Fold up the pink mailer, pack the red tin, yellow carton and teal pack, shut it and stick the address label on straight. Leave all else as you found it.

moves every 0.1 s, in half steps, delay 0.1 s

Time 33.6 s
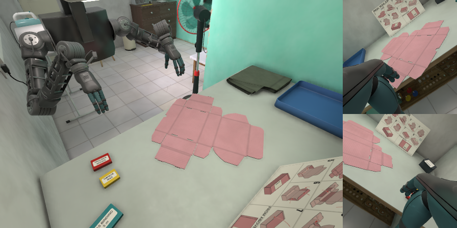C542 R422607396500600500562500422096t515488623i521606624m504606625r487607622e342622411 L501609472501600500438501578096t515512623i521394624m504394625r487393622e489612568

hold
R500494500 L500494500
R500482500e500482500 L500482500e500482500
R500466500e500464500 L500466500e500464500
R500452500e502454500 L502452500e502454498
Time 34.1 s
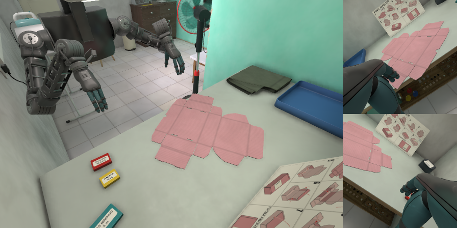C542 R422604396500600500562500422096t515488623i521606624m504606625r487607622e342620411 L501607472501600500438501578096t515512623i521394624m504394625r487393622e489611567

R500448500e506454497 L500448500e503456495
R502454500e504458499 L500454500e502458498
R500460500e500460500 L500460500e500460500
R500462500e498460500 L500462500e498460500
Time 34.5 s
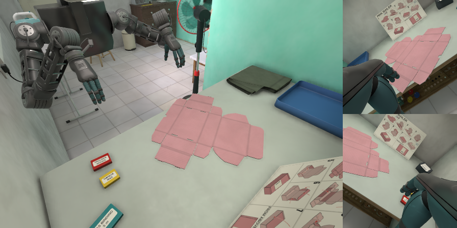C542 R422594396500600500562500422096t515488623i521606624m504606625r487607622e343611411 L501596472501600500438501578096t515512623i521394624m504394625r487393622e490601567

R500464500e496460501 L500464500e498460502
R500474500e492466503 L500474500e495464507
L500488500
hold
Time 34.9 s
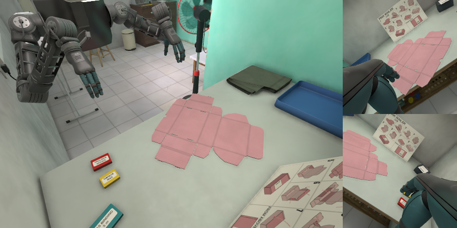C542 R422588396500600500562500422096t515488623i521606624m504606625r487607622e342602411 L501590472501600500438501578096t515512623i521394624m504394625r487393622e489593567

hold
hold
hold
B501500501
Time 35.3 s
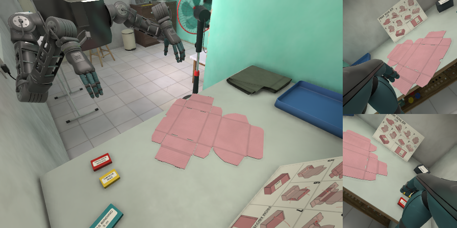C542 R422588396500600500562500422096t515488623i521606624m504606625r487607622e342602411 L501590472501600500438501578096t515512623i521394624m504394625r487393622e489592568

B505500508
B514500521
B523500537
B532499550
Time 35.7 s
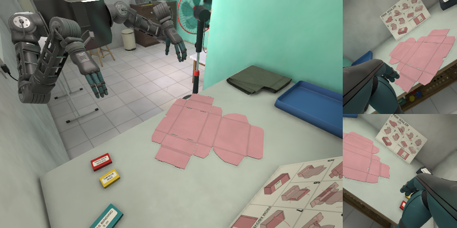C542 R429588396500600500566500425096t515488623i521606624m504606625r487607622e346602409 L505590475501600500434500575096t515512623i521394624m504394625r487393622e489592569

B539498560
B545496567
B548493572
B548491574
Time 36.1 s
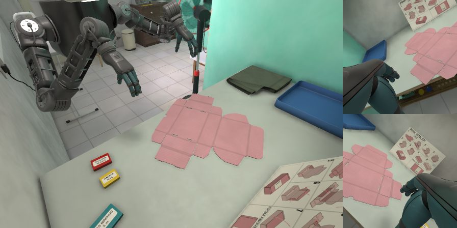C542 R461588395500600500578500438096t515488623i521606624m504606625r487607622e375602394 L521590488501600500422501562096t515512623i521394624m504394625r487393622e489592577

B546489572
B542487567
B537486560
B530487551
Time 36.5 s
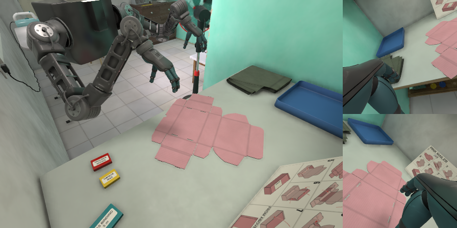C542 R492587399500600500589500454096t515488623i521606624m504606625r487607622e412602380 L533590500501600500411501546096t515512623i521394624m504394625r487393622e483592583

R498500500 B522489538
B513493524
B505497510
hold
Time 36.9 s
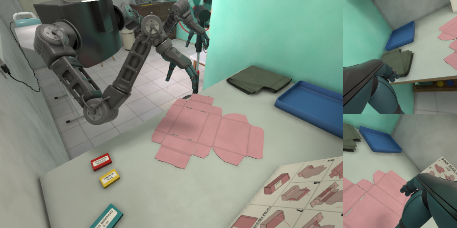C542 R509587402500600500594500465096t515488623i521606624m504606625r487607622e432602375 L538590509501600500406501535096t515512623i521394624m504394625r487393622e478592584

hold
hold
hold
hold
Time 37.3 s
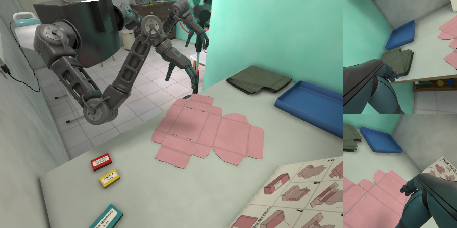C542 R509587403500600500594500465096t515488623i521606624m504606625r487607622e432602375 L537590509501600500406501535096t515512623i521394624m504394625r487393622e478592584

hold
R513522466499498496500 L513516464500502498500
R527542432497498492500 L530530427497502494500
R532550413497498490500 L535536408495502493500
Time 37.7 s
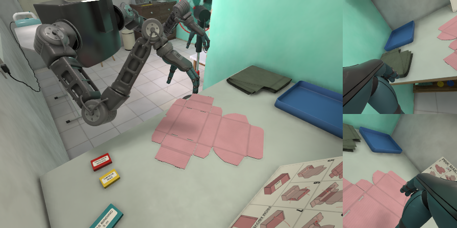C542 R511591398502600500594498466096t515488623i521606624m504606625r487607622e430603373 L539592504502600500407502536096t515512623i521394624m504394625r487393622e479593582

R532548415496498488500 L534536410497504492500
R531552421497496490500 L534536414497504492500
R531552421497496490500 L535536416497502492500
R533550417496498488500 L534536412497502492500
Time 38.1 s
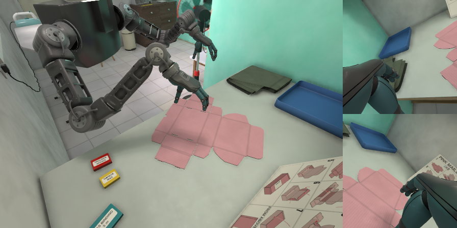C542 R518601381508600497594491468096t515488623i521606624m504606625r487607622e420606368 L548600485507600497408507538096t515512623i521394624m504394625r487393622e486598568

R531550417496498488500 L534536412497504490500
R531550419496498488500 L534536414495504491500
R531550421496498488500 L534536414495502493500
R533550421496498488500 L534536414495502493500
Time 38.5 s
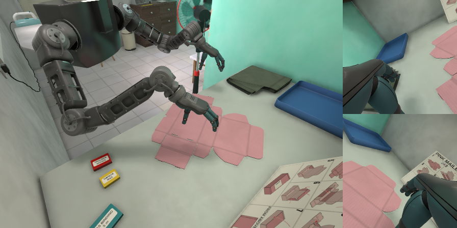C542 R526612363516599495594483470096t515488623i521606624m504606625r487607622e413607365 L555607466512599495409513539096t515512623i521394624m504394625r487393622e490602554

R533550417497498490500 L534536414497502492500
R533550417497496490500 L536536414497502492500
R530546425496496488500 L536536414495504493500
R518528453 L534536414495504493500
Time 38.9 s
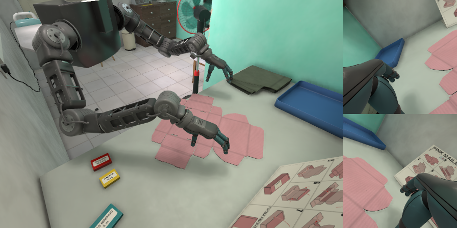C542 R533623346523597493593476473096t515488623i521606624m504606625r487607622e412606364 L563615447517598493411518541096t515512623i521394624m504394625r487393622e492603539

R506510483 L534538414495502493500
L534538414495502491500
L533534421497502492500
L519522451497502494500
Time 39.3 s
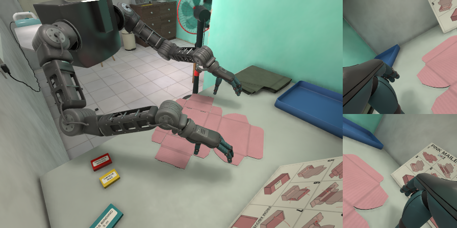C542 R535625341525597493593474474096t515488623i521606624m504606625r487607622e413606364 L570622431521597490412523542096t515512623i521394624m504394625r487393622e492601523

L508508483
hold
hold
hold
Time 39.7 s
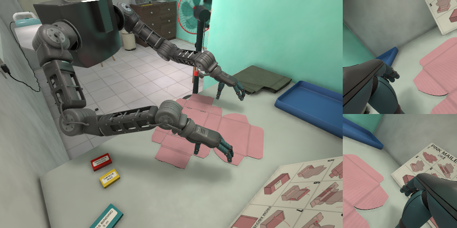C542 R535625342525597493593474474096t515488623i521606624m504606625r487607622e413606364 L573625425523597489413526543096t515512623i521394624m504394625r487393622e492600517

hold
R502516500 L502516502
R502534502 L502532502
R502540502 L502540500500500502500
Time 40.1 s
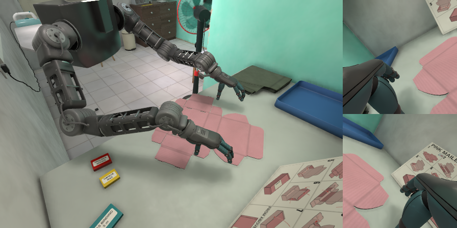C542 R535628342525597493593474474096t515488623i521606624m504606625r487607622e413606364 L573627425523597489413526542096t515512623i521394624m504394625r487393622e492600517

R502534500 L502536500
R502528500 L502528500
R500524500 L502522500
R500520500 L500518500
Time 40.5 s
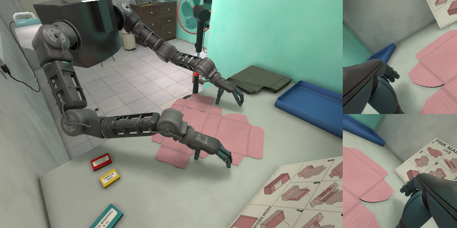C542 R535634342525597493593474474096t515488623i521606624m504606625r487607622e412608366 L574633425523597489413525543096t515512623i521394624m504394625r487393622e491602516

R500516500 L500516500
hold
L496514503
R496508503t500502501 Le501502506
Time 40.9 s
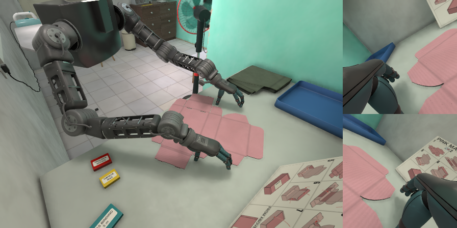C542 R536636341525597493593474474096t515486622i521606624m504606625r487607622e412608366 L574635424522597489413525543096t514514622i521394624m504394625r487393622e490602516

R496508503500502500500 Lt501498501
Rt500503501 Lt502498501
Lt502497501
L495512505
R493502507t501504501 L490504501
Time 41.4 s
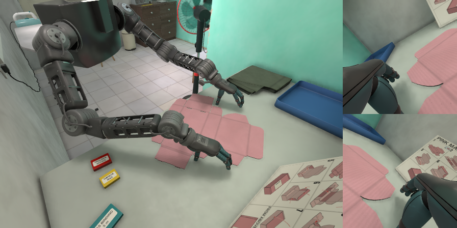C542 R536636342524597493593475473096t514486622i521606624m504606625r487607622e413608366 L574635424522597489413524543096t514513623i521394624m504394625r487393622e491601516

R492498513 L486496498t503497501
R492498517t502503501 L481496497
R492498515 L483496494t502500500
R482500513500502500500t502499500 L485498494500504498500t499502500
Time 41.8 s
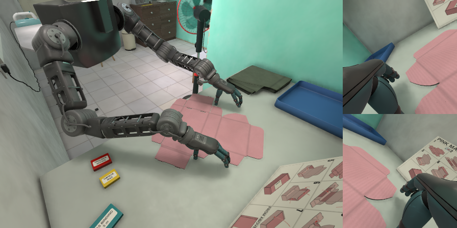C542 R534636344524597493593475473096t515490623i521606624m504606625r487607622e412609367 L571634424522597489413525543096t516510624i521394624m504394625r487393622e490602517

R469500508500504500500t500498500 L485500492500510498500
R459500508500506500500t500498499 L481502493500516500500
R451500509500508500500t499498499 L479500493500520500500
R445500512500510500500 L477498491500522500500
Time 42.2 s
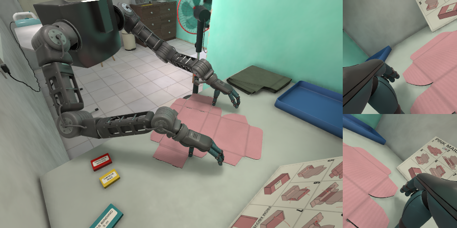C542 R528636346524597492592474470096t515489623i521606624m504606625r487607622e406611367 L568634422522597487416526548096t515512623i521394624m504394625r487393622e490604518

R441500512500510500500 L472500490498522500500
R441502514500510500500 L470500488498522500500
R441502514500510500500 L470502488500522502500
R444502516500510502500e448506501 L470500490500522502500
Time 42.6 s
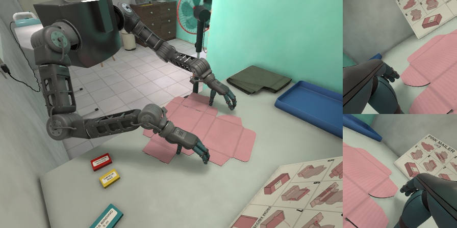C542 R516636348524596490589474463096t515488623i521606624m504606625r487607622e394615367 L562634420520597483425526561096t515512623i521394624m504394625r487393622e490604522

R449500513500510502500 L475500492500520500500t500501500
R455500510500508500500 L477500491500516500500
R465502511500506500500 L481500493500514500500
R479502507 L487502496
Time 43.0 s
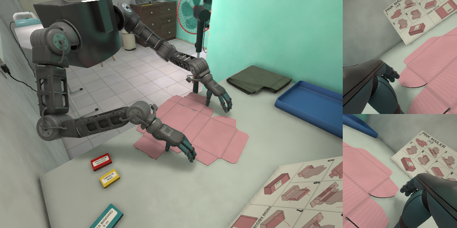C542 R505636351524597488586474457096t515488623i521606624m504606625r487607622e384616368 L556634418517597481435526572096t515512623i521394624m504394625r487393622e490604524

hold
Lt501500500
hold
hold
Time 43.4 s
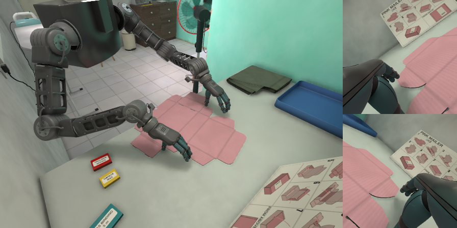C542 R502636352523597488586474456096t515488623i521606624m504606625r487607622e381616369 L555634417517597481438525574096t514513623i521394624m504394625r487393622e490604525

R500500500
Re504508512 L500500500t502500500
Re509526535
Re516536554
Re519538562
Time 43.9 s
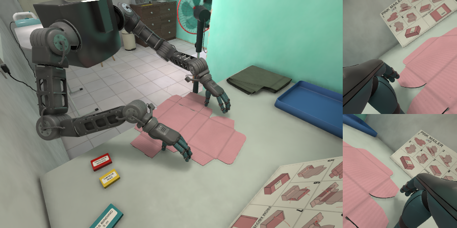C542 R502636352523597488586474456096t515488623i521606624m504606625r487607622e382619372 L555634417516597481438525574096t515513623i521394624m504394625r487393622e491604525

Re523534565
R500502500e526532567
Re528528567
Re530524566 Lt501500500
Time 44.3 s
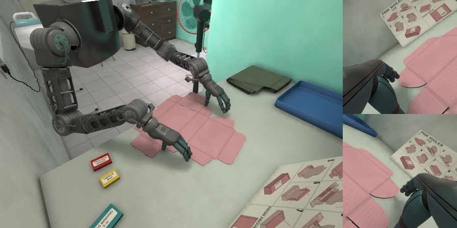C542 R502636352523597488586474456096t515488623i521606624m504606625r487607622e387626386 L555634417517597481438525574096t516512623i521394624m504394625r487393622e490604525

Re531518562
hold
Rt501500500e508502515
R498500498
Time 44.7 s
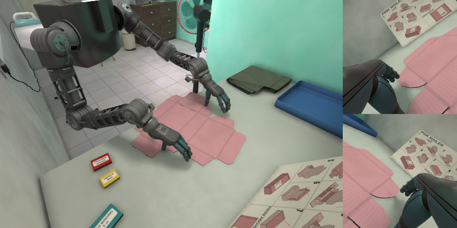C542 R502636352523597488586474456096t514488623i521606624m504606625r487607622e392630397 L555634417517597481438525574096t516512623i521394624m504394625r487393622e490604525

Lt500500499
hold
R500498500t500508500i500496501m500495500r500495500 L498500500t500501499
R500480498502498500500t500515501i500488501m500488500r500488500e497494478 L492486501t499500501
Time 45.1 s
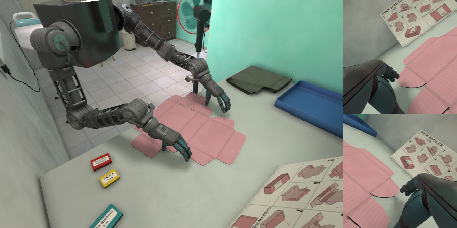C542 R502636352523597488586474456096t515488623i521606624m504606625r487607622e393630398 L555634417517597481438525574096t516513622i521394624m504394625r487393622e490604525

R501460496502494498500i500487501m500488500r500488500e499490464 L484472502
R502462486499486496500i500488500m500488500r500488500e496488460 L464474503500502502500
R501480478499476492500t500512501i500489500m500488500r500488500e488488461 L440486506
R500494474501468490500t500521499i500489500m500488500r500488500 L419494510502502502500
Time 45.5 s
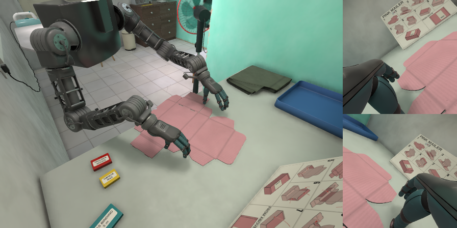C542 R502631351524596489587473459078t515501624i521593626m504595625r488595622e392628392 L552630417516597480438526574096t515512623i521394624m504394625r487393622e490605526

R500500472503466490500t500500498i500489500m500488500r500488500 L409498511e482522529
R501502467503466490500t500505499i500489500m500488500r500488500 L408500509502502502500
R505502467500464488500t500508499i500488500m500488500r500488500 L411500511
R504502469500464488500t500509500i500487500m500488500r500488500 L409500511502502502500
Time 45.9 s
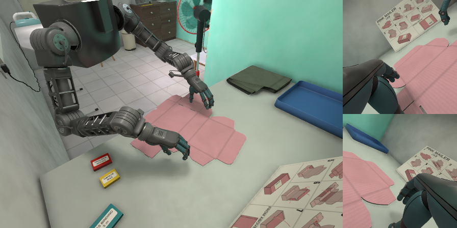C542 R503630345533594498593467483050t515513625i521578626m504578625r488578622e388625382 L532629419515597481439524575096t515513623i521394624m504394625r487393622e486609532

R502502469500466488500t500510500i500494500m500493500r500495500 L409500511503504504500
R503504467502466488500t500508500i500494500m500495500r500495500 L411500511
R505504467502464488500t500504500m500496500r500497500 L415502510
R504504469501464490500t500504500m500497500 L426506508502502502500
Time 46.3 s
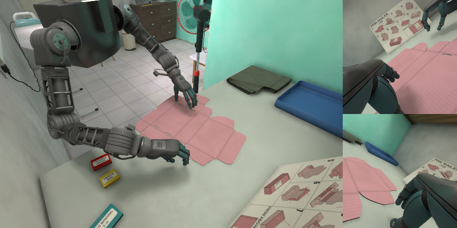C542 R504630339541591508591459507027t515525625i521567626m504567625r488568622e388619373 L513629422514597482440522577096t515513623i521394624m504394625r487393622e480615536

R504504469501464490500t500504499i500497499r500498500 L438512505
R506504469501464490500t500502500i500500499 L460518504
R506502469500464488500 L478522503e493504507
R506504469500466488500i500501500 L492522501
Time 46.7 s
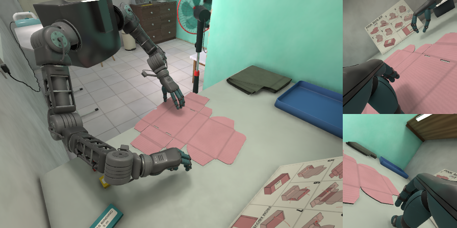C542 R505631332544587520582452530019t515530624i521563625m504564625r488565622e397613366 L499632423513598483440521577096t515513623i521394624m504394625r487393622e475618537

R506504471501466490500 L498518500
R504502483499478494500 L500518500
R501500494500492498500 L500514500
L498512502
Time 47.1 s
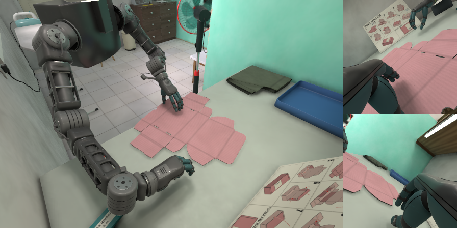C542 R507631327545584531569445547020t515529625i521564625m504564625r488565622e408604361 L498636423513598483440521577096t515513623i521394624m504394625r487393622e475619538

Lt500498501
hold
hold
hold
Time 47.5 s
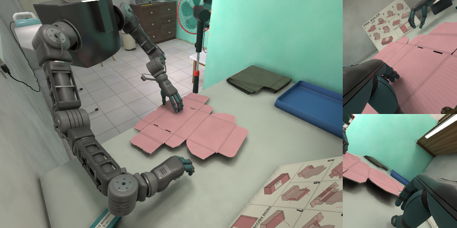C542 R507631327545584531569445548020t515529625i521564625m504564625r488565622e409604360 L498637423512598483440521577096t515512623i521394624m504394625r487393622e474619539

R498500500t503501500i500504501m500501500
Rt525513497i501519502m500512503r500504501
Rt545531486i503548494m499540504r498522503
Rt547548470i505568477m500568492r496551497
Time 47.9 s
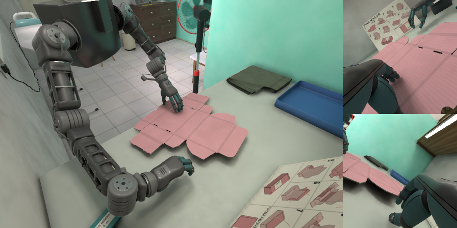C542 R506631327545584531569446548024t529535624i521575627m504571627r488567622e408604360 L498637423512598483440521577096t515512623i521394624m504394625r487393622e474619539

Rt524556458i504555475m500574474r496563484
Rt497549460i503532478r497550479
Rt490528476i501511489m501522482r499532478
Rt496511489i500501499m501501499r500510492
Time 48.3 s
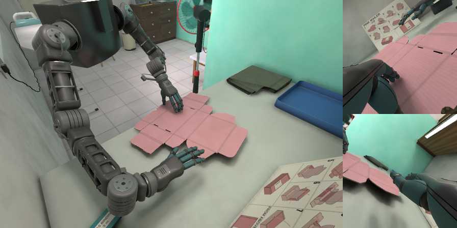C542 R506631327545584531569446548033t564597579i526640601m504650606r483633608e408604360 L498637423512598483440521577096t515512623i521394624m504394625r487393622e474619539

Rt496499503i501493507m500481514r500496504
Rt493490513i502483515m500425520r502456520
Rt483483518i503479516m501395484r506410501
Rt473482515i502478514m501413448r507407456
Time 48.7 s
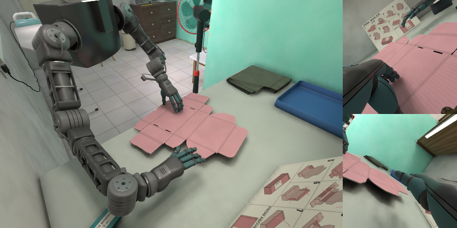C542 R506631327545584531569446548007t558595583i528630610m504604627r484615618e408604360 L498637423512598483440521577096t515512623i521394624m504394625r487393622e474619539

Rt476488508m501460444r504442438 Lt500499500
Rt484494501i500491504
hold
Rm500501494r500501496
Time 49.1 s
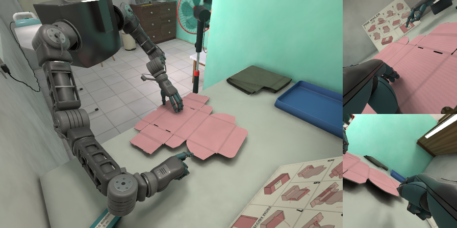C542 R506631327545584531569446548000t532584595i529611621m505539569r490537561e408604360 L498637423512598483440521577096t515513623i521394624m504394625r487393622e474619539

Rt500497500
Rt500498500 Lt500498500
Lt500497500
Rt500499500
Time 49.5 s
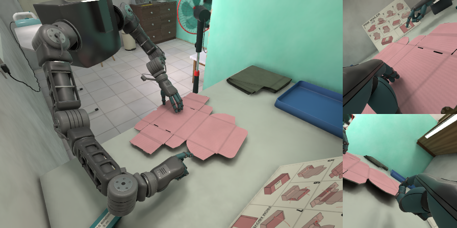C542 R506631327545584531569446548000t533579595i529610621m505540564r490537559e408604360 L498637423512598483440521577096t515513622i521394624m504394625r487393622e474619539

Lt501495502
Lt501495502
hold
Lt501497500
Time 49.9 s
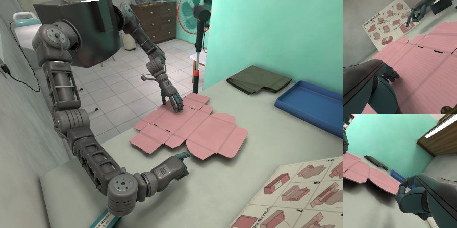C542 R506631327545584531569446548000t533578595i529610621m505540564r490537559e408604360 L498637423512598484440521577096t515511623i521394624m504394625r487393622e474619539

hold
hold
Lt501497501
hold
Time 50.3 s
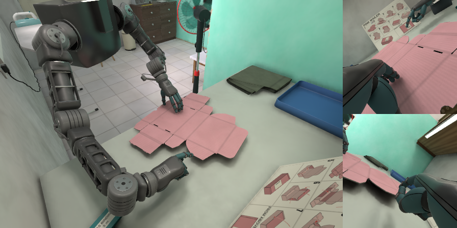C542 R506631327545584531569446548000t533578595i529610621m505540564r490537559e408604360 L498637423512598484440521577096t515509623i521394624m504394625r487393622e474619539

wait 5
Lt500498500
hold
hold
hold
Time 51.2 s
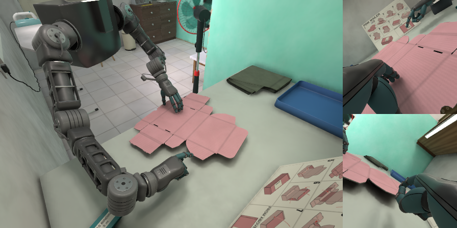C542 R506631327545584531569446548000t533578595i529610621m505540564r490537559e408604360 L498637423512598484440521577096t515509623i521394624m504394625r487393622e474619539

Lt501498501
hold
R500508500
R500528502
R501544504
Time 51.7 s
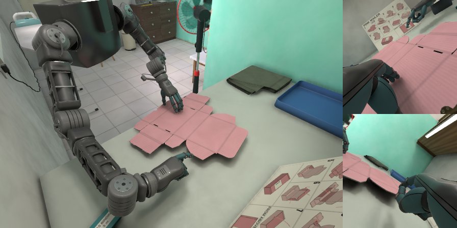C542 R506633327545584531569446548000t533578595i529610621m505540564r490537559e408604360 L498637423512598483440521577096t515509623i521394624m504394625r487393622e474619539

R503550506500502500500 Lt501499500
R503548506
R503542506
R507534509
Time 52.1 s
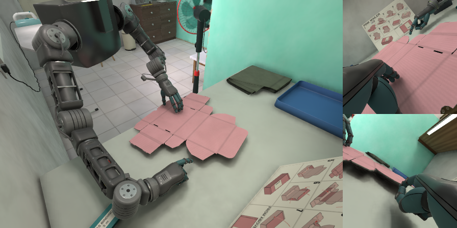C542 R507642328545584531569445547000t533578595i529610621m505540564r490537559e410606362 L498637423512598484440521577096t516509623i521394624m504394625r487393622e474619539

R510526513
R512518516
R515512518
R515508522
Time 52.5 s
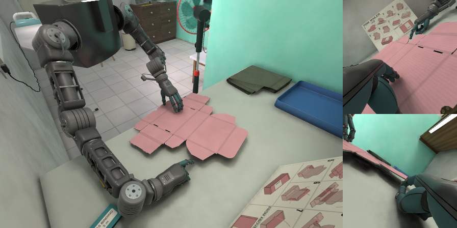C542 R509647331545584531569445547000t533580593i529610621m505540564r490537559e412606364 L498637423512598484440521577096t516509623i521394624m504394625r487393622e474619539

R518506526t500498502
R518506528t500497503 L502502500503500504500
R520506527 L503506495511500508500
R516504524t500496504 L503510493520502513500
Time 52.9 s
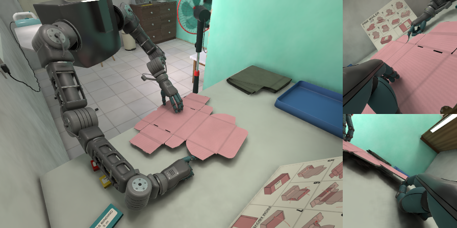C542 R513648336545584531569445547000t533580592i529610621m505540564r490537559e413608366 L498638423510598486440518578096t516509623i521394624m504394625r487393622e475619538

R510504515t500495505 L503512493525502517500t500499500
L501512496521502517500
Rt500495505 L498510498512500510500
Rt500495505i500501499 L496512503507500505500m502500501
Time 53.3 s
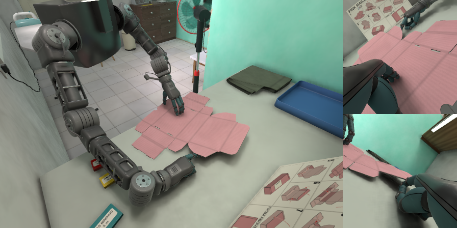C542 R515647338545584531569445547000t533579593i529609622m505540564r490537559e413609367 L499638422500600499439501580096t516508623i521394624m503394624r487393622e478616530

Lt499503500
Rt500495506i500502499 Lt499504500
hold
Rt500494506 Lm502500502
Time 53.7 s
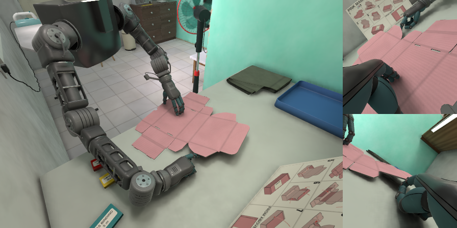C542 R515647338545584531569445547000t533579593i529608622m505540564r490537559e413609367 L499638422500600499439501579096t515511623i521394624m503393624r487393622e478616529

Rt500494506i500503499
R503506508i500503499 Lm503501502
R514506514500498500500t500494506i500503499
R525506521500494498500 L496516503
R530504526501492496500
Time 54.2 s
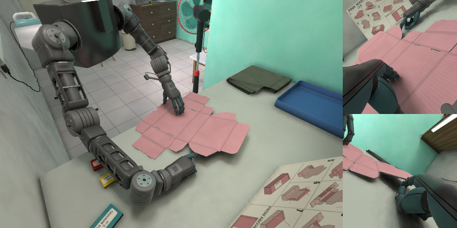C542 R516647338545584531569445547000t533578594i528610621m505540564r490537559e414608367 L499638422501600499439501579096t515512623i521394624m503393625r487393622e478616529

R524500529505490493500i502502499
R516492530510484488500
R510484529514482484500
R502476530514482482500 Lm502504502
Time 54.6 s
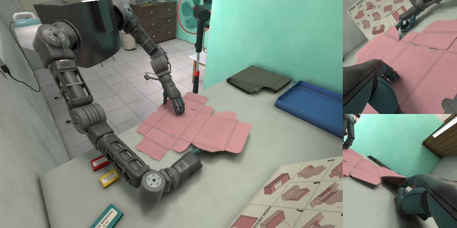C542 R521646343547580539562440550000t533575598i528611621m505540564r490537559e422604368 L499638422501600499439501579096t515512623i521394624m504391625r487393622e478616529

R495470533514484482500t500503497
R485472534510484486500t500505496i502503499
R479476535507486491500t500505496i503504499 Lm503504502
R473478536503490495500i504504498 Lm503505502
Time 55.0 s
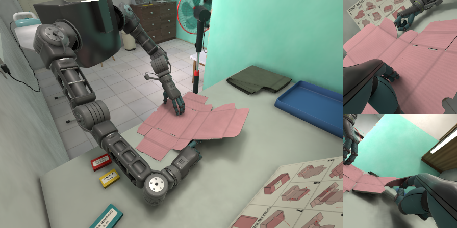C542 R521641349550570550550429549000t533574598i527608622m505540564r490537559e425603368 L500638422501600499439501579096t515512623i521394624m503392625r487393622e478616529

R469480535502494500500
R463484536498494502500t500500499i504504498 Lm503505501
R461484536496496503500
R461486536495498505500 Lm503506501
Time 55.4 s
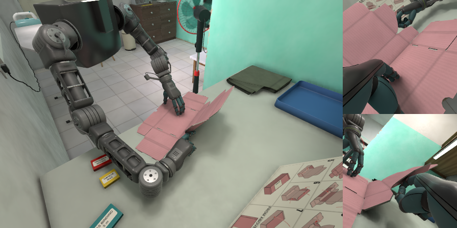C542 R515636356548568555546427551000t533578595i528611621m505540564r490537559e417611372 L500638422501600499439502579096t515512623i521394624m504392625r487393622e478616529

R458486534493498507500i503501499
R458488532491498507500
R460488530489498508500i502500500 Lm501504502
R462492528489498508500i501500500
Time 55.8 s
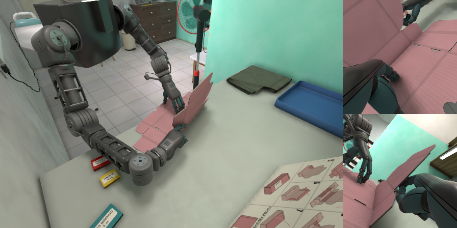C542 R507633363545573551549432555000t533578594i530612620m505540564r490537559e406618376 L500638422501600499439501579096t515512623i521394624m505395625r487393622e478616529

R463494523489498510500i501499501 Lm500503502
R465498521491500509500i500499501 Lm500502502
R473502512491500507500i500498501
R488512490489498508500t501500500i500499500
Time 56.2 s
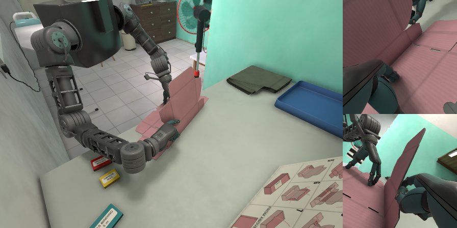C542 R499631367540580545553440560000t532578594i530612621m505540564r490537559e397621377 L499638422501600499439501579096t515512623i521394624m505395625r487393622e478616529

R499520468489498510500i500498500 Lm500502501
R502522457491500509500
R498520458491500507500i500497501
R491518463i501497501
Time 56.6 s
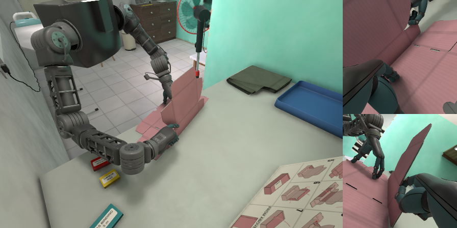C542 R498635362534585540556448564000t533578594i529612620m505540564r490537559e398618373 L499638422501600499439502580096t515512623i521394624m505395625r487393622e478616529

R485512468496500503500t499499501i501496502 Lm500501501
R479506477494500503500
R478498487495498505500t499499502i502495502
R482492501493498505500i503494502 Lm499501502
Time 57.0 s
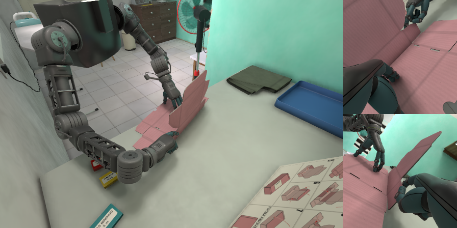C542 R496637355532587536558452566000t533578594i527613620m505540564r490537559e398616370 L499638422501600499440501580096t515512623i521394624m505394625r487393622e478616529

R492488513493500505500t500501500
R501486522493500507500t500501499
R508488527491498507500 L497516505
R515488532491498507500
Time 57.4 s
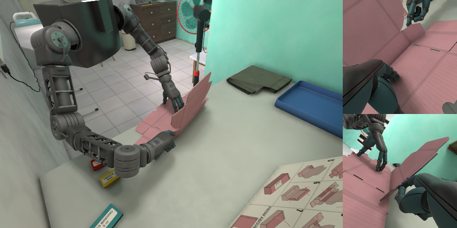C542 R494635356528591532560458568000t533578595i528605623m505540564r490537559e396616369 L499638422501600499439502580096t515512623i521394624m504394626r487393622e478616529

R519492534491500507500 Lm500500501
R525496533491500509500i502505499
R518494526491500509500i503507498
R501480508491502507500i502507498 Lm502500501
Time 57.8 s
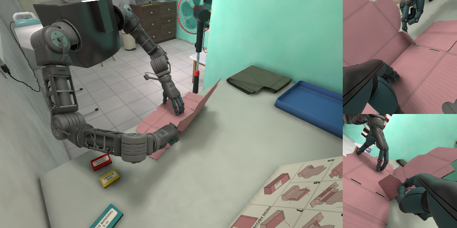C542 R498633361522594525562467571000t532578594i529602624m505540564r490537559e398615369 L499638422501600499439502579096t515512623i521394624m503394626r487393622e478616529

R483466492489504508500i501506498
R474464488489506510500i500507497 Lm501501501
R474466500491506509500
R478470517491506509500i499504498
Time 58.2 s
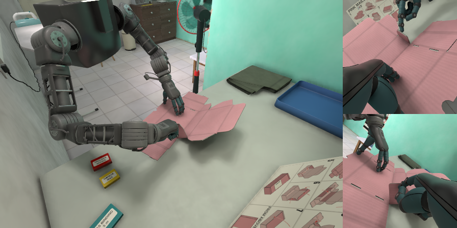C542 R495628361516597517566476571000t532578594i531610621m505540564r490537559e396613366 L499638422501600499439501579096t515512623i521394624m503393625r487393622e478616530

R480474533490506512500 Lm501501501
R480476547490504512500i499498501
R484480547491504509500i499497502
R492490527i499497502 Lm502502501
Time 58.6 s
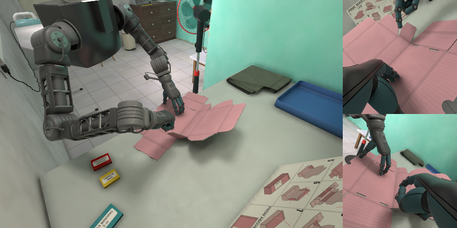C542 R491622367509599509570487570000t532578594i530613620m505540564r490537559e393612364 L499638422501600499439501579096t515512623i521394624m504393625r487393622e478616529

hold
Ri500499500
hold
hold
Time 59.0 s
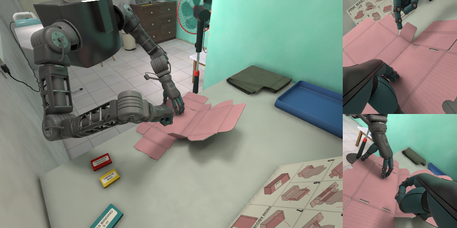C542 R490620370508599507571490569000t532578594i529610622m505540564r490537559e393612364 L499638422501600499439501579096t515512623i521394624m504393625r487393622e478616529

Lm501502501
R496502501
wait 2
Lm501503502
hold
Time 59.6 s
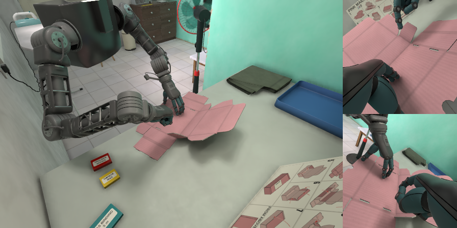C542 R490620370508599507571489569000t532578594i529610621m505540564r490537559e392612364 L499638422501600499439501579096t515512623i521394624m504393625r487393622e478616529

Lt500497501i500503501m501506501r500504500
L494502503t500489501i500512501m500513500r500512500
L496484503t500489501r500512500
L498468502t500487501i500512500m500513501r500512500
L500460500t500489500i500509500m500511501r500510500
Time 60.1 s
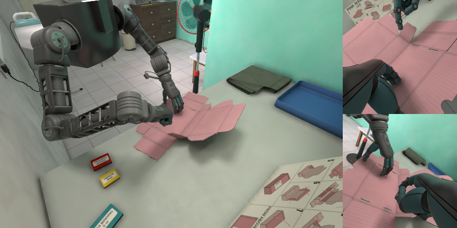C542 R489621370508599507571490569000t532578594i529610621m505540564r490537559e392613364 L499637422500600500439499579084t515503625i521405626m504403625r488403622e479616529

L500472500t500490501i500505501m500504500r500506500
Lt500500499i500501500r500502500
Lt500496500i500502500m500501500r500502500
Lt501484498i500510499m500506499
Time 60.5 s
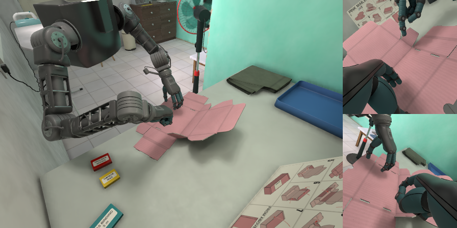C542 R489620370508599507571490569000t532578594i529610621m505540564r490537559e392612364 L498631423499600501439498580067t515493625i521412626m504410625r488412622e480614527

Lt499500500i500499500m500501500
R500502502 Lt500503500i500499500m500502500
R512516516500498500500 L489500506491496491500
R527534535502496498500 L474498514481488482500m500501500
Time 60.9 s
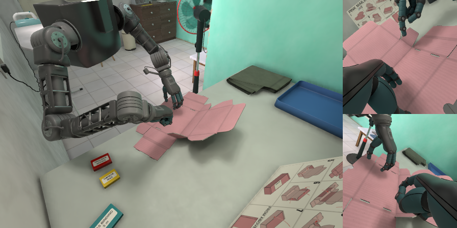C542 R490621371508599507571490569000t532578594i529610621m505540564r490537559e392613364 L499631422499600500439499579062t515490625i521414626m504413625r488414622e480614527

R533546544504494497500 L463500523477484477500
R530550542504494497500 L461500524475484477500
R522548527502496498500 L462502519475486477500
R512546514 L466504515474486475500
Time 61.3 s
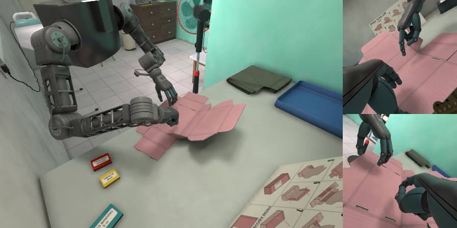C542 R496630379509599510568487572000t532578594i529610621m505540564r490537559e396615368 L492630426517597484433523570063t515492625i521414626m504414625r488414622e473620536

R503544506 L470512514474488475500e462516546
R500542502 L474522514477492477500
R502536500 L484532512479494477500
R500530500 L489538508479498479500
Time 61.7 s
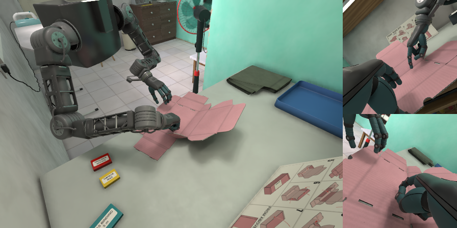C542 R497639381509599510568487572000t532578594i529610621m505540564r490537559e395618371 L487632428533590470434544560063t515492625i521414626m504414625r488414622e465623546

R500524498 L492528503486500486500
R500520500
R500518500 L502502500
Ri499497501 L502502502500500500500
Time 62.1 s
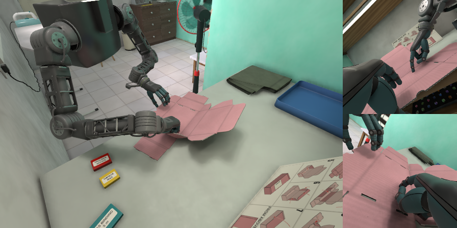C542 R497643380510599511568485572000t532578594i530613620m505540564r490537559e394618372 L485638429543582462438557554063t515492625i521414626m504414625r488414622e460625551

Ri498496502
hold
Ri497496502
Ri497494503
hold
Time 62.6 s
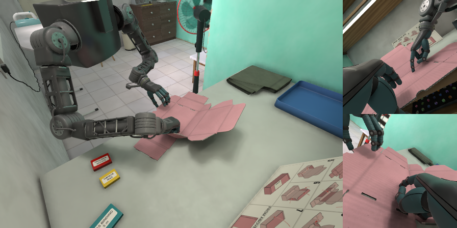C542 R497643380511599512567484572000t532578594i530613620m505540564r490537559e393619373 L485638429543582462438557554063t515492625i521414626m504414625r488414622e460625551

Ri497493503 L501498504
Ri497493503
Ri497493503 L501500504
Ri497492503
hold
L504500499
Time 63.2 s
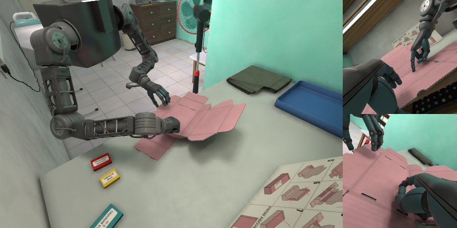C542 R497643380511599512567483572000t532578594i530612621m505540564r490537559e393619373 L485638429543582462438557554063t515492625i521414626m504414625r488414622e460625552

R498516502i497492503 L515500492
R498518502i496491503 L524498484
R498518502495500505500 L528498482502498500500
L526496484505498503500
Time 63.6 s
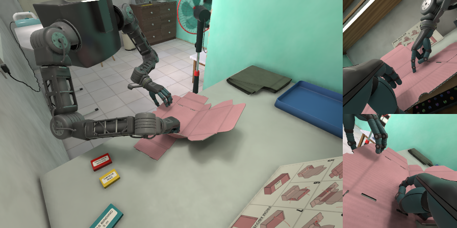C542 R497643380512599513567483572000t532578594i529612621m505540564r490537559e393619373 L489637427543582462438557554063t515492625i521414626m504414625r488414622e461624550

Ri497490503 L524490484510500511500
L522484487514500516500t500497500
Ri499488504 L520480487519500520500e535488459
L516478486521500523500t501492500e536486453
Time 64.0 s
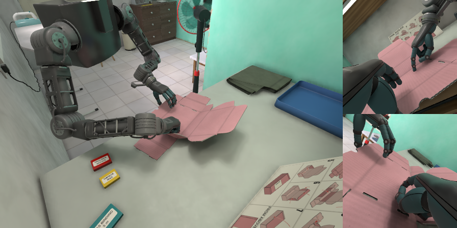C542 R498643381512598513567482572000t532578594i526612620m505540564r490537559e393619373 L493636424535588470433547558070t514499624i521414626m504414625r488414622e465624544

R496516501 L516478484522500525500t502490501e533486447
Ri501487504 L518480483522500527500t503489501
Ri503486505 L520480483524500527500t504488501
Ri504485505 L523482480522500525500t504486501
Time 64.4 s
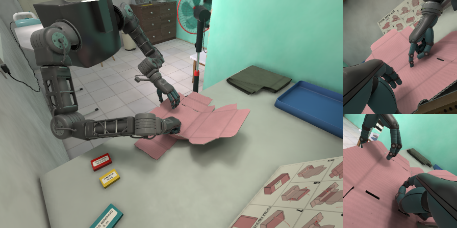C542 R498643380512598513568482571000t532578594i523613620m505540564r490537559e393619373 L496633422517597485427523564070t513499624i521414626m504414625r488414622e471621534

Ri505485505 L525484478519500522500t504484501
Ri505485505 L527486478517500520500t504484500
Ri505485505 L529490478514500516500t504484500
Ri504485505 L531496477512500512500t504486500
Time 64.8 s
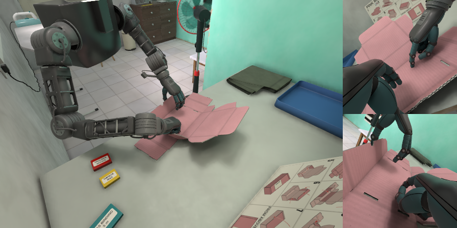C542 R498643380512598512568482571000t532578594i525612621m505540564r490537559e393619373 L501630419502600498425502566063t515492624i521414626m504414625r488414622e476617522

Ri504484504 L531502479509500509500
Ri505485504 L530506482t502491500
Ri505484504 L528510482500498500500t501492500
L526516484497498496500t500492500
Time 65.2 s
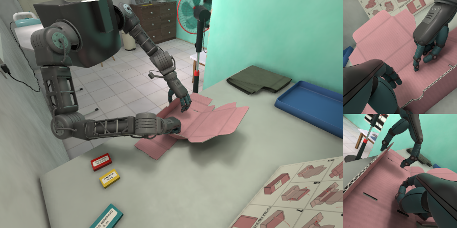C542 R499643380512598512568482571000t532578594i527611621m505540564r490537559e393619373 L507630414496600503425495566061t518490624i521414626m504414625r488414622e479613514

Ri505484504 L520522487495500495500t499493500
L517524490493500491500t498494500
L513526494490500489500t498495500
Ri504484504 L506520499t497495500
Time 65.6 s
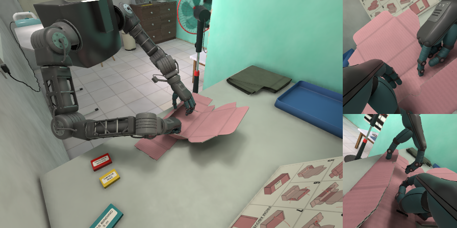C542 R499643380512598512568483571000t532578594i528611621m505540564r490537559e393619373 L512632411499600500425499566060t518489625i521414626m504414625r488414622e479612513

L493510509502498502500
Ri505483504 L484502516511498508500
L477496520514500514500t497493500
Ri504483505 L473494520514500516500t497497500
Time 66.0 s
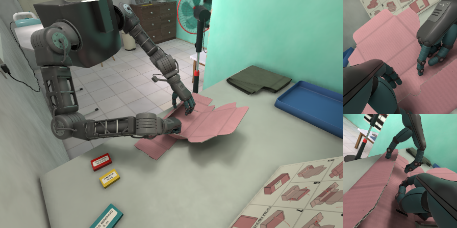C542 R499643380512598512568482571000t532578594i529610621m505540564r490537559e393619373 L511632412497600503425496566059t516488625i521414626m504414625r488414622e479612513

L471498520517500518500e510486488
Ri502484505 L474500518516500516500t498500500e517482492
Lt499501500e512488496
L493502507t499502499
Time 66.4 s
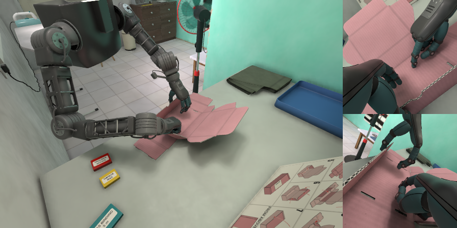C542 R499643380512598513568482571000t532578594i530610622m505540564r490537559e394619373 L505630415485598513426480564059t514488625i521414626m504414625r488414622e481610510

Lt499502499
hold
Ri501485504 Lt500501500
hold
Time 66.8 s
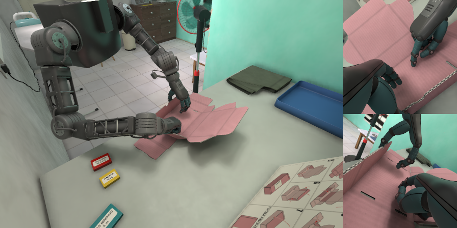C542 R499643380512598513568482571000t532578594i530610622m505540564r490537559e394619373 L505630416485598513426480564062t514491624i521414626m504414625r488414622e482609511

L494504503
L492504503
Lt501500500
Ri501485503
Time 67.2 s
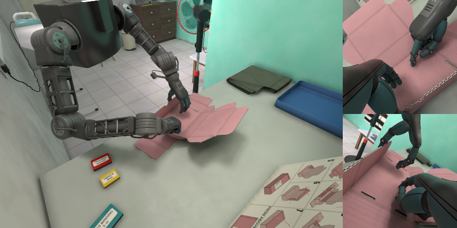C542 R499643380512598513568482571000t532578594i530610622m505540564r490537559e394619373 L505631416485598513426480564063t514492624i521414626m504414625r488414622e481609511

L496502501500500502500
hold
L493508497505506507500t501499501e513486492
Ri501484504 L493518491514514516500e523468479
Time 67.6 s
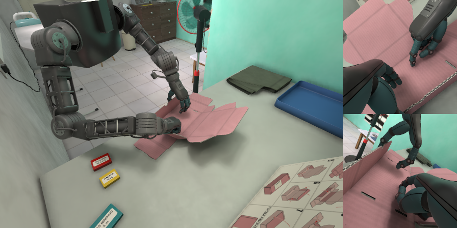C542 R499643380512598513568482571000t532578594i529610621m505540564r490537559e394619373 L505631416484598514426479564064t514493624i521414626m504414625r488414622e481609510

L497520490516512516500t501498501e517470475
L495518495
Ri501483504 L494516501t501497500
Ri500483505 L494516503t501497500
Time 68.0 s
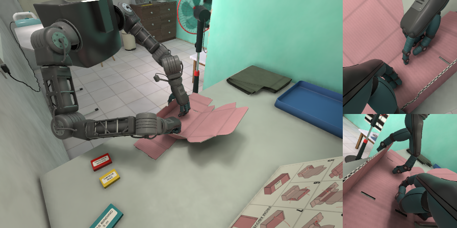C542 R499643380512598513568483571000t532578594i529610621m505540564r490537559e393619373 L504634414477595523433468567064t515493625i521414626m504414625r488414622e484605507

L497518505
L495520505
L493522507i500497500
Li500495500
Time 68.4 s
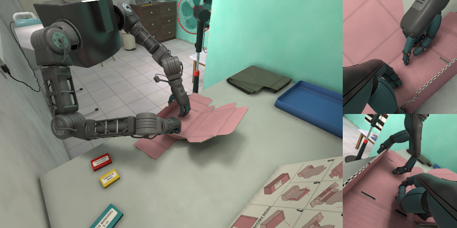C542 R499643380512598513568482571000t532578594i529609621m505540564r490537559e393619373 L505635414478595521433469567061t515492625i521418625m504416625r488414622e484605507

Ri500484504 Li501494500m500498501
Li501493500m500497501
Li501492500
R488506504493502507500 Lt500498499
R490484503495506507500 Li501491500m499496501
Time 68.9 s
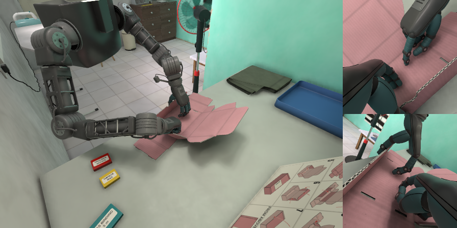C542 R499643380512598513568482571000t532578594i529609621m505540564r490537559e393619373 L505635414479595521433470568060t516492625i521418625m504416625r488414622e484605507

R492468501499510506500i500486504 Li501490500
R493458497503514504500i499489502 Lt499500500m499496501
R493462495508518503500i500507499 Li501490500
R489472493514522502500i499511498
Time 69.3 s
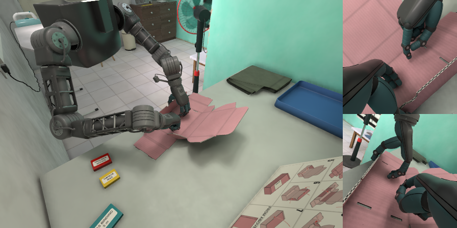C542 R498636380510599513575484564000t532578594i529593626m505540564r490537559e393618372 L504635414479595521433470568061t516491624i521417625m504415625r488414622e484605507

R487482494521526503500i500513497 Li501489500
R485486494523528503500i500509497 Lt499500501m500497502
R485486492523528503500i500506498 Li502489500m500497502
R483486492523528503500e477516525 Li502488500
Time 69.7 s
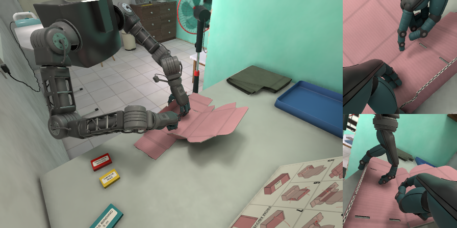C542 R495632379512596525586477546000t532578594i529607622m505540564r490537559e389620374 L504635414479595521433470568062t515492624i520416625m504414625r488414622e484605507

R483488492525530503500i500502499
R483490492525530503500 Li502488500
R483490492523528503500
R483488492523528503500 Li502487499
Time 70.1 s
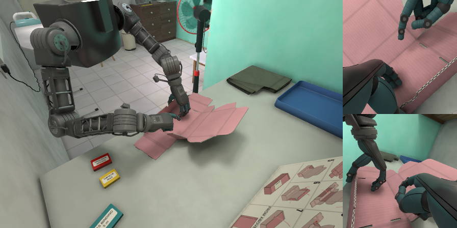C542 R493628377517591539594473521000t532578594i529610621m505540564r490537559e384623379 L504634414479596521433470568063t515493625i521416626m504414625r488414622e484605507

R485488492525528503500
R483488492525528503500
R483488492523528503500 Lt500498499i502486499m499497501
R483488492523528503500
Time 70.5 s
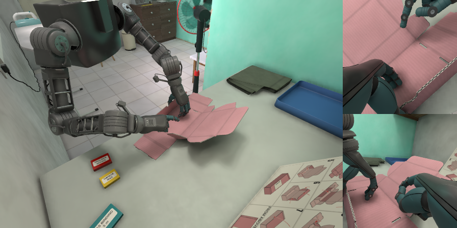C542 R490626376524584549596473499000t532578594i529610621m505540564r490537559e380626385 L504634414479596521433470568063t515493625i521416626m504414625r488414622e484605507

R483488494523528503500 Li501486499
R483488494522528501500
R483490494523530503500
R483490494525528503500 Li502485498
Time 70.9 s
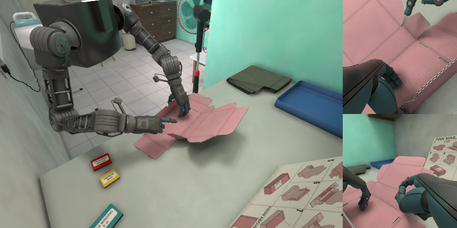C542 R487622375535574557593478471000t532578594i529610621m505540564r490537559e375628392 L504634414479596521433470568062t515491624i521415626m504414625r488414622e484605507

R483488494525528503500 Lt499500500
R481490495523528503500
R481494495523528503500e473502524 Lt500501501
R481498493523528503500e469500521 Lm500497501
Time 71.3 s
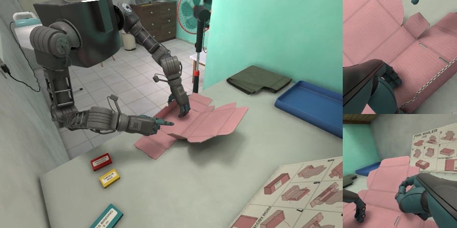C542 R484619374546565560585487449000t532578594i529610621m505540564r490537559e372630400 L504634414479596521433470568063t515492624i521414625m504414625r488414622e484605508

R480502491523530503500e471500524
R483508492525530503500e467498523
R487508496518520501500e472496514 Lt500498500
R492504497e487498506 Li501487499
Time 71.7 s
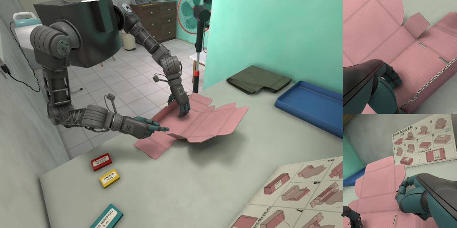C542 R481620372558555560572499431000t532578594i529610621m505540564r490537559e366629404 L504634414479596521433470568065t515493625i522414625m504414625r488414622e484605507

R498500498500502500500e496500501 Lm500498501
Li500487499
Lm500498501
Rt501497504i500501499m500500501 Lt500498500
Rt501477521i498507496m500502517r500499507
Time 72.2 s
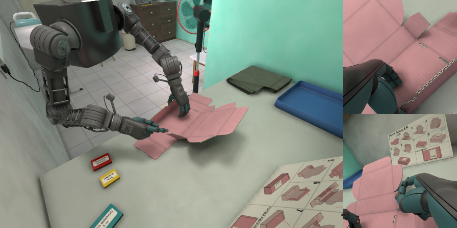C542 R481620371559555559571500429000t532578594i529610621m505540564r490537559e364629405 L504634414479596521433470568064t515493625i521414625m504414625r488414622e484605507

Rt495435532i495514491m500523543r499508535
Rt487404517i493517488m499565549r498546555 Li500488500
Rt483409493i494513490m499584528r497587540
Rt487443484m499569503r499584512 Lm501499501
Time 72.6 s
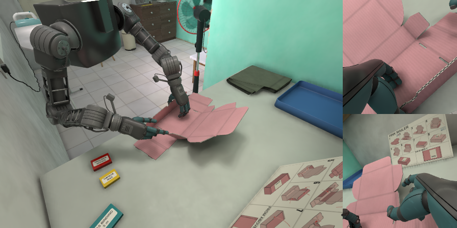C542 R481620371559555559571500429053t529523626i524623613m505560606r489544594e364629405 L504634414479596521433471568064t515492625i521414625m504414625r488414622e484605508

Rt494474485r500548493
Rt498491492i500501499m500512494r501516493
Rt499496496r500507496
hold
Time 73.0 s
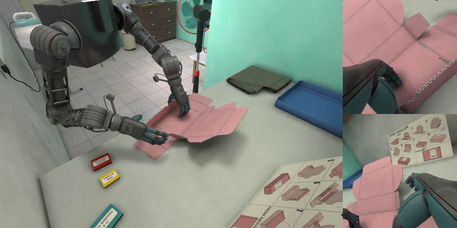C542 R481620371559555559571500429096t516465608i521630607m504629609r488625608e364629405 L504634414479596520433471568063t515492625i521414626m504414626r488414622e484605508

Lm500499500
Rt501500498 Li500487498
R496514499t499500499e487496496 Lt499499499
R493536493t499500499e470488488
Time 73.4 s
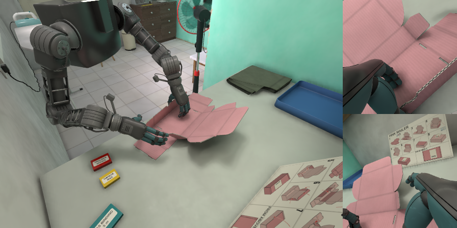C542 R481620371559555559571500429096t516463607i521630607m504631608r488630605e364629405 L504634414479596520433471568063t515492625i521414626m504414626r488414622e484605508

R493548493500502500500e469488492 Lm500499500
R495548497502504500500
R504540501502504500500 Li501487499
R513534504500506500500 Lt500500501
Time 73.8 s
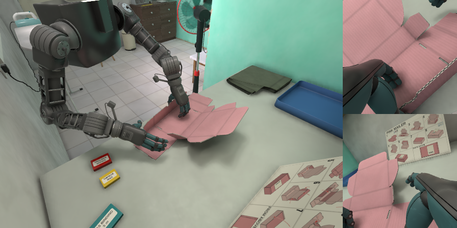C542 R480628370560554559570500429096t515464606i521630607m504631608r488630605e359627404 L504635414479596520433471568063t514492624i521414625m504414625r488414622e484605508

R520524501500506502500
R525516494503506504500
R531514490503504506500 Lt501499500i501488499
R535512491503504506500 Lt501499500
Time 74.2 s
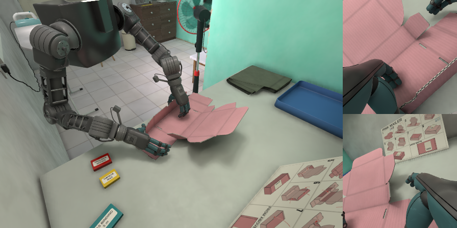C542 R484633369561554557567502426096t515463606i521630607m504631608r488630605e362628405 L504635414479596520433471568064t514493624i520414625m504414625r488414622e484605508

R537510491503504504500
R543510492502504502500t499501501
R546510497500502502500 Li503488500
R545510506500500500500
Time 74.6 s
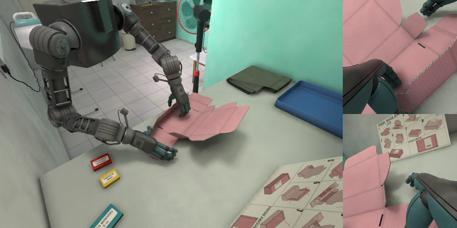C542 R491634366560555559567507426096t515463606i521630607m504631608r488630605e370629400 L505634414479596520432471568063t515492624i519413625m504414625r488414622e484605508

R544512514500498500500 Lm501500500
R544512522500496498500 Li504490500m500501500
R543512532500494498500t504501501 Li505491500
R540514543500494498500t506501501 Li507492501
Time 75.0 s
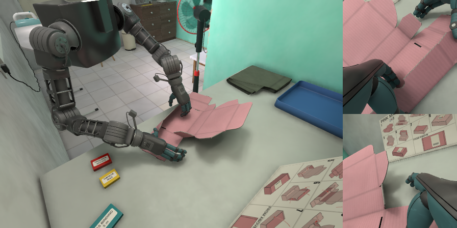C542 R498634365556555562571508430096t511464606i521630607m504631608r488630605e377629395 L506633413480596519431472567065t515492624i516411625m504413625r488414622e485605508

R537516549498494498500 Li508493501
R536516553499494496500t506501502 Li509494501
R534518558499496496500 Li510494500
R533518560500498498500t507501502 Li510495500
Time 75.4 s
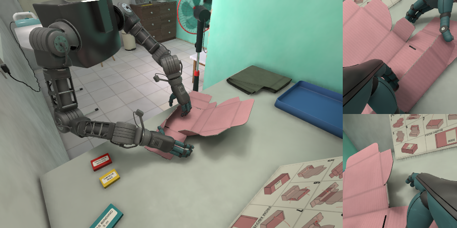C542 R504634369548555568578508438096t512463605i521630607m504631608r488630605e382628392 L506633413481596519430473566064t515492624i516412625m504414625r488414622e485605508

R522514553502502502500 Li510495500
R503504546507506509500t503502502 Li510495500
R488496540510508515500t502502502 Li510494500
R482490533510508515500 Li509495500
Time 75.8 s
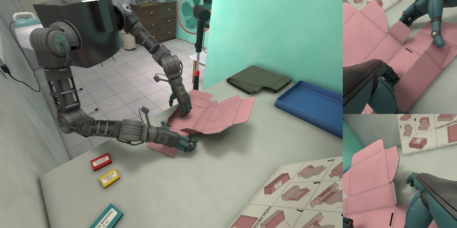C542 R506633375542554573581514443096t517463606i521630607m504631608r488630605e386628391 L506634413480596519431472567064t515492624i521413625m504414625r488414622e484605508

R477488520510508513500t497502502
R473482512508504511500t496500499 Li505500501
R472486514505502507500t496499499 Lt499500500i505500501
R474490518503500504500 Li503500501
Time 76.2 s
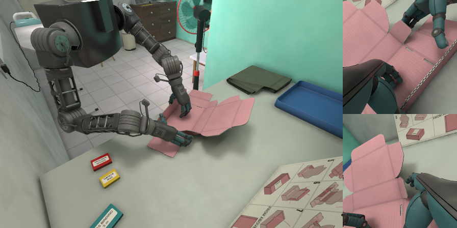C542 R503630381539552576577527442096t518465608i521630607m504631608r488630605e385629391 L506634414480596520431471567065t516492624i525411625m504414625r488414622e484605508

R475496522t499499499 Li501499501
R475500522498500498500 Li500499500
R475500520497500496500 Li499500500
R475502520497500494500
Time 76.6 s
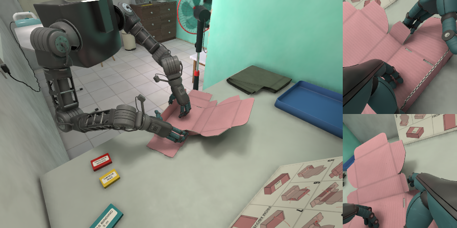C542 R498628384539552576576528441096t515464606i521630607m504631608r488630605e381629394 L505634414479596520432471567064t515493624i525413626m504414625r488414622e484605508

R482502515497500496500
R489504508498500498500 Li500501501
R494502503
Li499502501
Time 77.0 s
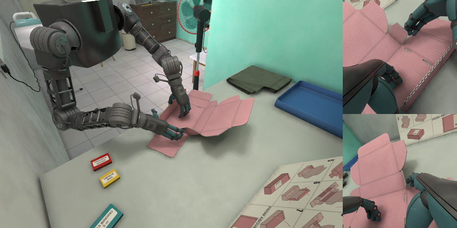C542 R495628387541553574577524441096t515464606i521630607m504631608r488630605e376629396 L505634413479596520432471568065t515493624i524412625m504414625r488414622e484605508

hold
Li499502500
Lt500499500i498502500
R495504505
Li498502500
hold
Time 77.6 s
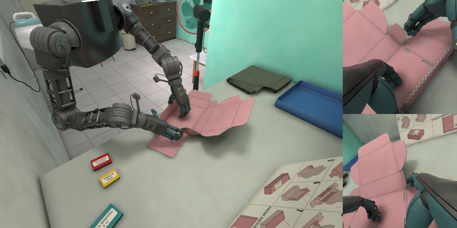C542 R495628387541553574577524441096t515464606i521630607m504631608r488630605e376629396 L505634413479596520433471568064t515492624i522413625m504414625r488414622e484605507

R497504505 Li499503500
hold
R496502499500498498500
R493502477493496491500e495500497 L494524513i498504501
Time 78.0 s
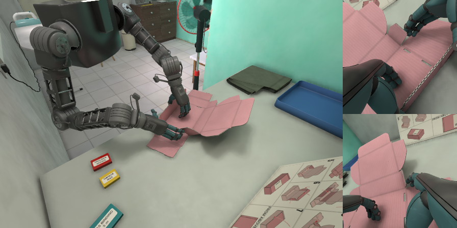C542 R495628387541553574577524441096t515464606i521630607m504631608r488630605e376629397 L505635413479596520433471568064t515492624i521413625m504414625r488414622e484605507

R488502455486494484500 L494528513
R485508454485496482500
R490516459487500482500
R498524472490504485500
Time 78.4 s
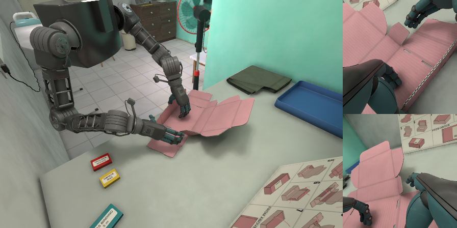C542 R493629379544555572581511442096t515464606i521630607m504631608r488630605e374629395 L505635412479596519433472568063t515492624i521415625m504415625r488414622e484606507

R505526481493508491500 Lm500499500
R514522488497508496500
R521518493500506500500
R527516494500506502500 Li500502500m500499500
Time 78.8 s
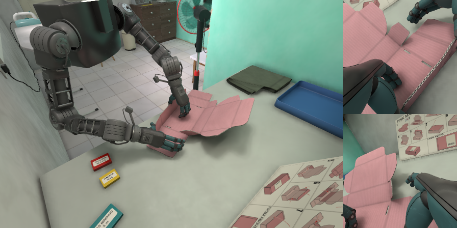C542 R495632373551555567579502438096t518463606i521630607m504631608r488630605e373629396 L505635413479596519433472568063t515492624i520415625m504415625r488414622e484606508

R528516496503506504500t495501500
R530514498503504504500t494501501
R532514499501504504500 Li500501501
R537512503500502502500t493502502 Lm500498501
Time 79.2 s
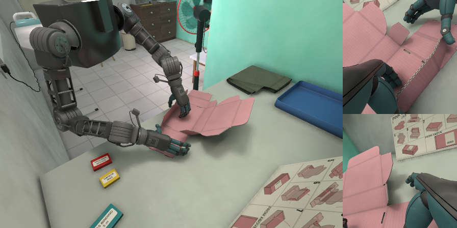C542 R501634370551555566577506436096t518462605i521630607m504631608r488630605e380629394 L505634412479596519432472568062t515492624i520415625m504415625r488414622e484605507

R535512507500500500500
R526510510t495502501 Li501500502
Li502500501
Li502500501
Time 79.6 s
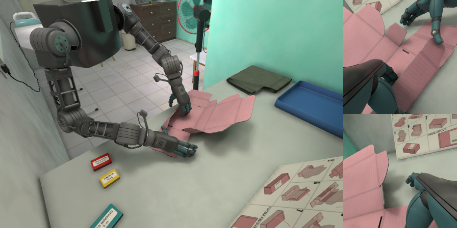C542 R507635369549555567578507437096t515463606i521630607m504631608r488630605e385629392 L506633412480596518432473568062t515492624i519415625m504414625r488414622e484605508

hold
R500510512t498502502 Li503500501m501499500
R488508516497502496500 L484536516
R474506518495502493500 L484534516i504499501
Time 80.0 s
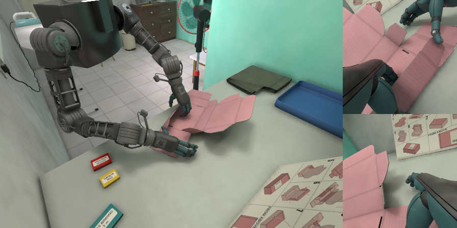C542 R507634369549555567578507437096t514463606i521630607m504631608r488630605e385629392 L506634413480596518432473568063t515492624i520415625m504414625r488414622e484605508

R464508519493502491500
R462512519493504491500
R464516517488508490500 Lm499500500
R466520515484512486500t493502501 Lm499501500
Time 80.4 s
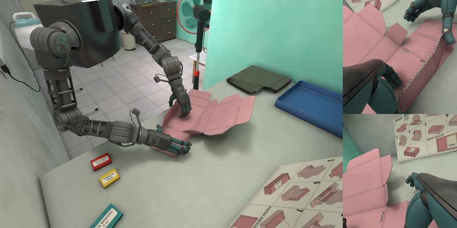C542 R501634371552556564577500437096t516464606i521630607m504631608r488630605e378629395 L506634413480596519432472567064t515492624i521413625m505413625r488414622e484606508

R467516511482516484500e448502546 Li503502501
R473516506484518484500e450496529
R482512503t501500500 Lt500501500
Rt503499499 Li502504501
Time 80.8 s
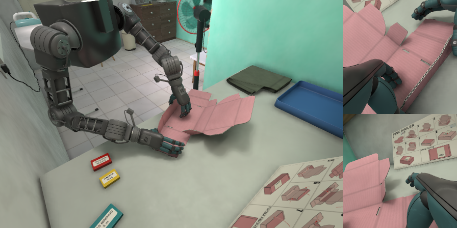C542 R496637372565556551569484429096t511465607i521630607m504631608r488631605e368630403 L506634413480596519432472567064t515492624i521412626m504414625r488414622e484605508

R496502501500500500500t504499499
Rt503499499
Li502504500
hold
R492502503 Lt500499500i502505500
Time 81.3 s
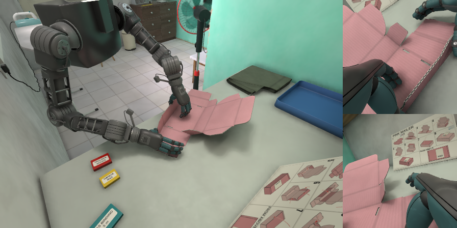C542 R496637371566556551569484429096t515464606i521630607m504631608r488631605e367630403 L506634413480596519432472567065t515493624i521413626m504414625r488414622e484606508

R490502503
hold
Li502506501
hold
Li501506501m500501500
R501504496
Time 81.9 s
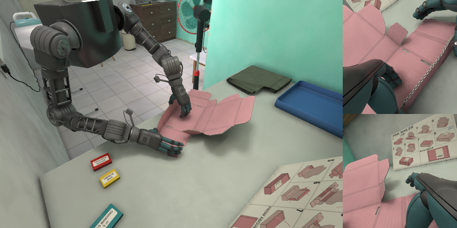C542 R496637371566556551569484429096t515464606i521630607m504631608r488631605e366629403 L506635413480596519432472567065t515493624i522413625m504414625r488414622e484605508

R512504486500502500500
R520502481500504500500 Lt499499500i501506501
R522500485500506500500
R523504489500506500500
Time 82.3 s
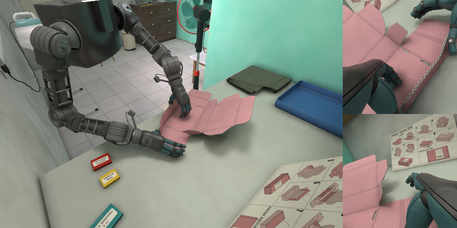C542 R499637369566556550568484428096t515464606i521630607m504631608r488631605e370630402 L506635413480596519432472567064t515493624i521414626m504414625r488414622e484605508

R523504493502506500500e525502494 Lt500498500i501506500
R524502497502506500500e520500487
R524502501502508500500t501500501e521500493
R519502503500506500500
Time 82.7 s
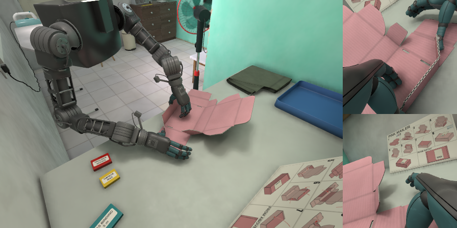C542 R505637366569555547565484425096t515463605i521630607m504631608r488631605e375630400 L506635413480596519432472567063t515492624i521414625m504414625r488414622e484605508

Rt501501501 Lm500499500
Rt500501501 Lt500500501
hold
hold
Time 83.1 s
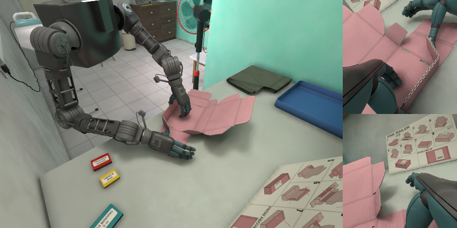C542 R508637366570555546563484424096t515463606i521630607m504631608r488631605e377631400 L505635413479596520432472567062t515491624i521415625m504415625r488414622e484605508

R501504508502502500500e502502502
R512504514502506500500e508502501
R517502522502508500500e511502508 Lt500500499
R516502526502508500500e513504520
R510504529502510500500e513508533
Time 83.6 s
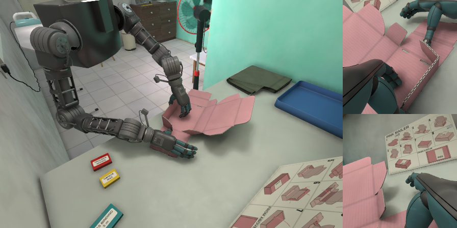C542 R511637368571554544560485422096t515464607i521630607m504631608r488631605e379631401 L505635413479596520432471567063t515492625i521415625m504414625r488414622e484605508

R505504532502512500500t501500500e510508539 Li501504501
R501504534502510500500e506506544
R499504533502510500500e504504544 Lm501499501
R500498514505502505500e503500493
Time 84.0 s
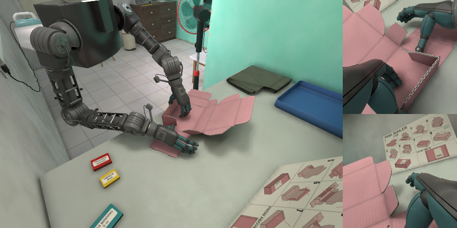C542 R513637374575553539554485417096t515464606i521630607m504631608r488631605e381632408 L505635413479596520432472567063t515492624i521415625m504414625r488414622e484605507

R502492488510488513500e508490426
R505486467515478518500 Lm500499500
R507486465515474520500t500500499
R507488477515474520500 Lt499499500i501502501
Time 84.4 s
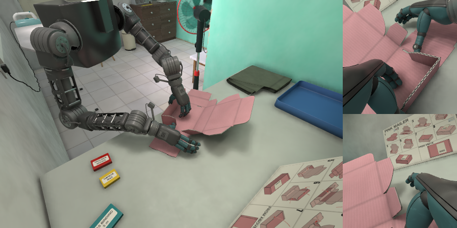C542 R514636374570556545558493419096t515464607i521630607m504631608r488631605e383630398 L505635413480596520432472568062t515492624i521416626m504415625r488414622e484605508

R504490485517474520500 Lm499498500
R505490493517474518500 Li501501500
R508488497516472516500
R509490507516474514500 Li501500500
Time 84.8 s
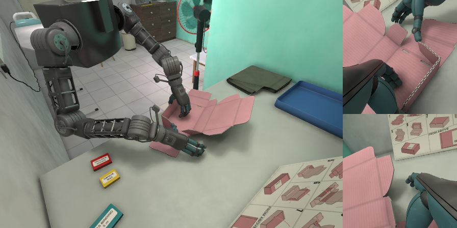C542 R516633369548558566574513434096t515464606i521630607m504631608r488631605e390624381 L505635413479596520432472567063t515493624i521416626m504414625r488414622e484605508

R510492517514476512500
R510496531512480510500 Li502499501
R513498535507484507500
R512502541505488503500
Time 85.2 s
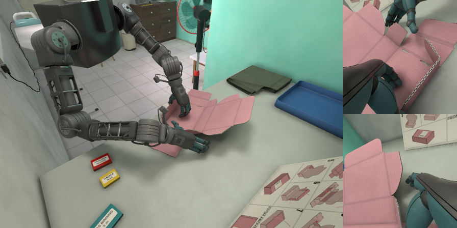C542 R519630373530554579583527450096t515464606i521630607m504631608r488631605e399619375 L505635413479596520432471568063t515492624i521416625m504414625r488414622e484605507

R512500543504492501500 Li502499501
R499502538502494502500
R480498531 Lt499499501i502498501
R467498527 Li502497500m501500501
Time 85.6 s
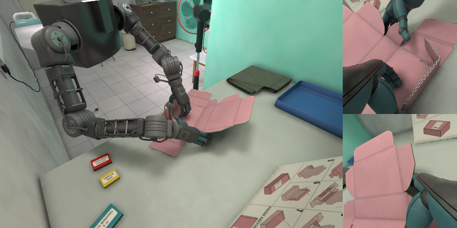C542 R521630380524552582585530457096t515464606i520631606m504631608r488631605e403619376 L505635413479596520432471567063t515492624i521416626m504414625r488414622e484605507

R463498525i501499501
R465498525
R467498525 Li501497500
R469498523500500498500
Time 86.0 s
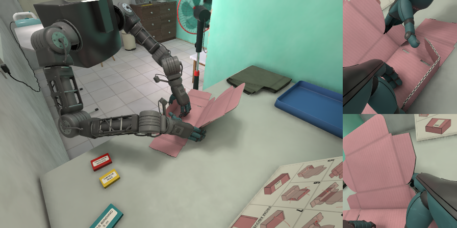C542 R515629385523552582585529457096t515464606i521630607m504631608r488631605e397621377 L505635413479596520432471567063t515492625i521416626m504414625r488414622e484605507

R471500522497500496500i501498501 Lt499499499i501496500
R471502520497498496500
R470502518497498494500
R476502516497498494500 Li501495500
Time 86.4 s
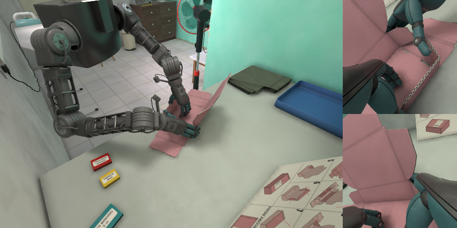C542 R509628389525553581586527456096t515464606i521630606m504631608r488631605e390623379 L505635413480596520432471567062t515492624i521416625m504414625r488414622e484605507

Lm500500501
hold
Ri502498502
Li501494500
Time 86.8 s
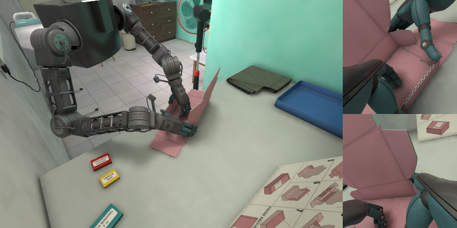C542 R507628390526553581587524456096t515464606i521630606m504631608r488631605e387623380 L505635413480596520432471567062t515492624i521416625m504414625r488414622e484605507

R493504511498502498500i502497503
R492510517493510495500
R491514521493512493500 Li501493500
R491514521493512493500
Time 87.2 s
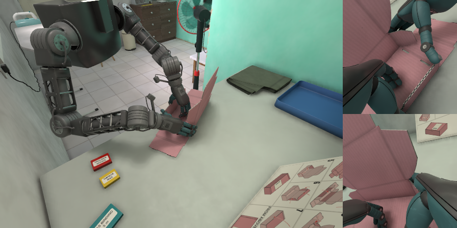C542 R507629391530554579585522453096t515464606i522631606m504631608r488631605e385624381 L505635413480596520432471567062t515492624i521416625m504414625r488414622e484605507

R493516519493508493500
R492516515495504495500t500500501i500496503 Li501492500
R494518513497500494500
R496522513495500495500t497501502
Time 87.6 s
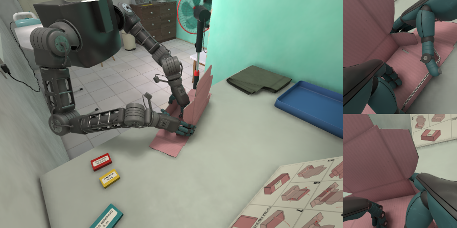C542 R506630392539555574582516446096t518462605i522631606m504631608r488631605e381626386 L505635413480596520432471567063t515492624i521416625m504414625r488414622e484605507

Rt494502501i499496503
R496520513t493502502 Li501491501m501501502
hold
Rt491502502
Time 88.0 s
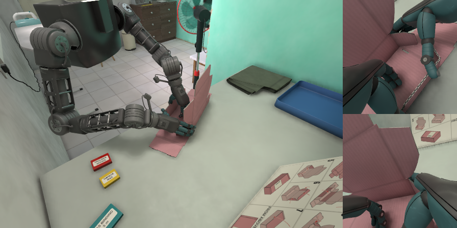C542 R506631392540555574583514445096t523462605i522630607m504631608r488631605e380626386 L505635413480596520432471567063t515492624i521416625m504414625r488414622e484605508

Rt490502502 Lt500500501i502489500m501499501r500499500
Rt489503502 L490516512t500507500i502482498m502492500r500494500
Rt488503502i499496502 L490502512t500508500i502481497m502491500
Rt487503502i498496503 L492488511t500508500i502481497m501491500e512486498
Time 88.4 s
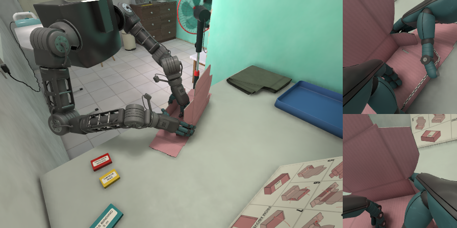C542 R506631392539555574583514446096t523462605i522630607m504631608r488631605e380626386 L505634413479596520432471567065t515494625i521415627m504414626r488412622e484605508

R497518510t485503502 L499476510502498502500t500502500i502485497m500493500e523476505
R501518510497500496500t484504502i498496503 L509468519499492496500t500499500i500501500m499499499e531474518
Rt483504502 L513470533497484494500i499510502m499502499e531478534
Rt482504502 L516476544493478491500i498511502m499504499e531482548
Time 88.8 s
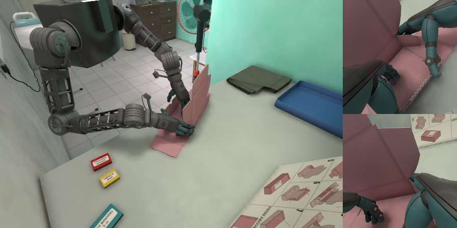C542 R506631393539555574583514446096t521462605i520630607m504631608r488631605e380626386 L505629416479596520429471564083t515499624i523398624m505405626r488408622e488602509

Rt481505502 L519478550490474489500i499507501e524492555
Rt481505502 L522482553490472487500i499503500e512504555
L522484553488474490500e504510554
Ri500496502 L522490553483478492500
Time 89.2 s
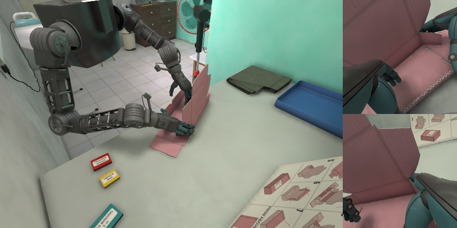C542 R506631393539555574582515445096t519463605i520630607m504631608r488631605e380627386 L510624426485598509416482551076t515499624i521408625m504408625r488408622e493600520

L523494551477482493500
L521500550473486496500
Ri501497502 L521502548469488498500
Rt482506503 L523504545467488499500
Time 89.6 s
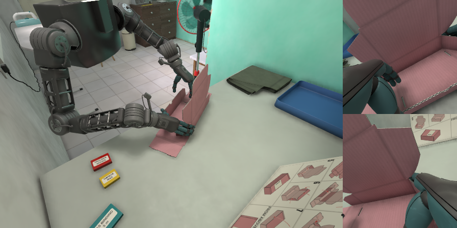C542 R506631393539555574582515445096t519463605i520629607m504631608r488631605e380626386 L515623435489599489410495542076t515499624i521408625m504408625r488408622e491604535

L521504546467490499500
Ri500497503 L521504548467490499500
L523506547467490499500
Ri500497503 L515504536476492499500
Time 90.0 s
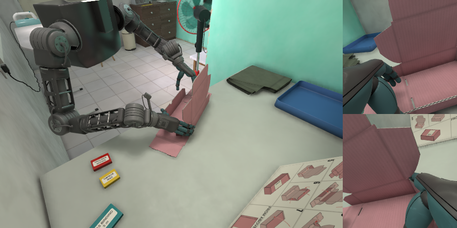C542 R506631393539554574582516445096t519463605i521629607m504631608r488631605e380626386 L519623443492594468407504536076t515499624i521408625m504408625r488408622e484608554

L505502518490496499500e490496528
L501500504
hold
hold
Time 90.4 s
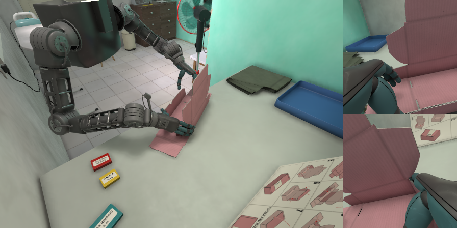C542 R506631393539555574582515445096t519463605i521630607m504631608r488631605e380626386 L522623446494590457406509532076t515499624i521408625m504408625r488408622e481608561

Rt482506504
hold
Rt482507504 L501500504
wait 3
Le495506497
Le478526485
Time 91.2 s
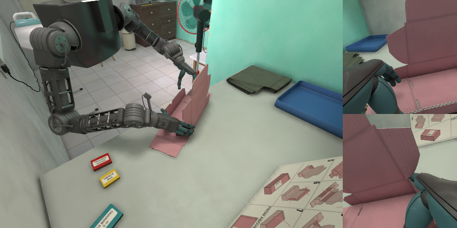C542 R506631393539555574582515445096t519463606i521630607m504631608r488631605e380626386 L522623446494590457406509532076t515499624i521408625m504408625r488408622e481608561

Le458546472
L498502502e446554463
Le443554458
Ri499496503 L501500504e441550452
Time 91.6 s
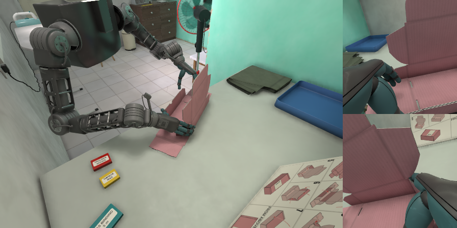C542 R506631393539555574582515445096t519463606i521630607m504631608r488631605e380626386 L522623446494590457406509532076t515499624i521408625m504408625r488408622e473616556

Le438546448
Le438540444
Le437536440
Le436530434
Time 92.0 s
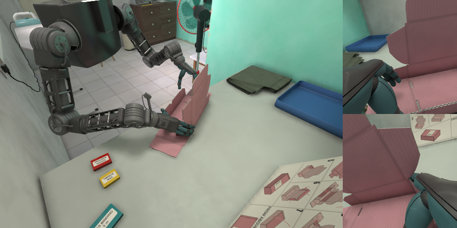C542 R506631393539555574582515446096t519463606i521630607m504631608r488631605e380626386 L522623446493590457406509532076t515499624i521408625m504408625r488408622e460626545

L501500504e436524432
Le454514450
L499502504
hold
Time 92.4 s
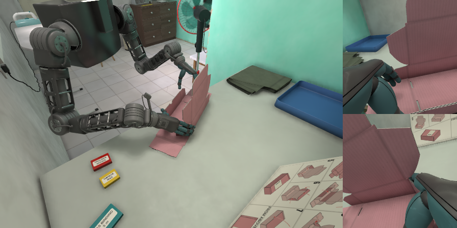C542 R506631393539555574582515446096t519463606i521630607m504631608r488631605e380626386 L522623446493590457406508533076t515499624i521408625m504408625r488408622e448630532

hold
Rt482507503
hold
R501522506i500495502 L505516507500498500500e503500518
R503522506 L510536513500496500500e507498537
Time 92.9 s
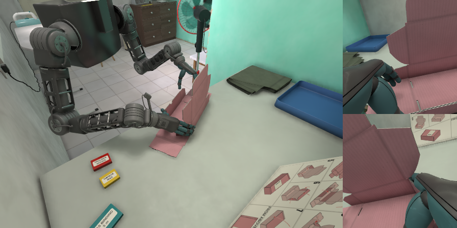C542 R506631393539555574582515446096t519463606i521630607m504631608r488631605e380626386 L522623446494590458406509532076t515499624i521408625m504408625r488408622e448631532

R503520506i500496502 L514546514500496500500e513496547
L516544512500494500500e516494544
Ri500498502 L519532505500494500500e515494522
Rt482508504i500498502 L524520499500494500500e512496500
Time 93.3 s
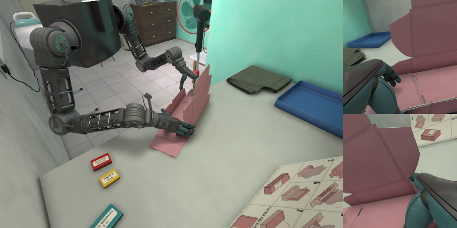C542 R506631393539555574582516446096t519463605i521628607m504631608r488631605e381626386 L525631448495590457405509529076t515499624i521408625m504408625r488408622e451630540

Ri500498502 L527510490500492500500e521494493
L528506486500492500500t500499500e534490497
Ri500498502 L526502482500492500500e531490490
Rt483508505 L523500480500490500500t501497500e521494475
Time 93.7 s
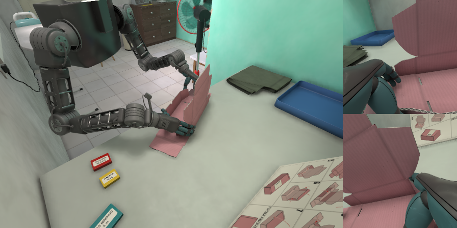C542 R506631393539555574582516445096t519463605i521629607m504631608r488631605e381626386 L531634446497590457403509524078t514500624i521408625m504408625r488408622e455628540

R499522506t483508505i501498502 L517500475500490500500e519494475
L512500472500490500500t501496500e528490484
L504500471500490500500e531488492
L496500472500492500500t501497501e527488494
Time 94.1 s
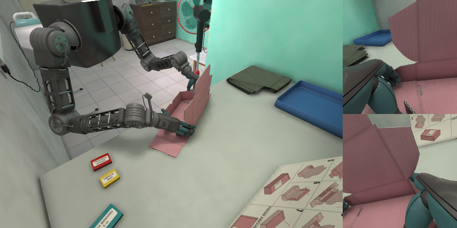C542 R506631392539555574582516445096t519463606i521630607m504631608r488631605e381626386 L535634441500590457402508517076t514499624i521408625m504408625r488408622e461626536

L488498471500494500500e516492488
L486498474500496500500t502498501e512494486
L496496501494504503500e512494514
L511496537489512506500
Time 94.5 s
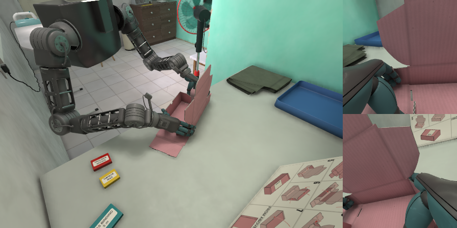C542 R507631392539554574582516446096t519463606i522630607m504631608r488631605e381626386 L534634435502590457401508513074t514497625i521408625m504408625r488408622e465624534

Ri499498502 L519494560485518506500t502501500
L519492560485520506500
L520492554485520506500t500502499
Ri499496502 L523494547485520506500t499502499
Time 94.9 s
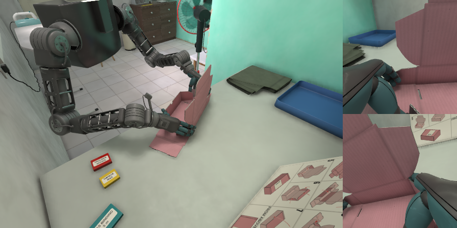C542 R507631392539554574582516446096t519463606i521631607m504631608r488631605e381626386 L536632442495586450403506522073t516496625i521408625m504409625r488408622e467623546

L531498532485518508500
L538502513487518506500t499501500
L540504496489518506500
Ri500497502 L537504489489518506500
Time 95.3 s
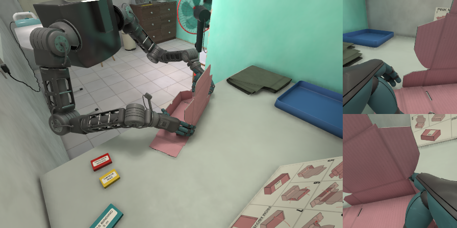C542 R507631392539554574582516446096t519463606i521630607m504631608r488631605e381626386 L542631449483580442406505535075t516498624i521408625m504409625r488408622e471619553

L526504482492518503500
L511504476494516501500
Ri500498502 L496502472496516501500
L488504473500516500500
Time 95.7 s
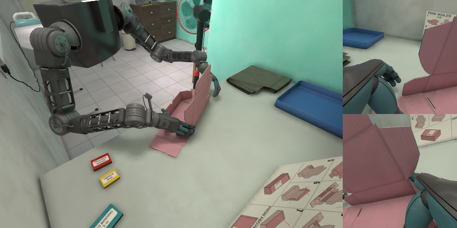C542 R507631392539555574582516446096t519463606i521629607m504631608r488631605e381626386 L548631445472575440412505547075t515498624i521408625m504409625r488408622e477616548

Ri500498502 L481502482500514500500
Rt482508504 L477502493500510500500
L472500504502508500500
L469500510504504499500
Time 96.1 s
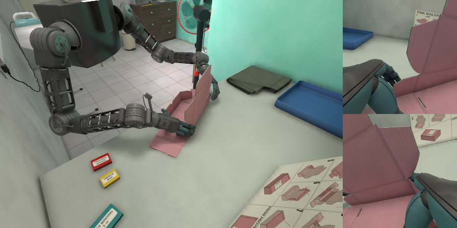C542 R507631392539555574582516446096t519463606i521630607m504631608r488631605e381626386 L545631440465574443418506557075t515498624i521408625m504409625r488408622e478615546

Rt482509505 L467500511508500497500
L467500509511496492500
L468498505512492488500i501502500
L470496500516490488500
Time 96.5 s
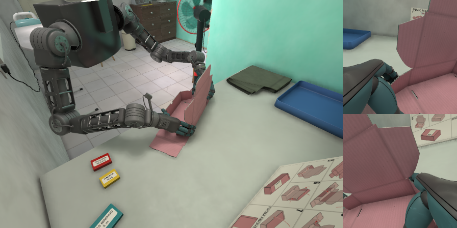C542 R507631392539555574582516446096t519463606i521630607m504631608r488631605e381626386 L539631441466577446419505558076t515498624i520406625m504409625r488408622e476616549

L473494494518486485500
L480492487520484481500i501503501
L481492482522486481500
L480494477524488482500
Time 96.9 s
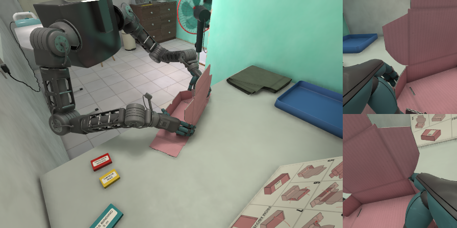C542 R507631393539555574583516446096t519463606i521630607m504631608r488631605e381626386 L534631441482587455413508549076t515498624i521408625m504409625r488408622e474617549

L482496472526492484500
L481496468526496484500
L481496466524496486500
L479498467521498489500
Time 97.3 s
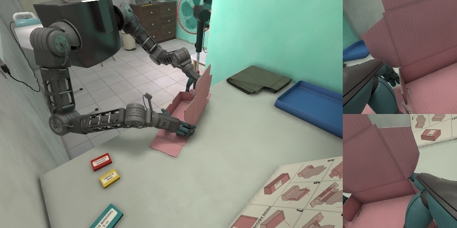C542 R507631392539555574583516446096t519463606i521630607m504631608r488631605e381626386 L531630436496596471411510545074t514498624i521411626m504409625r488408622e476617540

L479500467517500492500i501497499
L481502468515500494500t502500500
L481502468513500494500e513488462
L482500470513500492500t503500500i501497500e520480467
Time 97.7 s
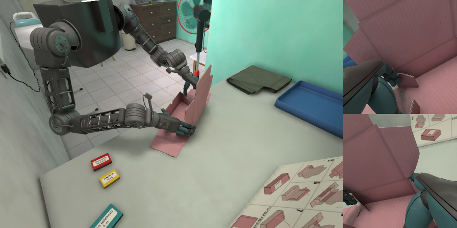C542 R507631392539555574582516446096t519463606i521630607m504631608r488631605e381626386 L528630429503599484411510544074t513498624i521410625m504409625r488408622e479616531

L484500470515500494500i501498500e519480465
L484500472513500494500i500499500m501498500
L492488487t502501500i499501500m501497500
Ri500496502 L501472508498500502500
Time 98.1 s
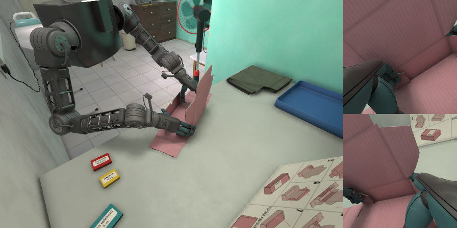C542 R507631392539555574582516446096t519463606i521631606m504631608r488631605e381626386 L525629423509599493411511545074t515497624i522407625m504410625r488408622e482613523

L509462523495502505500t501502500
Ri500496502 L510462527492504503500t500502500
L508466529490508501500m500501500e500504528
L507472533488512500500t499501500e493510539
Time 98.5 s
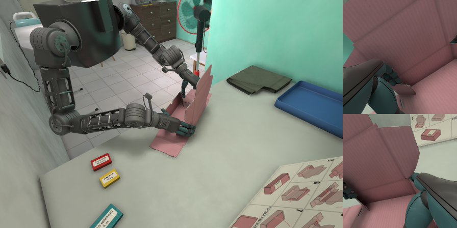C542 R507631392539555574582516446096t519463606i521629607m504631608r488631605e381626386 L526622426507599490412511545076t517498624i521408625m505407625r488408622e483612525

Ri500498502 L506478540487518496500t499500500
L506482546487524492500t499499500
Rt482510505 L505486550484530490500t499499500
L503488550482532488500
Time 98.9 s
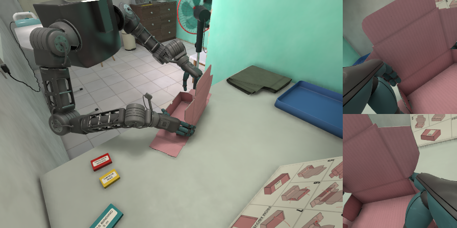C542 R507631392539555574582516446096t519463606i521629607m504631608r488631605e381626386 L528616433508598480419518555076t516499624i521408625m505408625r488408622e482613537

L503488552482532488500
Rt482510506 L505490552482532490500
L507492550482532490500
L507496550482532488500
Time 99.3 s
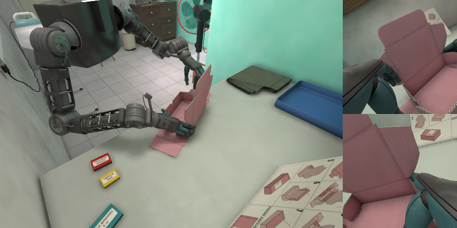C542 R507631392539555574582516446096t519463606i521630607m504631608r488631605e381626386 L529613443510593466436533570076t515499624i521408625m505408625r488408622e480611556

L507506548482532488500
Ri500498503 L508516545484532490500
L510524545484532490500
L512528543482530490500
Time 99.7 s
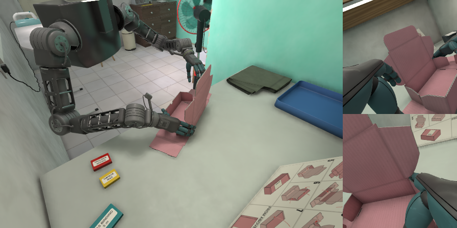C542 R507631392539554574582516446096t519463606i521630607m504631608r488631605e381626386 L530613450508588454455545577076t515499624i521408625m505408625r488408622e478604572

L512532543482530490500e483498521
Ri500496502 L512532543482532488500
L512530541482532488500
Ri500496502 L512530541482532488500
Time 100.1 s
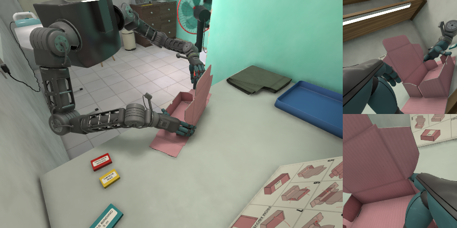C542 R507631392539555574582516445096t519463606i521631607m504631608r488631605e381626386 L533620460502580440481559578076t515499624i521408625m505408625r488408622e474603578

L512530541482534488500
L510530539484532488500
L506518527489522492500
L502508512
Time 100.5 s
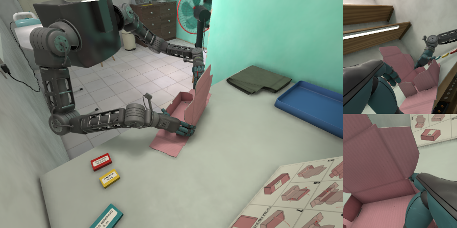C542 R507631392539555574582516446096t519463606i521629607m504631608r488631605e381626386 L536626468494572431504570572076t515499624i521408625m505408625r488408622e471610572

Ri501497502
hold
Rt486510507m500496504r500496503
Rt493505503i500498501m500499501r500494505 L494514499
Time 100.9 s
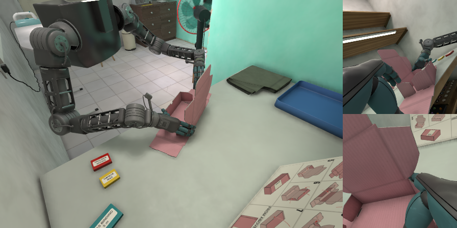C542 R507631392539555574582516446096t519463606i521629607m504631608r488630605e381626386 L536626469492570430508571570076t515499624i521408625m505408625r488408622e472610570

Rt495506504i499497502m500498501 L489530495
L486536490
Rt494506505r500499501 L486534490502500500500
L486526486
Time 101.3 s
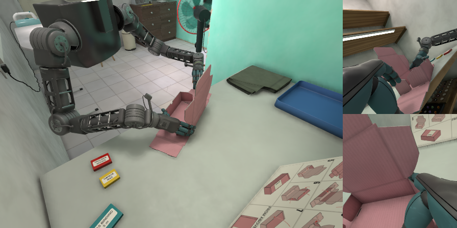C542 R507631392539555574583515446096t523463605i521629607m504628609r488626609e381626386 L534632467492571430508571570076t515499624i521408625m505408625r488408622e471612569

Rr500499501 L485516482
L485508480
Rr500498501 L487504478
L487502478
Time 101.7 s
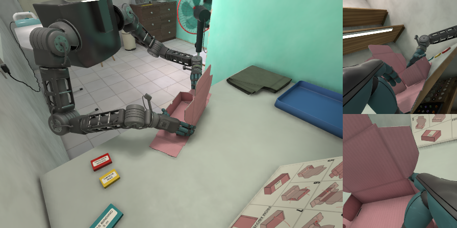C542 R507631392539555574583514446096t524463606i521629607m504628609r488626609e381626386 L531635462492571430508570571076t515499624i521408625m505408625r488408622e470614566

L487498478
L492488483502504500500e514494496
L498474488502508500500
L507464493502508500500t501496501
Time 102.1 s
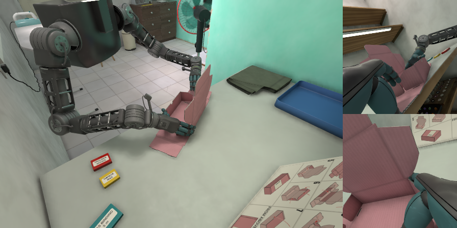C542 R506631392539555574583514446096t524463606i521629607m504628609r488626609e381626386 L530634458491572431510570571078t514501624i521408625m505408625r488408622e470614565

L507462493504510499500
L508460489506512499500
L512458482508512499500t500498500
Rt491506504i500497502 L511456476508514499500
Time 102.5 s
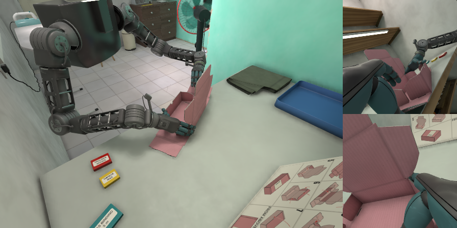C542 R507631392539555574583514446096t525463606i521629608m504628609r488626609e381626386 L531625455486574434516567572075t515498625i521408625m505408625r488408622e477611562

L508456473508516497500
L503456467510518497500
L501458464510518497500
L495460462510516497500
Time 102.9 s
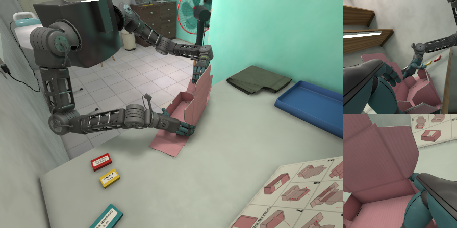C542 R507631392539555574583514446096t524463606i521628608m504628609r488626609e381626386 L533616448480578441526562574075t516498624i521408625m505408625r488408622e486606555

L486464462508512497500
L480468458506510497500e524478470
L476470457504506499500t499499500
L475474455502504500500
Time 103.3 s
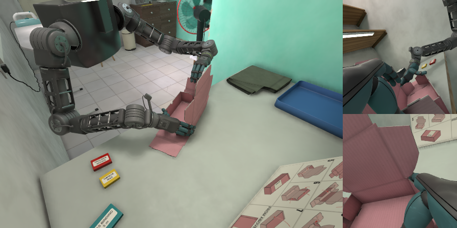C542 R507631392539555574583514446096t524463606i521628608m504628609r488626609e381626386 L530609439476582448534558575075t516498624i521408625m505408625r488408622e493601547

L473480455
L473488453t499498500
L473494453
L473502453t499498500
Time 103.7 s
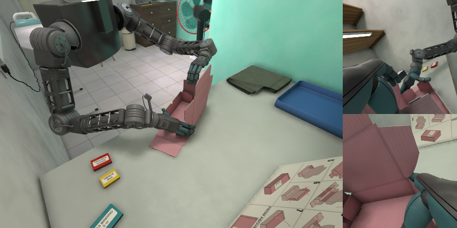C542 R507631392539555574583514446096t524463606i521628608m504628609r488626609e381626386 L525605430476582448535557574076t515499624i521408625m505408625r488408622e494599541

L473510455
L476520459
L477528463500500500500
L482536470t500494501
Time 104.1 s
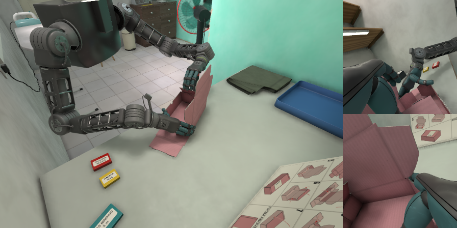C542 R507631392539555574583514446096t524463606i521628608m504628609r488626609e381626386 L519607419476582448535557575078t514501624i521408625m505408625r488408622e494601534

L485538478
L490530489t500495501
hold
hold
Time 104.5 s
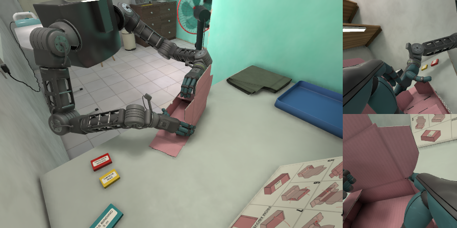C542 R507631392539555574583514446096t524463606i521628608m504628609r488626609e381626386 L517613415476582448535557575072t514495625i521408625m505408625r488408622e492603530

Lt501500500
L499500504t501498499i500504500m499504500r500503500
L506484517i500502500r500506500
L517466536t501491500i500507500m500504500r500507500e514484526
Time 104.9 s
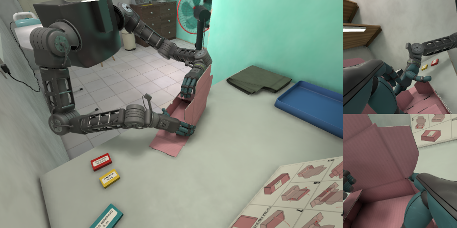C542 R507631392539555574583514446096t524463606i521628608m504628609r488626609e381626386 L517613415476582448535557575069t515493624i521410625m504410625r488409622e492603530

L526458553t501478498i500515499m500508499r500508500
L529464561t502467494i500522498m500512499r500506500
L532474568t502471493i500520498m500513499
L537484576t499514502i500495501m500502501
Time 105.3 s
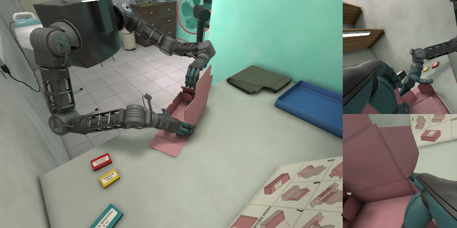C542 R507631392539555574583514446096t524463606i521628608m504628609r488626609e381626386 L523605426476582448535557575028t516468621i521428624m504420624r488418622e494600537

L540494581t498524504m500497501
L540502583t498524504
L538512579498500502500e496494543
L535524576494500503500
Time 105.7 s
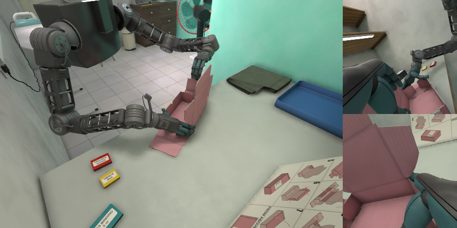C542 R507631392539555574583514446096t524463606i521628608m504628609r488626609e381626386 L530603441476582448535557574049t515484624i521421625m504420625r488419622e494599546

L532534570493500505500
L529540565493500505500
L526544553494500503500
L518546540494500503500
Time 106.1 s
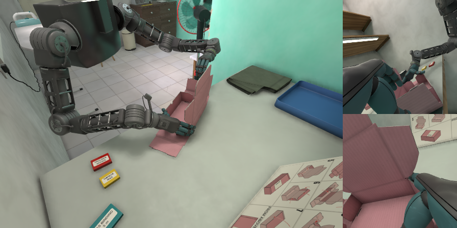C542 R507631392539555574583514446096t524463606i521628608m504628609r488626609e381626386 L538610457474578443533563571052t515487624i521420625m504420625r488419622e492600553

L510548525494500503500
L504550514494500503500
L501536508
hold
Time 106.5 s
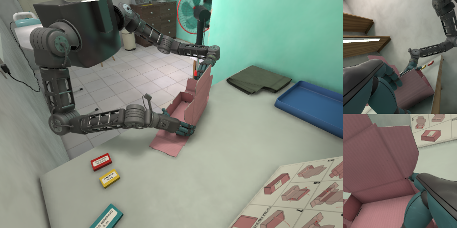C542 R507631392539555574583514446096t524463606i521628608m504628609r488626609e381626386 L540620461472575440531566568052t515487624i521420625m504420625r488419622e489603553

hold
hold
L490496483
L481492464e503502490
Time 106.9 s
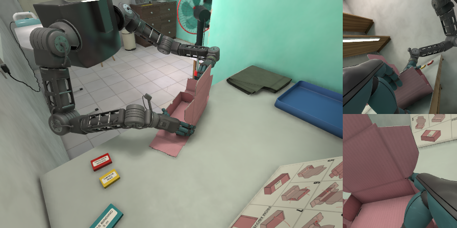C542 R507631392539555574583514446096t524463606i521628608m504628609r488626609e381626386 L540621461473575440531566568052t515487624i521420625m504420625r488419622e489603552

L475492455498502502500e502502486
L474490457
L474492457
L476494457
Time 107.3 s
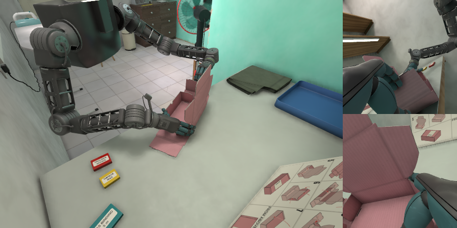C542 R507631392539555574583514446096t524463606i521628608m504628609r488626609e381626386 L536619451471574439531567567052t515487624i521420625m504419625r488419622e489604549

L476496457
L476496459
L474500459504500497500
L476506461506500497500
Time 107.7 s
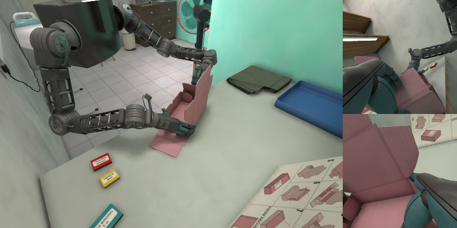C542 R507631392539555574583514446096t524463606i521628608m504628609r488626609e381626386 L531618441471574440531567567052t515487624i521420625m504419625r488419622e489605545

L479510465508500497500i501500500
L479514469511500494500
L482520474517500492500
L487526480521500489500
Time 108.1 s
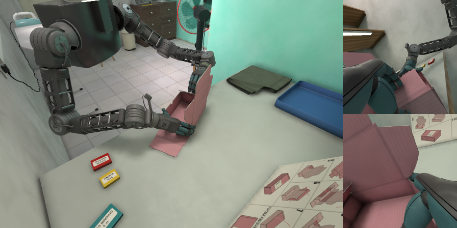C542 R507631392539555574583514446096t524463606i521628608m504628609r488626609e381626386 L527620434474580445534560572052t515487624i521420625m504420625r488419622e490605541

L490528487521500489500
L493528493521500491500e514482496
L495518497513500494500i499500500
L498508502506500497500
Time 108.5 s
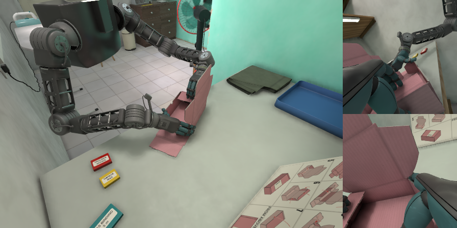C542 R507631392539555574583514446096t524463606i521628608m504628609r488626609e381626386 L525626431480588458538547580052t515487624i522420625m504420625r488419622e492603539

hold
hold
L495512497513500494500
L493522491527500488500
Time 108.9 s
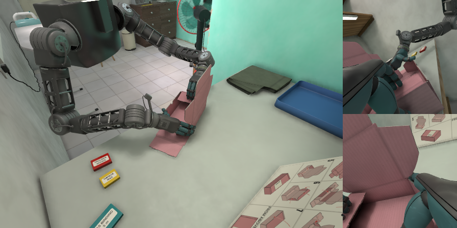C542 R507631392539555574583514446096t524463606i521628608m504628609r488626609e381626386 L525626431481589459538546581053t515487624i521420625m504419625r488419622e493602539

L492524487532500485500m501501501
L495524491530500486500
L497516496521500491500
L498508500i501500500
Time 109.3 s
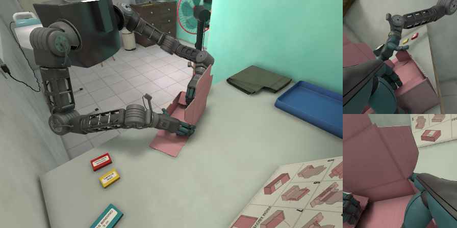C542 R507631392539555574583514446096t524463606i521628608m504628609r488626609e381626386 L525631429490597480541523588053t515488624i521420625m505419626r488419622e496597535

Lt500499500
hold
Li500505500m499501500r500505500
L499504506504500497500
L499508508507500495500i499500500m499501499r500506500
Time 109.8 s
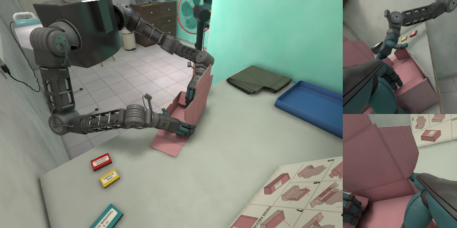C542 R507631392539555574583514446096t524463606i521628608m504628609r488626609e381626386 L525632429491598481541521589053t515488624i521420625m505419626r488420622e497597534

L499508508509500495500t501492500i499503500m500503499
L499506508512500496500r500501500
L501506508512500496500t500493500i500504500m500503500r500501500
L501508508509500495500t500494499i500505499m500504500r500502500
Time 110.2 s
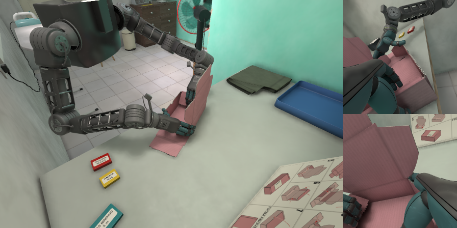C542 R507631392539555574583514446096t524463606i521628608m504628609r488626609e381626386 L525633430494599488542513590046t515483624i521422626m504421625r488424622e498595534

L499508508509500495500i500506499m500505499
L499508508512500496500t500496499i500506499r500502499
L501506508512502496500t500497500i500505500m500504500r500502500
L501506508509500495500r500501500
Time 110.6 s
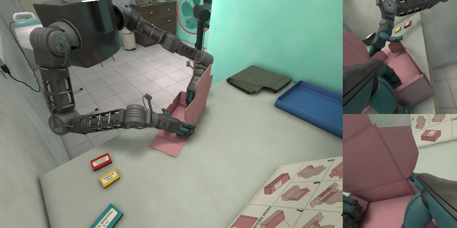C542 R507631392539555574583514446096t524463606i521628608m504628609r488626609e381626386 L526634431498600495542505591037t515477624i521426625m504425625r488426622e499594533

L499506510506500497500t500497500
L502504512t500496500i500504500m500503500r500501500
L502502512m500503500
L501500510t500497499i500505499m500504499
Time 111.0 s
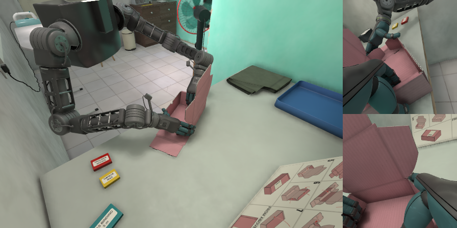C542 R507631392539555574583514446096t524463606i521628608m504628609r488625609e381626386 L526635432500600500542500591032t516474624i521428625m504427625r488427622e499593532

L501500506t500497499i500506499m500504499r500501500
Lt500496499i500506499m500505499
Lt500496499i500506499r500501500
R499502504500500500500 Lt500495500i500506499r500501500
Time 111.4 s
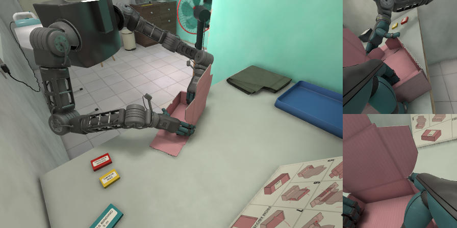C542 R507631392539555574583514446096t524463606i522628608m504628609r488625609e381626386 L527635433499600500542500591026t516471623i521431625m504430625r488428622e499593533

Lt500494499i500506499m500504499r500502500
R500504502 Lt500493498i500507498m500504499
Lt500491498i500509498m500505499r500502500
Lt501490497m500506499r500502500
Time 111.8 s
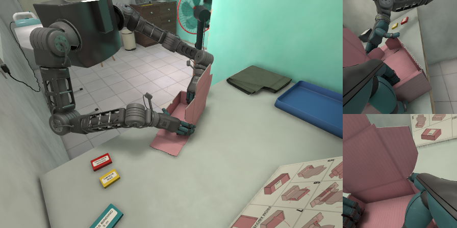C542 R507631393538554575583516446096t521465608i521628608m504628609r488625609e382626386 L527635433499600500542500591022t516468623i521432625m504432625r488430621e499593533

R500512502497500496500 L501502504t501489497i499510498
R500520502495500493500 L503502508t501488496i499511497m500507498r500502500
R501524504493500491500 L506502511t501486496r500502499
R501522504 Lt501485496i500512497m501508498r500503499
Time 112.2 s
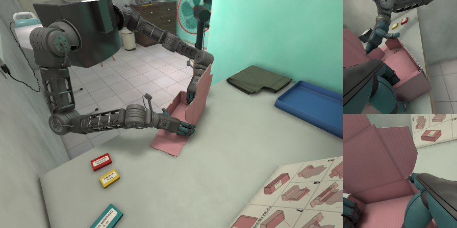C542 R507631392540554574583514446096t525463606i521627609m504628609r488625610e381626386 L527635433499600499543501590021t516468623i521433625m504432625r488432622e499593533

Lt501485495i500513496
Lt501485494i499514496m501509497
Lt501484494i499515496m500509497
Lt501483494r500502500
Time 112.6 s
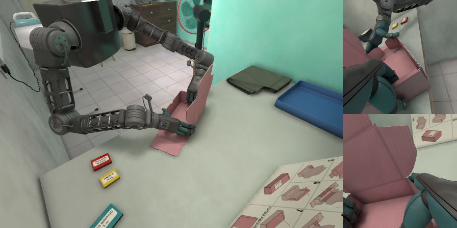C542 R507632392539555574583513446096t527463606i521627609m504628609r488625610e381626386 L527635434499600500543501590015t516464622i521435625m505435625r488434621e499593533

L501500504t502483494i499514496m500508498
Lt502481493i499513496
Lt502481492i499514496m500507498r500502500
Lt502480492i500513496m500507498
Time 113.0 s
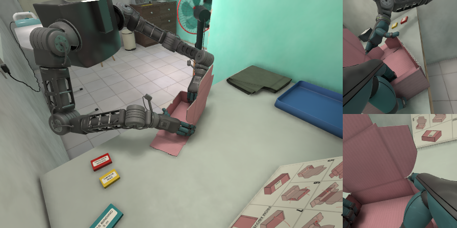C542 R507632392539554574583513446096t527463606i521627608m504628609r488625610e381626386 L528635435500600500542500591006t516461622i520441624m504440624r488435621e499593534

Lt502480491i500513495m500506498r500502500
Lt503478490i500514495m500507498r500502500
L498500500t503476488i499515494m500508497r500502500
L498500502t503476489r500503499
L499500504t503475488
L501500506m501508497r500502500
L501500506
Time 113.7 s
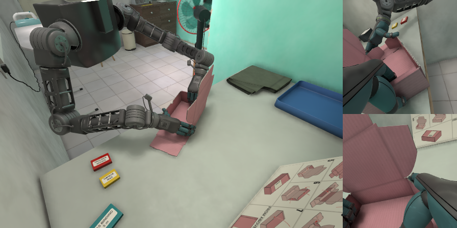C542 R507632392540554574583513446096t527463606i521627608m504628609r488625610e381626386 L528635435500600500543501590004t516460622i520442624m504441624r488440620e499593534

hold
L498500500
L495500497t503476489i500516494m500509496r500503499
hold
hold
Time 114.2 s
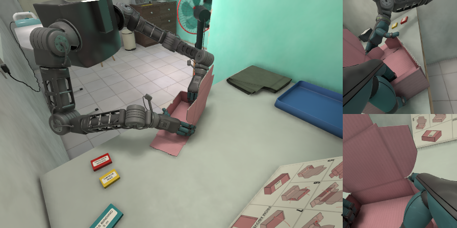C542 R507632392539554574583513446096t527463606i521627608m504628609r488625610e381626386 L528635435500600500542500591004t516461622i521442625m504441625r488440621e499593534

hold
L498508500506500497500
L498516500511500494500
L496524501515500492500
L496530501517500492500
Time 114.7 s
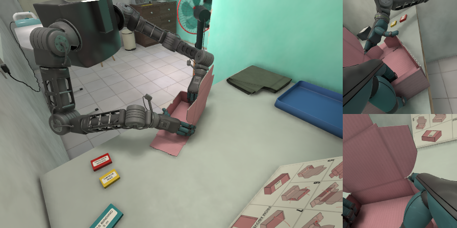C542 R507632392539554574583513446096t527463606i521627608m504628609r488625610e381626386 L528635434502600503542496590004t516461623i522443625m504442624r487441620e500592533

hold
hold
hold
hold
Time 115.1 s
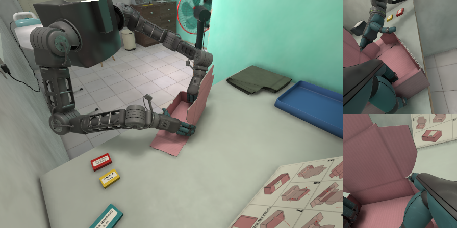C542 R507632392539554574583513446096t527463606i521627608m504628609r488625610e381626386 L528636434505599510542489590004t517462623i522444624m504443624r488442620e500590530

L497520505t501486495i499507497m500503499
L497514505t500499500i500501500m500501500r500500501
L499510504t500502500i500498500m500498500r500498500
L499506504t500503500i500496500m500496500r500495500
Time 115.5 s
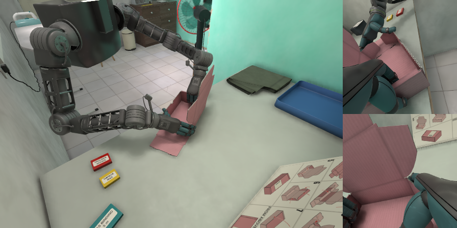C542 R507632392539554574583513446096t527463606i521627608m504628609r488625610e381626386 L527636434505599510542489590006t516464624i522443624m504443624r488442621e500591530

Lt500511500i500488501m500488501r500491500
L499498504t499515500i500485500m500485501r500489501
L497480505496500503500t499512501i500489501m500489501r500491501
L497462507491500505500t499506501m500496501
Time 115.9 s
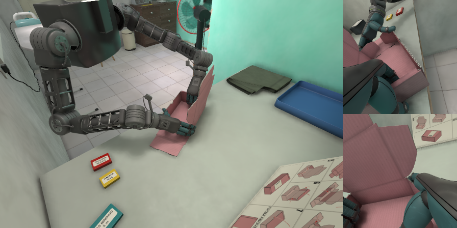C542 R507632392539555574583513446096t527463606i521627608m504628609r488625610e381626386 L527636434505599510542489590031t516475624i522430625m504429625r488431621e500591530

L497454507489502506500i499500501
L497456507489502506500
L499456504491500505500
L501462508494500503500
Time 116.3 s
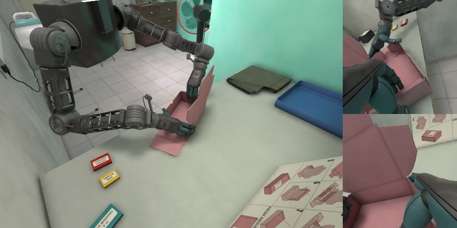C542 R507632392539554574583513446096t527463606i521627608m504628609r488625610e381626386 L527626435501600502543498590036t515479625i521428626m504428625r488428621e501590533

L502466512
L504474516
L509484521500500502500
L510492525
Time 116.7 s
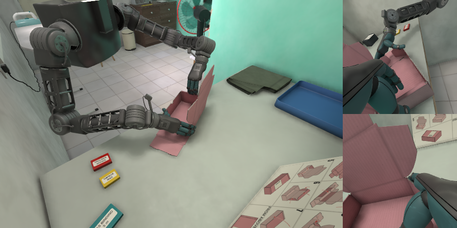C542 R507632392540554574583513446096t527463606i521627608m504628609r488625610e381626386 L528619437500600500543500590036t515479625i521428626m504428625r488428621e502588535

L505504520
L499514508
L498518502
L498518502
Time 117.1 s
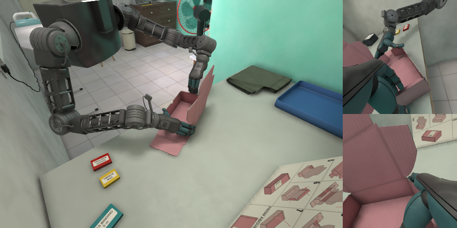C542 R507632392539554574583513446096t527463606i521628608m504628609r488625610e381626386 L529620440500600500543500590036t515479625i521428626m504428625r488428621e502588538

L498516502
L499520504
L499524504i500499500
L499528506
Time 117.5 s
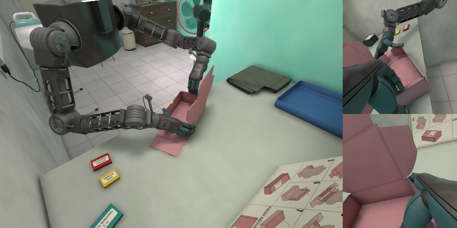C542 R507632392539554574583513446096t527463606i521627608m504628609r488625610e381626386 L529621439500600499544501590034t515479625i521430625m504430624r488428621e501589538

L499532506i500497500m500497502e498502502
L499534508
Li500496501m500495504
L499532510i500495501
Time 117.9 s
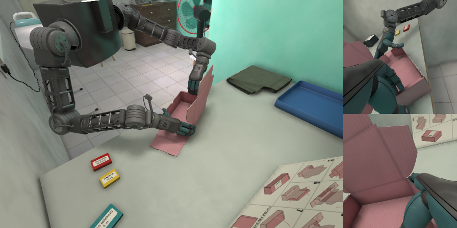C542 R507632392540554574583513446096t527463606i521627609m504628609r488625610e381626386 L529622439499600497544503590033t515479625i521431624m505431623r488428621e501589538

Lm499494505
Li500494502m499493505
L499530510
L499522510i500499500m498491506
L499512508i500502499
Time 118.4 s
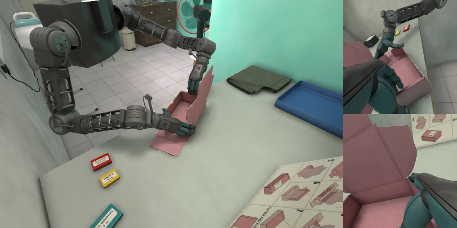C542 R507632392540554574583513446096t527463606i521627609m504628609r488625610e381626386 L529622438500600497544503590035t515479625i521426626m505432623r488428621e501589538

L499504506i500503499m498490506
L499498504
L498500500m499490504
L496506499m500494502
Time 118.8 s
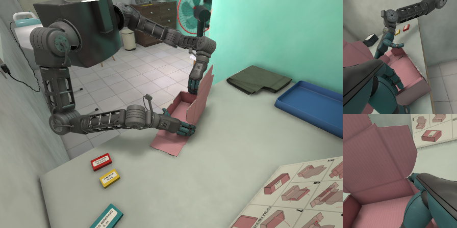C542 R507632392540554574583514446096t527463606i521627609m504628609r488625610e381626386 L529621439500600499544501590036t515479625i521427625m504429626r488428621e502588538

L498508500m501504497
L498512502m501507496
L498514502
L498516502
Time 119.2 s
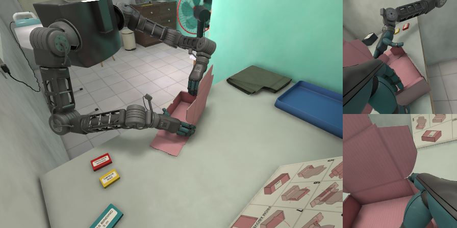C542 R507632392540555574583513446096t527463606i521627609m504628609r488625610e381626386 L529622439500600500543500590037t515479625i521428625m504425626r488428621e501588537

L499518504m500502500
L499518506
L499518506
Ri500499501 L499516504i500502500m500502499
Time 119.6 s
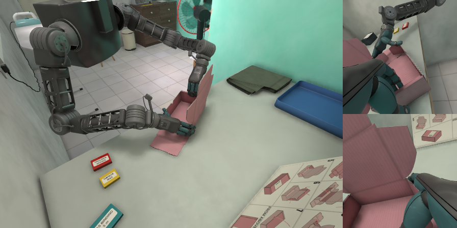C542 R507632392540555574583514446096t527463606i521626609m504628609r488625610e381626386 L528624438500600500544500590037t515479625i521427625m504427626r487427621e501589537

Rt489507505m500499500 L499512504
Rt489508506i500498502m500499501 Lm501502499
Rt489509506m500499501 Li499502500
Rt489510507i500497502m500499501r500499501
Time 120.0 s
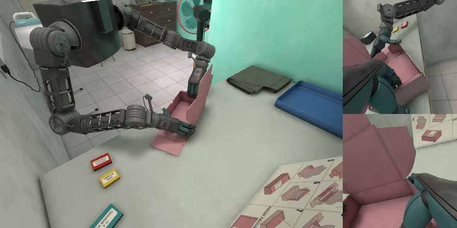C542 R507632393539555574583514446096t527463606i521626610m504628609r488625610e381626386 L528626438500600500544500590036t515479625i521428625m504428625r487428622e501590537

Rt489511507i500496502m500498501 L501500504m500502500
Rt489511508m500498501 L501490506i500502500
Rt489512508i499496502m500498501r500498501 L501476506
Rt489512508i499496502m500498501 L501470506500502500500
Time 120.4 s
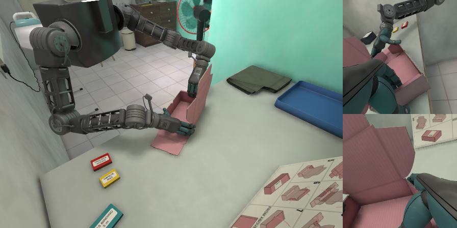C542 R507632393539554574583514446096t528465608i522624611m504626611r488624611e381626386 L528625439500600500543500590036t515479625i521427626m504427625r487427622e501590537

Rt488514508i499495503m500497501 L501470504500504500500
Rt488515509i499494504r500499501 L498476498500508500500
Rm500498501 L493484491500514500500m499500500
Ri500496502 L490494483500520500500i500499500
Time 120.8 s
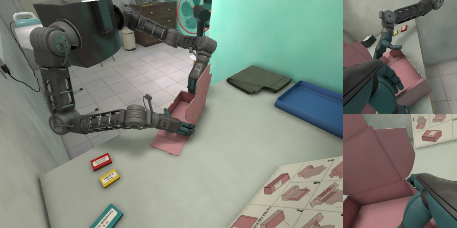C542 R507631392539554574583514446096t528468610i521622612m504624612r488622612e381626386 L528620438500600500548500588034t515479625i521430626m504430625r488428621e502587536

Rt488511507r500499501 L489500479500524500500m500499500
Rt487509506i500497501m500499501 L492502487500516500500m500499500
Rt487508505i500498501
Rt487508505i500499501r500499501 L499502504
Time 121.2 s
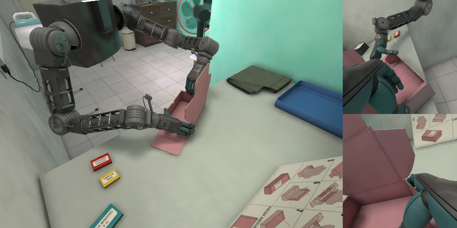C542 R507631392539554574583514446096t529468611i521621613m504624612r488621613e381626386 L527619435500600500559500581035t515479625i521429626m504429625r488428621e502586530

Rt487507504i500500501
Rt487506504m500500501
Rt487505503i500500501
Rt487504503
L498502500
Ri500499500
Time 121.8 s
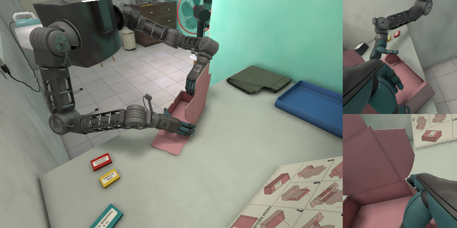C542 R507631392540554574583513446096t529467611i521624613m504624613r488620613e381626386 L527619435500600500558500581035t515479625i521429626m504428625r488428621e502586530

Rt486503502
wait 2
Rt486502501i499500500 L499510504
L497520508500498500500
L497528508
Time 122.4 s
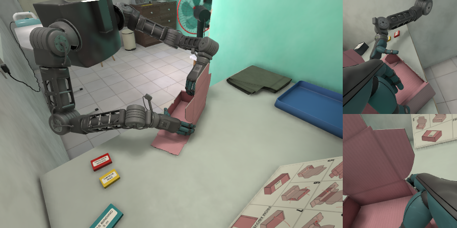C542 R507631393539554574583513446096t529468611i521623612m504625613r488620613e381626386 L527619435500600500558500581035t515479625i521429626m504428625r488428621e502586530

Rt486503502i500501500m500501500r500506495 L497532507
L497536505
L496538503
L496540503
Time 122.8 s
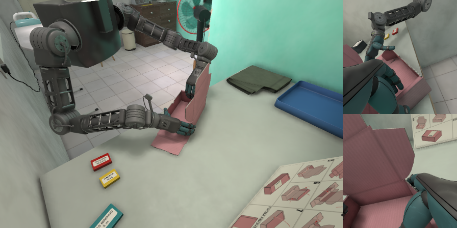C542 R507632393540554574583513446096t529466610i521624612m504625613r488624610e381626386 L526626436500600500558500582035t515479625i521429626m504428625r488428621e501589531

L498536502
L498522502
L498508502
hold
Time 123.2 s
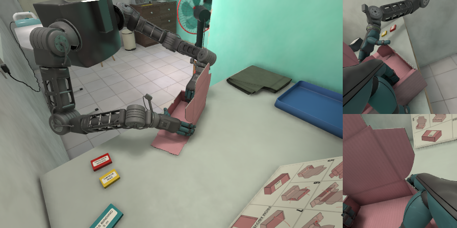C542 R507632393540554574583514446096t529466610i521625612m504625613r488626609e381626386 L526633436500600500558500582035t515479625i521429626m504428625r488428621e500592531

hold
Lt500494500i500506500m500505500r500505500
hold
Li500506500r500505500
Lt500495500i500506500m500505500r500505500
Lt500495500i500506500m500505500r500505500
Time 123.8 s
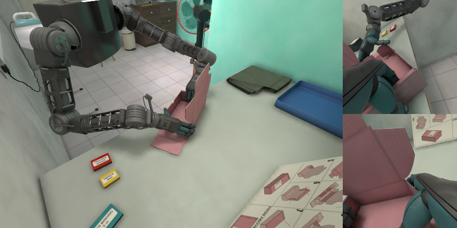C542 R507632393540554574583514446096t529466610i521625612m504625613r488626609e381626386 L526633436500600500558500582025t515473625i521434626m504433625r488433621e500592531

Li500506500m500505500r500505500
Lt500495500i500506500m500505500r500505500
Lt500495500i500506500m500505500r500505500
L498502502t500495500i500502500m500505500r500505500
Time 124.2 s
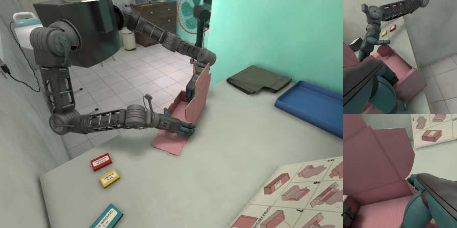C542 R507632393540554574583514446096t529466610i521625612m504625613r488626609e381626386 L526633436500600500558500582014t515468625i521441626m504439625r488439622e500592531

Lt499495500i500501499m500505500r500505500
Lt499500500m500505500r500505500
Lm500505500r500505500
Lt500491497i500507498m500502499r500505500
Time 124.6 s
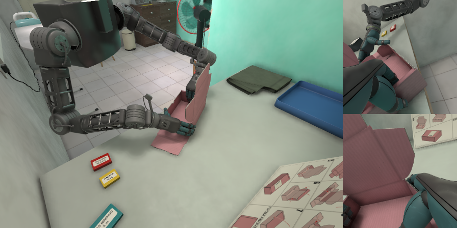C542 R507632393540554574583514446096t529466610i521625612m504625613r488626609e381626386 L526633436500600500558500582008t515465625i521441626m504444626r487445622e500592531

Lt502478492i500513496m501504497
Lt504468486i499518493m501506496
Lt504467484i499519492m501508495r501506497
hold
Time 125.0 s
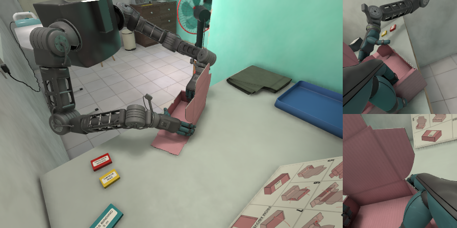C542 R507632393540554574583514446096t529466610i521625612m504625613r488626609e381626386 L526633436500600500558500582005t515464624i521443626m504445625r487448622e500592531

hold
Lm500507497r501504498
Rt490498498i500505495m500505495r500505496 L496502503500500500500t500468484i493519491
Rt487498497 L496506503
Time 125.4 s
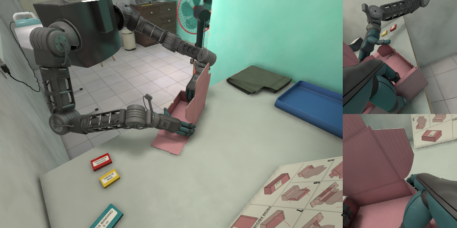C542 R507632393540554574583514446096t529466610i521625612m504625613r488626608e381626386 L527633436500600500557500582003t519463625i526444626m504447624r488450621e500592531

R497516505495498497500t486498496 L498512502e502498502
R499508504498496502500t484499497
R500500502501494506500t483500498
R499494496503492508500t484501499
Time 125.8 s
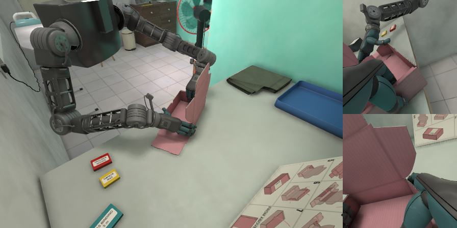C542 R507632393538555575583515447096t525462605i521629607m504630608r488631605e382626386 L526634436500600500558500582003t517462624i517444625m504446624r488449621e500591531

R498490486503492506500t483502499
R492486469502492502500t486502499 Lt500469485
R485486454502492500500t491501499
R480488442500492498500t496501500 L498506500
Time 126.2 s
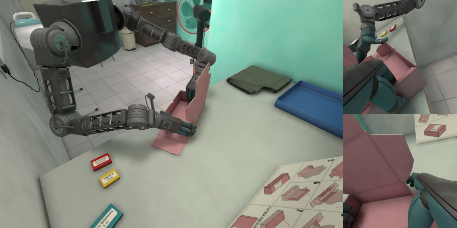C542 R506629390530554578585522452096t505464604i521630607m504630608r488631605e385624381 L526634436500600500558500581003t517462624i517444625m504446624r488449621e500591531

R479486440497492494500t508499502 L500502500
R487488439495492495500t511499502 L509500495
R500490441491494493500t510499502 L519502489t499469485
R510494446482496490500 L528502486
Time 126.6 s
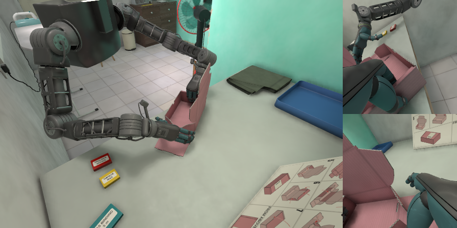C542 R503627377527555579589518457096t512464606i521630607m504630608r488631605e384621375 L527634435500600500558500582003t517462624i517444625m504446624r488450621e500591530

R514498454474498490500t502500500 L532502483
R515502462470498490500 L532502483
R515504466468498488500 L532502483
R514502468466500487500 L532502485t498470485i503520491
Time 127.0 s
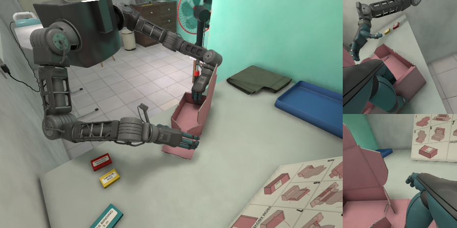C542 R506627368529565570590505457096t515463606i521630607m504630608r488631605e386618371 L533634432500600500558500582003t517462624i517443625m504446624r488450621e501589524

R508504473468500488500 L525502488
R502504486479500493500 L513508492
R499502496 L504514497t496469485i500519492
hold
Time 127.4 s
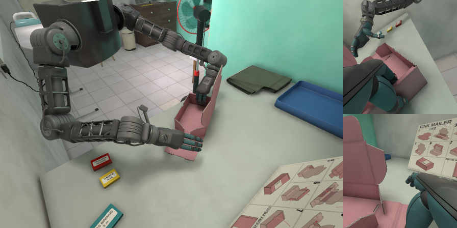C542 R508628362535576554590488458096t515463606i521630607m504630608r488631605e385617370 L538634430500600500558500582003t518462624i520444625m504446624r488450621e501586518

hold
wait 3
R502498498
R505498495
hold
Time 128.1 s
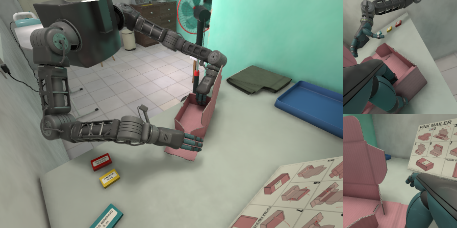C542 R508627362535576554590488458096t515463606i521630607m504630608r488631605e385617370 L538634430500600500558500582003t517462624i520443625m504446624r488450621e501586518

Lt494470485
hold
R500500500
hold
Rt500502502i500497503m500499501
Rt501508508i500490510m500493506r500496503
Rt501516513i500483513m500487511r500490508
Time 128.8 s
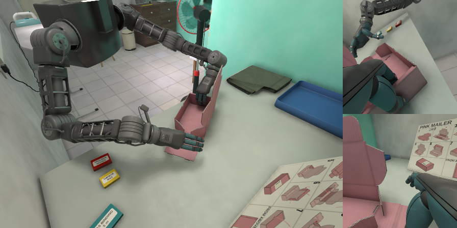C542 R509627362535576554590488458096t515464606i521629608m504630608r488631605e386617370 L538634430500600500558500582003t517462624i520443625m504446624r488450621e501586518

Rt500520514i500479514m500485513r500481514
Rt500517510i500484509m500483511r499485512
Rt501510505i500491504r499491507 Lt493470485r501505498
Rt500504501m500492503r500492504
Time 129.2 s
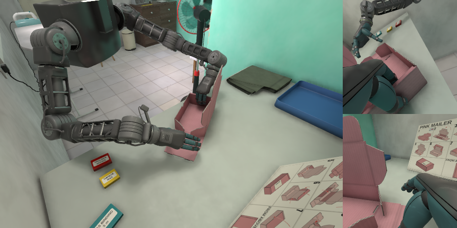C542 R509627362535576554590488458096t515483621i521609623m504615622r488615617e386617370 L538634430500600500558500582003t517462624i520443625m504446624r488450621e501586518

Rt500502500
Rt499506502i500493502m500492501r500489502
R503504506498498500500t499511502i500491502m500487501r500486501
R508506513494498503500i500492501m500487500r500487500
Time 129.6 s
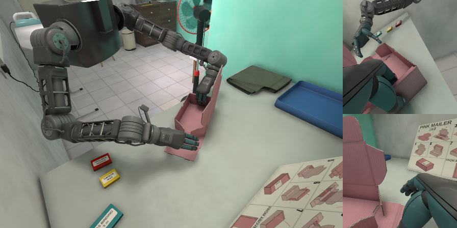C542 R509627362535576554590488458096t515489623i521604624m504605625r487606621e386617370 L538634430500600500558500582003t517462624i520443625m504446624r488450621e501586518

R510506517493498505500t500506500i500496500m500495500r500495500
R510506517493498505500t500503500i500497500m500496500r500496500
R510508515492498503500t500503500i500496500 Lt492470485m500506497
R510508515492498503500i500498500
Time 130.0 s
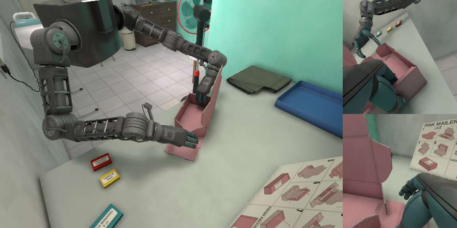C542 R511629365532580551591489460081t515499625i521595626m504594625r487595622e388617370 L538634430500600500558500582003t517462624i520443625m504446624r488450621e501586518

R511506519491500505500t500512501i500495501m500496500
R513504522489500506500t500503500i500499500m500499500
R514504526485500506500t500509500i500495500m500497500
R514502530481502509500t500497500i500502500m500501500
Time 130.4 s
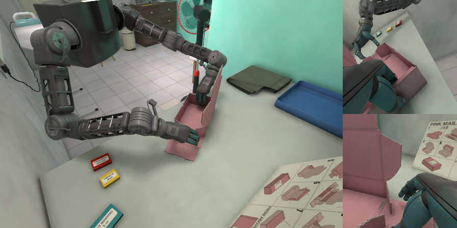C542 R513630368529584546592489462069t515507625i521591626m504590625r487592622e391617370 L538634430500600500558500582003t517462624i520443625m503446624r488450621e501586518

R513502535477502511500t500495499i500502499m500502500
R513500536475502512500
R515500534473502512500
R515498534473502512500i501500500 Lt491470485r500505497
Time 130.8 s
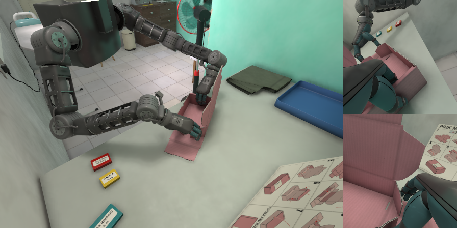C542 R516631375523592531592490462074t515503625i520592625m504591625r487592622e395617371 L538634430500600500558500582003t517462624i520443625m503446624r488450621e501586518

R515498534475502510500
R513498535479502509500
R513500536483502508500
R513502536485500506500t502499500
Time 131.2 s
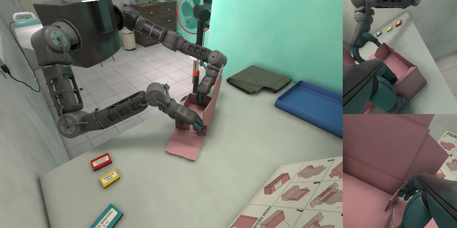C542 R519631381517598513592489462074t514502624i520592625m504592625r487592622e403617373 L539634430500600500557500582003t516463624i520443625m503446624r487450621e501586518

R513502536487500506500
R513502536487502506500
R513502535487502506500t503499501
R512498531489500506500
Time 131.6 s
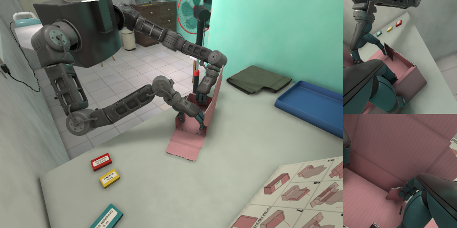C542 R521631388513599502592489462074t514502624i521591625m504591625r487592622e409617376 L539634430500600500557500582003t516462624i520443625m503446624r487450621e501586518

R504484512
R495470491504500499500
R489462479508498497500t500498500
R489462477510496497500t499503500i500497500m500499500
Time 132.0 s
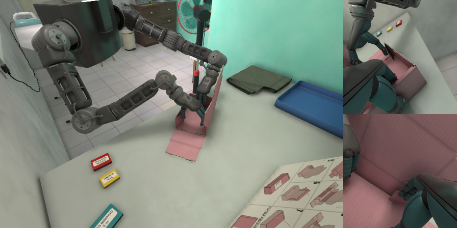C542 R522627390511599498592489462074t516502625i521591625m504592625r487592622e413616377 L539634430500600500557500582003t516462624i520443626m503446624r487450621e501586518

R489466479510494497500t499508500i499495500m500497499
R487468480512488496500t499510500i499494500m500496499
R483474478516482498500t499497499i500503500m500501500
R480480477518476497500
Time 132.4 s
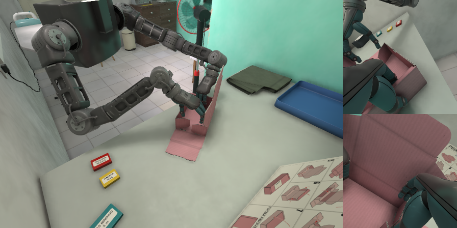C542 R520620386513599506594490466065t515508625i521587625m504589625r487592622e411615374 L539634430500600500557500582003t516462624i520443626m503446624r487450621e501586518

R481482478518472497500t500493499
R481484478520470497500
R479484479520470497500
R479484479520470497500
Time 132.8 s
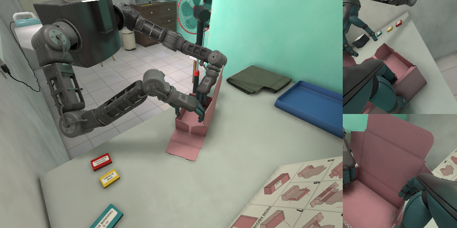C542 R516616382512597522598492484074t515502624i521592625m504591625r487592622e406613368 L539634430500600500557500582003t516462624i520443626m503446624r487450621e501586518

R482486476520470497500
R488486475518472497500
R500490474514478498500
R514494470510484499500
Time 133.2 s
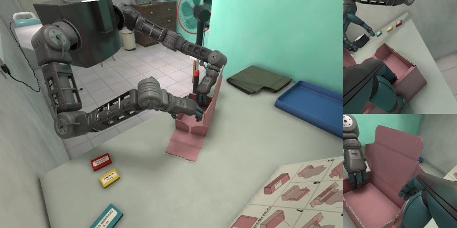C542 R513612378507592538599490505074t515502624i521592625m504592625r487592622e405610365 L539634430500600500557500582003t516462624i520443626m503446624r487450621e501586518

R529498464506490499500 Lt491470485m501505498
R543500460504496499500
R553502458
R555504460500500500500r500501500
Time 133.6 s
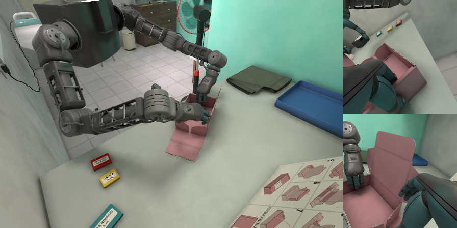C542 R518612371504590543599489513074t515502624i521592625m504592625r488592622e412606364 L539634430500600500557500582003t516462624i520443626m504446624r487450621e501586518

R549502461500498498500
R537498464499496496500
R512496474499490490500 Li500521490r501503499
R487494482499484482500m499502500 L497514505
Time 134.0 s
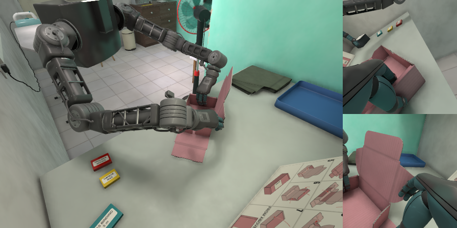C542 R529612362504590544598488515074t515502624i521592625m505590625r488592622e423599364 L539634429500600499557500582003t516462624i520442626m504446624r487451620e501586518

R467492484501478478500m499503500
R460490488501474476500 Li502523490
R458490490501474476500
R458494490501474476500m500499500
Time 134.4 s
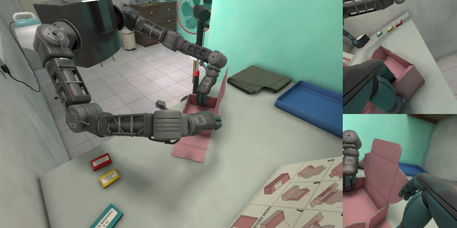C542 R525610359510589545593475527075t515502624i521592625m504592625r488592622e420600363 L539634429500600499557500582003t516462624i517443625m504446624r488451621e501586518

R460500488503474475500
R464506485503474475500
R466510485501474476500
R466516485501474476500
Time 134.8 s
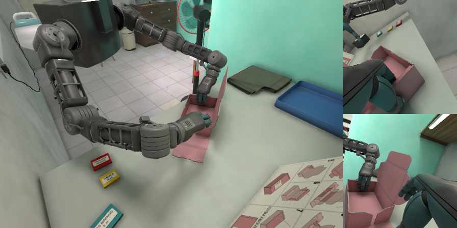C542 R517609357518585549579458544075t515502624i521592625m504592625r488592622e417602362 L539634429500600499557500582003t516462624i518443626m504446624r488451621e501586518

R467518482503474475500
R469520482503474475500
R469520482501474476500
R469520484499474476500
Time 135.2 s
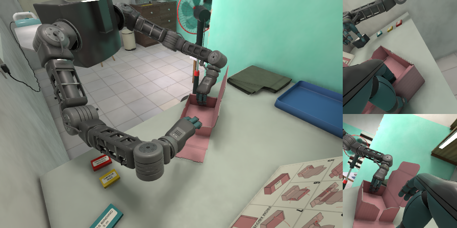C542 R510612353525580555557442558075t515502624i521592625m504592625r488592622e417601362 L539634429500600499557500582003t516462624i518443626m504446624r488451621e501586518

R469520482501474476500
R471520484501474478500
R482512490500484486500
hold
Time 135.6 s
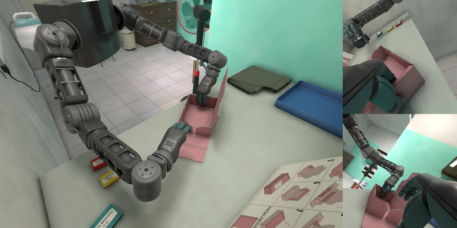C542 R504617349528575561534433567075t515502624i521592625m504592625r488592622e420597361 L539634429500600499557500582003t516462624i518443626m504446624r488451621e501586518

hold
hold
R494502501 L496508503
R488504504500502500500 L497504505
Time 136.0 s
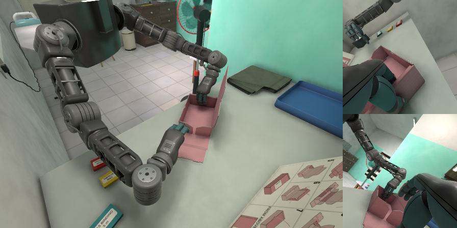C542 R503617349528574561531433568075t515502624i521592625m504592625r488592622e421597360 L539634429500600499557500582003t516462624i518443626m504446624r488451621e501586518

R486506504 L497502505
R489506506500502500500 L496502503500504500500
R490506503500504500500 L494502503500508500500
R490506503 L494502503500510500500
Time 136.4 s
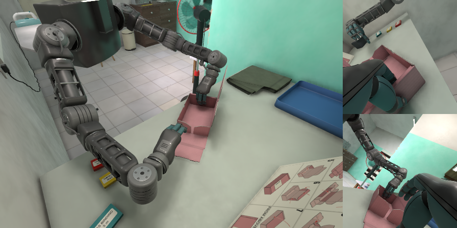C542 R501618349529574561532433567075t515502624i521592625m504592625r488592622e418600361 L538634430500600500558500582003t515462624i518443626m504446624r488450621e501586518

R488506504502502500500 L492502503500510500500
R488504504502502500500 L493502505500510500500
R488506504 L495502505500510500500
R488506504500504500500 L496502503500508500500
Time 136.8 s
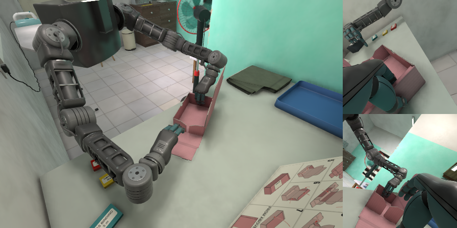C542 R498619350530574560533432566075t515502624i521592625m504592625r488592622e414603362 L537634431500600499564500577003t515462624i518443626m504446624r488450621e501586517

R490506503 L496502501
R490506503
R490504503502502500500 L498508502502502500500
R490504503502504500500 L498514502
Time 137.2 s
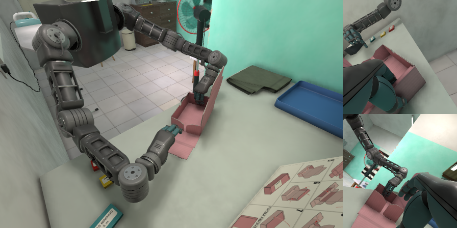C542 R496620351531574560534432565075t515502624i521592625m504592625r488592622e411605362 L537634431500600499566500575003t515462624i518443626m504446624r488450621e501586517

R492504503500502500500
hold
hold
R498514502 L501506506491500505500
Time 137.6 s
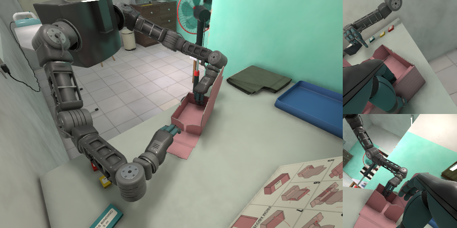C542 R495620351532573560535432565075t515502624i521592625m504592625r488592622e409607363 L537634431500600500566500575003t515462624i518443626m504446624r488450621e501585516

R499524504502500500500 L504500512479500511500
R501530506 L504500514476500514500
R503528506502500498500 L506500511476500514500
R503524508 L505500507475500512500
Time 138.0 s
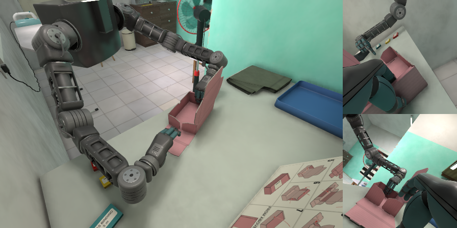C542 R495625352532573561535431564075t515502624i521592625m504592625r488592622e409607364 L537633432493599486566515574003t514462624i518443626m504444625r487447622e500588520

R505522509 L505500507479500509500t493472486i501522490r501508496
R506522513 L503502506487500506500
R508518513 Li500520491
R505512509 L500500500t494471486i498515494
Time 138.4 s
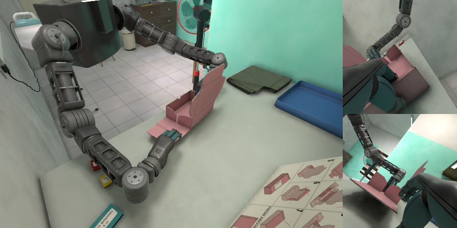C542 R496630354533572561534431564075t515502624i521592625m504592625r488592622e410609365 L538634433488596474565528571004t513463624i523444626m504444625r486445623e499592522

Lt496470486i496511495r502510495
Li494506497r503512494
Lt499470486i496510495
Lt499471487i497515494
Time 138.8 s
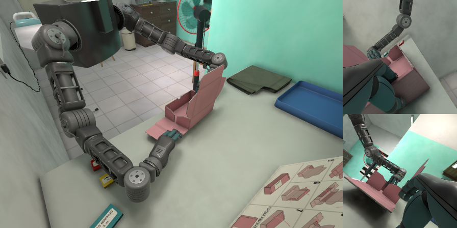C542 R497631355533572561534431564075t515502624i521592625m504592625r488592622e410609366 L538634433487596474565528571004t511462624i523444626m504444626r486444623e499592522

Lt499473487i498519492m501509496r502511495
R500500498502500500500 L500498498
L499498496
R500500500500500500500 Lt499472487i496517493
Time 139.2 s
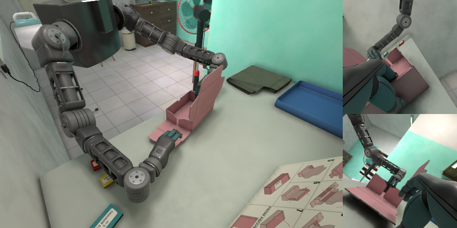C542 R497631355533572561534430563075t515502624i521592625m504592625r488592622e410609366 L538633433487596474565528571004t512462624i525443626m504443626r486444623e499592522

hold
hold
R482500513500510500500 Lt500472487r502511494
R465500525500520500500
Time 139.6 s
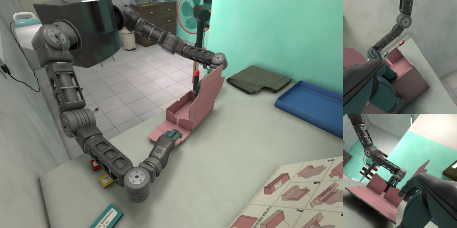C542 R497631355534572561535431563075t515502624i521592625m504592625r488592622e410609366 L538633433487596474565528571004t512462624i524443626m504443626r486445623e499591522

R456504533500524500500
R462502534500522500500 Lt501472487i496518492
R480498531500516500500
R496498531502510500500
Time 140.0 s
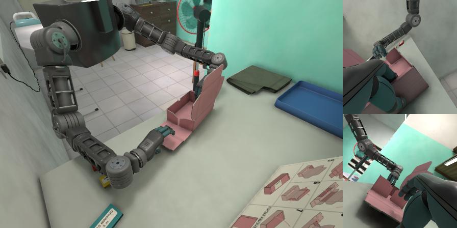C542 R489631362543573554545431557075t515502624i521592625m504592625r488592622e394619373 L537633433487596474565528571004t513462624i522442626m504444626r486446622e499591522

R506498531502506500500 Lt502472488i498520491
R513500535
R517502534e499506510
R519500532 L500500498502500500500i502523490r502506497
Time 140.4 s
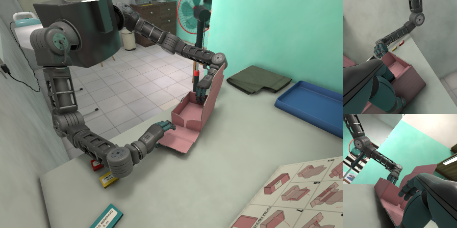C542 R490631368545572553547431555075t515502624i521592625m504592625r488592622e389623379 L538633433487596474565528571004t513462624i517442626m504444625r487448621e499591522

R511496519 L499498494513500494500e507484495
R503496506498500500500 L496498488524500486500
R498496500 L494502489526500486500t501471487i497520491r501504498
R498496500 L492504489521500489500
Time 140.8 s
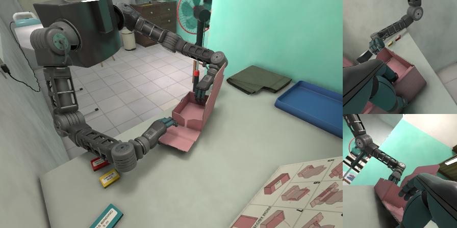C542 R492630372545573552547431555075t515502624i521592625m504592625r488592622e389623380 L537633432493599486566515574004t516463625i524443626m504446625r488450620e500589520

R498496500 L495508493519502491500
R498498500498500502500 L495510495517502492500t501470486i501521490r500502499
R496496499 L497520496511500494500
R496496499 L498532498
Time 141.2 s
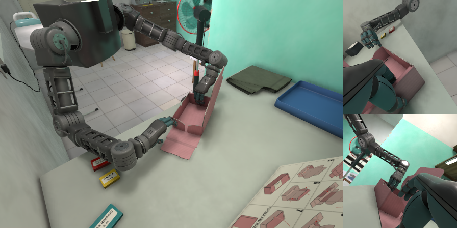C542 R492630372544573552548432556075t515502624i521592625m504592625r488592622e389623379 L537634431499600498567502575003t515463624i518443625m504446624r488450619e501585516

R494496501498500502500 L498540500t504468484i501519492m500507497r500499501
R494496499 L496546501
L494544501
hold
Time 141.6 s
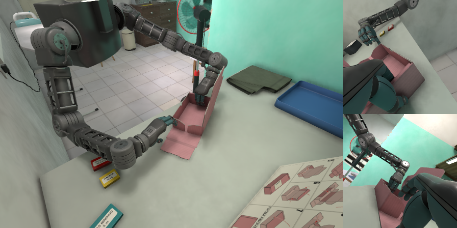C542 R492629372543574551548433556075t515502624i521592625m504592625r488592622e388623379 L538636430500600499567500575001t519461624i516444625m504446624r488449620e500586515

hold
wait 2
R492498499
R490498497
hold
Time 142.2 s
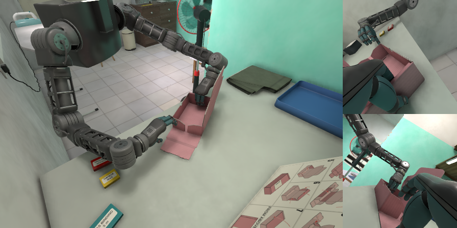C542 R491628372543574551548433556075t515502624i521592625m504592625r488592622e388623379 L538636430500600499567500574001t519461624i516443625m504446624r488449620e500586515

hold
hold
R488500486 L492524501
R478500471 L492514501
R475498465500500498500 L492508501
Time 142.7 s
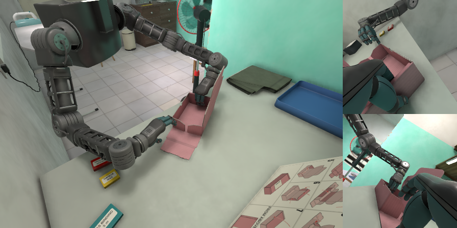C542 R491628371543574551548433556075t515502624i521592625m504592625r488592622e387623379 L538635430500600499567500574002t519461624i516443625m504446624r488449620e501586515

R479498469502500498500 L492502501498500502500
R484500472 L497500507491500505500
R488502475 L503500510481500511500
R495504479502500500500 L505500509475498512500
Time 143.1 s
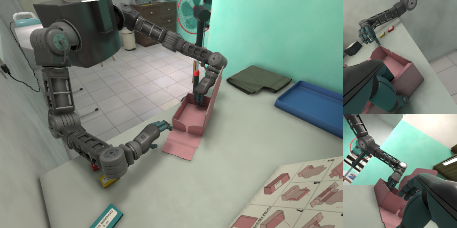C542 R486628364544574551548432556075t515502624i521592625m504592625r488592622e387621376 L537635430499600497567503574002t519460623i516442625m504446625r488449620e501586516

R501506480 L505500509473498512500t500471486i504521491m501509495r500502499
R508508483 L503502510475500512500
R512508486500500498500 L503502508479500511500
R514510488 L503500504487500506500
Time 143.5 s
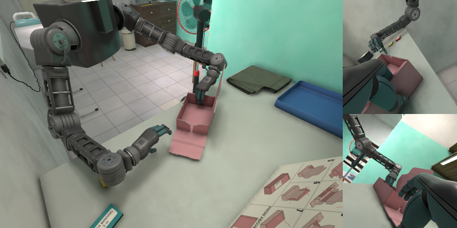C542 R486629360544573552548432555075t515502624i521592625m504592625r488592622e388620374 L537635432491598481566520573001t519459623i516441626m504445625r488450620e499591521

R515510490502500500500
R509508493 Lt499473487i504523490
R504504497500500500500
hold
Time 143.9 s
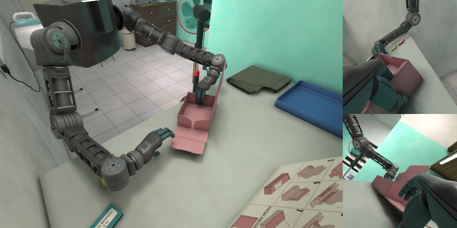C542 R489631358545572553547431555075t515502624i521592625m504592625r488592622e392619373 L537635432488596473565528571001t520459623i516441626m504446625r488450620e498592521

hold
hold
hold
R502500500
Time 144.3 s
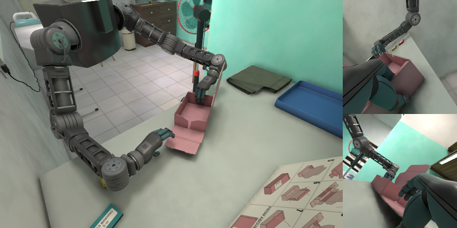C542 R489631358545572553547431555075t515502624i521592625m504592625r488592622e392619373 L537635432488596473565528571001t521459623i519441626m504446625r488450620e498592521

R504500501
hold
hold
Lt496473487r500501500
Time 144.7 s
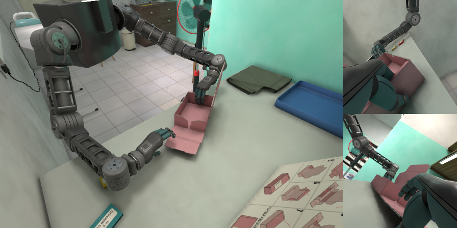C542 R490631358545572553547431555075t515502624i521592625m504592625r488592622e392619373 L537635432488596473565528571001t521459623i519441626m504446625r488450620e498592521

hold
R512502496500492500500
R529502490500480500500
R542498486500472498500
R545496488500472498500
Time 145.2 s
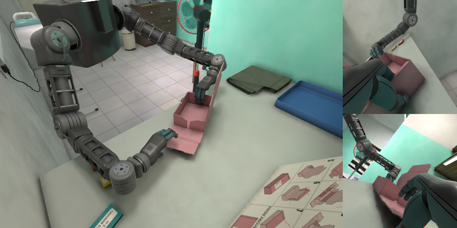C542 R493631357540572557541431559074t515502624i521592625m504592625r488592622e398616371 L537635432488596473565528571001t521460624i520441626m504446625r488450621e498592521

R538498499500478500500
R532500512500486502500
R527500522500492500500
R524500529498496500500
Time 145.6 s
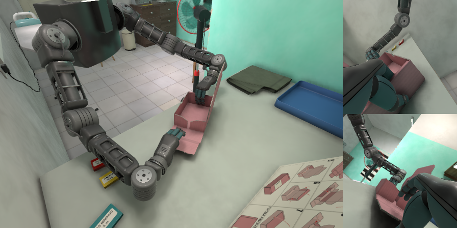C542 R500631357532571562533430564074t515502624i521592625m504592625r488592622e413607366 L537635432488596473565528571001t521460624i520441626m504446625r488450621e498592521

R523500531
R521500531
R516498524 L500500498508500497500
R508496511 L497500492521500491500e511478490
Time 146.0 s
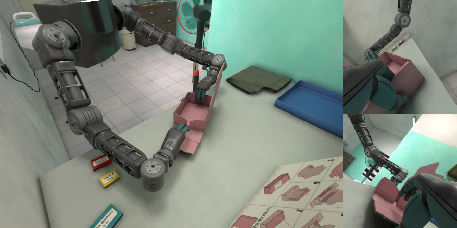C542 R506631364530572562531431565075t515502624i521592625m504592625r488592622e416608369 L537635432488596474565527571001t521460624i520441626m504446625r488450621e498592521

R502496502 L494500489527500488500
R500496498498500500500 L494504489525500488500
L495506491521500491500
R500498500 L495508493519500491500
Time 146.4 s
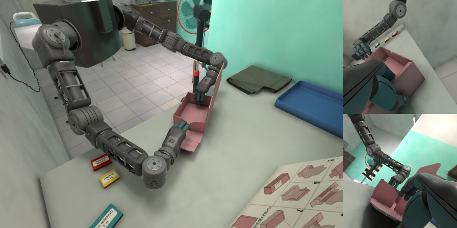C542 R506630365530573562531431565075t515502624i521592625m504592625r488592622e416609369 L537635431496600491566509574002t521461624i520442626m504446624r488450620e500588519

R500498498498500502500 L495514495515500492500
R498496498t499500501 L495522497
R498494498498500500500 L496528499
R498496498498500500500 L496532501t498470485i500520492m500506497r500501500
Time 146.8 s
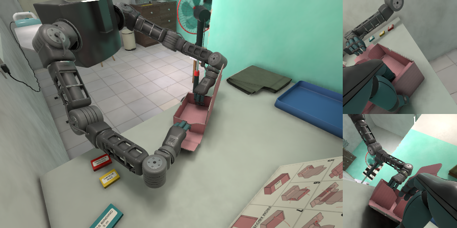C542 R506629365530573561532432566076t515501624i521592625m504592625r488592622e416608369 L537635431500600499566500575001t521461624i520443625m504447624r488451620e501585516

R498496498t500501500 L496534501
Rt500502500
hold
hold
hold
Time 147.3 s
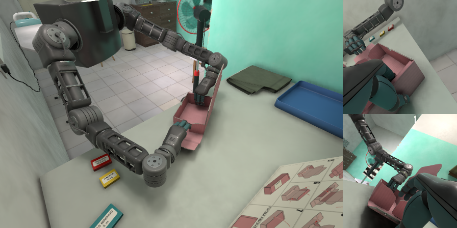C542 R506629365530574561532433566075t515502625i521592625m504592625r488592622e416608369 L537636430500600499566500575001t523460624i521442626m503447624r488451620e501586516

R496500499
R494500499
R492500497
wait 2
Rt501501499
hold
L494528501t498482492i499513495m501504498r500501500
L498514500t499497499i500502499m500501500r500501500
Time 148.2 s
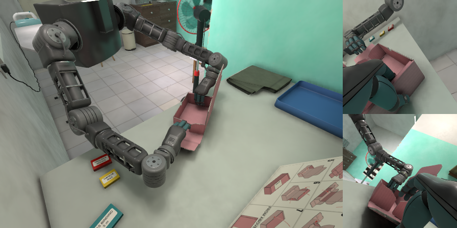C542 R506629365530574561532432566074t515503624i521592625m504592625r488592622e416609369 L537636430500600499566500575001t523460624i521442626m503447624r488451620e501586516

L498506498t500502500i500498500m500498500r500498500
Rt500500501 L495506497502494500500t500503500i500496500m499496500r500495500
L495504497502492500500t498507500i500492500m500492500r500487501
Rt500500501 L493502495502490500500t495519500i500485499m500485501r500477501
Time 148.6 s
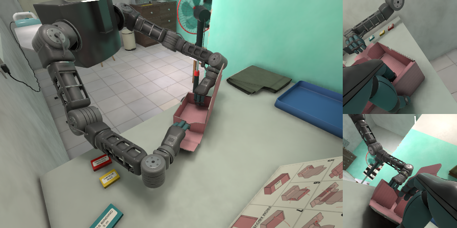C542 R505629364530574561532433567075t515502624i521592625m504592625r488592622e415609369 L537636430500600500565499576006t523464624i521440626m503445624r488450620e501586515

L493500495502490498500t492520499m501486501r500481501
L493500497502490498500t491518499i500492500m501487501
L493502497502490498500t496504500r500494500
L493502497502490500500t499498501
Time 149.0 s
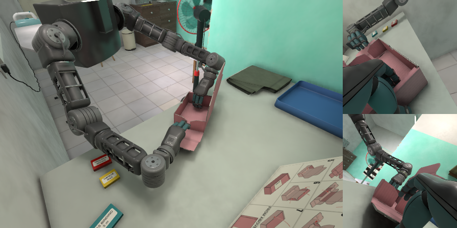C542 R505629364530574560532433567075t515502625i521592625m504592625r488592622e415609369 L536636429501600502560498580041t516484624i521427625m504430625r488428621e501587517

L495502495502490500500t501495501
L493502495502490498500i500497500
L493502495502490498500
L493502495502490498500
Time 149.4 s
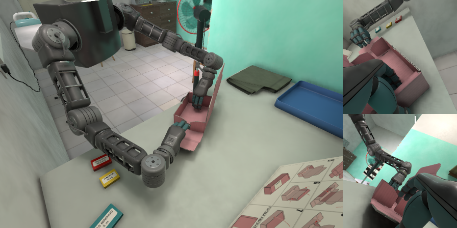C542 R505629364530574561532433567075t515502625i521592625m504592625r488592622e416609369 L535636428502600503554496584040t515482624i521428625m504426625r488425621e500588519

L493504497500492500500i500496501
Rt499501499 L496510499500496500500
L498516498t500498500
L498520498i501496501
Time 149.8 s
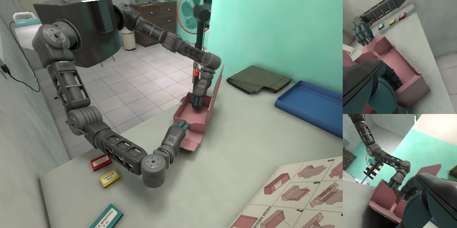C542 R506629364530574561532433567075t515502625i521592625m504592625r488592622e416609369 L534636428502600504548495587041t515482625i521427625m504426625r488425621e500589520

L498522500
L498526502
L496528503t500497499i500494501
Rt500500501 L497528505i499493501
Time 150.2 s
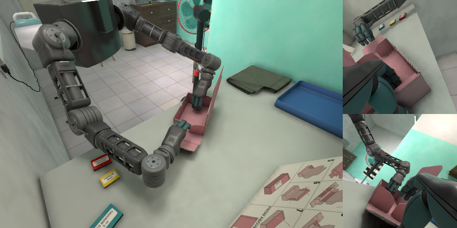C542 R506629364530574561532433566075t515502624i521592625m504592625r488592622e416609369 L534637427502600503549497587041t515483625i522428625m504426625r488425621e500589520

Lt499496499m499499501
Lt499495500i499491502
Li499496501m500499501r500506500
R498494502498500502500t500502500 Lt500492499i499500500m500500501
R505478503494498503500 L499524504i500501500
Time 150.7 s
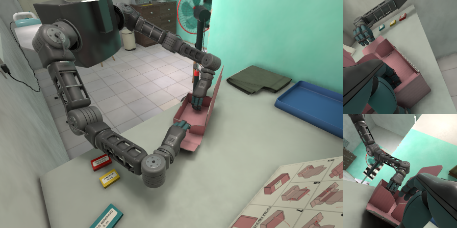C542 R506629364530574561532433567076t515501624i521592625m504592625r488592622e415609369 L534637427502600502549497587041t515483625i521429625m504427625r488426621e500589520

R509464507492496503500 Lt500494499
R510458513492496503500 L499522504i500500501
R511458519495496505500t500502500
R510458525495498505500
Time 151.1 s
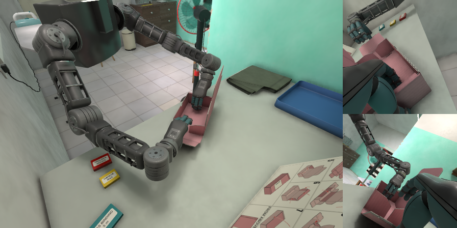C542 R507623366527577558532436570075t515502624i521592625m504592625r488592622e417607368 L534637427502600502549497587040t515483624i522429624m504427624r488431621e500589520

R512458529492500503500
R513462536492500503500
R516464542494500503500 Lt500494500
R517468546 Li499499501
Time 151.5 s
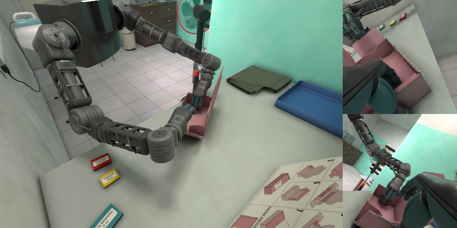C542 R510615371525581554533441573075t515502624i521592625m504592625r488592622e418607368 L534637427502600502549497587040t515483624i522429624m504427624r488431621e500589520

R517472548498500500500 Lt500495500
R517476550 Li499498501
R519482552t501502501 Lt500496500m500498501
R521488551 Lt500497500
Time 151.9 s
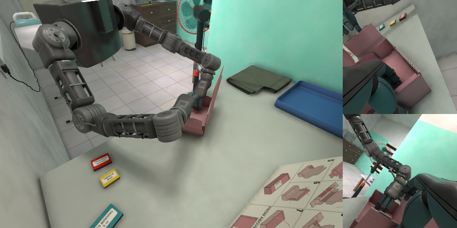C542 R514608382524582552534443575075t515502624i521592625m504592625r488592622e421608371 L534637427502600502549497587040t515484625i521430624m504428625r488431621e500589520

R520496554 Li500497501
R520506554
R517516550t500502500
R516526544
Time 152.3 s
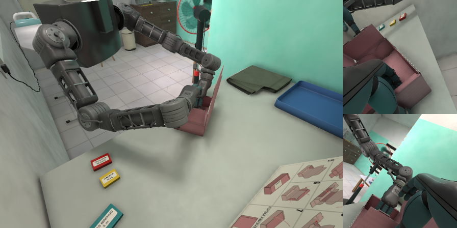C542 R519607393524582552534443575075t515501625i521592625m504592625r488592622e423609375 L534637427502600503549497587041t515484625i522429624m504428625r488431621e500589520

R514534538 Lt500498500
R511538533t500505500
R505536523t500505500
R501522510
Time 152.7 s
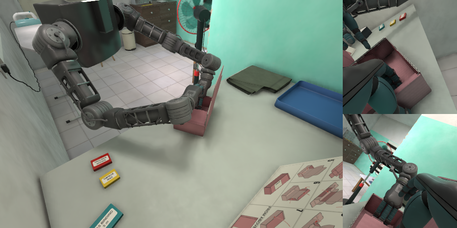C542 R522612401524582552534443575075t515501625i521592625m504592625r488592622e424612379 L534637427502600503549497587041t515484625i522429624m504428625r488431621e500589520

hold
R498502500
Rt500499500
R495494495t500505500i500490500m500491500r500491500
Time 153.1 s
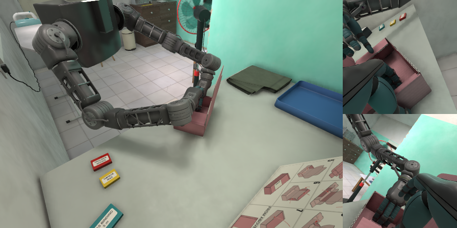C542 R523615402524582552534443575072t515505624i521592625m504592625r488592622e424612380 L534637427502600502549497587041t515484625i522430624m504428625r488431621e500589520

R486474476i500489500m500489500r500488500
R480458456i500495500m500494500r500490500
R474458445t500504500i500496500m500496500
R471468437t499501500i500499500m500499500
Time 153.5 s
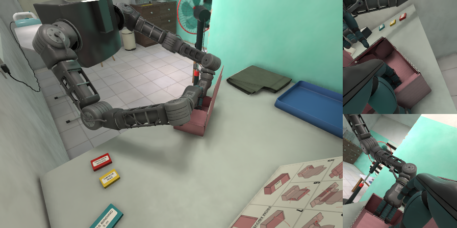C542 R521610398524582552534443575058t516510624i521582625m504583625r488582622e424611378 L534637427502600502549497587041t515484625i522429624m504427625r488431621e500589520

R468478428t500508500i500494500m500497500
R465488422t501517498i500489499m500494499
R462498419t501520497i500488498m500493498
R464506418502500500500t500496500i500503500m500501500
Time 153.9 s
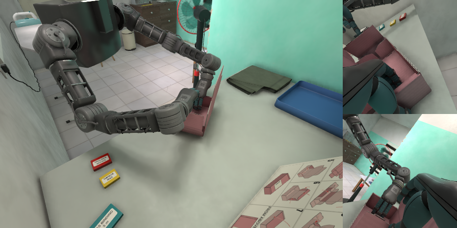C542 R514605382524582552534443575046t515517624i521577625m504580625r488581622e421607371 L534637427502600502549497587041t515484625i522429624m504428625r488431621e500589520

R465518422504500499500
R468528428506500497500
R470536434508500497500
R474540443508500497500
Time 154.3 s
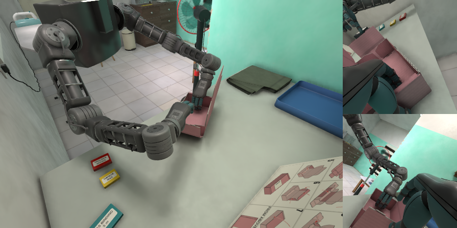C542 R508608365525580554533440573050t515515624i521579625m504580625r488581622e418604365 L534637427502600502549497587041t515484625i522429624m504428625r488431621e500589520

R477544455508500497500
R483548468506500497500
R490552483506500497500
R495544495
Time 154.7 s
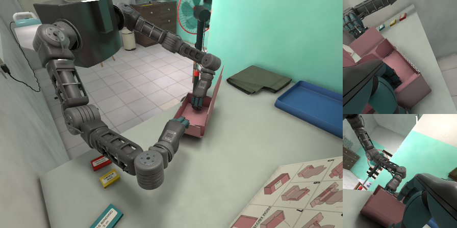C542 R503617355527576559531435569052t515513624i521580625m504580625r488581622e418602363 L534637427502600502549497587041t515484625i522429624m504428625r488431621e500589520

R498526500502500500500
hold
hold
hold
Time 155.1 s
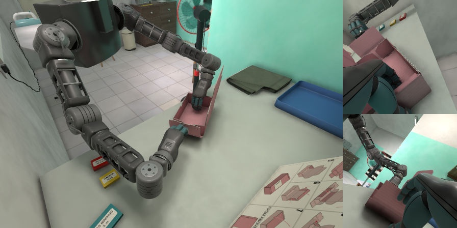C542 R503623355528574561531433568052t515513624i521580625m504580625r488581622e418602364 L534637427502600502549497587041t515484625i522429624m504427625r488431621e500589520

hold
hold
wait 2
R507496521
R516492540
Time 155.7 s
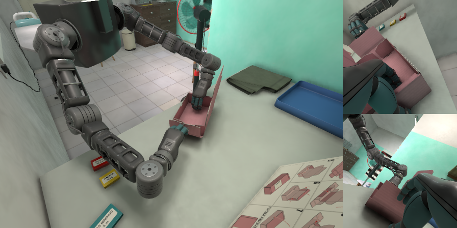C542 R503622355528575561531433568052t515513624i521580625m504580625r488581622e418602364 L534637427502600502549497587041t515484625i522429624m504428625r488431621e500589520

R517492550500498500500
R517492548e498514514
R517494548e498514514
R517496548e500516516
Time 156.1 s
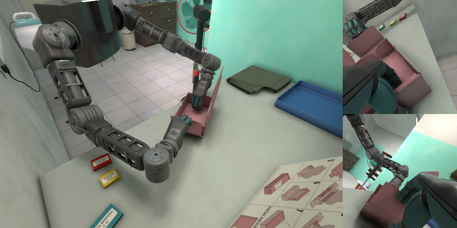C542 R508620365527575561530434568052t515513624i521580625m504581625r488581622e418606367 L534637427502600502549497587041t515484625i522429624m504428625r488431621e500589520

R517496550
R517498548500500502500
R517502546498500502500i500501500
R517506546496500503500
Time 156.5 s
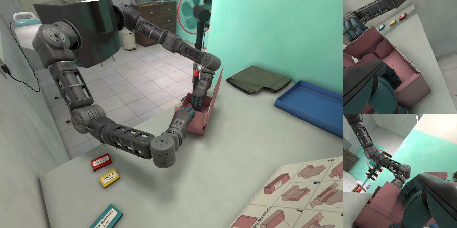C542 R512619375527575560531434569052t515513624i521580625m504581625r488581622e418609371 L534637427502600502549497587041t515484625i522430624m504428624r488431621e500589520

R514510542492500503500
R513514536489500506500
R510520531483500508500
R508526525479500509500
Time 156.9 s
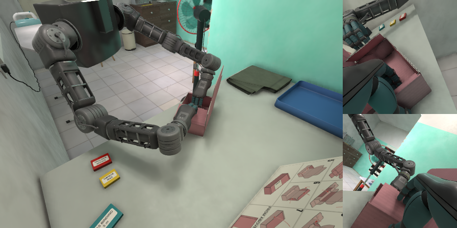C542 R515622384524580555533440573052t515513624i521580625m504580625r488581622e419611374 L534637427502600502549497587041t515484625i522430624m504428625r488431621e500589520

R505530518479500509500
R502528512479500509500
R499518506487500506500
R498508502494500503500m501500501
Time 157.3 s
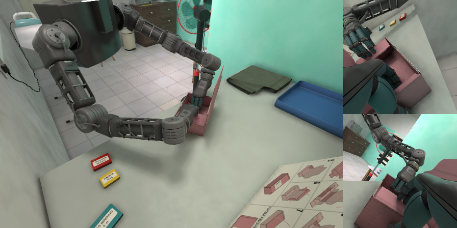C542 R516627386519589542536454581053t515513624i521581625m504581625r488581622e419611374 L534637427502600502549497587041t515484625i522430624m504428625r488431621e500589520

hold
hold
R501512506487500506500
R504522512474500514500m500499500
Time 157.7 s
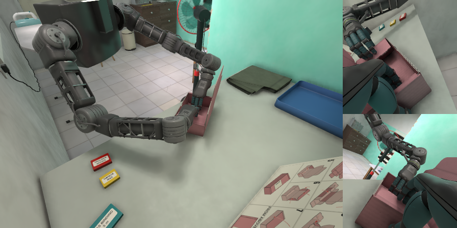C542 R516628386518590540536456582053t515513624i521581625m504581626r488581622e419611374 L534637427502600502549497587041t515484625i522430624m504428624r488431621e500589520

R506524515468500517500
R506522511470500514500
R501516506481500509500
R498508502t500501500
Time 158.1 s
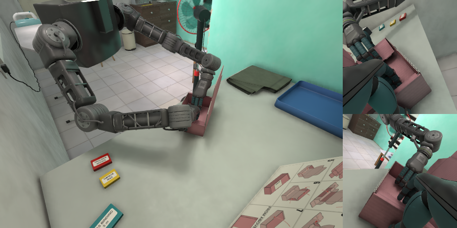C542 R517633388508598520540478589054t515512624i521581625m505581626r488581622e421608373 L534637427502600502549497587041t515484625i522429624m504428625r488431621e500589520

Rm499499499
Rt500502500
Rt500501500i500495500r500495500
R496504501496500503500t500506500i500497500r500494500
R496508499492500503500t500508500i500496500m500498500
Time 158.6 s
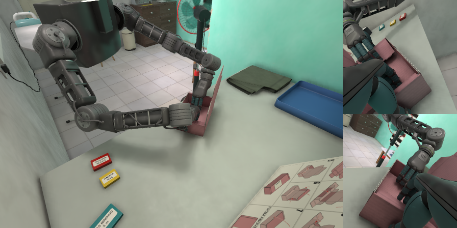C542 R517633388508598519540480590053t515512624i521580625m504581625r488579622e422608373 L534637427502600502549497587041t515484625i522429624m504428625r488431621e500589520

R495508497490500503500t500509499
R495508497489500506500i500496499m500498500
R495508497489500506500i500495499m500497500
R495506497491500505500i500494500m500496500r500497499
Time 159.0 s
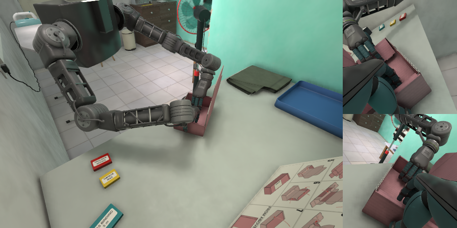C542 R517634387505599512540487591046t515518624i521578625m504579625r488577622e422607372 L534637427502600502549497587041t515484625i522429624m504428625r488431621e500589520

R493508497491500505500t500504500i500495500
R493508497491500505500i500495500
R493508495491500505500t501504500i500495499m500497500
R493508495490500503500t500504500
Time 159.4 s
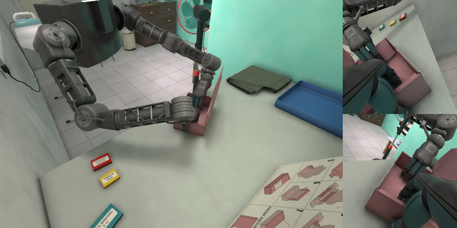C542 R516636386501600504541496591038t515522624i521575625m504576625r488574621e423606371 L534637427502600502549497587041t515484625i522429624m504427625r488431621e500589520

R493506495494500503500t500504500i500496500m500497500
R493502495i500496500m500497500
R495500493t500503500i500496500
R495502493t500503500i500495500m500496500
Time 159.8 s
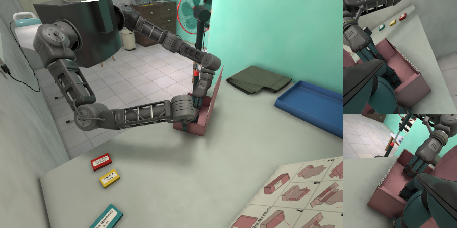C542 R516636385500600500541500591032t515526624i521573625m504574625r488574621e423606371 L534637427502600502549497587041t515484625i522429624m504427625r488431621e500589520

hold
R496500499t500503499i500494499m500496499
Rt500504499i500493499m501495499
Rt500505499i500493499 L496502501500500500500
Rt500505499i500493499m500495499
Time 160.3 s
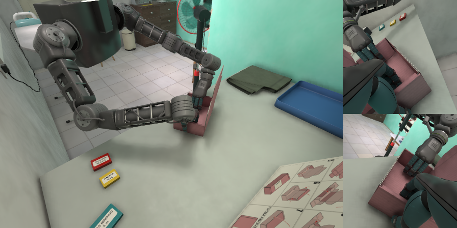C542 R515636384500600500541500591026t516530623i521570625m504571625r488574621e423606370 L534637427502600502549497587041t515484625i522429624m504427625r488431621e500589520

R498500500t500508498i500493498m500496499 L498502498t500497499r500494500
Rt501510497i500493498m500496499r500499500
Rt501511497i500493498 Li500501500m500501500r500503500
Rt501512496i499493498m500496499
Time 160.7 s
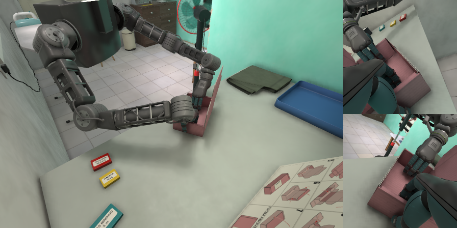C542 R515637384499600500541500591024t515530623i521568625m504569625r488574621e423606370 L533637427501600502549498587041t516482624i521427625m504426625r488427621e500590520

R500500498t501513496i499492498r500499500 L502510502502500498500
R499500494t501514496i499491498 L503522506506500497500
R499500494500500498500t501515496m500495499r500499500 L503528508
R497500494t501515496i500490498r500498500 L503528510
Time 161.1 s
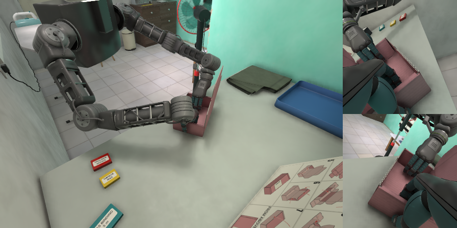C542 R515637384500600501540500591022t516531623i521568625m504569625r488572621e422606370 L533637427502600502549497587041t516483624i522428625m504427625r488433621e500589520

R497500494t501516495i500487497m500493498 Lt499496500
Rt502516494i500486496m500491497r500498500 Lt499494499i499502500m500501500
Lt499493499
Rt502518493i499484495r500498500 Lt499494499
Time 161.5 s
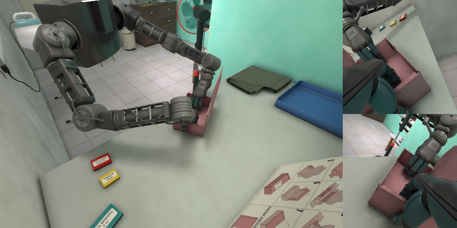C542 R515636383501600501540499591021t516533623i521568626m504569625r488571621e422606370 L533637427501600502549498587040t516482624i522428625m504427625r488433621e500590520

Lt499495500
Rt502520493i499484495m501490497r500498500
hold
Rt502522491i499483495m500490497r500497500 Li499502501
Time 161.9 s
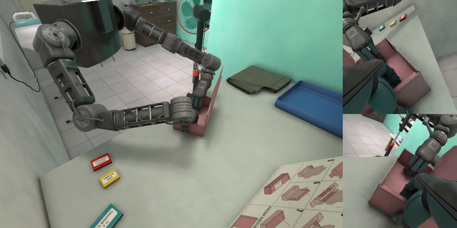C542 R515637383501600501540499591019t516533623i521567625m504568625r488569621e422606370 L533637427501600502549498587040t516482624i522427624m504427624r488433621e500590520

Rt502523491i499483495m500490497 Lt499496500
Rt502523490i499484495r500497500 Lt499497500i499501501
Rt503524490i500485495m500492498r500497500
Rt503523489i500488496m500493498
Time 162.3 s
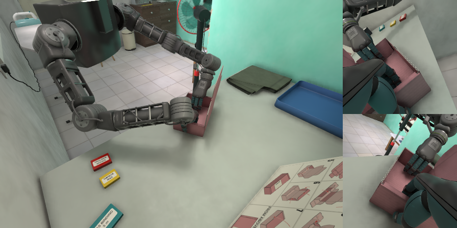C542 R515637383500600500541500591010t516537622i521562624m504563624r488566621e422606370 L533637427501600502549498587040t516482625i522428625m504427625r488433621e500590520

Ri500488496r500497499 Lm500499501
Rt503523489i499487496m501494498r500497499
R499498504t503524489m501493497
R498498502i499486495 Lt499497499
Rm500492497r500499500
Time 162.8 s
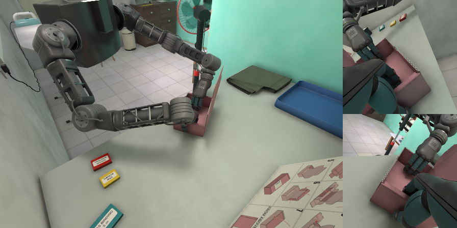C542 R515637382500600500541500591004t516540622i521558624m505559624r488562620e422606370 L533637427501600502549498587040t516483625i522428625m504428625r488433621e500590520

R498498500
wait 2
R499500504t503525488i499484494m500491496
R501500508
R501500510
hold
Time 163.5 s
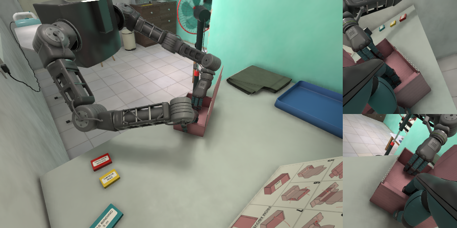C542 R515637382500600500541500591004t516539622i522557625m504559624r488561620e422606370 L533637426501600502549498587040t516483624i522428625m504428625r488433621e500590520

hold
Rt503527487i498487494r500499500
R499504506498500502500
R499512504492500503500
R499518506487500506500
R499526506485500508500
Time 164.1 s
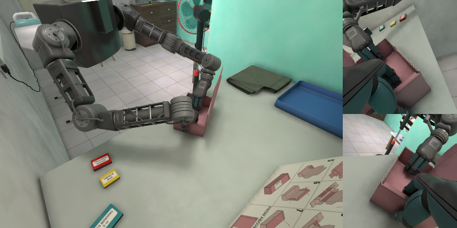C542 R515637382500600499541501591004t516539623i521557624m504558624r488560620e422605370 L533637426501600502549498587040t516483624i522428625m504428625r488433621e500590520

R499528506487500508500
Ri499485494m501493498r500499500
hold
hold
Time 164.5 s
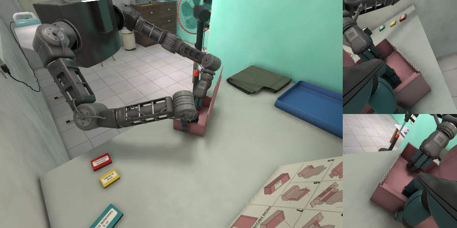C542 R515637382496599490540511591004t516539623i521557624m504558623r488560620e424604370 L533637426501600502549498587040t516483624i522429625m504428625r488433621e500590520

hold
hold
R496520503t501514495i500492498m500496499
R496514503t499500500i500499500m500499500
R496510503t500498500i500502500m500502500r500502500
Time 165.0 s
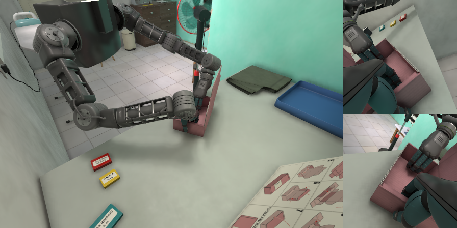C542 R515637382496599490540511591004t516538623i521557624m504558624r488560620e424604370 L533637426501600502549498587040t516483624i522428625m504428625r488433621e500590520

R496508503t500497500i500504500m500504500r500505500
R496502503t500489500i500512500m500512500r500510501
R498496502t500485501i500514501m500513501r500510501
R500480500506498497500t499488501i500510501m500509501
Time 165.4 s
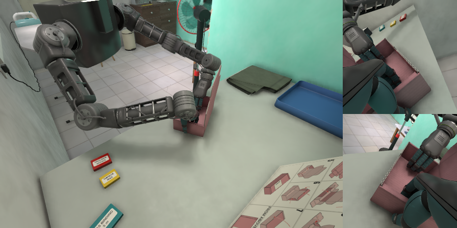C542 R515637383495599489540512591019t516530623i521564624m504565624r488567621e424604370 L533637427501600502549498587040t516483624i522428625m504428625r488433621e500590520

R500464498511496494500t499494501
R499456496511496494500r500502500
R501456496512496496500
R499458496510496497500
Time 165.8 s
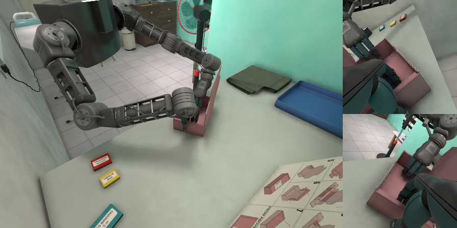C542 R515630382499600496538504592035t515521624i521572625m504572625r488572621e424603369 L533637427501600502549498587040t516483624i521428625m504428625r488433621e500590520

R497460496
R495466493502498500500
R494474487
R491486481502500500500
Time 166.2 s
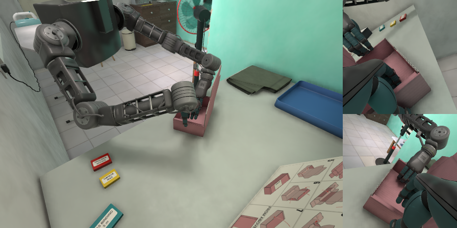C542 R515621381500600500537500593035t515521625i521572625m504572625r488572621e426601367 L534637427501600502549498587040t516483624i521428625m504428625r488433621e500590520

R489494477
R492504485
R495514497
R498518502
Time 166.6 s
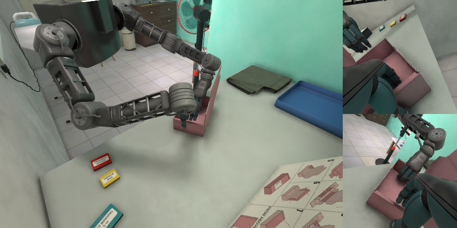C542 R514620377500600500537499593035t515521625i521572625m504572625r488572621e425599366 L533637426501600502549498587040t516483624i521428625m504428625r488433621e500590520

R498518502
R498516500
R498518500m499501501
R496524501
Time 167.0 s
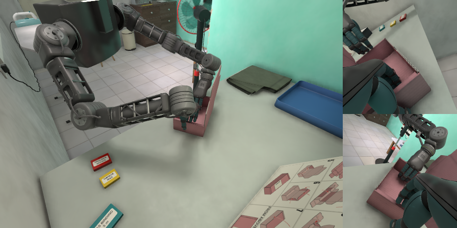C542 R514622377501600501537499593035t515521625i521571625m505571624r488572621e424600366 L534637427501600502549498587040t516483624i521428625m504428625r488433621e500590520

R496528501
R496530501i499502501m499502502
R496534499m499503503
hold
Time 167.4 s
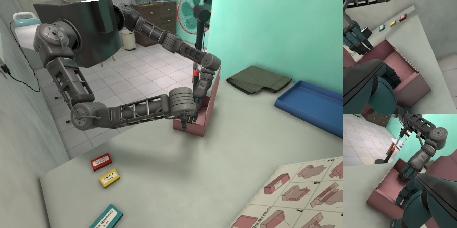C542 R514623377502600502536497593034t515521625i521570625m504570623r488572621e424601366 L534637426501600502549498587040t516483624i522428625m504428625r488433621e500590520

Ri499503501m499504504
Rm499505504
Ri499504501
R496532499m499506504
R496524501i499504501m499506505
R496514501i499504501m499507505
R496506503i499504501
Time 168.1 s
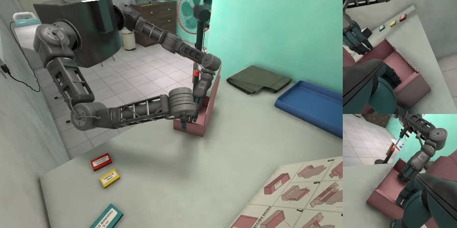C542 R514623377502600502536497593035t515521625i521572626m504570624r488572621e424601366 L534637426501600502549498587040t516483624i522428625m504428625r488433621e500590520

R496500503i500501500
R499502504i501498500m499507504
Rm499506502
R499512506
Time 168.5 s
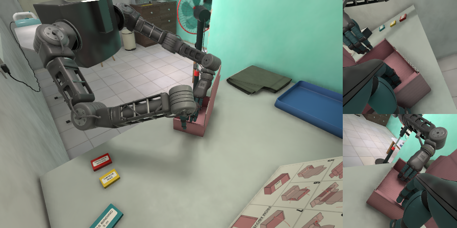C542 R514622377501600501537499593037t515521625i520574626m504573628r488572621e425600366 L534637426501600502549498587040t516483624i522428625m504428625r488433621e500590520

R498512502i500499499m501497497
R498514502m501495497
R498518500
R498520500m500497499
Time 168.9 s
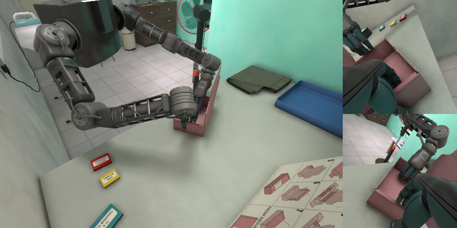C542 R514624378501600501537499593037t515521625i521573625m504574626r488572621e424601366 L534637427501600502549498587040t516483624i521428625m504428625r488433621e500590520

R496520499i500498500m500497499
R495518497
R495518497i500497500
hold
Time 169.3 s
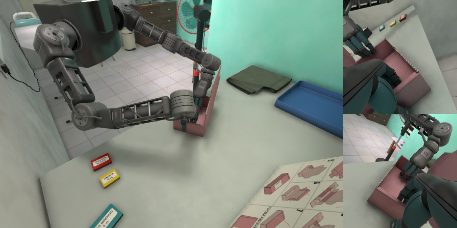C542 R515627378501600501536499593037t515521625i521574625m504573625r488573621e424602367 L534637427501600502549498587040t515483624i521428625m504427625r488433621e500590520

Ri500496500m500497499r500498501
hold
Rm501496499
R495504497
R498498502i500496500r500498499
R499488508
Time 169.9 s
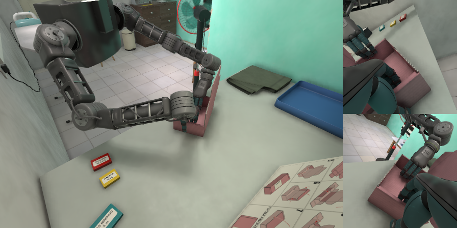C542 R515628379501600501536499593036t515521625i521573626m504573625r488573622e424602367 L534637427501600502549498587040t515483624i521428625m504427625r488433621e500590520

R499476508m500497500
R501468506500502500500i500498499r500501500
R498464500500506500500i500501500m499501501
R493464495502510500500i500503500m499502501
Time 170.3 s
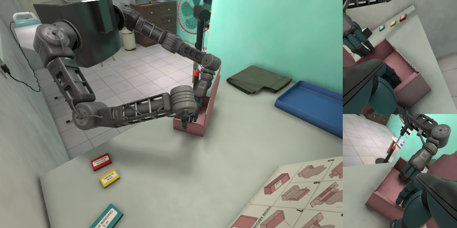C542 R515624380500600500537500593033t515521625i521569626m505569625r488571621e425601367 L534637427501600502549498587040t515483624i521428625m504428625r488433621e500590520

R488466488504516499500
R485472482504524497500m500502500
R483476478504530497500
R480478477504532497500
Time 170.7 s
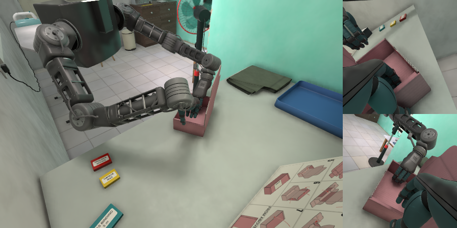C542 R514616378501600502546498589035t515521625i521572626m504571626r488572622e422601365 L534637427501600502549498587040t515483624i521428625m504428625r488433621e500590520

R480476475506532497500
R480478475505534495500
R480478477503534495500
R481480478504530497500
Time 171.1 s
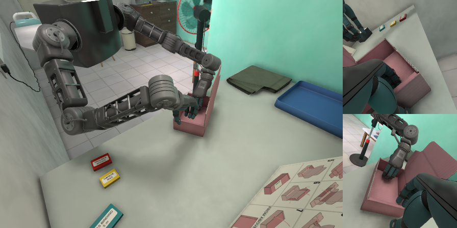C542 R510611372505600505568493573036t515521625i521572626m504572625r488572622e415603363 L534637427501600502549498587040t515483624i521428625m504428625r488433621e500590520

R488488488504518499500
hold
R498500500500502500500
hold
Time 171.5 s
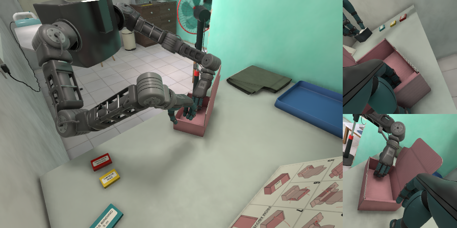C542 R507608369507600506578491562036t515521625i521572626m504572625r488572622e410604362 L534637427501600502549498587040t515483624i521428625m504428625r488433621e500590520

R498502500
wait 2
R500502502
hold
R498502502
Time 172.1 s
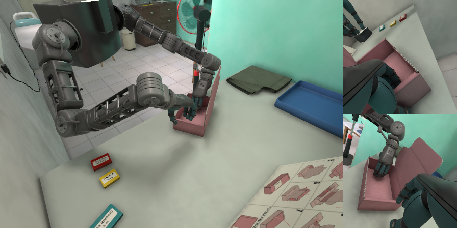C542 R508608369507600505578491562036t515521625i521572626m504572625r488572622e410605362 L534637427501600502549498587040t515483624i521428625m504428625r488433621e500590520

R498502502
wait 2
R496498499508510499500 L501510510
R493494497518520499500 L501492510
R492494497522526499500 L501470508t500498500i500501500
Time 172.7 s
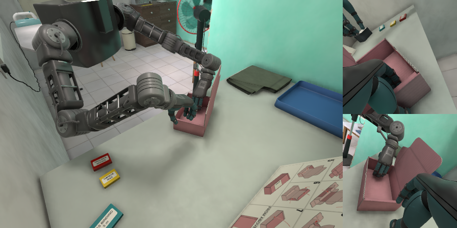C542 R508608369508599507580489559036t515521625i521572626m504572625r488572622e410605362 L534637427501600502549497587040t515482624i521427625m504427625r488433621e500590520

R493492497522526499500 L503446504i500499500m500499500r500492500
R495492495520526499500 L507436503502498498500i500498500
R495494493520524499500 L507436503500494500500i500498500
R493494495522524499500 L507442505499490504500
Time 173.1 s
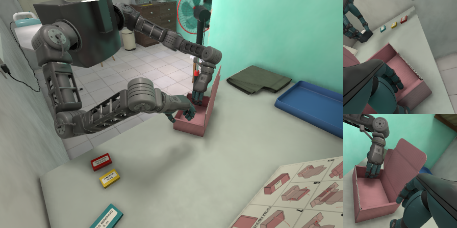C542 R506606368511597521589481541036t515521625i521572626m504572625r488572622e406609364 L534627428503600504548495588039t515480624i521427625m504426626r488427622e502586521

R491496495522526499500 L507452507495484507500
R493494495520526499500e485522520 L511462508493478509500
R493494497520526499500 L511472508491472509500e505500532
R493494497522526499500 L513478508490468512500
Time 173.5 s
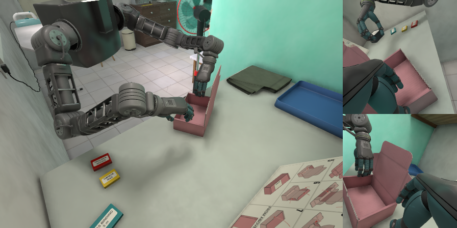C542 R505604367517593534595476519036t515521625i521572626m504572625r488572622e402613367 L536616430498600501538500593040t515480624i521426625m504426626r488425621e503584525

R491494495522526499500 L516480510490468512500
R491494495520524499500 L516482510490468514500
R493496495518522499500 L513482508488466514500
R498498498512514498500 L513482508488466512500
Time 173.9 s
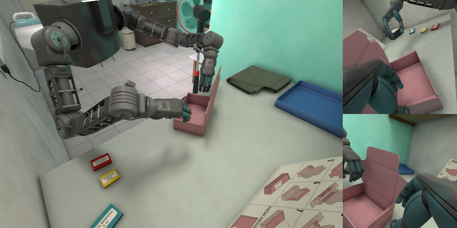C542 R504602367525586544596474497036t515521625i521572626m504572625r488572622e399617371 L538612431490599492514509599040t515480624i521426625m504426626r488425621e503586532

L514484510490466512500
R500500500 L516482510490466512500
L516482510488466512500
L513480508488466512500
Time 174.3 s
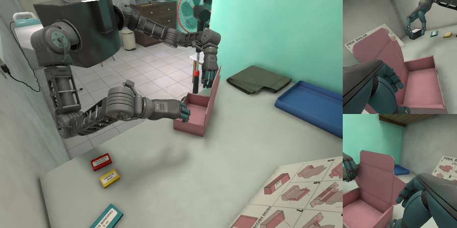C542 R503602367529583547596473489036t515521625i521572626m504572625r488572622e398618373 L541608433485597481488518598040t515480624i521426625m504426626r488425621e501588539

L511482508490466512500
L514482510490466512500
L514482510488466514500
L514482510488468514500
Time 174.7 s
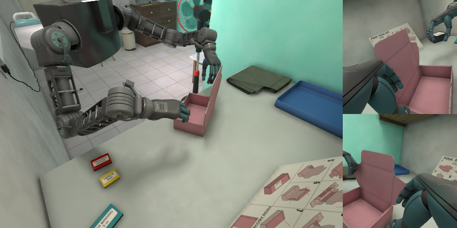C542 R503602367528584547596473489036t515521625i521572626m504572625r488572622e398618373 L544603434483593468462524589040t515480624i521426625m504426626r488425621e500591545

L511482508490468512500
L511482508490466512500e493502523
L511482508490466512500
L512484510490466512500
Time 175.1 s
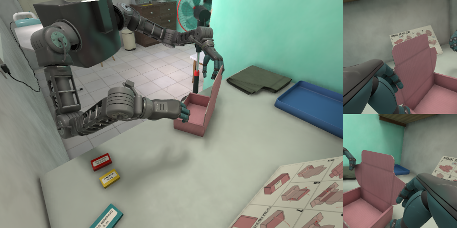C542 R503602367528584547596473489036t515521625i521572626m504572625r488572622e398618373 L547599436484588456439526575040t515480624i521426625m504426626r488425621e498592550

L511484508490468512500
L507488505493480507500
hold
hold
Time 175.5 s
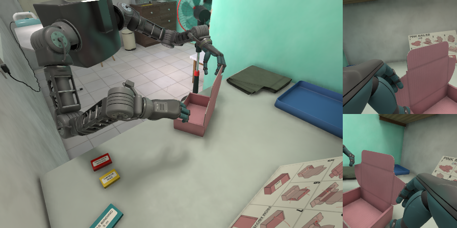C542 R503602367528584547596473489036t515521625i521572626m504572625r488572622e398618373 L549596437488584447423526559040t515480624i521426625m504426626r488425621e496594553

hold
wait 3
R502498500
hold
hold
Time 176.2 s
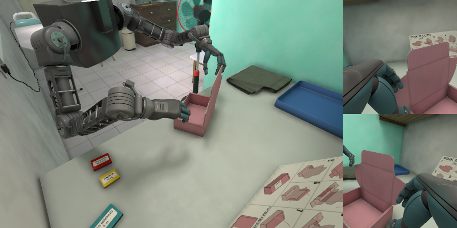C542 R504601367528584547596473489036t515521625i521572626m504572625r488572622e398618373 L549595437488584447423526558040t515480624i521426625m504426626r488425621e496594553

hold
B496503500
B486509499
B473515497
R493506507 B466520496
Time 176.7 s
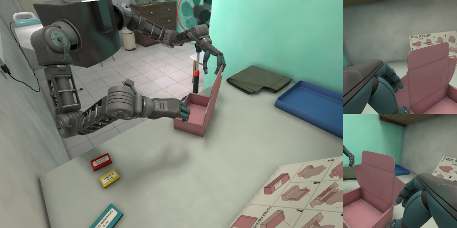C542 R503601368529584547596473489036t515521625i521572626m504572625r488572622e396618375 L548595438488584447423526558040t515480624i521426625m504426626r488425621e495594555

B467520497
L502500502 B477513498
hold
hold
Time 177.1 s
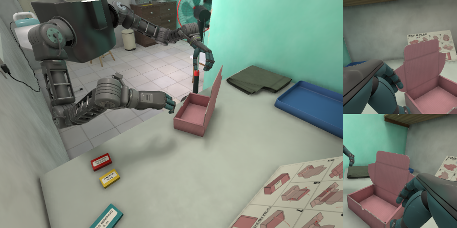C542 R490602381529583547596474488036t515521625i521572626m504572625r488572622e386618387 L537596451488584447423525559040t515480624i521426625m504426626r488425621e486594566

hold
hold
hold
hold
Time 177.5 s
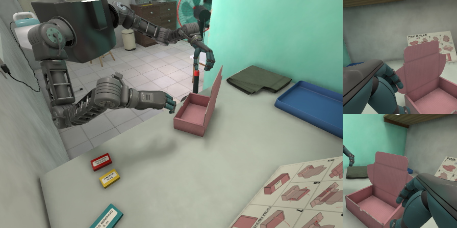C542 R492601379529584547596473488036t515521625i521572626m504572625r488572622e386618387 L538595449488584447423526559040t515480624i521426625m504426626r488425621e486594565

hold
hold
hold
hold
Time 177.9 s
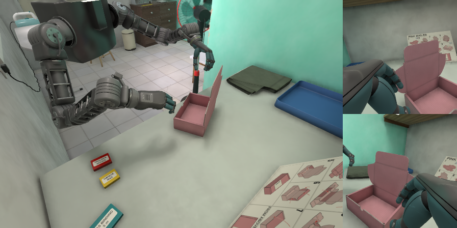C542 R491601379529584547596473488036t515521625i521572626m504572625r488572622e386618387 L538595449488584447423526559040t515480624i521426625m504426626r488425621e486594566

R500508500e500508500 L500508500e500508500
R500522500e500524500 L500522500e500524500
R500538500e500538500 L500538500e500538500
R500542500e500542500 L500542500e500542500
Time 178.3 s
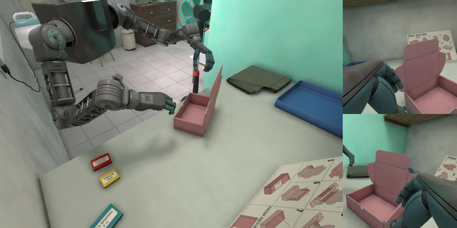C542 R491604379529584547596473488036t515521625i521572626m504572625r488572622e386620387 L538598449488584447423526559040t515480624i521426625m504426626r488425621e486596566

R500538500e500538500 L500538500e500538500
R500524500e500526500 L500524500e500526500
hold
hold
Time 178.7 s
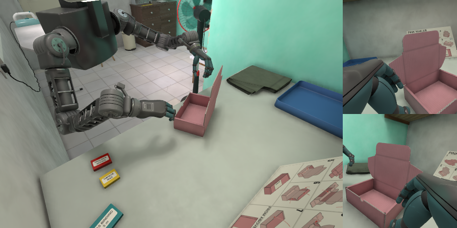C542 R491612379529584547596473488036t515521625i521572626m504572625r488572622e386628387 L537606450488584447423526559040t515480624i521426625m504426626r488425621e486604566

hold
hold
hold
Re514508514
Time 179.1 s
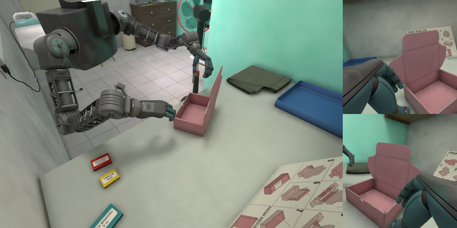C542 R491612379529584547596473488036t515521625i521572626m504572625r488572622e386628387 L537605450488584447423526559040t515480624i521426625m504426626r488425621e486604566

Re529516532
Re536516541
Re536514541
hold
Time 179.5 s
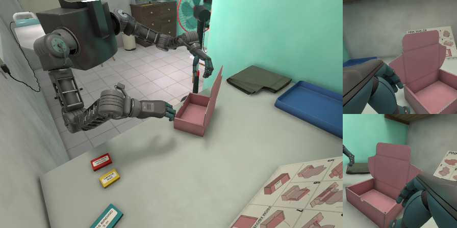C542 R491611379529583547596473488036t515521625i521572626m504572625r488572622e390631392 L538605450488584447423526559040t515480624i521426625m504426626r488425621e486604566

hold
hold
R500500500
hold
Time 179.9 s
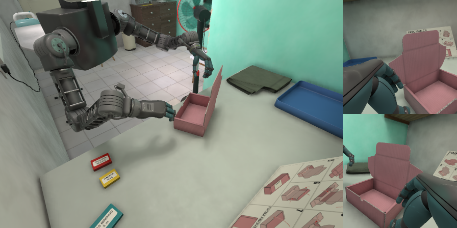C542 R491612379529584547596473488036t515521625i521572626m504572625r488572622e393632395 L537606449488584447423526559040t515480624i521426625m504426626r488425621e486604566

hold
R465502481495512507500t500489500i500511500m500511500r500512500e480506501
R430502460492524513500t500477500i500523500m500521500r500519501
R414502452490530518500t500474500i500523500m500521501r500518501
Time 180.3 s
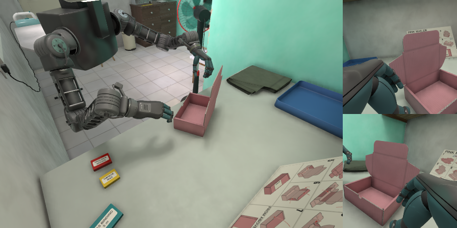C542 R489612378529585544596475486039t515520625i521574626m504574626r488574622e392632395 L538605450488584447423526559040t515480624i521426625m504426626r488425621e486604566

R417502453490530518500i500516499m500517499r500517499
R419502455488528518500t500492499i500508499m500509499r500511499
R421502453488528518500
R419502453490528518500
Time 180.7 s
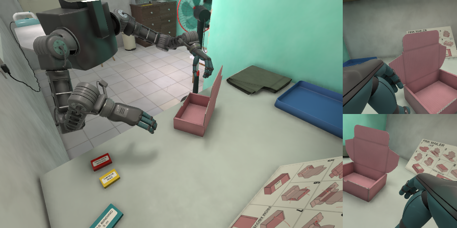C542 R469613366526592530592486464089t515494625i521599625m504598625r488598622e379633393 L538605450488584447423526559040t515480624i521426625m504426626r488425621e486604566

R419502453490528518500e457496496
R419502453488528518500e459496496
R421502453488530518500
R423506454491530520500
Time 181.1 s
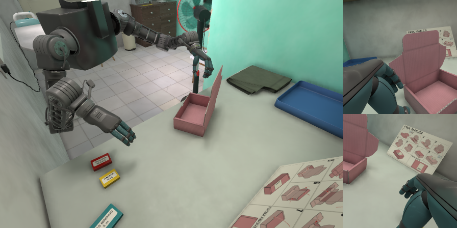C542 R451613355519597517583493445090t515494624i521600625m504599625r488600622e369633392 L538606450488584447423526559040t515480624i521426625m504426626r488425621e486604566

R425508456491528520500
R436516461488528518500
R449526469488530518500
R469542482488530518500
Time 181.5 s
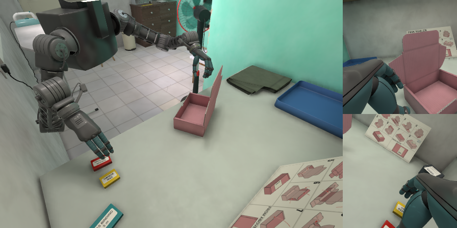C542 R437615346510599508572498431090t515494624i521600625m504599625r488600622e360631392 L537606449488584447423526559040t515480624i521426625m504426626r488425621e486604566

R485550492490526516500
R496536499493516511500
R498514500
hold
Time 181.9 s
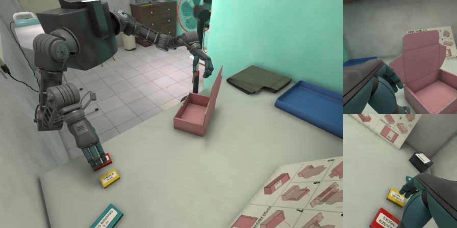C542 R432624343500600500558500418090t515494624i521600625m504599625r488600622e355632395 L537606450488584447423526559040t515480624i521426625m504426626r488425621e486604566

hold
hold
Re527514518
Re551528535
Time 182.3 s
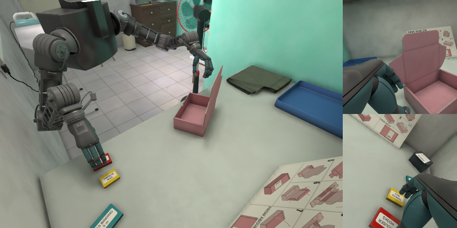C542 R432624343500600500558500419090t515494624i521600625m504599625r488600622e355632395 L537606450488584447423526559040t515480624i521426625m504426626r488425621e486604566

Re562528542
R502502500e562524540
Re562520540
Re546512528
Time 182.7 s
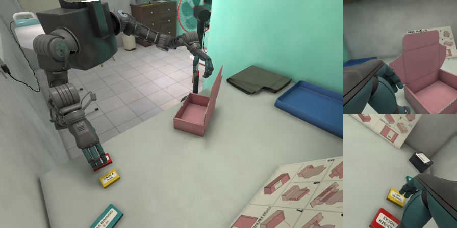C542 R432624343500600500558500419090t515494624i521600625m504599625r488600622e367637403 L538605450488584447423526559040t515480624i521426625m504426626r488425621e486604566

hold
hold
hold
R498518502500504500500t500506500i500494500m500494500r500495500
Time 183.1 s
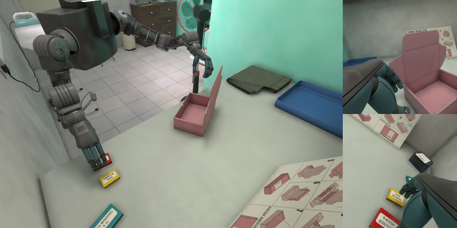C542 R432624343500600500558500419090t515494624i521600625m504599625r488600622e373639407 L538606450488584447423526559040t515480624i521426625m504426626r488425621e486604566

R499538504500506500500e471506520
R499544506502506500500i500494500r500495500e456502516
R496542503t500505500i500494500m500495500r500495500e462502518
R498536500500502498500t500506500i500494500m500495500r500495500e475502520 L500500498
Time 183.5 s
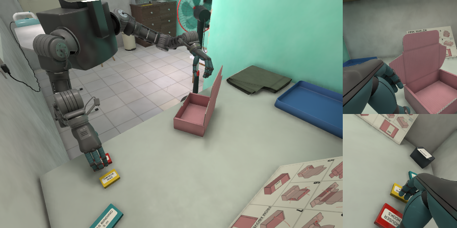C542 R432631344500600501555501417078t515500624i521593625m504593625r488594622e367640409 L537605450488584447423526559040t515480624i521426625m504426626r488425621e486604566

R500532500i500494500m500495500r500495500e471500510
R500526502500502500500t500505500i500494500m500495500r500495500e468496501
R500522500t500505500i500494500m500495500r500495500e473496498
R500514500t500505500i500494500m500495500r500495500e484498500
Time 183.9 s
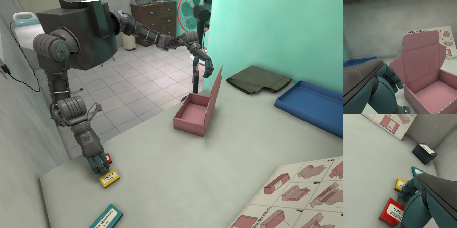C542 R431638344500600501554500416065t515506624i521585625m504587625r488588622e361639412 L538605450488584447423526559040t515480624i521426625m504426626r488425621e486604565

Rt500505500i500495500m500495500r500495500
Rt500505500i500495500m500495500r500495500
R500500500t500504500i500495500m500495500r500495500
Rt500504500i500495500m500495500r500495500
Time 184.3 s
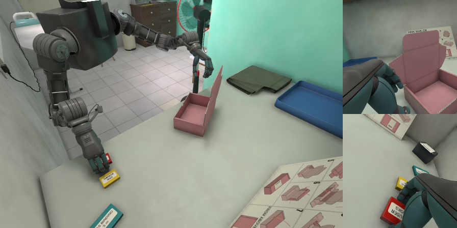C542 R432639344500600500554500416053t515512624i521579625m504581625r488582622e359639412 L538605450488584447423526559040t515480624i521426625m504426626r488425621e486604565

Rt500504500i500496500m500495500r500495500
Rt500504500i500496500m500495500r500495500
Rt500499500i500501500m500495500r500495500
Rt500499500i500501500m500495500r500495500
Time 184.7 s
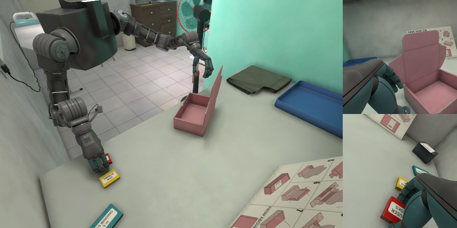C542 R431639344500600501554500416046t515514624i521575625m504575625r488576622e359639412 L538605449488584447423526559040t515480624i521426625m504426626r488425621e486604565

R500498500t500505500i500498500m500500499r500495500
R500492500t500514498i500494499m500500499
R500484500t501521497i500490498m500499499
R500470500m500496500r500497499
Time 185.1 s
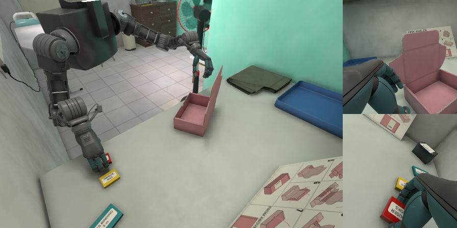C542 R431638344500600501554500416045t516514625i521574625m504574625r488573622e359639411 L538606450488584447423526559040t515480624i521426625m504426626r488425621e486604565

R500460498t500518497i500489498m500495499r500496499
R500470498
hold
hold
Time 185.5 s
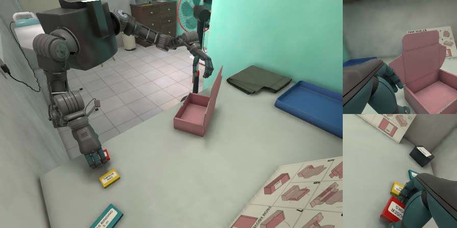C542 R431632344500600500554500416043t516516624i521574625m504574625r487573622e362638407 L538605449488584447423526559040t515480624i521426625m504426626r488425621e486604565

hold
R507468503497492496500
R515438506495484495500
R532436512493480495500
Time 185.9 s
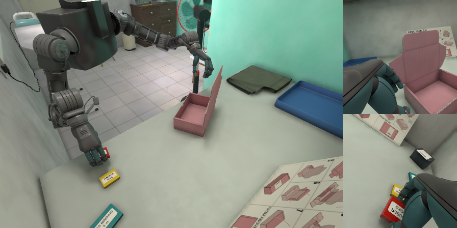C542 R432627344502600499557498418043t516516624i521574625m504574625r487573622e362638406 L537606450488584447423526559040t515480624i521426625m504426626r488425621e486604565

R551452521493480493500
R571470532495482493500
R584484537495482493500
R592490537495482493500t499518497
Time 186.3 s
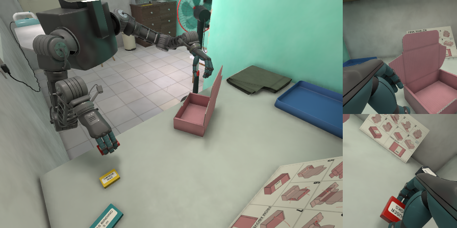C542 R445618350507600495568492427043t516516624i521574625m504574625r487573622e369636400 L537606450488584447423526559040t515480624i521426625m504426626r488425621e486604565

R596490539495480493500
R596492539495480493500
R596492539495482493500
R597492541495482493500
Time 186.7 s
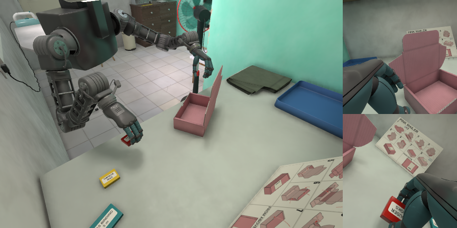C542 R465617358513599493577486438043t515516624i521574625m504574625r487573622e378635397 L538606449488584447423526559040t515480624i521426625m504426626r488425621e486604565

R597492541495480493500
R596492539495480493500
R594492539493482493500
R591494542493482493500
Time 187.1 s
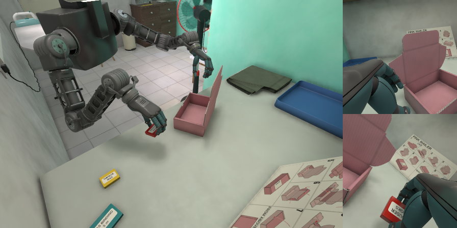C542 R487615366518598491584480450043t515516624i521574625m504574625r487573622e390633396 L538606449488584447423526559040t515480624i521426625m504426626r488425621e486604565

R585496546495484493500
R574498554497488494500
R561502562497494494500
R552504569
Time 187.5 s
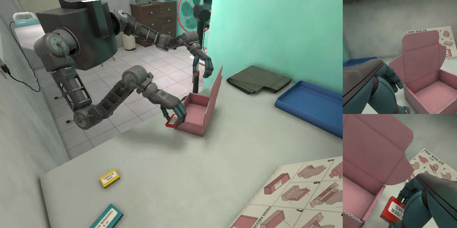C542 R504614377523597490588475460043t515516624i521574625m504574625r487573622e401631398 L538605449488584447423526559040t515480624i521426625m504426626r488425621e486604565

R547506574499498496500e523494509
R545506576t498518497i499490499m501496500r501496499e520490499
R543508575499500496500e521486493
R543508575e526486500
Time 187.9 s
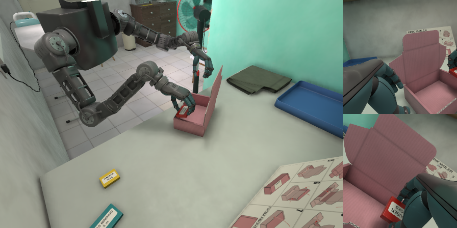C542 R514615393526596489588472461043t515516624i521574625m504574625r488573622e406629401 L537605449488584447423526559040t515480624i521426625m504426626r488425621e486604566

R543510575500500498500e530482496
R545508572e534478499
R544512565e536476497
R540520553503500504500e536476499
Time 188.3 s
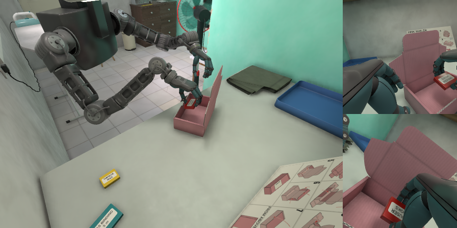C542 R524617409527596488587471461043t514516624i521574626m505574625r488573622e413625401 L538605450488584447423526559040t515480624i521426625m504426626r488425621e486604566

R538528539505500507500e535472493
R536536523508498513500e535468489
R531542508508500517500e533466487
R522544501509500521500t500518497m500496499e529466488
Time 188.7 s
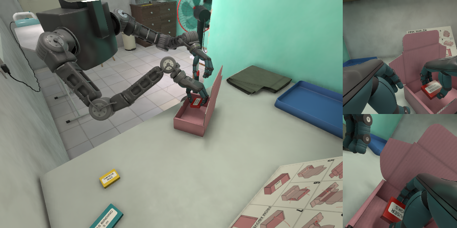C542 R531625417519598492589479460043t514516624i521574626m505574625r488573622e421619400 L538606450488584447423526559040t515480624i521426625m504426626r488425621e486604565

R516542498511500521500e525468488
R512538496511500519500e520478497
R508534497508500517500
R504532499506500511500
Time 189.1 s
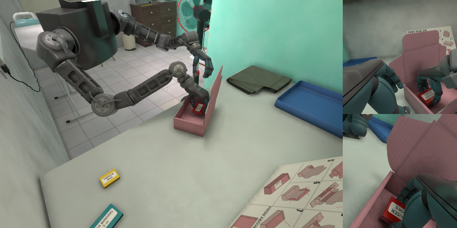C542 R534633417506600498591494459043t514516624i521574626m504574625r488573622e426613398 L538605449488584447423526559040t515480624i521426625m504426626r488425621e486604566

R502526500503500506500
hold
R500504500
Rt501518497
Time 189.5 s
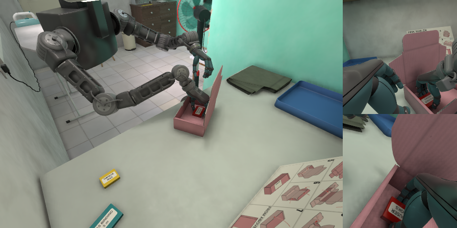C542 R534638417500600501591500459043t514516624i521574626m504574625r488573622e427613399 L537606450488584447423526559040t515480624i521426625m504426626r488425621e486604566

hold
hold
R500500500e501514520
Re500526542
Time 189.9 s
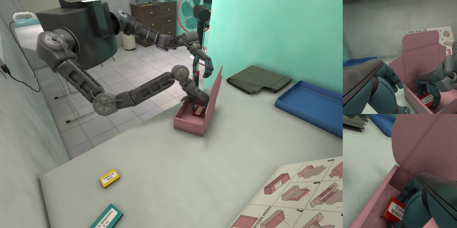C542 R534638417501600501591500459043t515516624i521574626m504574625r488573622e427613399 L538606449488584447423526559040t515480624i521426625m504426626r488425621e486604566

Re497530553
Re498526557
R500502500e500522559
Re501516550
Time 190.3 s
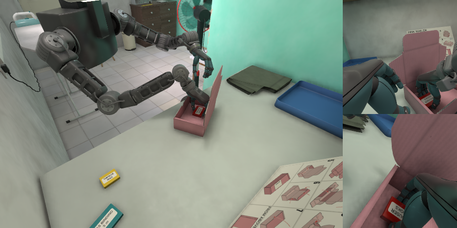C542 R534638417501600501591500459043t515516624i521574626m504574625r488573622e427619409 L538605450488584447423526559040t515480624i521426625m504426626r488425621e486604565

R498502500
R498502500
hold
hold
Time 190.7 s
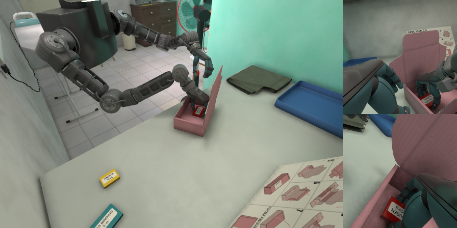C542 R534638417501600501591500459043t515516624i521574626m504574625r488573622e427621416 L538605449488584447423526559040t515480624i521426625m504426626r488425621e486604565

hold
R500496500t500510499i500495499m500498500r500498500
R500490500t500501500i500499500m500499500r500499500e505494489
R500482500498498498500t500498500i500502500m500502500r500502500e503492481
R500476498497500494500t500496500i500504500m500504500r500504500e499494478
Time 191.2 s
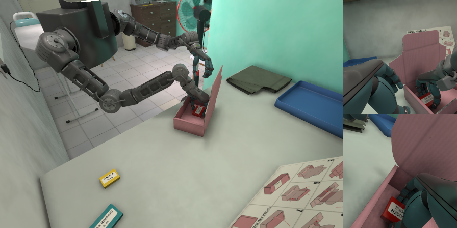C542 R534637417500600501591500459045t515514625i521574626m504574626r488573622e427620415 L537606450488584447423526559040t515480624i521426625m504426626r488425621e486604565

R500464500494500487500t500492500i500511500m500511500r500511500e492496471
R496454501491500481500t500481499i500522499m500519500r500517501e486498462
R490446499489500477500t500484500m500519500r500517500e481496448
R481444495488500475500i500512499m500514499r500515499e473496439
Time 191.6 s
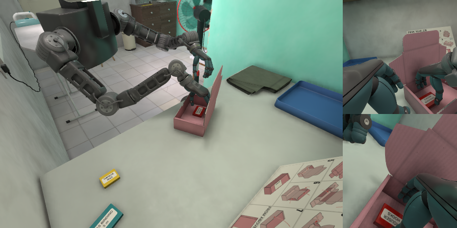C542 R534628416512599495591488459073t515501625i521591626m504589626r488587623e425619409 L538606450488584447423526559040t515480624i521426625m504426626r488425621e486604565

R470446488490500475500e466502448
R459452482491500481500m500502500e460510461
R451464465494502489500t500501500r500501500e457512466
R448472445499506494500e456508462
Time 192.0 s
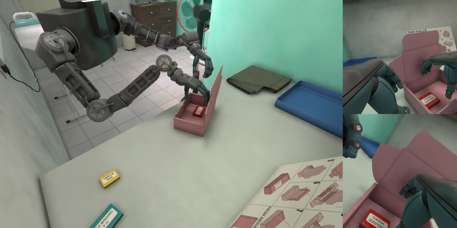C542 R527617413527595488587470461088t515495625i521598625m504598625r488598622e419620398 L538605449488584447423526559040t515480624i521426625m504426626r488425621e486604565

R447482425502508500500
R445488415503508504500
R445492411505508505500
R445492411505510507500
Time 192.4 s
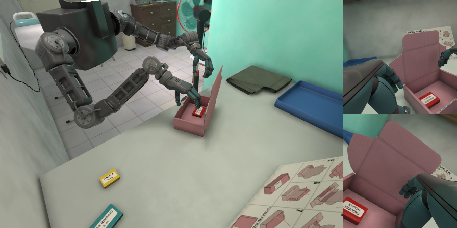C542 R516614397527596488585470456087t515496625i521598625m504598626r488598622e409621389 L538605449488584447423526559040t515480624i521426625m504426626r488425621e486604565

R445494411505510507500
R441494413505510507500
R434496419505510507500
R427498426503510508500
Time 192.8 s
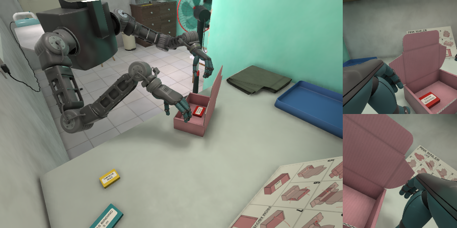C542 R503612378521597490582477448087t515496625i521598625m504598626r488598622e399620381 L538605449488584447423526559040t515480624i521426625m504426626r488425621e486604566

R423502430503510508500e433490467
R421502430505510507500
R419500431505510507500
R420502433505508507500
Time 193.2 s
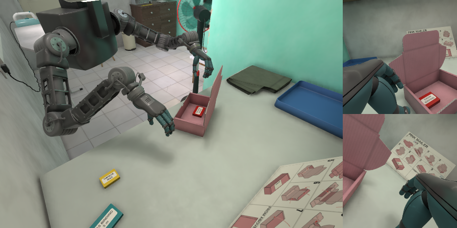C542 R486613362515598492579483442087t515496625i521598625m504598626r488598622e385618375 L538605449488584447423526559040t515480624i521426625m504426626r488425621e486604566

R420502433505508505500
R419502431505510505500
R419500431503510508500
R426500438503510508500
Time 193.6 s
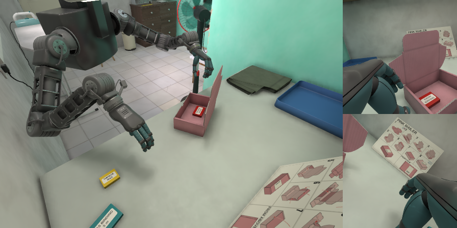C542 R471613349512599494577487437087t515496625i521598625m504598626r488598622e370617372 L538606450488584447423526559040t515480624i521426625m504426626r488425621e486604566

R454500460
hold
hold
hold
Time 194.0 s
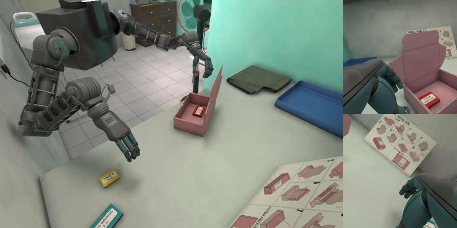C542 R461613340508600495574491434087t515496625i521598625m504598626r488598622e363616372 L537606450488584447423526559040t515480624i521426625m504426626r488425621e486604566

hold
hold
R500502500e511512508
Re532534528
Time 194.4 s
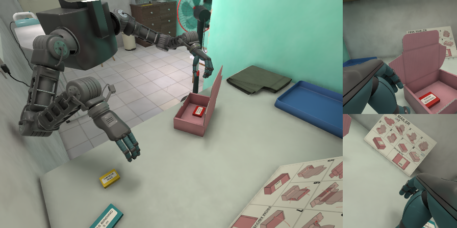C542 R461613340508600495574491433087t515496625i521598625m504598626r488598622e363616372 L537606449488584447423526559040t515480624i521426625m504426626r488425621e486604565

Re546546542
Re553544545
Re555540547
Re557534548
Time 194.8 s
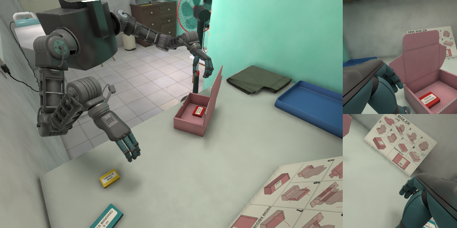C542 R461613340508600495574491434087t515496625i521598625m504598626r488598622e372624379 L538606450488584447423526559040t515480624i521426625m504426626r488425621e486604565

R500500500e557530548
R500502500e557524548
Re560520550
R500500500500500502500e548512538
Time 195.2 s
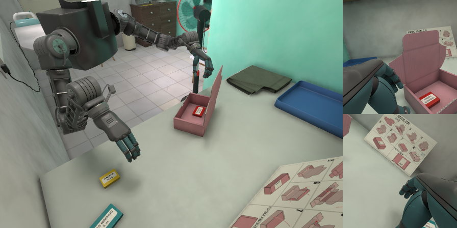C542 R461613340508600495574491434087t515496625i521598625m504598626r488598622e384631390 L538606449488584447423526559040t515480624i521426625m504426626r488425621e486604565

Re523504517
hold
hold
hold
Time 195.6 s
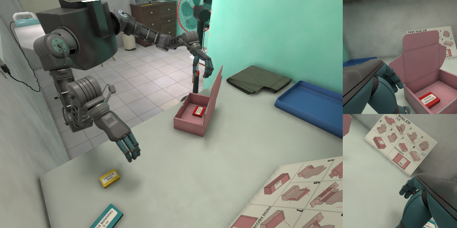C542 R461613340508600495574491434087t515496625i521598625m504598626r488598622e390632395 L538605449488584447423526559040t515480624i521426625m504426626r488425621e486604565

R500502502
R482502486502502502500
R452502458503506504500
R433508443505508505500
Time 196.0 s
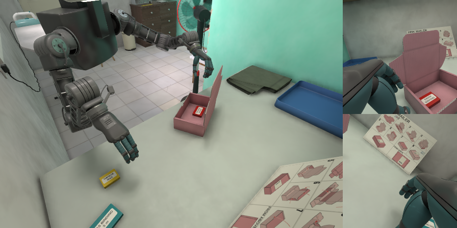C542 R458614338507600496574493433087t515496625i521598625m504598626r488598622e389632395 L538605450488584447423526559040t515480624i521426625m504426626r488425621e486604566

R436518445505510505500
R452532458505510505500
R472550476503510508500
R488548490503508506500
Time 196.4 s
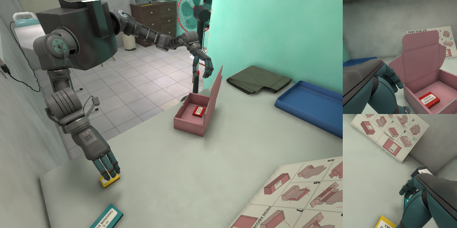C542 R446619328502600500569498427087t515496625i521598625m504598626r488598622e384632392 L538605449488584447423526559040t515480624i521426625m504426626r488425621e486604566

R495526497
hold
hold
hold
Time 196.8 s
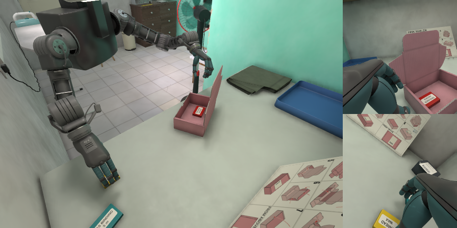C542 R445624327501600500567500426087t515496625i521598625m504598626r488598622e382633394 L538606449488584447423526559040t515480624i521426625m504426626r488425621e486604566

hold
R500518502500502500500t500504500i500493501m500496500r500495500
R498538502
R497546505500502502500t500504500i500494500m500495500
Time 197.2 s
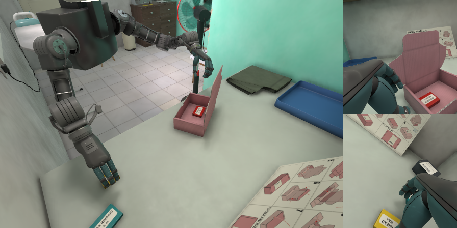C542 R445626327501600500566500425082t515498625i521594625m504596626r488596622e381633395 L538605449488584447423526559040t515480624i521426625m504426626r488425621e486604566

R496542503498504502500t500504500i500496500m500495500r500495500
R500536500t500504500i500497500m500495500r500495500
R500532500t500504500i500495500m500495500r500495500
R500528500t500504500m500495500r500495500
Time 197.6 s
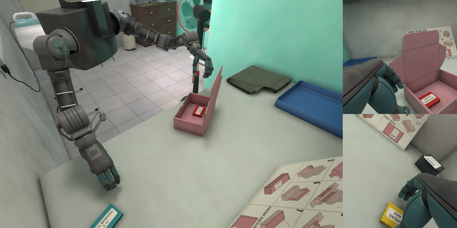C542 R445635328500600500565500424072t515503625i521589626m504590626r488590622e378636400 L538605450488584447423526559040t515480624i521426625m504426626r488425621e486604566

R500524500t500504500i500496500m500495500r500495500
R500514500t500504500i500496500m500495500r500495500
Rt500504500i500495500m500495500r500495500
Rt500504500i500496500m500495500r500495500
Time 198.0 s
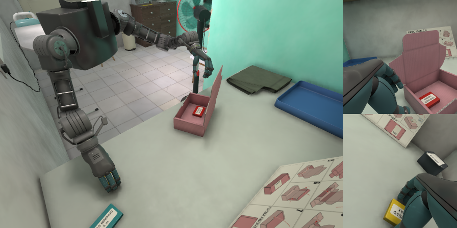C542 R445639328500600500565500424061t515507625i521583626m504584626r488584622e377637402 L538606450488584447423526559040t515480624i521426625m504426626r488425621e486604565

Rt500504500i500495500m500495500r500495500
Rt500504500i500495500m500495500r500495500
Rt500504500i500495500m500495500r500495500
Rt500504500i500495500m500495500r500495500
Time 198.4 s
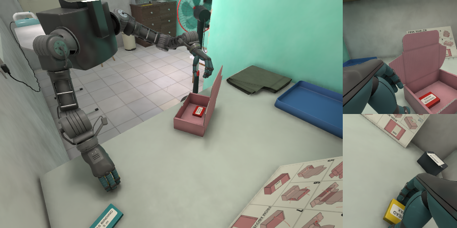C542 R445639327500600500565500424051t515512625i521577626m504578626r488578622e377637402 L538606449488584447423526559040t515480624i521426625m504426626r488425621e486604566

Rt500504500i500494500m500495500r500495500
Rt500504500i500494500m500494500r500495500
R500498500t500505500i500497500m500494500r500495500
R500492500t499500500i500500499m500494500r500495500
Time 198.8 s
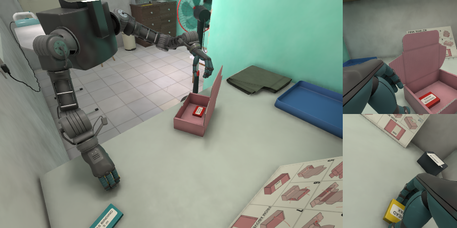C542 R445639327500600500565500424043t515514625i521572626m504572626r488572622e377637402 L538606449488584447423526559040t515480624i521426625m504426626r488425621e486604566

R500482500t500507499i500496499m500499499r500495500
R500470500t500515498i500492499m500498499r500498499
R500462500t501522496i500490498m500497498r500498499
R500472500t500520497r500497499
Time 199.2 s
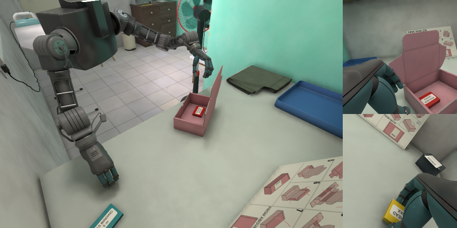C542 R445634328500600500565500424041t516515625i521571626m504571626r488570622e378636400 L538606450488584447423526559040t515480624i521426625m504426626r488425621e486604566

Rt500520496i500488497m500494498r500498499
hold
hold
R505466503497494496500
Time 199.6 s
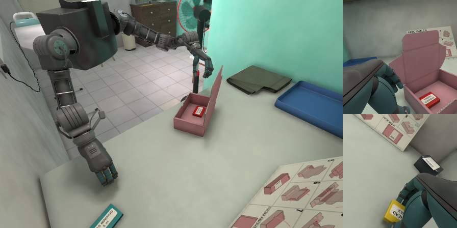C542 R444632328500600500565500424040t516516624i521571625m504571625r487570621e379635399 L538606450488584447423526559040t515480624i521426625m504426626r488425621e486604566

R514436510495486493500
R529436522495484493500
R548454538495484493500
R566472553495484493500
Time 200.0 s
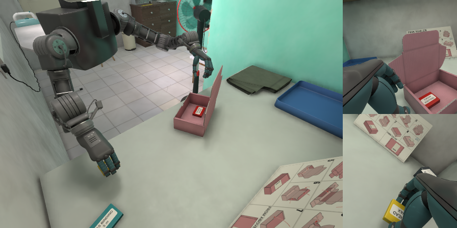C542 R448622330504600497571495429040t516516624i521571625m504571625r487570621e381634396 L537605449488584447423526559040t515480624i521426625m504426626r488425621e486604566

R578484564495484493500
R582490567495484493500
R584492567495484493500
R586492567495484493500e540502523
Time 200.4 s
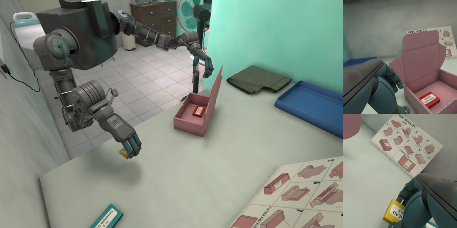C542 R463617343509599494578489438040t516516624i521571625m504571625r487570621e387634398 L538606450488584447423526559040t515480624i521426625m504426626r488425621e486604566

R587492568495486493500
R587492568495484491500
R584492567495484493500e525494503
R582492567495486493500e519490489
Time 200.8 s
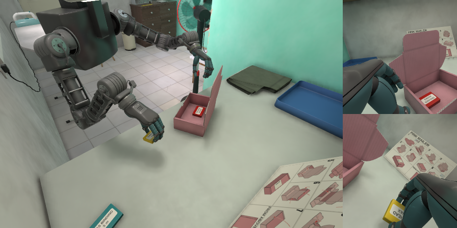C542 R485615359517598491584481450040t516516624i521571625m504571625r487570621e396634402 L538605450488584447423526559040t515480624i521426625m504426626r488425621e486604565

R580494567495486493500e524492499
R577498570495488493500e524492499
R571500573497490492500e520490495
R561506572497494494500e521494507
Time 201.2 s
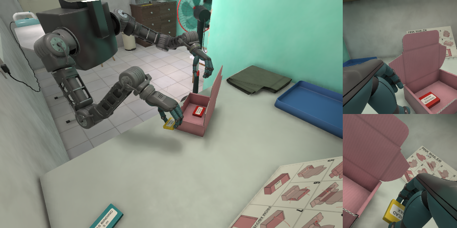C542 R502614374522597489588475459040t516516624i521571625m504571625r487570621e401632401 L538606450488584447423526559040t515480624i521426625m504426626r488425621e486604565

R555510571497496494500e520494509
R553514573e519494503
R550516570499500496500e521488495
R547522558502500500500t499520497r501498500e523486493
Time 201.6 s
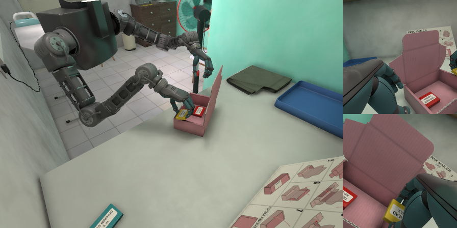C542 R512616388525596488588472461040t516516624i521571625m504571625r487570621e405630402 L537606450488584447423526559040t515480624i521426625m504426626r488425621e486604565

R543528544503500506500e528484500
R538536527506500511500e531478492
R534544515508500517500e531476488
R527546502511500521500e529478494
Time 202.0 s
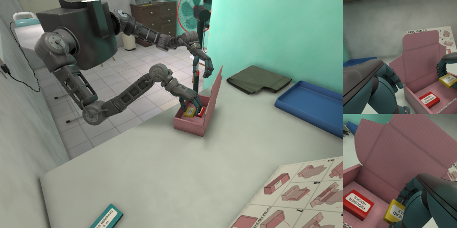C542 R522624399520598490589478460040t515516625i521570625m504571625r488571622e411626401 L538606450488584447423526559040t515480624i521426625m504426626r488425621e486604565

R520544499511500521500e527478492
R514542498511500521500e522476483
R507540495509500519500e518480487
R505532495506500511500
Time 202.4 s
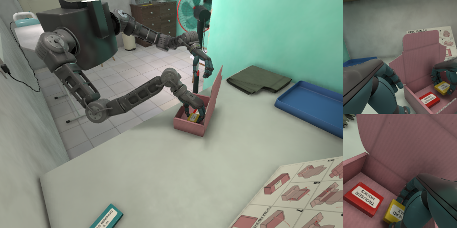C542 R526633399504600498591496459040t515516625i521570625m504571625r488571622e417621398 L538606450488584447423526559040t515480624i521426625m504426626r488425621e486604565

R502526500503500506500
R500516502
hold
hold
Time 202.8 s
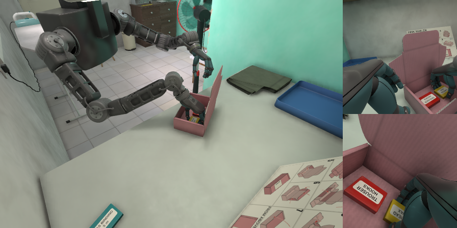C542 R526638399500600500591500459040t515516625i521570625m504571625r488571622e419620398 L537606450488584447423526559040t515480624i521426625m504426626r488425621e486604565

Rt501520496i499488497m500495499
Re503510522
Re506518544
R500502502e508520553
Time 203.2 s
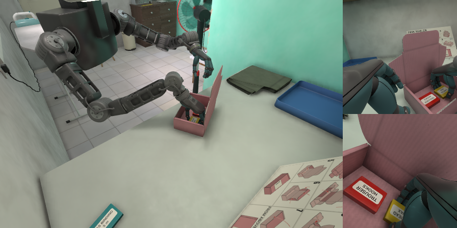C542 R526638398500600500591500459040t515516625i521570625m504571626r488571622e419621400 L538606449488584447423526559040t515480624i521426625m504426626r488425621e486604565

Re508516553
Re506510540
hold
hold
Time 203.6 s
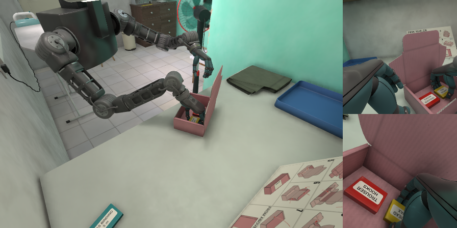C542 R526638398500600500591500459040t515516624i521570625m504571626r488571622e420624410 L538605450488584447423526559040t515480624i521426625m504426626r488425621e486604565

R500496500t502515498i500491498m500496499r500498500
R500490500t500505500i500497500m500499500r500499500e502496486
R500482500500500498500t500499500i500501500m500501500r500501500e499494478
R500476498497500494500t499497500i500503500m500503500r500504500e495494479
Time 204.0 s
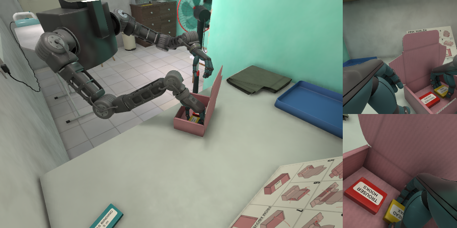C542 R526637399500600500591500459041t515515625i521571625m504571626r488571622e420624409 L538606450488584447423526559040t515480624i521426625m504426626r488425621e486604565

R498464498494500487500t499496500i500505500m500505500r500506500e486498472
R494452501491500479500t500485499i500520499m500517499r500514500e477500463
R488446498488500475500t501479500i500528500m500523501r500523501e470502458
R479444495488500473500t501483500i500525500m500525500r500520500e465508467
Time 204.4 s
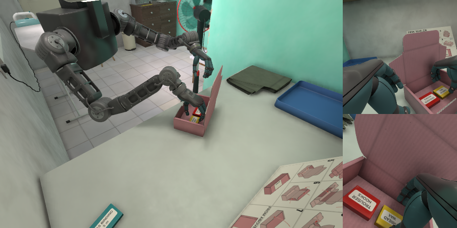C542 R526628398512599494590487459063t515505625i521584626m504582626r488581622e418624403 L538605450488584447423526559040t515480624i521426625m504426626r488425621e486604565

R466446489489500477500t500490499r500516499
R455450482491500481500r500509499
R446460461496500488500
R441472442499502496500
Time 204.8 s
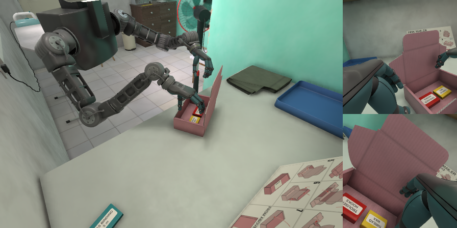C542 R518617395528595487587470461096t515491624i521601626m504602626r488602622e409626397 L538605450488584447423526559040t515480624i521426625m504426626r488425621e486604565

R439480426500502502500
R438486418503502506500
R439492412503504506500
R441496409503504508500
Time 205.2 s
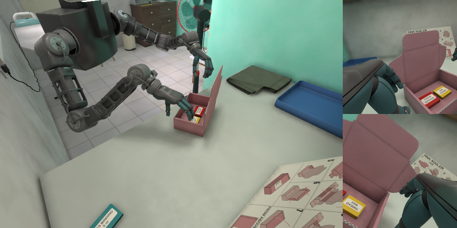C542 R505613378526596488587471459096t515491624i521601626m504603626r488603622e399626389 L538605449488584447423526559040t515480624i521426625m504426626r488425621e486604565

R441498409503504508500
R443498409505504507500
R443500409505504507500
R442502407503504508500
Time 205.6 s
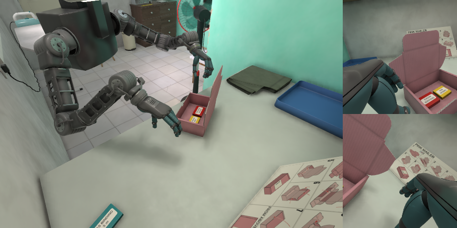C542 R494612361522597490587476456096t515491624i521601626m504603626r488603622e389624382 L538605449488584447423526559040t515480624i521426625m504426626r488425621e486604566

R443502409503504508500
R443500409503504508500
R443500409503502506500
R442500407503502506500
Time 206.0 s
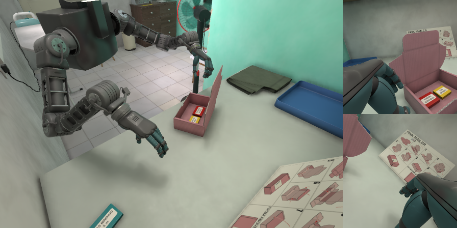C542 R480613339515599492587483453096t515491624i521601626m504603626r488603622e381620376 L538605450488584447423526559040t515480624i521426625m504426626r488425621e486604566

R442502407503504508500
R443500409503504508500
R443500409503504508500
R443502409503504508500
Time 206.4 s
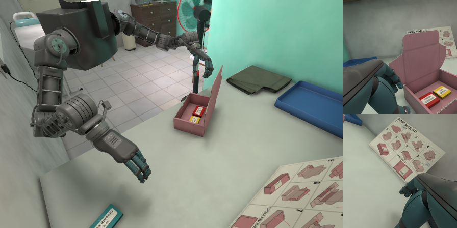C542 R468613319510599495587489451096t515491624i521601626m504603626r488603622e375616371 L538605449488584447423526559040t515480624i521426625m504426626r488425621e486604566

R445502409503504506500
R447504413503504506500
R451512422503504508500
R458524435503504508500
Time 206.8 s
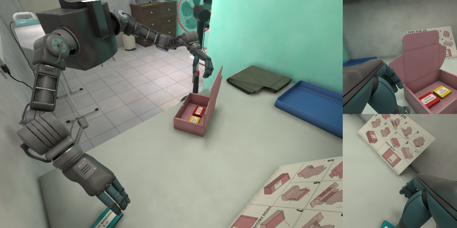C542 R457614302506600497586493449096t515491624i521601626m504603626r488603622e373609366 L538606449488584447423526559040t515480624i521426625m504426626r488425621e486604566

R474542457503504508500
R487554478503504506500
R495538493503502504500
R498514498
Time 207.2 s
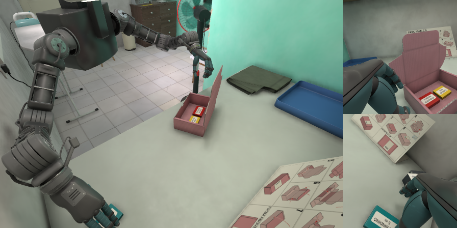C542 R451623292500600500584500446096t515491624i521601626m504603626r488603622e372607364 L538606449488584447423526559040t515480624i521426625m504426626r488425621e486604565

R500500498
hold
hold
hold
Re513508506
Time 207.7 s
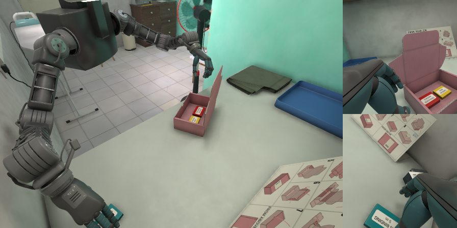C542 R451624292500600500584500446096t515491624i521601626m504603626r488603622e372607364 L538606449488584447423526559040t515480624i521426625m504426626r488425621e486604565

Re533520516
Re546526522
R502502502e552526523
Re554522523
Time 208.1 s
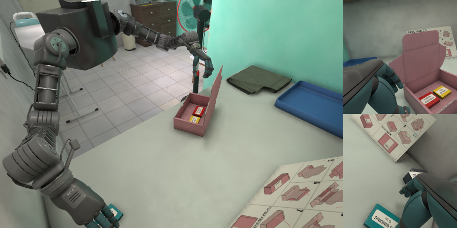C542 R451624292500600500584500446096t515491624i521601626m504603626r488603622e378611367 L538605449488584447423526559040t515480624i521426625m504426626r488425621e486604565

Re541514518
R500500500
hold
hold
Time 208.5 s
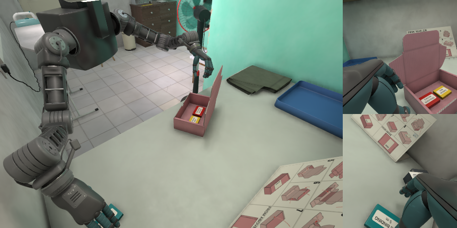C542 R451624292500600500584500446096t515491624i521601626m504603626r488603622e386614371 L538605450488584447423526559040t515480624i521426625m504426626r488425621e486604565

R500520502498502500500t500506501i500498500m500496500r500496500
R501538504498504500500i500498500
R499546506i500499499
R498540502500502500500t500503500m500496500r500496500
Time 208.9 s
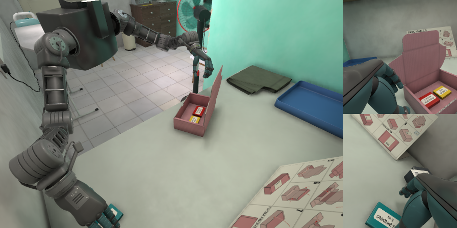C542 R451628292500600499584500445088t515495625i521597627m504600626r488600622e385616372 L538605449488584447423526559040t515480624i521426625m504426626r488425621e486604565

R500536500t500503499m500496499
R500532500i501508498m500496500r500496500
R500528500t500503500i501509498m500495500r499496500
R500522500t500505500m500495500r499496500
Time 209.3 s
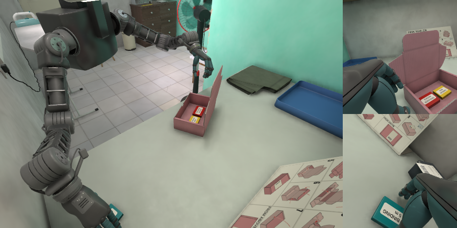C542 R450636293500600499583500445081t515499624i521596627m504595625r488596622e384618375 L538605449488584447423526559040t515480624i521426625m504426626r488425621e486604565

R500512500t500506500m500495500r500496500
R500504500m500495500r500496500
Rt500505500m500495500r500496500
Rt500505500m500495500r500496500
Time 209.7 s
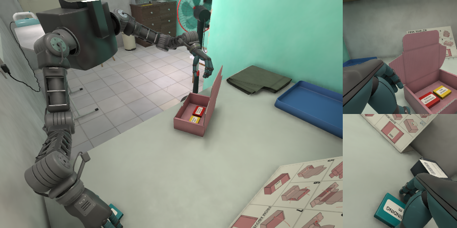C542 R450639293500600499583500445075t515505624i521602626m504589625r487591622e384619375 L538605449488584447423526559040t515480624i521426625m504426626r488425621e486604565

Rm500495500r500496500
Rt500504500m500495500r500496500
R500500500t500504500m500495500r500495500
Rt500504500m500495500r500495500
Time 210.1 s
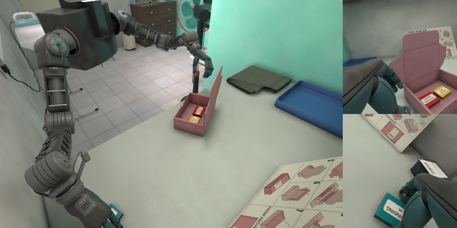C542 R450639293500600499583500444068t515510624i521602626m504583625r487586622e384619375 L538606449488584447423526559040t515480624i521426625m504426626r488425621e486604565

Rm500495500r500495500
Rt500499500m500499500r500504500
R500492500t500506500i500498501m500499500
R500482500t500513499i499494502m500497499
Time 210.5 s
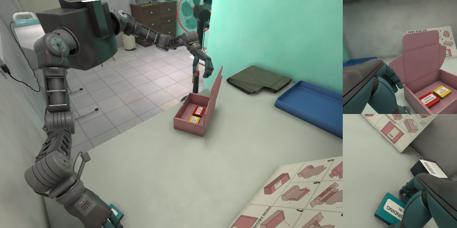C542 R450639293500600499583500445064t516512624i521602625m504579626r487581622e384619375 L538605449488584447423526559040t515480624i521426625m504426626r488425621e486604565

R500468500t500518498i499492502m500495499
R500462500t500514498m500493498
R500474500t500512498i500495501m500489498r500498500
R500490500t499510498
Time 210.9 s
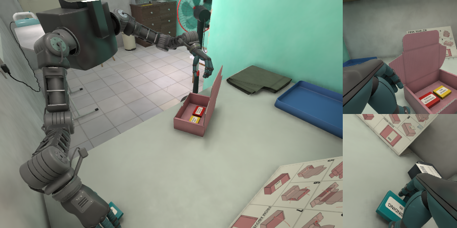C542 R450633293500600499583500444055t516518624i520594628m504583626r487587622e384618374 L538605449488584447423526559040t515480624i521426625m504426626r488425621e486604565

Rm501487498
hold
R500494500t498511498
R503468504500498498500
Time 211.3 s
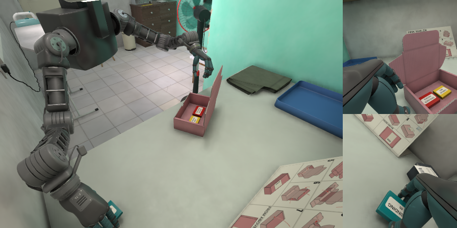C542 R450632293500600499583500444053t516517624i520589628m503582626r487585622e385617373 L538606450488584447423526559040t515480624i521426625m504426626r488425621e486604565

R508440513497496494500
R520440529497496492500
R531456550497496494500e516512516
R544474568497496494500
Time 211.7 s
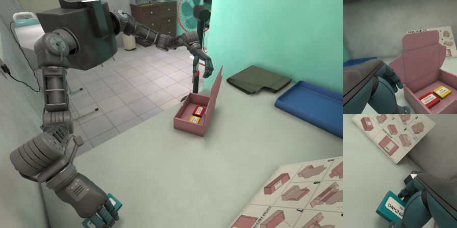C542 R453622296503600498584496446053t516517624i520589628m504582626r487585622e385616373 L537605449488584447423526559040t515480624i521426625m504426626r488425621e486604565

R552484581497496494500
R555492587497494494500
R557494587497494494500
R559496589497496494500
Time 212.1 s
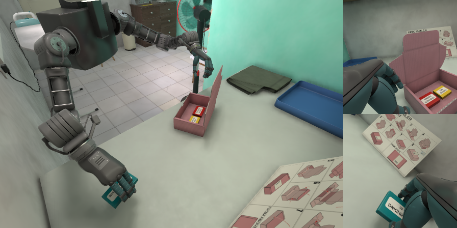C542 R461618310507600496585492449053t516517624i520589628m504582626r487585622e389622380 L538605450488584447423526559040t515480624i521426625m504426626r488425621e486604565

R559494591497496492500
R559494591497494492500
R557496589497494494500
R557496589497494494500e526518539
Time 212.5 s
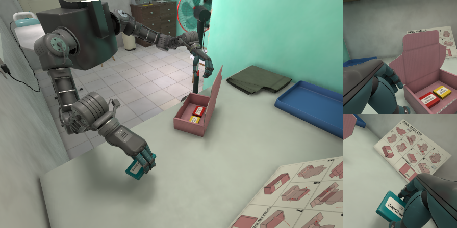C542 R476616332513599493587485452053t516517624i520589628m504582626r487585622e392627388 L538606450488584447423526559040t515480624i521426625m504426626r488425621e486604565

R559494589497494494500
R559494589497496494500
R557494589497496492500
R557494589497494492500
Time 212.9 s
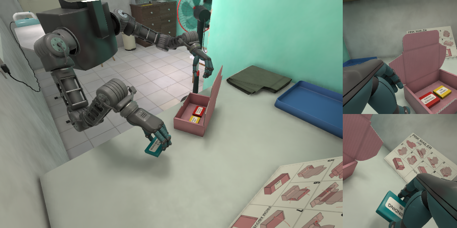C542 R488615351517598491588480456053t516517624i520589628m504582626r487585622e397630395 L538605450488584447423526559040t515480624i521426625m504426626r488425621e486604565

R557496589497494494500
R557496587497496494500e514498510
R554500583497498494500e511496507
R549504578497498496500e512496502
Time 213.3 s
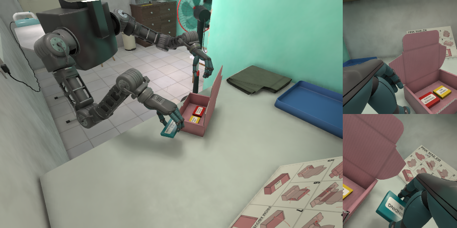C542 R501614370522597490588475459053t516517624i520589628m504582626r487585622e402631401 L538605450488584447423526559040t515480624i521426625m504426626r488425621e486604565

R548508580499498496500e516494502
R547508578499498496500e517490494
R547508574499500496500e522488497
R547510572e523486495
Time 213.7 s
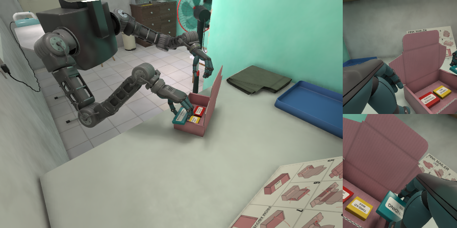C542 R511615387525596488588472461053t516517624i520589628m504582626r487585622e405630401 L538606450488584447423526559040t515480624i521426625m504426626r488425621e486604565

R547512572500500498500t497511498m501488497e528484498
R544516565e531486504
R542522555502498502500e532482499
R540530537505498509500e534478499
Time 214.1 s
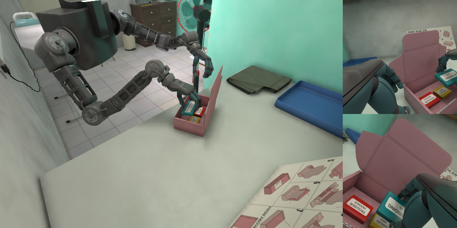C542 R521618402526596487587471460053t515517624i520589628m504581626r487585622e411627401 L538606449488584447423526559040t515480624i521426625m504426626r488425621e486604565

R535538517508500515500t500512498e534474495
R529540506511500521500e535468487
R524540499511500523500e534464481
R518534495511500523500e530466484
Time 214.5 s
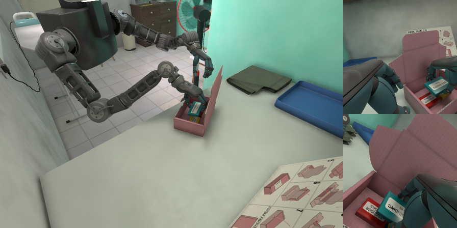C542 R527625408518598492589480460054t514517624i520589628m504581626r487585622e418621400 L538605449488584447423526559040t515480624i521426625m504426626r488425621e486604565

R512530496509500521500e525474492
R506526497506500513500
R502524500503500508500
R500514500
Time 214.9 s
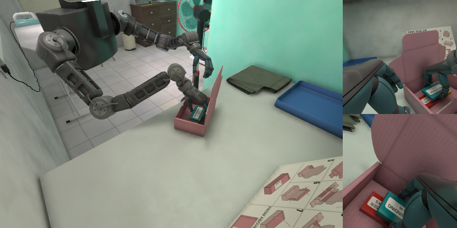C542 R530633407502600499591498459053t515517624i520589628m504581626r487585622e424616398 L538606449488584447423526559040t515480624i521426625m504426626r488425621e486604565

R500504500
hold
hold
L531500492493492509500t500499500i500501500m500501500r500502500
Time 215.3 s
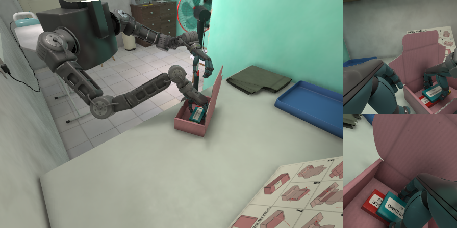C542 R530634408500600499591499459054t515517624i520589628m504581625r487585622e424616398 L538605449488584447423526559040t515480624i521426625m504426626r488425621e486604565

L562498481487486520500t500494499i500503499m500502499
Rt500511499m500489498 L575496475483482525500t500499500i500501500m500501500
R500500498502500502500 L573498475481482525500
R495492497503500504500i500502499 L572500478481482523500
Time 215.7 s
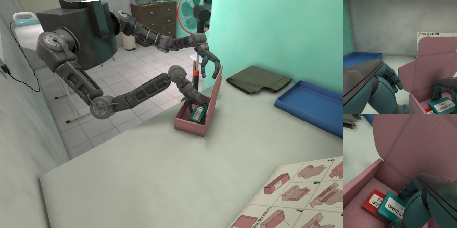C542 R530634408500600499591499459054t515517624i520589628m504581625r487585622e424616398 L550605445482576438415519548035t515477624i521428625m504427625r488427621e487604559

R493484491503500506500 L574500477483480523500
R492478489505500507500i500503499 L573498475483480523500
R493478491505500509500t499510499 L573498475483482523500
R495480495506500515500e518472487 L574498477483482523500
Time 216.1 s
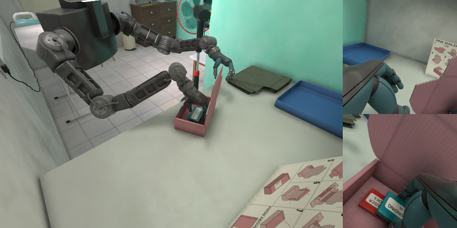C542 R529631406495600502591505459053t515517624i520587629m504581625r487585622e425615398 L565604440479563425407509534037t515479624i521427625m504427625r488427621e489602547

R495482497509500519500e526460482 L570498480485482522500
R497486494512500525500e531458492 L542500486490488514500
R499490496514500528500e536454499 L515500494
R500494502514500528500e536448497
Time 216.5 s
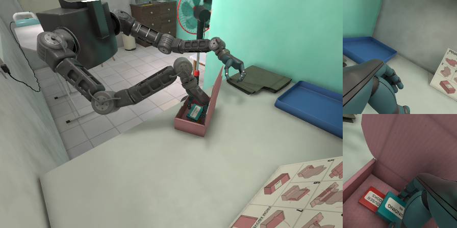C542 R527628405480598509589522460053t515516624i520587629m504581625r487585622e430608395 L577603436478553418403499525037t515479624i521427625m504427626r488427621e492596535

R500498502512500527500e530450498
R500502500509500519500
R500508500505500509500m501490498e510480497
R500514500503500504500t499510499e501488490
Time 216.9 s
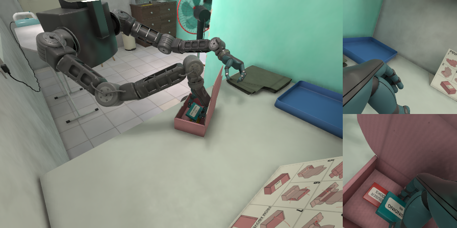C542 R527628405464592516584540462053t515516624i520588629m504581625r487585622e436598395 L577603436479553418403500525037t515479624i521427625m504427626r488427621e491596535

R500516498e497496490
hold
R500502500
hold
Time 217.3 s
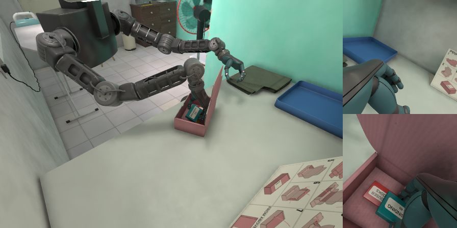C542 R526630405463591516583541463053t515516625i520588629m504581625r487585622e436597394 L577603436479553418403500525037t515479624i521427625m504427626r488427621e491596535

hold
R500506500
R500508500
R500506500
R500502500
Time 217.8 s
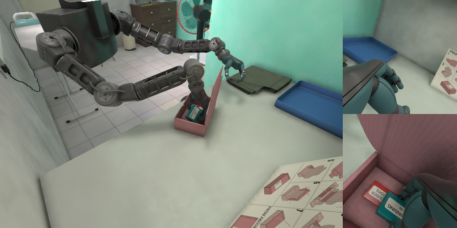C542 R526631405463591517583541463053t515516625i520588629m504581625r487585622e436597394 L577603436479553418403500525037t515479624i521427625m504427625r488427621e491596535

hold
hold
R500504500
R500508500
hold
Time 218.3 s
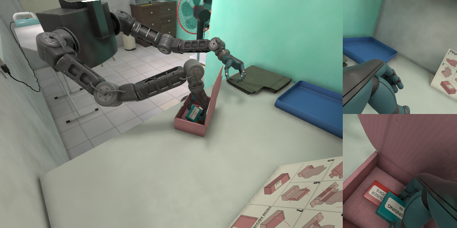C542 R526631405463591517583541463053t515516625i520588629m504581625r487585622e436597394 L577603436479553418403500525037t515479624i521427625m504427625r488427621e491596535

hold
Rt500512498
hold
R498504500
R498508500
R500512500
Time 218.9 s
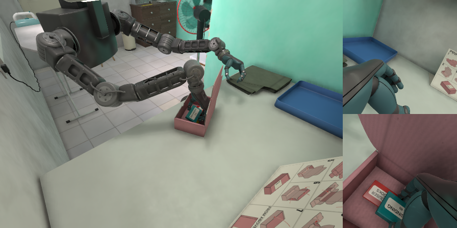C542 R527632405463592516584540463053t515516624i520588629m504581625r487585622e436598394 L577603436479553418403500525037t515479624i521427625m504427625r488427621e491596535

hold
Rt500515498i500504499m500492499
Rt499516498i500503499
hold
R498508500500500500500
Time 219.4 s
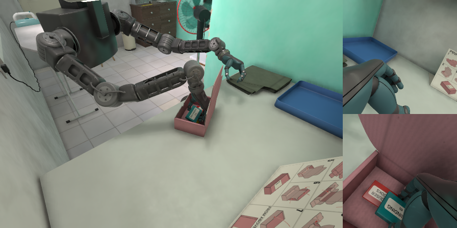C542 R527632405464592516584540462053t516515624i520587629m504579624r487584622e436598394 L577603436479553418403500525037t515479624i521427625m504427625r488427621e491596535

R503506506494500489500
R510502511488498475500
R510500513486498470500
R509500509486498470500t499513498i501505499
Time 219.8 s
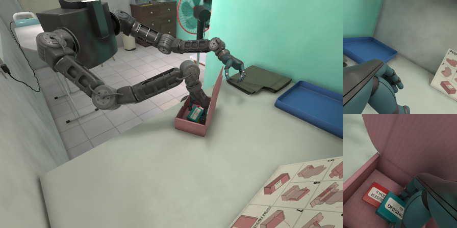C542 R528633407475596510588527461052t516516624i520586629m503580625r487584622e433601393 L577603436479553418403500525037t515479624i521427625m504427626r488427621e491596535

R507500505488498471500t499510498i501506499
R504504501488500473500t498509499m501492499
R502508502491500479500t498508499i500506499m501491498
R500510500494500485500m501490498
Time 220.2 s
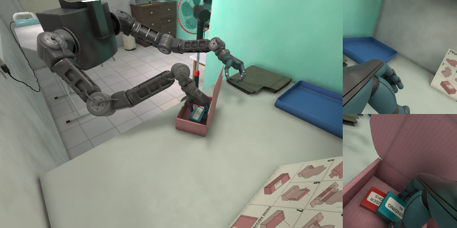C542 R530634407495600501592505460053t515517624i521588629m504581626r487584622e427607390 L577603436479553418403500525037t515479624i521427625m504427626r488427621e491596535

L500500500
hold
hold
Rt499510498
Rt499508499i500501500m500493499
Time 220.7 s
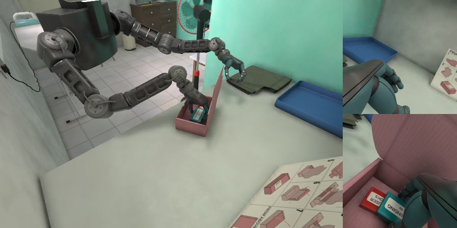C542 R531634407500600500592500460055t515516624i520591628m504581625r487584622e424609389 L577603436479553418403500525037t515479624i521427625m504427626r488427621e491596535

Rt500503500m500497500
Rt500499500m500501500r500501500
Rt500497500i500501500m500503500r500504500
Rt500495500i500501500m500505500r500506500
Rt500485500i500507499m500512500r500507500
Rt500488500i500510498m500509500
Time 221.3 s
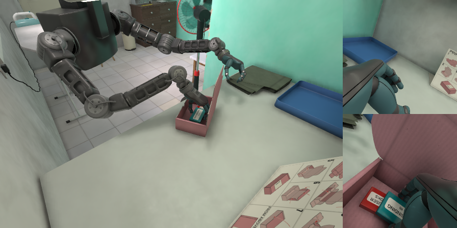C542 R531634407500600500592500460061t515512624i521592628m504585626r487589622e424609389 L577603436479553418403500525037t515479624i521427625m504427625r488427621e491596535

Ri500508498m500508499
Ri500503499
Ri500497499
Ri500494500
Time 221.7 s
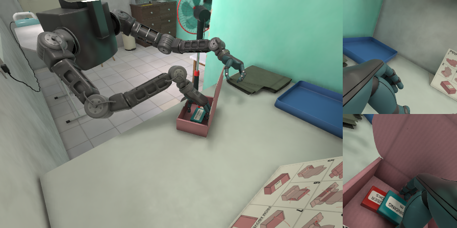C542 R531634407500600500592500460080t515501624i521600626m504594625r487592622e424609389 L577603436479553418403500525037t515479624i521427625m504427625r488427621e491596535

hold
R500498500i500496500
R500490500m501500500
R500480500503500504500m500499500
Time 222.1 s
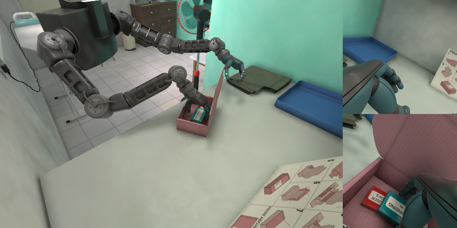C542 R531634407500600500592500460078t515501624i521594626m504594625r487592622e424609389 L577603436479553418403500525037t515479624i521427625m504427625r488427621e491596535

R498476502m500498500
R498476502503500504500
R500486502
R500496500
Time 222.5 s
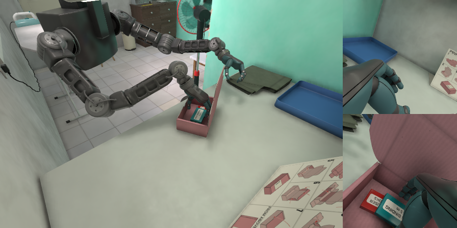C542 R530629407497600501592503460076t515501624i520592626m504593625r487592622e426607389 L577603436479553418403500525037t515479624i521427625m504427626r488427621e491596535

hold
hold
R501500504500498500500 L499500506 B501499499
R500500514 L498500516500498500500 B503498497
R500500526500498500500 L496500529500496500500 B507497494
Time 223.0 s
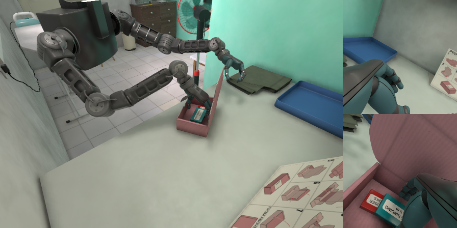C542 R530629407497600501592503460076t515501624i520592626m504593625r487592622e426607389 L577603436479553418403500525037t515479624i521427625m504427625r488427621e491596535

R499500535500496500500 L495498539500496500500 B509495491
R499498536500496500500e507498507 L496498545500496500500 B510494490
R497500533498496500500 L491500540 B510494490
R498500531 L493502535500498500500 B509495492
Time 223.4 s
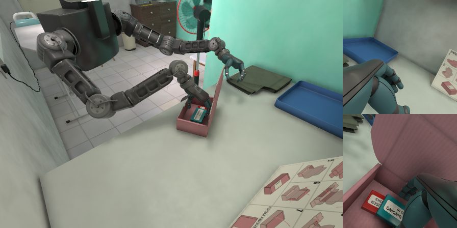C542 R531629408497600501592503461076t515501624i520592626m504593625r487592622e427607387 L577603437480553418403500524037t515479624i521427625m504427625r488427621e494600538

R499500522500498502500 L495500525500498500500 B506497494
R500500512 L498500514
hold
hold
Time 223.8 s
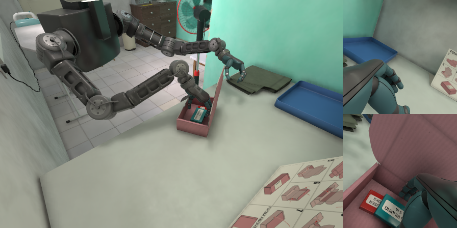C542 R531629407496600501592504460076t515501624i520592626m504592625r487592622e428607385 L577603436479553418403500525037t515479624i521427625m504427625r488427621e496602539

hold
hold
hold
L500500500
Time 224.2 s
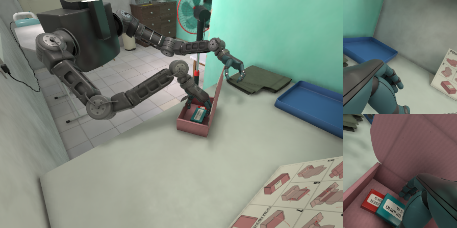C542 R530629408496600501592504460076t515501624i520592626m504592625r487592622e428607385 L577603436479553418403500525037t515479624i521427625m504427626r488427621e496602539

hold
hold
R499496492503498506500t500505500i501491499m500495500r500496500 L506500501500496500500
R498494484506498513500 L508500503500492500500
R500492484509498519500t500505500i500497500m500495500r500496500 L506498501
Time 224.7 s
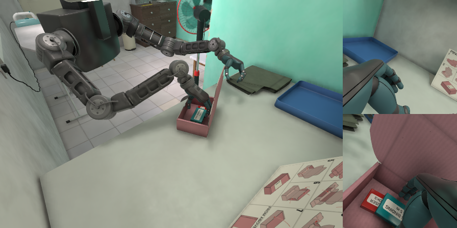C542 R530629407495600501592505461074t515502624i521590626m504592625r487592622e428607385 L577603437480553418403500524037t515479624i521427625m504427625r488427621e496602539

R501492490511498521500t500505500i500498500m500495500r500496500
R499494494512498525500t500505500m500496500r500496500
R498494498512498527500t500506500i500495500m500499500r500496500e531462508
R498496500512500527500t500514499i500491500m500496500e531454502
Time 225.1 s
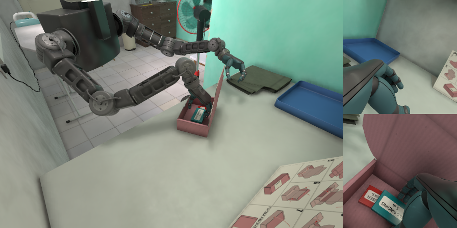C542 R529628405482598508591520463063t515508624i521585625m504585625r487587622e433602387 L578603437482553417402500521037t515479624i521427625m504427626r488427621e496602539

R500498500509500523500t500501500i500501500m500499500
R500504500506500515500t500497500i500503500
R500510500503500508500
R500516500
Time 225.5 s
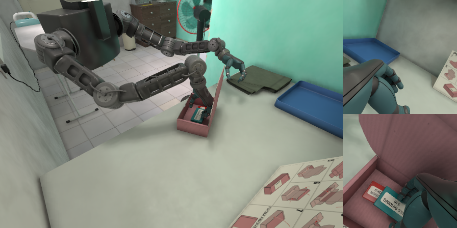C542 R529627405463592515585540466054t515514624i521582625m504583625r487584622e439595388 L578603437482553417402500521037t515479624i521427625m504427625r488427621e496602539

R500514500
R498514500
hold
Ri500504500
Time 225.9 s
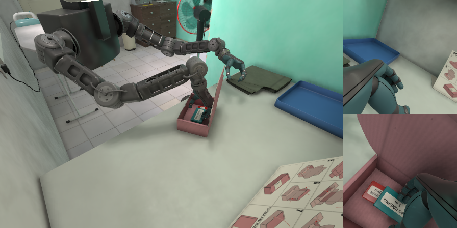C542 R529629405463592515585540466056t515511624i521580625m504582625r487584622e439595389 L578603436482553417402500521037t515479624i521427625m504427625r488427621e496602539

Ri500505500
Ri500506501m500502501
Ri500507501
Rm500503501 L498502502
Ri500508500 L499502504
Ri500509500
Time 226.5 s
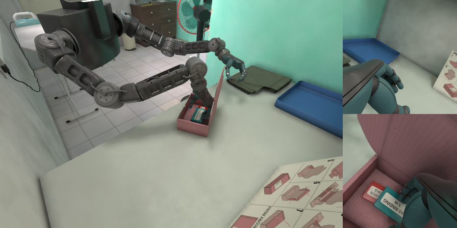C542 R529629405463592515585540466056t515511624i521580625m504582625r487584622e439595389 L578603437482553417402500521037t515479624i521427625m504427625r488427621e496602539

Rm500503500
Ri501510500
Rm500504500
Ri501511500 L493500491
R496516501 L482498476499498496500
Ri500511500 L475498465497498492500
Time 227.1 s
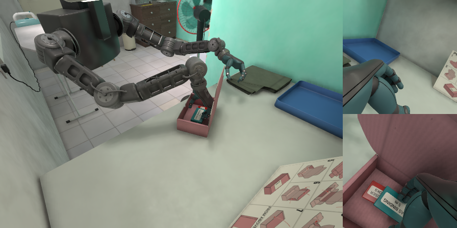C542 R529628405463592515585540466057t515511624i521581625m504583625r487584622e439595388 L578603436482553417402500521037t515479624i521427625m504427626r488427621e496602539

Ri500512500 L471498468497498492500
Ri500513500 L467498478497498494500
L465498493497496496500
Ri501514500 L462502505498494500500
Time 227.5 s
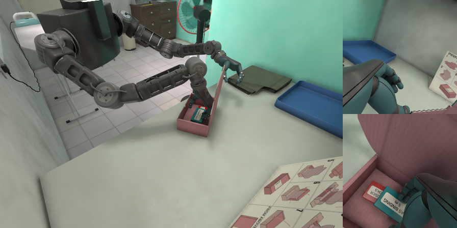C542 R529629405464592515585539466056t515510624i521581625m504583625r487584622e439595388 L572602430486552416402505519037t515479624i521427625m504427625r488427621e494606538

L459502510500494500500
Ri501515500 L457504510500494500500
L458502506500494500500t501503501
Ri501516500m500503501 L462502499
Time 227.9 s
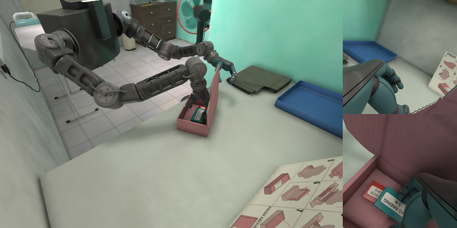C542 R529628405464592515585539466057t515510624i521581625m504583625r487584622e438595388 L564603431490552415401506515035t515477624i521427625m504427625r488427621e490611543

Ri501516499 L464502489500502500500
L467502478500508500500t501505501
L471502470500512502500
Ri501517499 L479500463500512500500t501507501e510488482
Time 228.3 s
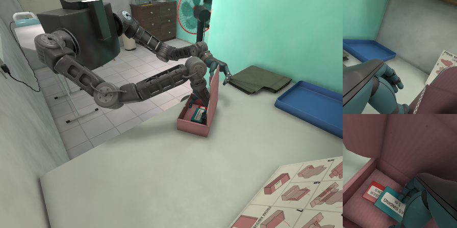C542 R529628405464592515585539466057t515510624i521581626m504584625r487584622e438595388 L557603429490552415401506515034t515475624i521427625m504427626r488427621e488614543

L482500460500512500500t501508501
Ri501517499 L487500467500508500500t502507500
L494502483
Ri501518498
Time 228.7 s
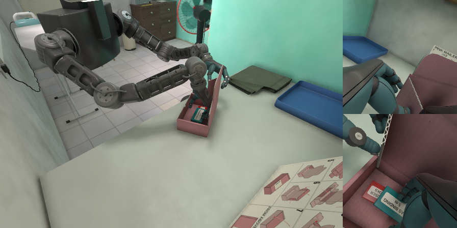C542 R529628405464592515585539466057t515510624i521582626m504584626r487584622e438595388 L553603422483552416403506523040t514482625i521427625m504427625r488427621e489612540

Lt502500500
Rm500502500 Lt501498500
Lt501497500
Ri500517499 L500500498500502500500t500494500i500505500m500505500r500505500
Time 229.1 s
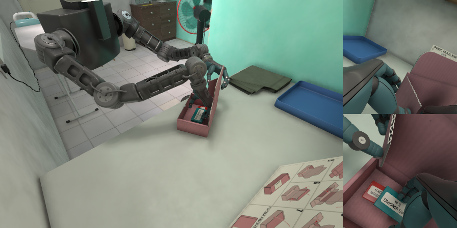C542 R529628405464592515585539466058t515510624i521583625m504584626r487584622e438595388 L553603421483552416403506523042t515484625i521427625m504427625r488427621e489612539

L499500492502504500500t500494500
L500500488502506500500t500494500i500505500m500506500r500505500
L500500486500506500500t500494500i500499500m500500499r500505500
L498498486500506500500t500493500r500505500
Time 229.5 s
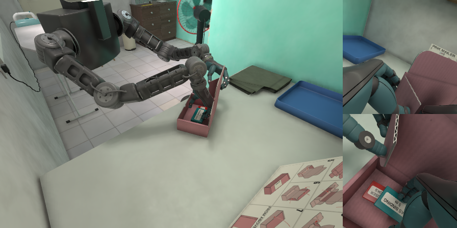C542 R529628405464592515585539466058t515510624i521584625m504584626r487584622e438595388 L553603420481553417403506525035t515480625i521430626m504430626r488431621e490610538

L498500486500506500500t501493500i500498500r500502500
L498500486500506500500t501493498i500505499m500503500
Rm500501500 L498500486500506500500t502491498i500507499
Rm500500499 L498498486500506500500t501492498i500507499m500504500
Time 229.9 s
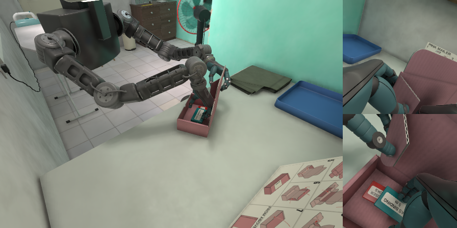C542 R529628405464592515585539466059t515510624i521584625m504584626r487584622e438595388 L553603417477553418405506530030t514475625i521430625m504430625r488433622e491609536

Ri501516499 L498498486500506500500m500503499r500502499
L498498486500506500500t502492498i500505499m500503499
L500498486500506500500t503492498i500506499m500503499
L499498490t503492498i500506499m500503500
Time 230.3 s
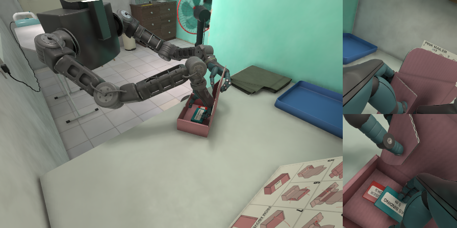C542 R529628405464592515585539466058t515510624i521584625m504583625r487584622e438595388 L553603415473553419406506535019t514469623i521435625m504435624r488435621e492607533

Lt502493499i500506499
Rm500501501 Lt502493499i500506499m500503500
L500500500t501492498i500507498m500503499
Lt501491497i500508498m500504499
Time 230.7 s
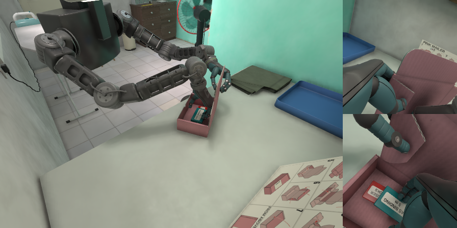C542 R529628405464592515585539466058t515510624i521584625m504583625r487584622e438595388 L553602413472553420407506536011t515464623i521439624m504438624r488435621e492607532

hold
Lt501497499i500504499m500501500
Lt501495499i499505499m500501501
Lt501492498i499507498m500502500
L500502500502502502500t500496499i500503499m500501500
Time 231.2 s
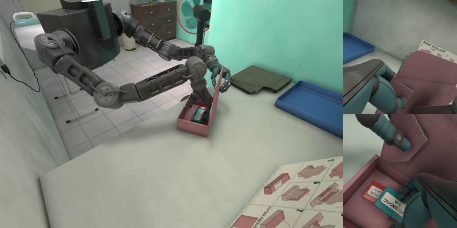C542 R529628405464592515585539466058t515510624i521583625m504584626r487584622e438595388 L553602413472553420407506536005t515462622i521442624m504441624r488435621e492607532

L504502499503502508500t500500499i501500500m500500499
L504500499503500510500t500502500i501497500m500497500r500498500
Rm500499500 L502500500t500504500i500495500m500495500r500495500
Ri500516499 L501500504t500512501i500488501m500488501r500489500
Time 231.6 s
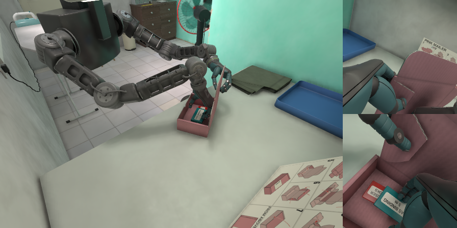C542 R529628405464592515585539466058t515510624i521583625m504584626r487584622e438595388 L554602413469553421407501537009t515464623i521440624m504440624r488434621e493605530

L502502512t500516501i500486500m500489501r500492501
L501502518t501517501i500490501m500491501
L501502522t501513500
L504502526t501509500m500498500
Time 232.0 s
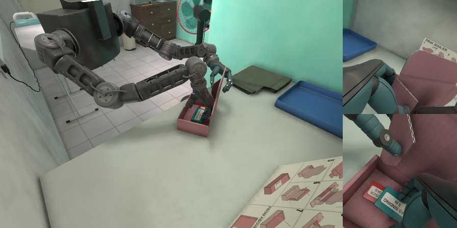C542 R529628405464592515585539466058t515510624i521583625m504583626r487584622e438595388 L554602416469553421407501537039t515481624i521427625m504428625r488425622e493605532

L505502532
L507502537t500502501m500499500
L510500541t500496501
L512500545502500500500t500493501
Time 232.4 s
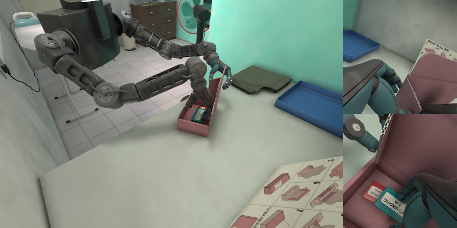C542 R529628405464592515585539466058t515510624i521583625m504583626r487584622e438595388 L555603422469553421407501537047t515488624i521426626m504427625r488425622e493606537

L511502549
L505502546505500495500
L495502539511498490500
L484502531518496485500t499499500
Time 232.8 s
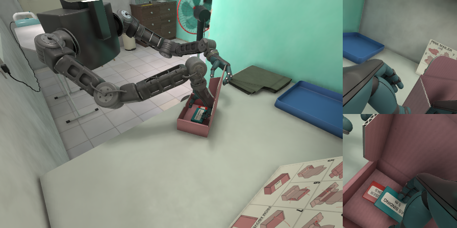C542 R529628405464592515585539466058t515510624i521583625m504583626r487584622e438595388 L557603432471556422407502536040t516481625i521426626m504426625r488425622e493607544

L473504524524496482500
L466504517525496480500
L462504514527494478500e505488523
L460506514529494476500
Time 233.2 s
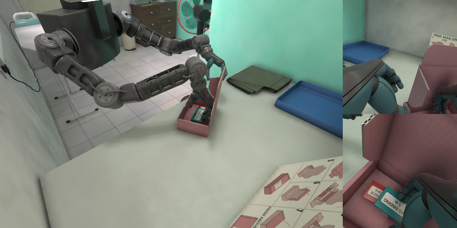C542 R529628405464592515585539466058t515510624i521583625m504583626r487584622e438595388 L552604437483572433406509534039t515480625i521426626m504426625r488425622e493606550

L462504514529494476500
L462504514529494478500
L462506514529494478500
Ri501515499 L462506514529494478500
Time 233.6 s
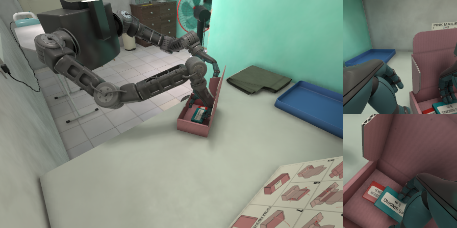C542 R529628405464592515585539466058t515510624i521583625m504583626r487584622e438595388 L545605440498585447407517532039t515480625i521426626m504426625r488425622e494604553

L459506512529496478500
L459506512529496478500
L461508512529494478500
L461508512529494478500
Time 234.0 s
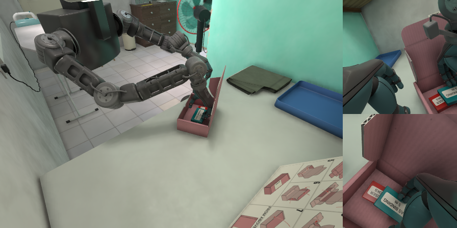C542 R529628405464592515585539466058t515510624i521583625m504583626r487584622e438595388 L537607444517594469409527532039t515480625i521426626m504426625r488425622e495602552

L461508512529494478500
L469508510522496483500
L485504506511498490500
hold
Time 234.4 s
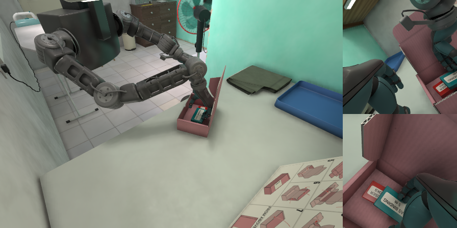C542 R529628405464592515585539466058t515510624i521583625m504583626r487584622e438595388 L531609447532594487413534534039t515480625i521426626m504426625r488425622e496602549

hold
L498502500500500502500
R492512501497500496500t500494500i500522497m500506499r500506500
R486502504492500483500i500523497m500506500
R480492505486500474500i500523497 L498500502
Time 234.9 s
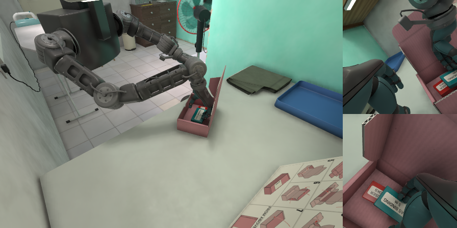C542 R529628405464592515586539466058t515510624i521584625m504583626r487584622e438596388 L531609447532594487413534534039t515480625i521426626m504426625r488425622e496602548

R479484505486500470500i500507499m500502500
R481476507487500467500i500488502
R479476507487500467500i500484503
R476478503485500468500i500487502
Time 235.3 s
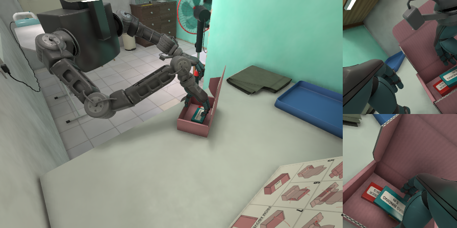C542 R526625406487599505592514463076t515505624i521603624m504589625r487590622e428603381 L531608447532594487412534534039t515480625i521426626m504426625r488425622e496602549

R473478498485500468500 L500502500
R470478490490500469500i500497500 L493508481e502498484
R469478482494500471500 L481518448e501502453
R471478468500500474500e438506462 L473524425
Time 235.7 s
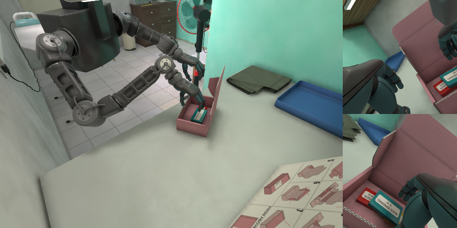C542 R522621405509600496592490463070t515505624i521590626m504589625r487590622e417608375 L531609447532594487412534534039t515480625i521426626m504426625r488425622e496601547

R471480452513500480500 L472526417
R473482439524502486500 L477524422500500502500
R475486435533502489500 L484522430503500506500
R476484433535500491500 L495522436503500510500
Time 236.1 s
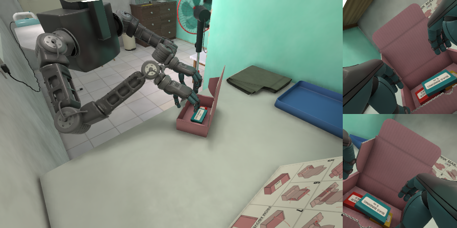C542 R515616396527596504589476461070t515504624i521589626m504589625r487590622e403609367 L525614429531594488412533534039t515480625i521426626m504426625r488425622e495603532

R476484431535500491500 L506520443506500513500
R478484430535500491500 L516520453509500519500
R482486432535500491500 L525518464510500525500
R491486437535502491500 L531518473510500529500
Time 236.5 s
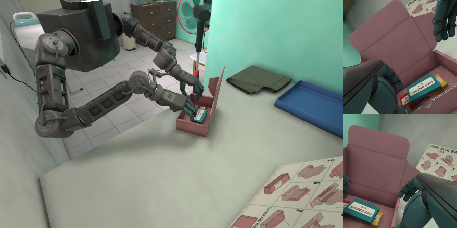C542 R511612382533590528587482455070t515504624i521589626m504589625r487590622e390607361 L525619417521598492409522535039t515480625i521426626m504426625r488425622e492602518

R504486441535502491500 L530516482513500533500e500470460
R514488443535502489500 L527514488515500532500
R525488448535502489500 L525514490513500533500
R529488451535500491500 L519518489513500533500
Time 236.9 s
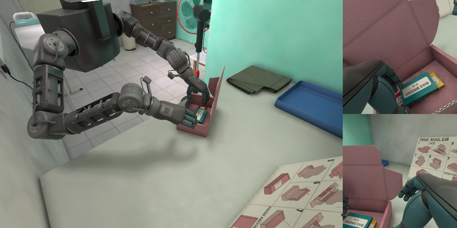C542 R511609370539577550586489450070t515504624i521589626m504589625r487590622e386607360 L531623413497600502407497536039t515480625i521426626m504426625r488425622e492596509

R534488453533500491500 L517518492512500531500e498454458
R540490454529502492500 L515516492509502523500e499456468
R549492459525502492500 L514516496506500515500e499466476
R559496463518500495500 L508520497504500512500e495478482
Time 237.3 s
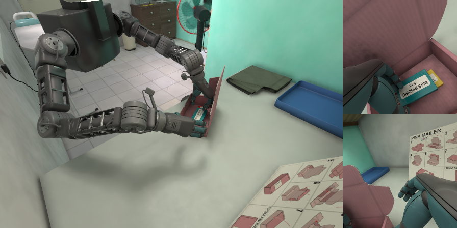C542 R519606360544560567585496448070t515504624i521589626m504589625r487590622e394608363 L533626411475596510410473535039t515480625i521426626m504426625r488425622e491588500

R568498466510500499500 L506520499503500508500e496486486
R576498467504502499500 L506516499503500504500e497492492
R578500469
R562502479 Li500495501m500497501
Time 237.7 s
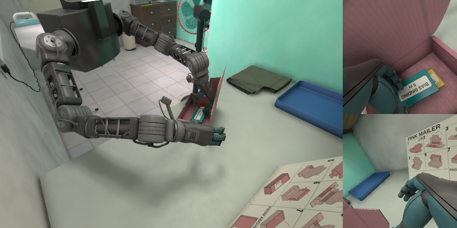C542 R534604353545553572586499448070t515504624i521589626m504589625r487590622e411602366 L535628411470595512412467535036t515480625i521430625m504428625r488425622e490583497

R531500492 Li500493501
L497512505i500492501m500496501
Li500491501m500495501
Li500490501m500494501
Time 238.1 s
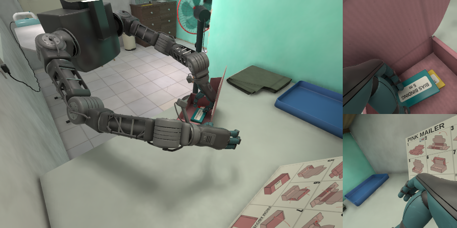C542 R542604350545553572585499448070t515504624i521589626m504589625r487590622e421596369 L535629410470595512412468535036t515480625i521431624m504429625r488425622e490583497

R498502500 Li500490502
Li500489502
R496502499 Li500488502m500494502
Li501488502m500494502
R498502500 Li501487502m500494502
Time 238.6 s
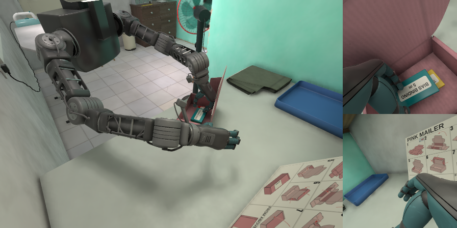C542 R542604350545553572585499448070t515504624i521589626m504589625r487590622e420596369 L535628410470595512412468535037t515480625i521430625m504428625r488425622e490583497

Li501487502m500494502
Li501486502m500493502
R500500502t500506500i500495500m500494500r500495500 Li501485501
R505500518t500512500i500488500m500488500r500489500
R509498535t500512500m500488500r500489500 L500516502i501484501
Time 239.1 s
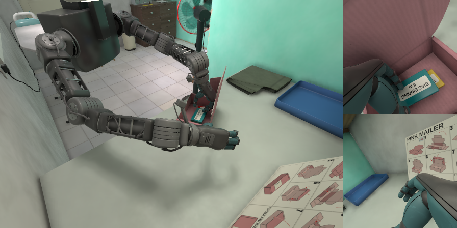C542 R542605350545553572585499447064t515507624i521586626m504586625r487587622e420597369 L535628411470595512412468535038t515480625i521429625m504427625r488425622e490583497

R506500544500502498500t500511500i500489500m500489500r500488500
R499500538t500503500i500498500m500499500r500494500 Li501484501
R486502528502504500500t501513498i500492499m500496499r500496500 L499516504i501483501m500493501
R475498522502504500500t500500499i500498500m500499500
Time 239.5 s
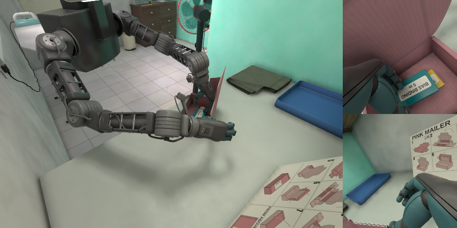C542 R542604359547553571584498446042t515519624i521575626m504576625r487575622e418601370 L535628410470595512412468535038t515480625i521428625m504427625r488425622e490583496

R467500521500506500500t501510498i500491499m500494499e454522486
R465502523500506500500t502517496i499488498m500492499 Li501483501
R467502527500506500500t501496501i500502500m500499500
R472502530t501488503m500502501 Li501483501
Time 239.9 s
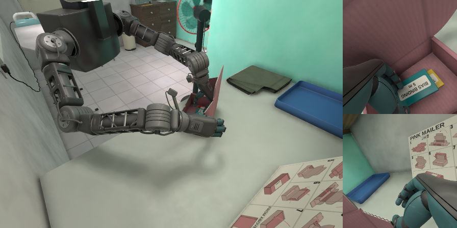C542 R536605363550553569582498443017t515535621i521564624m504569624r487574622e409606367 L535628410470595512412468535039t515480625i521427625m504426625r488425622e490583497

R478502533t501481504 Li501482501
R489500536500496500500t502486502
R499500538500490500500t502489501m500501500
R508500539500488500500t502490501
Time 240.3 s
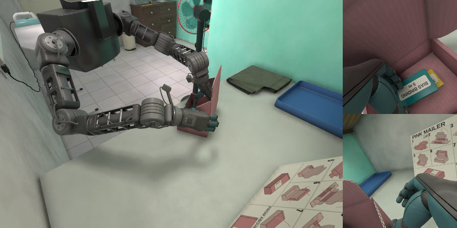C542 R532605369549553569582498443036t514521624i521573625m504572625r487574622e403609367 L535628410470595512412468535039t515480625i521427625m504425625r488425622e490583497

R514500540500488500500t502492501 Li501482501
R517500536500490500500
R511500523t502498500
R503502510t502501500 Lm499495501
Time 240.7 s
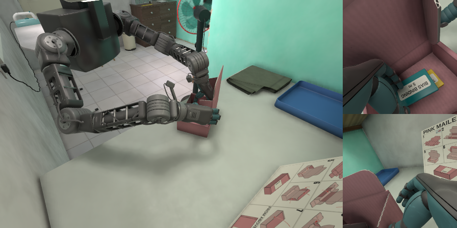C542 R535605377544553573587498450044t515513625i521573625m504573625r487574622e407609369 L535628410470595512412468535039t515480625i521427625m504425625r488425622e490583497

Rt502503499 Li501481500
Rt502504499
Rt501505499 Lm500496501
R500500500t500505500
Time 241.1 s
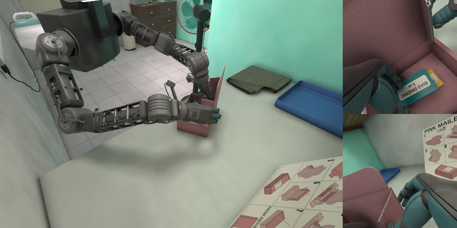C542 R535605378544553573587498450042t516516624i521573625m504573625r487574622e407609369 L535628410470595512412468535040t515480625i521426625m504425625r488425622e490583497

Li501482501
Ri500499500m500499500r500496500
R502500502500498500500t500510498i500494499m500496499r500493500 Lm500497501
R505500507500496500500t500516497i500490499m500494499 Li501483501
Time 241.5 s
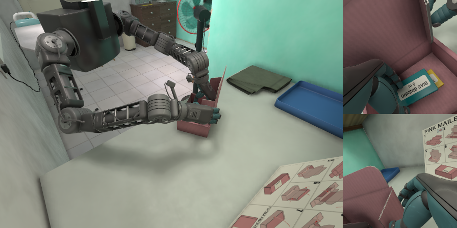C542 R535605378544553573587498450039t516519625i521573625m504573625r487573622e407609369 L535628410470595511412468535040t515480625i521425625m504425626r488425622e490583497

R510500511500494500500t501513498i500493499m500496499
R510500513500494500500t501510498i500493499m500497500r500497500
R510500513500494500500t502509498i500494499m500497500 Lm500498501
R510500513500494500500t502510497i499493498m500497499
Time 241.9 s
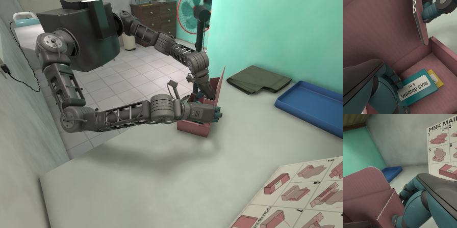C542 R536604379540553575589498454022t514531623i521566625m504568625r487566622e410608370 L535628410470595511412468535040t515480625i521426625m504425626r488425622e490583497

R510498513500494500500t502512497i499492498m500496499 Lm501498500
R508498513500494500500t502513496i499492498m500497499 Li501483501
R508498513500494500500t503513495i500491497m500497499
R510498515500492500500
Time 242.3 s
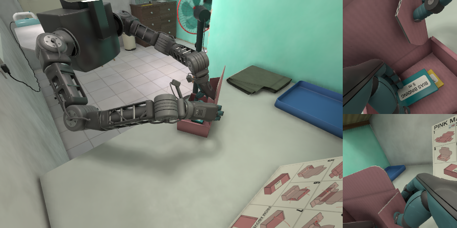C542 R538604381537553576591498458011t515538621i520563624m504564624r487565622e412607371 L535628410470595511412468535040t515480625i521426626m504425626r488425622e490583497

R510498513500492500500t503513495i500487496m500493498r500495500 Lm500499500
R510498513500494500500t502510497m500494499
R508498511502496500500m500494500r500495500
Rt502511497i500489497r500496499
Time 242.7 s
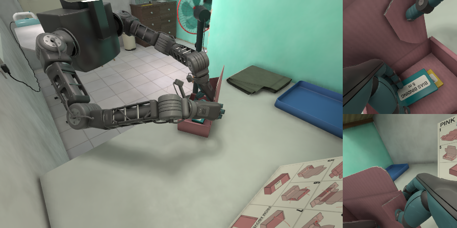C542 R540604382533553578592498462002t515542620i520558623m504560623r487561622e415606372 L535628410470595511412468535040t515480625i521425626m504425626r488425622e491583497

Rt503512496i500488497m500495499r500496499 L495520505503500504500
Rt503514495m500494498r501495498 L495520505i502484500
Ri500487496m501493498 Lm500500499
Rt503516494 Li502485500
Ri499487495m501493497r500497499
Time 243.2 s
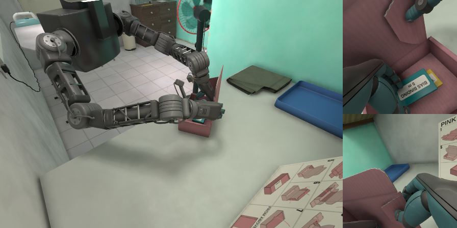C542 R540604382533553578593498462001t514541621i521557624m504558624r488559622e416606372 L535628410470595511412468535040t515480625i520425626m504425625r488425622e491583497

Rt504518493i499487495m500492497
Rt503517493 Li503486501
R504500514500496498500t502508497i500494498m500496499r500499499 Li503487501m499499501
R510502517497492496500t500499500i501500500m501500500r501500500
R513502518497492494500t500498500i500503500m501503500r500503500
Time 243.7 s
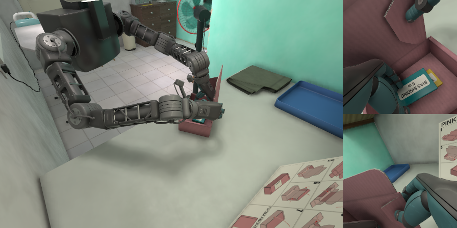C542 R540604382533553578593498462001t514541621i521556624m504557624r487559622e416605372 L536628410470595511412468535040t515480625i521425625m504426625r488425622e491583497

Rt500496500i500504500m500505500r500505500 Li503488501
R497504505t501487501i500513500m500509499r500509500
R489502492t502481502i500516500m499513500r500513500
R486502484t502480502i500515500m499511501 Li501489501m501500500
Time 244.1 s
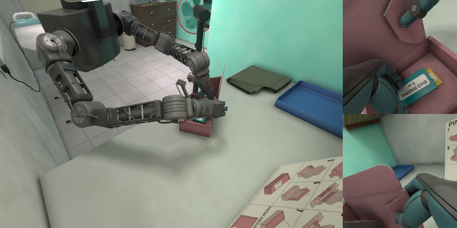C542 R542604385531553579594495466013t513535622i521563625m505563624r488564621e418605374 L536628410470595511412468535040t515480625i522424626m503426626r488425622e490583497

R483502482t502484501i500506500
R483504478t502489501i500500501
R482502472 Li501490501
R479502467t500502500
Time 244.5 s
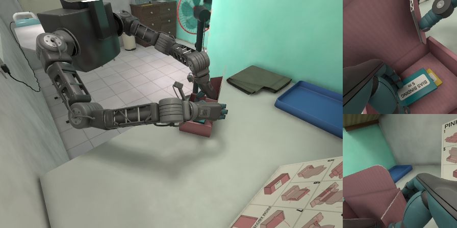C542 R540604381531553579594495466045t515515624i521576625m504573625r488574622e416605372 L536628410470595511412468535040t515480625i521425626m504426626r488425622e490583497

R477502463t499508500
R478500459 L489514506501500494500i501491501e510504517
R479494452t499506500 L483506508495498480500e525510545
R485480454 L477498511490496473500e528514557
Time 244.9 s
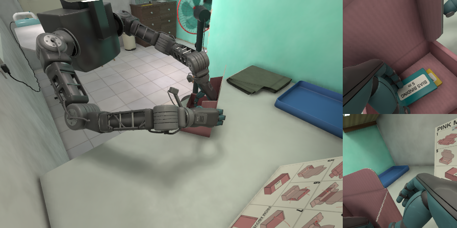C542 R536604374531553579594495466043t516516624i521574626m504573625r488574622e414605370 L536628410471595511411469535040t515480625i521425626m504426626r488425622e491583498

R494466456 L477490511488496469500i500495500
R504448459 L477476509487498467500i499503500
R513434462 L473468510487498467500i499508499
R527430478492500503500 L469466510487498467500i499509499
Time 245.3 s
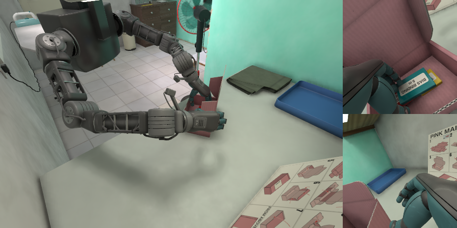C542 R534597363531553579594495466039t515520624i521574626m504573625r488574622e416599367 L532625412495600502406495534044t515480625i522417626m504426626r488425622e496586510

R543436502479498505500 L469466512489500467500
R553442519469498508500 L475468512489500467500
R554446525467500509500 L481474511487500467500
R549454531467500507500 L485480508487500467500
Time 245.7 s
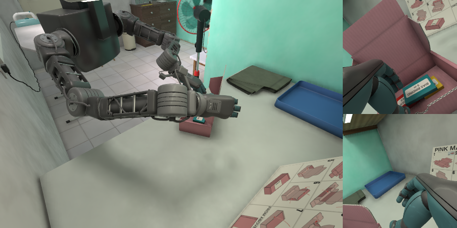C542 R542584361528564572595494468039t515520624i521574626m504573625r488574622e427584368 L527618414520598493408521532040t515480625i521426625m504426626r488425622e499588517

R544466540467498507500 L487482508489500467500
R542478553467498509500 L489484508489500467500
R537486563467500509500 L491486509487500467500
R534494570467500507500e525476523 L491486509487500467500
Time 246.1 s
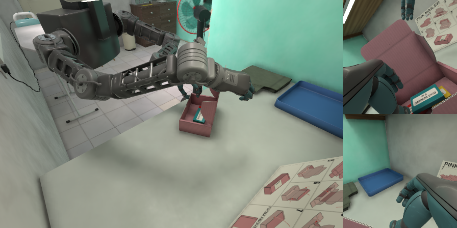C542 R551576369523581554595492471039t515520624i521574626m504573625r488574622e436572374 L525613416544589485416546529040t515480625i521426625m504426626r488425622e499589520

R531498574467498507500 L491486507487500467500
R531500576467498509500 L492490503490500475500
R531502578467498509500
R531502578467498509500
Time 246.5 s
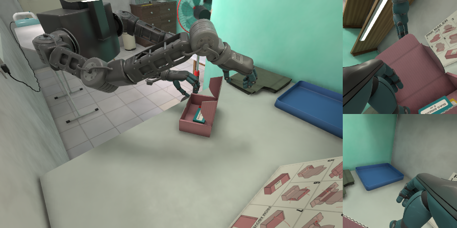C542 R558576384518593533596490474039t515520624i521574626m504573625r488574622e442567380 L523610417562575478429566525040t515480625i521426625m504426626r488425622e499590522

R531502576467498507500
R531502576469498506500
R531504576469498508500 L500500502
R523502559475500506500
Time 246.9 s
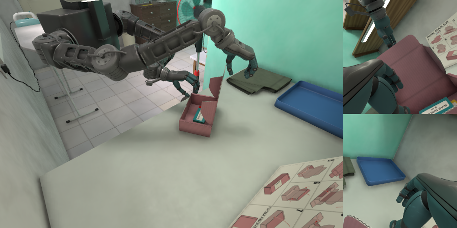C542 R564577400513599509597490478039t515520624i521574626m504573625r488574622e449561393 L524610417563574478430567524040t515480625i521426625m504426626r488425622e499590522

R510500527
hold
R499500496
hold
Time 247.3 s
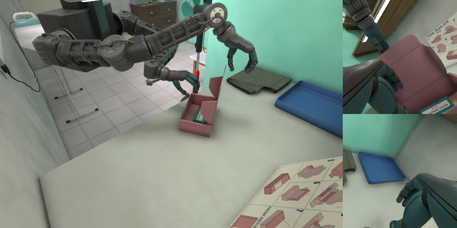C542 R567577407510599498597490479039t515520624i521574626m504573625r488574622e452557401 L524610417563575478430567524040t515480625i521426625m504426626r488425622e499590523

hold
hold
L500500498
hold
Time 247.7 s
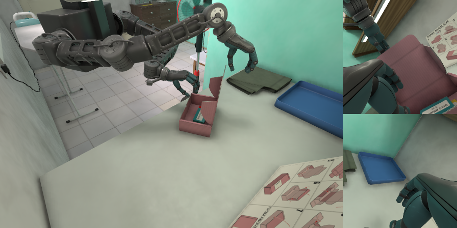C542 R567577407510599498597489479039t515520624i521574626m504573625r488574622e452558401 L524610417563575478429567524040t515480625i521426625m504426626r488425622e499590523

R502498500
hold
hold
L500500498
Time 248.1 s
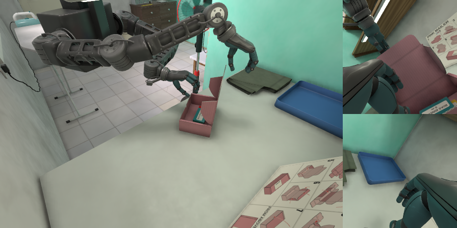C542 R568577407510599498597489479039t515520624i521574626m504573625r488574622e452557401 L524610417563575478429567524040t515480625i521426625m504426626r488425622e499590522

Lt500509500i500490500m500491500r500490500
Lt501521500i500486500m500487502r500487501
Lt501520500i500486500m500486502r500487501
Lt500516500i501486499m500486501r499486500
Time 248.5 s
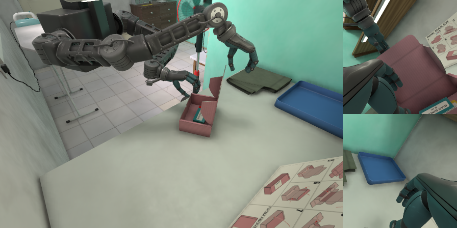C542 R567577407510599498597489479039t515520624i521574626m504573625r488574622e452557401 L524610417563575478429567524048t515484625i521421626m504421626r488421622e499590522

Lt500508499i502486498m500486500r498486499
Li502486497m500486499r498486498
Li502487497m500486499r499486497
Li501487496m500486497r499487496
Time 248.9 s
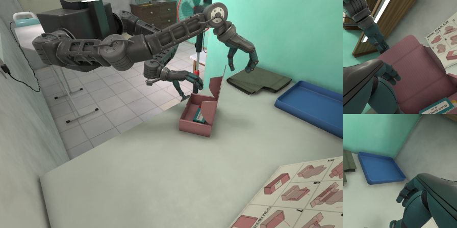C542 R567577407510599498597489479039t515520624i521574626m504573625r488574622e452557401 L524610417563575478429567524089t515504625i523401624m504401627r486400622e499590522

Li501487495m500486496r499487496
Li501487495m500486496r499487495
Li501487494m500486495r499487494
Li501488493m500486494r499487493
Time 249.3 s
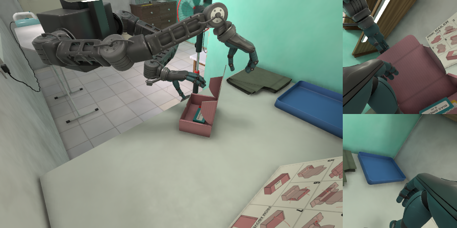C542 R567577407510599498597489479039t515520624i521574626m504573625r488574622e452557401 L524610417563575478429567524096t515505624i524386619m504386624r485386618e499590522

Li501490493m500487493r499488492
L504502499i501491493m500487492r499488492
L516504496500500498500i501491492m500488492r499490492
L525508492499500496500i501491492m500491494r499493494
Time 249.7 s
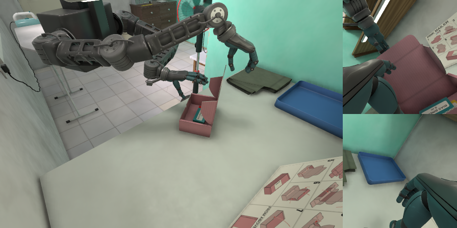C542 R567577407510599498597489479039t515520624i521574626m504573625r488574622e452557401 L524610417563575478430567524096t515505624i525370610m504366616r484368608e499590522

L525512490t500501500i501491491m500494496r500494495
L521514493500500498500t499502500i501492492m500496498
L514516496t501501500m500496498
L508518497502500502500t500499500m500496498r500497498
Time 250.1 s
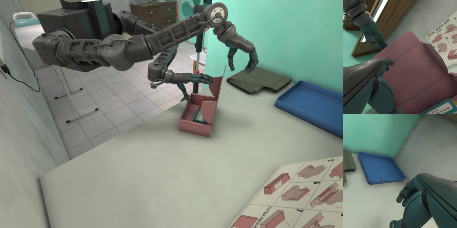C542 R568577407510599498597489479039t515520624i521574626m504573625r488574622e452557401 L529612415564573478431568524096t515506624i526359600m504356609r483359601e499591522

L508518497506500511500t503504499m500496497r499497498
R496502501 L508516497507500521500t503504499m500496497r499497498e502494498
R485504506500498500500 L510514497508500527500m500496496e503488495
R475504510 L512508496510500527500t503503499m500496497
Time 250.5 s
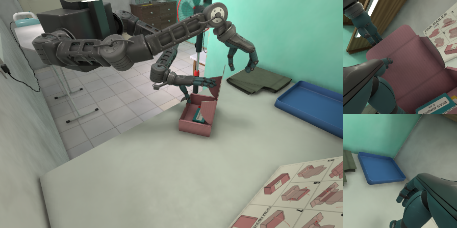C542 R567577407510599498597489479039t515520624i521574626m504573625r488574622e452557401 L531615415560577480427563526096t517506624i527357597m504352607r483356598e499591521

R471504512500498502500 L508504497506500517500t503503499m500497497r500499498
R469506512501498506500 Lt499502500m501497498r500498497
R469510512501498510500t500498500 Lt503502499m502498497
R471512512502498512500t501496501e496502488 Lm503497497r500496495
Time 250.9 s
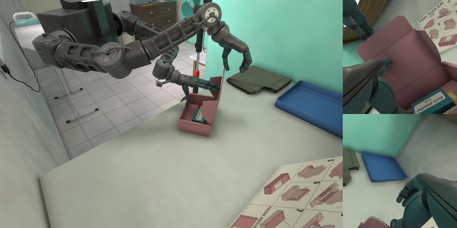C542 R561578409509600498598491481035t514523624i521574626m504573625r488574622e450562394 L532617414548586483419551529096t519508624i527357597m503347602r482356598e499590520

R473514510504500514500t501494501e497500492 Lt503501499m504497496
R475516510504500516500t502493501e500498498 Lt503503499m504497497
R477520511505500518500t502491501 Lt503504499m504496495r500500499
R479526511505500518500t503490501 Lt503504499m503496495r500501501
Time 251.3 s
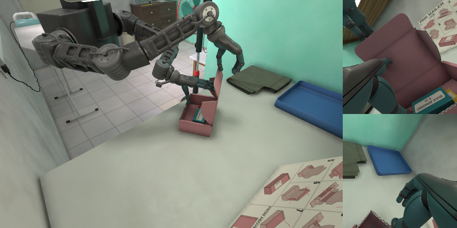C542 R555580411499600500598501481033t514525624i521574626m504573625r488574622e449562393 L532617414549586483419551528096t521505625i527357597m505347603r482352594e499590520

R481528511504500516500t503489501
R485532510503500518500t503488501
R491534507503500518500t504488501
R495536505505500518500t503488501
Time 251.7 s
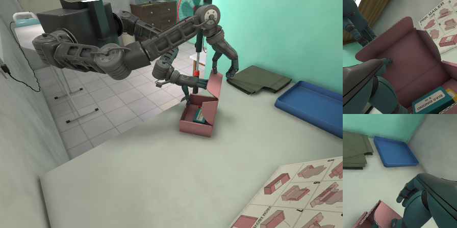C542 R551585413487599502597513481036t515523624i521574626m504573625r488574622e450562395 L532617414549586483419551528096t523504625i527357597m505347603r482353595e499590520

R496538503505500520500
R498536500505500518500t501494501
R500522502501500510500t499500500i500498500r500496500 Lt491503499m496496495r500502503
Rt499510499i500495499m500498499r500494500 Lt492503499m494496495
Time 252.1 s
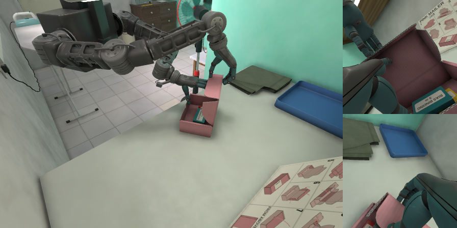C542 R550592413474596505595527482046t517513625i521575626m504573625r488574622e452560402 L532618414548586483419551528096t524505625i527357597m506346602r482353595e499590520

Rt499518497i500491498m500496499 Lt494503499m493496495r500502502
Rt500524496i500488498m500494499 Lt502503499m494496495r500499499
Rt500518497i500489498m500495499r500497499 Lr500497496
Rt500510498 Lt503504499m498496495
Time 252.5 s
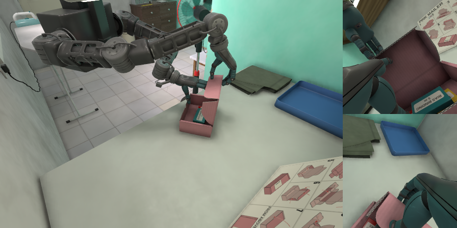C542 R550592413472596505594528482034t516523623i521573625m504572625r488569622e453560403 L532618414548586483419551529096t518504625i527357597m502345600r482356599e499590520

Rt500501500i500493499m500497500
Rt500497501i500495500m500499500r500499500 L504498501501498504500t500503500m502502502r500499499
Rt500495501i500497500 L508492501504500512500t499501500m501501500r500500501
Rt500494501r500500501 L504488501506500517500i500499499m500500499
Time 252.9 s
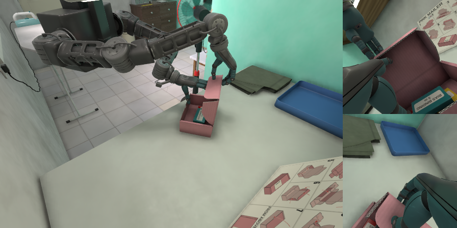C542 R550592413473596505594528482029t515528623i521572625m504571625r488568621e453560403 L532617414548586484419551529096t520504625i527357597m502345600r482353595e499590520

Ri500497499m500499500 L487492508t498504498i500498498m500500499
R496506501t500496501r500499500 L468496515t498505498m500500499
R496512501503500504500t500499501i500497500m500498500r500498499e500494500 L450496521499500504500t500505498r500500501e501504508
R496516501503500506500t499500500i500503500m500503500r500506499e501490504 L445494526496500501500t500505499i498510511m500509507r502512512
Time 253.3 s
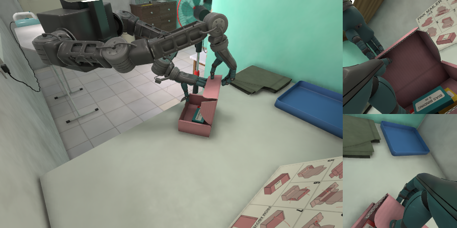C542 R550592413472596505594528482036t516520624i521570625m504571625r488569622e453560403 L528615415543589486416545530096t518505625i527355595m502348604r482354596e499589521

R498516500501500506500r500506500e503490510 L456494531494502503500t500504499i496519518m501524515r503524520
R496516501501500506500 L469496535489502510500t499504499i496523520m501529517r503522517
R494516501501500504500t499503500 L490496540484504516500t498503500i497522516m501527512r503522512
R492516501500500502500t499504500 L506500546481506521500t499502500m501521506
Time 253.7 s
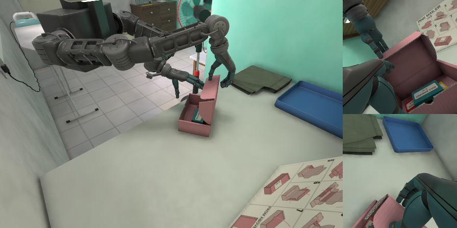C542 R549595414468594506593533482041t515517624i521573625m504574625r488574622e453558405 L519614421540590480415544528096t518510623i523371612m503370619r485375615e500591527

R490512501500500502500e494506483 L517500548479508525500t498501500i499515508m501514503r501511504
R490510501t499505500e493504479 L521500550478508527500m501508501r501508502e499506589
R494508501t500505500e495504482 L525498549478506529500i499507503m500504500e495500590
L525498549476506528500i499503501e488498589
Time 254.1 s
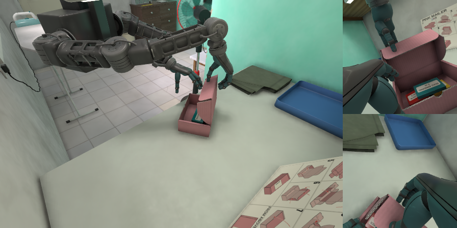C542 R547597414466594507592535483040t515518624i521573625m504574625r488574622e452559402 L521614431523591465410533527096t516512623i522391623m504391625r487390621e500594544

Rt500505500 L525502549476508528500
L525502549478508527500r500501500
L528502542480506527500
L535504531482506529500
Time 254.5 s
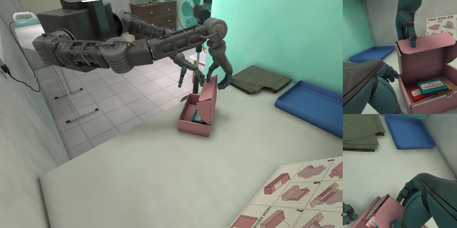C542 R546597415466594507592535483039t515520625i521573625m504574625r488574622e452559401 L525614441502586449406519528096t515512623i521394624m504393625r488393621e497593563

L550508513488504528500
Rt500504499 L564512495496502527500
L573516475504500526500
L580518466508500525500
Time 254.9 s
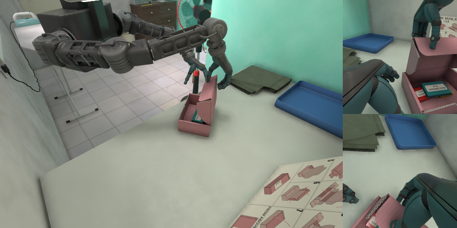C542 R546597415466594507592535483038t515520625i521573625m504574625r488574622e452559401 L533615445485580441405504529096t515512623i521394624m504393625r488393621e496592567

L581520462508500525500e525484422
Rt500502500 L574518467507498523500
L544510480506498513500
L513504494
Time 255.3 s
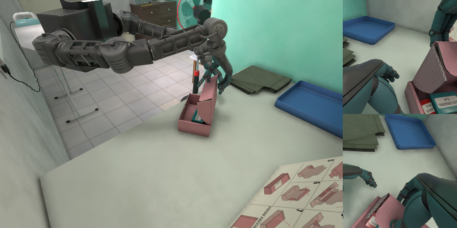C542 R546597415466594507592535483038t515521624i521573625m504574625r488574622e452559401 L550619438469577445406484530096t515512623i521394624m504393625r488393621e501589551

hold
hold
Rt500502500
hold
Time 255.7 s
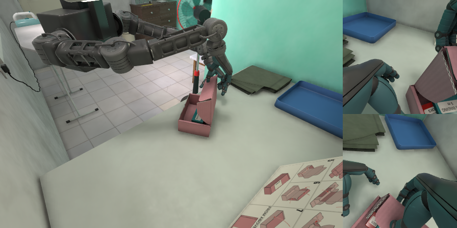C542 R546597415466594507592535483038t515520624i521573625m504574625r488574622e452559401 L553619436467577446406480529096t515512623i521394624m504393625r488393621e502588549

hold
Rt500502500
hold
hold
hold
Rt500502500
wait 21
L490504485
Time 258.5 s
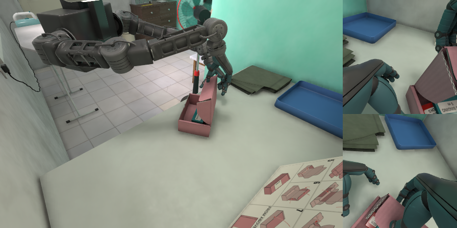C542 R546597415466594507592535483039t515520624i521573625m504574625r488574622e452559401 L553619436467577446406480529096t515512623i521394624m504393625r488393621e502588549

L479510469500498502500
L472512462500496502500
L473512465
L479514481
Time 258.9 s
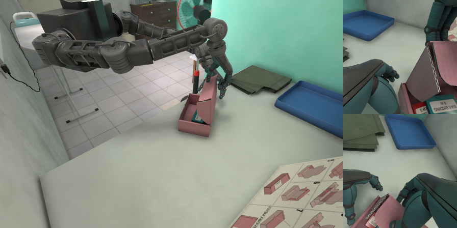C542 R546597414466594507592535483039t515520625i521573625m504574625r488574622e452559401 L549621430467577445406479527096t515512623i521394624m504393625r488393621e501590546

L485516496
L490516503
L495516505
L496516503
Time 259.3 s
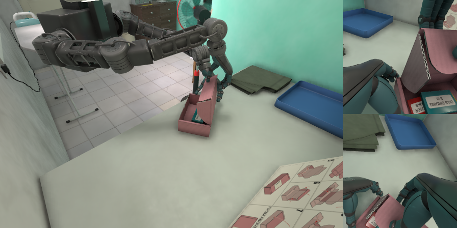C542 R546597415466594507592535483039t515520624i521573625m504574625r488574622e452559401 L546624429467577445406479527096t515512623i521394624m504393625r488393621e501591545

L496516501
Rt500503499 L496514501
Lt496498500
Lt494497500
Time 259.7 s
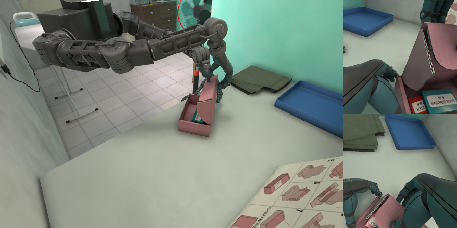C542 R547597414466594507592535483039t515520624i521573625m504574625r488574622e452559401 L546626429467577445406479527096t519514622i521394624m504393625r488393621e500592545

hold
Rt500502500 Lt493496501
Lt492495501
Lt491495501
Lt491494501
Lt491494501
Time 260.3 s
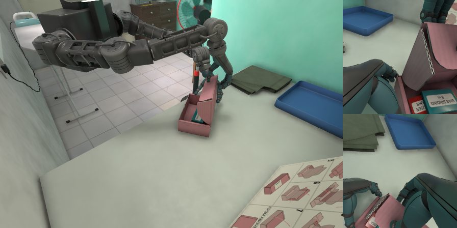C542 R547597414466594507592535483039t515520624i521573625m504574625r488574622e452559401 L546626429466577445406478527096t518515622i521394624m504393625r488393621e500592545

Lt491493501
Lt491493501
Rt500502501 Lt490492501
Lt490491501
Lt490490501
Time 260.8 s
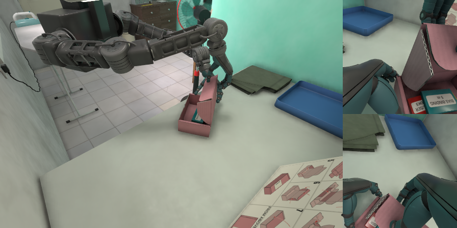C542 R547597414466594507592535483039t515520624i521573625m504574625r488574622e452559401 L546626429466576445406478527096t517514622i521394624m504393625r488393621e500592545

hold
Lt490491501
L498514502t490493500
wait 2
Rt500503499 Lt488493500
Lt487493500
hold
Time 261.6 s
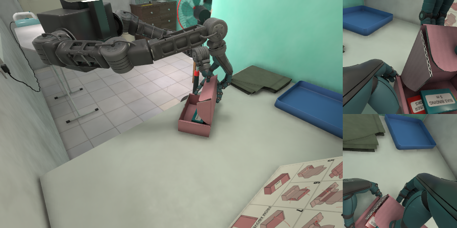C542 R547597414466594507592535483039t515519625i521573625m504574625r488574622e452559401 L546625429466576445406477527096t516513622i521394624m504393625r488393621e501592545

Lt489493500
Rt500503500 Lt490493500
hold
Lt490493500
hold
Lt491494500
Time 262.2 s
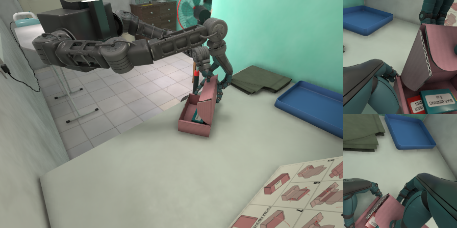C542 R547597414466594507592535483039t515520624i521573625m504574625r488574622e452559401 L546625429466576445406477527096t516513622i521394624m504393625r488393621e501592545

Lt492494500
Lt493494500
Rt499502500 Lt494494500
Lt494494501
R496508501 Lt495494500
R484520500499498496500 L498518502499498496500t495494500
R472532500497496494500 L498520500t495494501
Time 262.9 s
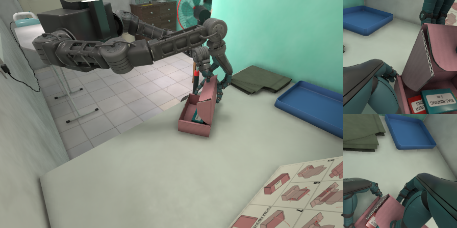C542 R546597415466594507592535483039t514520624i521573625m504574625r488574622e452560400 L546626429466576445406477527096t518514622i521394624m504393625r488393621e500592545

R465538499496496488500
R468536503497498482500t500503499 L496516499
R466534505497500476500 Lt492492502
R465530507494500471500i499499500 Lt492491502
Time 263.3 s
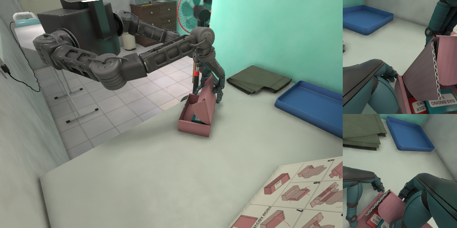C542 R540604415476597504596524484040t515520624i521575625m504574625r488574622e446568387 L546626429466576445406477527096t520515621i521394624m504393625r488393621e500593545

R463528507493500467500t500503500
R463528507495500466500
R463526507495500466500
R465526507493500467500i500497501 Lt491492501
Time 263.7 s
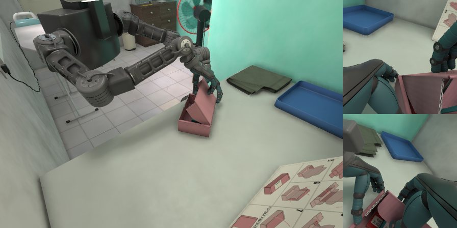C542 R534608417501600500599499484041t515519624i521576625m504575625r488574622e435577374 L546626429466576445406477527096t520515622i521394624m504393625r488393621e500593545

R469526506494500469500 Lt491493501
R473524506496500474500t499504500m501497500e462522475
R482516503498500486500i500493500
Ri500492499m501495499 Lt491493501
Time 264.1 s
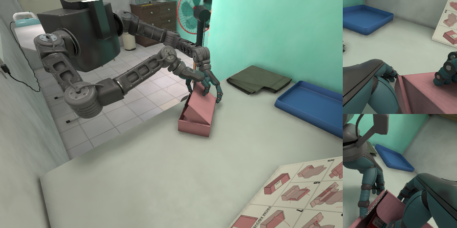C542 R530612419523597496596477484044t516519625i521578627m504577626r488574622e425583366 L546626429466576445406477527096t520514622i521394624m504393625r488393621e500593545

R496504499500500500500i500491498
Rt498505499i500490498m500494499 Lt490493501
R496504501t498506499i500490498m500494499
Ri500490498m500494498
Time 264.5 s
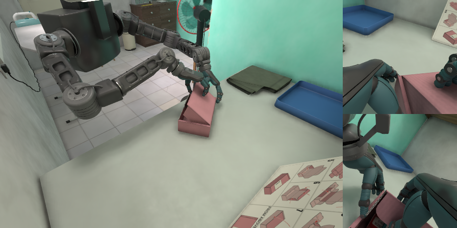C542 R530612419524597496596476484043t516518625i521577626m504576626r488574622e424584366 L546626429466576445406477527096t520515622i521394624m504393625r488393621e500593545

Ri500490498m500494498
Rt498507499i500490498m500494498 Lt490492501
Rm500494499
Ri500490498m500494499
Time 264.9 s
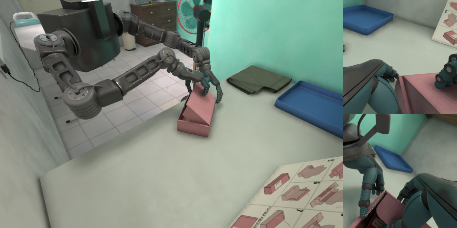C542 R530612418524597496596476484041t515519625i521575625m504575625r488574622e424584366 L546626429466576445406477527096t519515622i521394624m504393625r488393621e500593545

hold
Rt498507498
hold
Rt499507498
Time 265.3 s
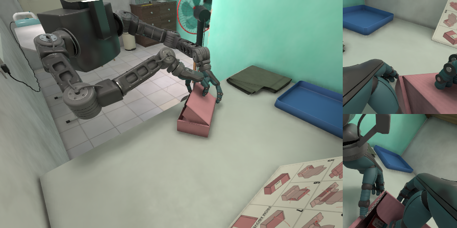C542 R530612418524597496596476484040t515519625i521574625m504574625r488574622e424584366 L546626429466576445406477527096t519515622i521394624m504393625r488393621e500593545

Rt499507499i499490499
hold
Lt489492501
hold
Ri500490498
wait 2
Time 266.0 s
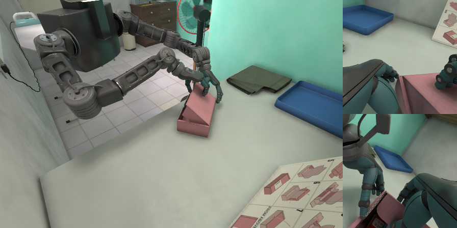C542 R530612418524597496596476484039t514520624i520574625m504573625r488574622e424584366 L546626429466576445406477527096t519515622i521394624m504393625r488393621e500593545

hold
Rt500507499
Ri501491498
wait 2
Rm501496499
hold
Rt500507500
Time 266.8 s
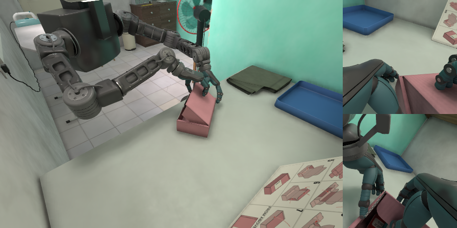C542 R530612418524597496596476484038t515520624i521573625m504573625r488574622e424584366 L546626429466576445406477527096t519515622i521394624m504393625r488393621e500593545

hold
Rm500497499
Ri499491499
hold
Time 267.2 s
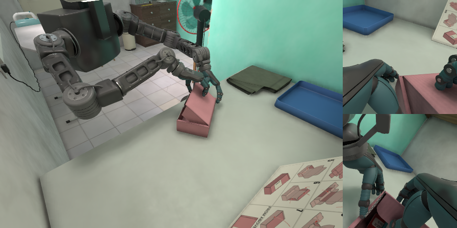C542 R530612418524597496596476484038t515521625i521573625m504573625r488574622e424584366 L546626429466576445406477527096t519515622i521394624m504393625r488393621e500593545

R492510503500500500500t499505499
R489518506500500498500
R491518505500500498500t500505498
R494510503i500492498
Rm500499500
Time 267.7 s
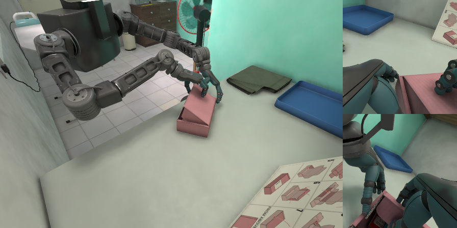C542 R529614419526596495595474483038t515520625i521572626m504572625r488574622e423585365 L546626429466576445406477527096t519515622i521394624m504393625r488393621e500593545

R496502501500500500500i500493498 L496502501500500500500
Ri500494499 Lt490492501
R498502500m500499500
Rm500499500
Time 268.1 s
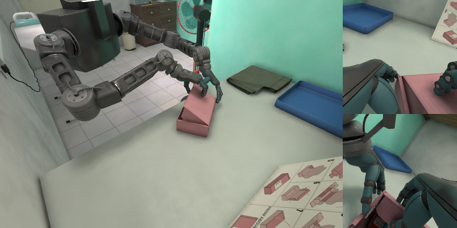C542 R529614419527596495595473483038t515520624i521573625m504573625r488574622e423585365 L545625428464575445407475527096t515512622i521394624m504393625r488393621e500592544

hold
Lt495495500
Rt500505500i500494499m500500501
hold
R498504502 Lt496495501
R493514505500500498500 L501518504501500494500
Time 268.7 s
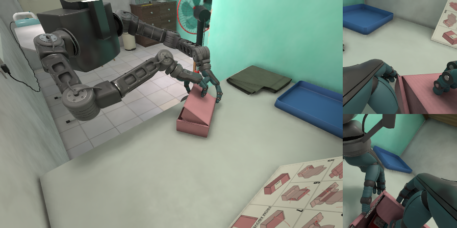C542 R529614419526596495595473483038t515520624i521573625m504574626r488574622e423585365 L545625429465575445407476527096t515512622i521394624m504393625r488393621e500592545

R487524508499500496500 L501528506503500490500t496495501
R483530508499498492500 L497528507
R481528509497498490500i500495499 L494524503501498494500
R485522506m500499500
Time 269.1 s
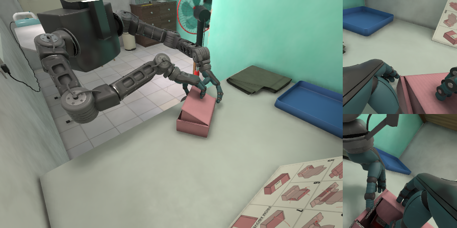C542 R527617419532595494593468484039t515519625i521573625m504574626r488574622e421588365 L546626429467577445406478527096t521516621i521394624m504393625r488393621e500593545

R491512505500500500500t500506499
R495508505m500497499
L492522501501500494500t489491501
Rm500496499
hold
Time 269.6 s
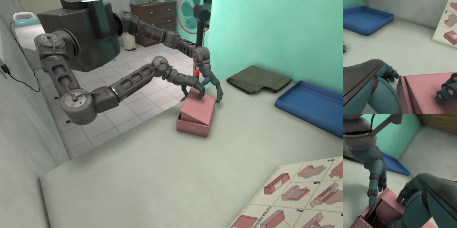C542 R526618420534594493592466483041t515519625i521574625m504576626r488574622e419589364 L546626429467576445406478527096t522515622i521394624m504393625r488393621e500593545

Ri500494500 Lt488491501
Rm500495499
hold
Rt500507498
Ri501494499m500495499 Lt487491501
hold
Rm500494499
Rt500508499
Rm501494498 Lt486491501
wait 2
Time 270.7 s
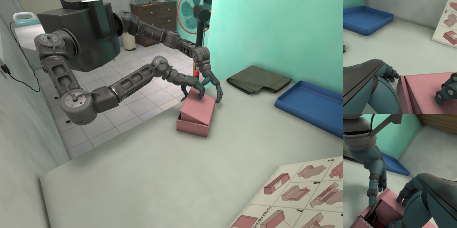C542 R526618420534594494592465483040t515519624i521574626m504575626r488574622e419589364 L546626429466576445406478527096t521515621i521394624m504393625r488393621e500593546

L494522501
Rt500508499i500494499m500494499
Lt486490501
hold
Rt500509499 Lt485490501
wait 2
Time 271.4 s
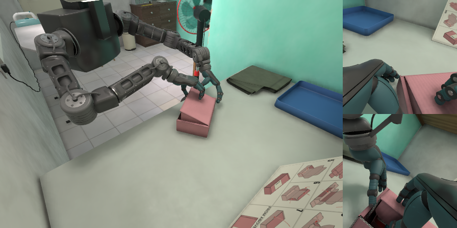C542 R526618420534594494592466483040t515519624i521574626m504574625r488574622e419589364 L546626429466576445406478527096t521515621i521394624m504393625r488393621e500593545

hold
hold
Rm500493499 Lt485490501
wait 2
Lt484490501
hold
Rt500508499i500495499
hold
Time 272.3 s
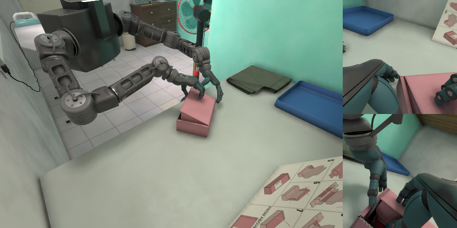C542 R526618420534594493592465484039t515520624i521573625m504574625r488574622e419589364 L546626429466576445406478527096t520516621i521394624m504393625r488393621e500593545

hold
hold
Ri500496499
Rt500508498
hold
hold
hold
Rt500507499
hold
Ri499497500
hold
hold
hold
Rm501493499
Rt501507499
Ri501498500
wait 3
Rt500507499i500498499
hold
Lt486491500
Rm500493498 Lt486491500
Ri500499500 Lt486491501
Lt488491501
hold
Lt487490501
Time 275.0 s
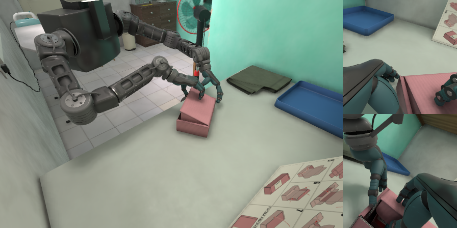C542 R526618420534594493592466484039t515520624i521573625m504574625r488574622e419589364 L546626429467576445406478526096t520516621i521394624m504393625r488393621e500593545

R491508505503500510500
R489510506505502520500i499499500 Lt486490501
R487512508506502525500t500506499m501491498
R487512508506502529500 L494522503
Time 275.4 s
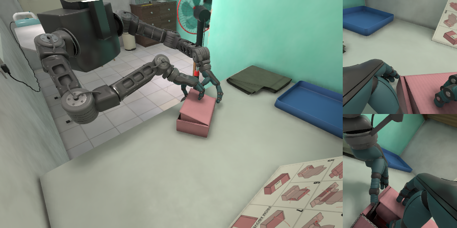C542 R525619420527596495595473482041t515520624i521575625m504577626r488574622e420589365 L546626429466576445406478527096t520515621i521394624m504393625r488393621e500593545

R485514508506502531500i500496500m501488498 L496512503501500494500
R485516508506500531500 L499500506501502494500
R485518508508500529500m501487498 L503488510501504494500
R489514506508500527500t499509499i500496500m500490498e518486510 L508478515
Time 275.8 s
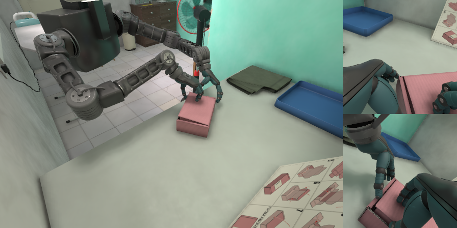C542 R522621421507600498598493481036t515520624i521574625m504569624r488574622e425586367 L546625429466577446406478527096t516511622i521394624m504393625r488393621e500592545

R495510505505500521500t500501500m500503501 L511466519t497497501
R494510503502500516500t500496501m499508502 L512458525499502496500t506503501
R492514503502500512500t500494501i501499500 L511456535t507505501
R494514503501500508500m500505501 L510458539t506505500
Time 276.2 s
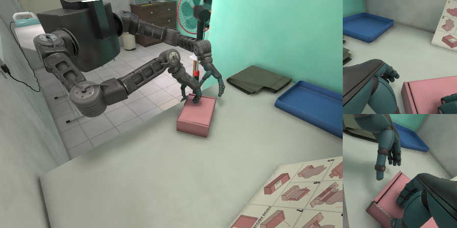C542 R521623422494600501598506480031t515524624i521572626m504569625r488574622e428585369 L548619433467578446406480529096t509507623i521394624m504393625r488393621e501590548

R494516503m500502500 L508472527
Ri501500500
Rm500502500
Ri500501500
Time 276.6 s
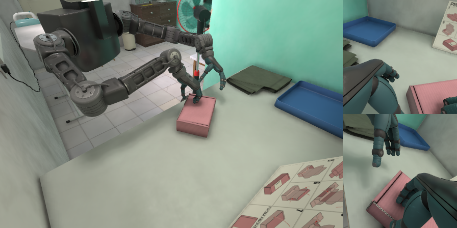C542 R521623422492600502598508480038t515520625i521572625m504573625r488574622e428584370 L550613439468578446406481529096t514512623i521394624m504393625r488393621e501587552

Ri500501500m500502500
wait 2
Ri501501501
L496502503
Ri501502501m500502501
hold
L496502503
hold
Rm500501501
R494508503i500503501 L498498500504504497500
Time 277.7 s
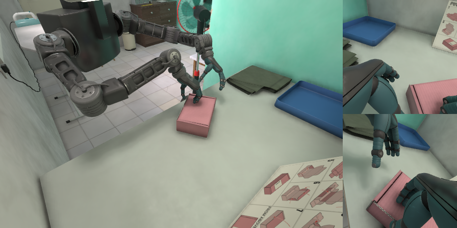C542 R520623422492600502598508480039t515520625i521573625m504574625r488574622e428584370 L550613439467578446406481529096t515512623i521394624m504393625r488393621e501587553

R494492501 L498492498513512490500
R493476493500500500500 L497484496520518483500
R493462479499500494500m500499500 L497482496523522480500
R489458463499502490500i500499500 L497482494524522482500e513464476
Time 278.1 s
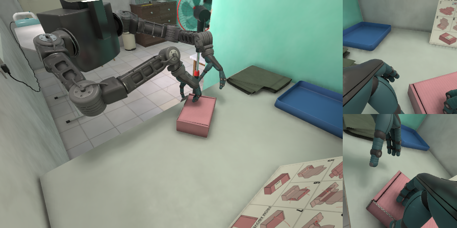C542 R519620421492600502598508480041t515520625i521576626m504575626r488574622e428584369 L549611439470586458408485536096t515512623i521394624m504393625r488393621e503585550

R484460448496502484500 L497482492524520482500
R479462436495504480500 L497484494523520480500
R475462427495504479500e437484454 L495486495523522480500
R475464423495504479500 L495486495523522480500
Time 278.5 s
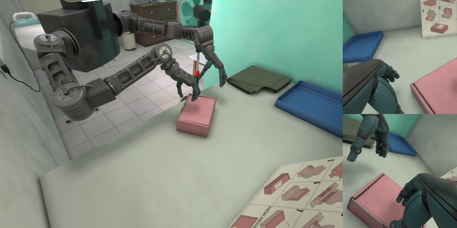C542 R516611409505600499597495478040t515520625i521575626m504575626r488574622e420582362 L549608438477595478413490548096t515512623i521394624m504393625r488393621e505578545

R477464422495504477500 L497484492523520480500
R481472438495504480500 L497484494523520480500
R490486469 L495484495524520482500
R497496494 L497488496518516485500
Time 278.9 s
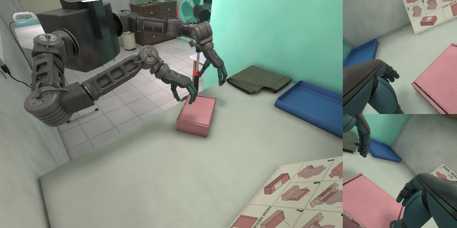C542 R512604395519598495595480476040t515520625i521575626m504575626r488574622e405579353 L548604438489599498420493560096t515512623i521394624m504393625r488393621e506573539

L500494498509510493500
hold
L500500500500500500500
L500500500
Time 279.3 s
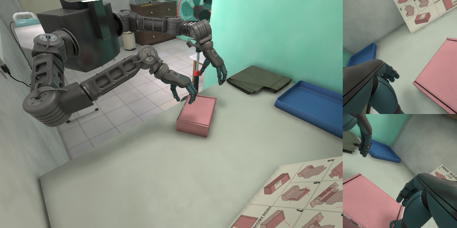C542 R512604395519598495595480476040t515520625i521575626m504575626r488574622e404579353 L548603438494600505423492564096t515512623i521394624m504393625r488393621e506570537

R502498500 L500498500
R500490500e500488500 L500490500e500488502
R500478500e498474498 L500478500e500474500
R500466500e498462500 L500464500e500462500
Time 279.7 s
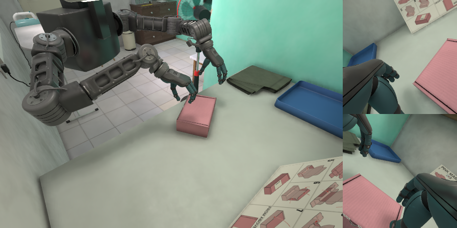C542 R512603395519598495595480476040t515520625i521575626m504575626r488574622e404578353 L548602438494600505423492564096t515512623i521394624m504393625r488393621e506569537

R500456500e500456500 L500456500e500456500
R500446500e502452500 L500446500e500452500
R500448500e502454500 L500448500e500454498
R500452500e500456500 L500452500e500454498
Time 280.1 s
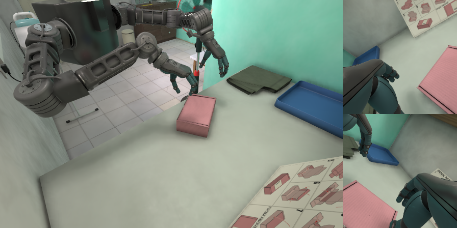C542 R512592395519598495595480476040t515520625i521575626m504575626r488574622e404569353 L548591438494600505423493564096t515512623i521394624m504393625r488393621e506560537

R500456500e500456500 L500456500e500454500
R500458500e500456500 L500458500e500456500
R500456500e500456500 L500456500e500456500
R500456500e500456500 L500456500e500456500
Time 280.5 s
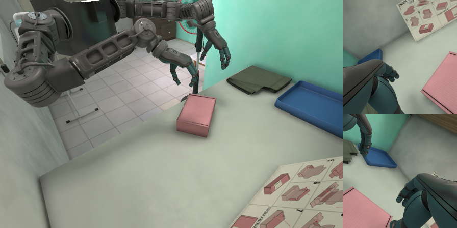C542 R512582395519598495595480476040t515520625i521575626m504575626r488574622e404559353 L548582438494600505423492564096t515512623i521394624m504393625r488393621e506550537

R500456500e500456500 L500454500e500456500
R500460500e500458500 L500458500e500458500
R500460500e500458500 L500460500e500458500
R500458500e500458500 L500458500e500458500
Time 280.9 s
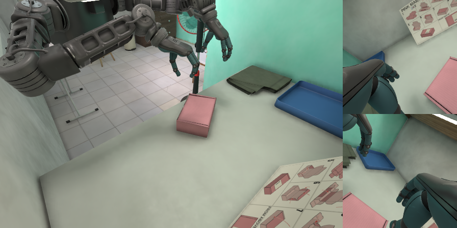C542 R512573395519598495595480476040t515520625i521575626m504575626r488574622e404550353 L548572438494600505423492564096t515512623i521394624m504393625r488393621e506541537

R500458500e500458500 L502458500e500458500
R500464500e498460500 L502464500e500460500
R500474500e498464500 L500474500e500466502
R500486500 L498488500
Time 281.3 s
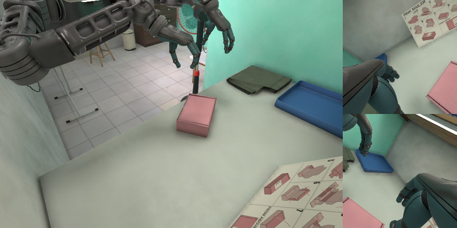C542 R512565395519598495595480476040t515520625i521575626m504575626r488574622e404541353 L549565438494600505423493564096t515512623i521394624m504393625r488393621e506532537

hold
hold
hold
hold
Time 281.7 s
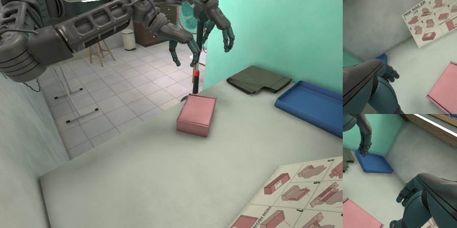C542 R512564395519598495595480476040t515520625i521575626m504575626r488574622e404539353 L548563438494600505423492564096t515512623i521394624m504393625r488393621e506530537

hold
B504498500
B514493499
B528486497
B540479496
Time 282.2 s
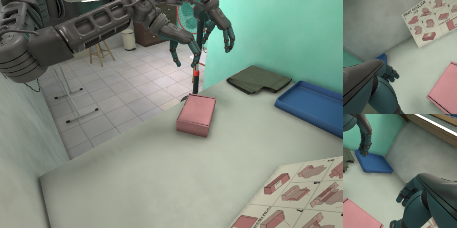C542 R513564393519598495595481476040t515520625i521575626m504575626r488574622e406539351 L549564436494600505423492564096t515512623i521394624m504393625r488393621e508530535

B548475496
B552474496
B551474495
B546476496
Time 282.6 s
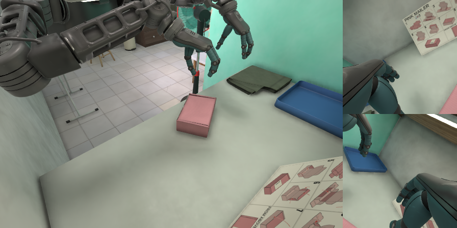C542 R524564377519598495595480475040t515520625i521575626m504575626r488574622e418538334 L561563419494600505424493565096t515512623i521394624m504393625r488393621e522530516

B538481497
B526488498
B512495498
hold
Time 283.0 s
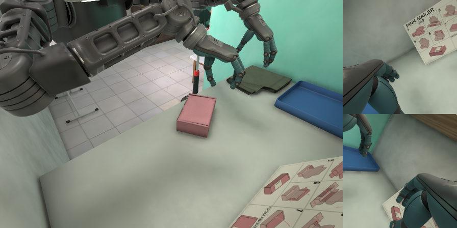C542 R538563358519598495594480474040t515520625i521575626m504575626r488574622e428538319 L575563400495600505425493565096t515512623i521394624m504393625r488393621e534530500

hold
hold
hold
hold
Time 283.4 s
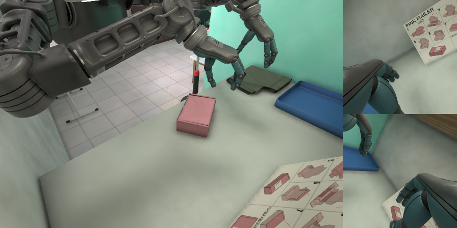C542 R537564358519598495594480473040t515520625i521575626m504575626r488574622e428538319 L574563400494600505425492566096t515512623i521394624m504393625r488393621e535530500

hold
hold
Re501524506
Re504552516
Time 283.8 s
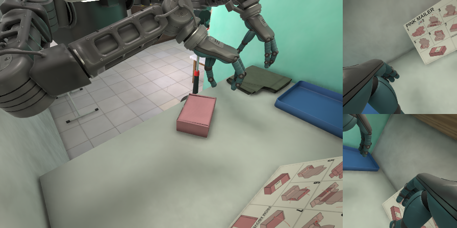C542 R537564358519598495594480473040t515520625i521575626m504575626r488574622e428538319 L574563400494600505425493566096t515512623i521394624m504393625r488393621e535530500

Re507564523
Re510566529
R500502500e511568533
Re514568538
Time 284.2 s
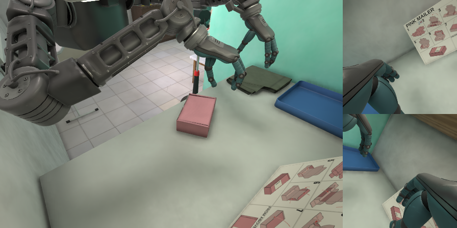C542 R537563358519598495594480473040t515520625i521575626m504575626r488574622e430551323 L574563400494600505425493566096t515512623i521394624m504393625r488393621e535530500

Re514568544
Re518566552
Re518564558
R500502500e519562564
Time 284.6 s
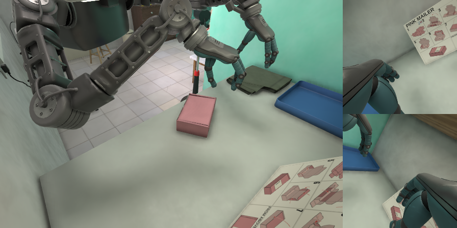C542 R537564358519598495594480473040t515520625i521575626m504575626r488574622e433565332 L574563400494600505425492566096t515512623i521394624m504393625r488393621e535530500

Re522558570
R500502500498500500500e525552573
Re525546577
R500502502e526540581
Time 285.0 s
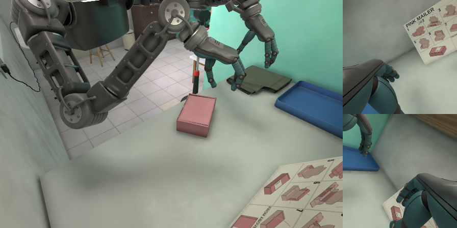C542 R537564358519598495594480473040t515520625i521575626m504575626r488574622e437578347 L574563400494600505425492566096t515512623i521394624m504393625r488393621e535530500

Re526534585
Re526526581
Re518514552
R500500500
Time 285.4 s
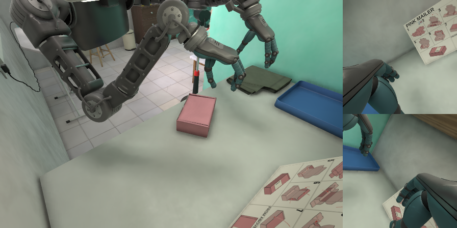C542 R537564358519598495594480473040t515520625i521575626m504575626r488574622e442586365 L574563400494600505425492566096t515512623i521394624m504393625r488393621e535530500

hold
hold
hold
R471514470496514499500t500502499i500497499m500499499r500497500e460506461 Lt500496501i500510501m500506500r500505500
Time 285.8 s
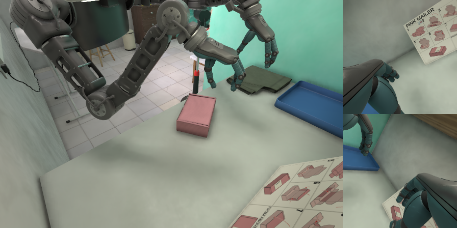C542 R537564358519598495594480473040t515520625i521575626m504575626r488574622e443586367 L574563400494600505425493566096t515512623i521394624m504393625r488393621e535530500

R445530437493528495500t501507499i500494499m500497499e421518443
R430538423491532493500t500503500i500496500m500496500e410526462 Li500508501m500506500r500505500
R431536429491532491500t500505500i500497500m500498500e417528488 Lt500494500i500507500m500506500r500505500
R436536430491532491500t500499500i500501500m500498500 Lt500494500i500507500m500506500r500506500
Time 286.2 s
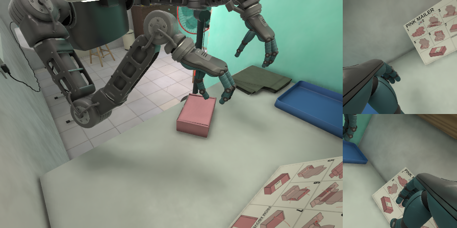C542 R528569347521597487588476460032t515524624i521570625m504572625r488571622e430589359 L574563399494600505425493566092t515508624i521404625m504399625r488398621e535530500

R433536427491532493500t500499500 Lt500494500m500506500r500505500
R433536425491532493500i500501500 Lt500495500i500506500m500506500r500505500
R435536426491534493500 Lt500494500i500507500m500506500r500506500
R435536428491534493500 Lt500494500m500505500
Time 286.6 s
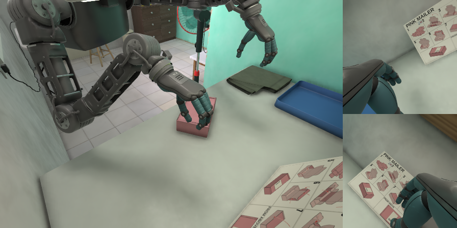C542 R514576330523594476574467442032t515524624i521571625m504570625r488571622e413595359 L574563400494600505425493566078t515501624i521411625m504406625r488405621e535530500

R433536429491532493500 Lt500494500i500506500m500505500r500505500
R433536427491532493500 Lt500494500i500506500m500505500r500505500
R435536426491534491500 Lt500495500i500506500m500505500r500505500
R437536428491534491500e452504519 Lt500495500i500505500m500505500r500505500
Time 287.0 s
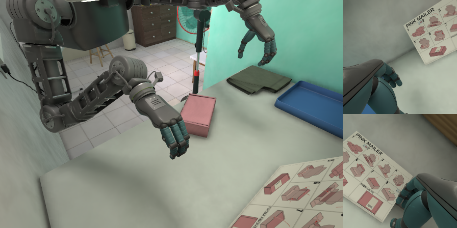C542 R500584314521591465556460428032t515524624i521571625m504570625r488571622e399597363 L574563400494600505425492566063t515494624i521419625m504413625r488411621e535530500

R435538428491532493500 Lt500495500i500505500m500505500r500505500
R435536424489532493500 Lt500495500m500505500r500505500
R435538426491534493500 Lt500495500i500504500m500505500r500505500
R435536428491534493500 Lt500496500i500504500m500505500r500505500
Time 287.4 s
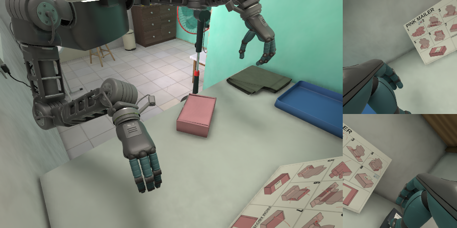C542 R487591300517588456537453420032t515524624i521571625m504570625r488571622e390598368 L574563400494600505425493566052t515489624i521425625m504418625r488417621e535530500

R440534434491530493500e488502512 Lt500496500i500504500m500505500r500505500
R464520457493520495500 Lt500496500i500504500m500505500r500505500
R486506484 Lt500496500i501504500m500504500r500505500
R500500500 Lt500496500i501504500m500504500r500505500
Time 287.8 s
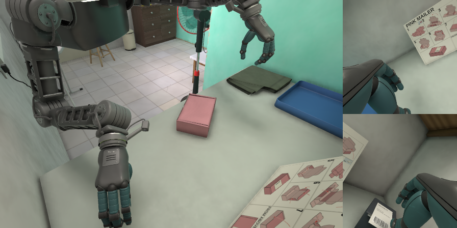C542 R474598285510584447516446417032t515524624i521571625m504570625r488571622e388599371 L574563400494600505425493566042t515484624i520429625m504424625r488423621e535530500

Lt500496500i500504500m500504500r500505500
Lt500496500i500504500m500504500r500505500
Lt500496500i500504500m500504500r500504500
Lt500496500i500504500m500504500r500504500
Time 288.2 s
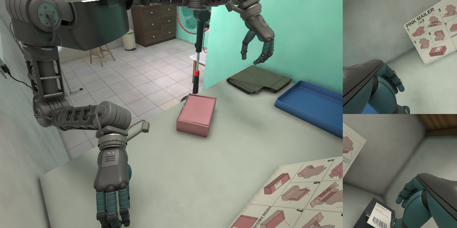C542 R474598284510584446514445417032t515524624i521571625m504570625r488571622e388599371 L574563400494600505425492566032t515479624i521434625m504430625r488429621e535530500

L502498500t500496500i500504500m500504500r500504500
Lt500496500i500504500m500504500r500504500
Lt500495500i500504500m500504500r500504500
Lt500495500i500504500m500504500r500504500
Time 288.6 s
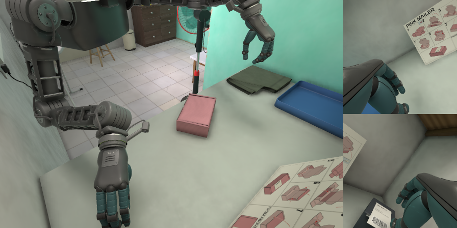C542 R474598284510584446515446417032t515524624i521571625m504570625r488571622e388599371 L575563400494600505425492566023t515475624i521439625m504434625r488434621e535530500

Lt500495500i500504500m500504500r499504500
Lt500496500i500504500m500504500r499504500
Lt500496500i500504500m500504500r500505500
Lt500495500i500505500m500505500r500505500
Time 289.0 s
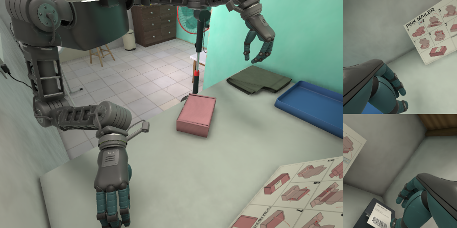C542 R474598284510584446515445417032t515524624i521571625m504570625r488571622e388599371 L575563400494600505425493566011t515468624i521444625m504440625r487440621e535530500

Lt500495500m500505500r500505500
Lt500495500m500505500r500505500
R500506498498500500500 Lt500495500m500505500r500505500
R497526496486500498500 Lt500495500m500504500
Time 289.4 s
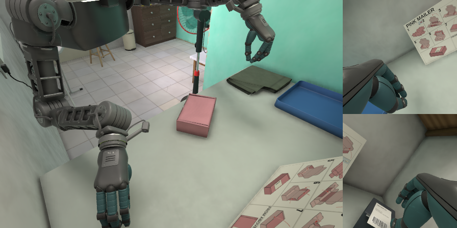C542 R474598284510584446515445417032t515524624i521571625m504570625r488571622e388599371 L575563400494600505425493566002t515464624i521449625m504445625r487445622e535530500

R496546499473500496500 Lt500495500
R496558501467498495500 Lt500495498i500504499
R498558500465498493500e482502527 Lt501489496i499507498m500503499
R497556496467498495500 L500500498t501491497
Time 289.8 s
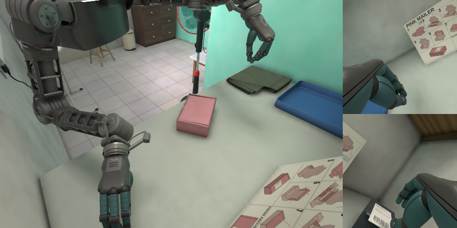C542 R473606283512574433513432428032t515524624i521571625m504570625r488571622e384599376 L575563400494600505425492566000t515459625i521448626m504449625r487449622e535530500

R499554494469498494500 Lt500496499i499503499m500501500
R499550490473500494500 Lt501497499
R502542486475500495500 Lt501497499
R503532479479500497500
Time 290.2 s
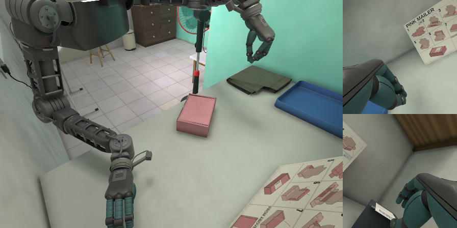C542 R473617282515556418510417445032t515524624i521571625m504570625r488571622e383599378 L574563400494600505425492566000t514459624i521449626m504450625r487449621e535530500

R503524477485498496500 Lt501496499
R503516477492500497500
R505510475494500499500
R505506475 Lt501497499i500502499
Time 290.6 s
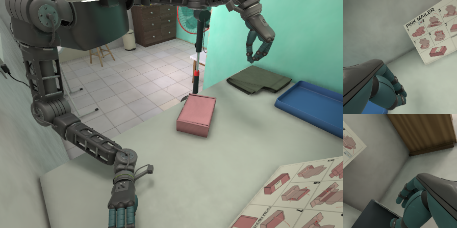C542 R474622277517545412508411456032t515524624i521571625m504570625r488571622e386599372 L574563400494600505425493566000t515459624i521449626m504450625r487449621e535530500

R505502475
R503500475
R503500477 Lt500496499i500503499
R502500488
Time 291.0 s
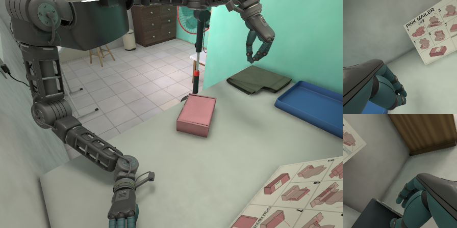C542 R475623272517544412508410457032t515524624i521571625m504570625r488571622e389598368 L574563400495600505425493566000t515459624i521448626m504450625r487449621e535530500

R501500496
Lt501496499
hold
hold
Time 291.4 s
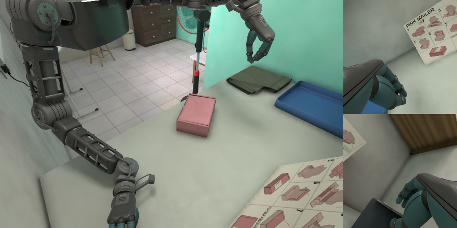C542 R475623270517544412508410457032t515524624i521571625m504570625r488571622e390598367 L575563400494600505425493566000t515458624i521448626m504450625r487449621e535530500

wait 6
Rt500504500i500495500m500496500r500495500
Rm500495500
Rt500504500i500495500r500495500
Rt500504500i500495500m500495500r500495500
Ri500495500m500495500r500495500
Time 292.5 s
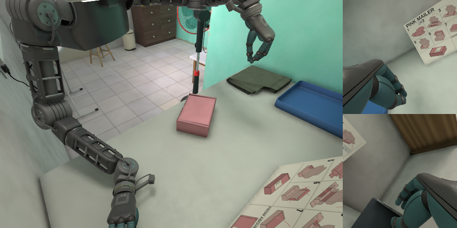C542 R475623270517544412508410457025t515527624i521566625m504566625r488567622e390598367 L574563400494600505425493566000t515458624i521448626m504450625r487449621e535530500

Rt500503500i500495500m500495500r500494500
Rt500503500i500495500m500495500r500494500
Rt500504500i500495500m500495500r500494500
Rt500504500i500495500m500495500r500494500 Lt500497499
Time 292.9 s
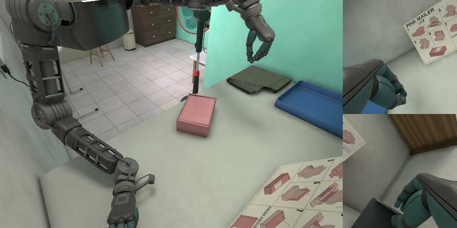C542 R475623270517544412508410457015t515531624i521560626m504560625r488560622e390598367 L575563400494600505425493566000t515458624i521448626m504450625r487449621e535530500

Rt500504500i500494500m500495500r500494500
Rt500504500i500494500m500495500r500495500
Rt500504500i500495500m500495500 Lt501496499
Rt500504500i500498499
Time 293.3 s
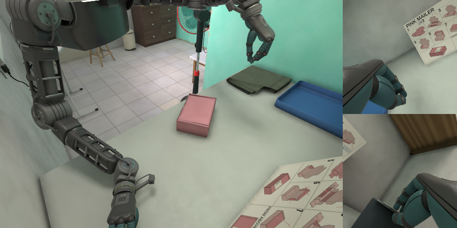C542 R475623270517544412508410457004t515535624i521554626m504554625r488553622e390598367 L574563400494600505425493566000t515458624i521448626m504450625r487449621e535530500

Rt500501500i500498499m500499499r500498500
Rt500506498i499494498m500498499r500495500
Rt501513496i499492497m500496498 Lt501497499
Rt502518493i499490496m500495498r500497498
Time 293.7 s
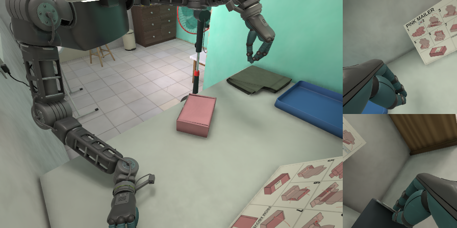C542 R475622270517544412508410457001t515536625i521551626m504552625r488550622e390598367 L575563400494600505425493566000t515458624i521448626m504450625r487449621e535530500

Rr501496498
Rt502519493i499490496m500495498r501496498
Rr501497499
hold
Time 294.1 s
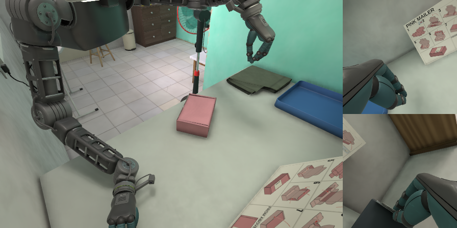C542 R475622270517543412508410457000t515538624i521549625m504551625r487549622e390598367 L575563400494600505425493566000t515458624i521448626m504450625r487449621e535530500

Rm501496498
Rr500497498
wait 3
R498504502
R499496504
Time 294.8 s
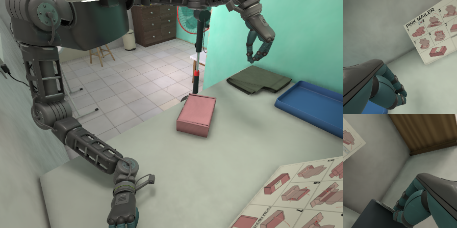C542 R475622270517543412508410457000t515538624i520549625m504551625r487549622e390598367 L575563400494600505425493566000t515458624i521448626m504450625r487449621e535530500

R499488506
R499482508
R497480510
R497474510498500500500
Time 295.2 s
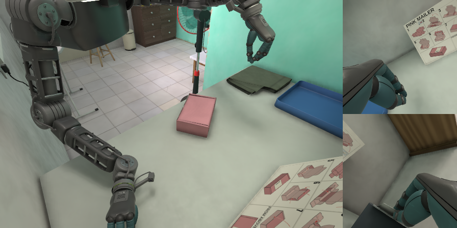C542 R475619271517544412508410457000t515539624i520549625m504550625r487547621e389598368 L574563400494600505425493566000t515458624i521448626m504450625r487449621e535530500

R499468510496500499500
R498462514494500499500
R497458521494500499500
R495450523494500499500
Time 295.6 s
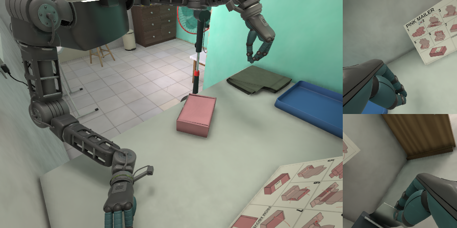C542 R475612273517541410508409460000t515539624i520548625m504551625r488546620e386598370 L575563400494600505425493566000t515458624i521448626m504450625r487449621e535530500

R495444523494500499500
R497438523
R497436525
R498456516498500500500
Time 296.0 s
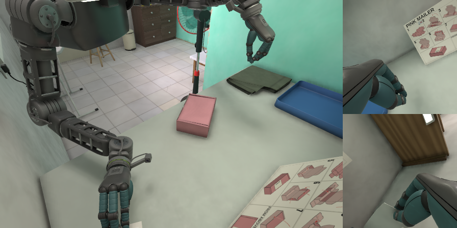C542 R474601278517538409507408462000t515539624i520548625m504551625r488546620e382598372 L574563400494600505425492566000t515458624i521448626m504450625r487449621e535530500

hold
hold
R500500500
hold
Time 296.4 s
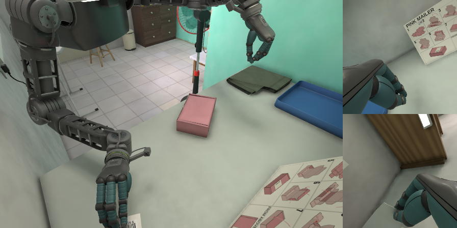C542 R473595280517538409508407463000t515539624i520548625m504551625r488546620e381598374 L574563400494600505425493566000t515458624i521448626m504450625r487449621e535530500

R500500500
Ri500493497
hold
hold
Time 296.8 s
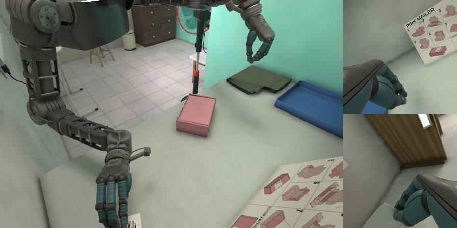C542 R473595280517538409507407463000t515539624i521548625m504551625r488546620e381598374 L574563400494600505425493566000t515458624i521448626m504450625r487449621e535530500

hold
hold
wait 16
R518502540500490500500 L477526511500498502500
R534502580500482500500 L453552523502498502500
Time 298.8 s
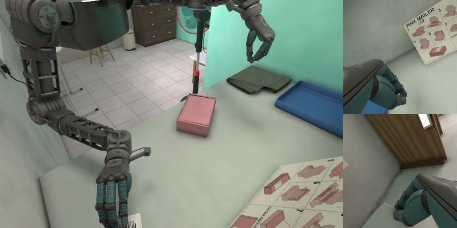C542 R473595280517538409507407463000t515539624i521548625m504551625r488546620e381598374 L574563400494600505425493566000t515458624i521448626m504450625r487449621e535530500

R539504602500478500500 L441568529503498504500
R540504599500476500500t504517494i499494498m500495498 L443564526503496504500
R544502595500476500500 L445562524
R544502595500476500500 L443562524502496502500
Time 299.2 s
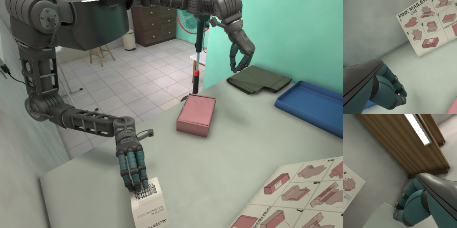C542 R483596302533538413514407465000t515539624i521549625m504551625r488546620e377598379 L562577405492599507423490563000t515458624i521448626m504450625r487449621e534536507

R542504597500476500500t503515494i499491497m500495497 L443564526503496504500e494522527
R540502595500476500500 L443564526503496504500
R542502593500476500500 L445562526503496504500
R542504595500476500500 L447558524
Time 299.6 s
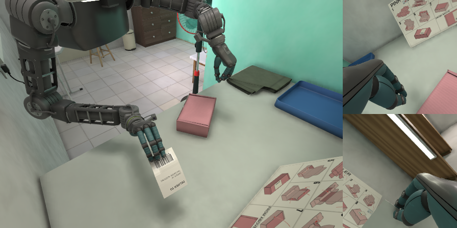C542 R492596322547538420520407468000t516540624i522551626m503551625r488546620e374598382 L550591411490599508422488561000t515458624i521448626m504450625r487449621e533542513

R542502595500476500500 L466536515
R542502595500476500500 L487514506500500502500
R544502593500476498500
R544502593500476500500
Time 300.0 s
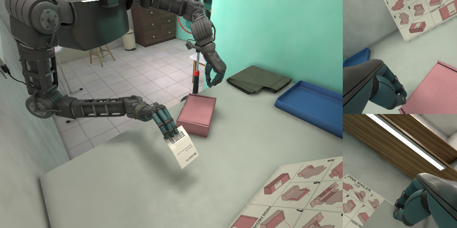C542 R501596344560538430525407472000t516540623i522551626m503551625r488546620e374598384 L544597413489599508421486560000t515458624i521448626m504450625r487449621e531546516

R542504595500476500500
R540504595500476500500
R540504593500476500500
R539504591500476500500e520506511
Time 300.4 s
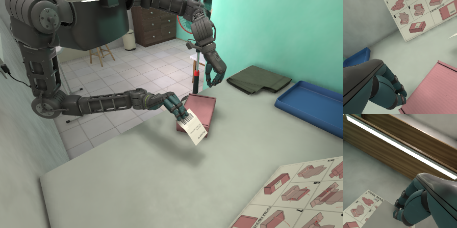C542 R511597364572537441529407476000t516540623i522551626m503551625r488546620e378599385 L544597413489599508421486560000t515458624i521448626m504450625r487449621e531546516

R533508588500476500500
R527512587500476500500t502514495i498489496
R522516584500476500500
R521518580502476500500
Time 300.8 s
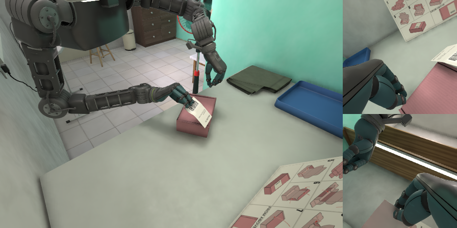C542 R517599382580537453532407481000t516540623i522551626m503551625r488546620e382600387 L544597413489599508421486560000t515458624i521448626m504450625r487449621e531546516

R519520580500476502500
R517516576500478500500
R509510547500486500500
R504504516
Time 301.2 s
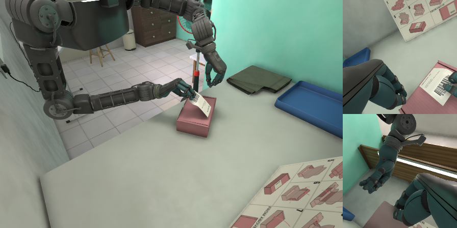C542 R521602400587537467535407487000t516540624i521550625m503551625r488546620e386601386 L544597413489599508421486560000t515458624i521448626m504450625r487449621e531546516

hold
hold
hold
hold
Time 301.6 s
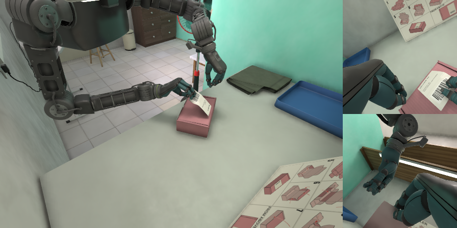C542 R522603402587537469535407488000t516540624i521550625m503551625r488546620e387601385 L544597413489599508422486560000t515458624i521448626m504450625r487449621e531546516

hold
hold
hold
hold
Rt501515494
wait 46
R500516502500498500500
R501532504
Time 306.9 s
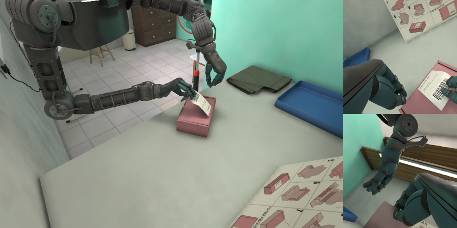C542 R522603402587537469535407488000t515540624i521550625m503551625r488546620e387601385 L544597413489599508422486560000t515458624i521448626m504450625r487449621e531546516

R496536503e502500498
R493532505
R489530506 L500500500
R488530504
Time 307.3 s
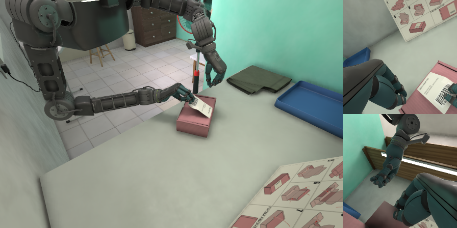C542 R521610403588537470535407488000t515540624i521550625m503551625r488546620e387601384 L544597413489599508422486560000t515458624i521448626m504450625r487449621e531546516

R488528502
R490526503
R493524505
R494520503
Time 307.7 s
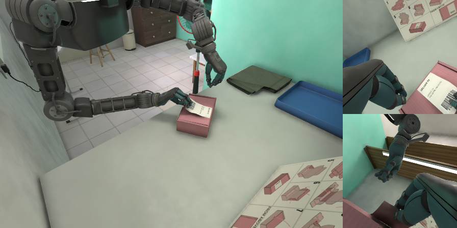C542 R518616404588537470535407488000t515540624i521550625m503551625r488546620e387601383 L544597413489599508422486560000t515458624i521448626m504450625r487449621e531546516

R496512501
hold
hold
hold
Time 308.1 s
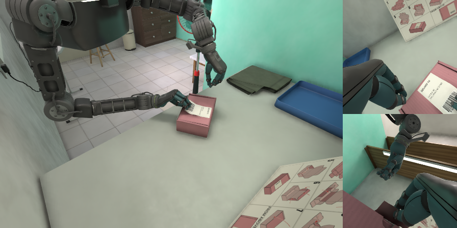C542 R518618404588537470535407488000t515540624i521550625m503551625r488546620e387601383 L544597413489599508422486560000t515458624i521448626m504450625r487449621e531546516

hold
Rt500515494
hold
Rm500504500r499506502
Rr500505502
Rr500505502
Ri498489495m500504500r500505501
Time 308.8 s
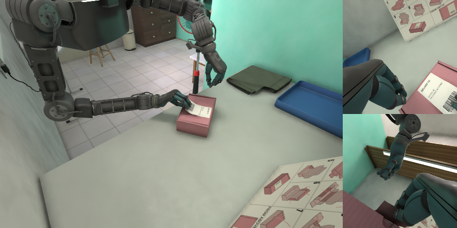C542 R518618404588537470535407488000t515540624i521550625m503554625r487551622e387601383 L544597413489599508422486560000t515458624i521448626m504450625r487449621e531546516

Rm500502500r499505501
Rr499505501
Rt502513495i500487495r499505501
hold
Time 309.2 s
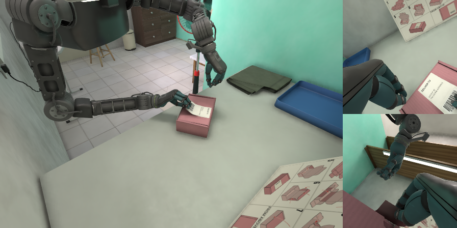C542 R518618404588537470535407488000t514541623i519551626m503556625r486556623e387601383 L544597413489599508422486560000t515458624i521448626m504450625r487449621e531546516

hold
hold
hold
hold
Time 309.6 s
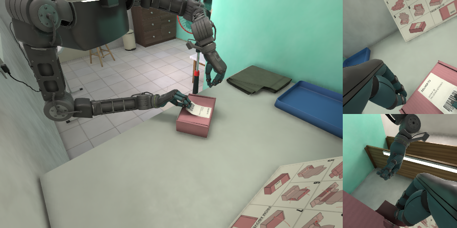C542 R518618404588537470535407488000t514541623i520551626m503556625r486559624e387601383 L544597413489599508422486560000t515458624i521448626m504450625r487449621e531546516

hold
hold
hold
hold
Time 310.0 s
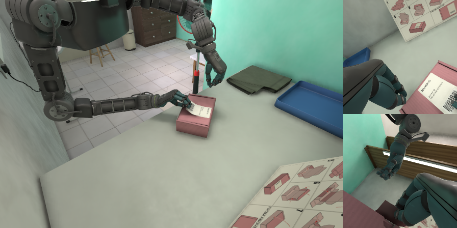C542 R518618404588537470535407488000t514541623i520551626m503556625r486559624e387601383 L544597413489599508422486560000t515458624i521448626m504450625r487449621e531546516

hold
hold
hold
hold
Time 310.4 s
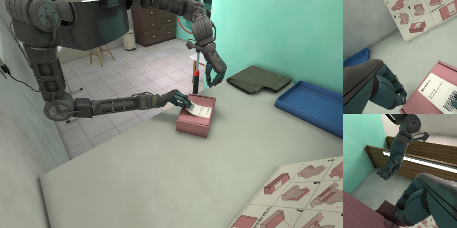C542 R518618404588537470535407488000t514541623i520551626m503556625r486559624e387601383 L544597413489599508422486560000t515458624i521448626m504450625r487449621e531546516

R496504501500502500500
R492506501500504500500
R492504503
hold
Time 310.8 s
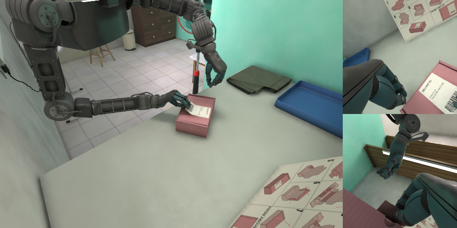C542 R517619404587537468535407487000t514541623i520551626m503556625r486559624e387601384 L544597413489599508422486560000t515458624i521448626m504450625r487449621e531546516

hold
R500500500
hold
hold
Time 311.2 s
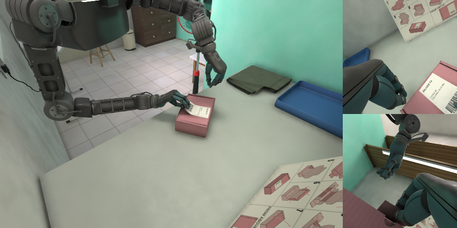C542 R517619404587537468535407487000t514541623i520551626m503556625r486559624e387601384 L544597413489599508422486560000t515458624i521448626m504450625r487449621e531546516

hold
hold
hold
hold
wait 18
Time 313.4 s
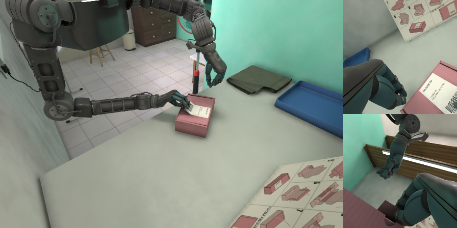C542 R517619404587537468535407487000t514541623i520551626m503556625r486559624e387601384 L544597413489599508422486560000t515458624i521448626m504450625r487449621e531546516

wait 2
R496500499
R492500499
R492500499
hold
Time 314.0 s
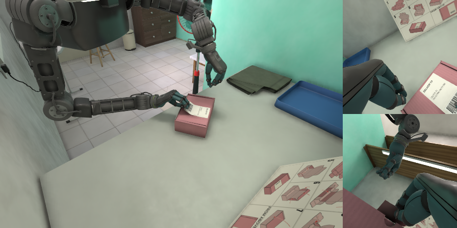C542 R516619404587537468535407487000t514541623i520551626m503556625r486559624e386601383 L544597413489599508422486560000t515458624i521448626m504450625r487449621e531546516

hold
hold
hold
hold
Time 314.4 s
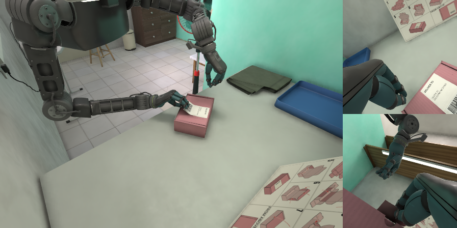C542 R515619404587537468535407487000t514541623i520551626m503556625r486559624e386601383 L544597413489599508422486560000t515458624i521448626m504450625r487449621e531546516

hold
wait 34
L493518477501494504500
L485536454499488510500
L479546440500486512500
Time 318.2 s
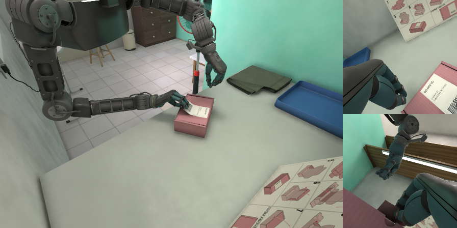C542 R515619404587537468535407487000t514541623i520551626m503556625r486559624e386601383 L544598412488599508421485559000t515458624i521448626m504450625r487449621e531547514

L482544442499486510500
L482544448499488510500e490520445
L486542456497488508500e489518453
L489542467499492506500e489518467
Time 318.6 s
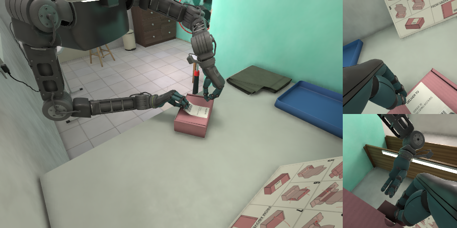C542 R515619404587537468535407487000t514541623i520551626m503556625r486559624e386601383 L539608399478597506417478551000t515458624i521448626m504450625r487449621e529552501

L491540481499494504500
L495536493
L498532498
L498528500
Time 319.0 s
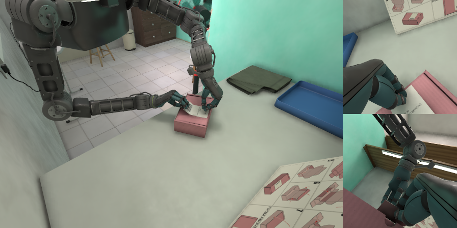C542 R515619404587537468535407487000t514541623i520551626m503556625r486559624e386601383 L538617394475597504415476547000t515458624i521448626m504450625r487449621e527556496

L500522500
L500518500
L498520502
L496520503
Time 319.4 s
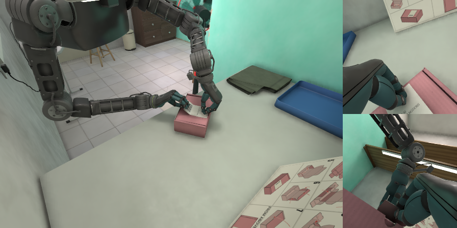C542 R515619404587537468535407487000t514541623i520551626m503556625r486559624e386601383 L538621394475597504415476547000t514459625i521451625m504451625r487449621e526558495

L495514505t501495498
L491496505
L483476508
L464474515
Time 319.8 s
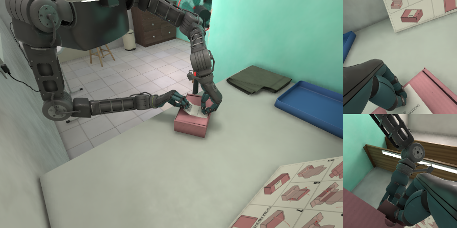C542 R515619404587537468535407487000t514541623i520551626m503556625r486559624e386601383 L537621394475597504415476547000t514460624i521450625m504451625r487449621e526558495

L450486519e505494518
Ri500491496m500498500r499502501 L460506514e499502510
Rm499496499 L481518507e496508503
Rm499496500 L494524503
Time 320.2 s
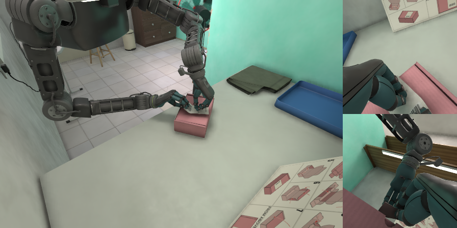C542 R515619404587537468535407487000t513542623i520550626m503558626r486559624e386601383 L529618397475597504415476547000t514459624i521449625m504451625r487449621e527558498

R500500500m500495499r500501500 L498522500
Ri499489496 L500520500
Rm502497498 L498522502
Li500498500
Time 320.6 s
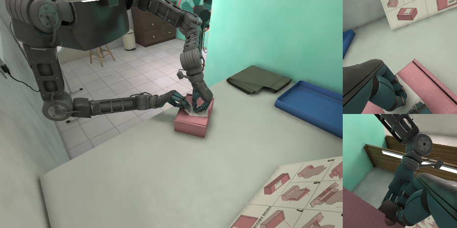C542 R516619404587538468535407487000t514542623i520552626m502555626r485561625e386601383 L529621397475597504415477547000t514461624i521452624m504452624r487449621e526559498

L495518505i501497501m500498501
Lt501495498
hold
L495516505
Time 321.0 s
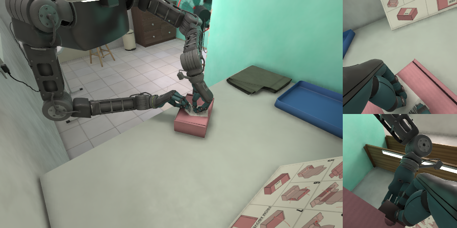C542 R515619404587538468535407487000t513541623i519551626m504554625r485561624e386601383 L529622397475597503415477547000t514462624i521454624m504453623r488451621e526559498

L495508505i501496501
L495498505
L495488505
L499482506
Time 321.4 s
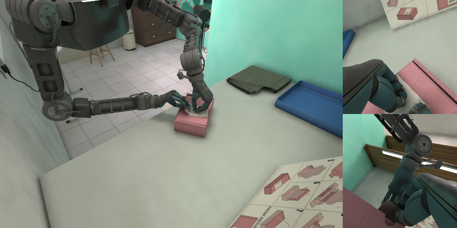C542 R515619404587538468535407487000t513541623i519551626m504554625r485561624e386601383 L529621397475597504415476547000t514460624i522451624m504452624r487449621e526559498

L512484527t500497499
L522492553
L524498567e507486564
L521500564i499501500
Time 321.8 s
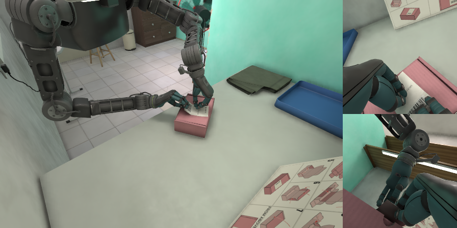C542 R515619404587537468535407487000t513541623i519551626m504554625r485561624e385601383 L530618403475597504415476547000t514459623i522449625m504451625r487449621e527558505

L519504550
L513510536t500497500i499502500
L507516523
L504518514t500496499
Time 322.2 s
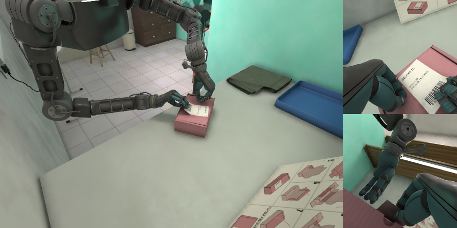C542 R515619404587537468535407487000t513542623i519551626m504554625r485561624e386601383 L534619415475597504415476547000t514459623i521449625m504451625r487449621e527556516

L503520508t500496499i500502499
L501518504
R502492500 L499518504
R504482499
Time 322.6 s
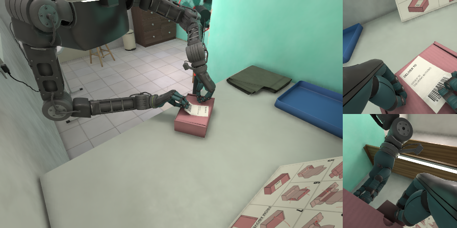C542 R515619404587537468535407487000t514541623i519551626m504554625r485561624e386601383 L535622416475597503415477548000t513460624i521452624m504452624r487450621e526557517

R506476497
R508476497
R508476497 Li500498501
R506474497 Lt500496499
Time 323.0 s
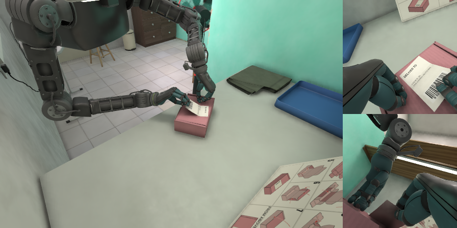C542 R517615404587538468535407487000t514541623i519551626m504554625r485561624e385601384 L535622416475597503415477548000t513460624i521452624m504453624r487450621e526557517

R506474497e497500510 Lt500496498
R504472497
R506472497
R508474499m499503501 Li501497501
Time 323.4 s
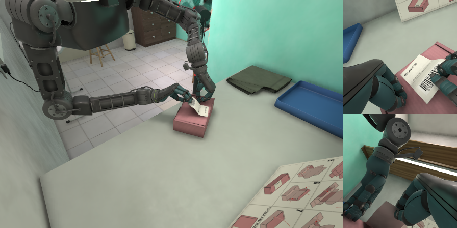C542 R519609403587538468535407487000t514542623i519551626m504554625r485561624e385601385 L535622416475597503415477548000t513461624i521453624m504453624r487450621e526557517

R508476501m498504501
R504476499m498505501 Li501496501
R502474500
R502476500m500499499
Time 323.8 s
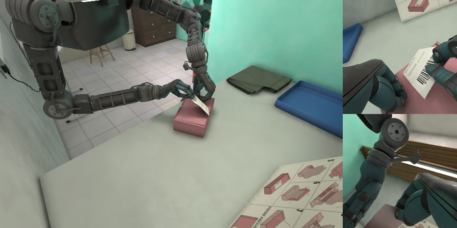C542 R520604402587538468535407487000t514542623i519551626m502559626r485561624e385601386 L535622416475597503415477548000t513461624i522453624m504453623r488450621e526557517

R500486502m501495498 Lt500496499
hold
hold
Rm501496499
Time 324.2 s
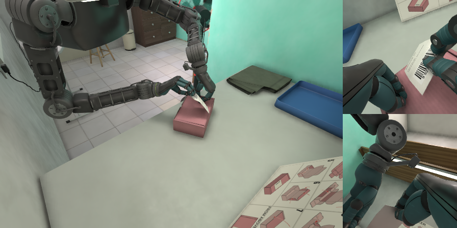C542 R521601402587538468535407487000t513542623i519551626m502559626r485561624e385601387 L535622416475597503415477548000t513461624i522453623m504453623r488451621e526557517

Rm501496500
hold
R498500502i500491496m501495499
Rm501494497
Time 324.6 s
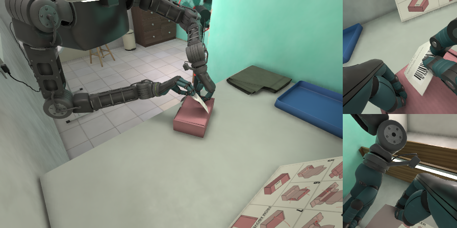C542 R521601402587537468535407487000t513542623i519551626m503558627r485561624e385601387 L535622416475597504415477548000t513461624i522453623m504453623r488451621e526557517

R499500504m501494497
hold
hold
hold
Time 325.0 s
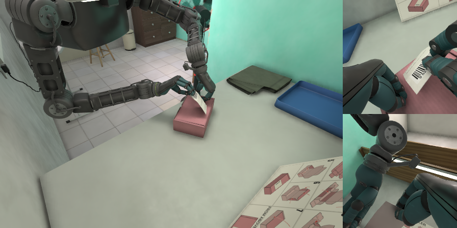C542 R521600403587537468535407487000t513542623i519552626m504556626r485561624e385601387 L535622416475597504415477548000t513461624i522453623m504453623r488451621e526557517

R496504503508512497500e510504513
R493508505513524494500e521506521
R493512507513526492500e527506516 Li501496502
R493516505511520494500e525504507
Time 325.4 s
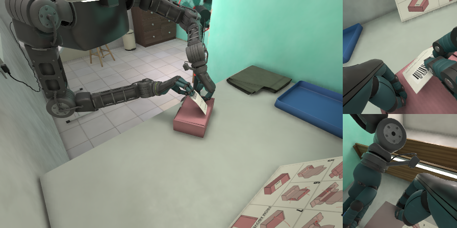C542 R520601403586537464533407482000t513542623i519552626m504555626r485561624e387602389 L535622416475597504415477548000t513461624i522453623m504453623r488451621e526557517

R493524505508512497500e517502504
R491530505504508499500
R487532506
R485532506
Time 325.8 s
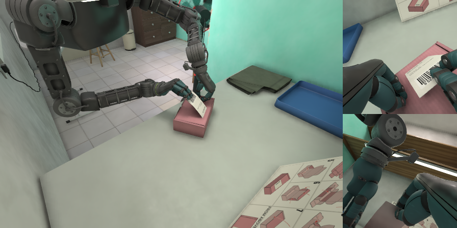C542 R518606403582537456526408471000t513542623i519552626m504555626r485561624e391602391 L535622416475597503415477548000t513461624i522453624m504453623r488450621e526557517

R484532504
R487532506
R487530506
R488528504 Lt500497498i501495501
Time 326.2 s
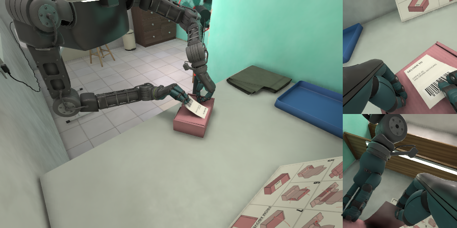C542 R515613404581537455526408471000t513542623i519552626m504555626r485561624e390602390 L535622416475597503415477548000t513461624i522453624m504453623r488450621e526557517

R490526503
R492524503 Lt500497499
R494514503 Lm499497502
R496506503
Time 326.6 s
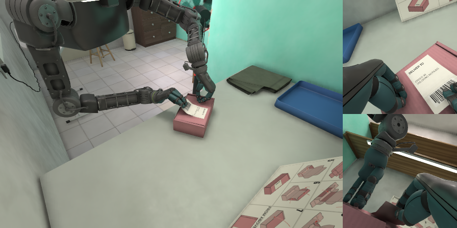C542 R514618405581537455526408471000t513542623i519552626m504555626r485561624e390602390 L535622416475597504415477548000t513461623i522452623m504453623r488451621e526557517

R498502502
hold
L497512505m500497502
L494498501502502502500
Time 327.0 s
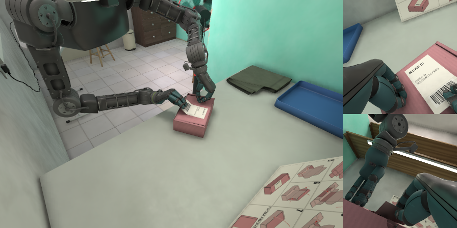C542 R513619405581537455526408471000t513542623i518552626m504555626r485561624e390602390 L535622416475597504415477548000t513461624i522452623m504453623r488451621e526557517

L493484495502504502500i500497502
L493478477500504500500
L494480458t500493497i499504499m500502499
L492488443500502500500t501481492i499511496m501505497e507496447
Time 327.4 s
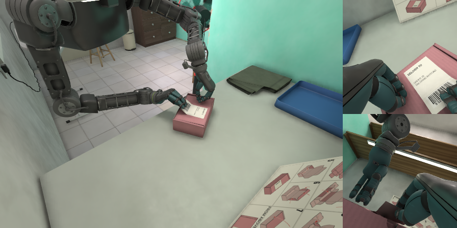C542 R513619405581537455526408471000t513542623i518552626m504555626r485561624e390602390 L534620415475597505416475549000t514460623i522449625m504450625r487449621e527556515

L491494437t501478490i498512494m501506496
L491500439t500488495i499506497m500504498
L492506447t500499500i498500500m500501500
L495510462t500503501i499499501m500501500
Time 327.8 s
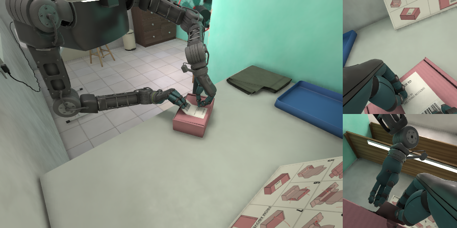C542 R513619405581537455526408471000t513542623i518552626m504555626r485561624e390602390 L533618401475597506417475550000t513455622i523451624m504450625r487449621e527557502

L497516480m500501500
L499518494
L500518498
L500516500
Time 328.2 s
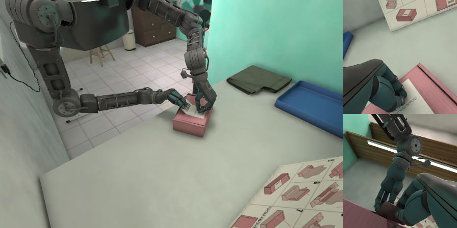C542 R513619405581537455526408471000t513542623i518552626m504555626r485561624e390602390 L532620396475597505417475550000t513458623i522450625m504450625r487449621e526558497

L498518502
L496516503
Li501497501m500498501
hold
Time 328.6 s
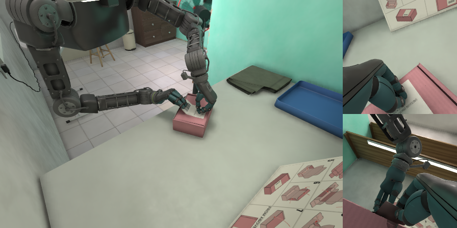C542 R513619405581537455526408471000t513542623i518552626m504555626r485561624e390602390 L533621395475597505417476550000t513460623i521453624m504453624r487450621e526559497

Lt500498499
L495512505
L495494505
L491478505
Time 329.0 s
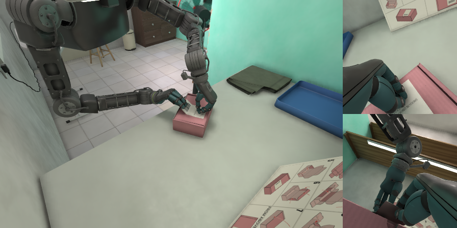C542 R513619405581537455526408471000t513542623i518552626m504555626r485561624e390602390 L533621396475597505417476550000t513461623i522453624m504453624r487450621e526559497

L477474509e505488509
L467486513e504494514
L473508512e499504510
L487522506t499499500
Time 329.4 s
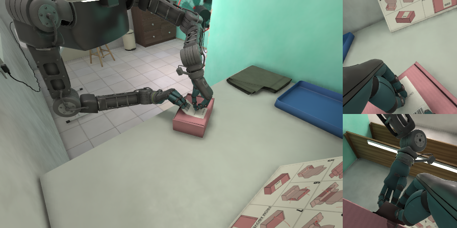C542 R513619405581537455526408471000t513542623i518552626m504555626r485561624e390602390 L528617397475597505417476550000t513459623i522450625m504450625r487449621e527557499

L496522501
L500520500t499498500i499501500
L498520500
L496522503i500499500
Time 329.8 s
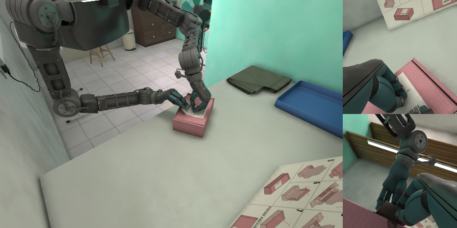C542 R513619405581538455526408471000t513542623i519552626m504555626r485561624e390602390 L527621398475597505417476550000t513460623i522452625m504451624r487449621e526559499

L495522505
hold
Lt500497499
hold
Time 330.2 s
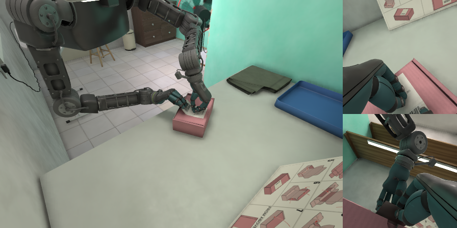C542 R514619405581538455526408471000t513542623i518552626m504555626r485561624e390602390 L527622397476597505417476550000t512461624i521454623m504453623r488450621e526559499

Rt502509497i500493497m499500500
Rt501503499i500497499m499500500 L493524507
Rt500498500i500502500m500501500r500501500 L493526507
R496496501t500496500i500504500m501503500r500504500 L493526507t500497499i501496502m499496502
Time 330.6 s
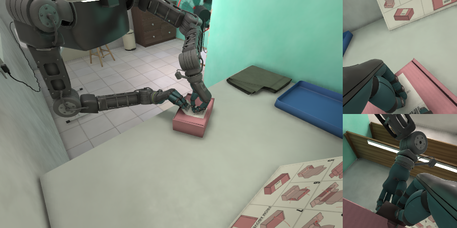C542 R514619405581537455526408471000t513542623i518552626m503556626r485561624e390602390 L527622397476597505417477550000t512461624i521454623m504454623r488451621e526560498

R496494501t500494500i500505500m500505500r500506500 L493526507
R496494503t501486501i500513500m500511500r501507498 Li501495502
R496494503t502484501i501512500r502506498 Lt501491497i500498501m500497502
R492494503t503485501i502509500r502502498 Lt503478491i500504498m500501500
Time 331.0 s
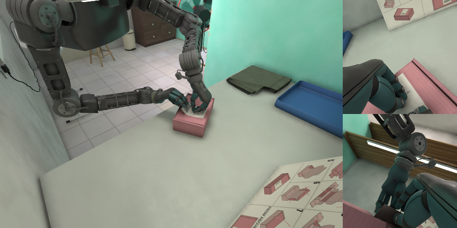C542 R514618405581537455526408471010t513534623i518558626m503561626r486567624e390602390 L527622397476597505417477550000t512462624i521455623m504454622r488452620e526560498

R491498505t504488500i502504500 Lt505468484i499511494m500504498
R487502508t504492500 Lt506468484
R483504510t504493500r500499499
R480506513t503494500i501500500 Lt507469485
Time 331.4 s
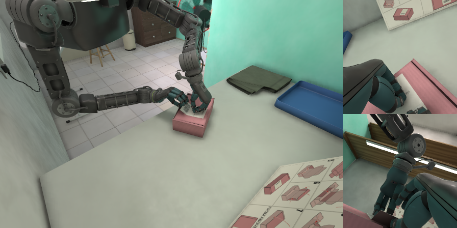C542 R513616405581537455526408471030t514523624i520567625m503568626r487569622e389602390 L527622397476597505417476550000t511459623i519455622m503455622r488452620e526560498

R478506515t502495500
R474506518t502496500
R472506518t501498500 Li501512495m502503499
R472506518 Lt508468485
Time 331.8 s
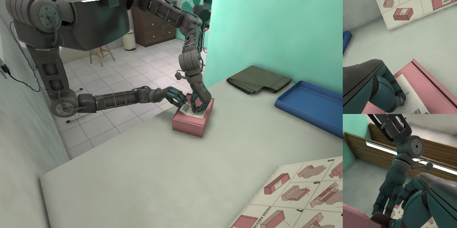C542 R511616405581537455526408471031t517521624i521567625m503568626r487568621e388602390 L527622397475597505417476550000t511460623i518456622m503455622r488452620e525560498

R472504518t499499500 Lm501504499
R464502519
R460502516t498499500 Li499511494
R470496486501500506500t498500500
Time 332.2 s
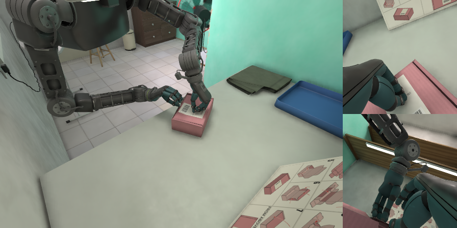C542 R506617408581537455526408471031t517521624i521567625m503568626r487568621e385601390 L527622397475597505417476550000t511458623i520456623m503454622r488452620e526560498

R476488459504502512500t499505500
R486490447506502515500
R503492447506504513500e479492493
R521496449504504514500
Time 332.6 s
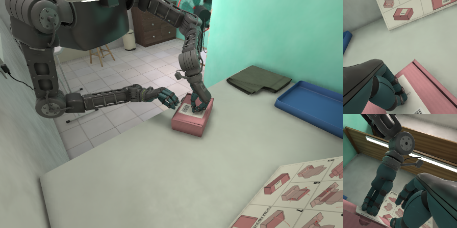C542 R502615400577545456534411468027t515525624i521567625m503568626r487568621e378599386 L527622397475597505417476550000t512458623i521456623m503454622r488452620e526560498

R531498449506504515500
R539498448506504515500
R538498452504502514500
R522500471503502508500
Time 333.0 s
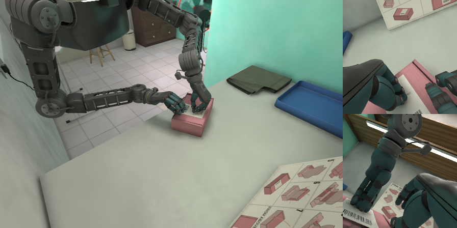C542 R509615388571555456542417464026t516526624i521567625m503568626r487568621e379599386 L527622397475597505417476550000t512458623i521456623m503454622r488452620e526560498

hold
R498502502500500500500
hold
hold
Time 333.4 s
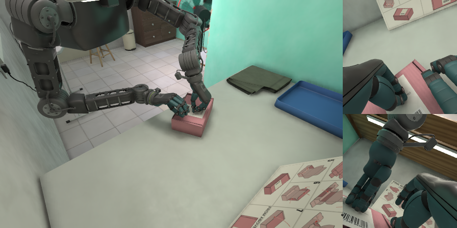C542 R511615386569557456544418463026t516526624i521567625m503568626r487568621e381600386 L527622397475597505417476550000t512458623i521456623m503454622r488452620e526560498

R496508503500502500500
R494518503
R495520505500502500500
R494516503498502502500
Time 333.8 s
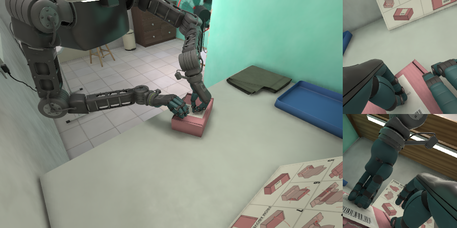C542 R511617386569557455543418462026t516526624i521567625m503568626r487568621e381600387 L527622397475597505417476550000t512458623i521456623m503454622r488452620e526560498

R496514503
R498514500t499499500
R498512500 L493520509
R498508500500500500500t499494501 L491516509500502502500
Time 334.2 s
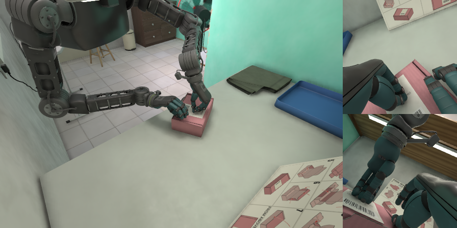C542 R511619387568557454544418463021t516531623i521567625m503568626r487568621e381600387 L527622397475597505417476550000t512458623i521456623m503454622r488452620e526560498

Rt499492502 L489514510
Rt499491502 L488512512
Rt499490502 L484510512
Rt498489502 L482508513t506478490i499509495m502504498
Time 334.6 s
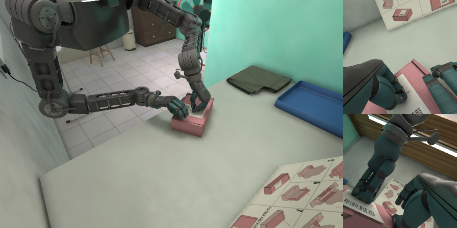C542 R511619387568557454543418463021t516531623i521567625m503568626r487568621e381600387 L526622398475597505417476551000t512455623i521455624m503452623r487450621e526560499

Rt498488502 L476508514502502502500t506479491
Rt498487502 L471506512t505478490m502505498
R498508498t498486502 L467506513501500504500t505475486i495509495m501508496
Rt498486502 L468506515t503482491i495506497m500506498
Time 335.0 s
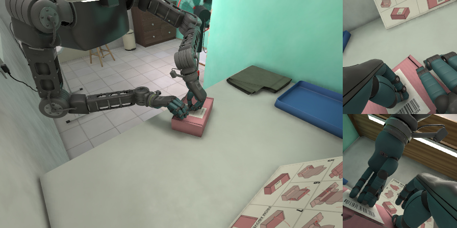C542 R511619387569557454543418463022t515531624i521567625m503568626r487568621e381600387 L522622400475597506418476552000t515452622i525456623m504451624r487449621e525560500

Rt498485502 L468506515503500504500t501491496i497503499m499503499
Rt498484502 L470506514t501500500i500499501m499501501e501500504
L468508515503500504500t501504501i501498501m500500501
Rt498483502 L472506514t500505500i501498501m500499501
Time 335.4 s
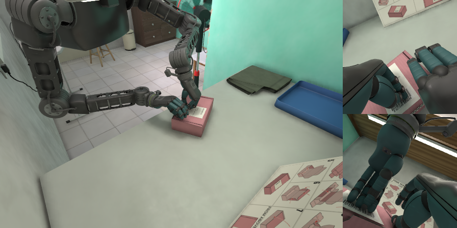C542 R511619386569557454543418463023t516530624i521567625m503568626r487568621e381600387 L516622402474596507418474551000t513451622i522453624m503450624r487449621e525561502

L482496503t500505500i501497501m500498501
Rt498482502 L498484488500500500500t500503500
L519478475498500498500t500502500
Rt497481502 L536482469i501497501m499499501
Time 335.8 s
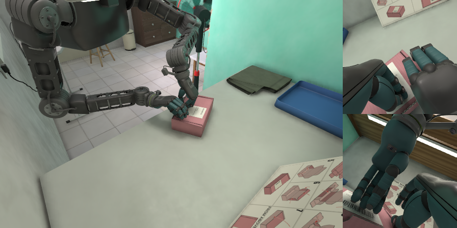C542 R511619386569557454543418463023t516529624i521567625m503568626r487568621e381600387 L514620401473596507418473551000t512454621i523453625m503449625r487449621e525561501

Rt497481501 L551490464500500498500
Rt497481501 L563496463500500498500e504484471
Rt497480501 L571498460498500498500t500502500i501497501e504482469
L568500464498500498500
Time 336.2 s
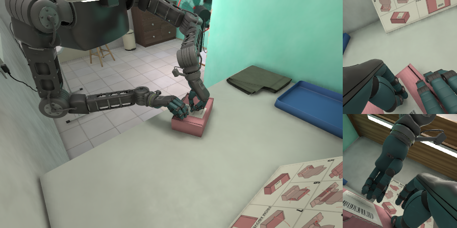C542 R511619386569557454543418462024t516528624i521567625m503568626r487568621e381600387 L526617394474596506418475551000t512455621i523452625m502448626r487449621e526558495

Rt497480501 L541510478
Rt497480501 L513520492m501501500
Rt497480501 L498524500
Rt497479501 L494522503t501490497i500506498m501504498
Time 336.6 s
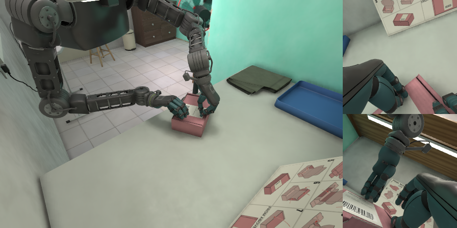C542 R511619386569557454543418462025t515528624i521567625m503568626r487568621e381600387 L534620389475597506418475552000t512456621i524450626m502448626r487449621e525557491

L479514509t500496499i500502499m500502499
Rt497479501 L458512518t500500501i500499501m500499501
L449512523502500502500i499497501m500499501
L449512523503500504500t500501500
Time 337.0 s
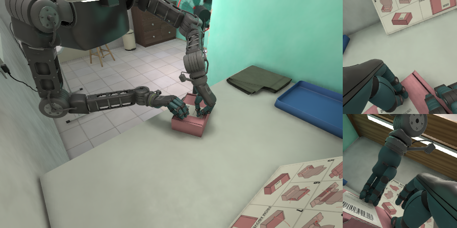C542 R511618386569557454543418462025t515527624i521567625m503568626r487568621e381600387 L529621391475597505418476552000t512456622i524451625m503450625r487449621e525559492

L449512523e500506514
L447512526503500504500
Rt497479501 L447510526i500501500
L449510523503500504500
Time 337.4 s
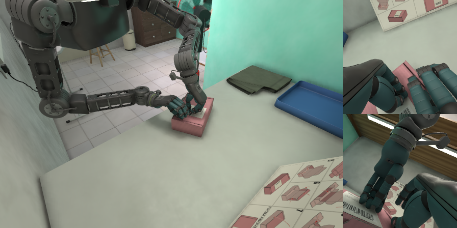C542 R511618386569557454543418462026t515527624i521567625m503568626r487568621e381600387 L520621395474596506418475552000t512456621i523450626m503450625r487449621e525560495

L449508523
Rt498478501 L455506525
L478498527
L504488530
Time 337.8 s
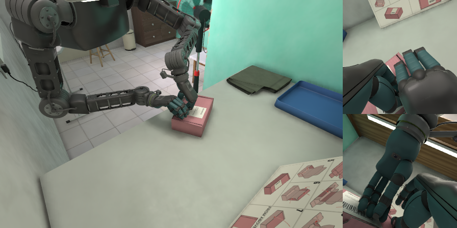C542 R511618386569557454543418462026t515527624i521567625m503568626r487568621e381600387 L512622398473596506418474551000t512457621i523452625m503450625r487449621e524562498

Rt497478501 L528482524500500500500i499500500
L542482514500500498500e513478518
Rt497478501 L558488498e513476506
L575494485500500498500
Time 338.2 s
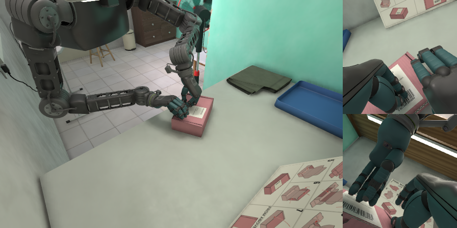C542 R511618386569557454543418462026t515527624i521567625m503568626r487568621e381600387 L517619403474596506418474551000t512457621i523451625m503449626r487449621e526560503

L585498476
Rt497477501 L583500472498500498500m500501499
L552510482
L518518495
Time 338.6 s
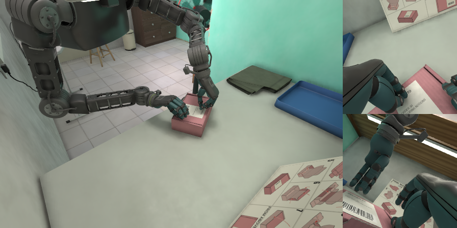C542 R511618386569556454543418462026t515527624i521567625m503568626r487568621e381600387 L534617398475597506418475552000t512457621i522451625m503449626r487449621e527557500

Rt497478501 L498524500m501501500
L492522503
L479514509
L460512518502500502500e500504512
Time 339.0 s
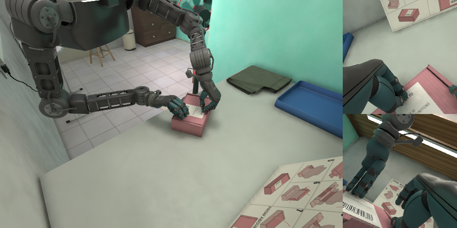C542 R511618386569557454543418462026t515526624i521567625m503568626r487568621e381600387 L537621397475597505418476552000t512457621i522451625m503450625r487449621e526558499

L449512521e500504514
L449512523503500504500t501499500e498506516
L449510523
L447510526
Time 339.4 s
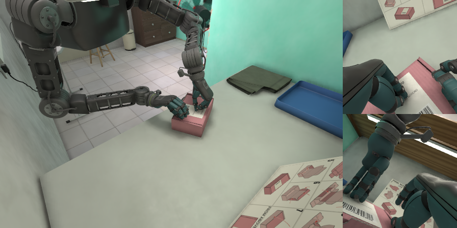C542 R511618386569557454543418462026t515526624i521567625m503568626r487568621e381600387 L529621400475597506418476552000t512457622i522451625m503450625r487449621e526558502

L447510524503500504500
L449508523
L451508523
Rt497479501 L452508521503500504500
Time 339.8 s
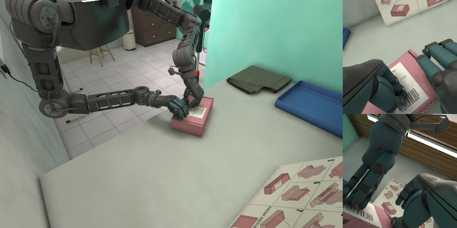C542 R511618386569557454543418462026t515526624i521567625m503568626r487568621e381600387 L519622405473596507418474551000t513457622i522451625m503450625r487449621e526560504

L468508515
hold
L493506505
L493506505
R496512501t497472500i500506500m501506500r500506500 L493504505t501500500
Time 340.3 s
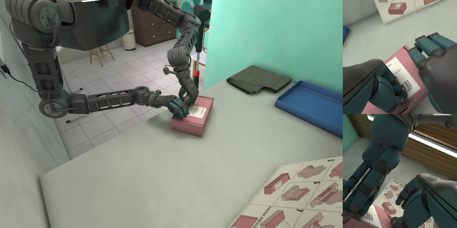C542 R511618386569557454543418462026t515527624i521567625m503568626r487568621e381600387 L514622407473596507419473551000t513457622i522451625m503450625r487449621e525561506

R494496501t498464498i500512500m501512500r500512500 L495488507500500498500t500507501i501495501m499492501r500493501
R492476501500500502500t498462497 L499470508497500496500t500521502i501482502m498477504r500482501e509482507
R490462501501502504500 L508456511497500496500t500530501i501473501m499471502r500478501
R490450501503506506500t499478496 L514452516499502494500t501524501i500475500m501481500r500478499
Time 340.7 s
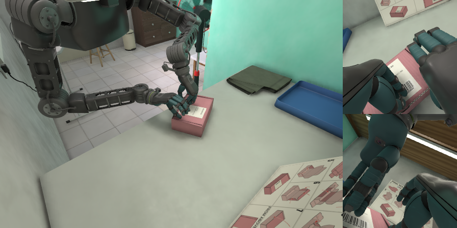C542 R510614386568557454543418462058t515506625i521578626m504579626r487579621e380600387 L514618408474596506418475552015t513469623i523442627m502436628r487438622e526560507

R487434496503508508500t500491498e495498507 L525448523499504494500i499484499m501489498
R484420490505512509500t501512502e504500497 L536446529499504492500t501504500i498493499m501497498
R482416488506514511500t501519503e515502490 L545442532501506492500
R482420490506514511500t501520502e519504503 L547442536501506492500t501500500
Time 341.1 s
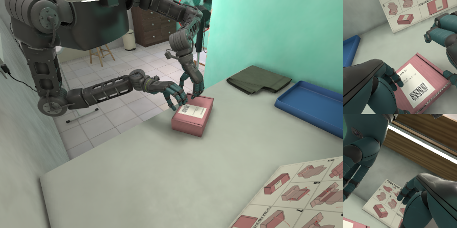C542 R507600384561563452545423456068t514497623i521579625m504580626r487580621e379600389 L520606413480598506418480554051t514487624i522421626m503421626r487421621e528554512

R487450494503508508500t501514501e512504510 L547442536501506492500
Rt500507500e505502507 L546442538501508492500t501499501
L546442536501508492500
R500500500 L545446534501506494500
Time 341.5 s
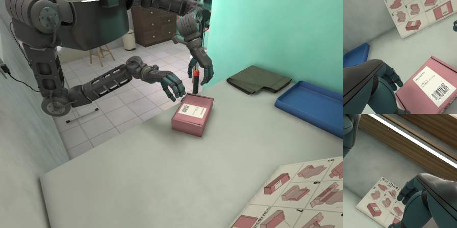C542 R504591383555567451547426452051t515514625i521579625m504580626r487580621e382601390 L531593421486599508420484558051t514487624i521421626m503420626r487421621e530546521

L527468520501504496500m501500499
L509490507
hold
hold
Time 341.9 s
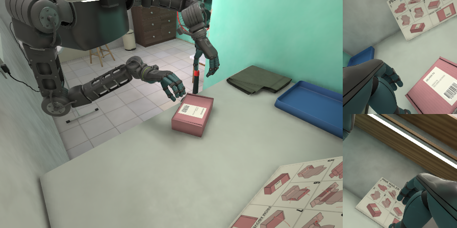C542 R504591383556567450547426452050t515514625i521579625m504580626r487580621e382601390 L535587425489599508421486560050t514486624i521421626m504421625r487421621e530542527

hold
hold
R502500498
hold
hold
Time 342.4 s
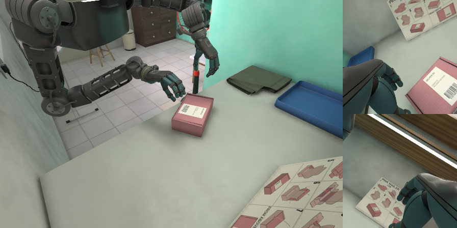C542 R505591383556567450547426452050t515514625i521579625m504580626r487580621e382601390 L535587425489599509421486560050t514486624i521421626m504421625r487421621e530542527

hold
hold
hold
hold
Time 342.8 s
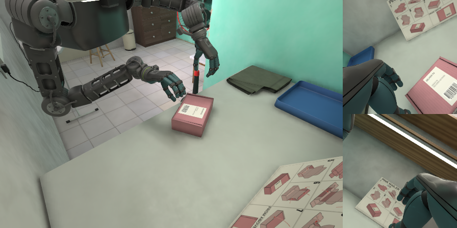C542 R505591383556567450547426452050t515514625i521579625m504580626r487580621e382601390 L535587425489599509421486560050t514486624i521421626m504421625r487421621e530542527

hold
hold
hold
hold
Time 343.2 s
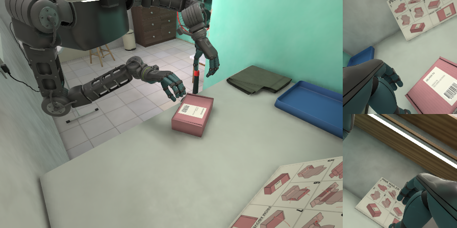C542 R505591383556567450547426452050t515514625i521579625m504580626r487580621e382601390 L535587425489599509421486560050t514486624i521421626m504421625r487421621e530542527

done
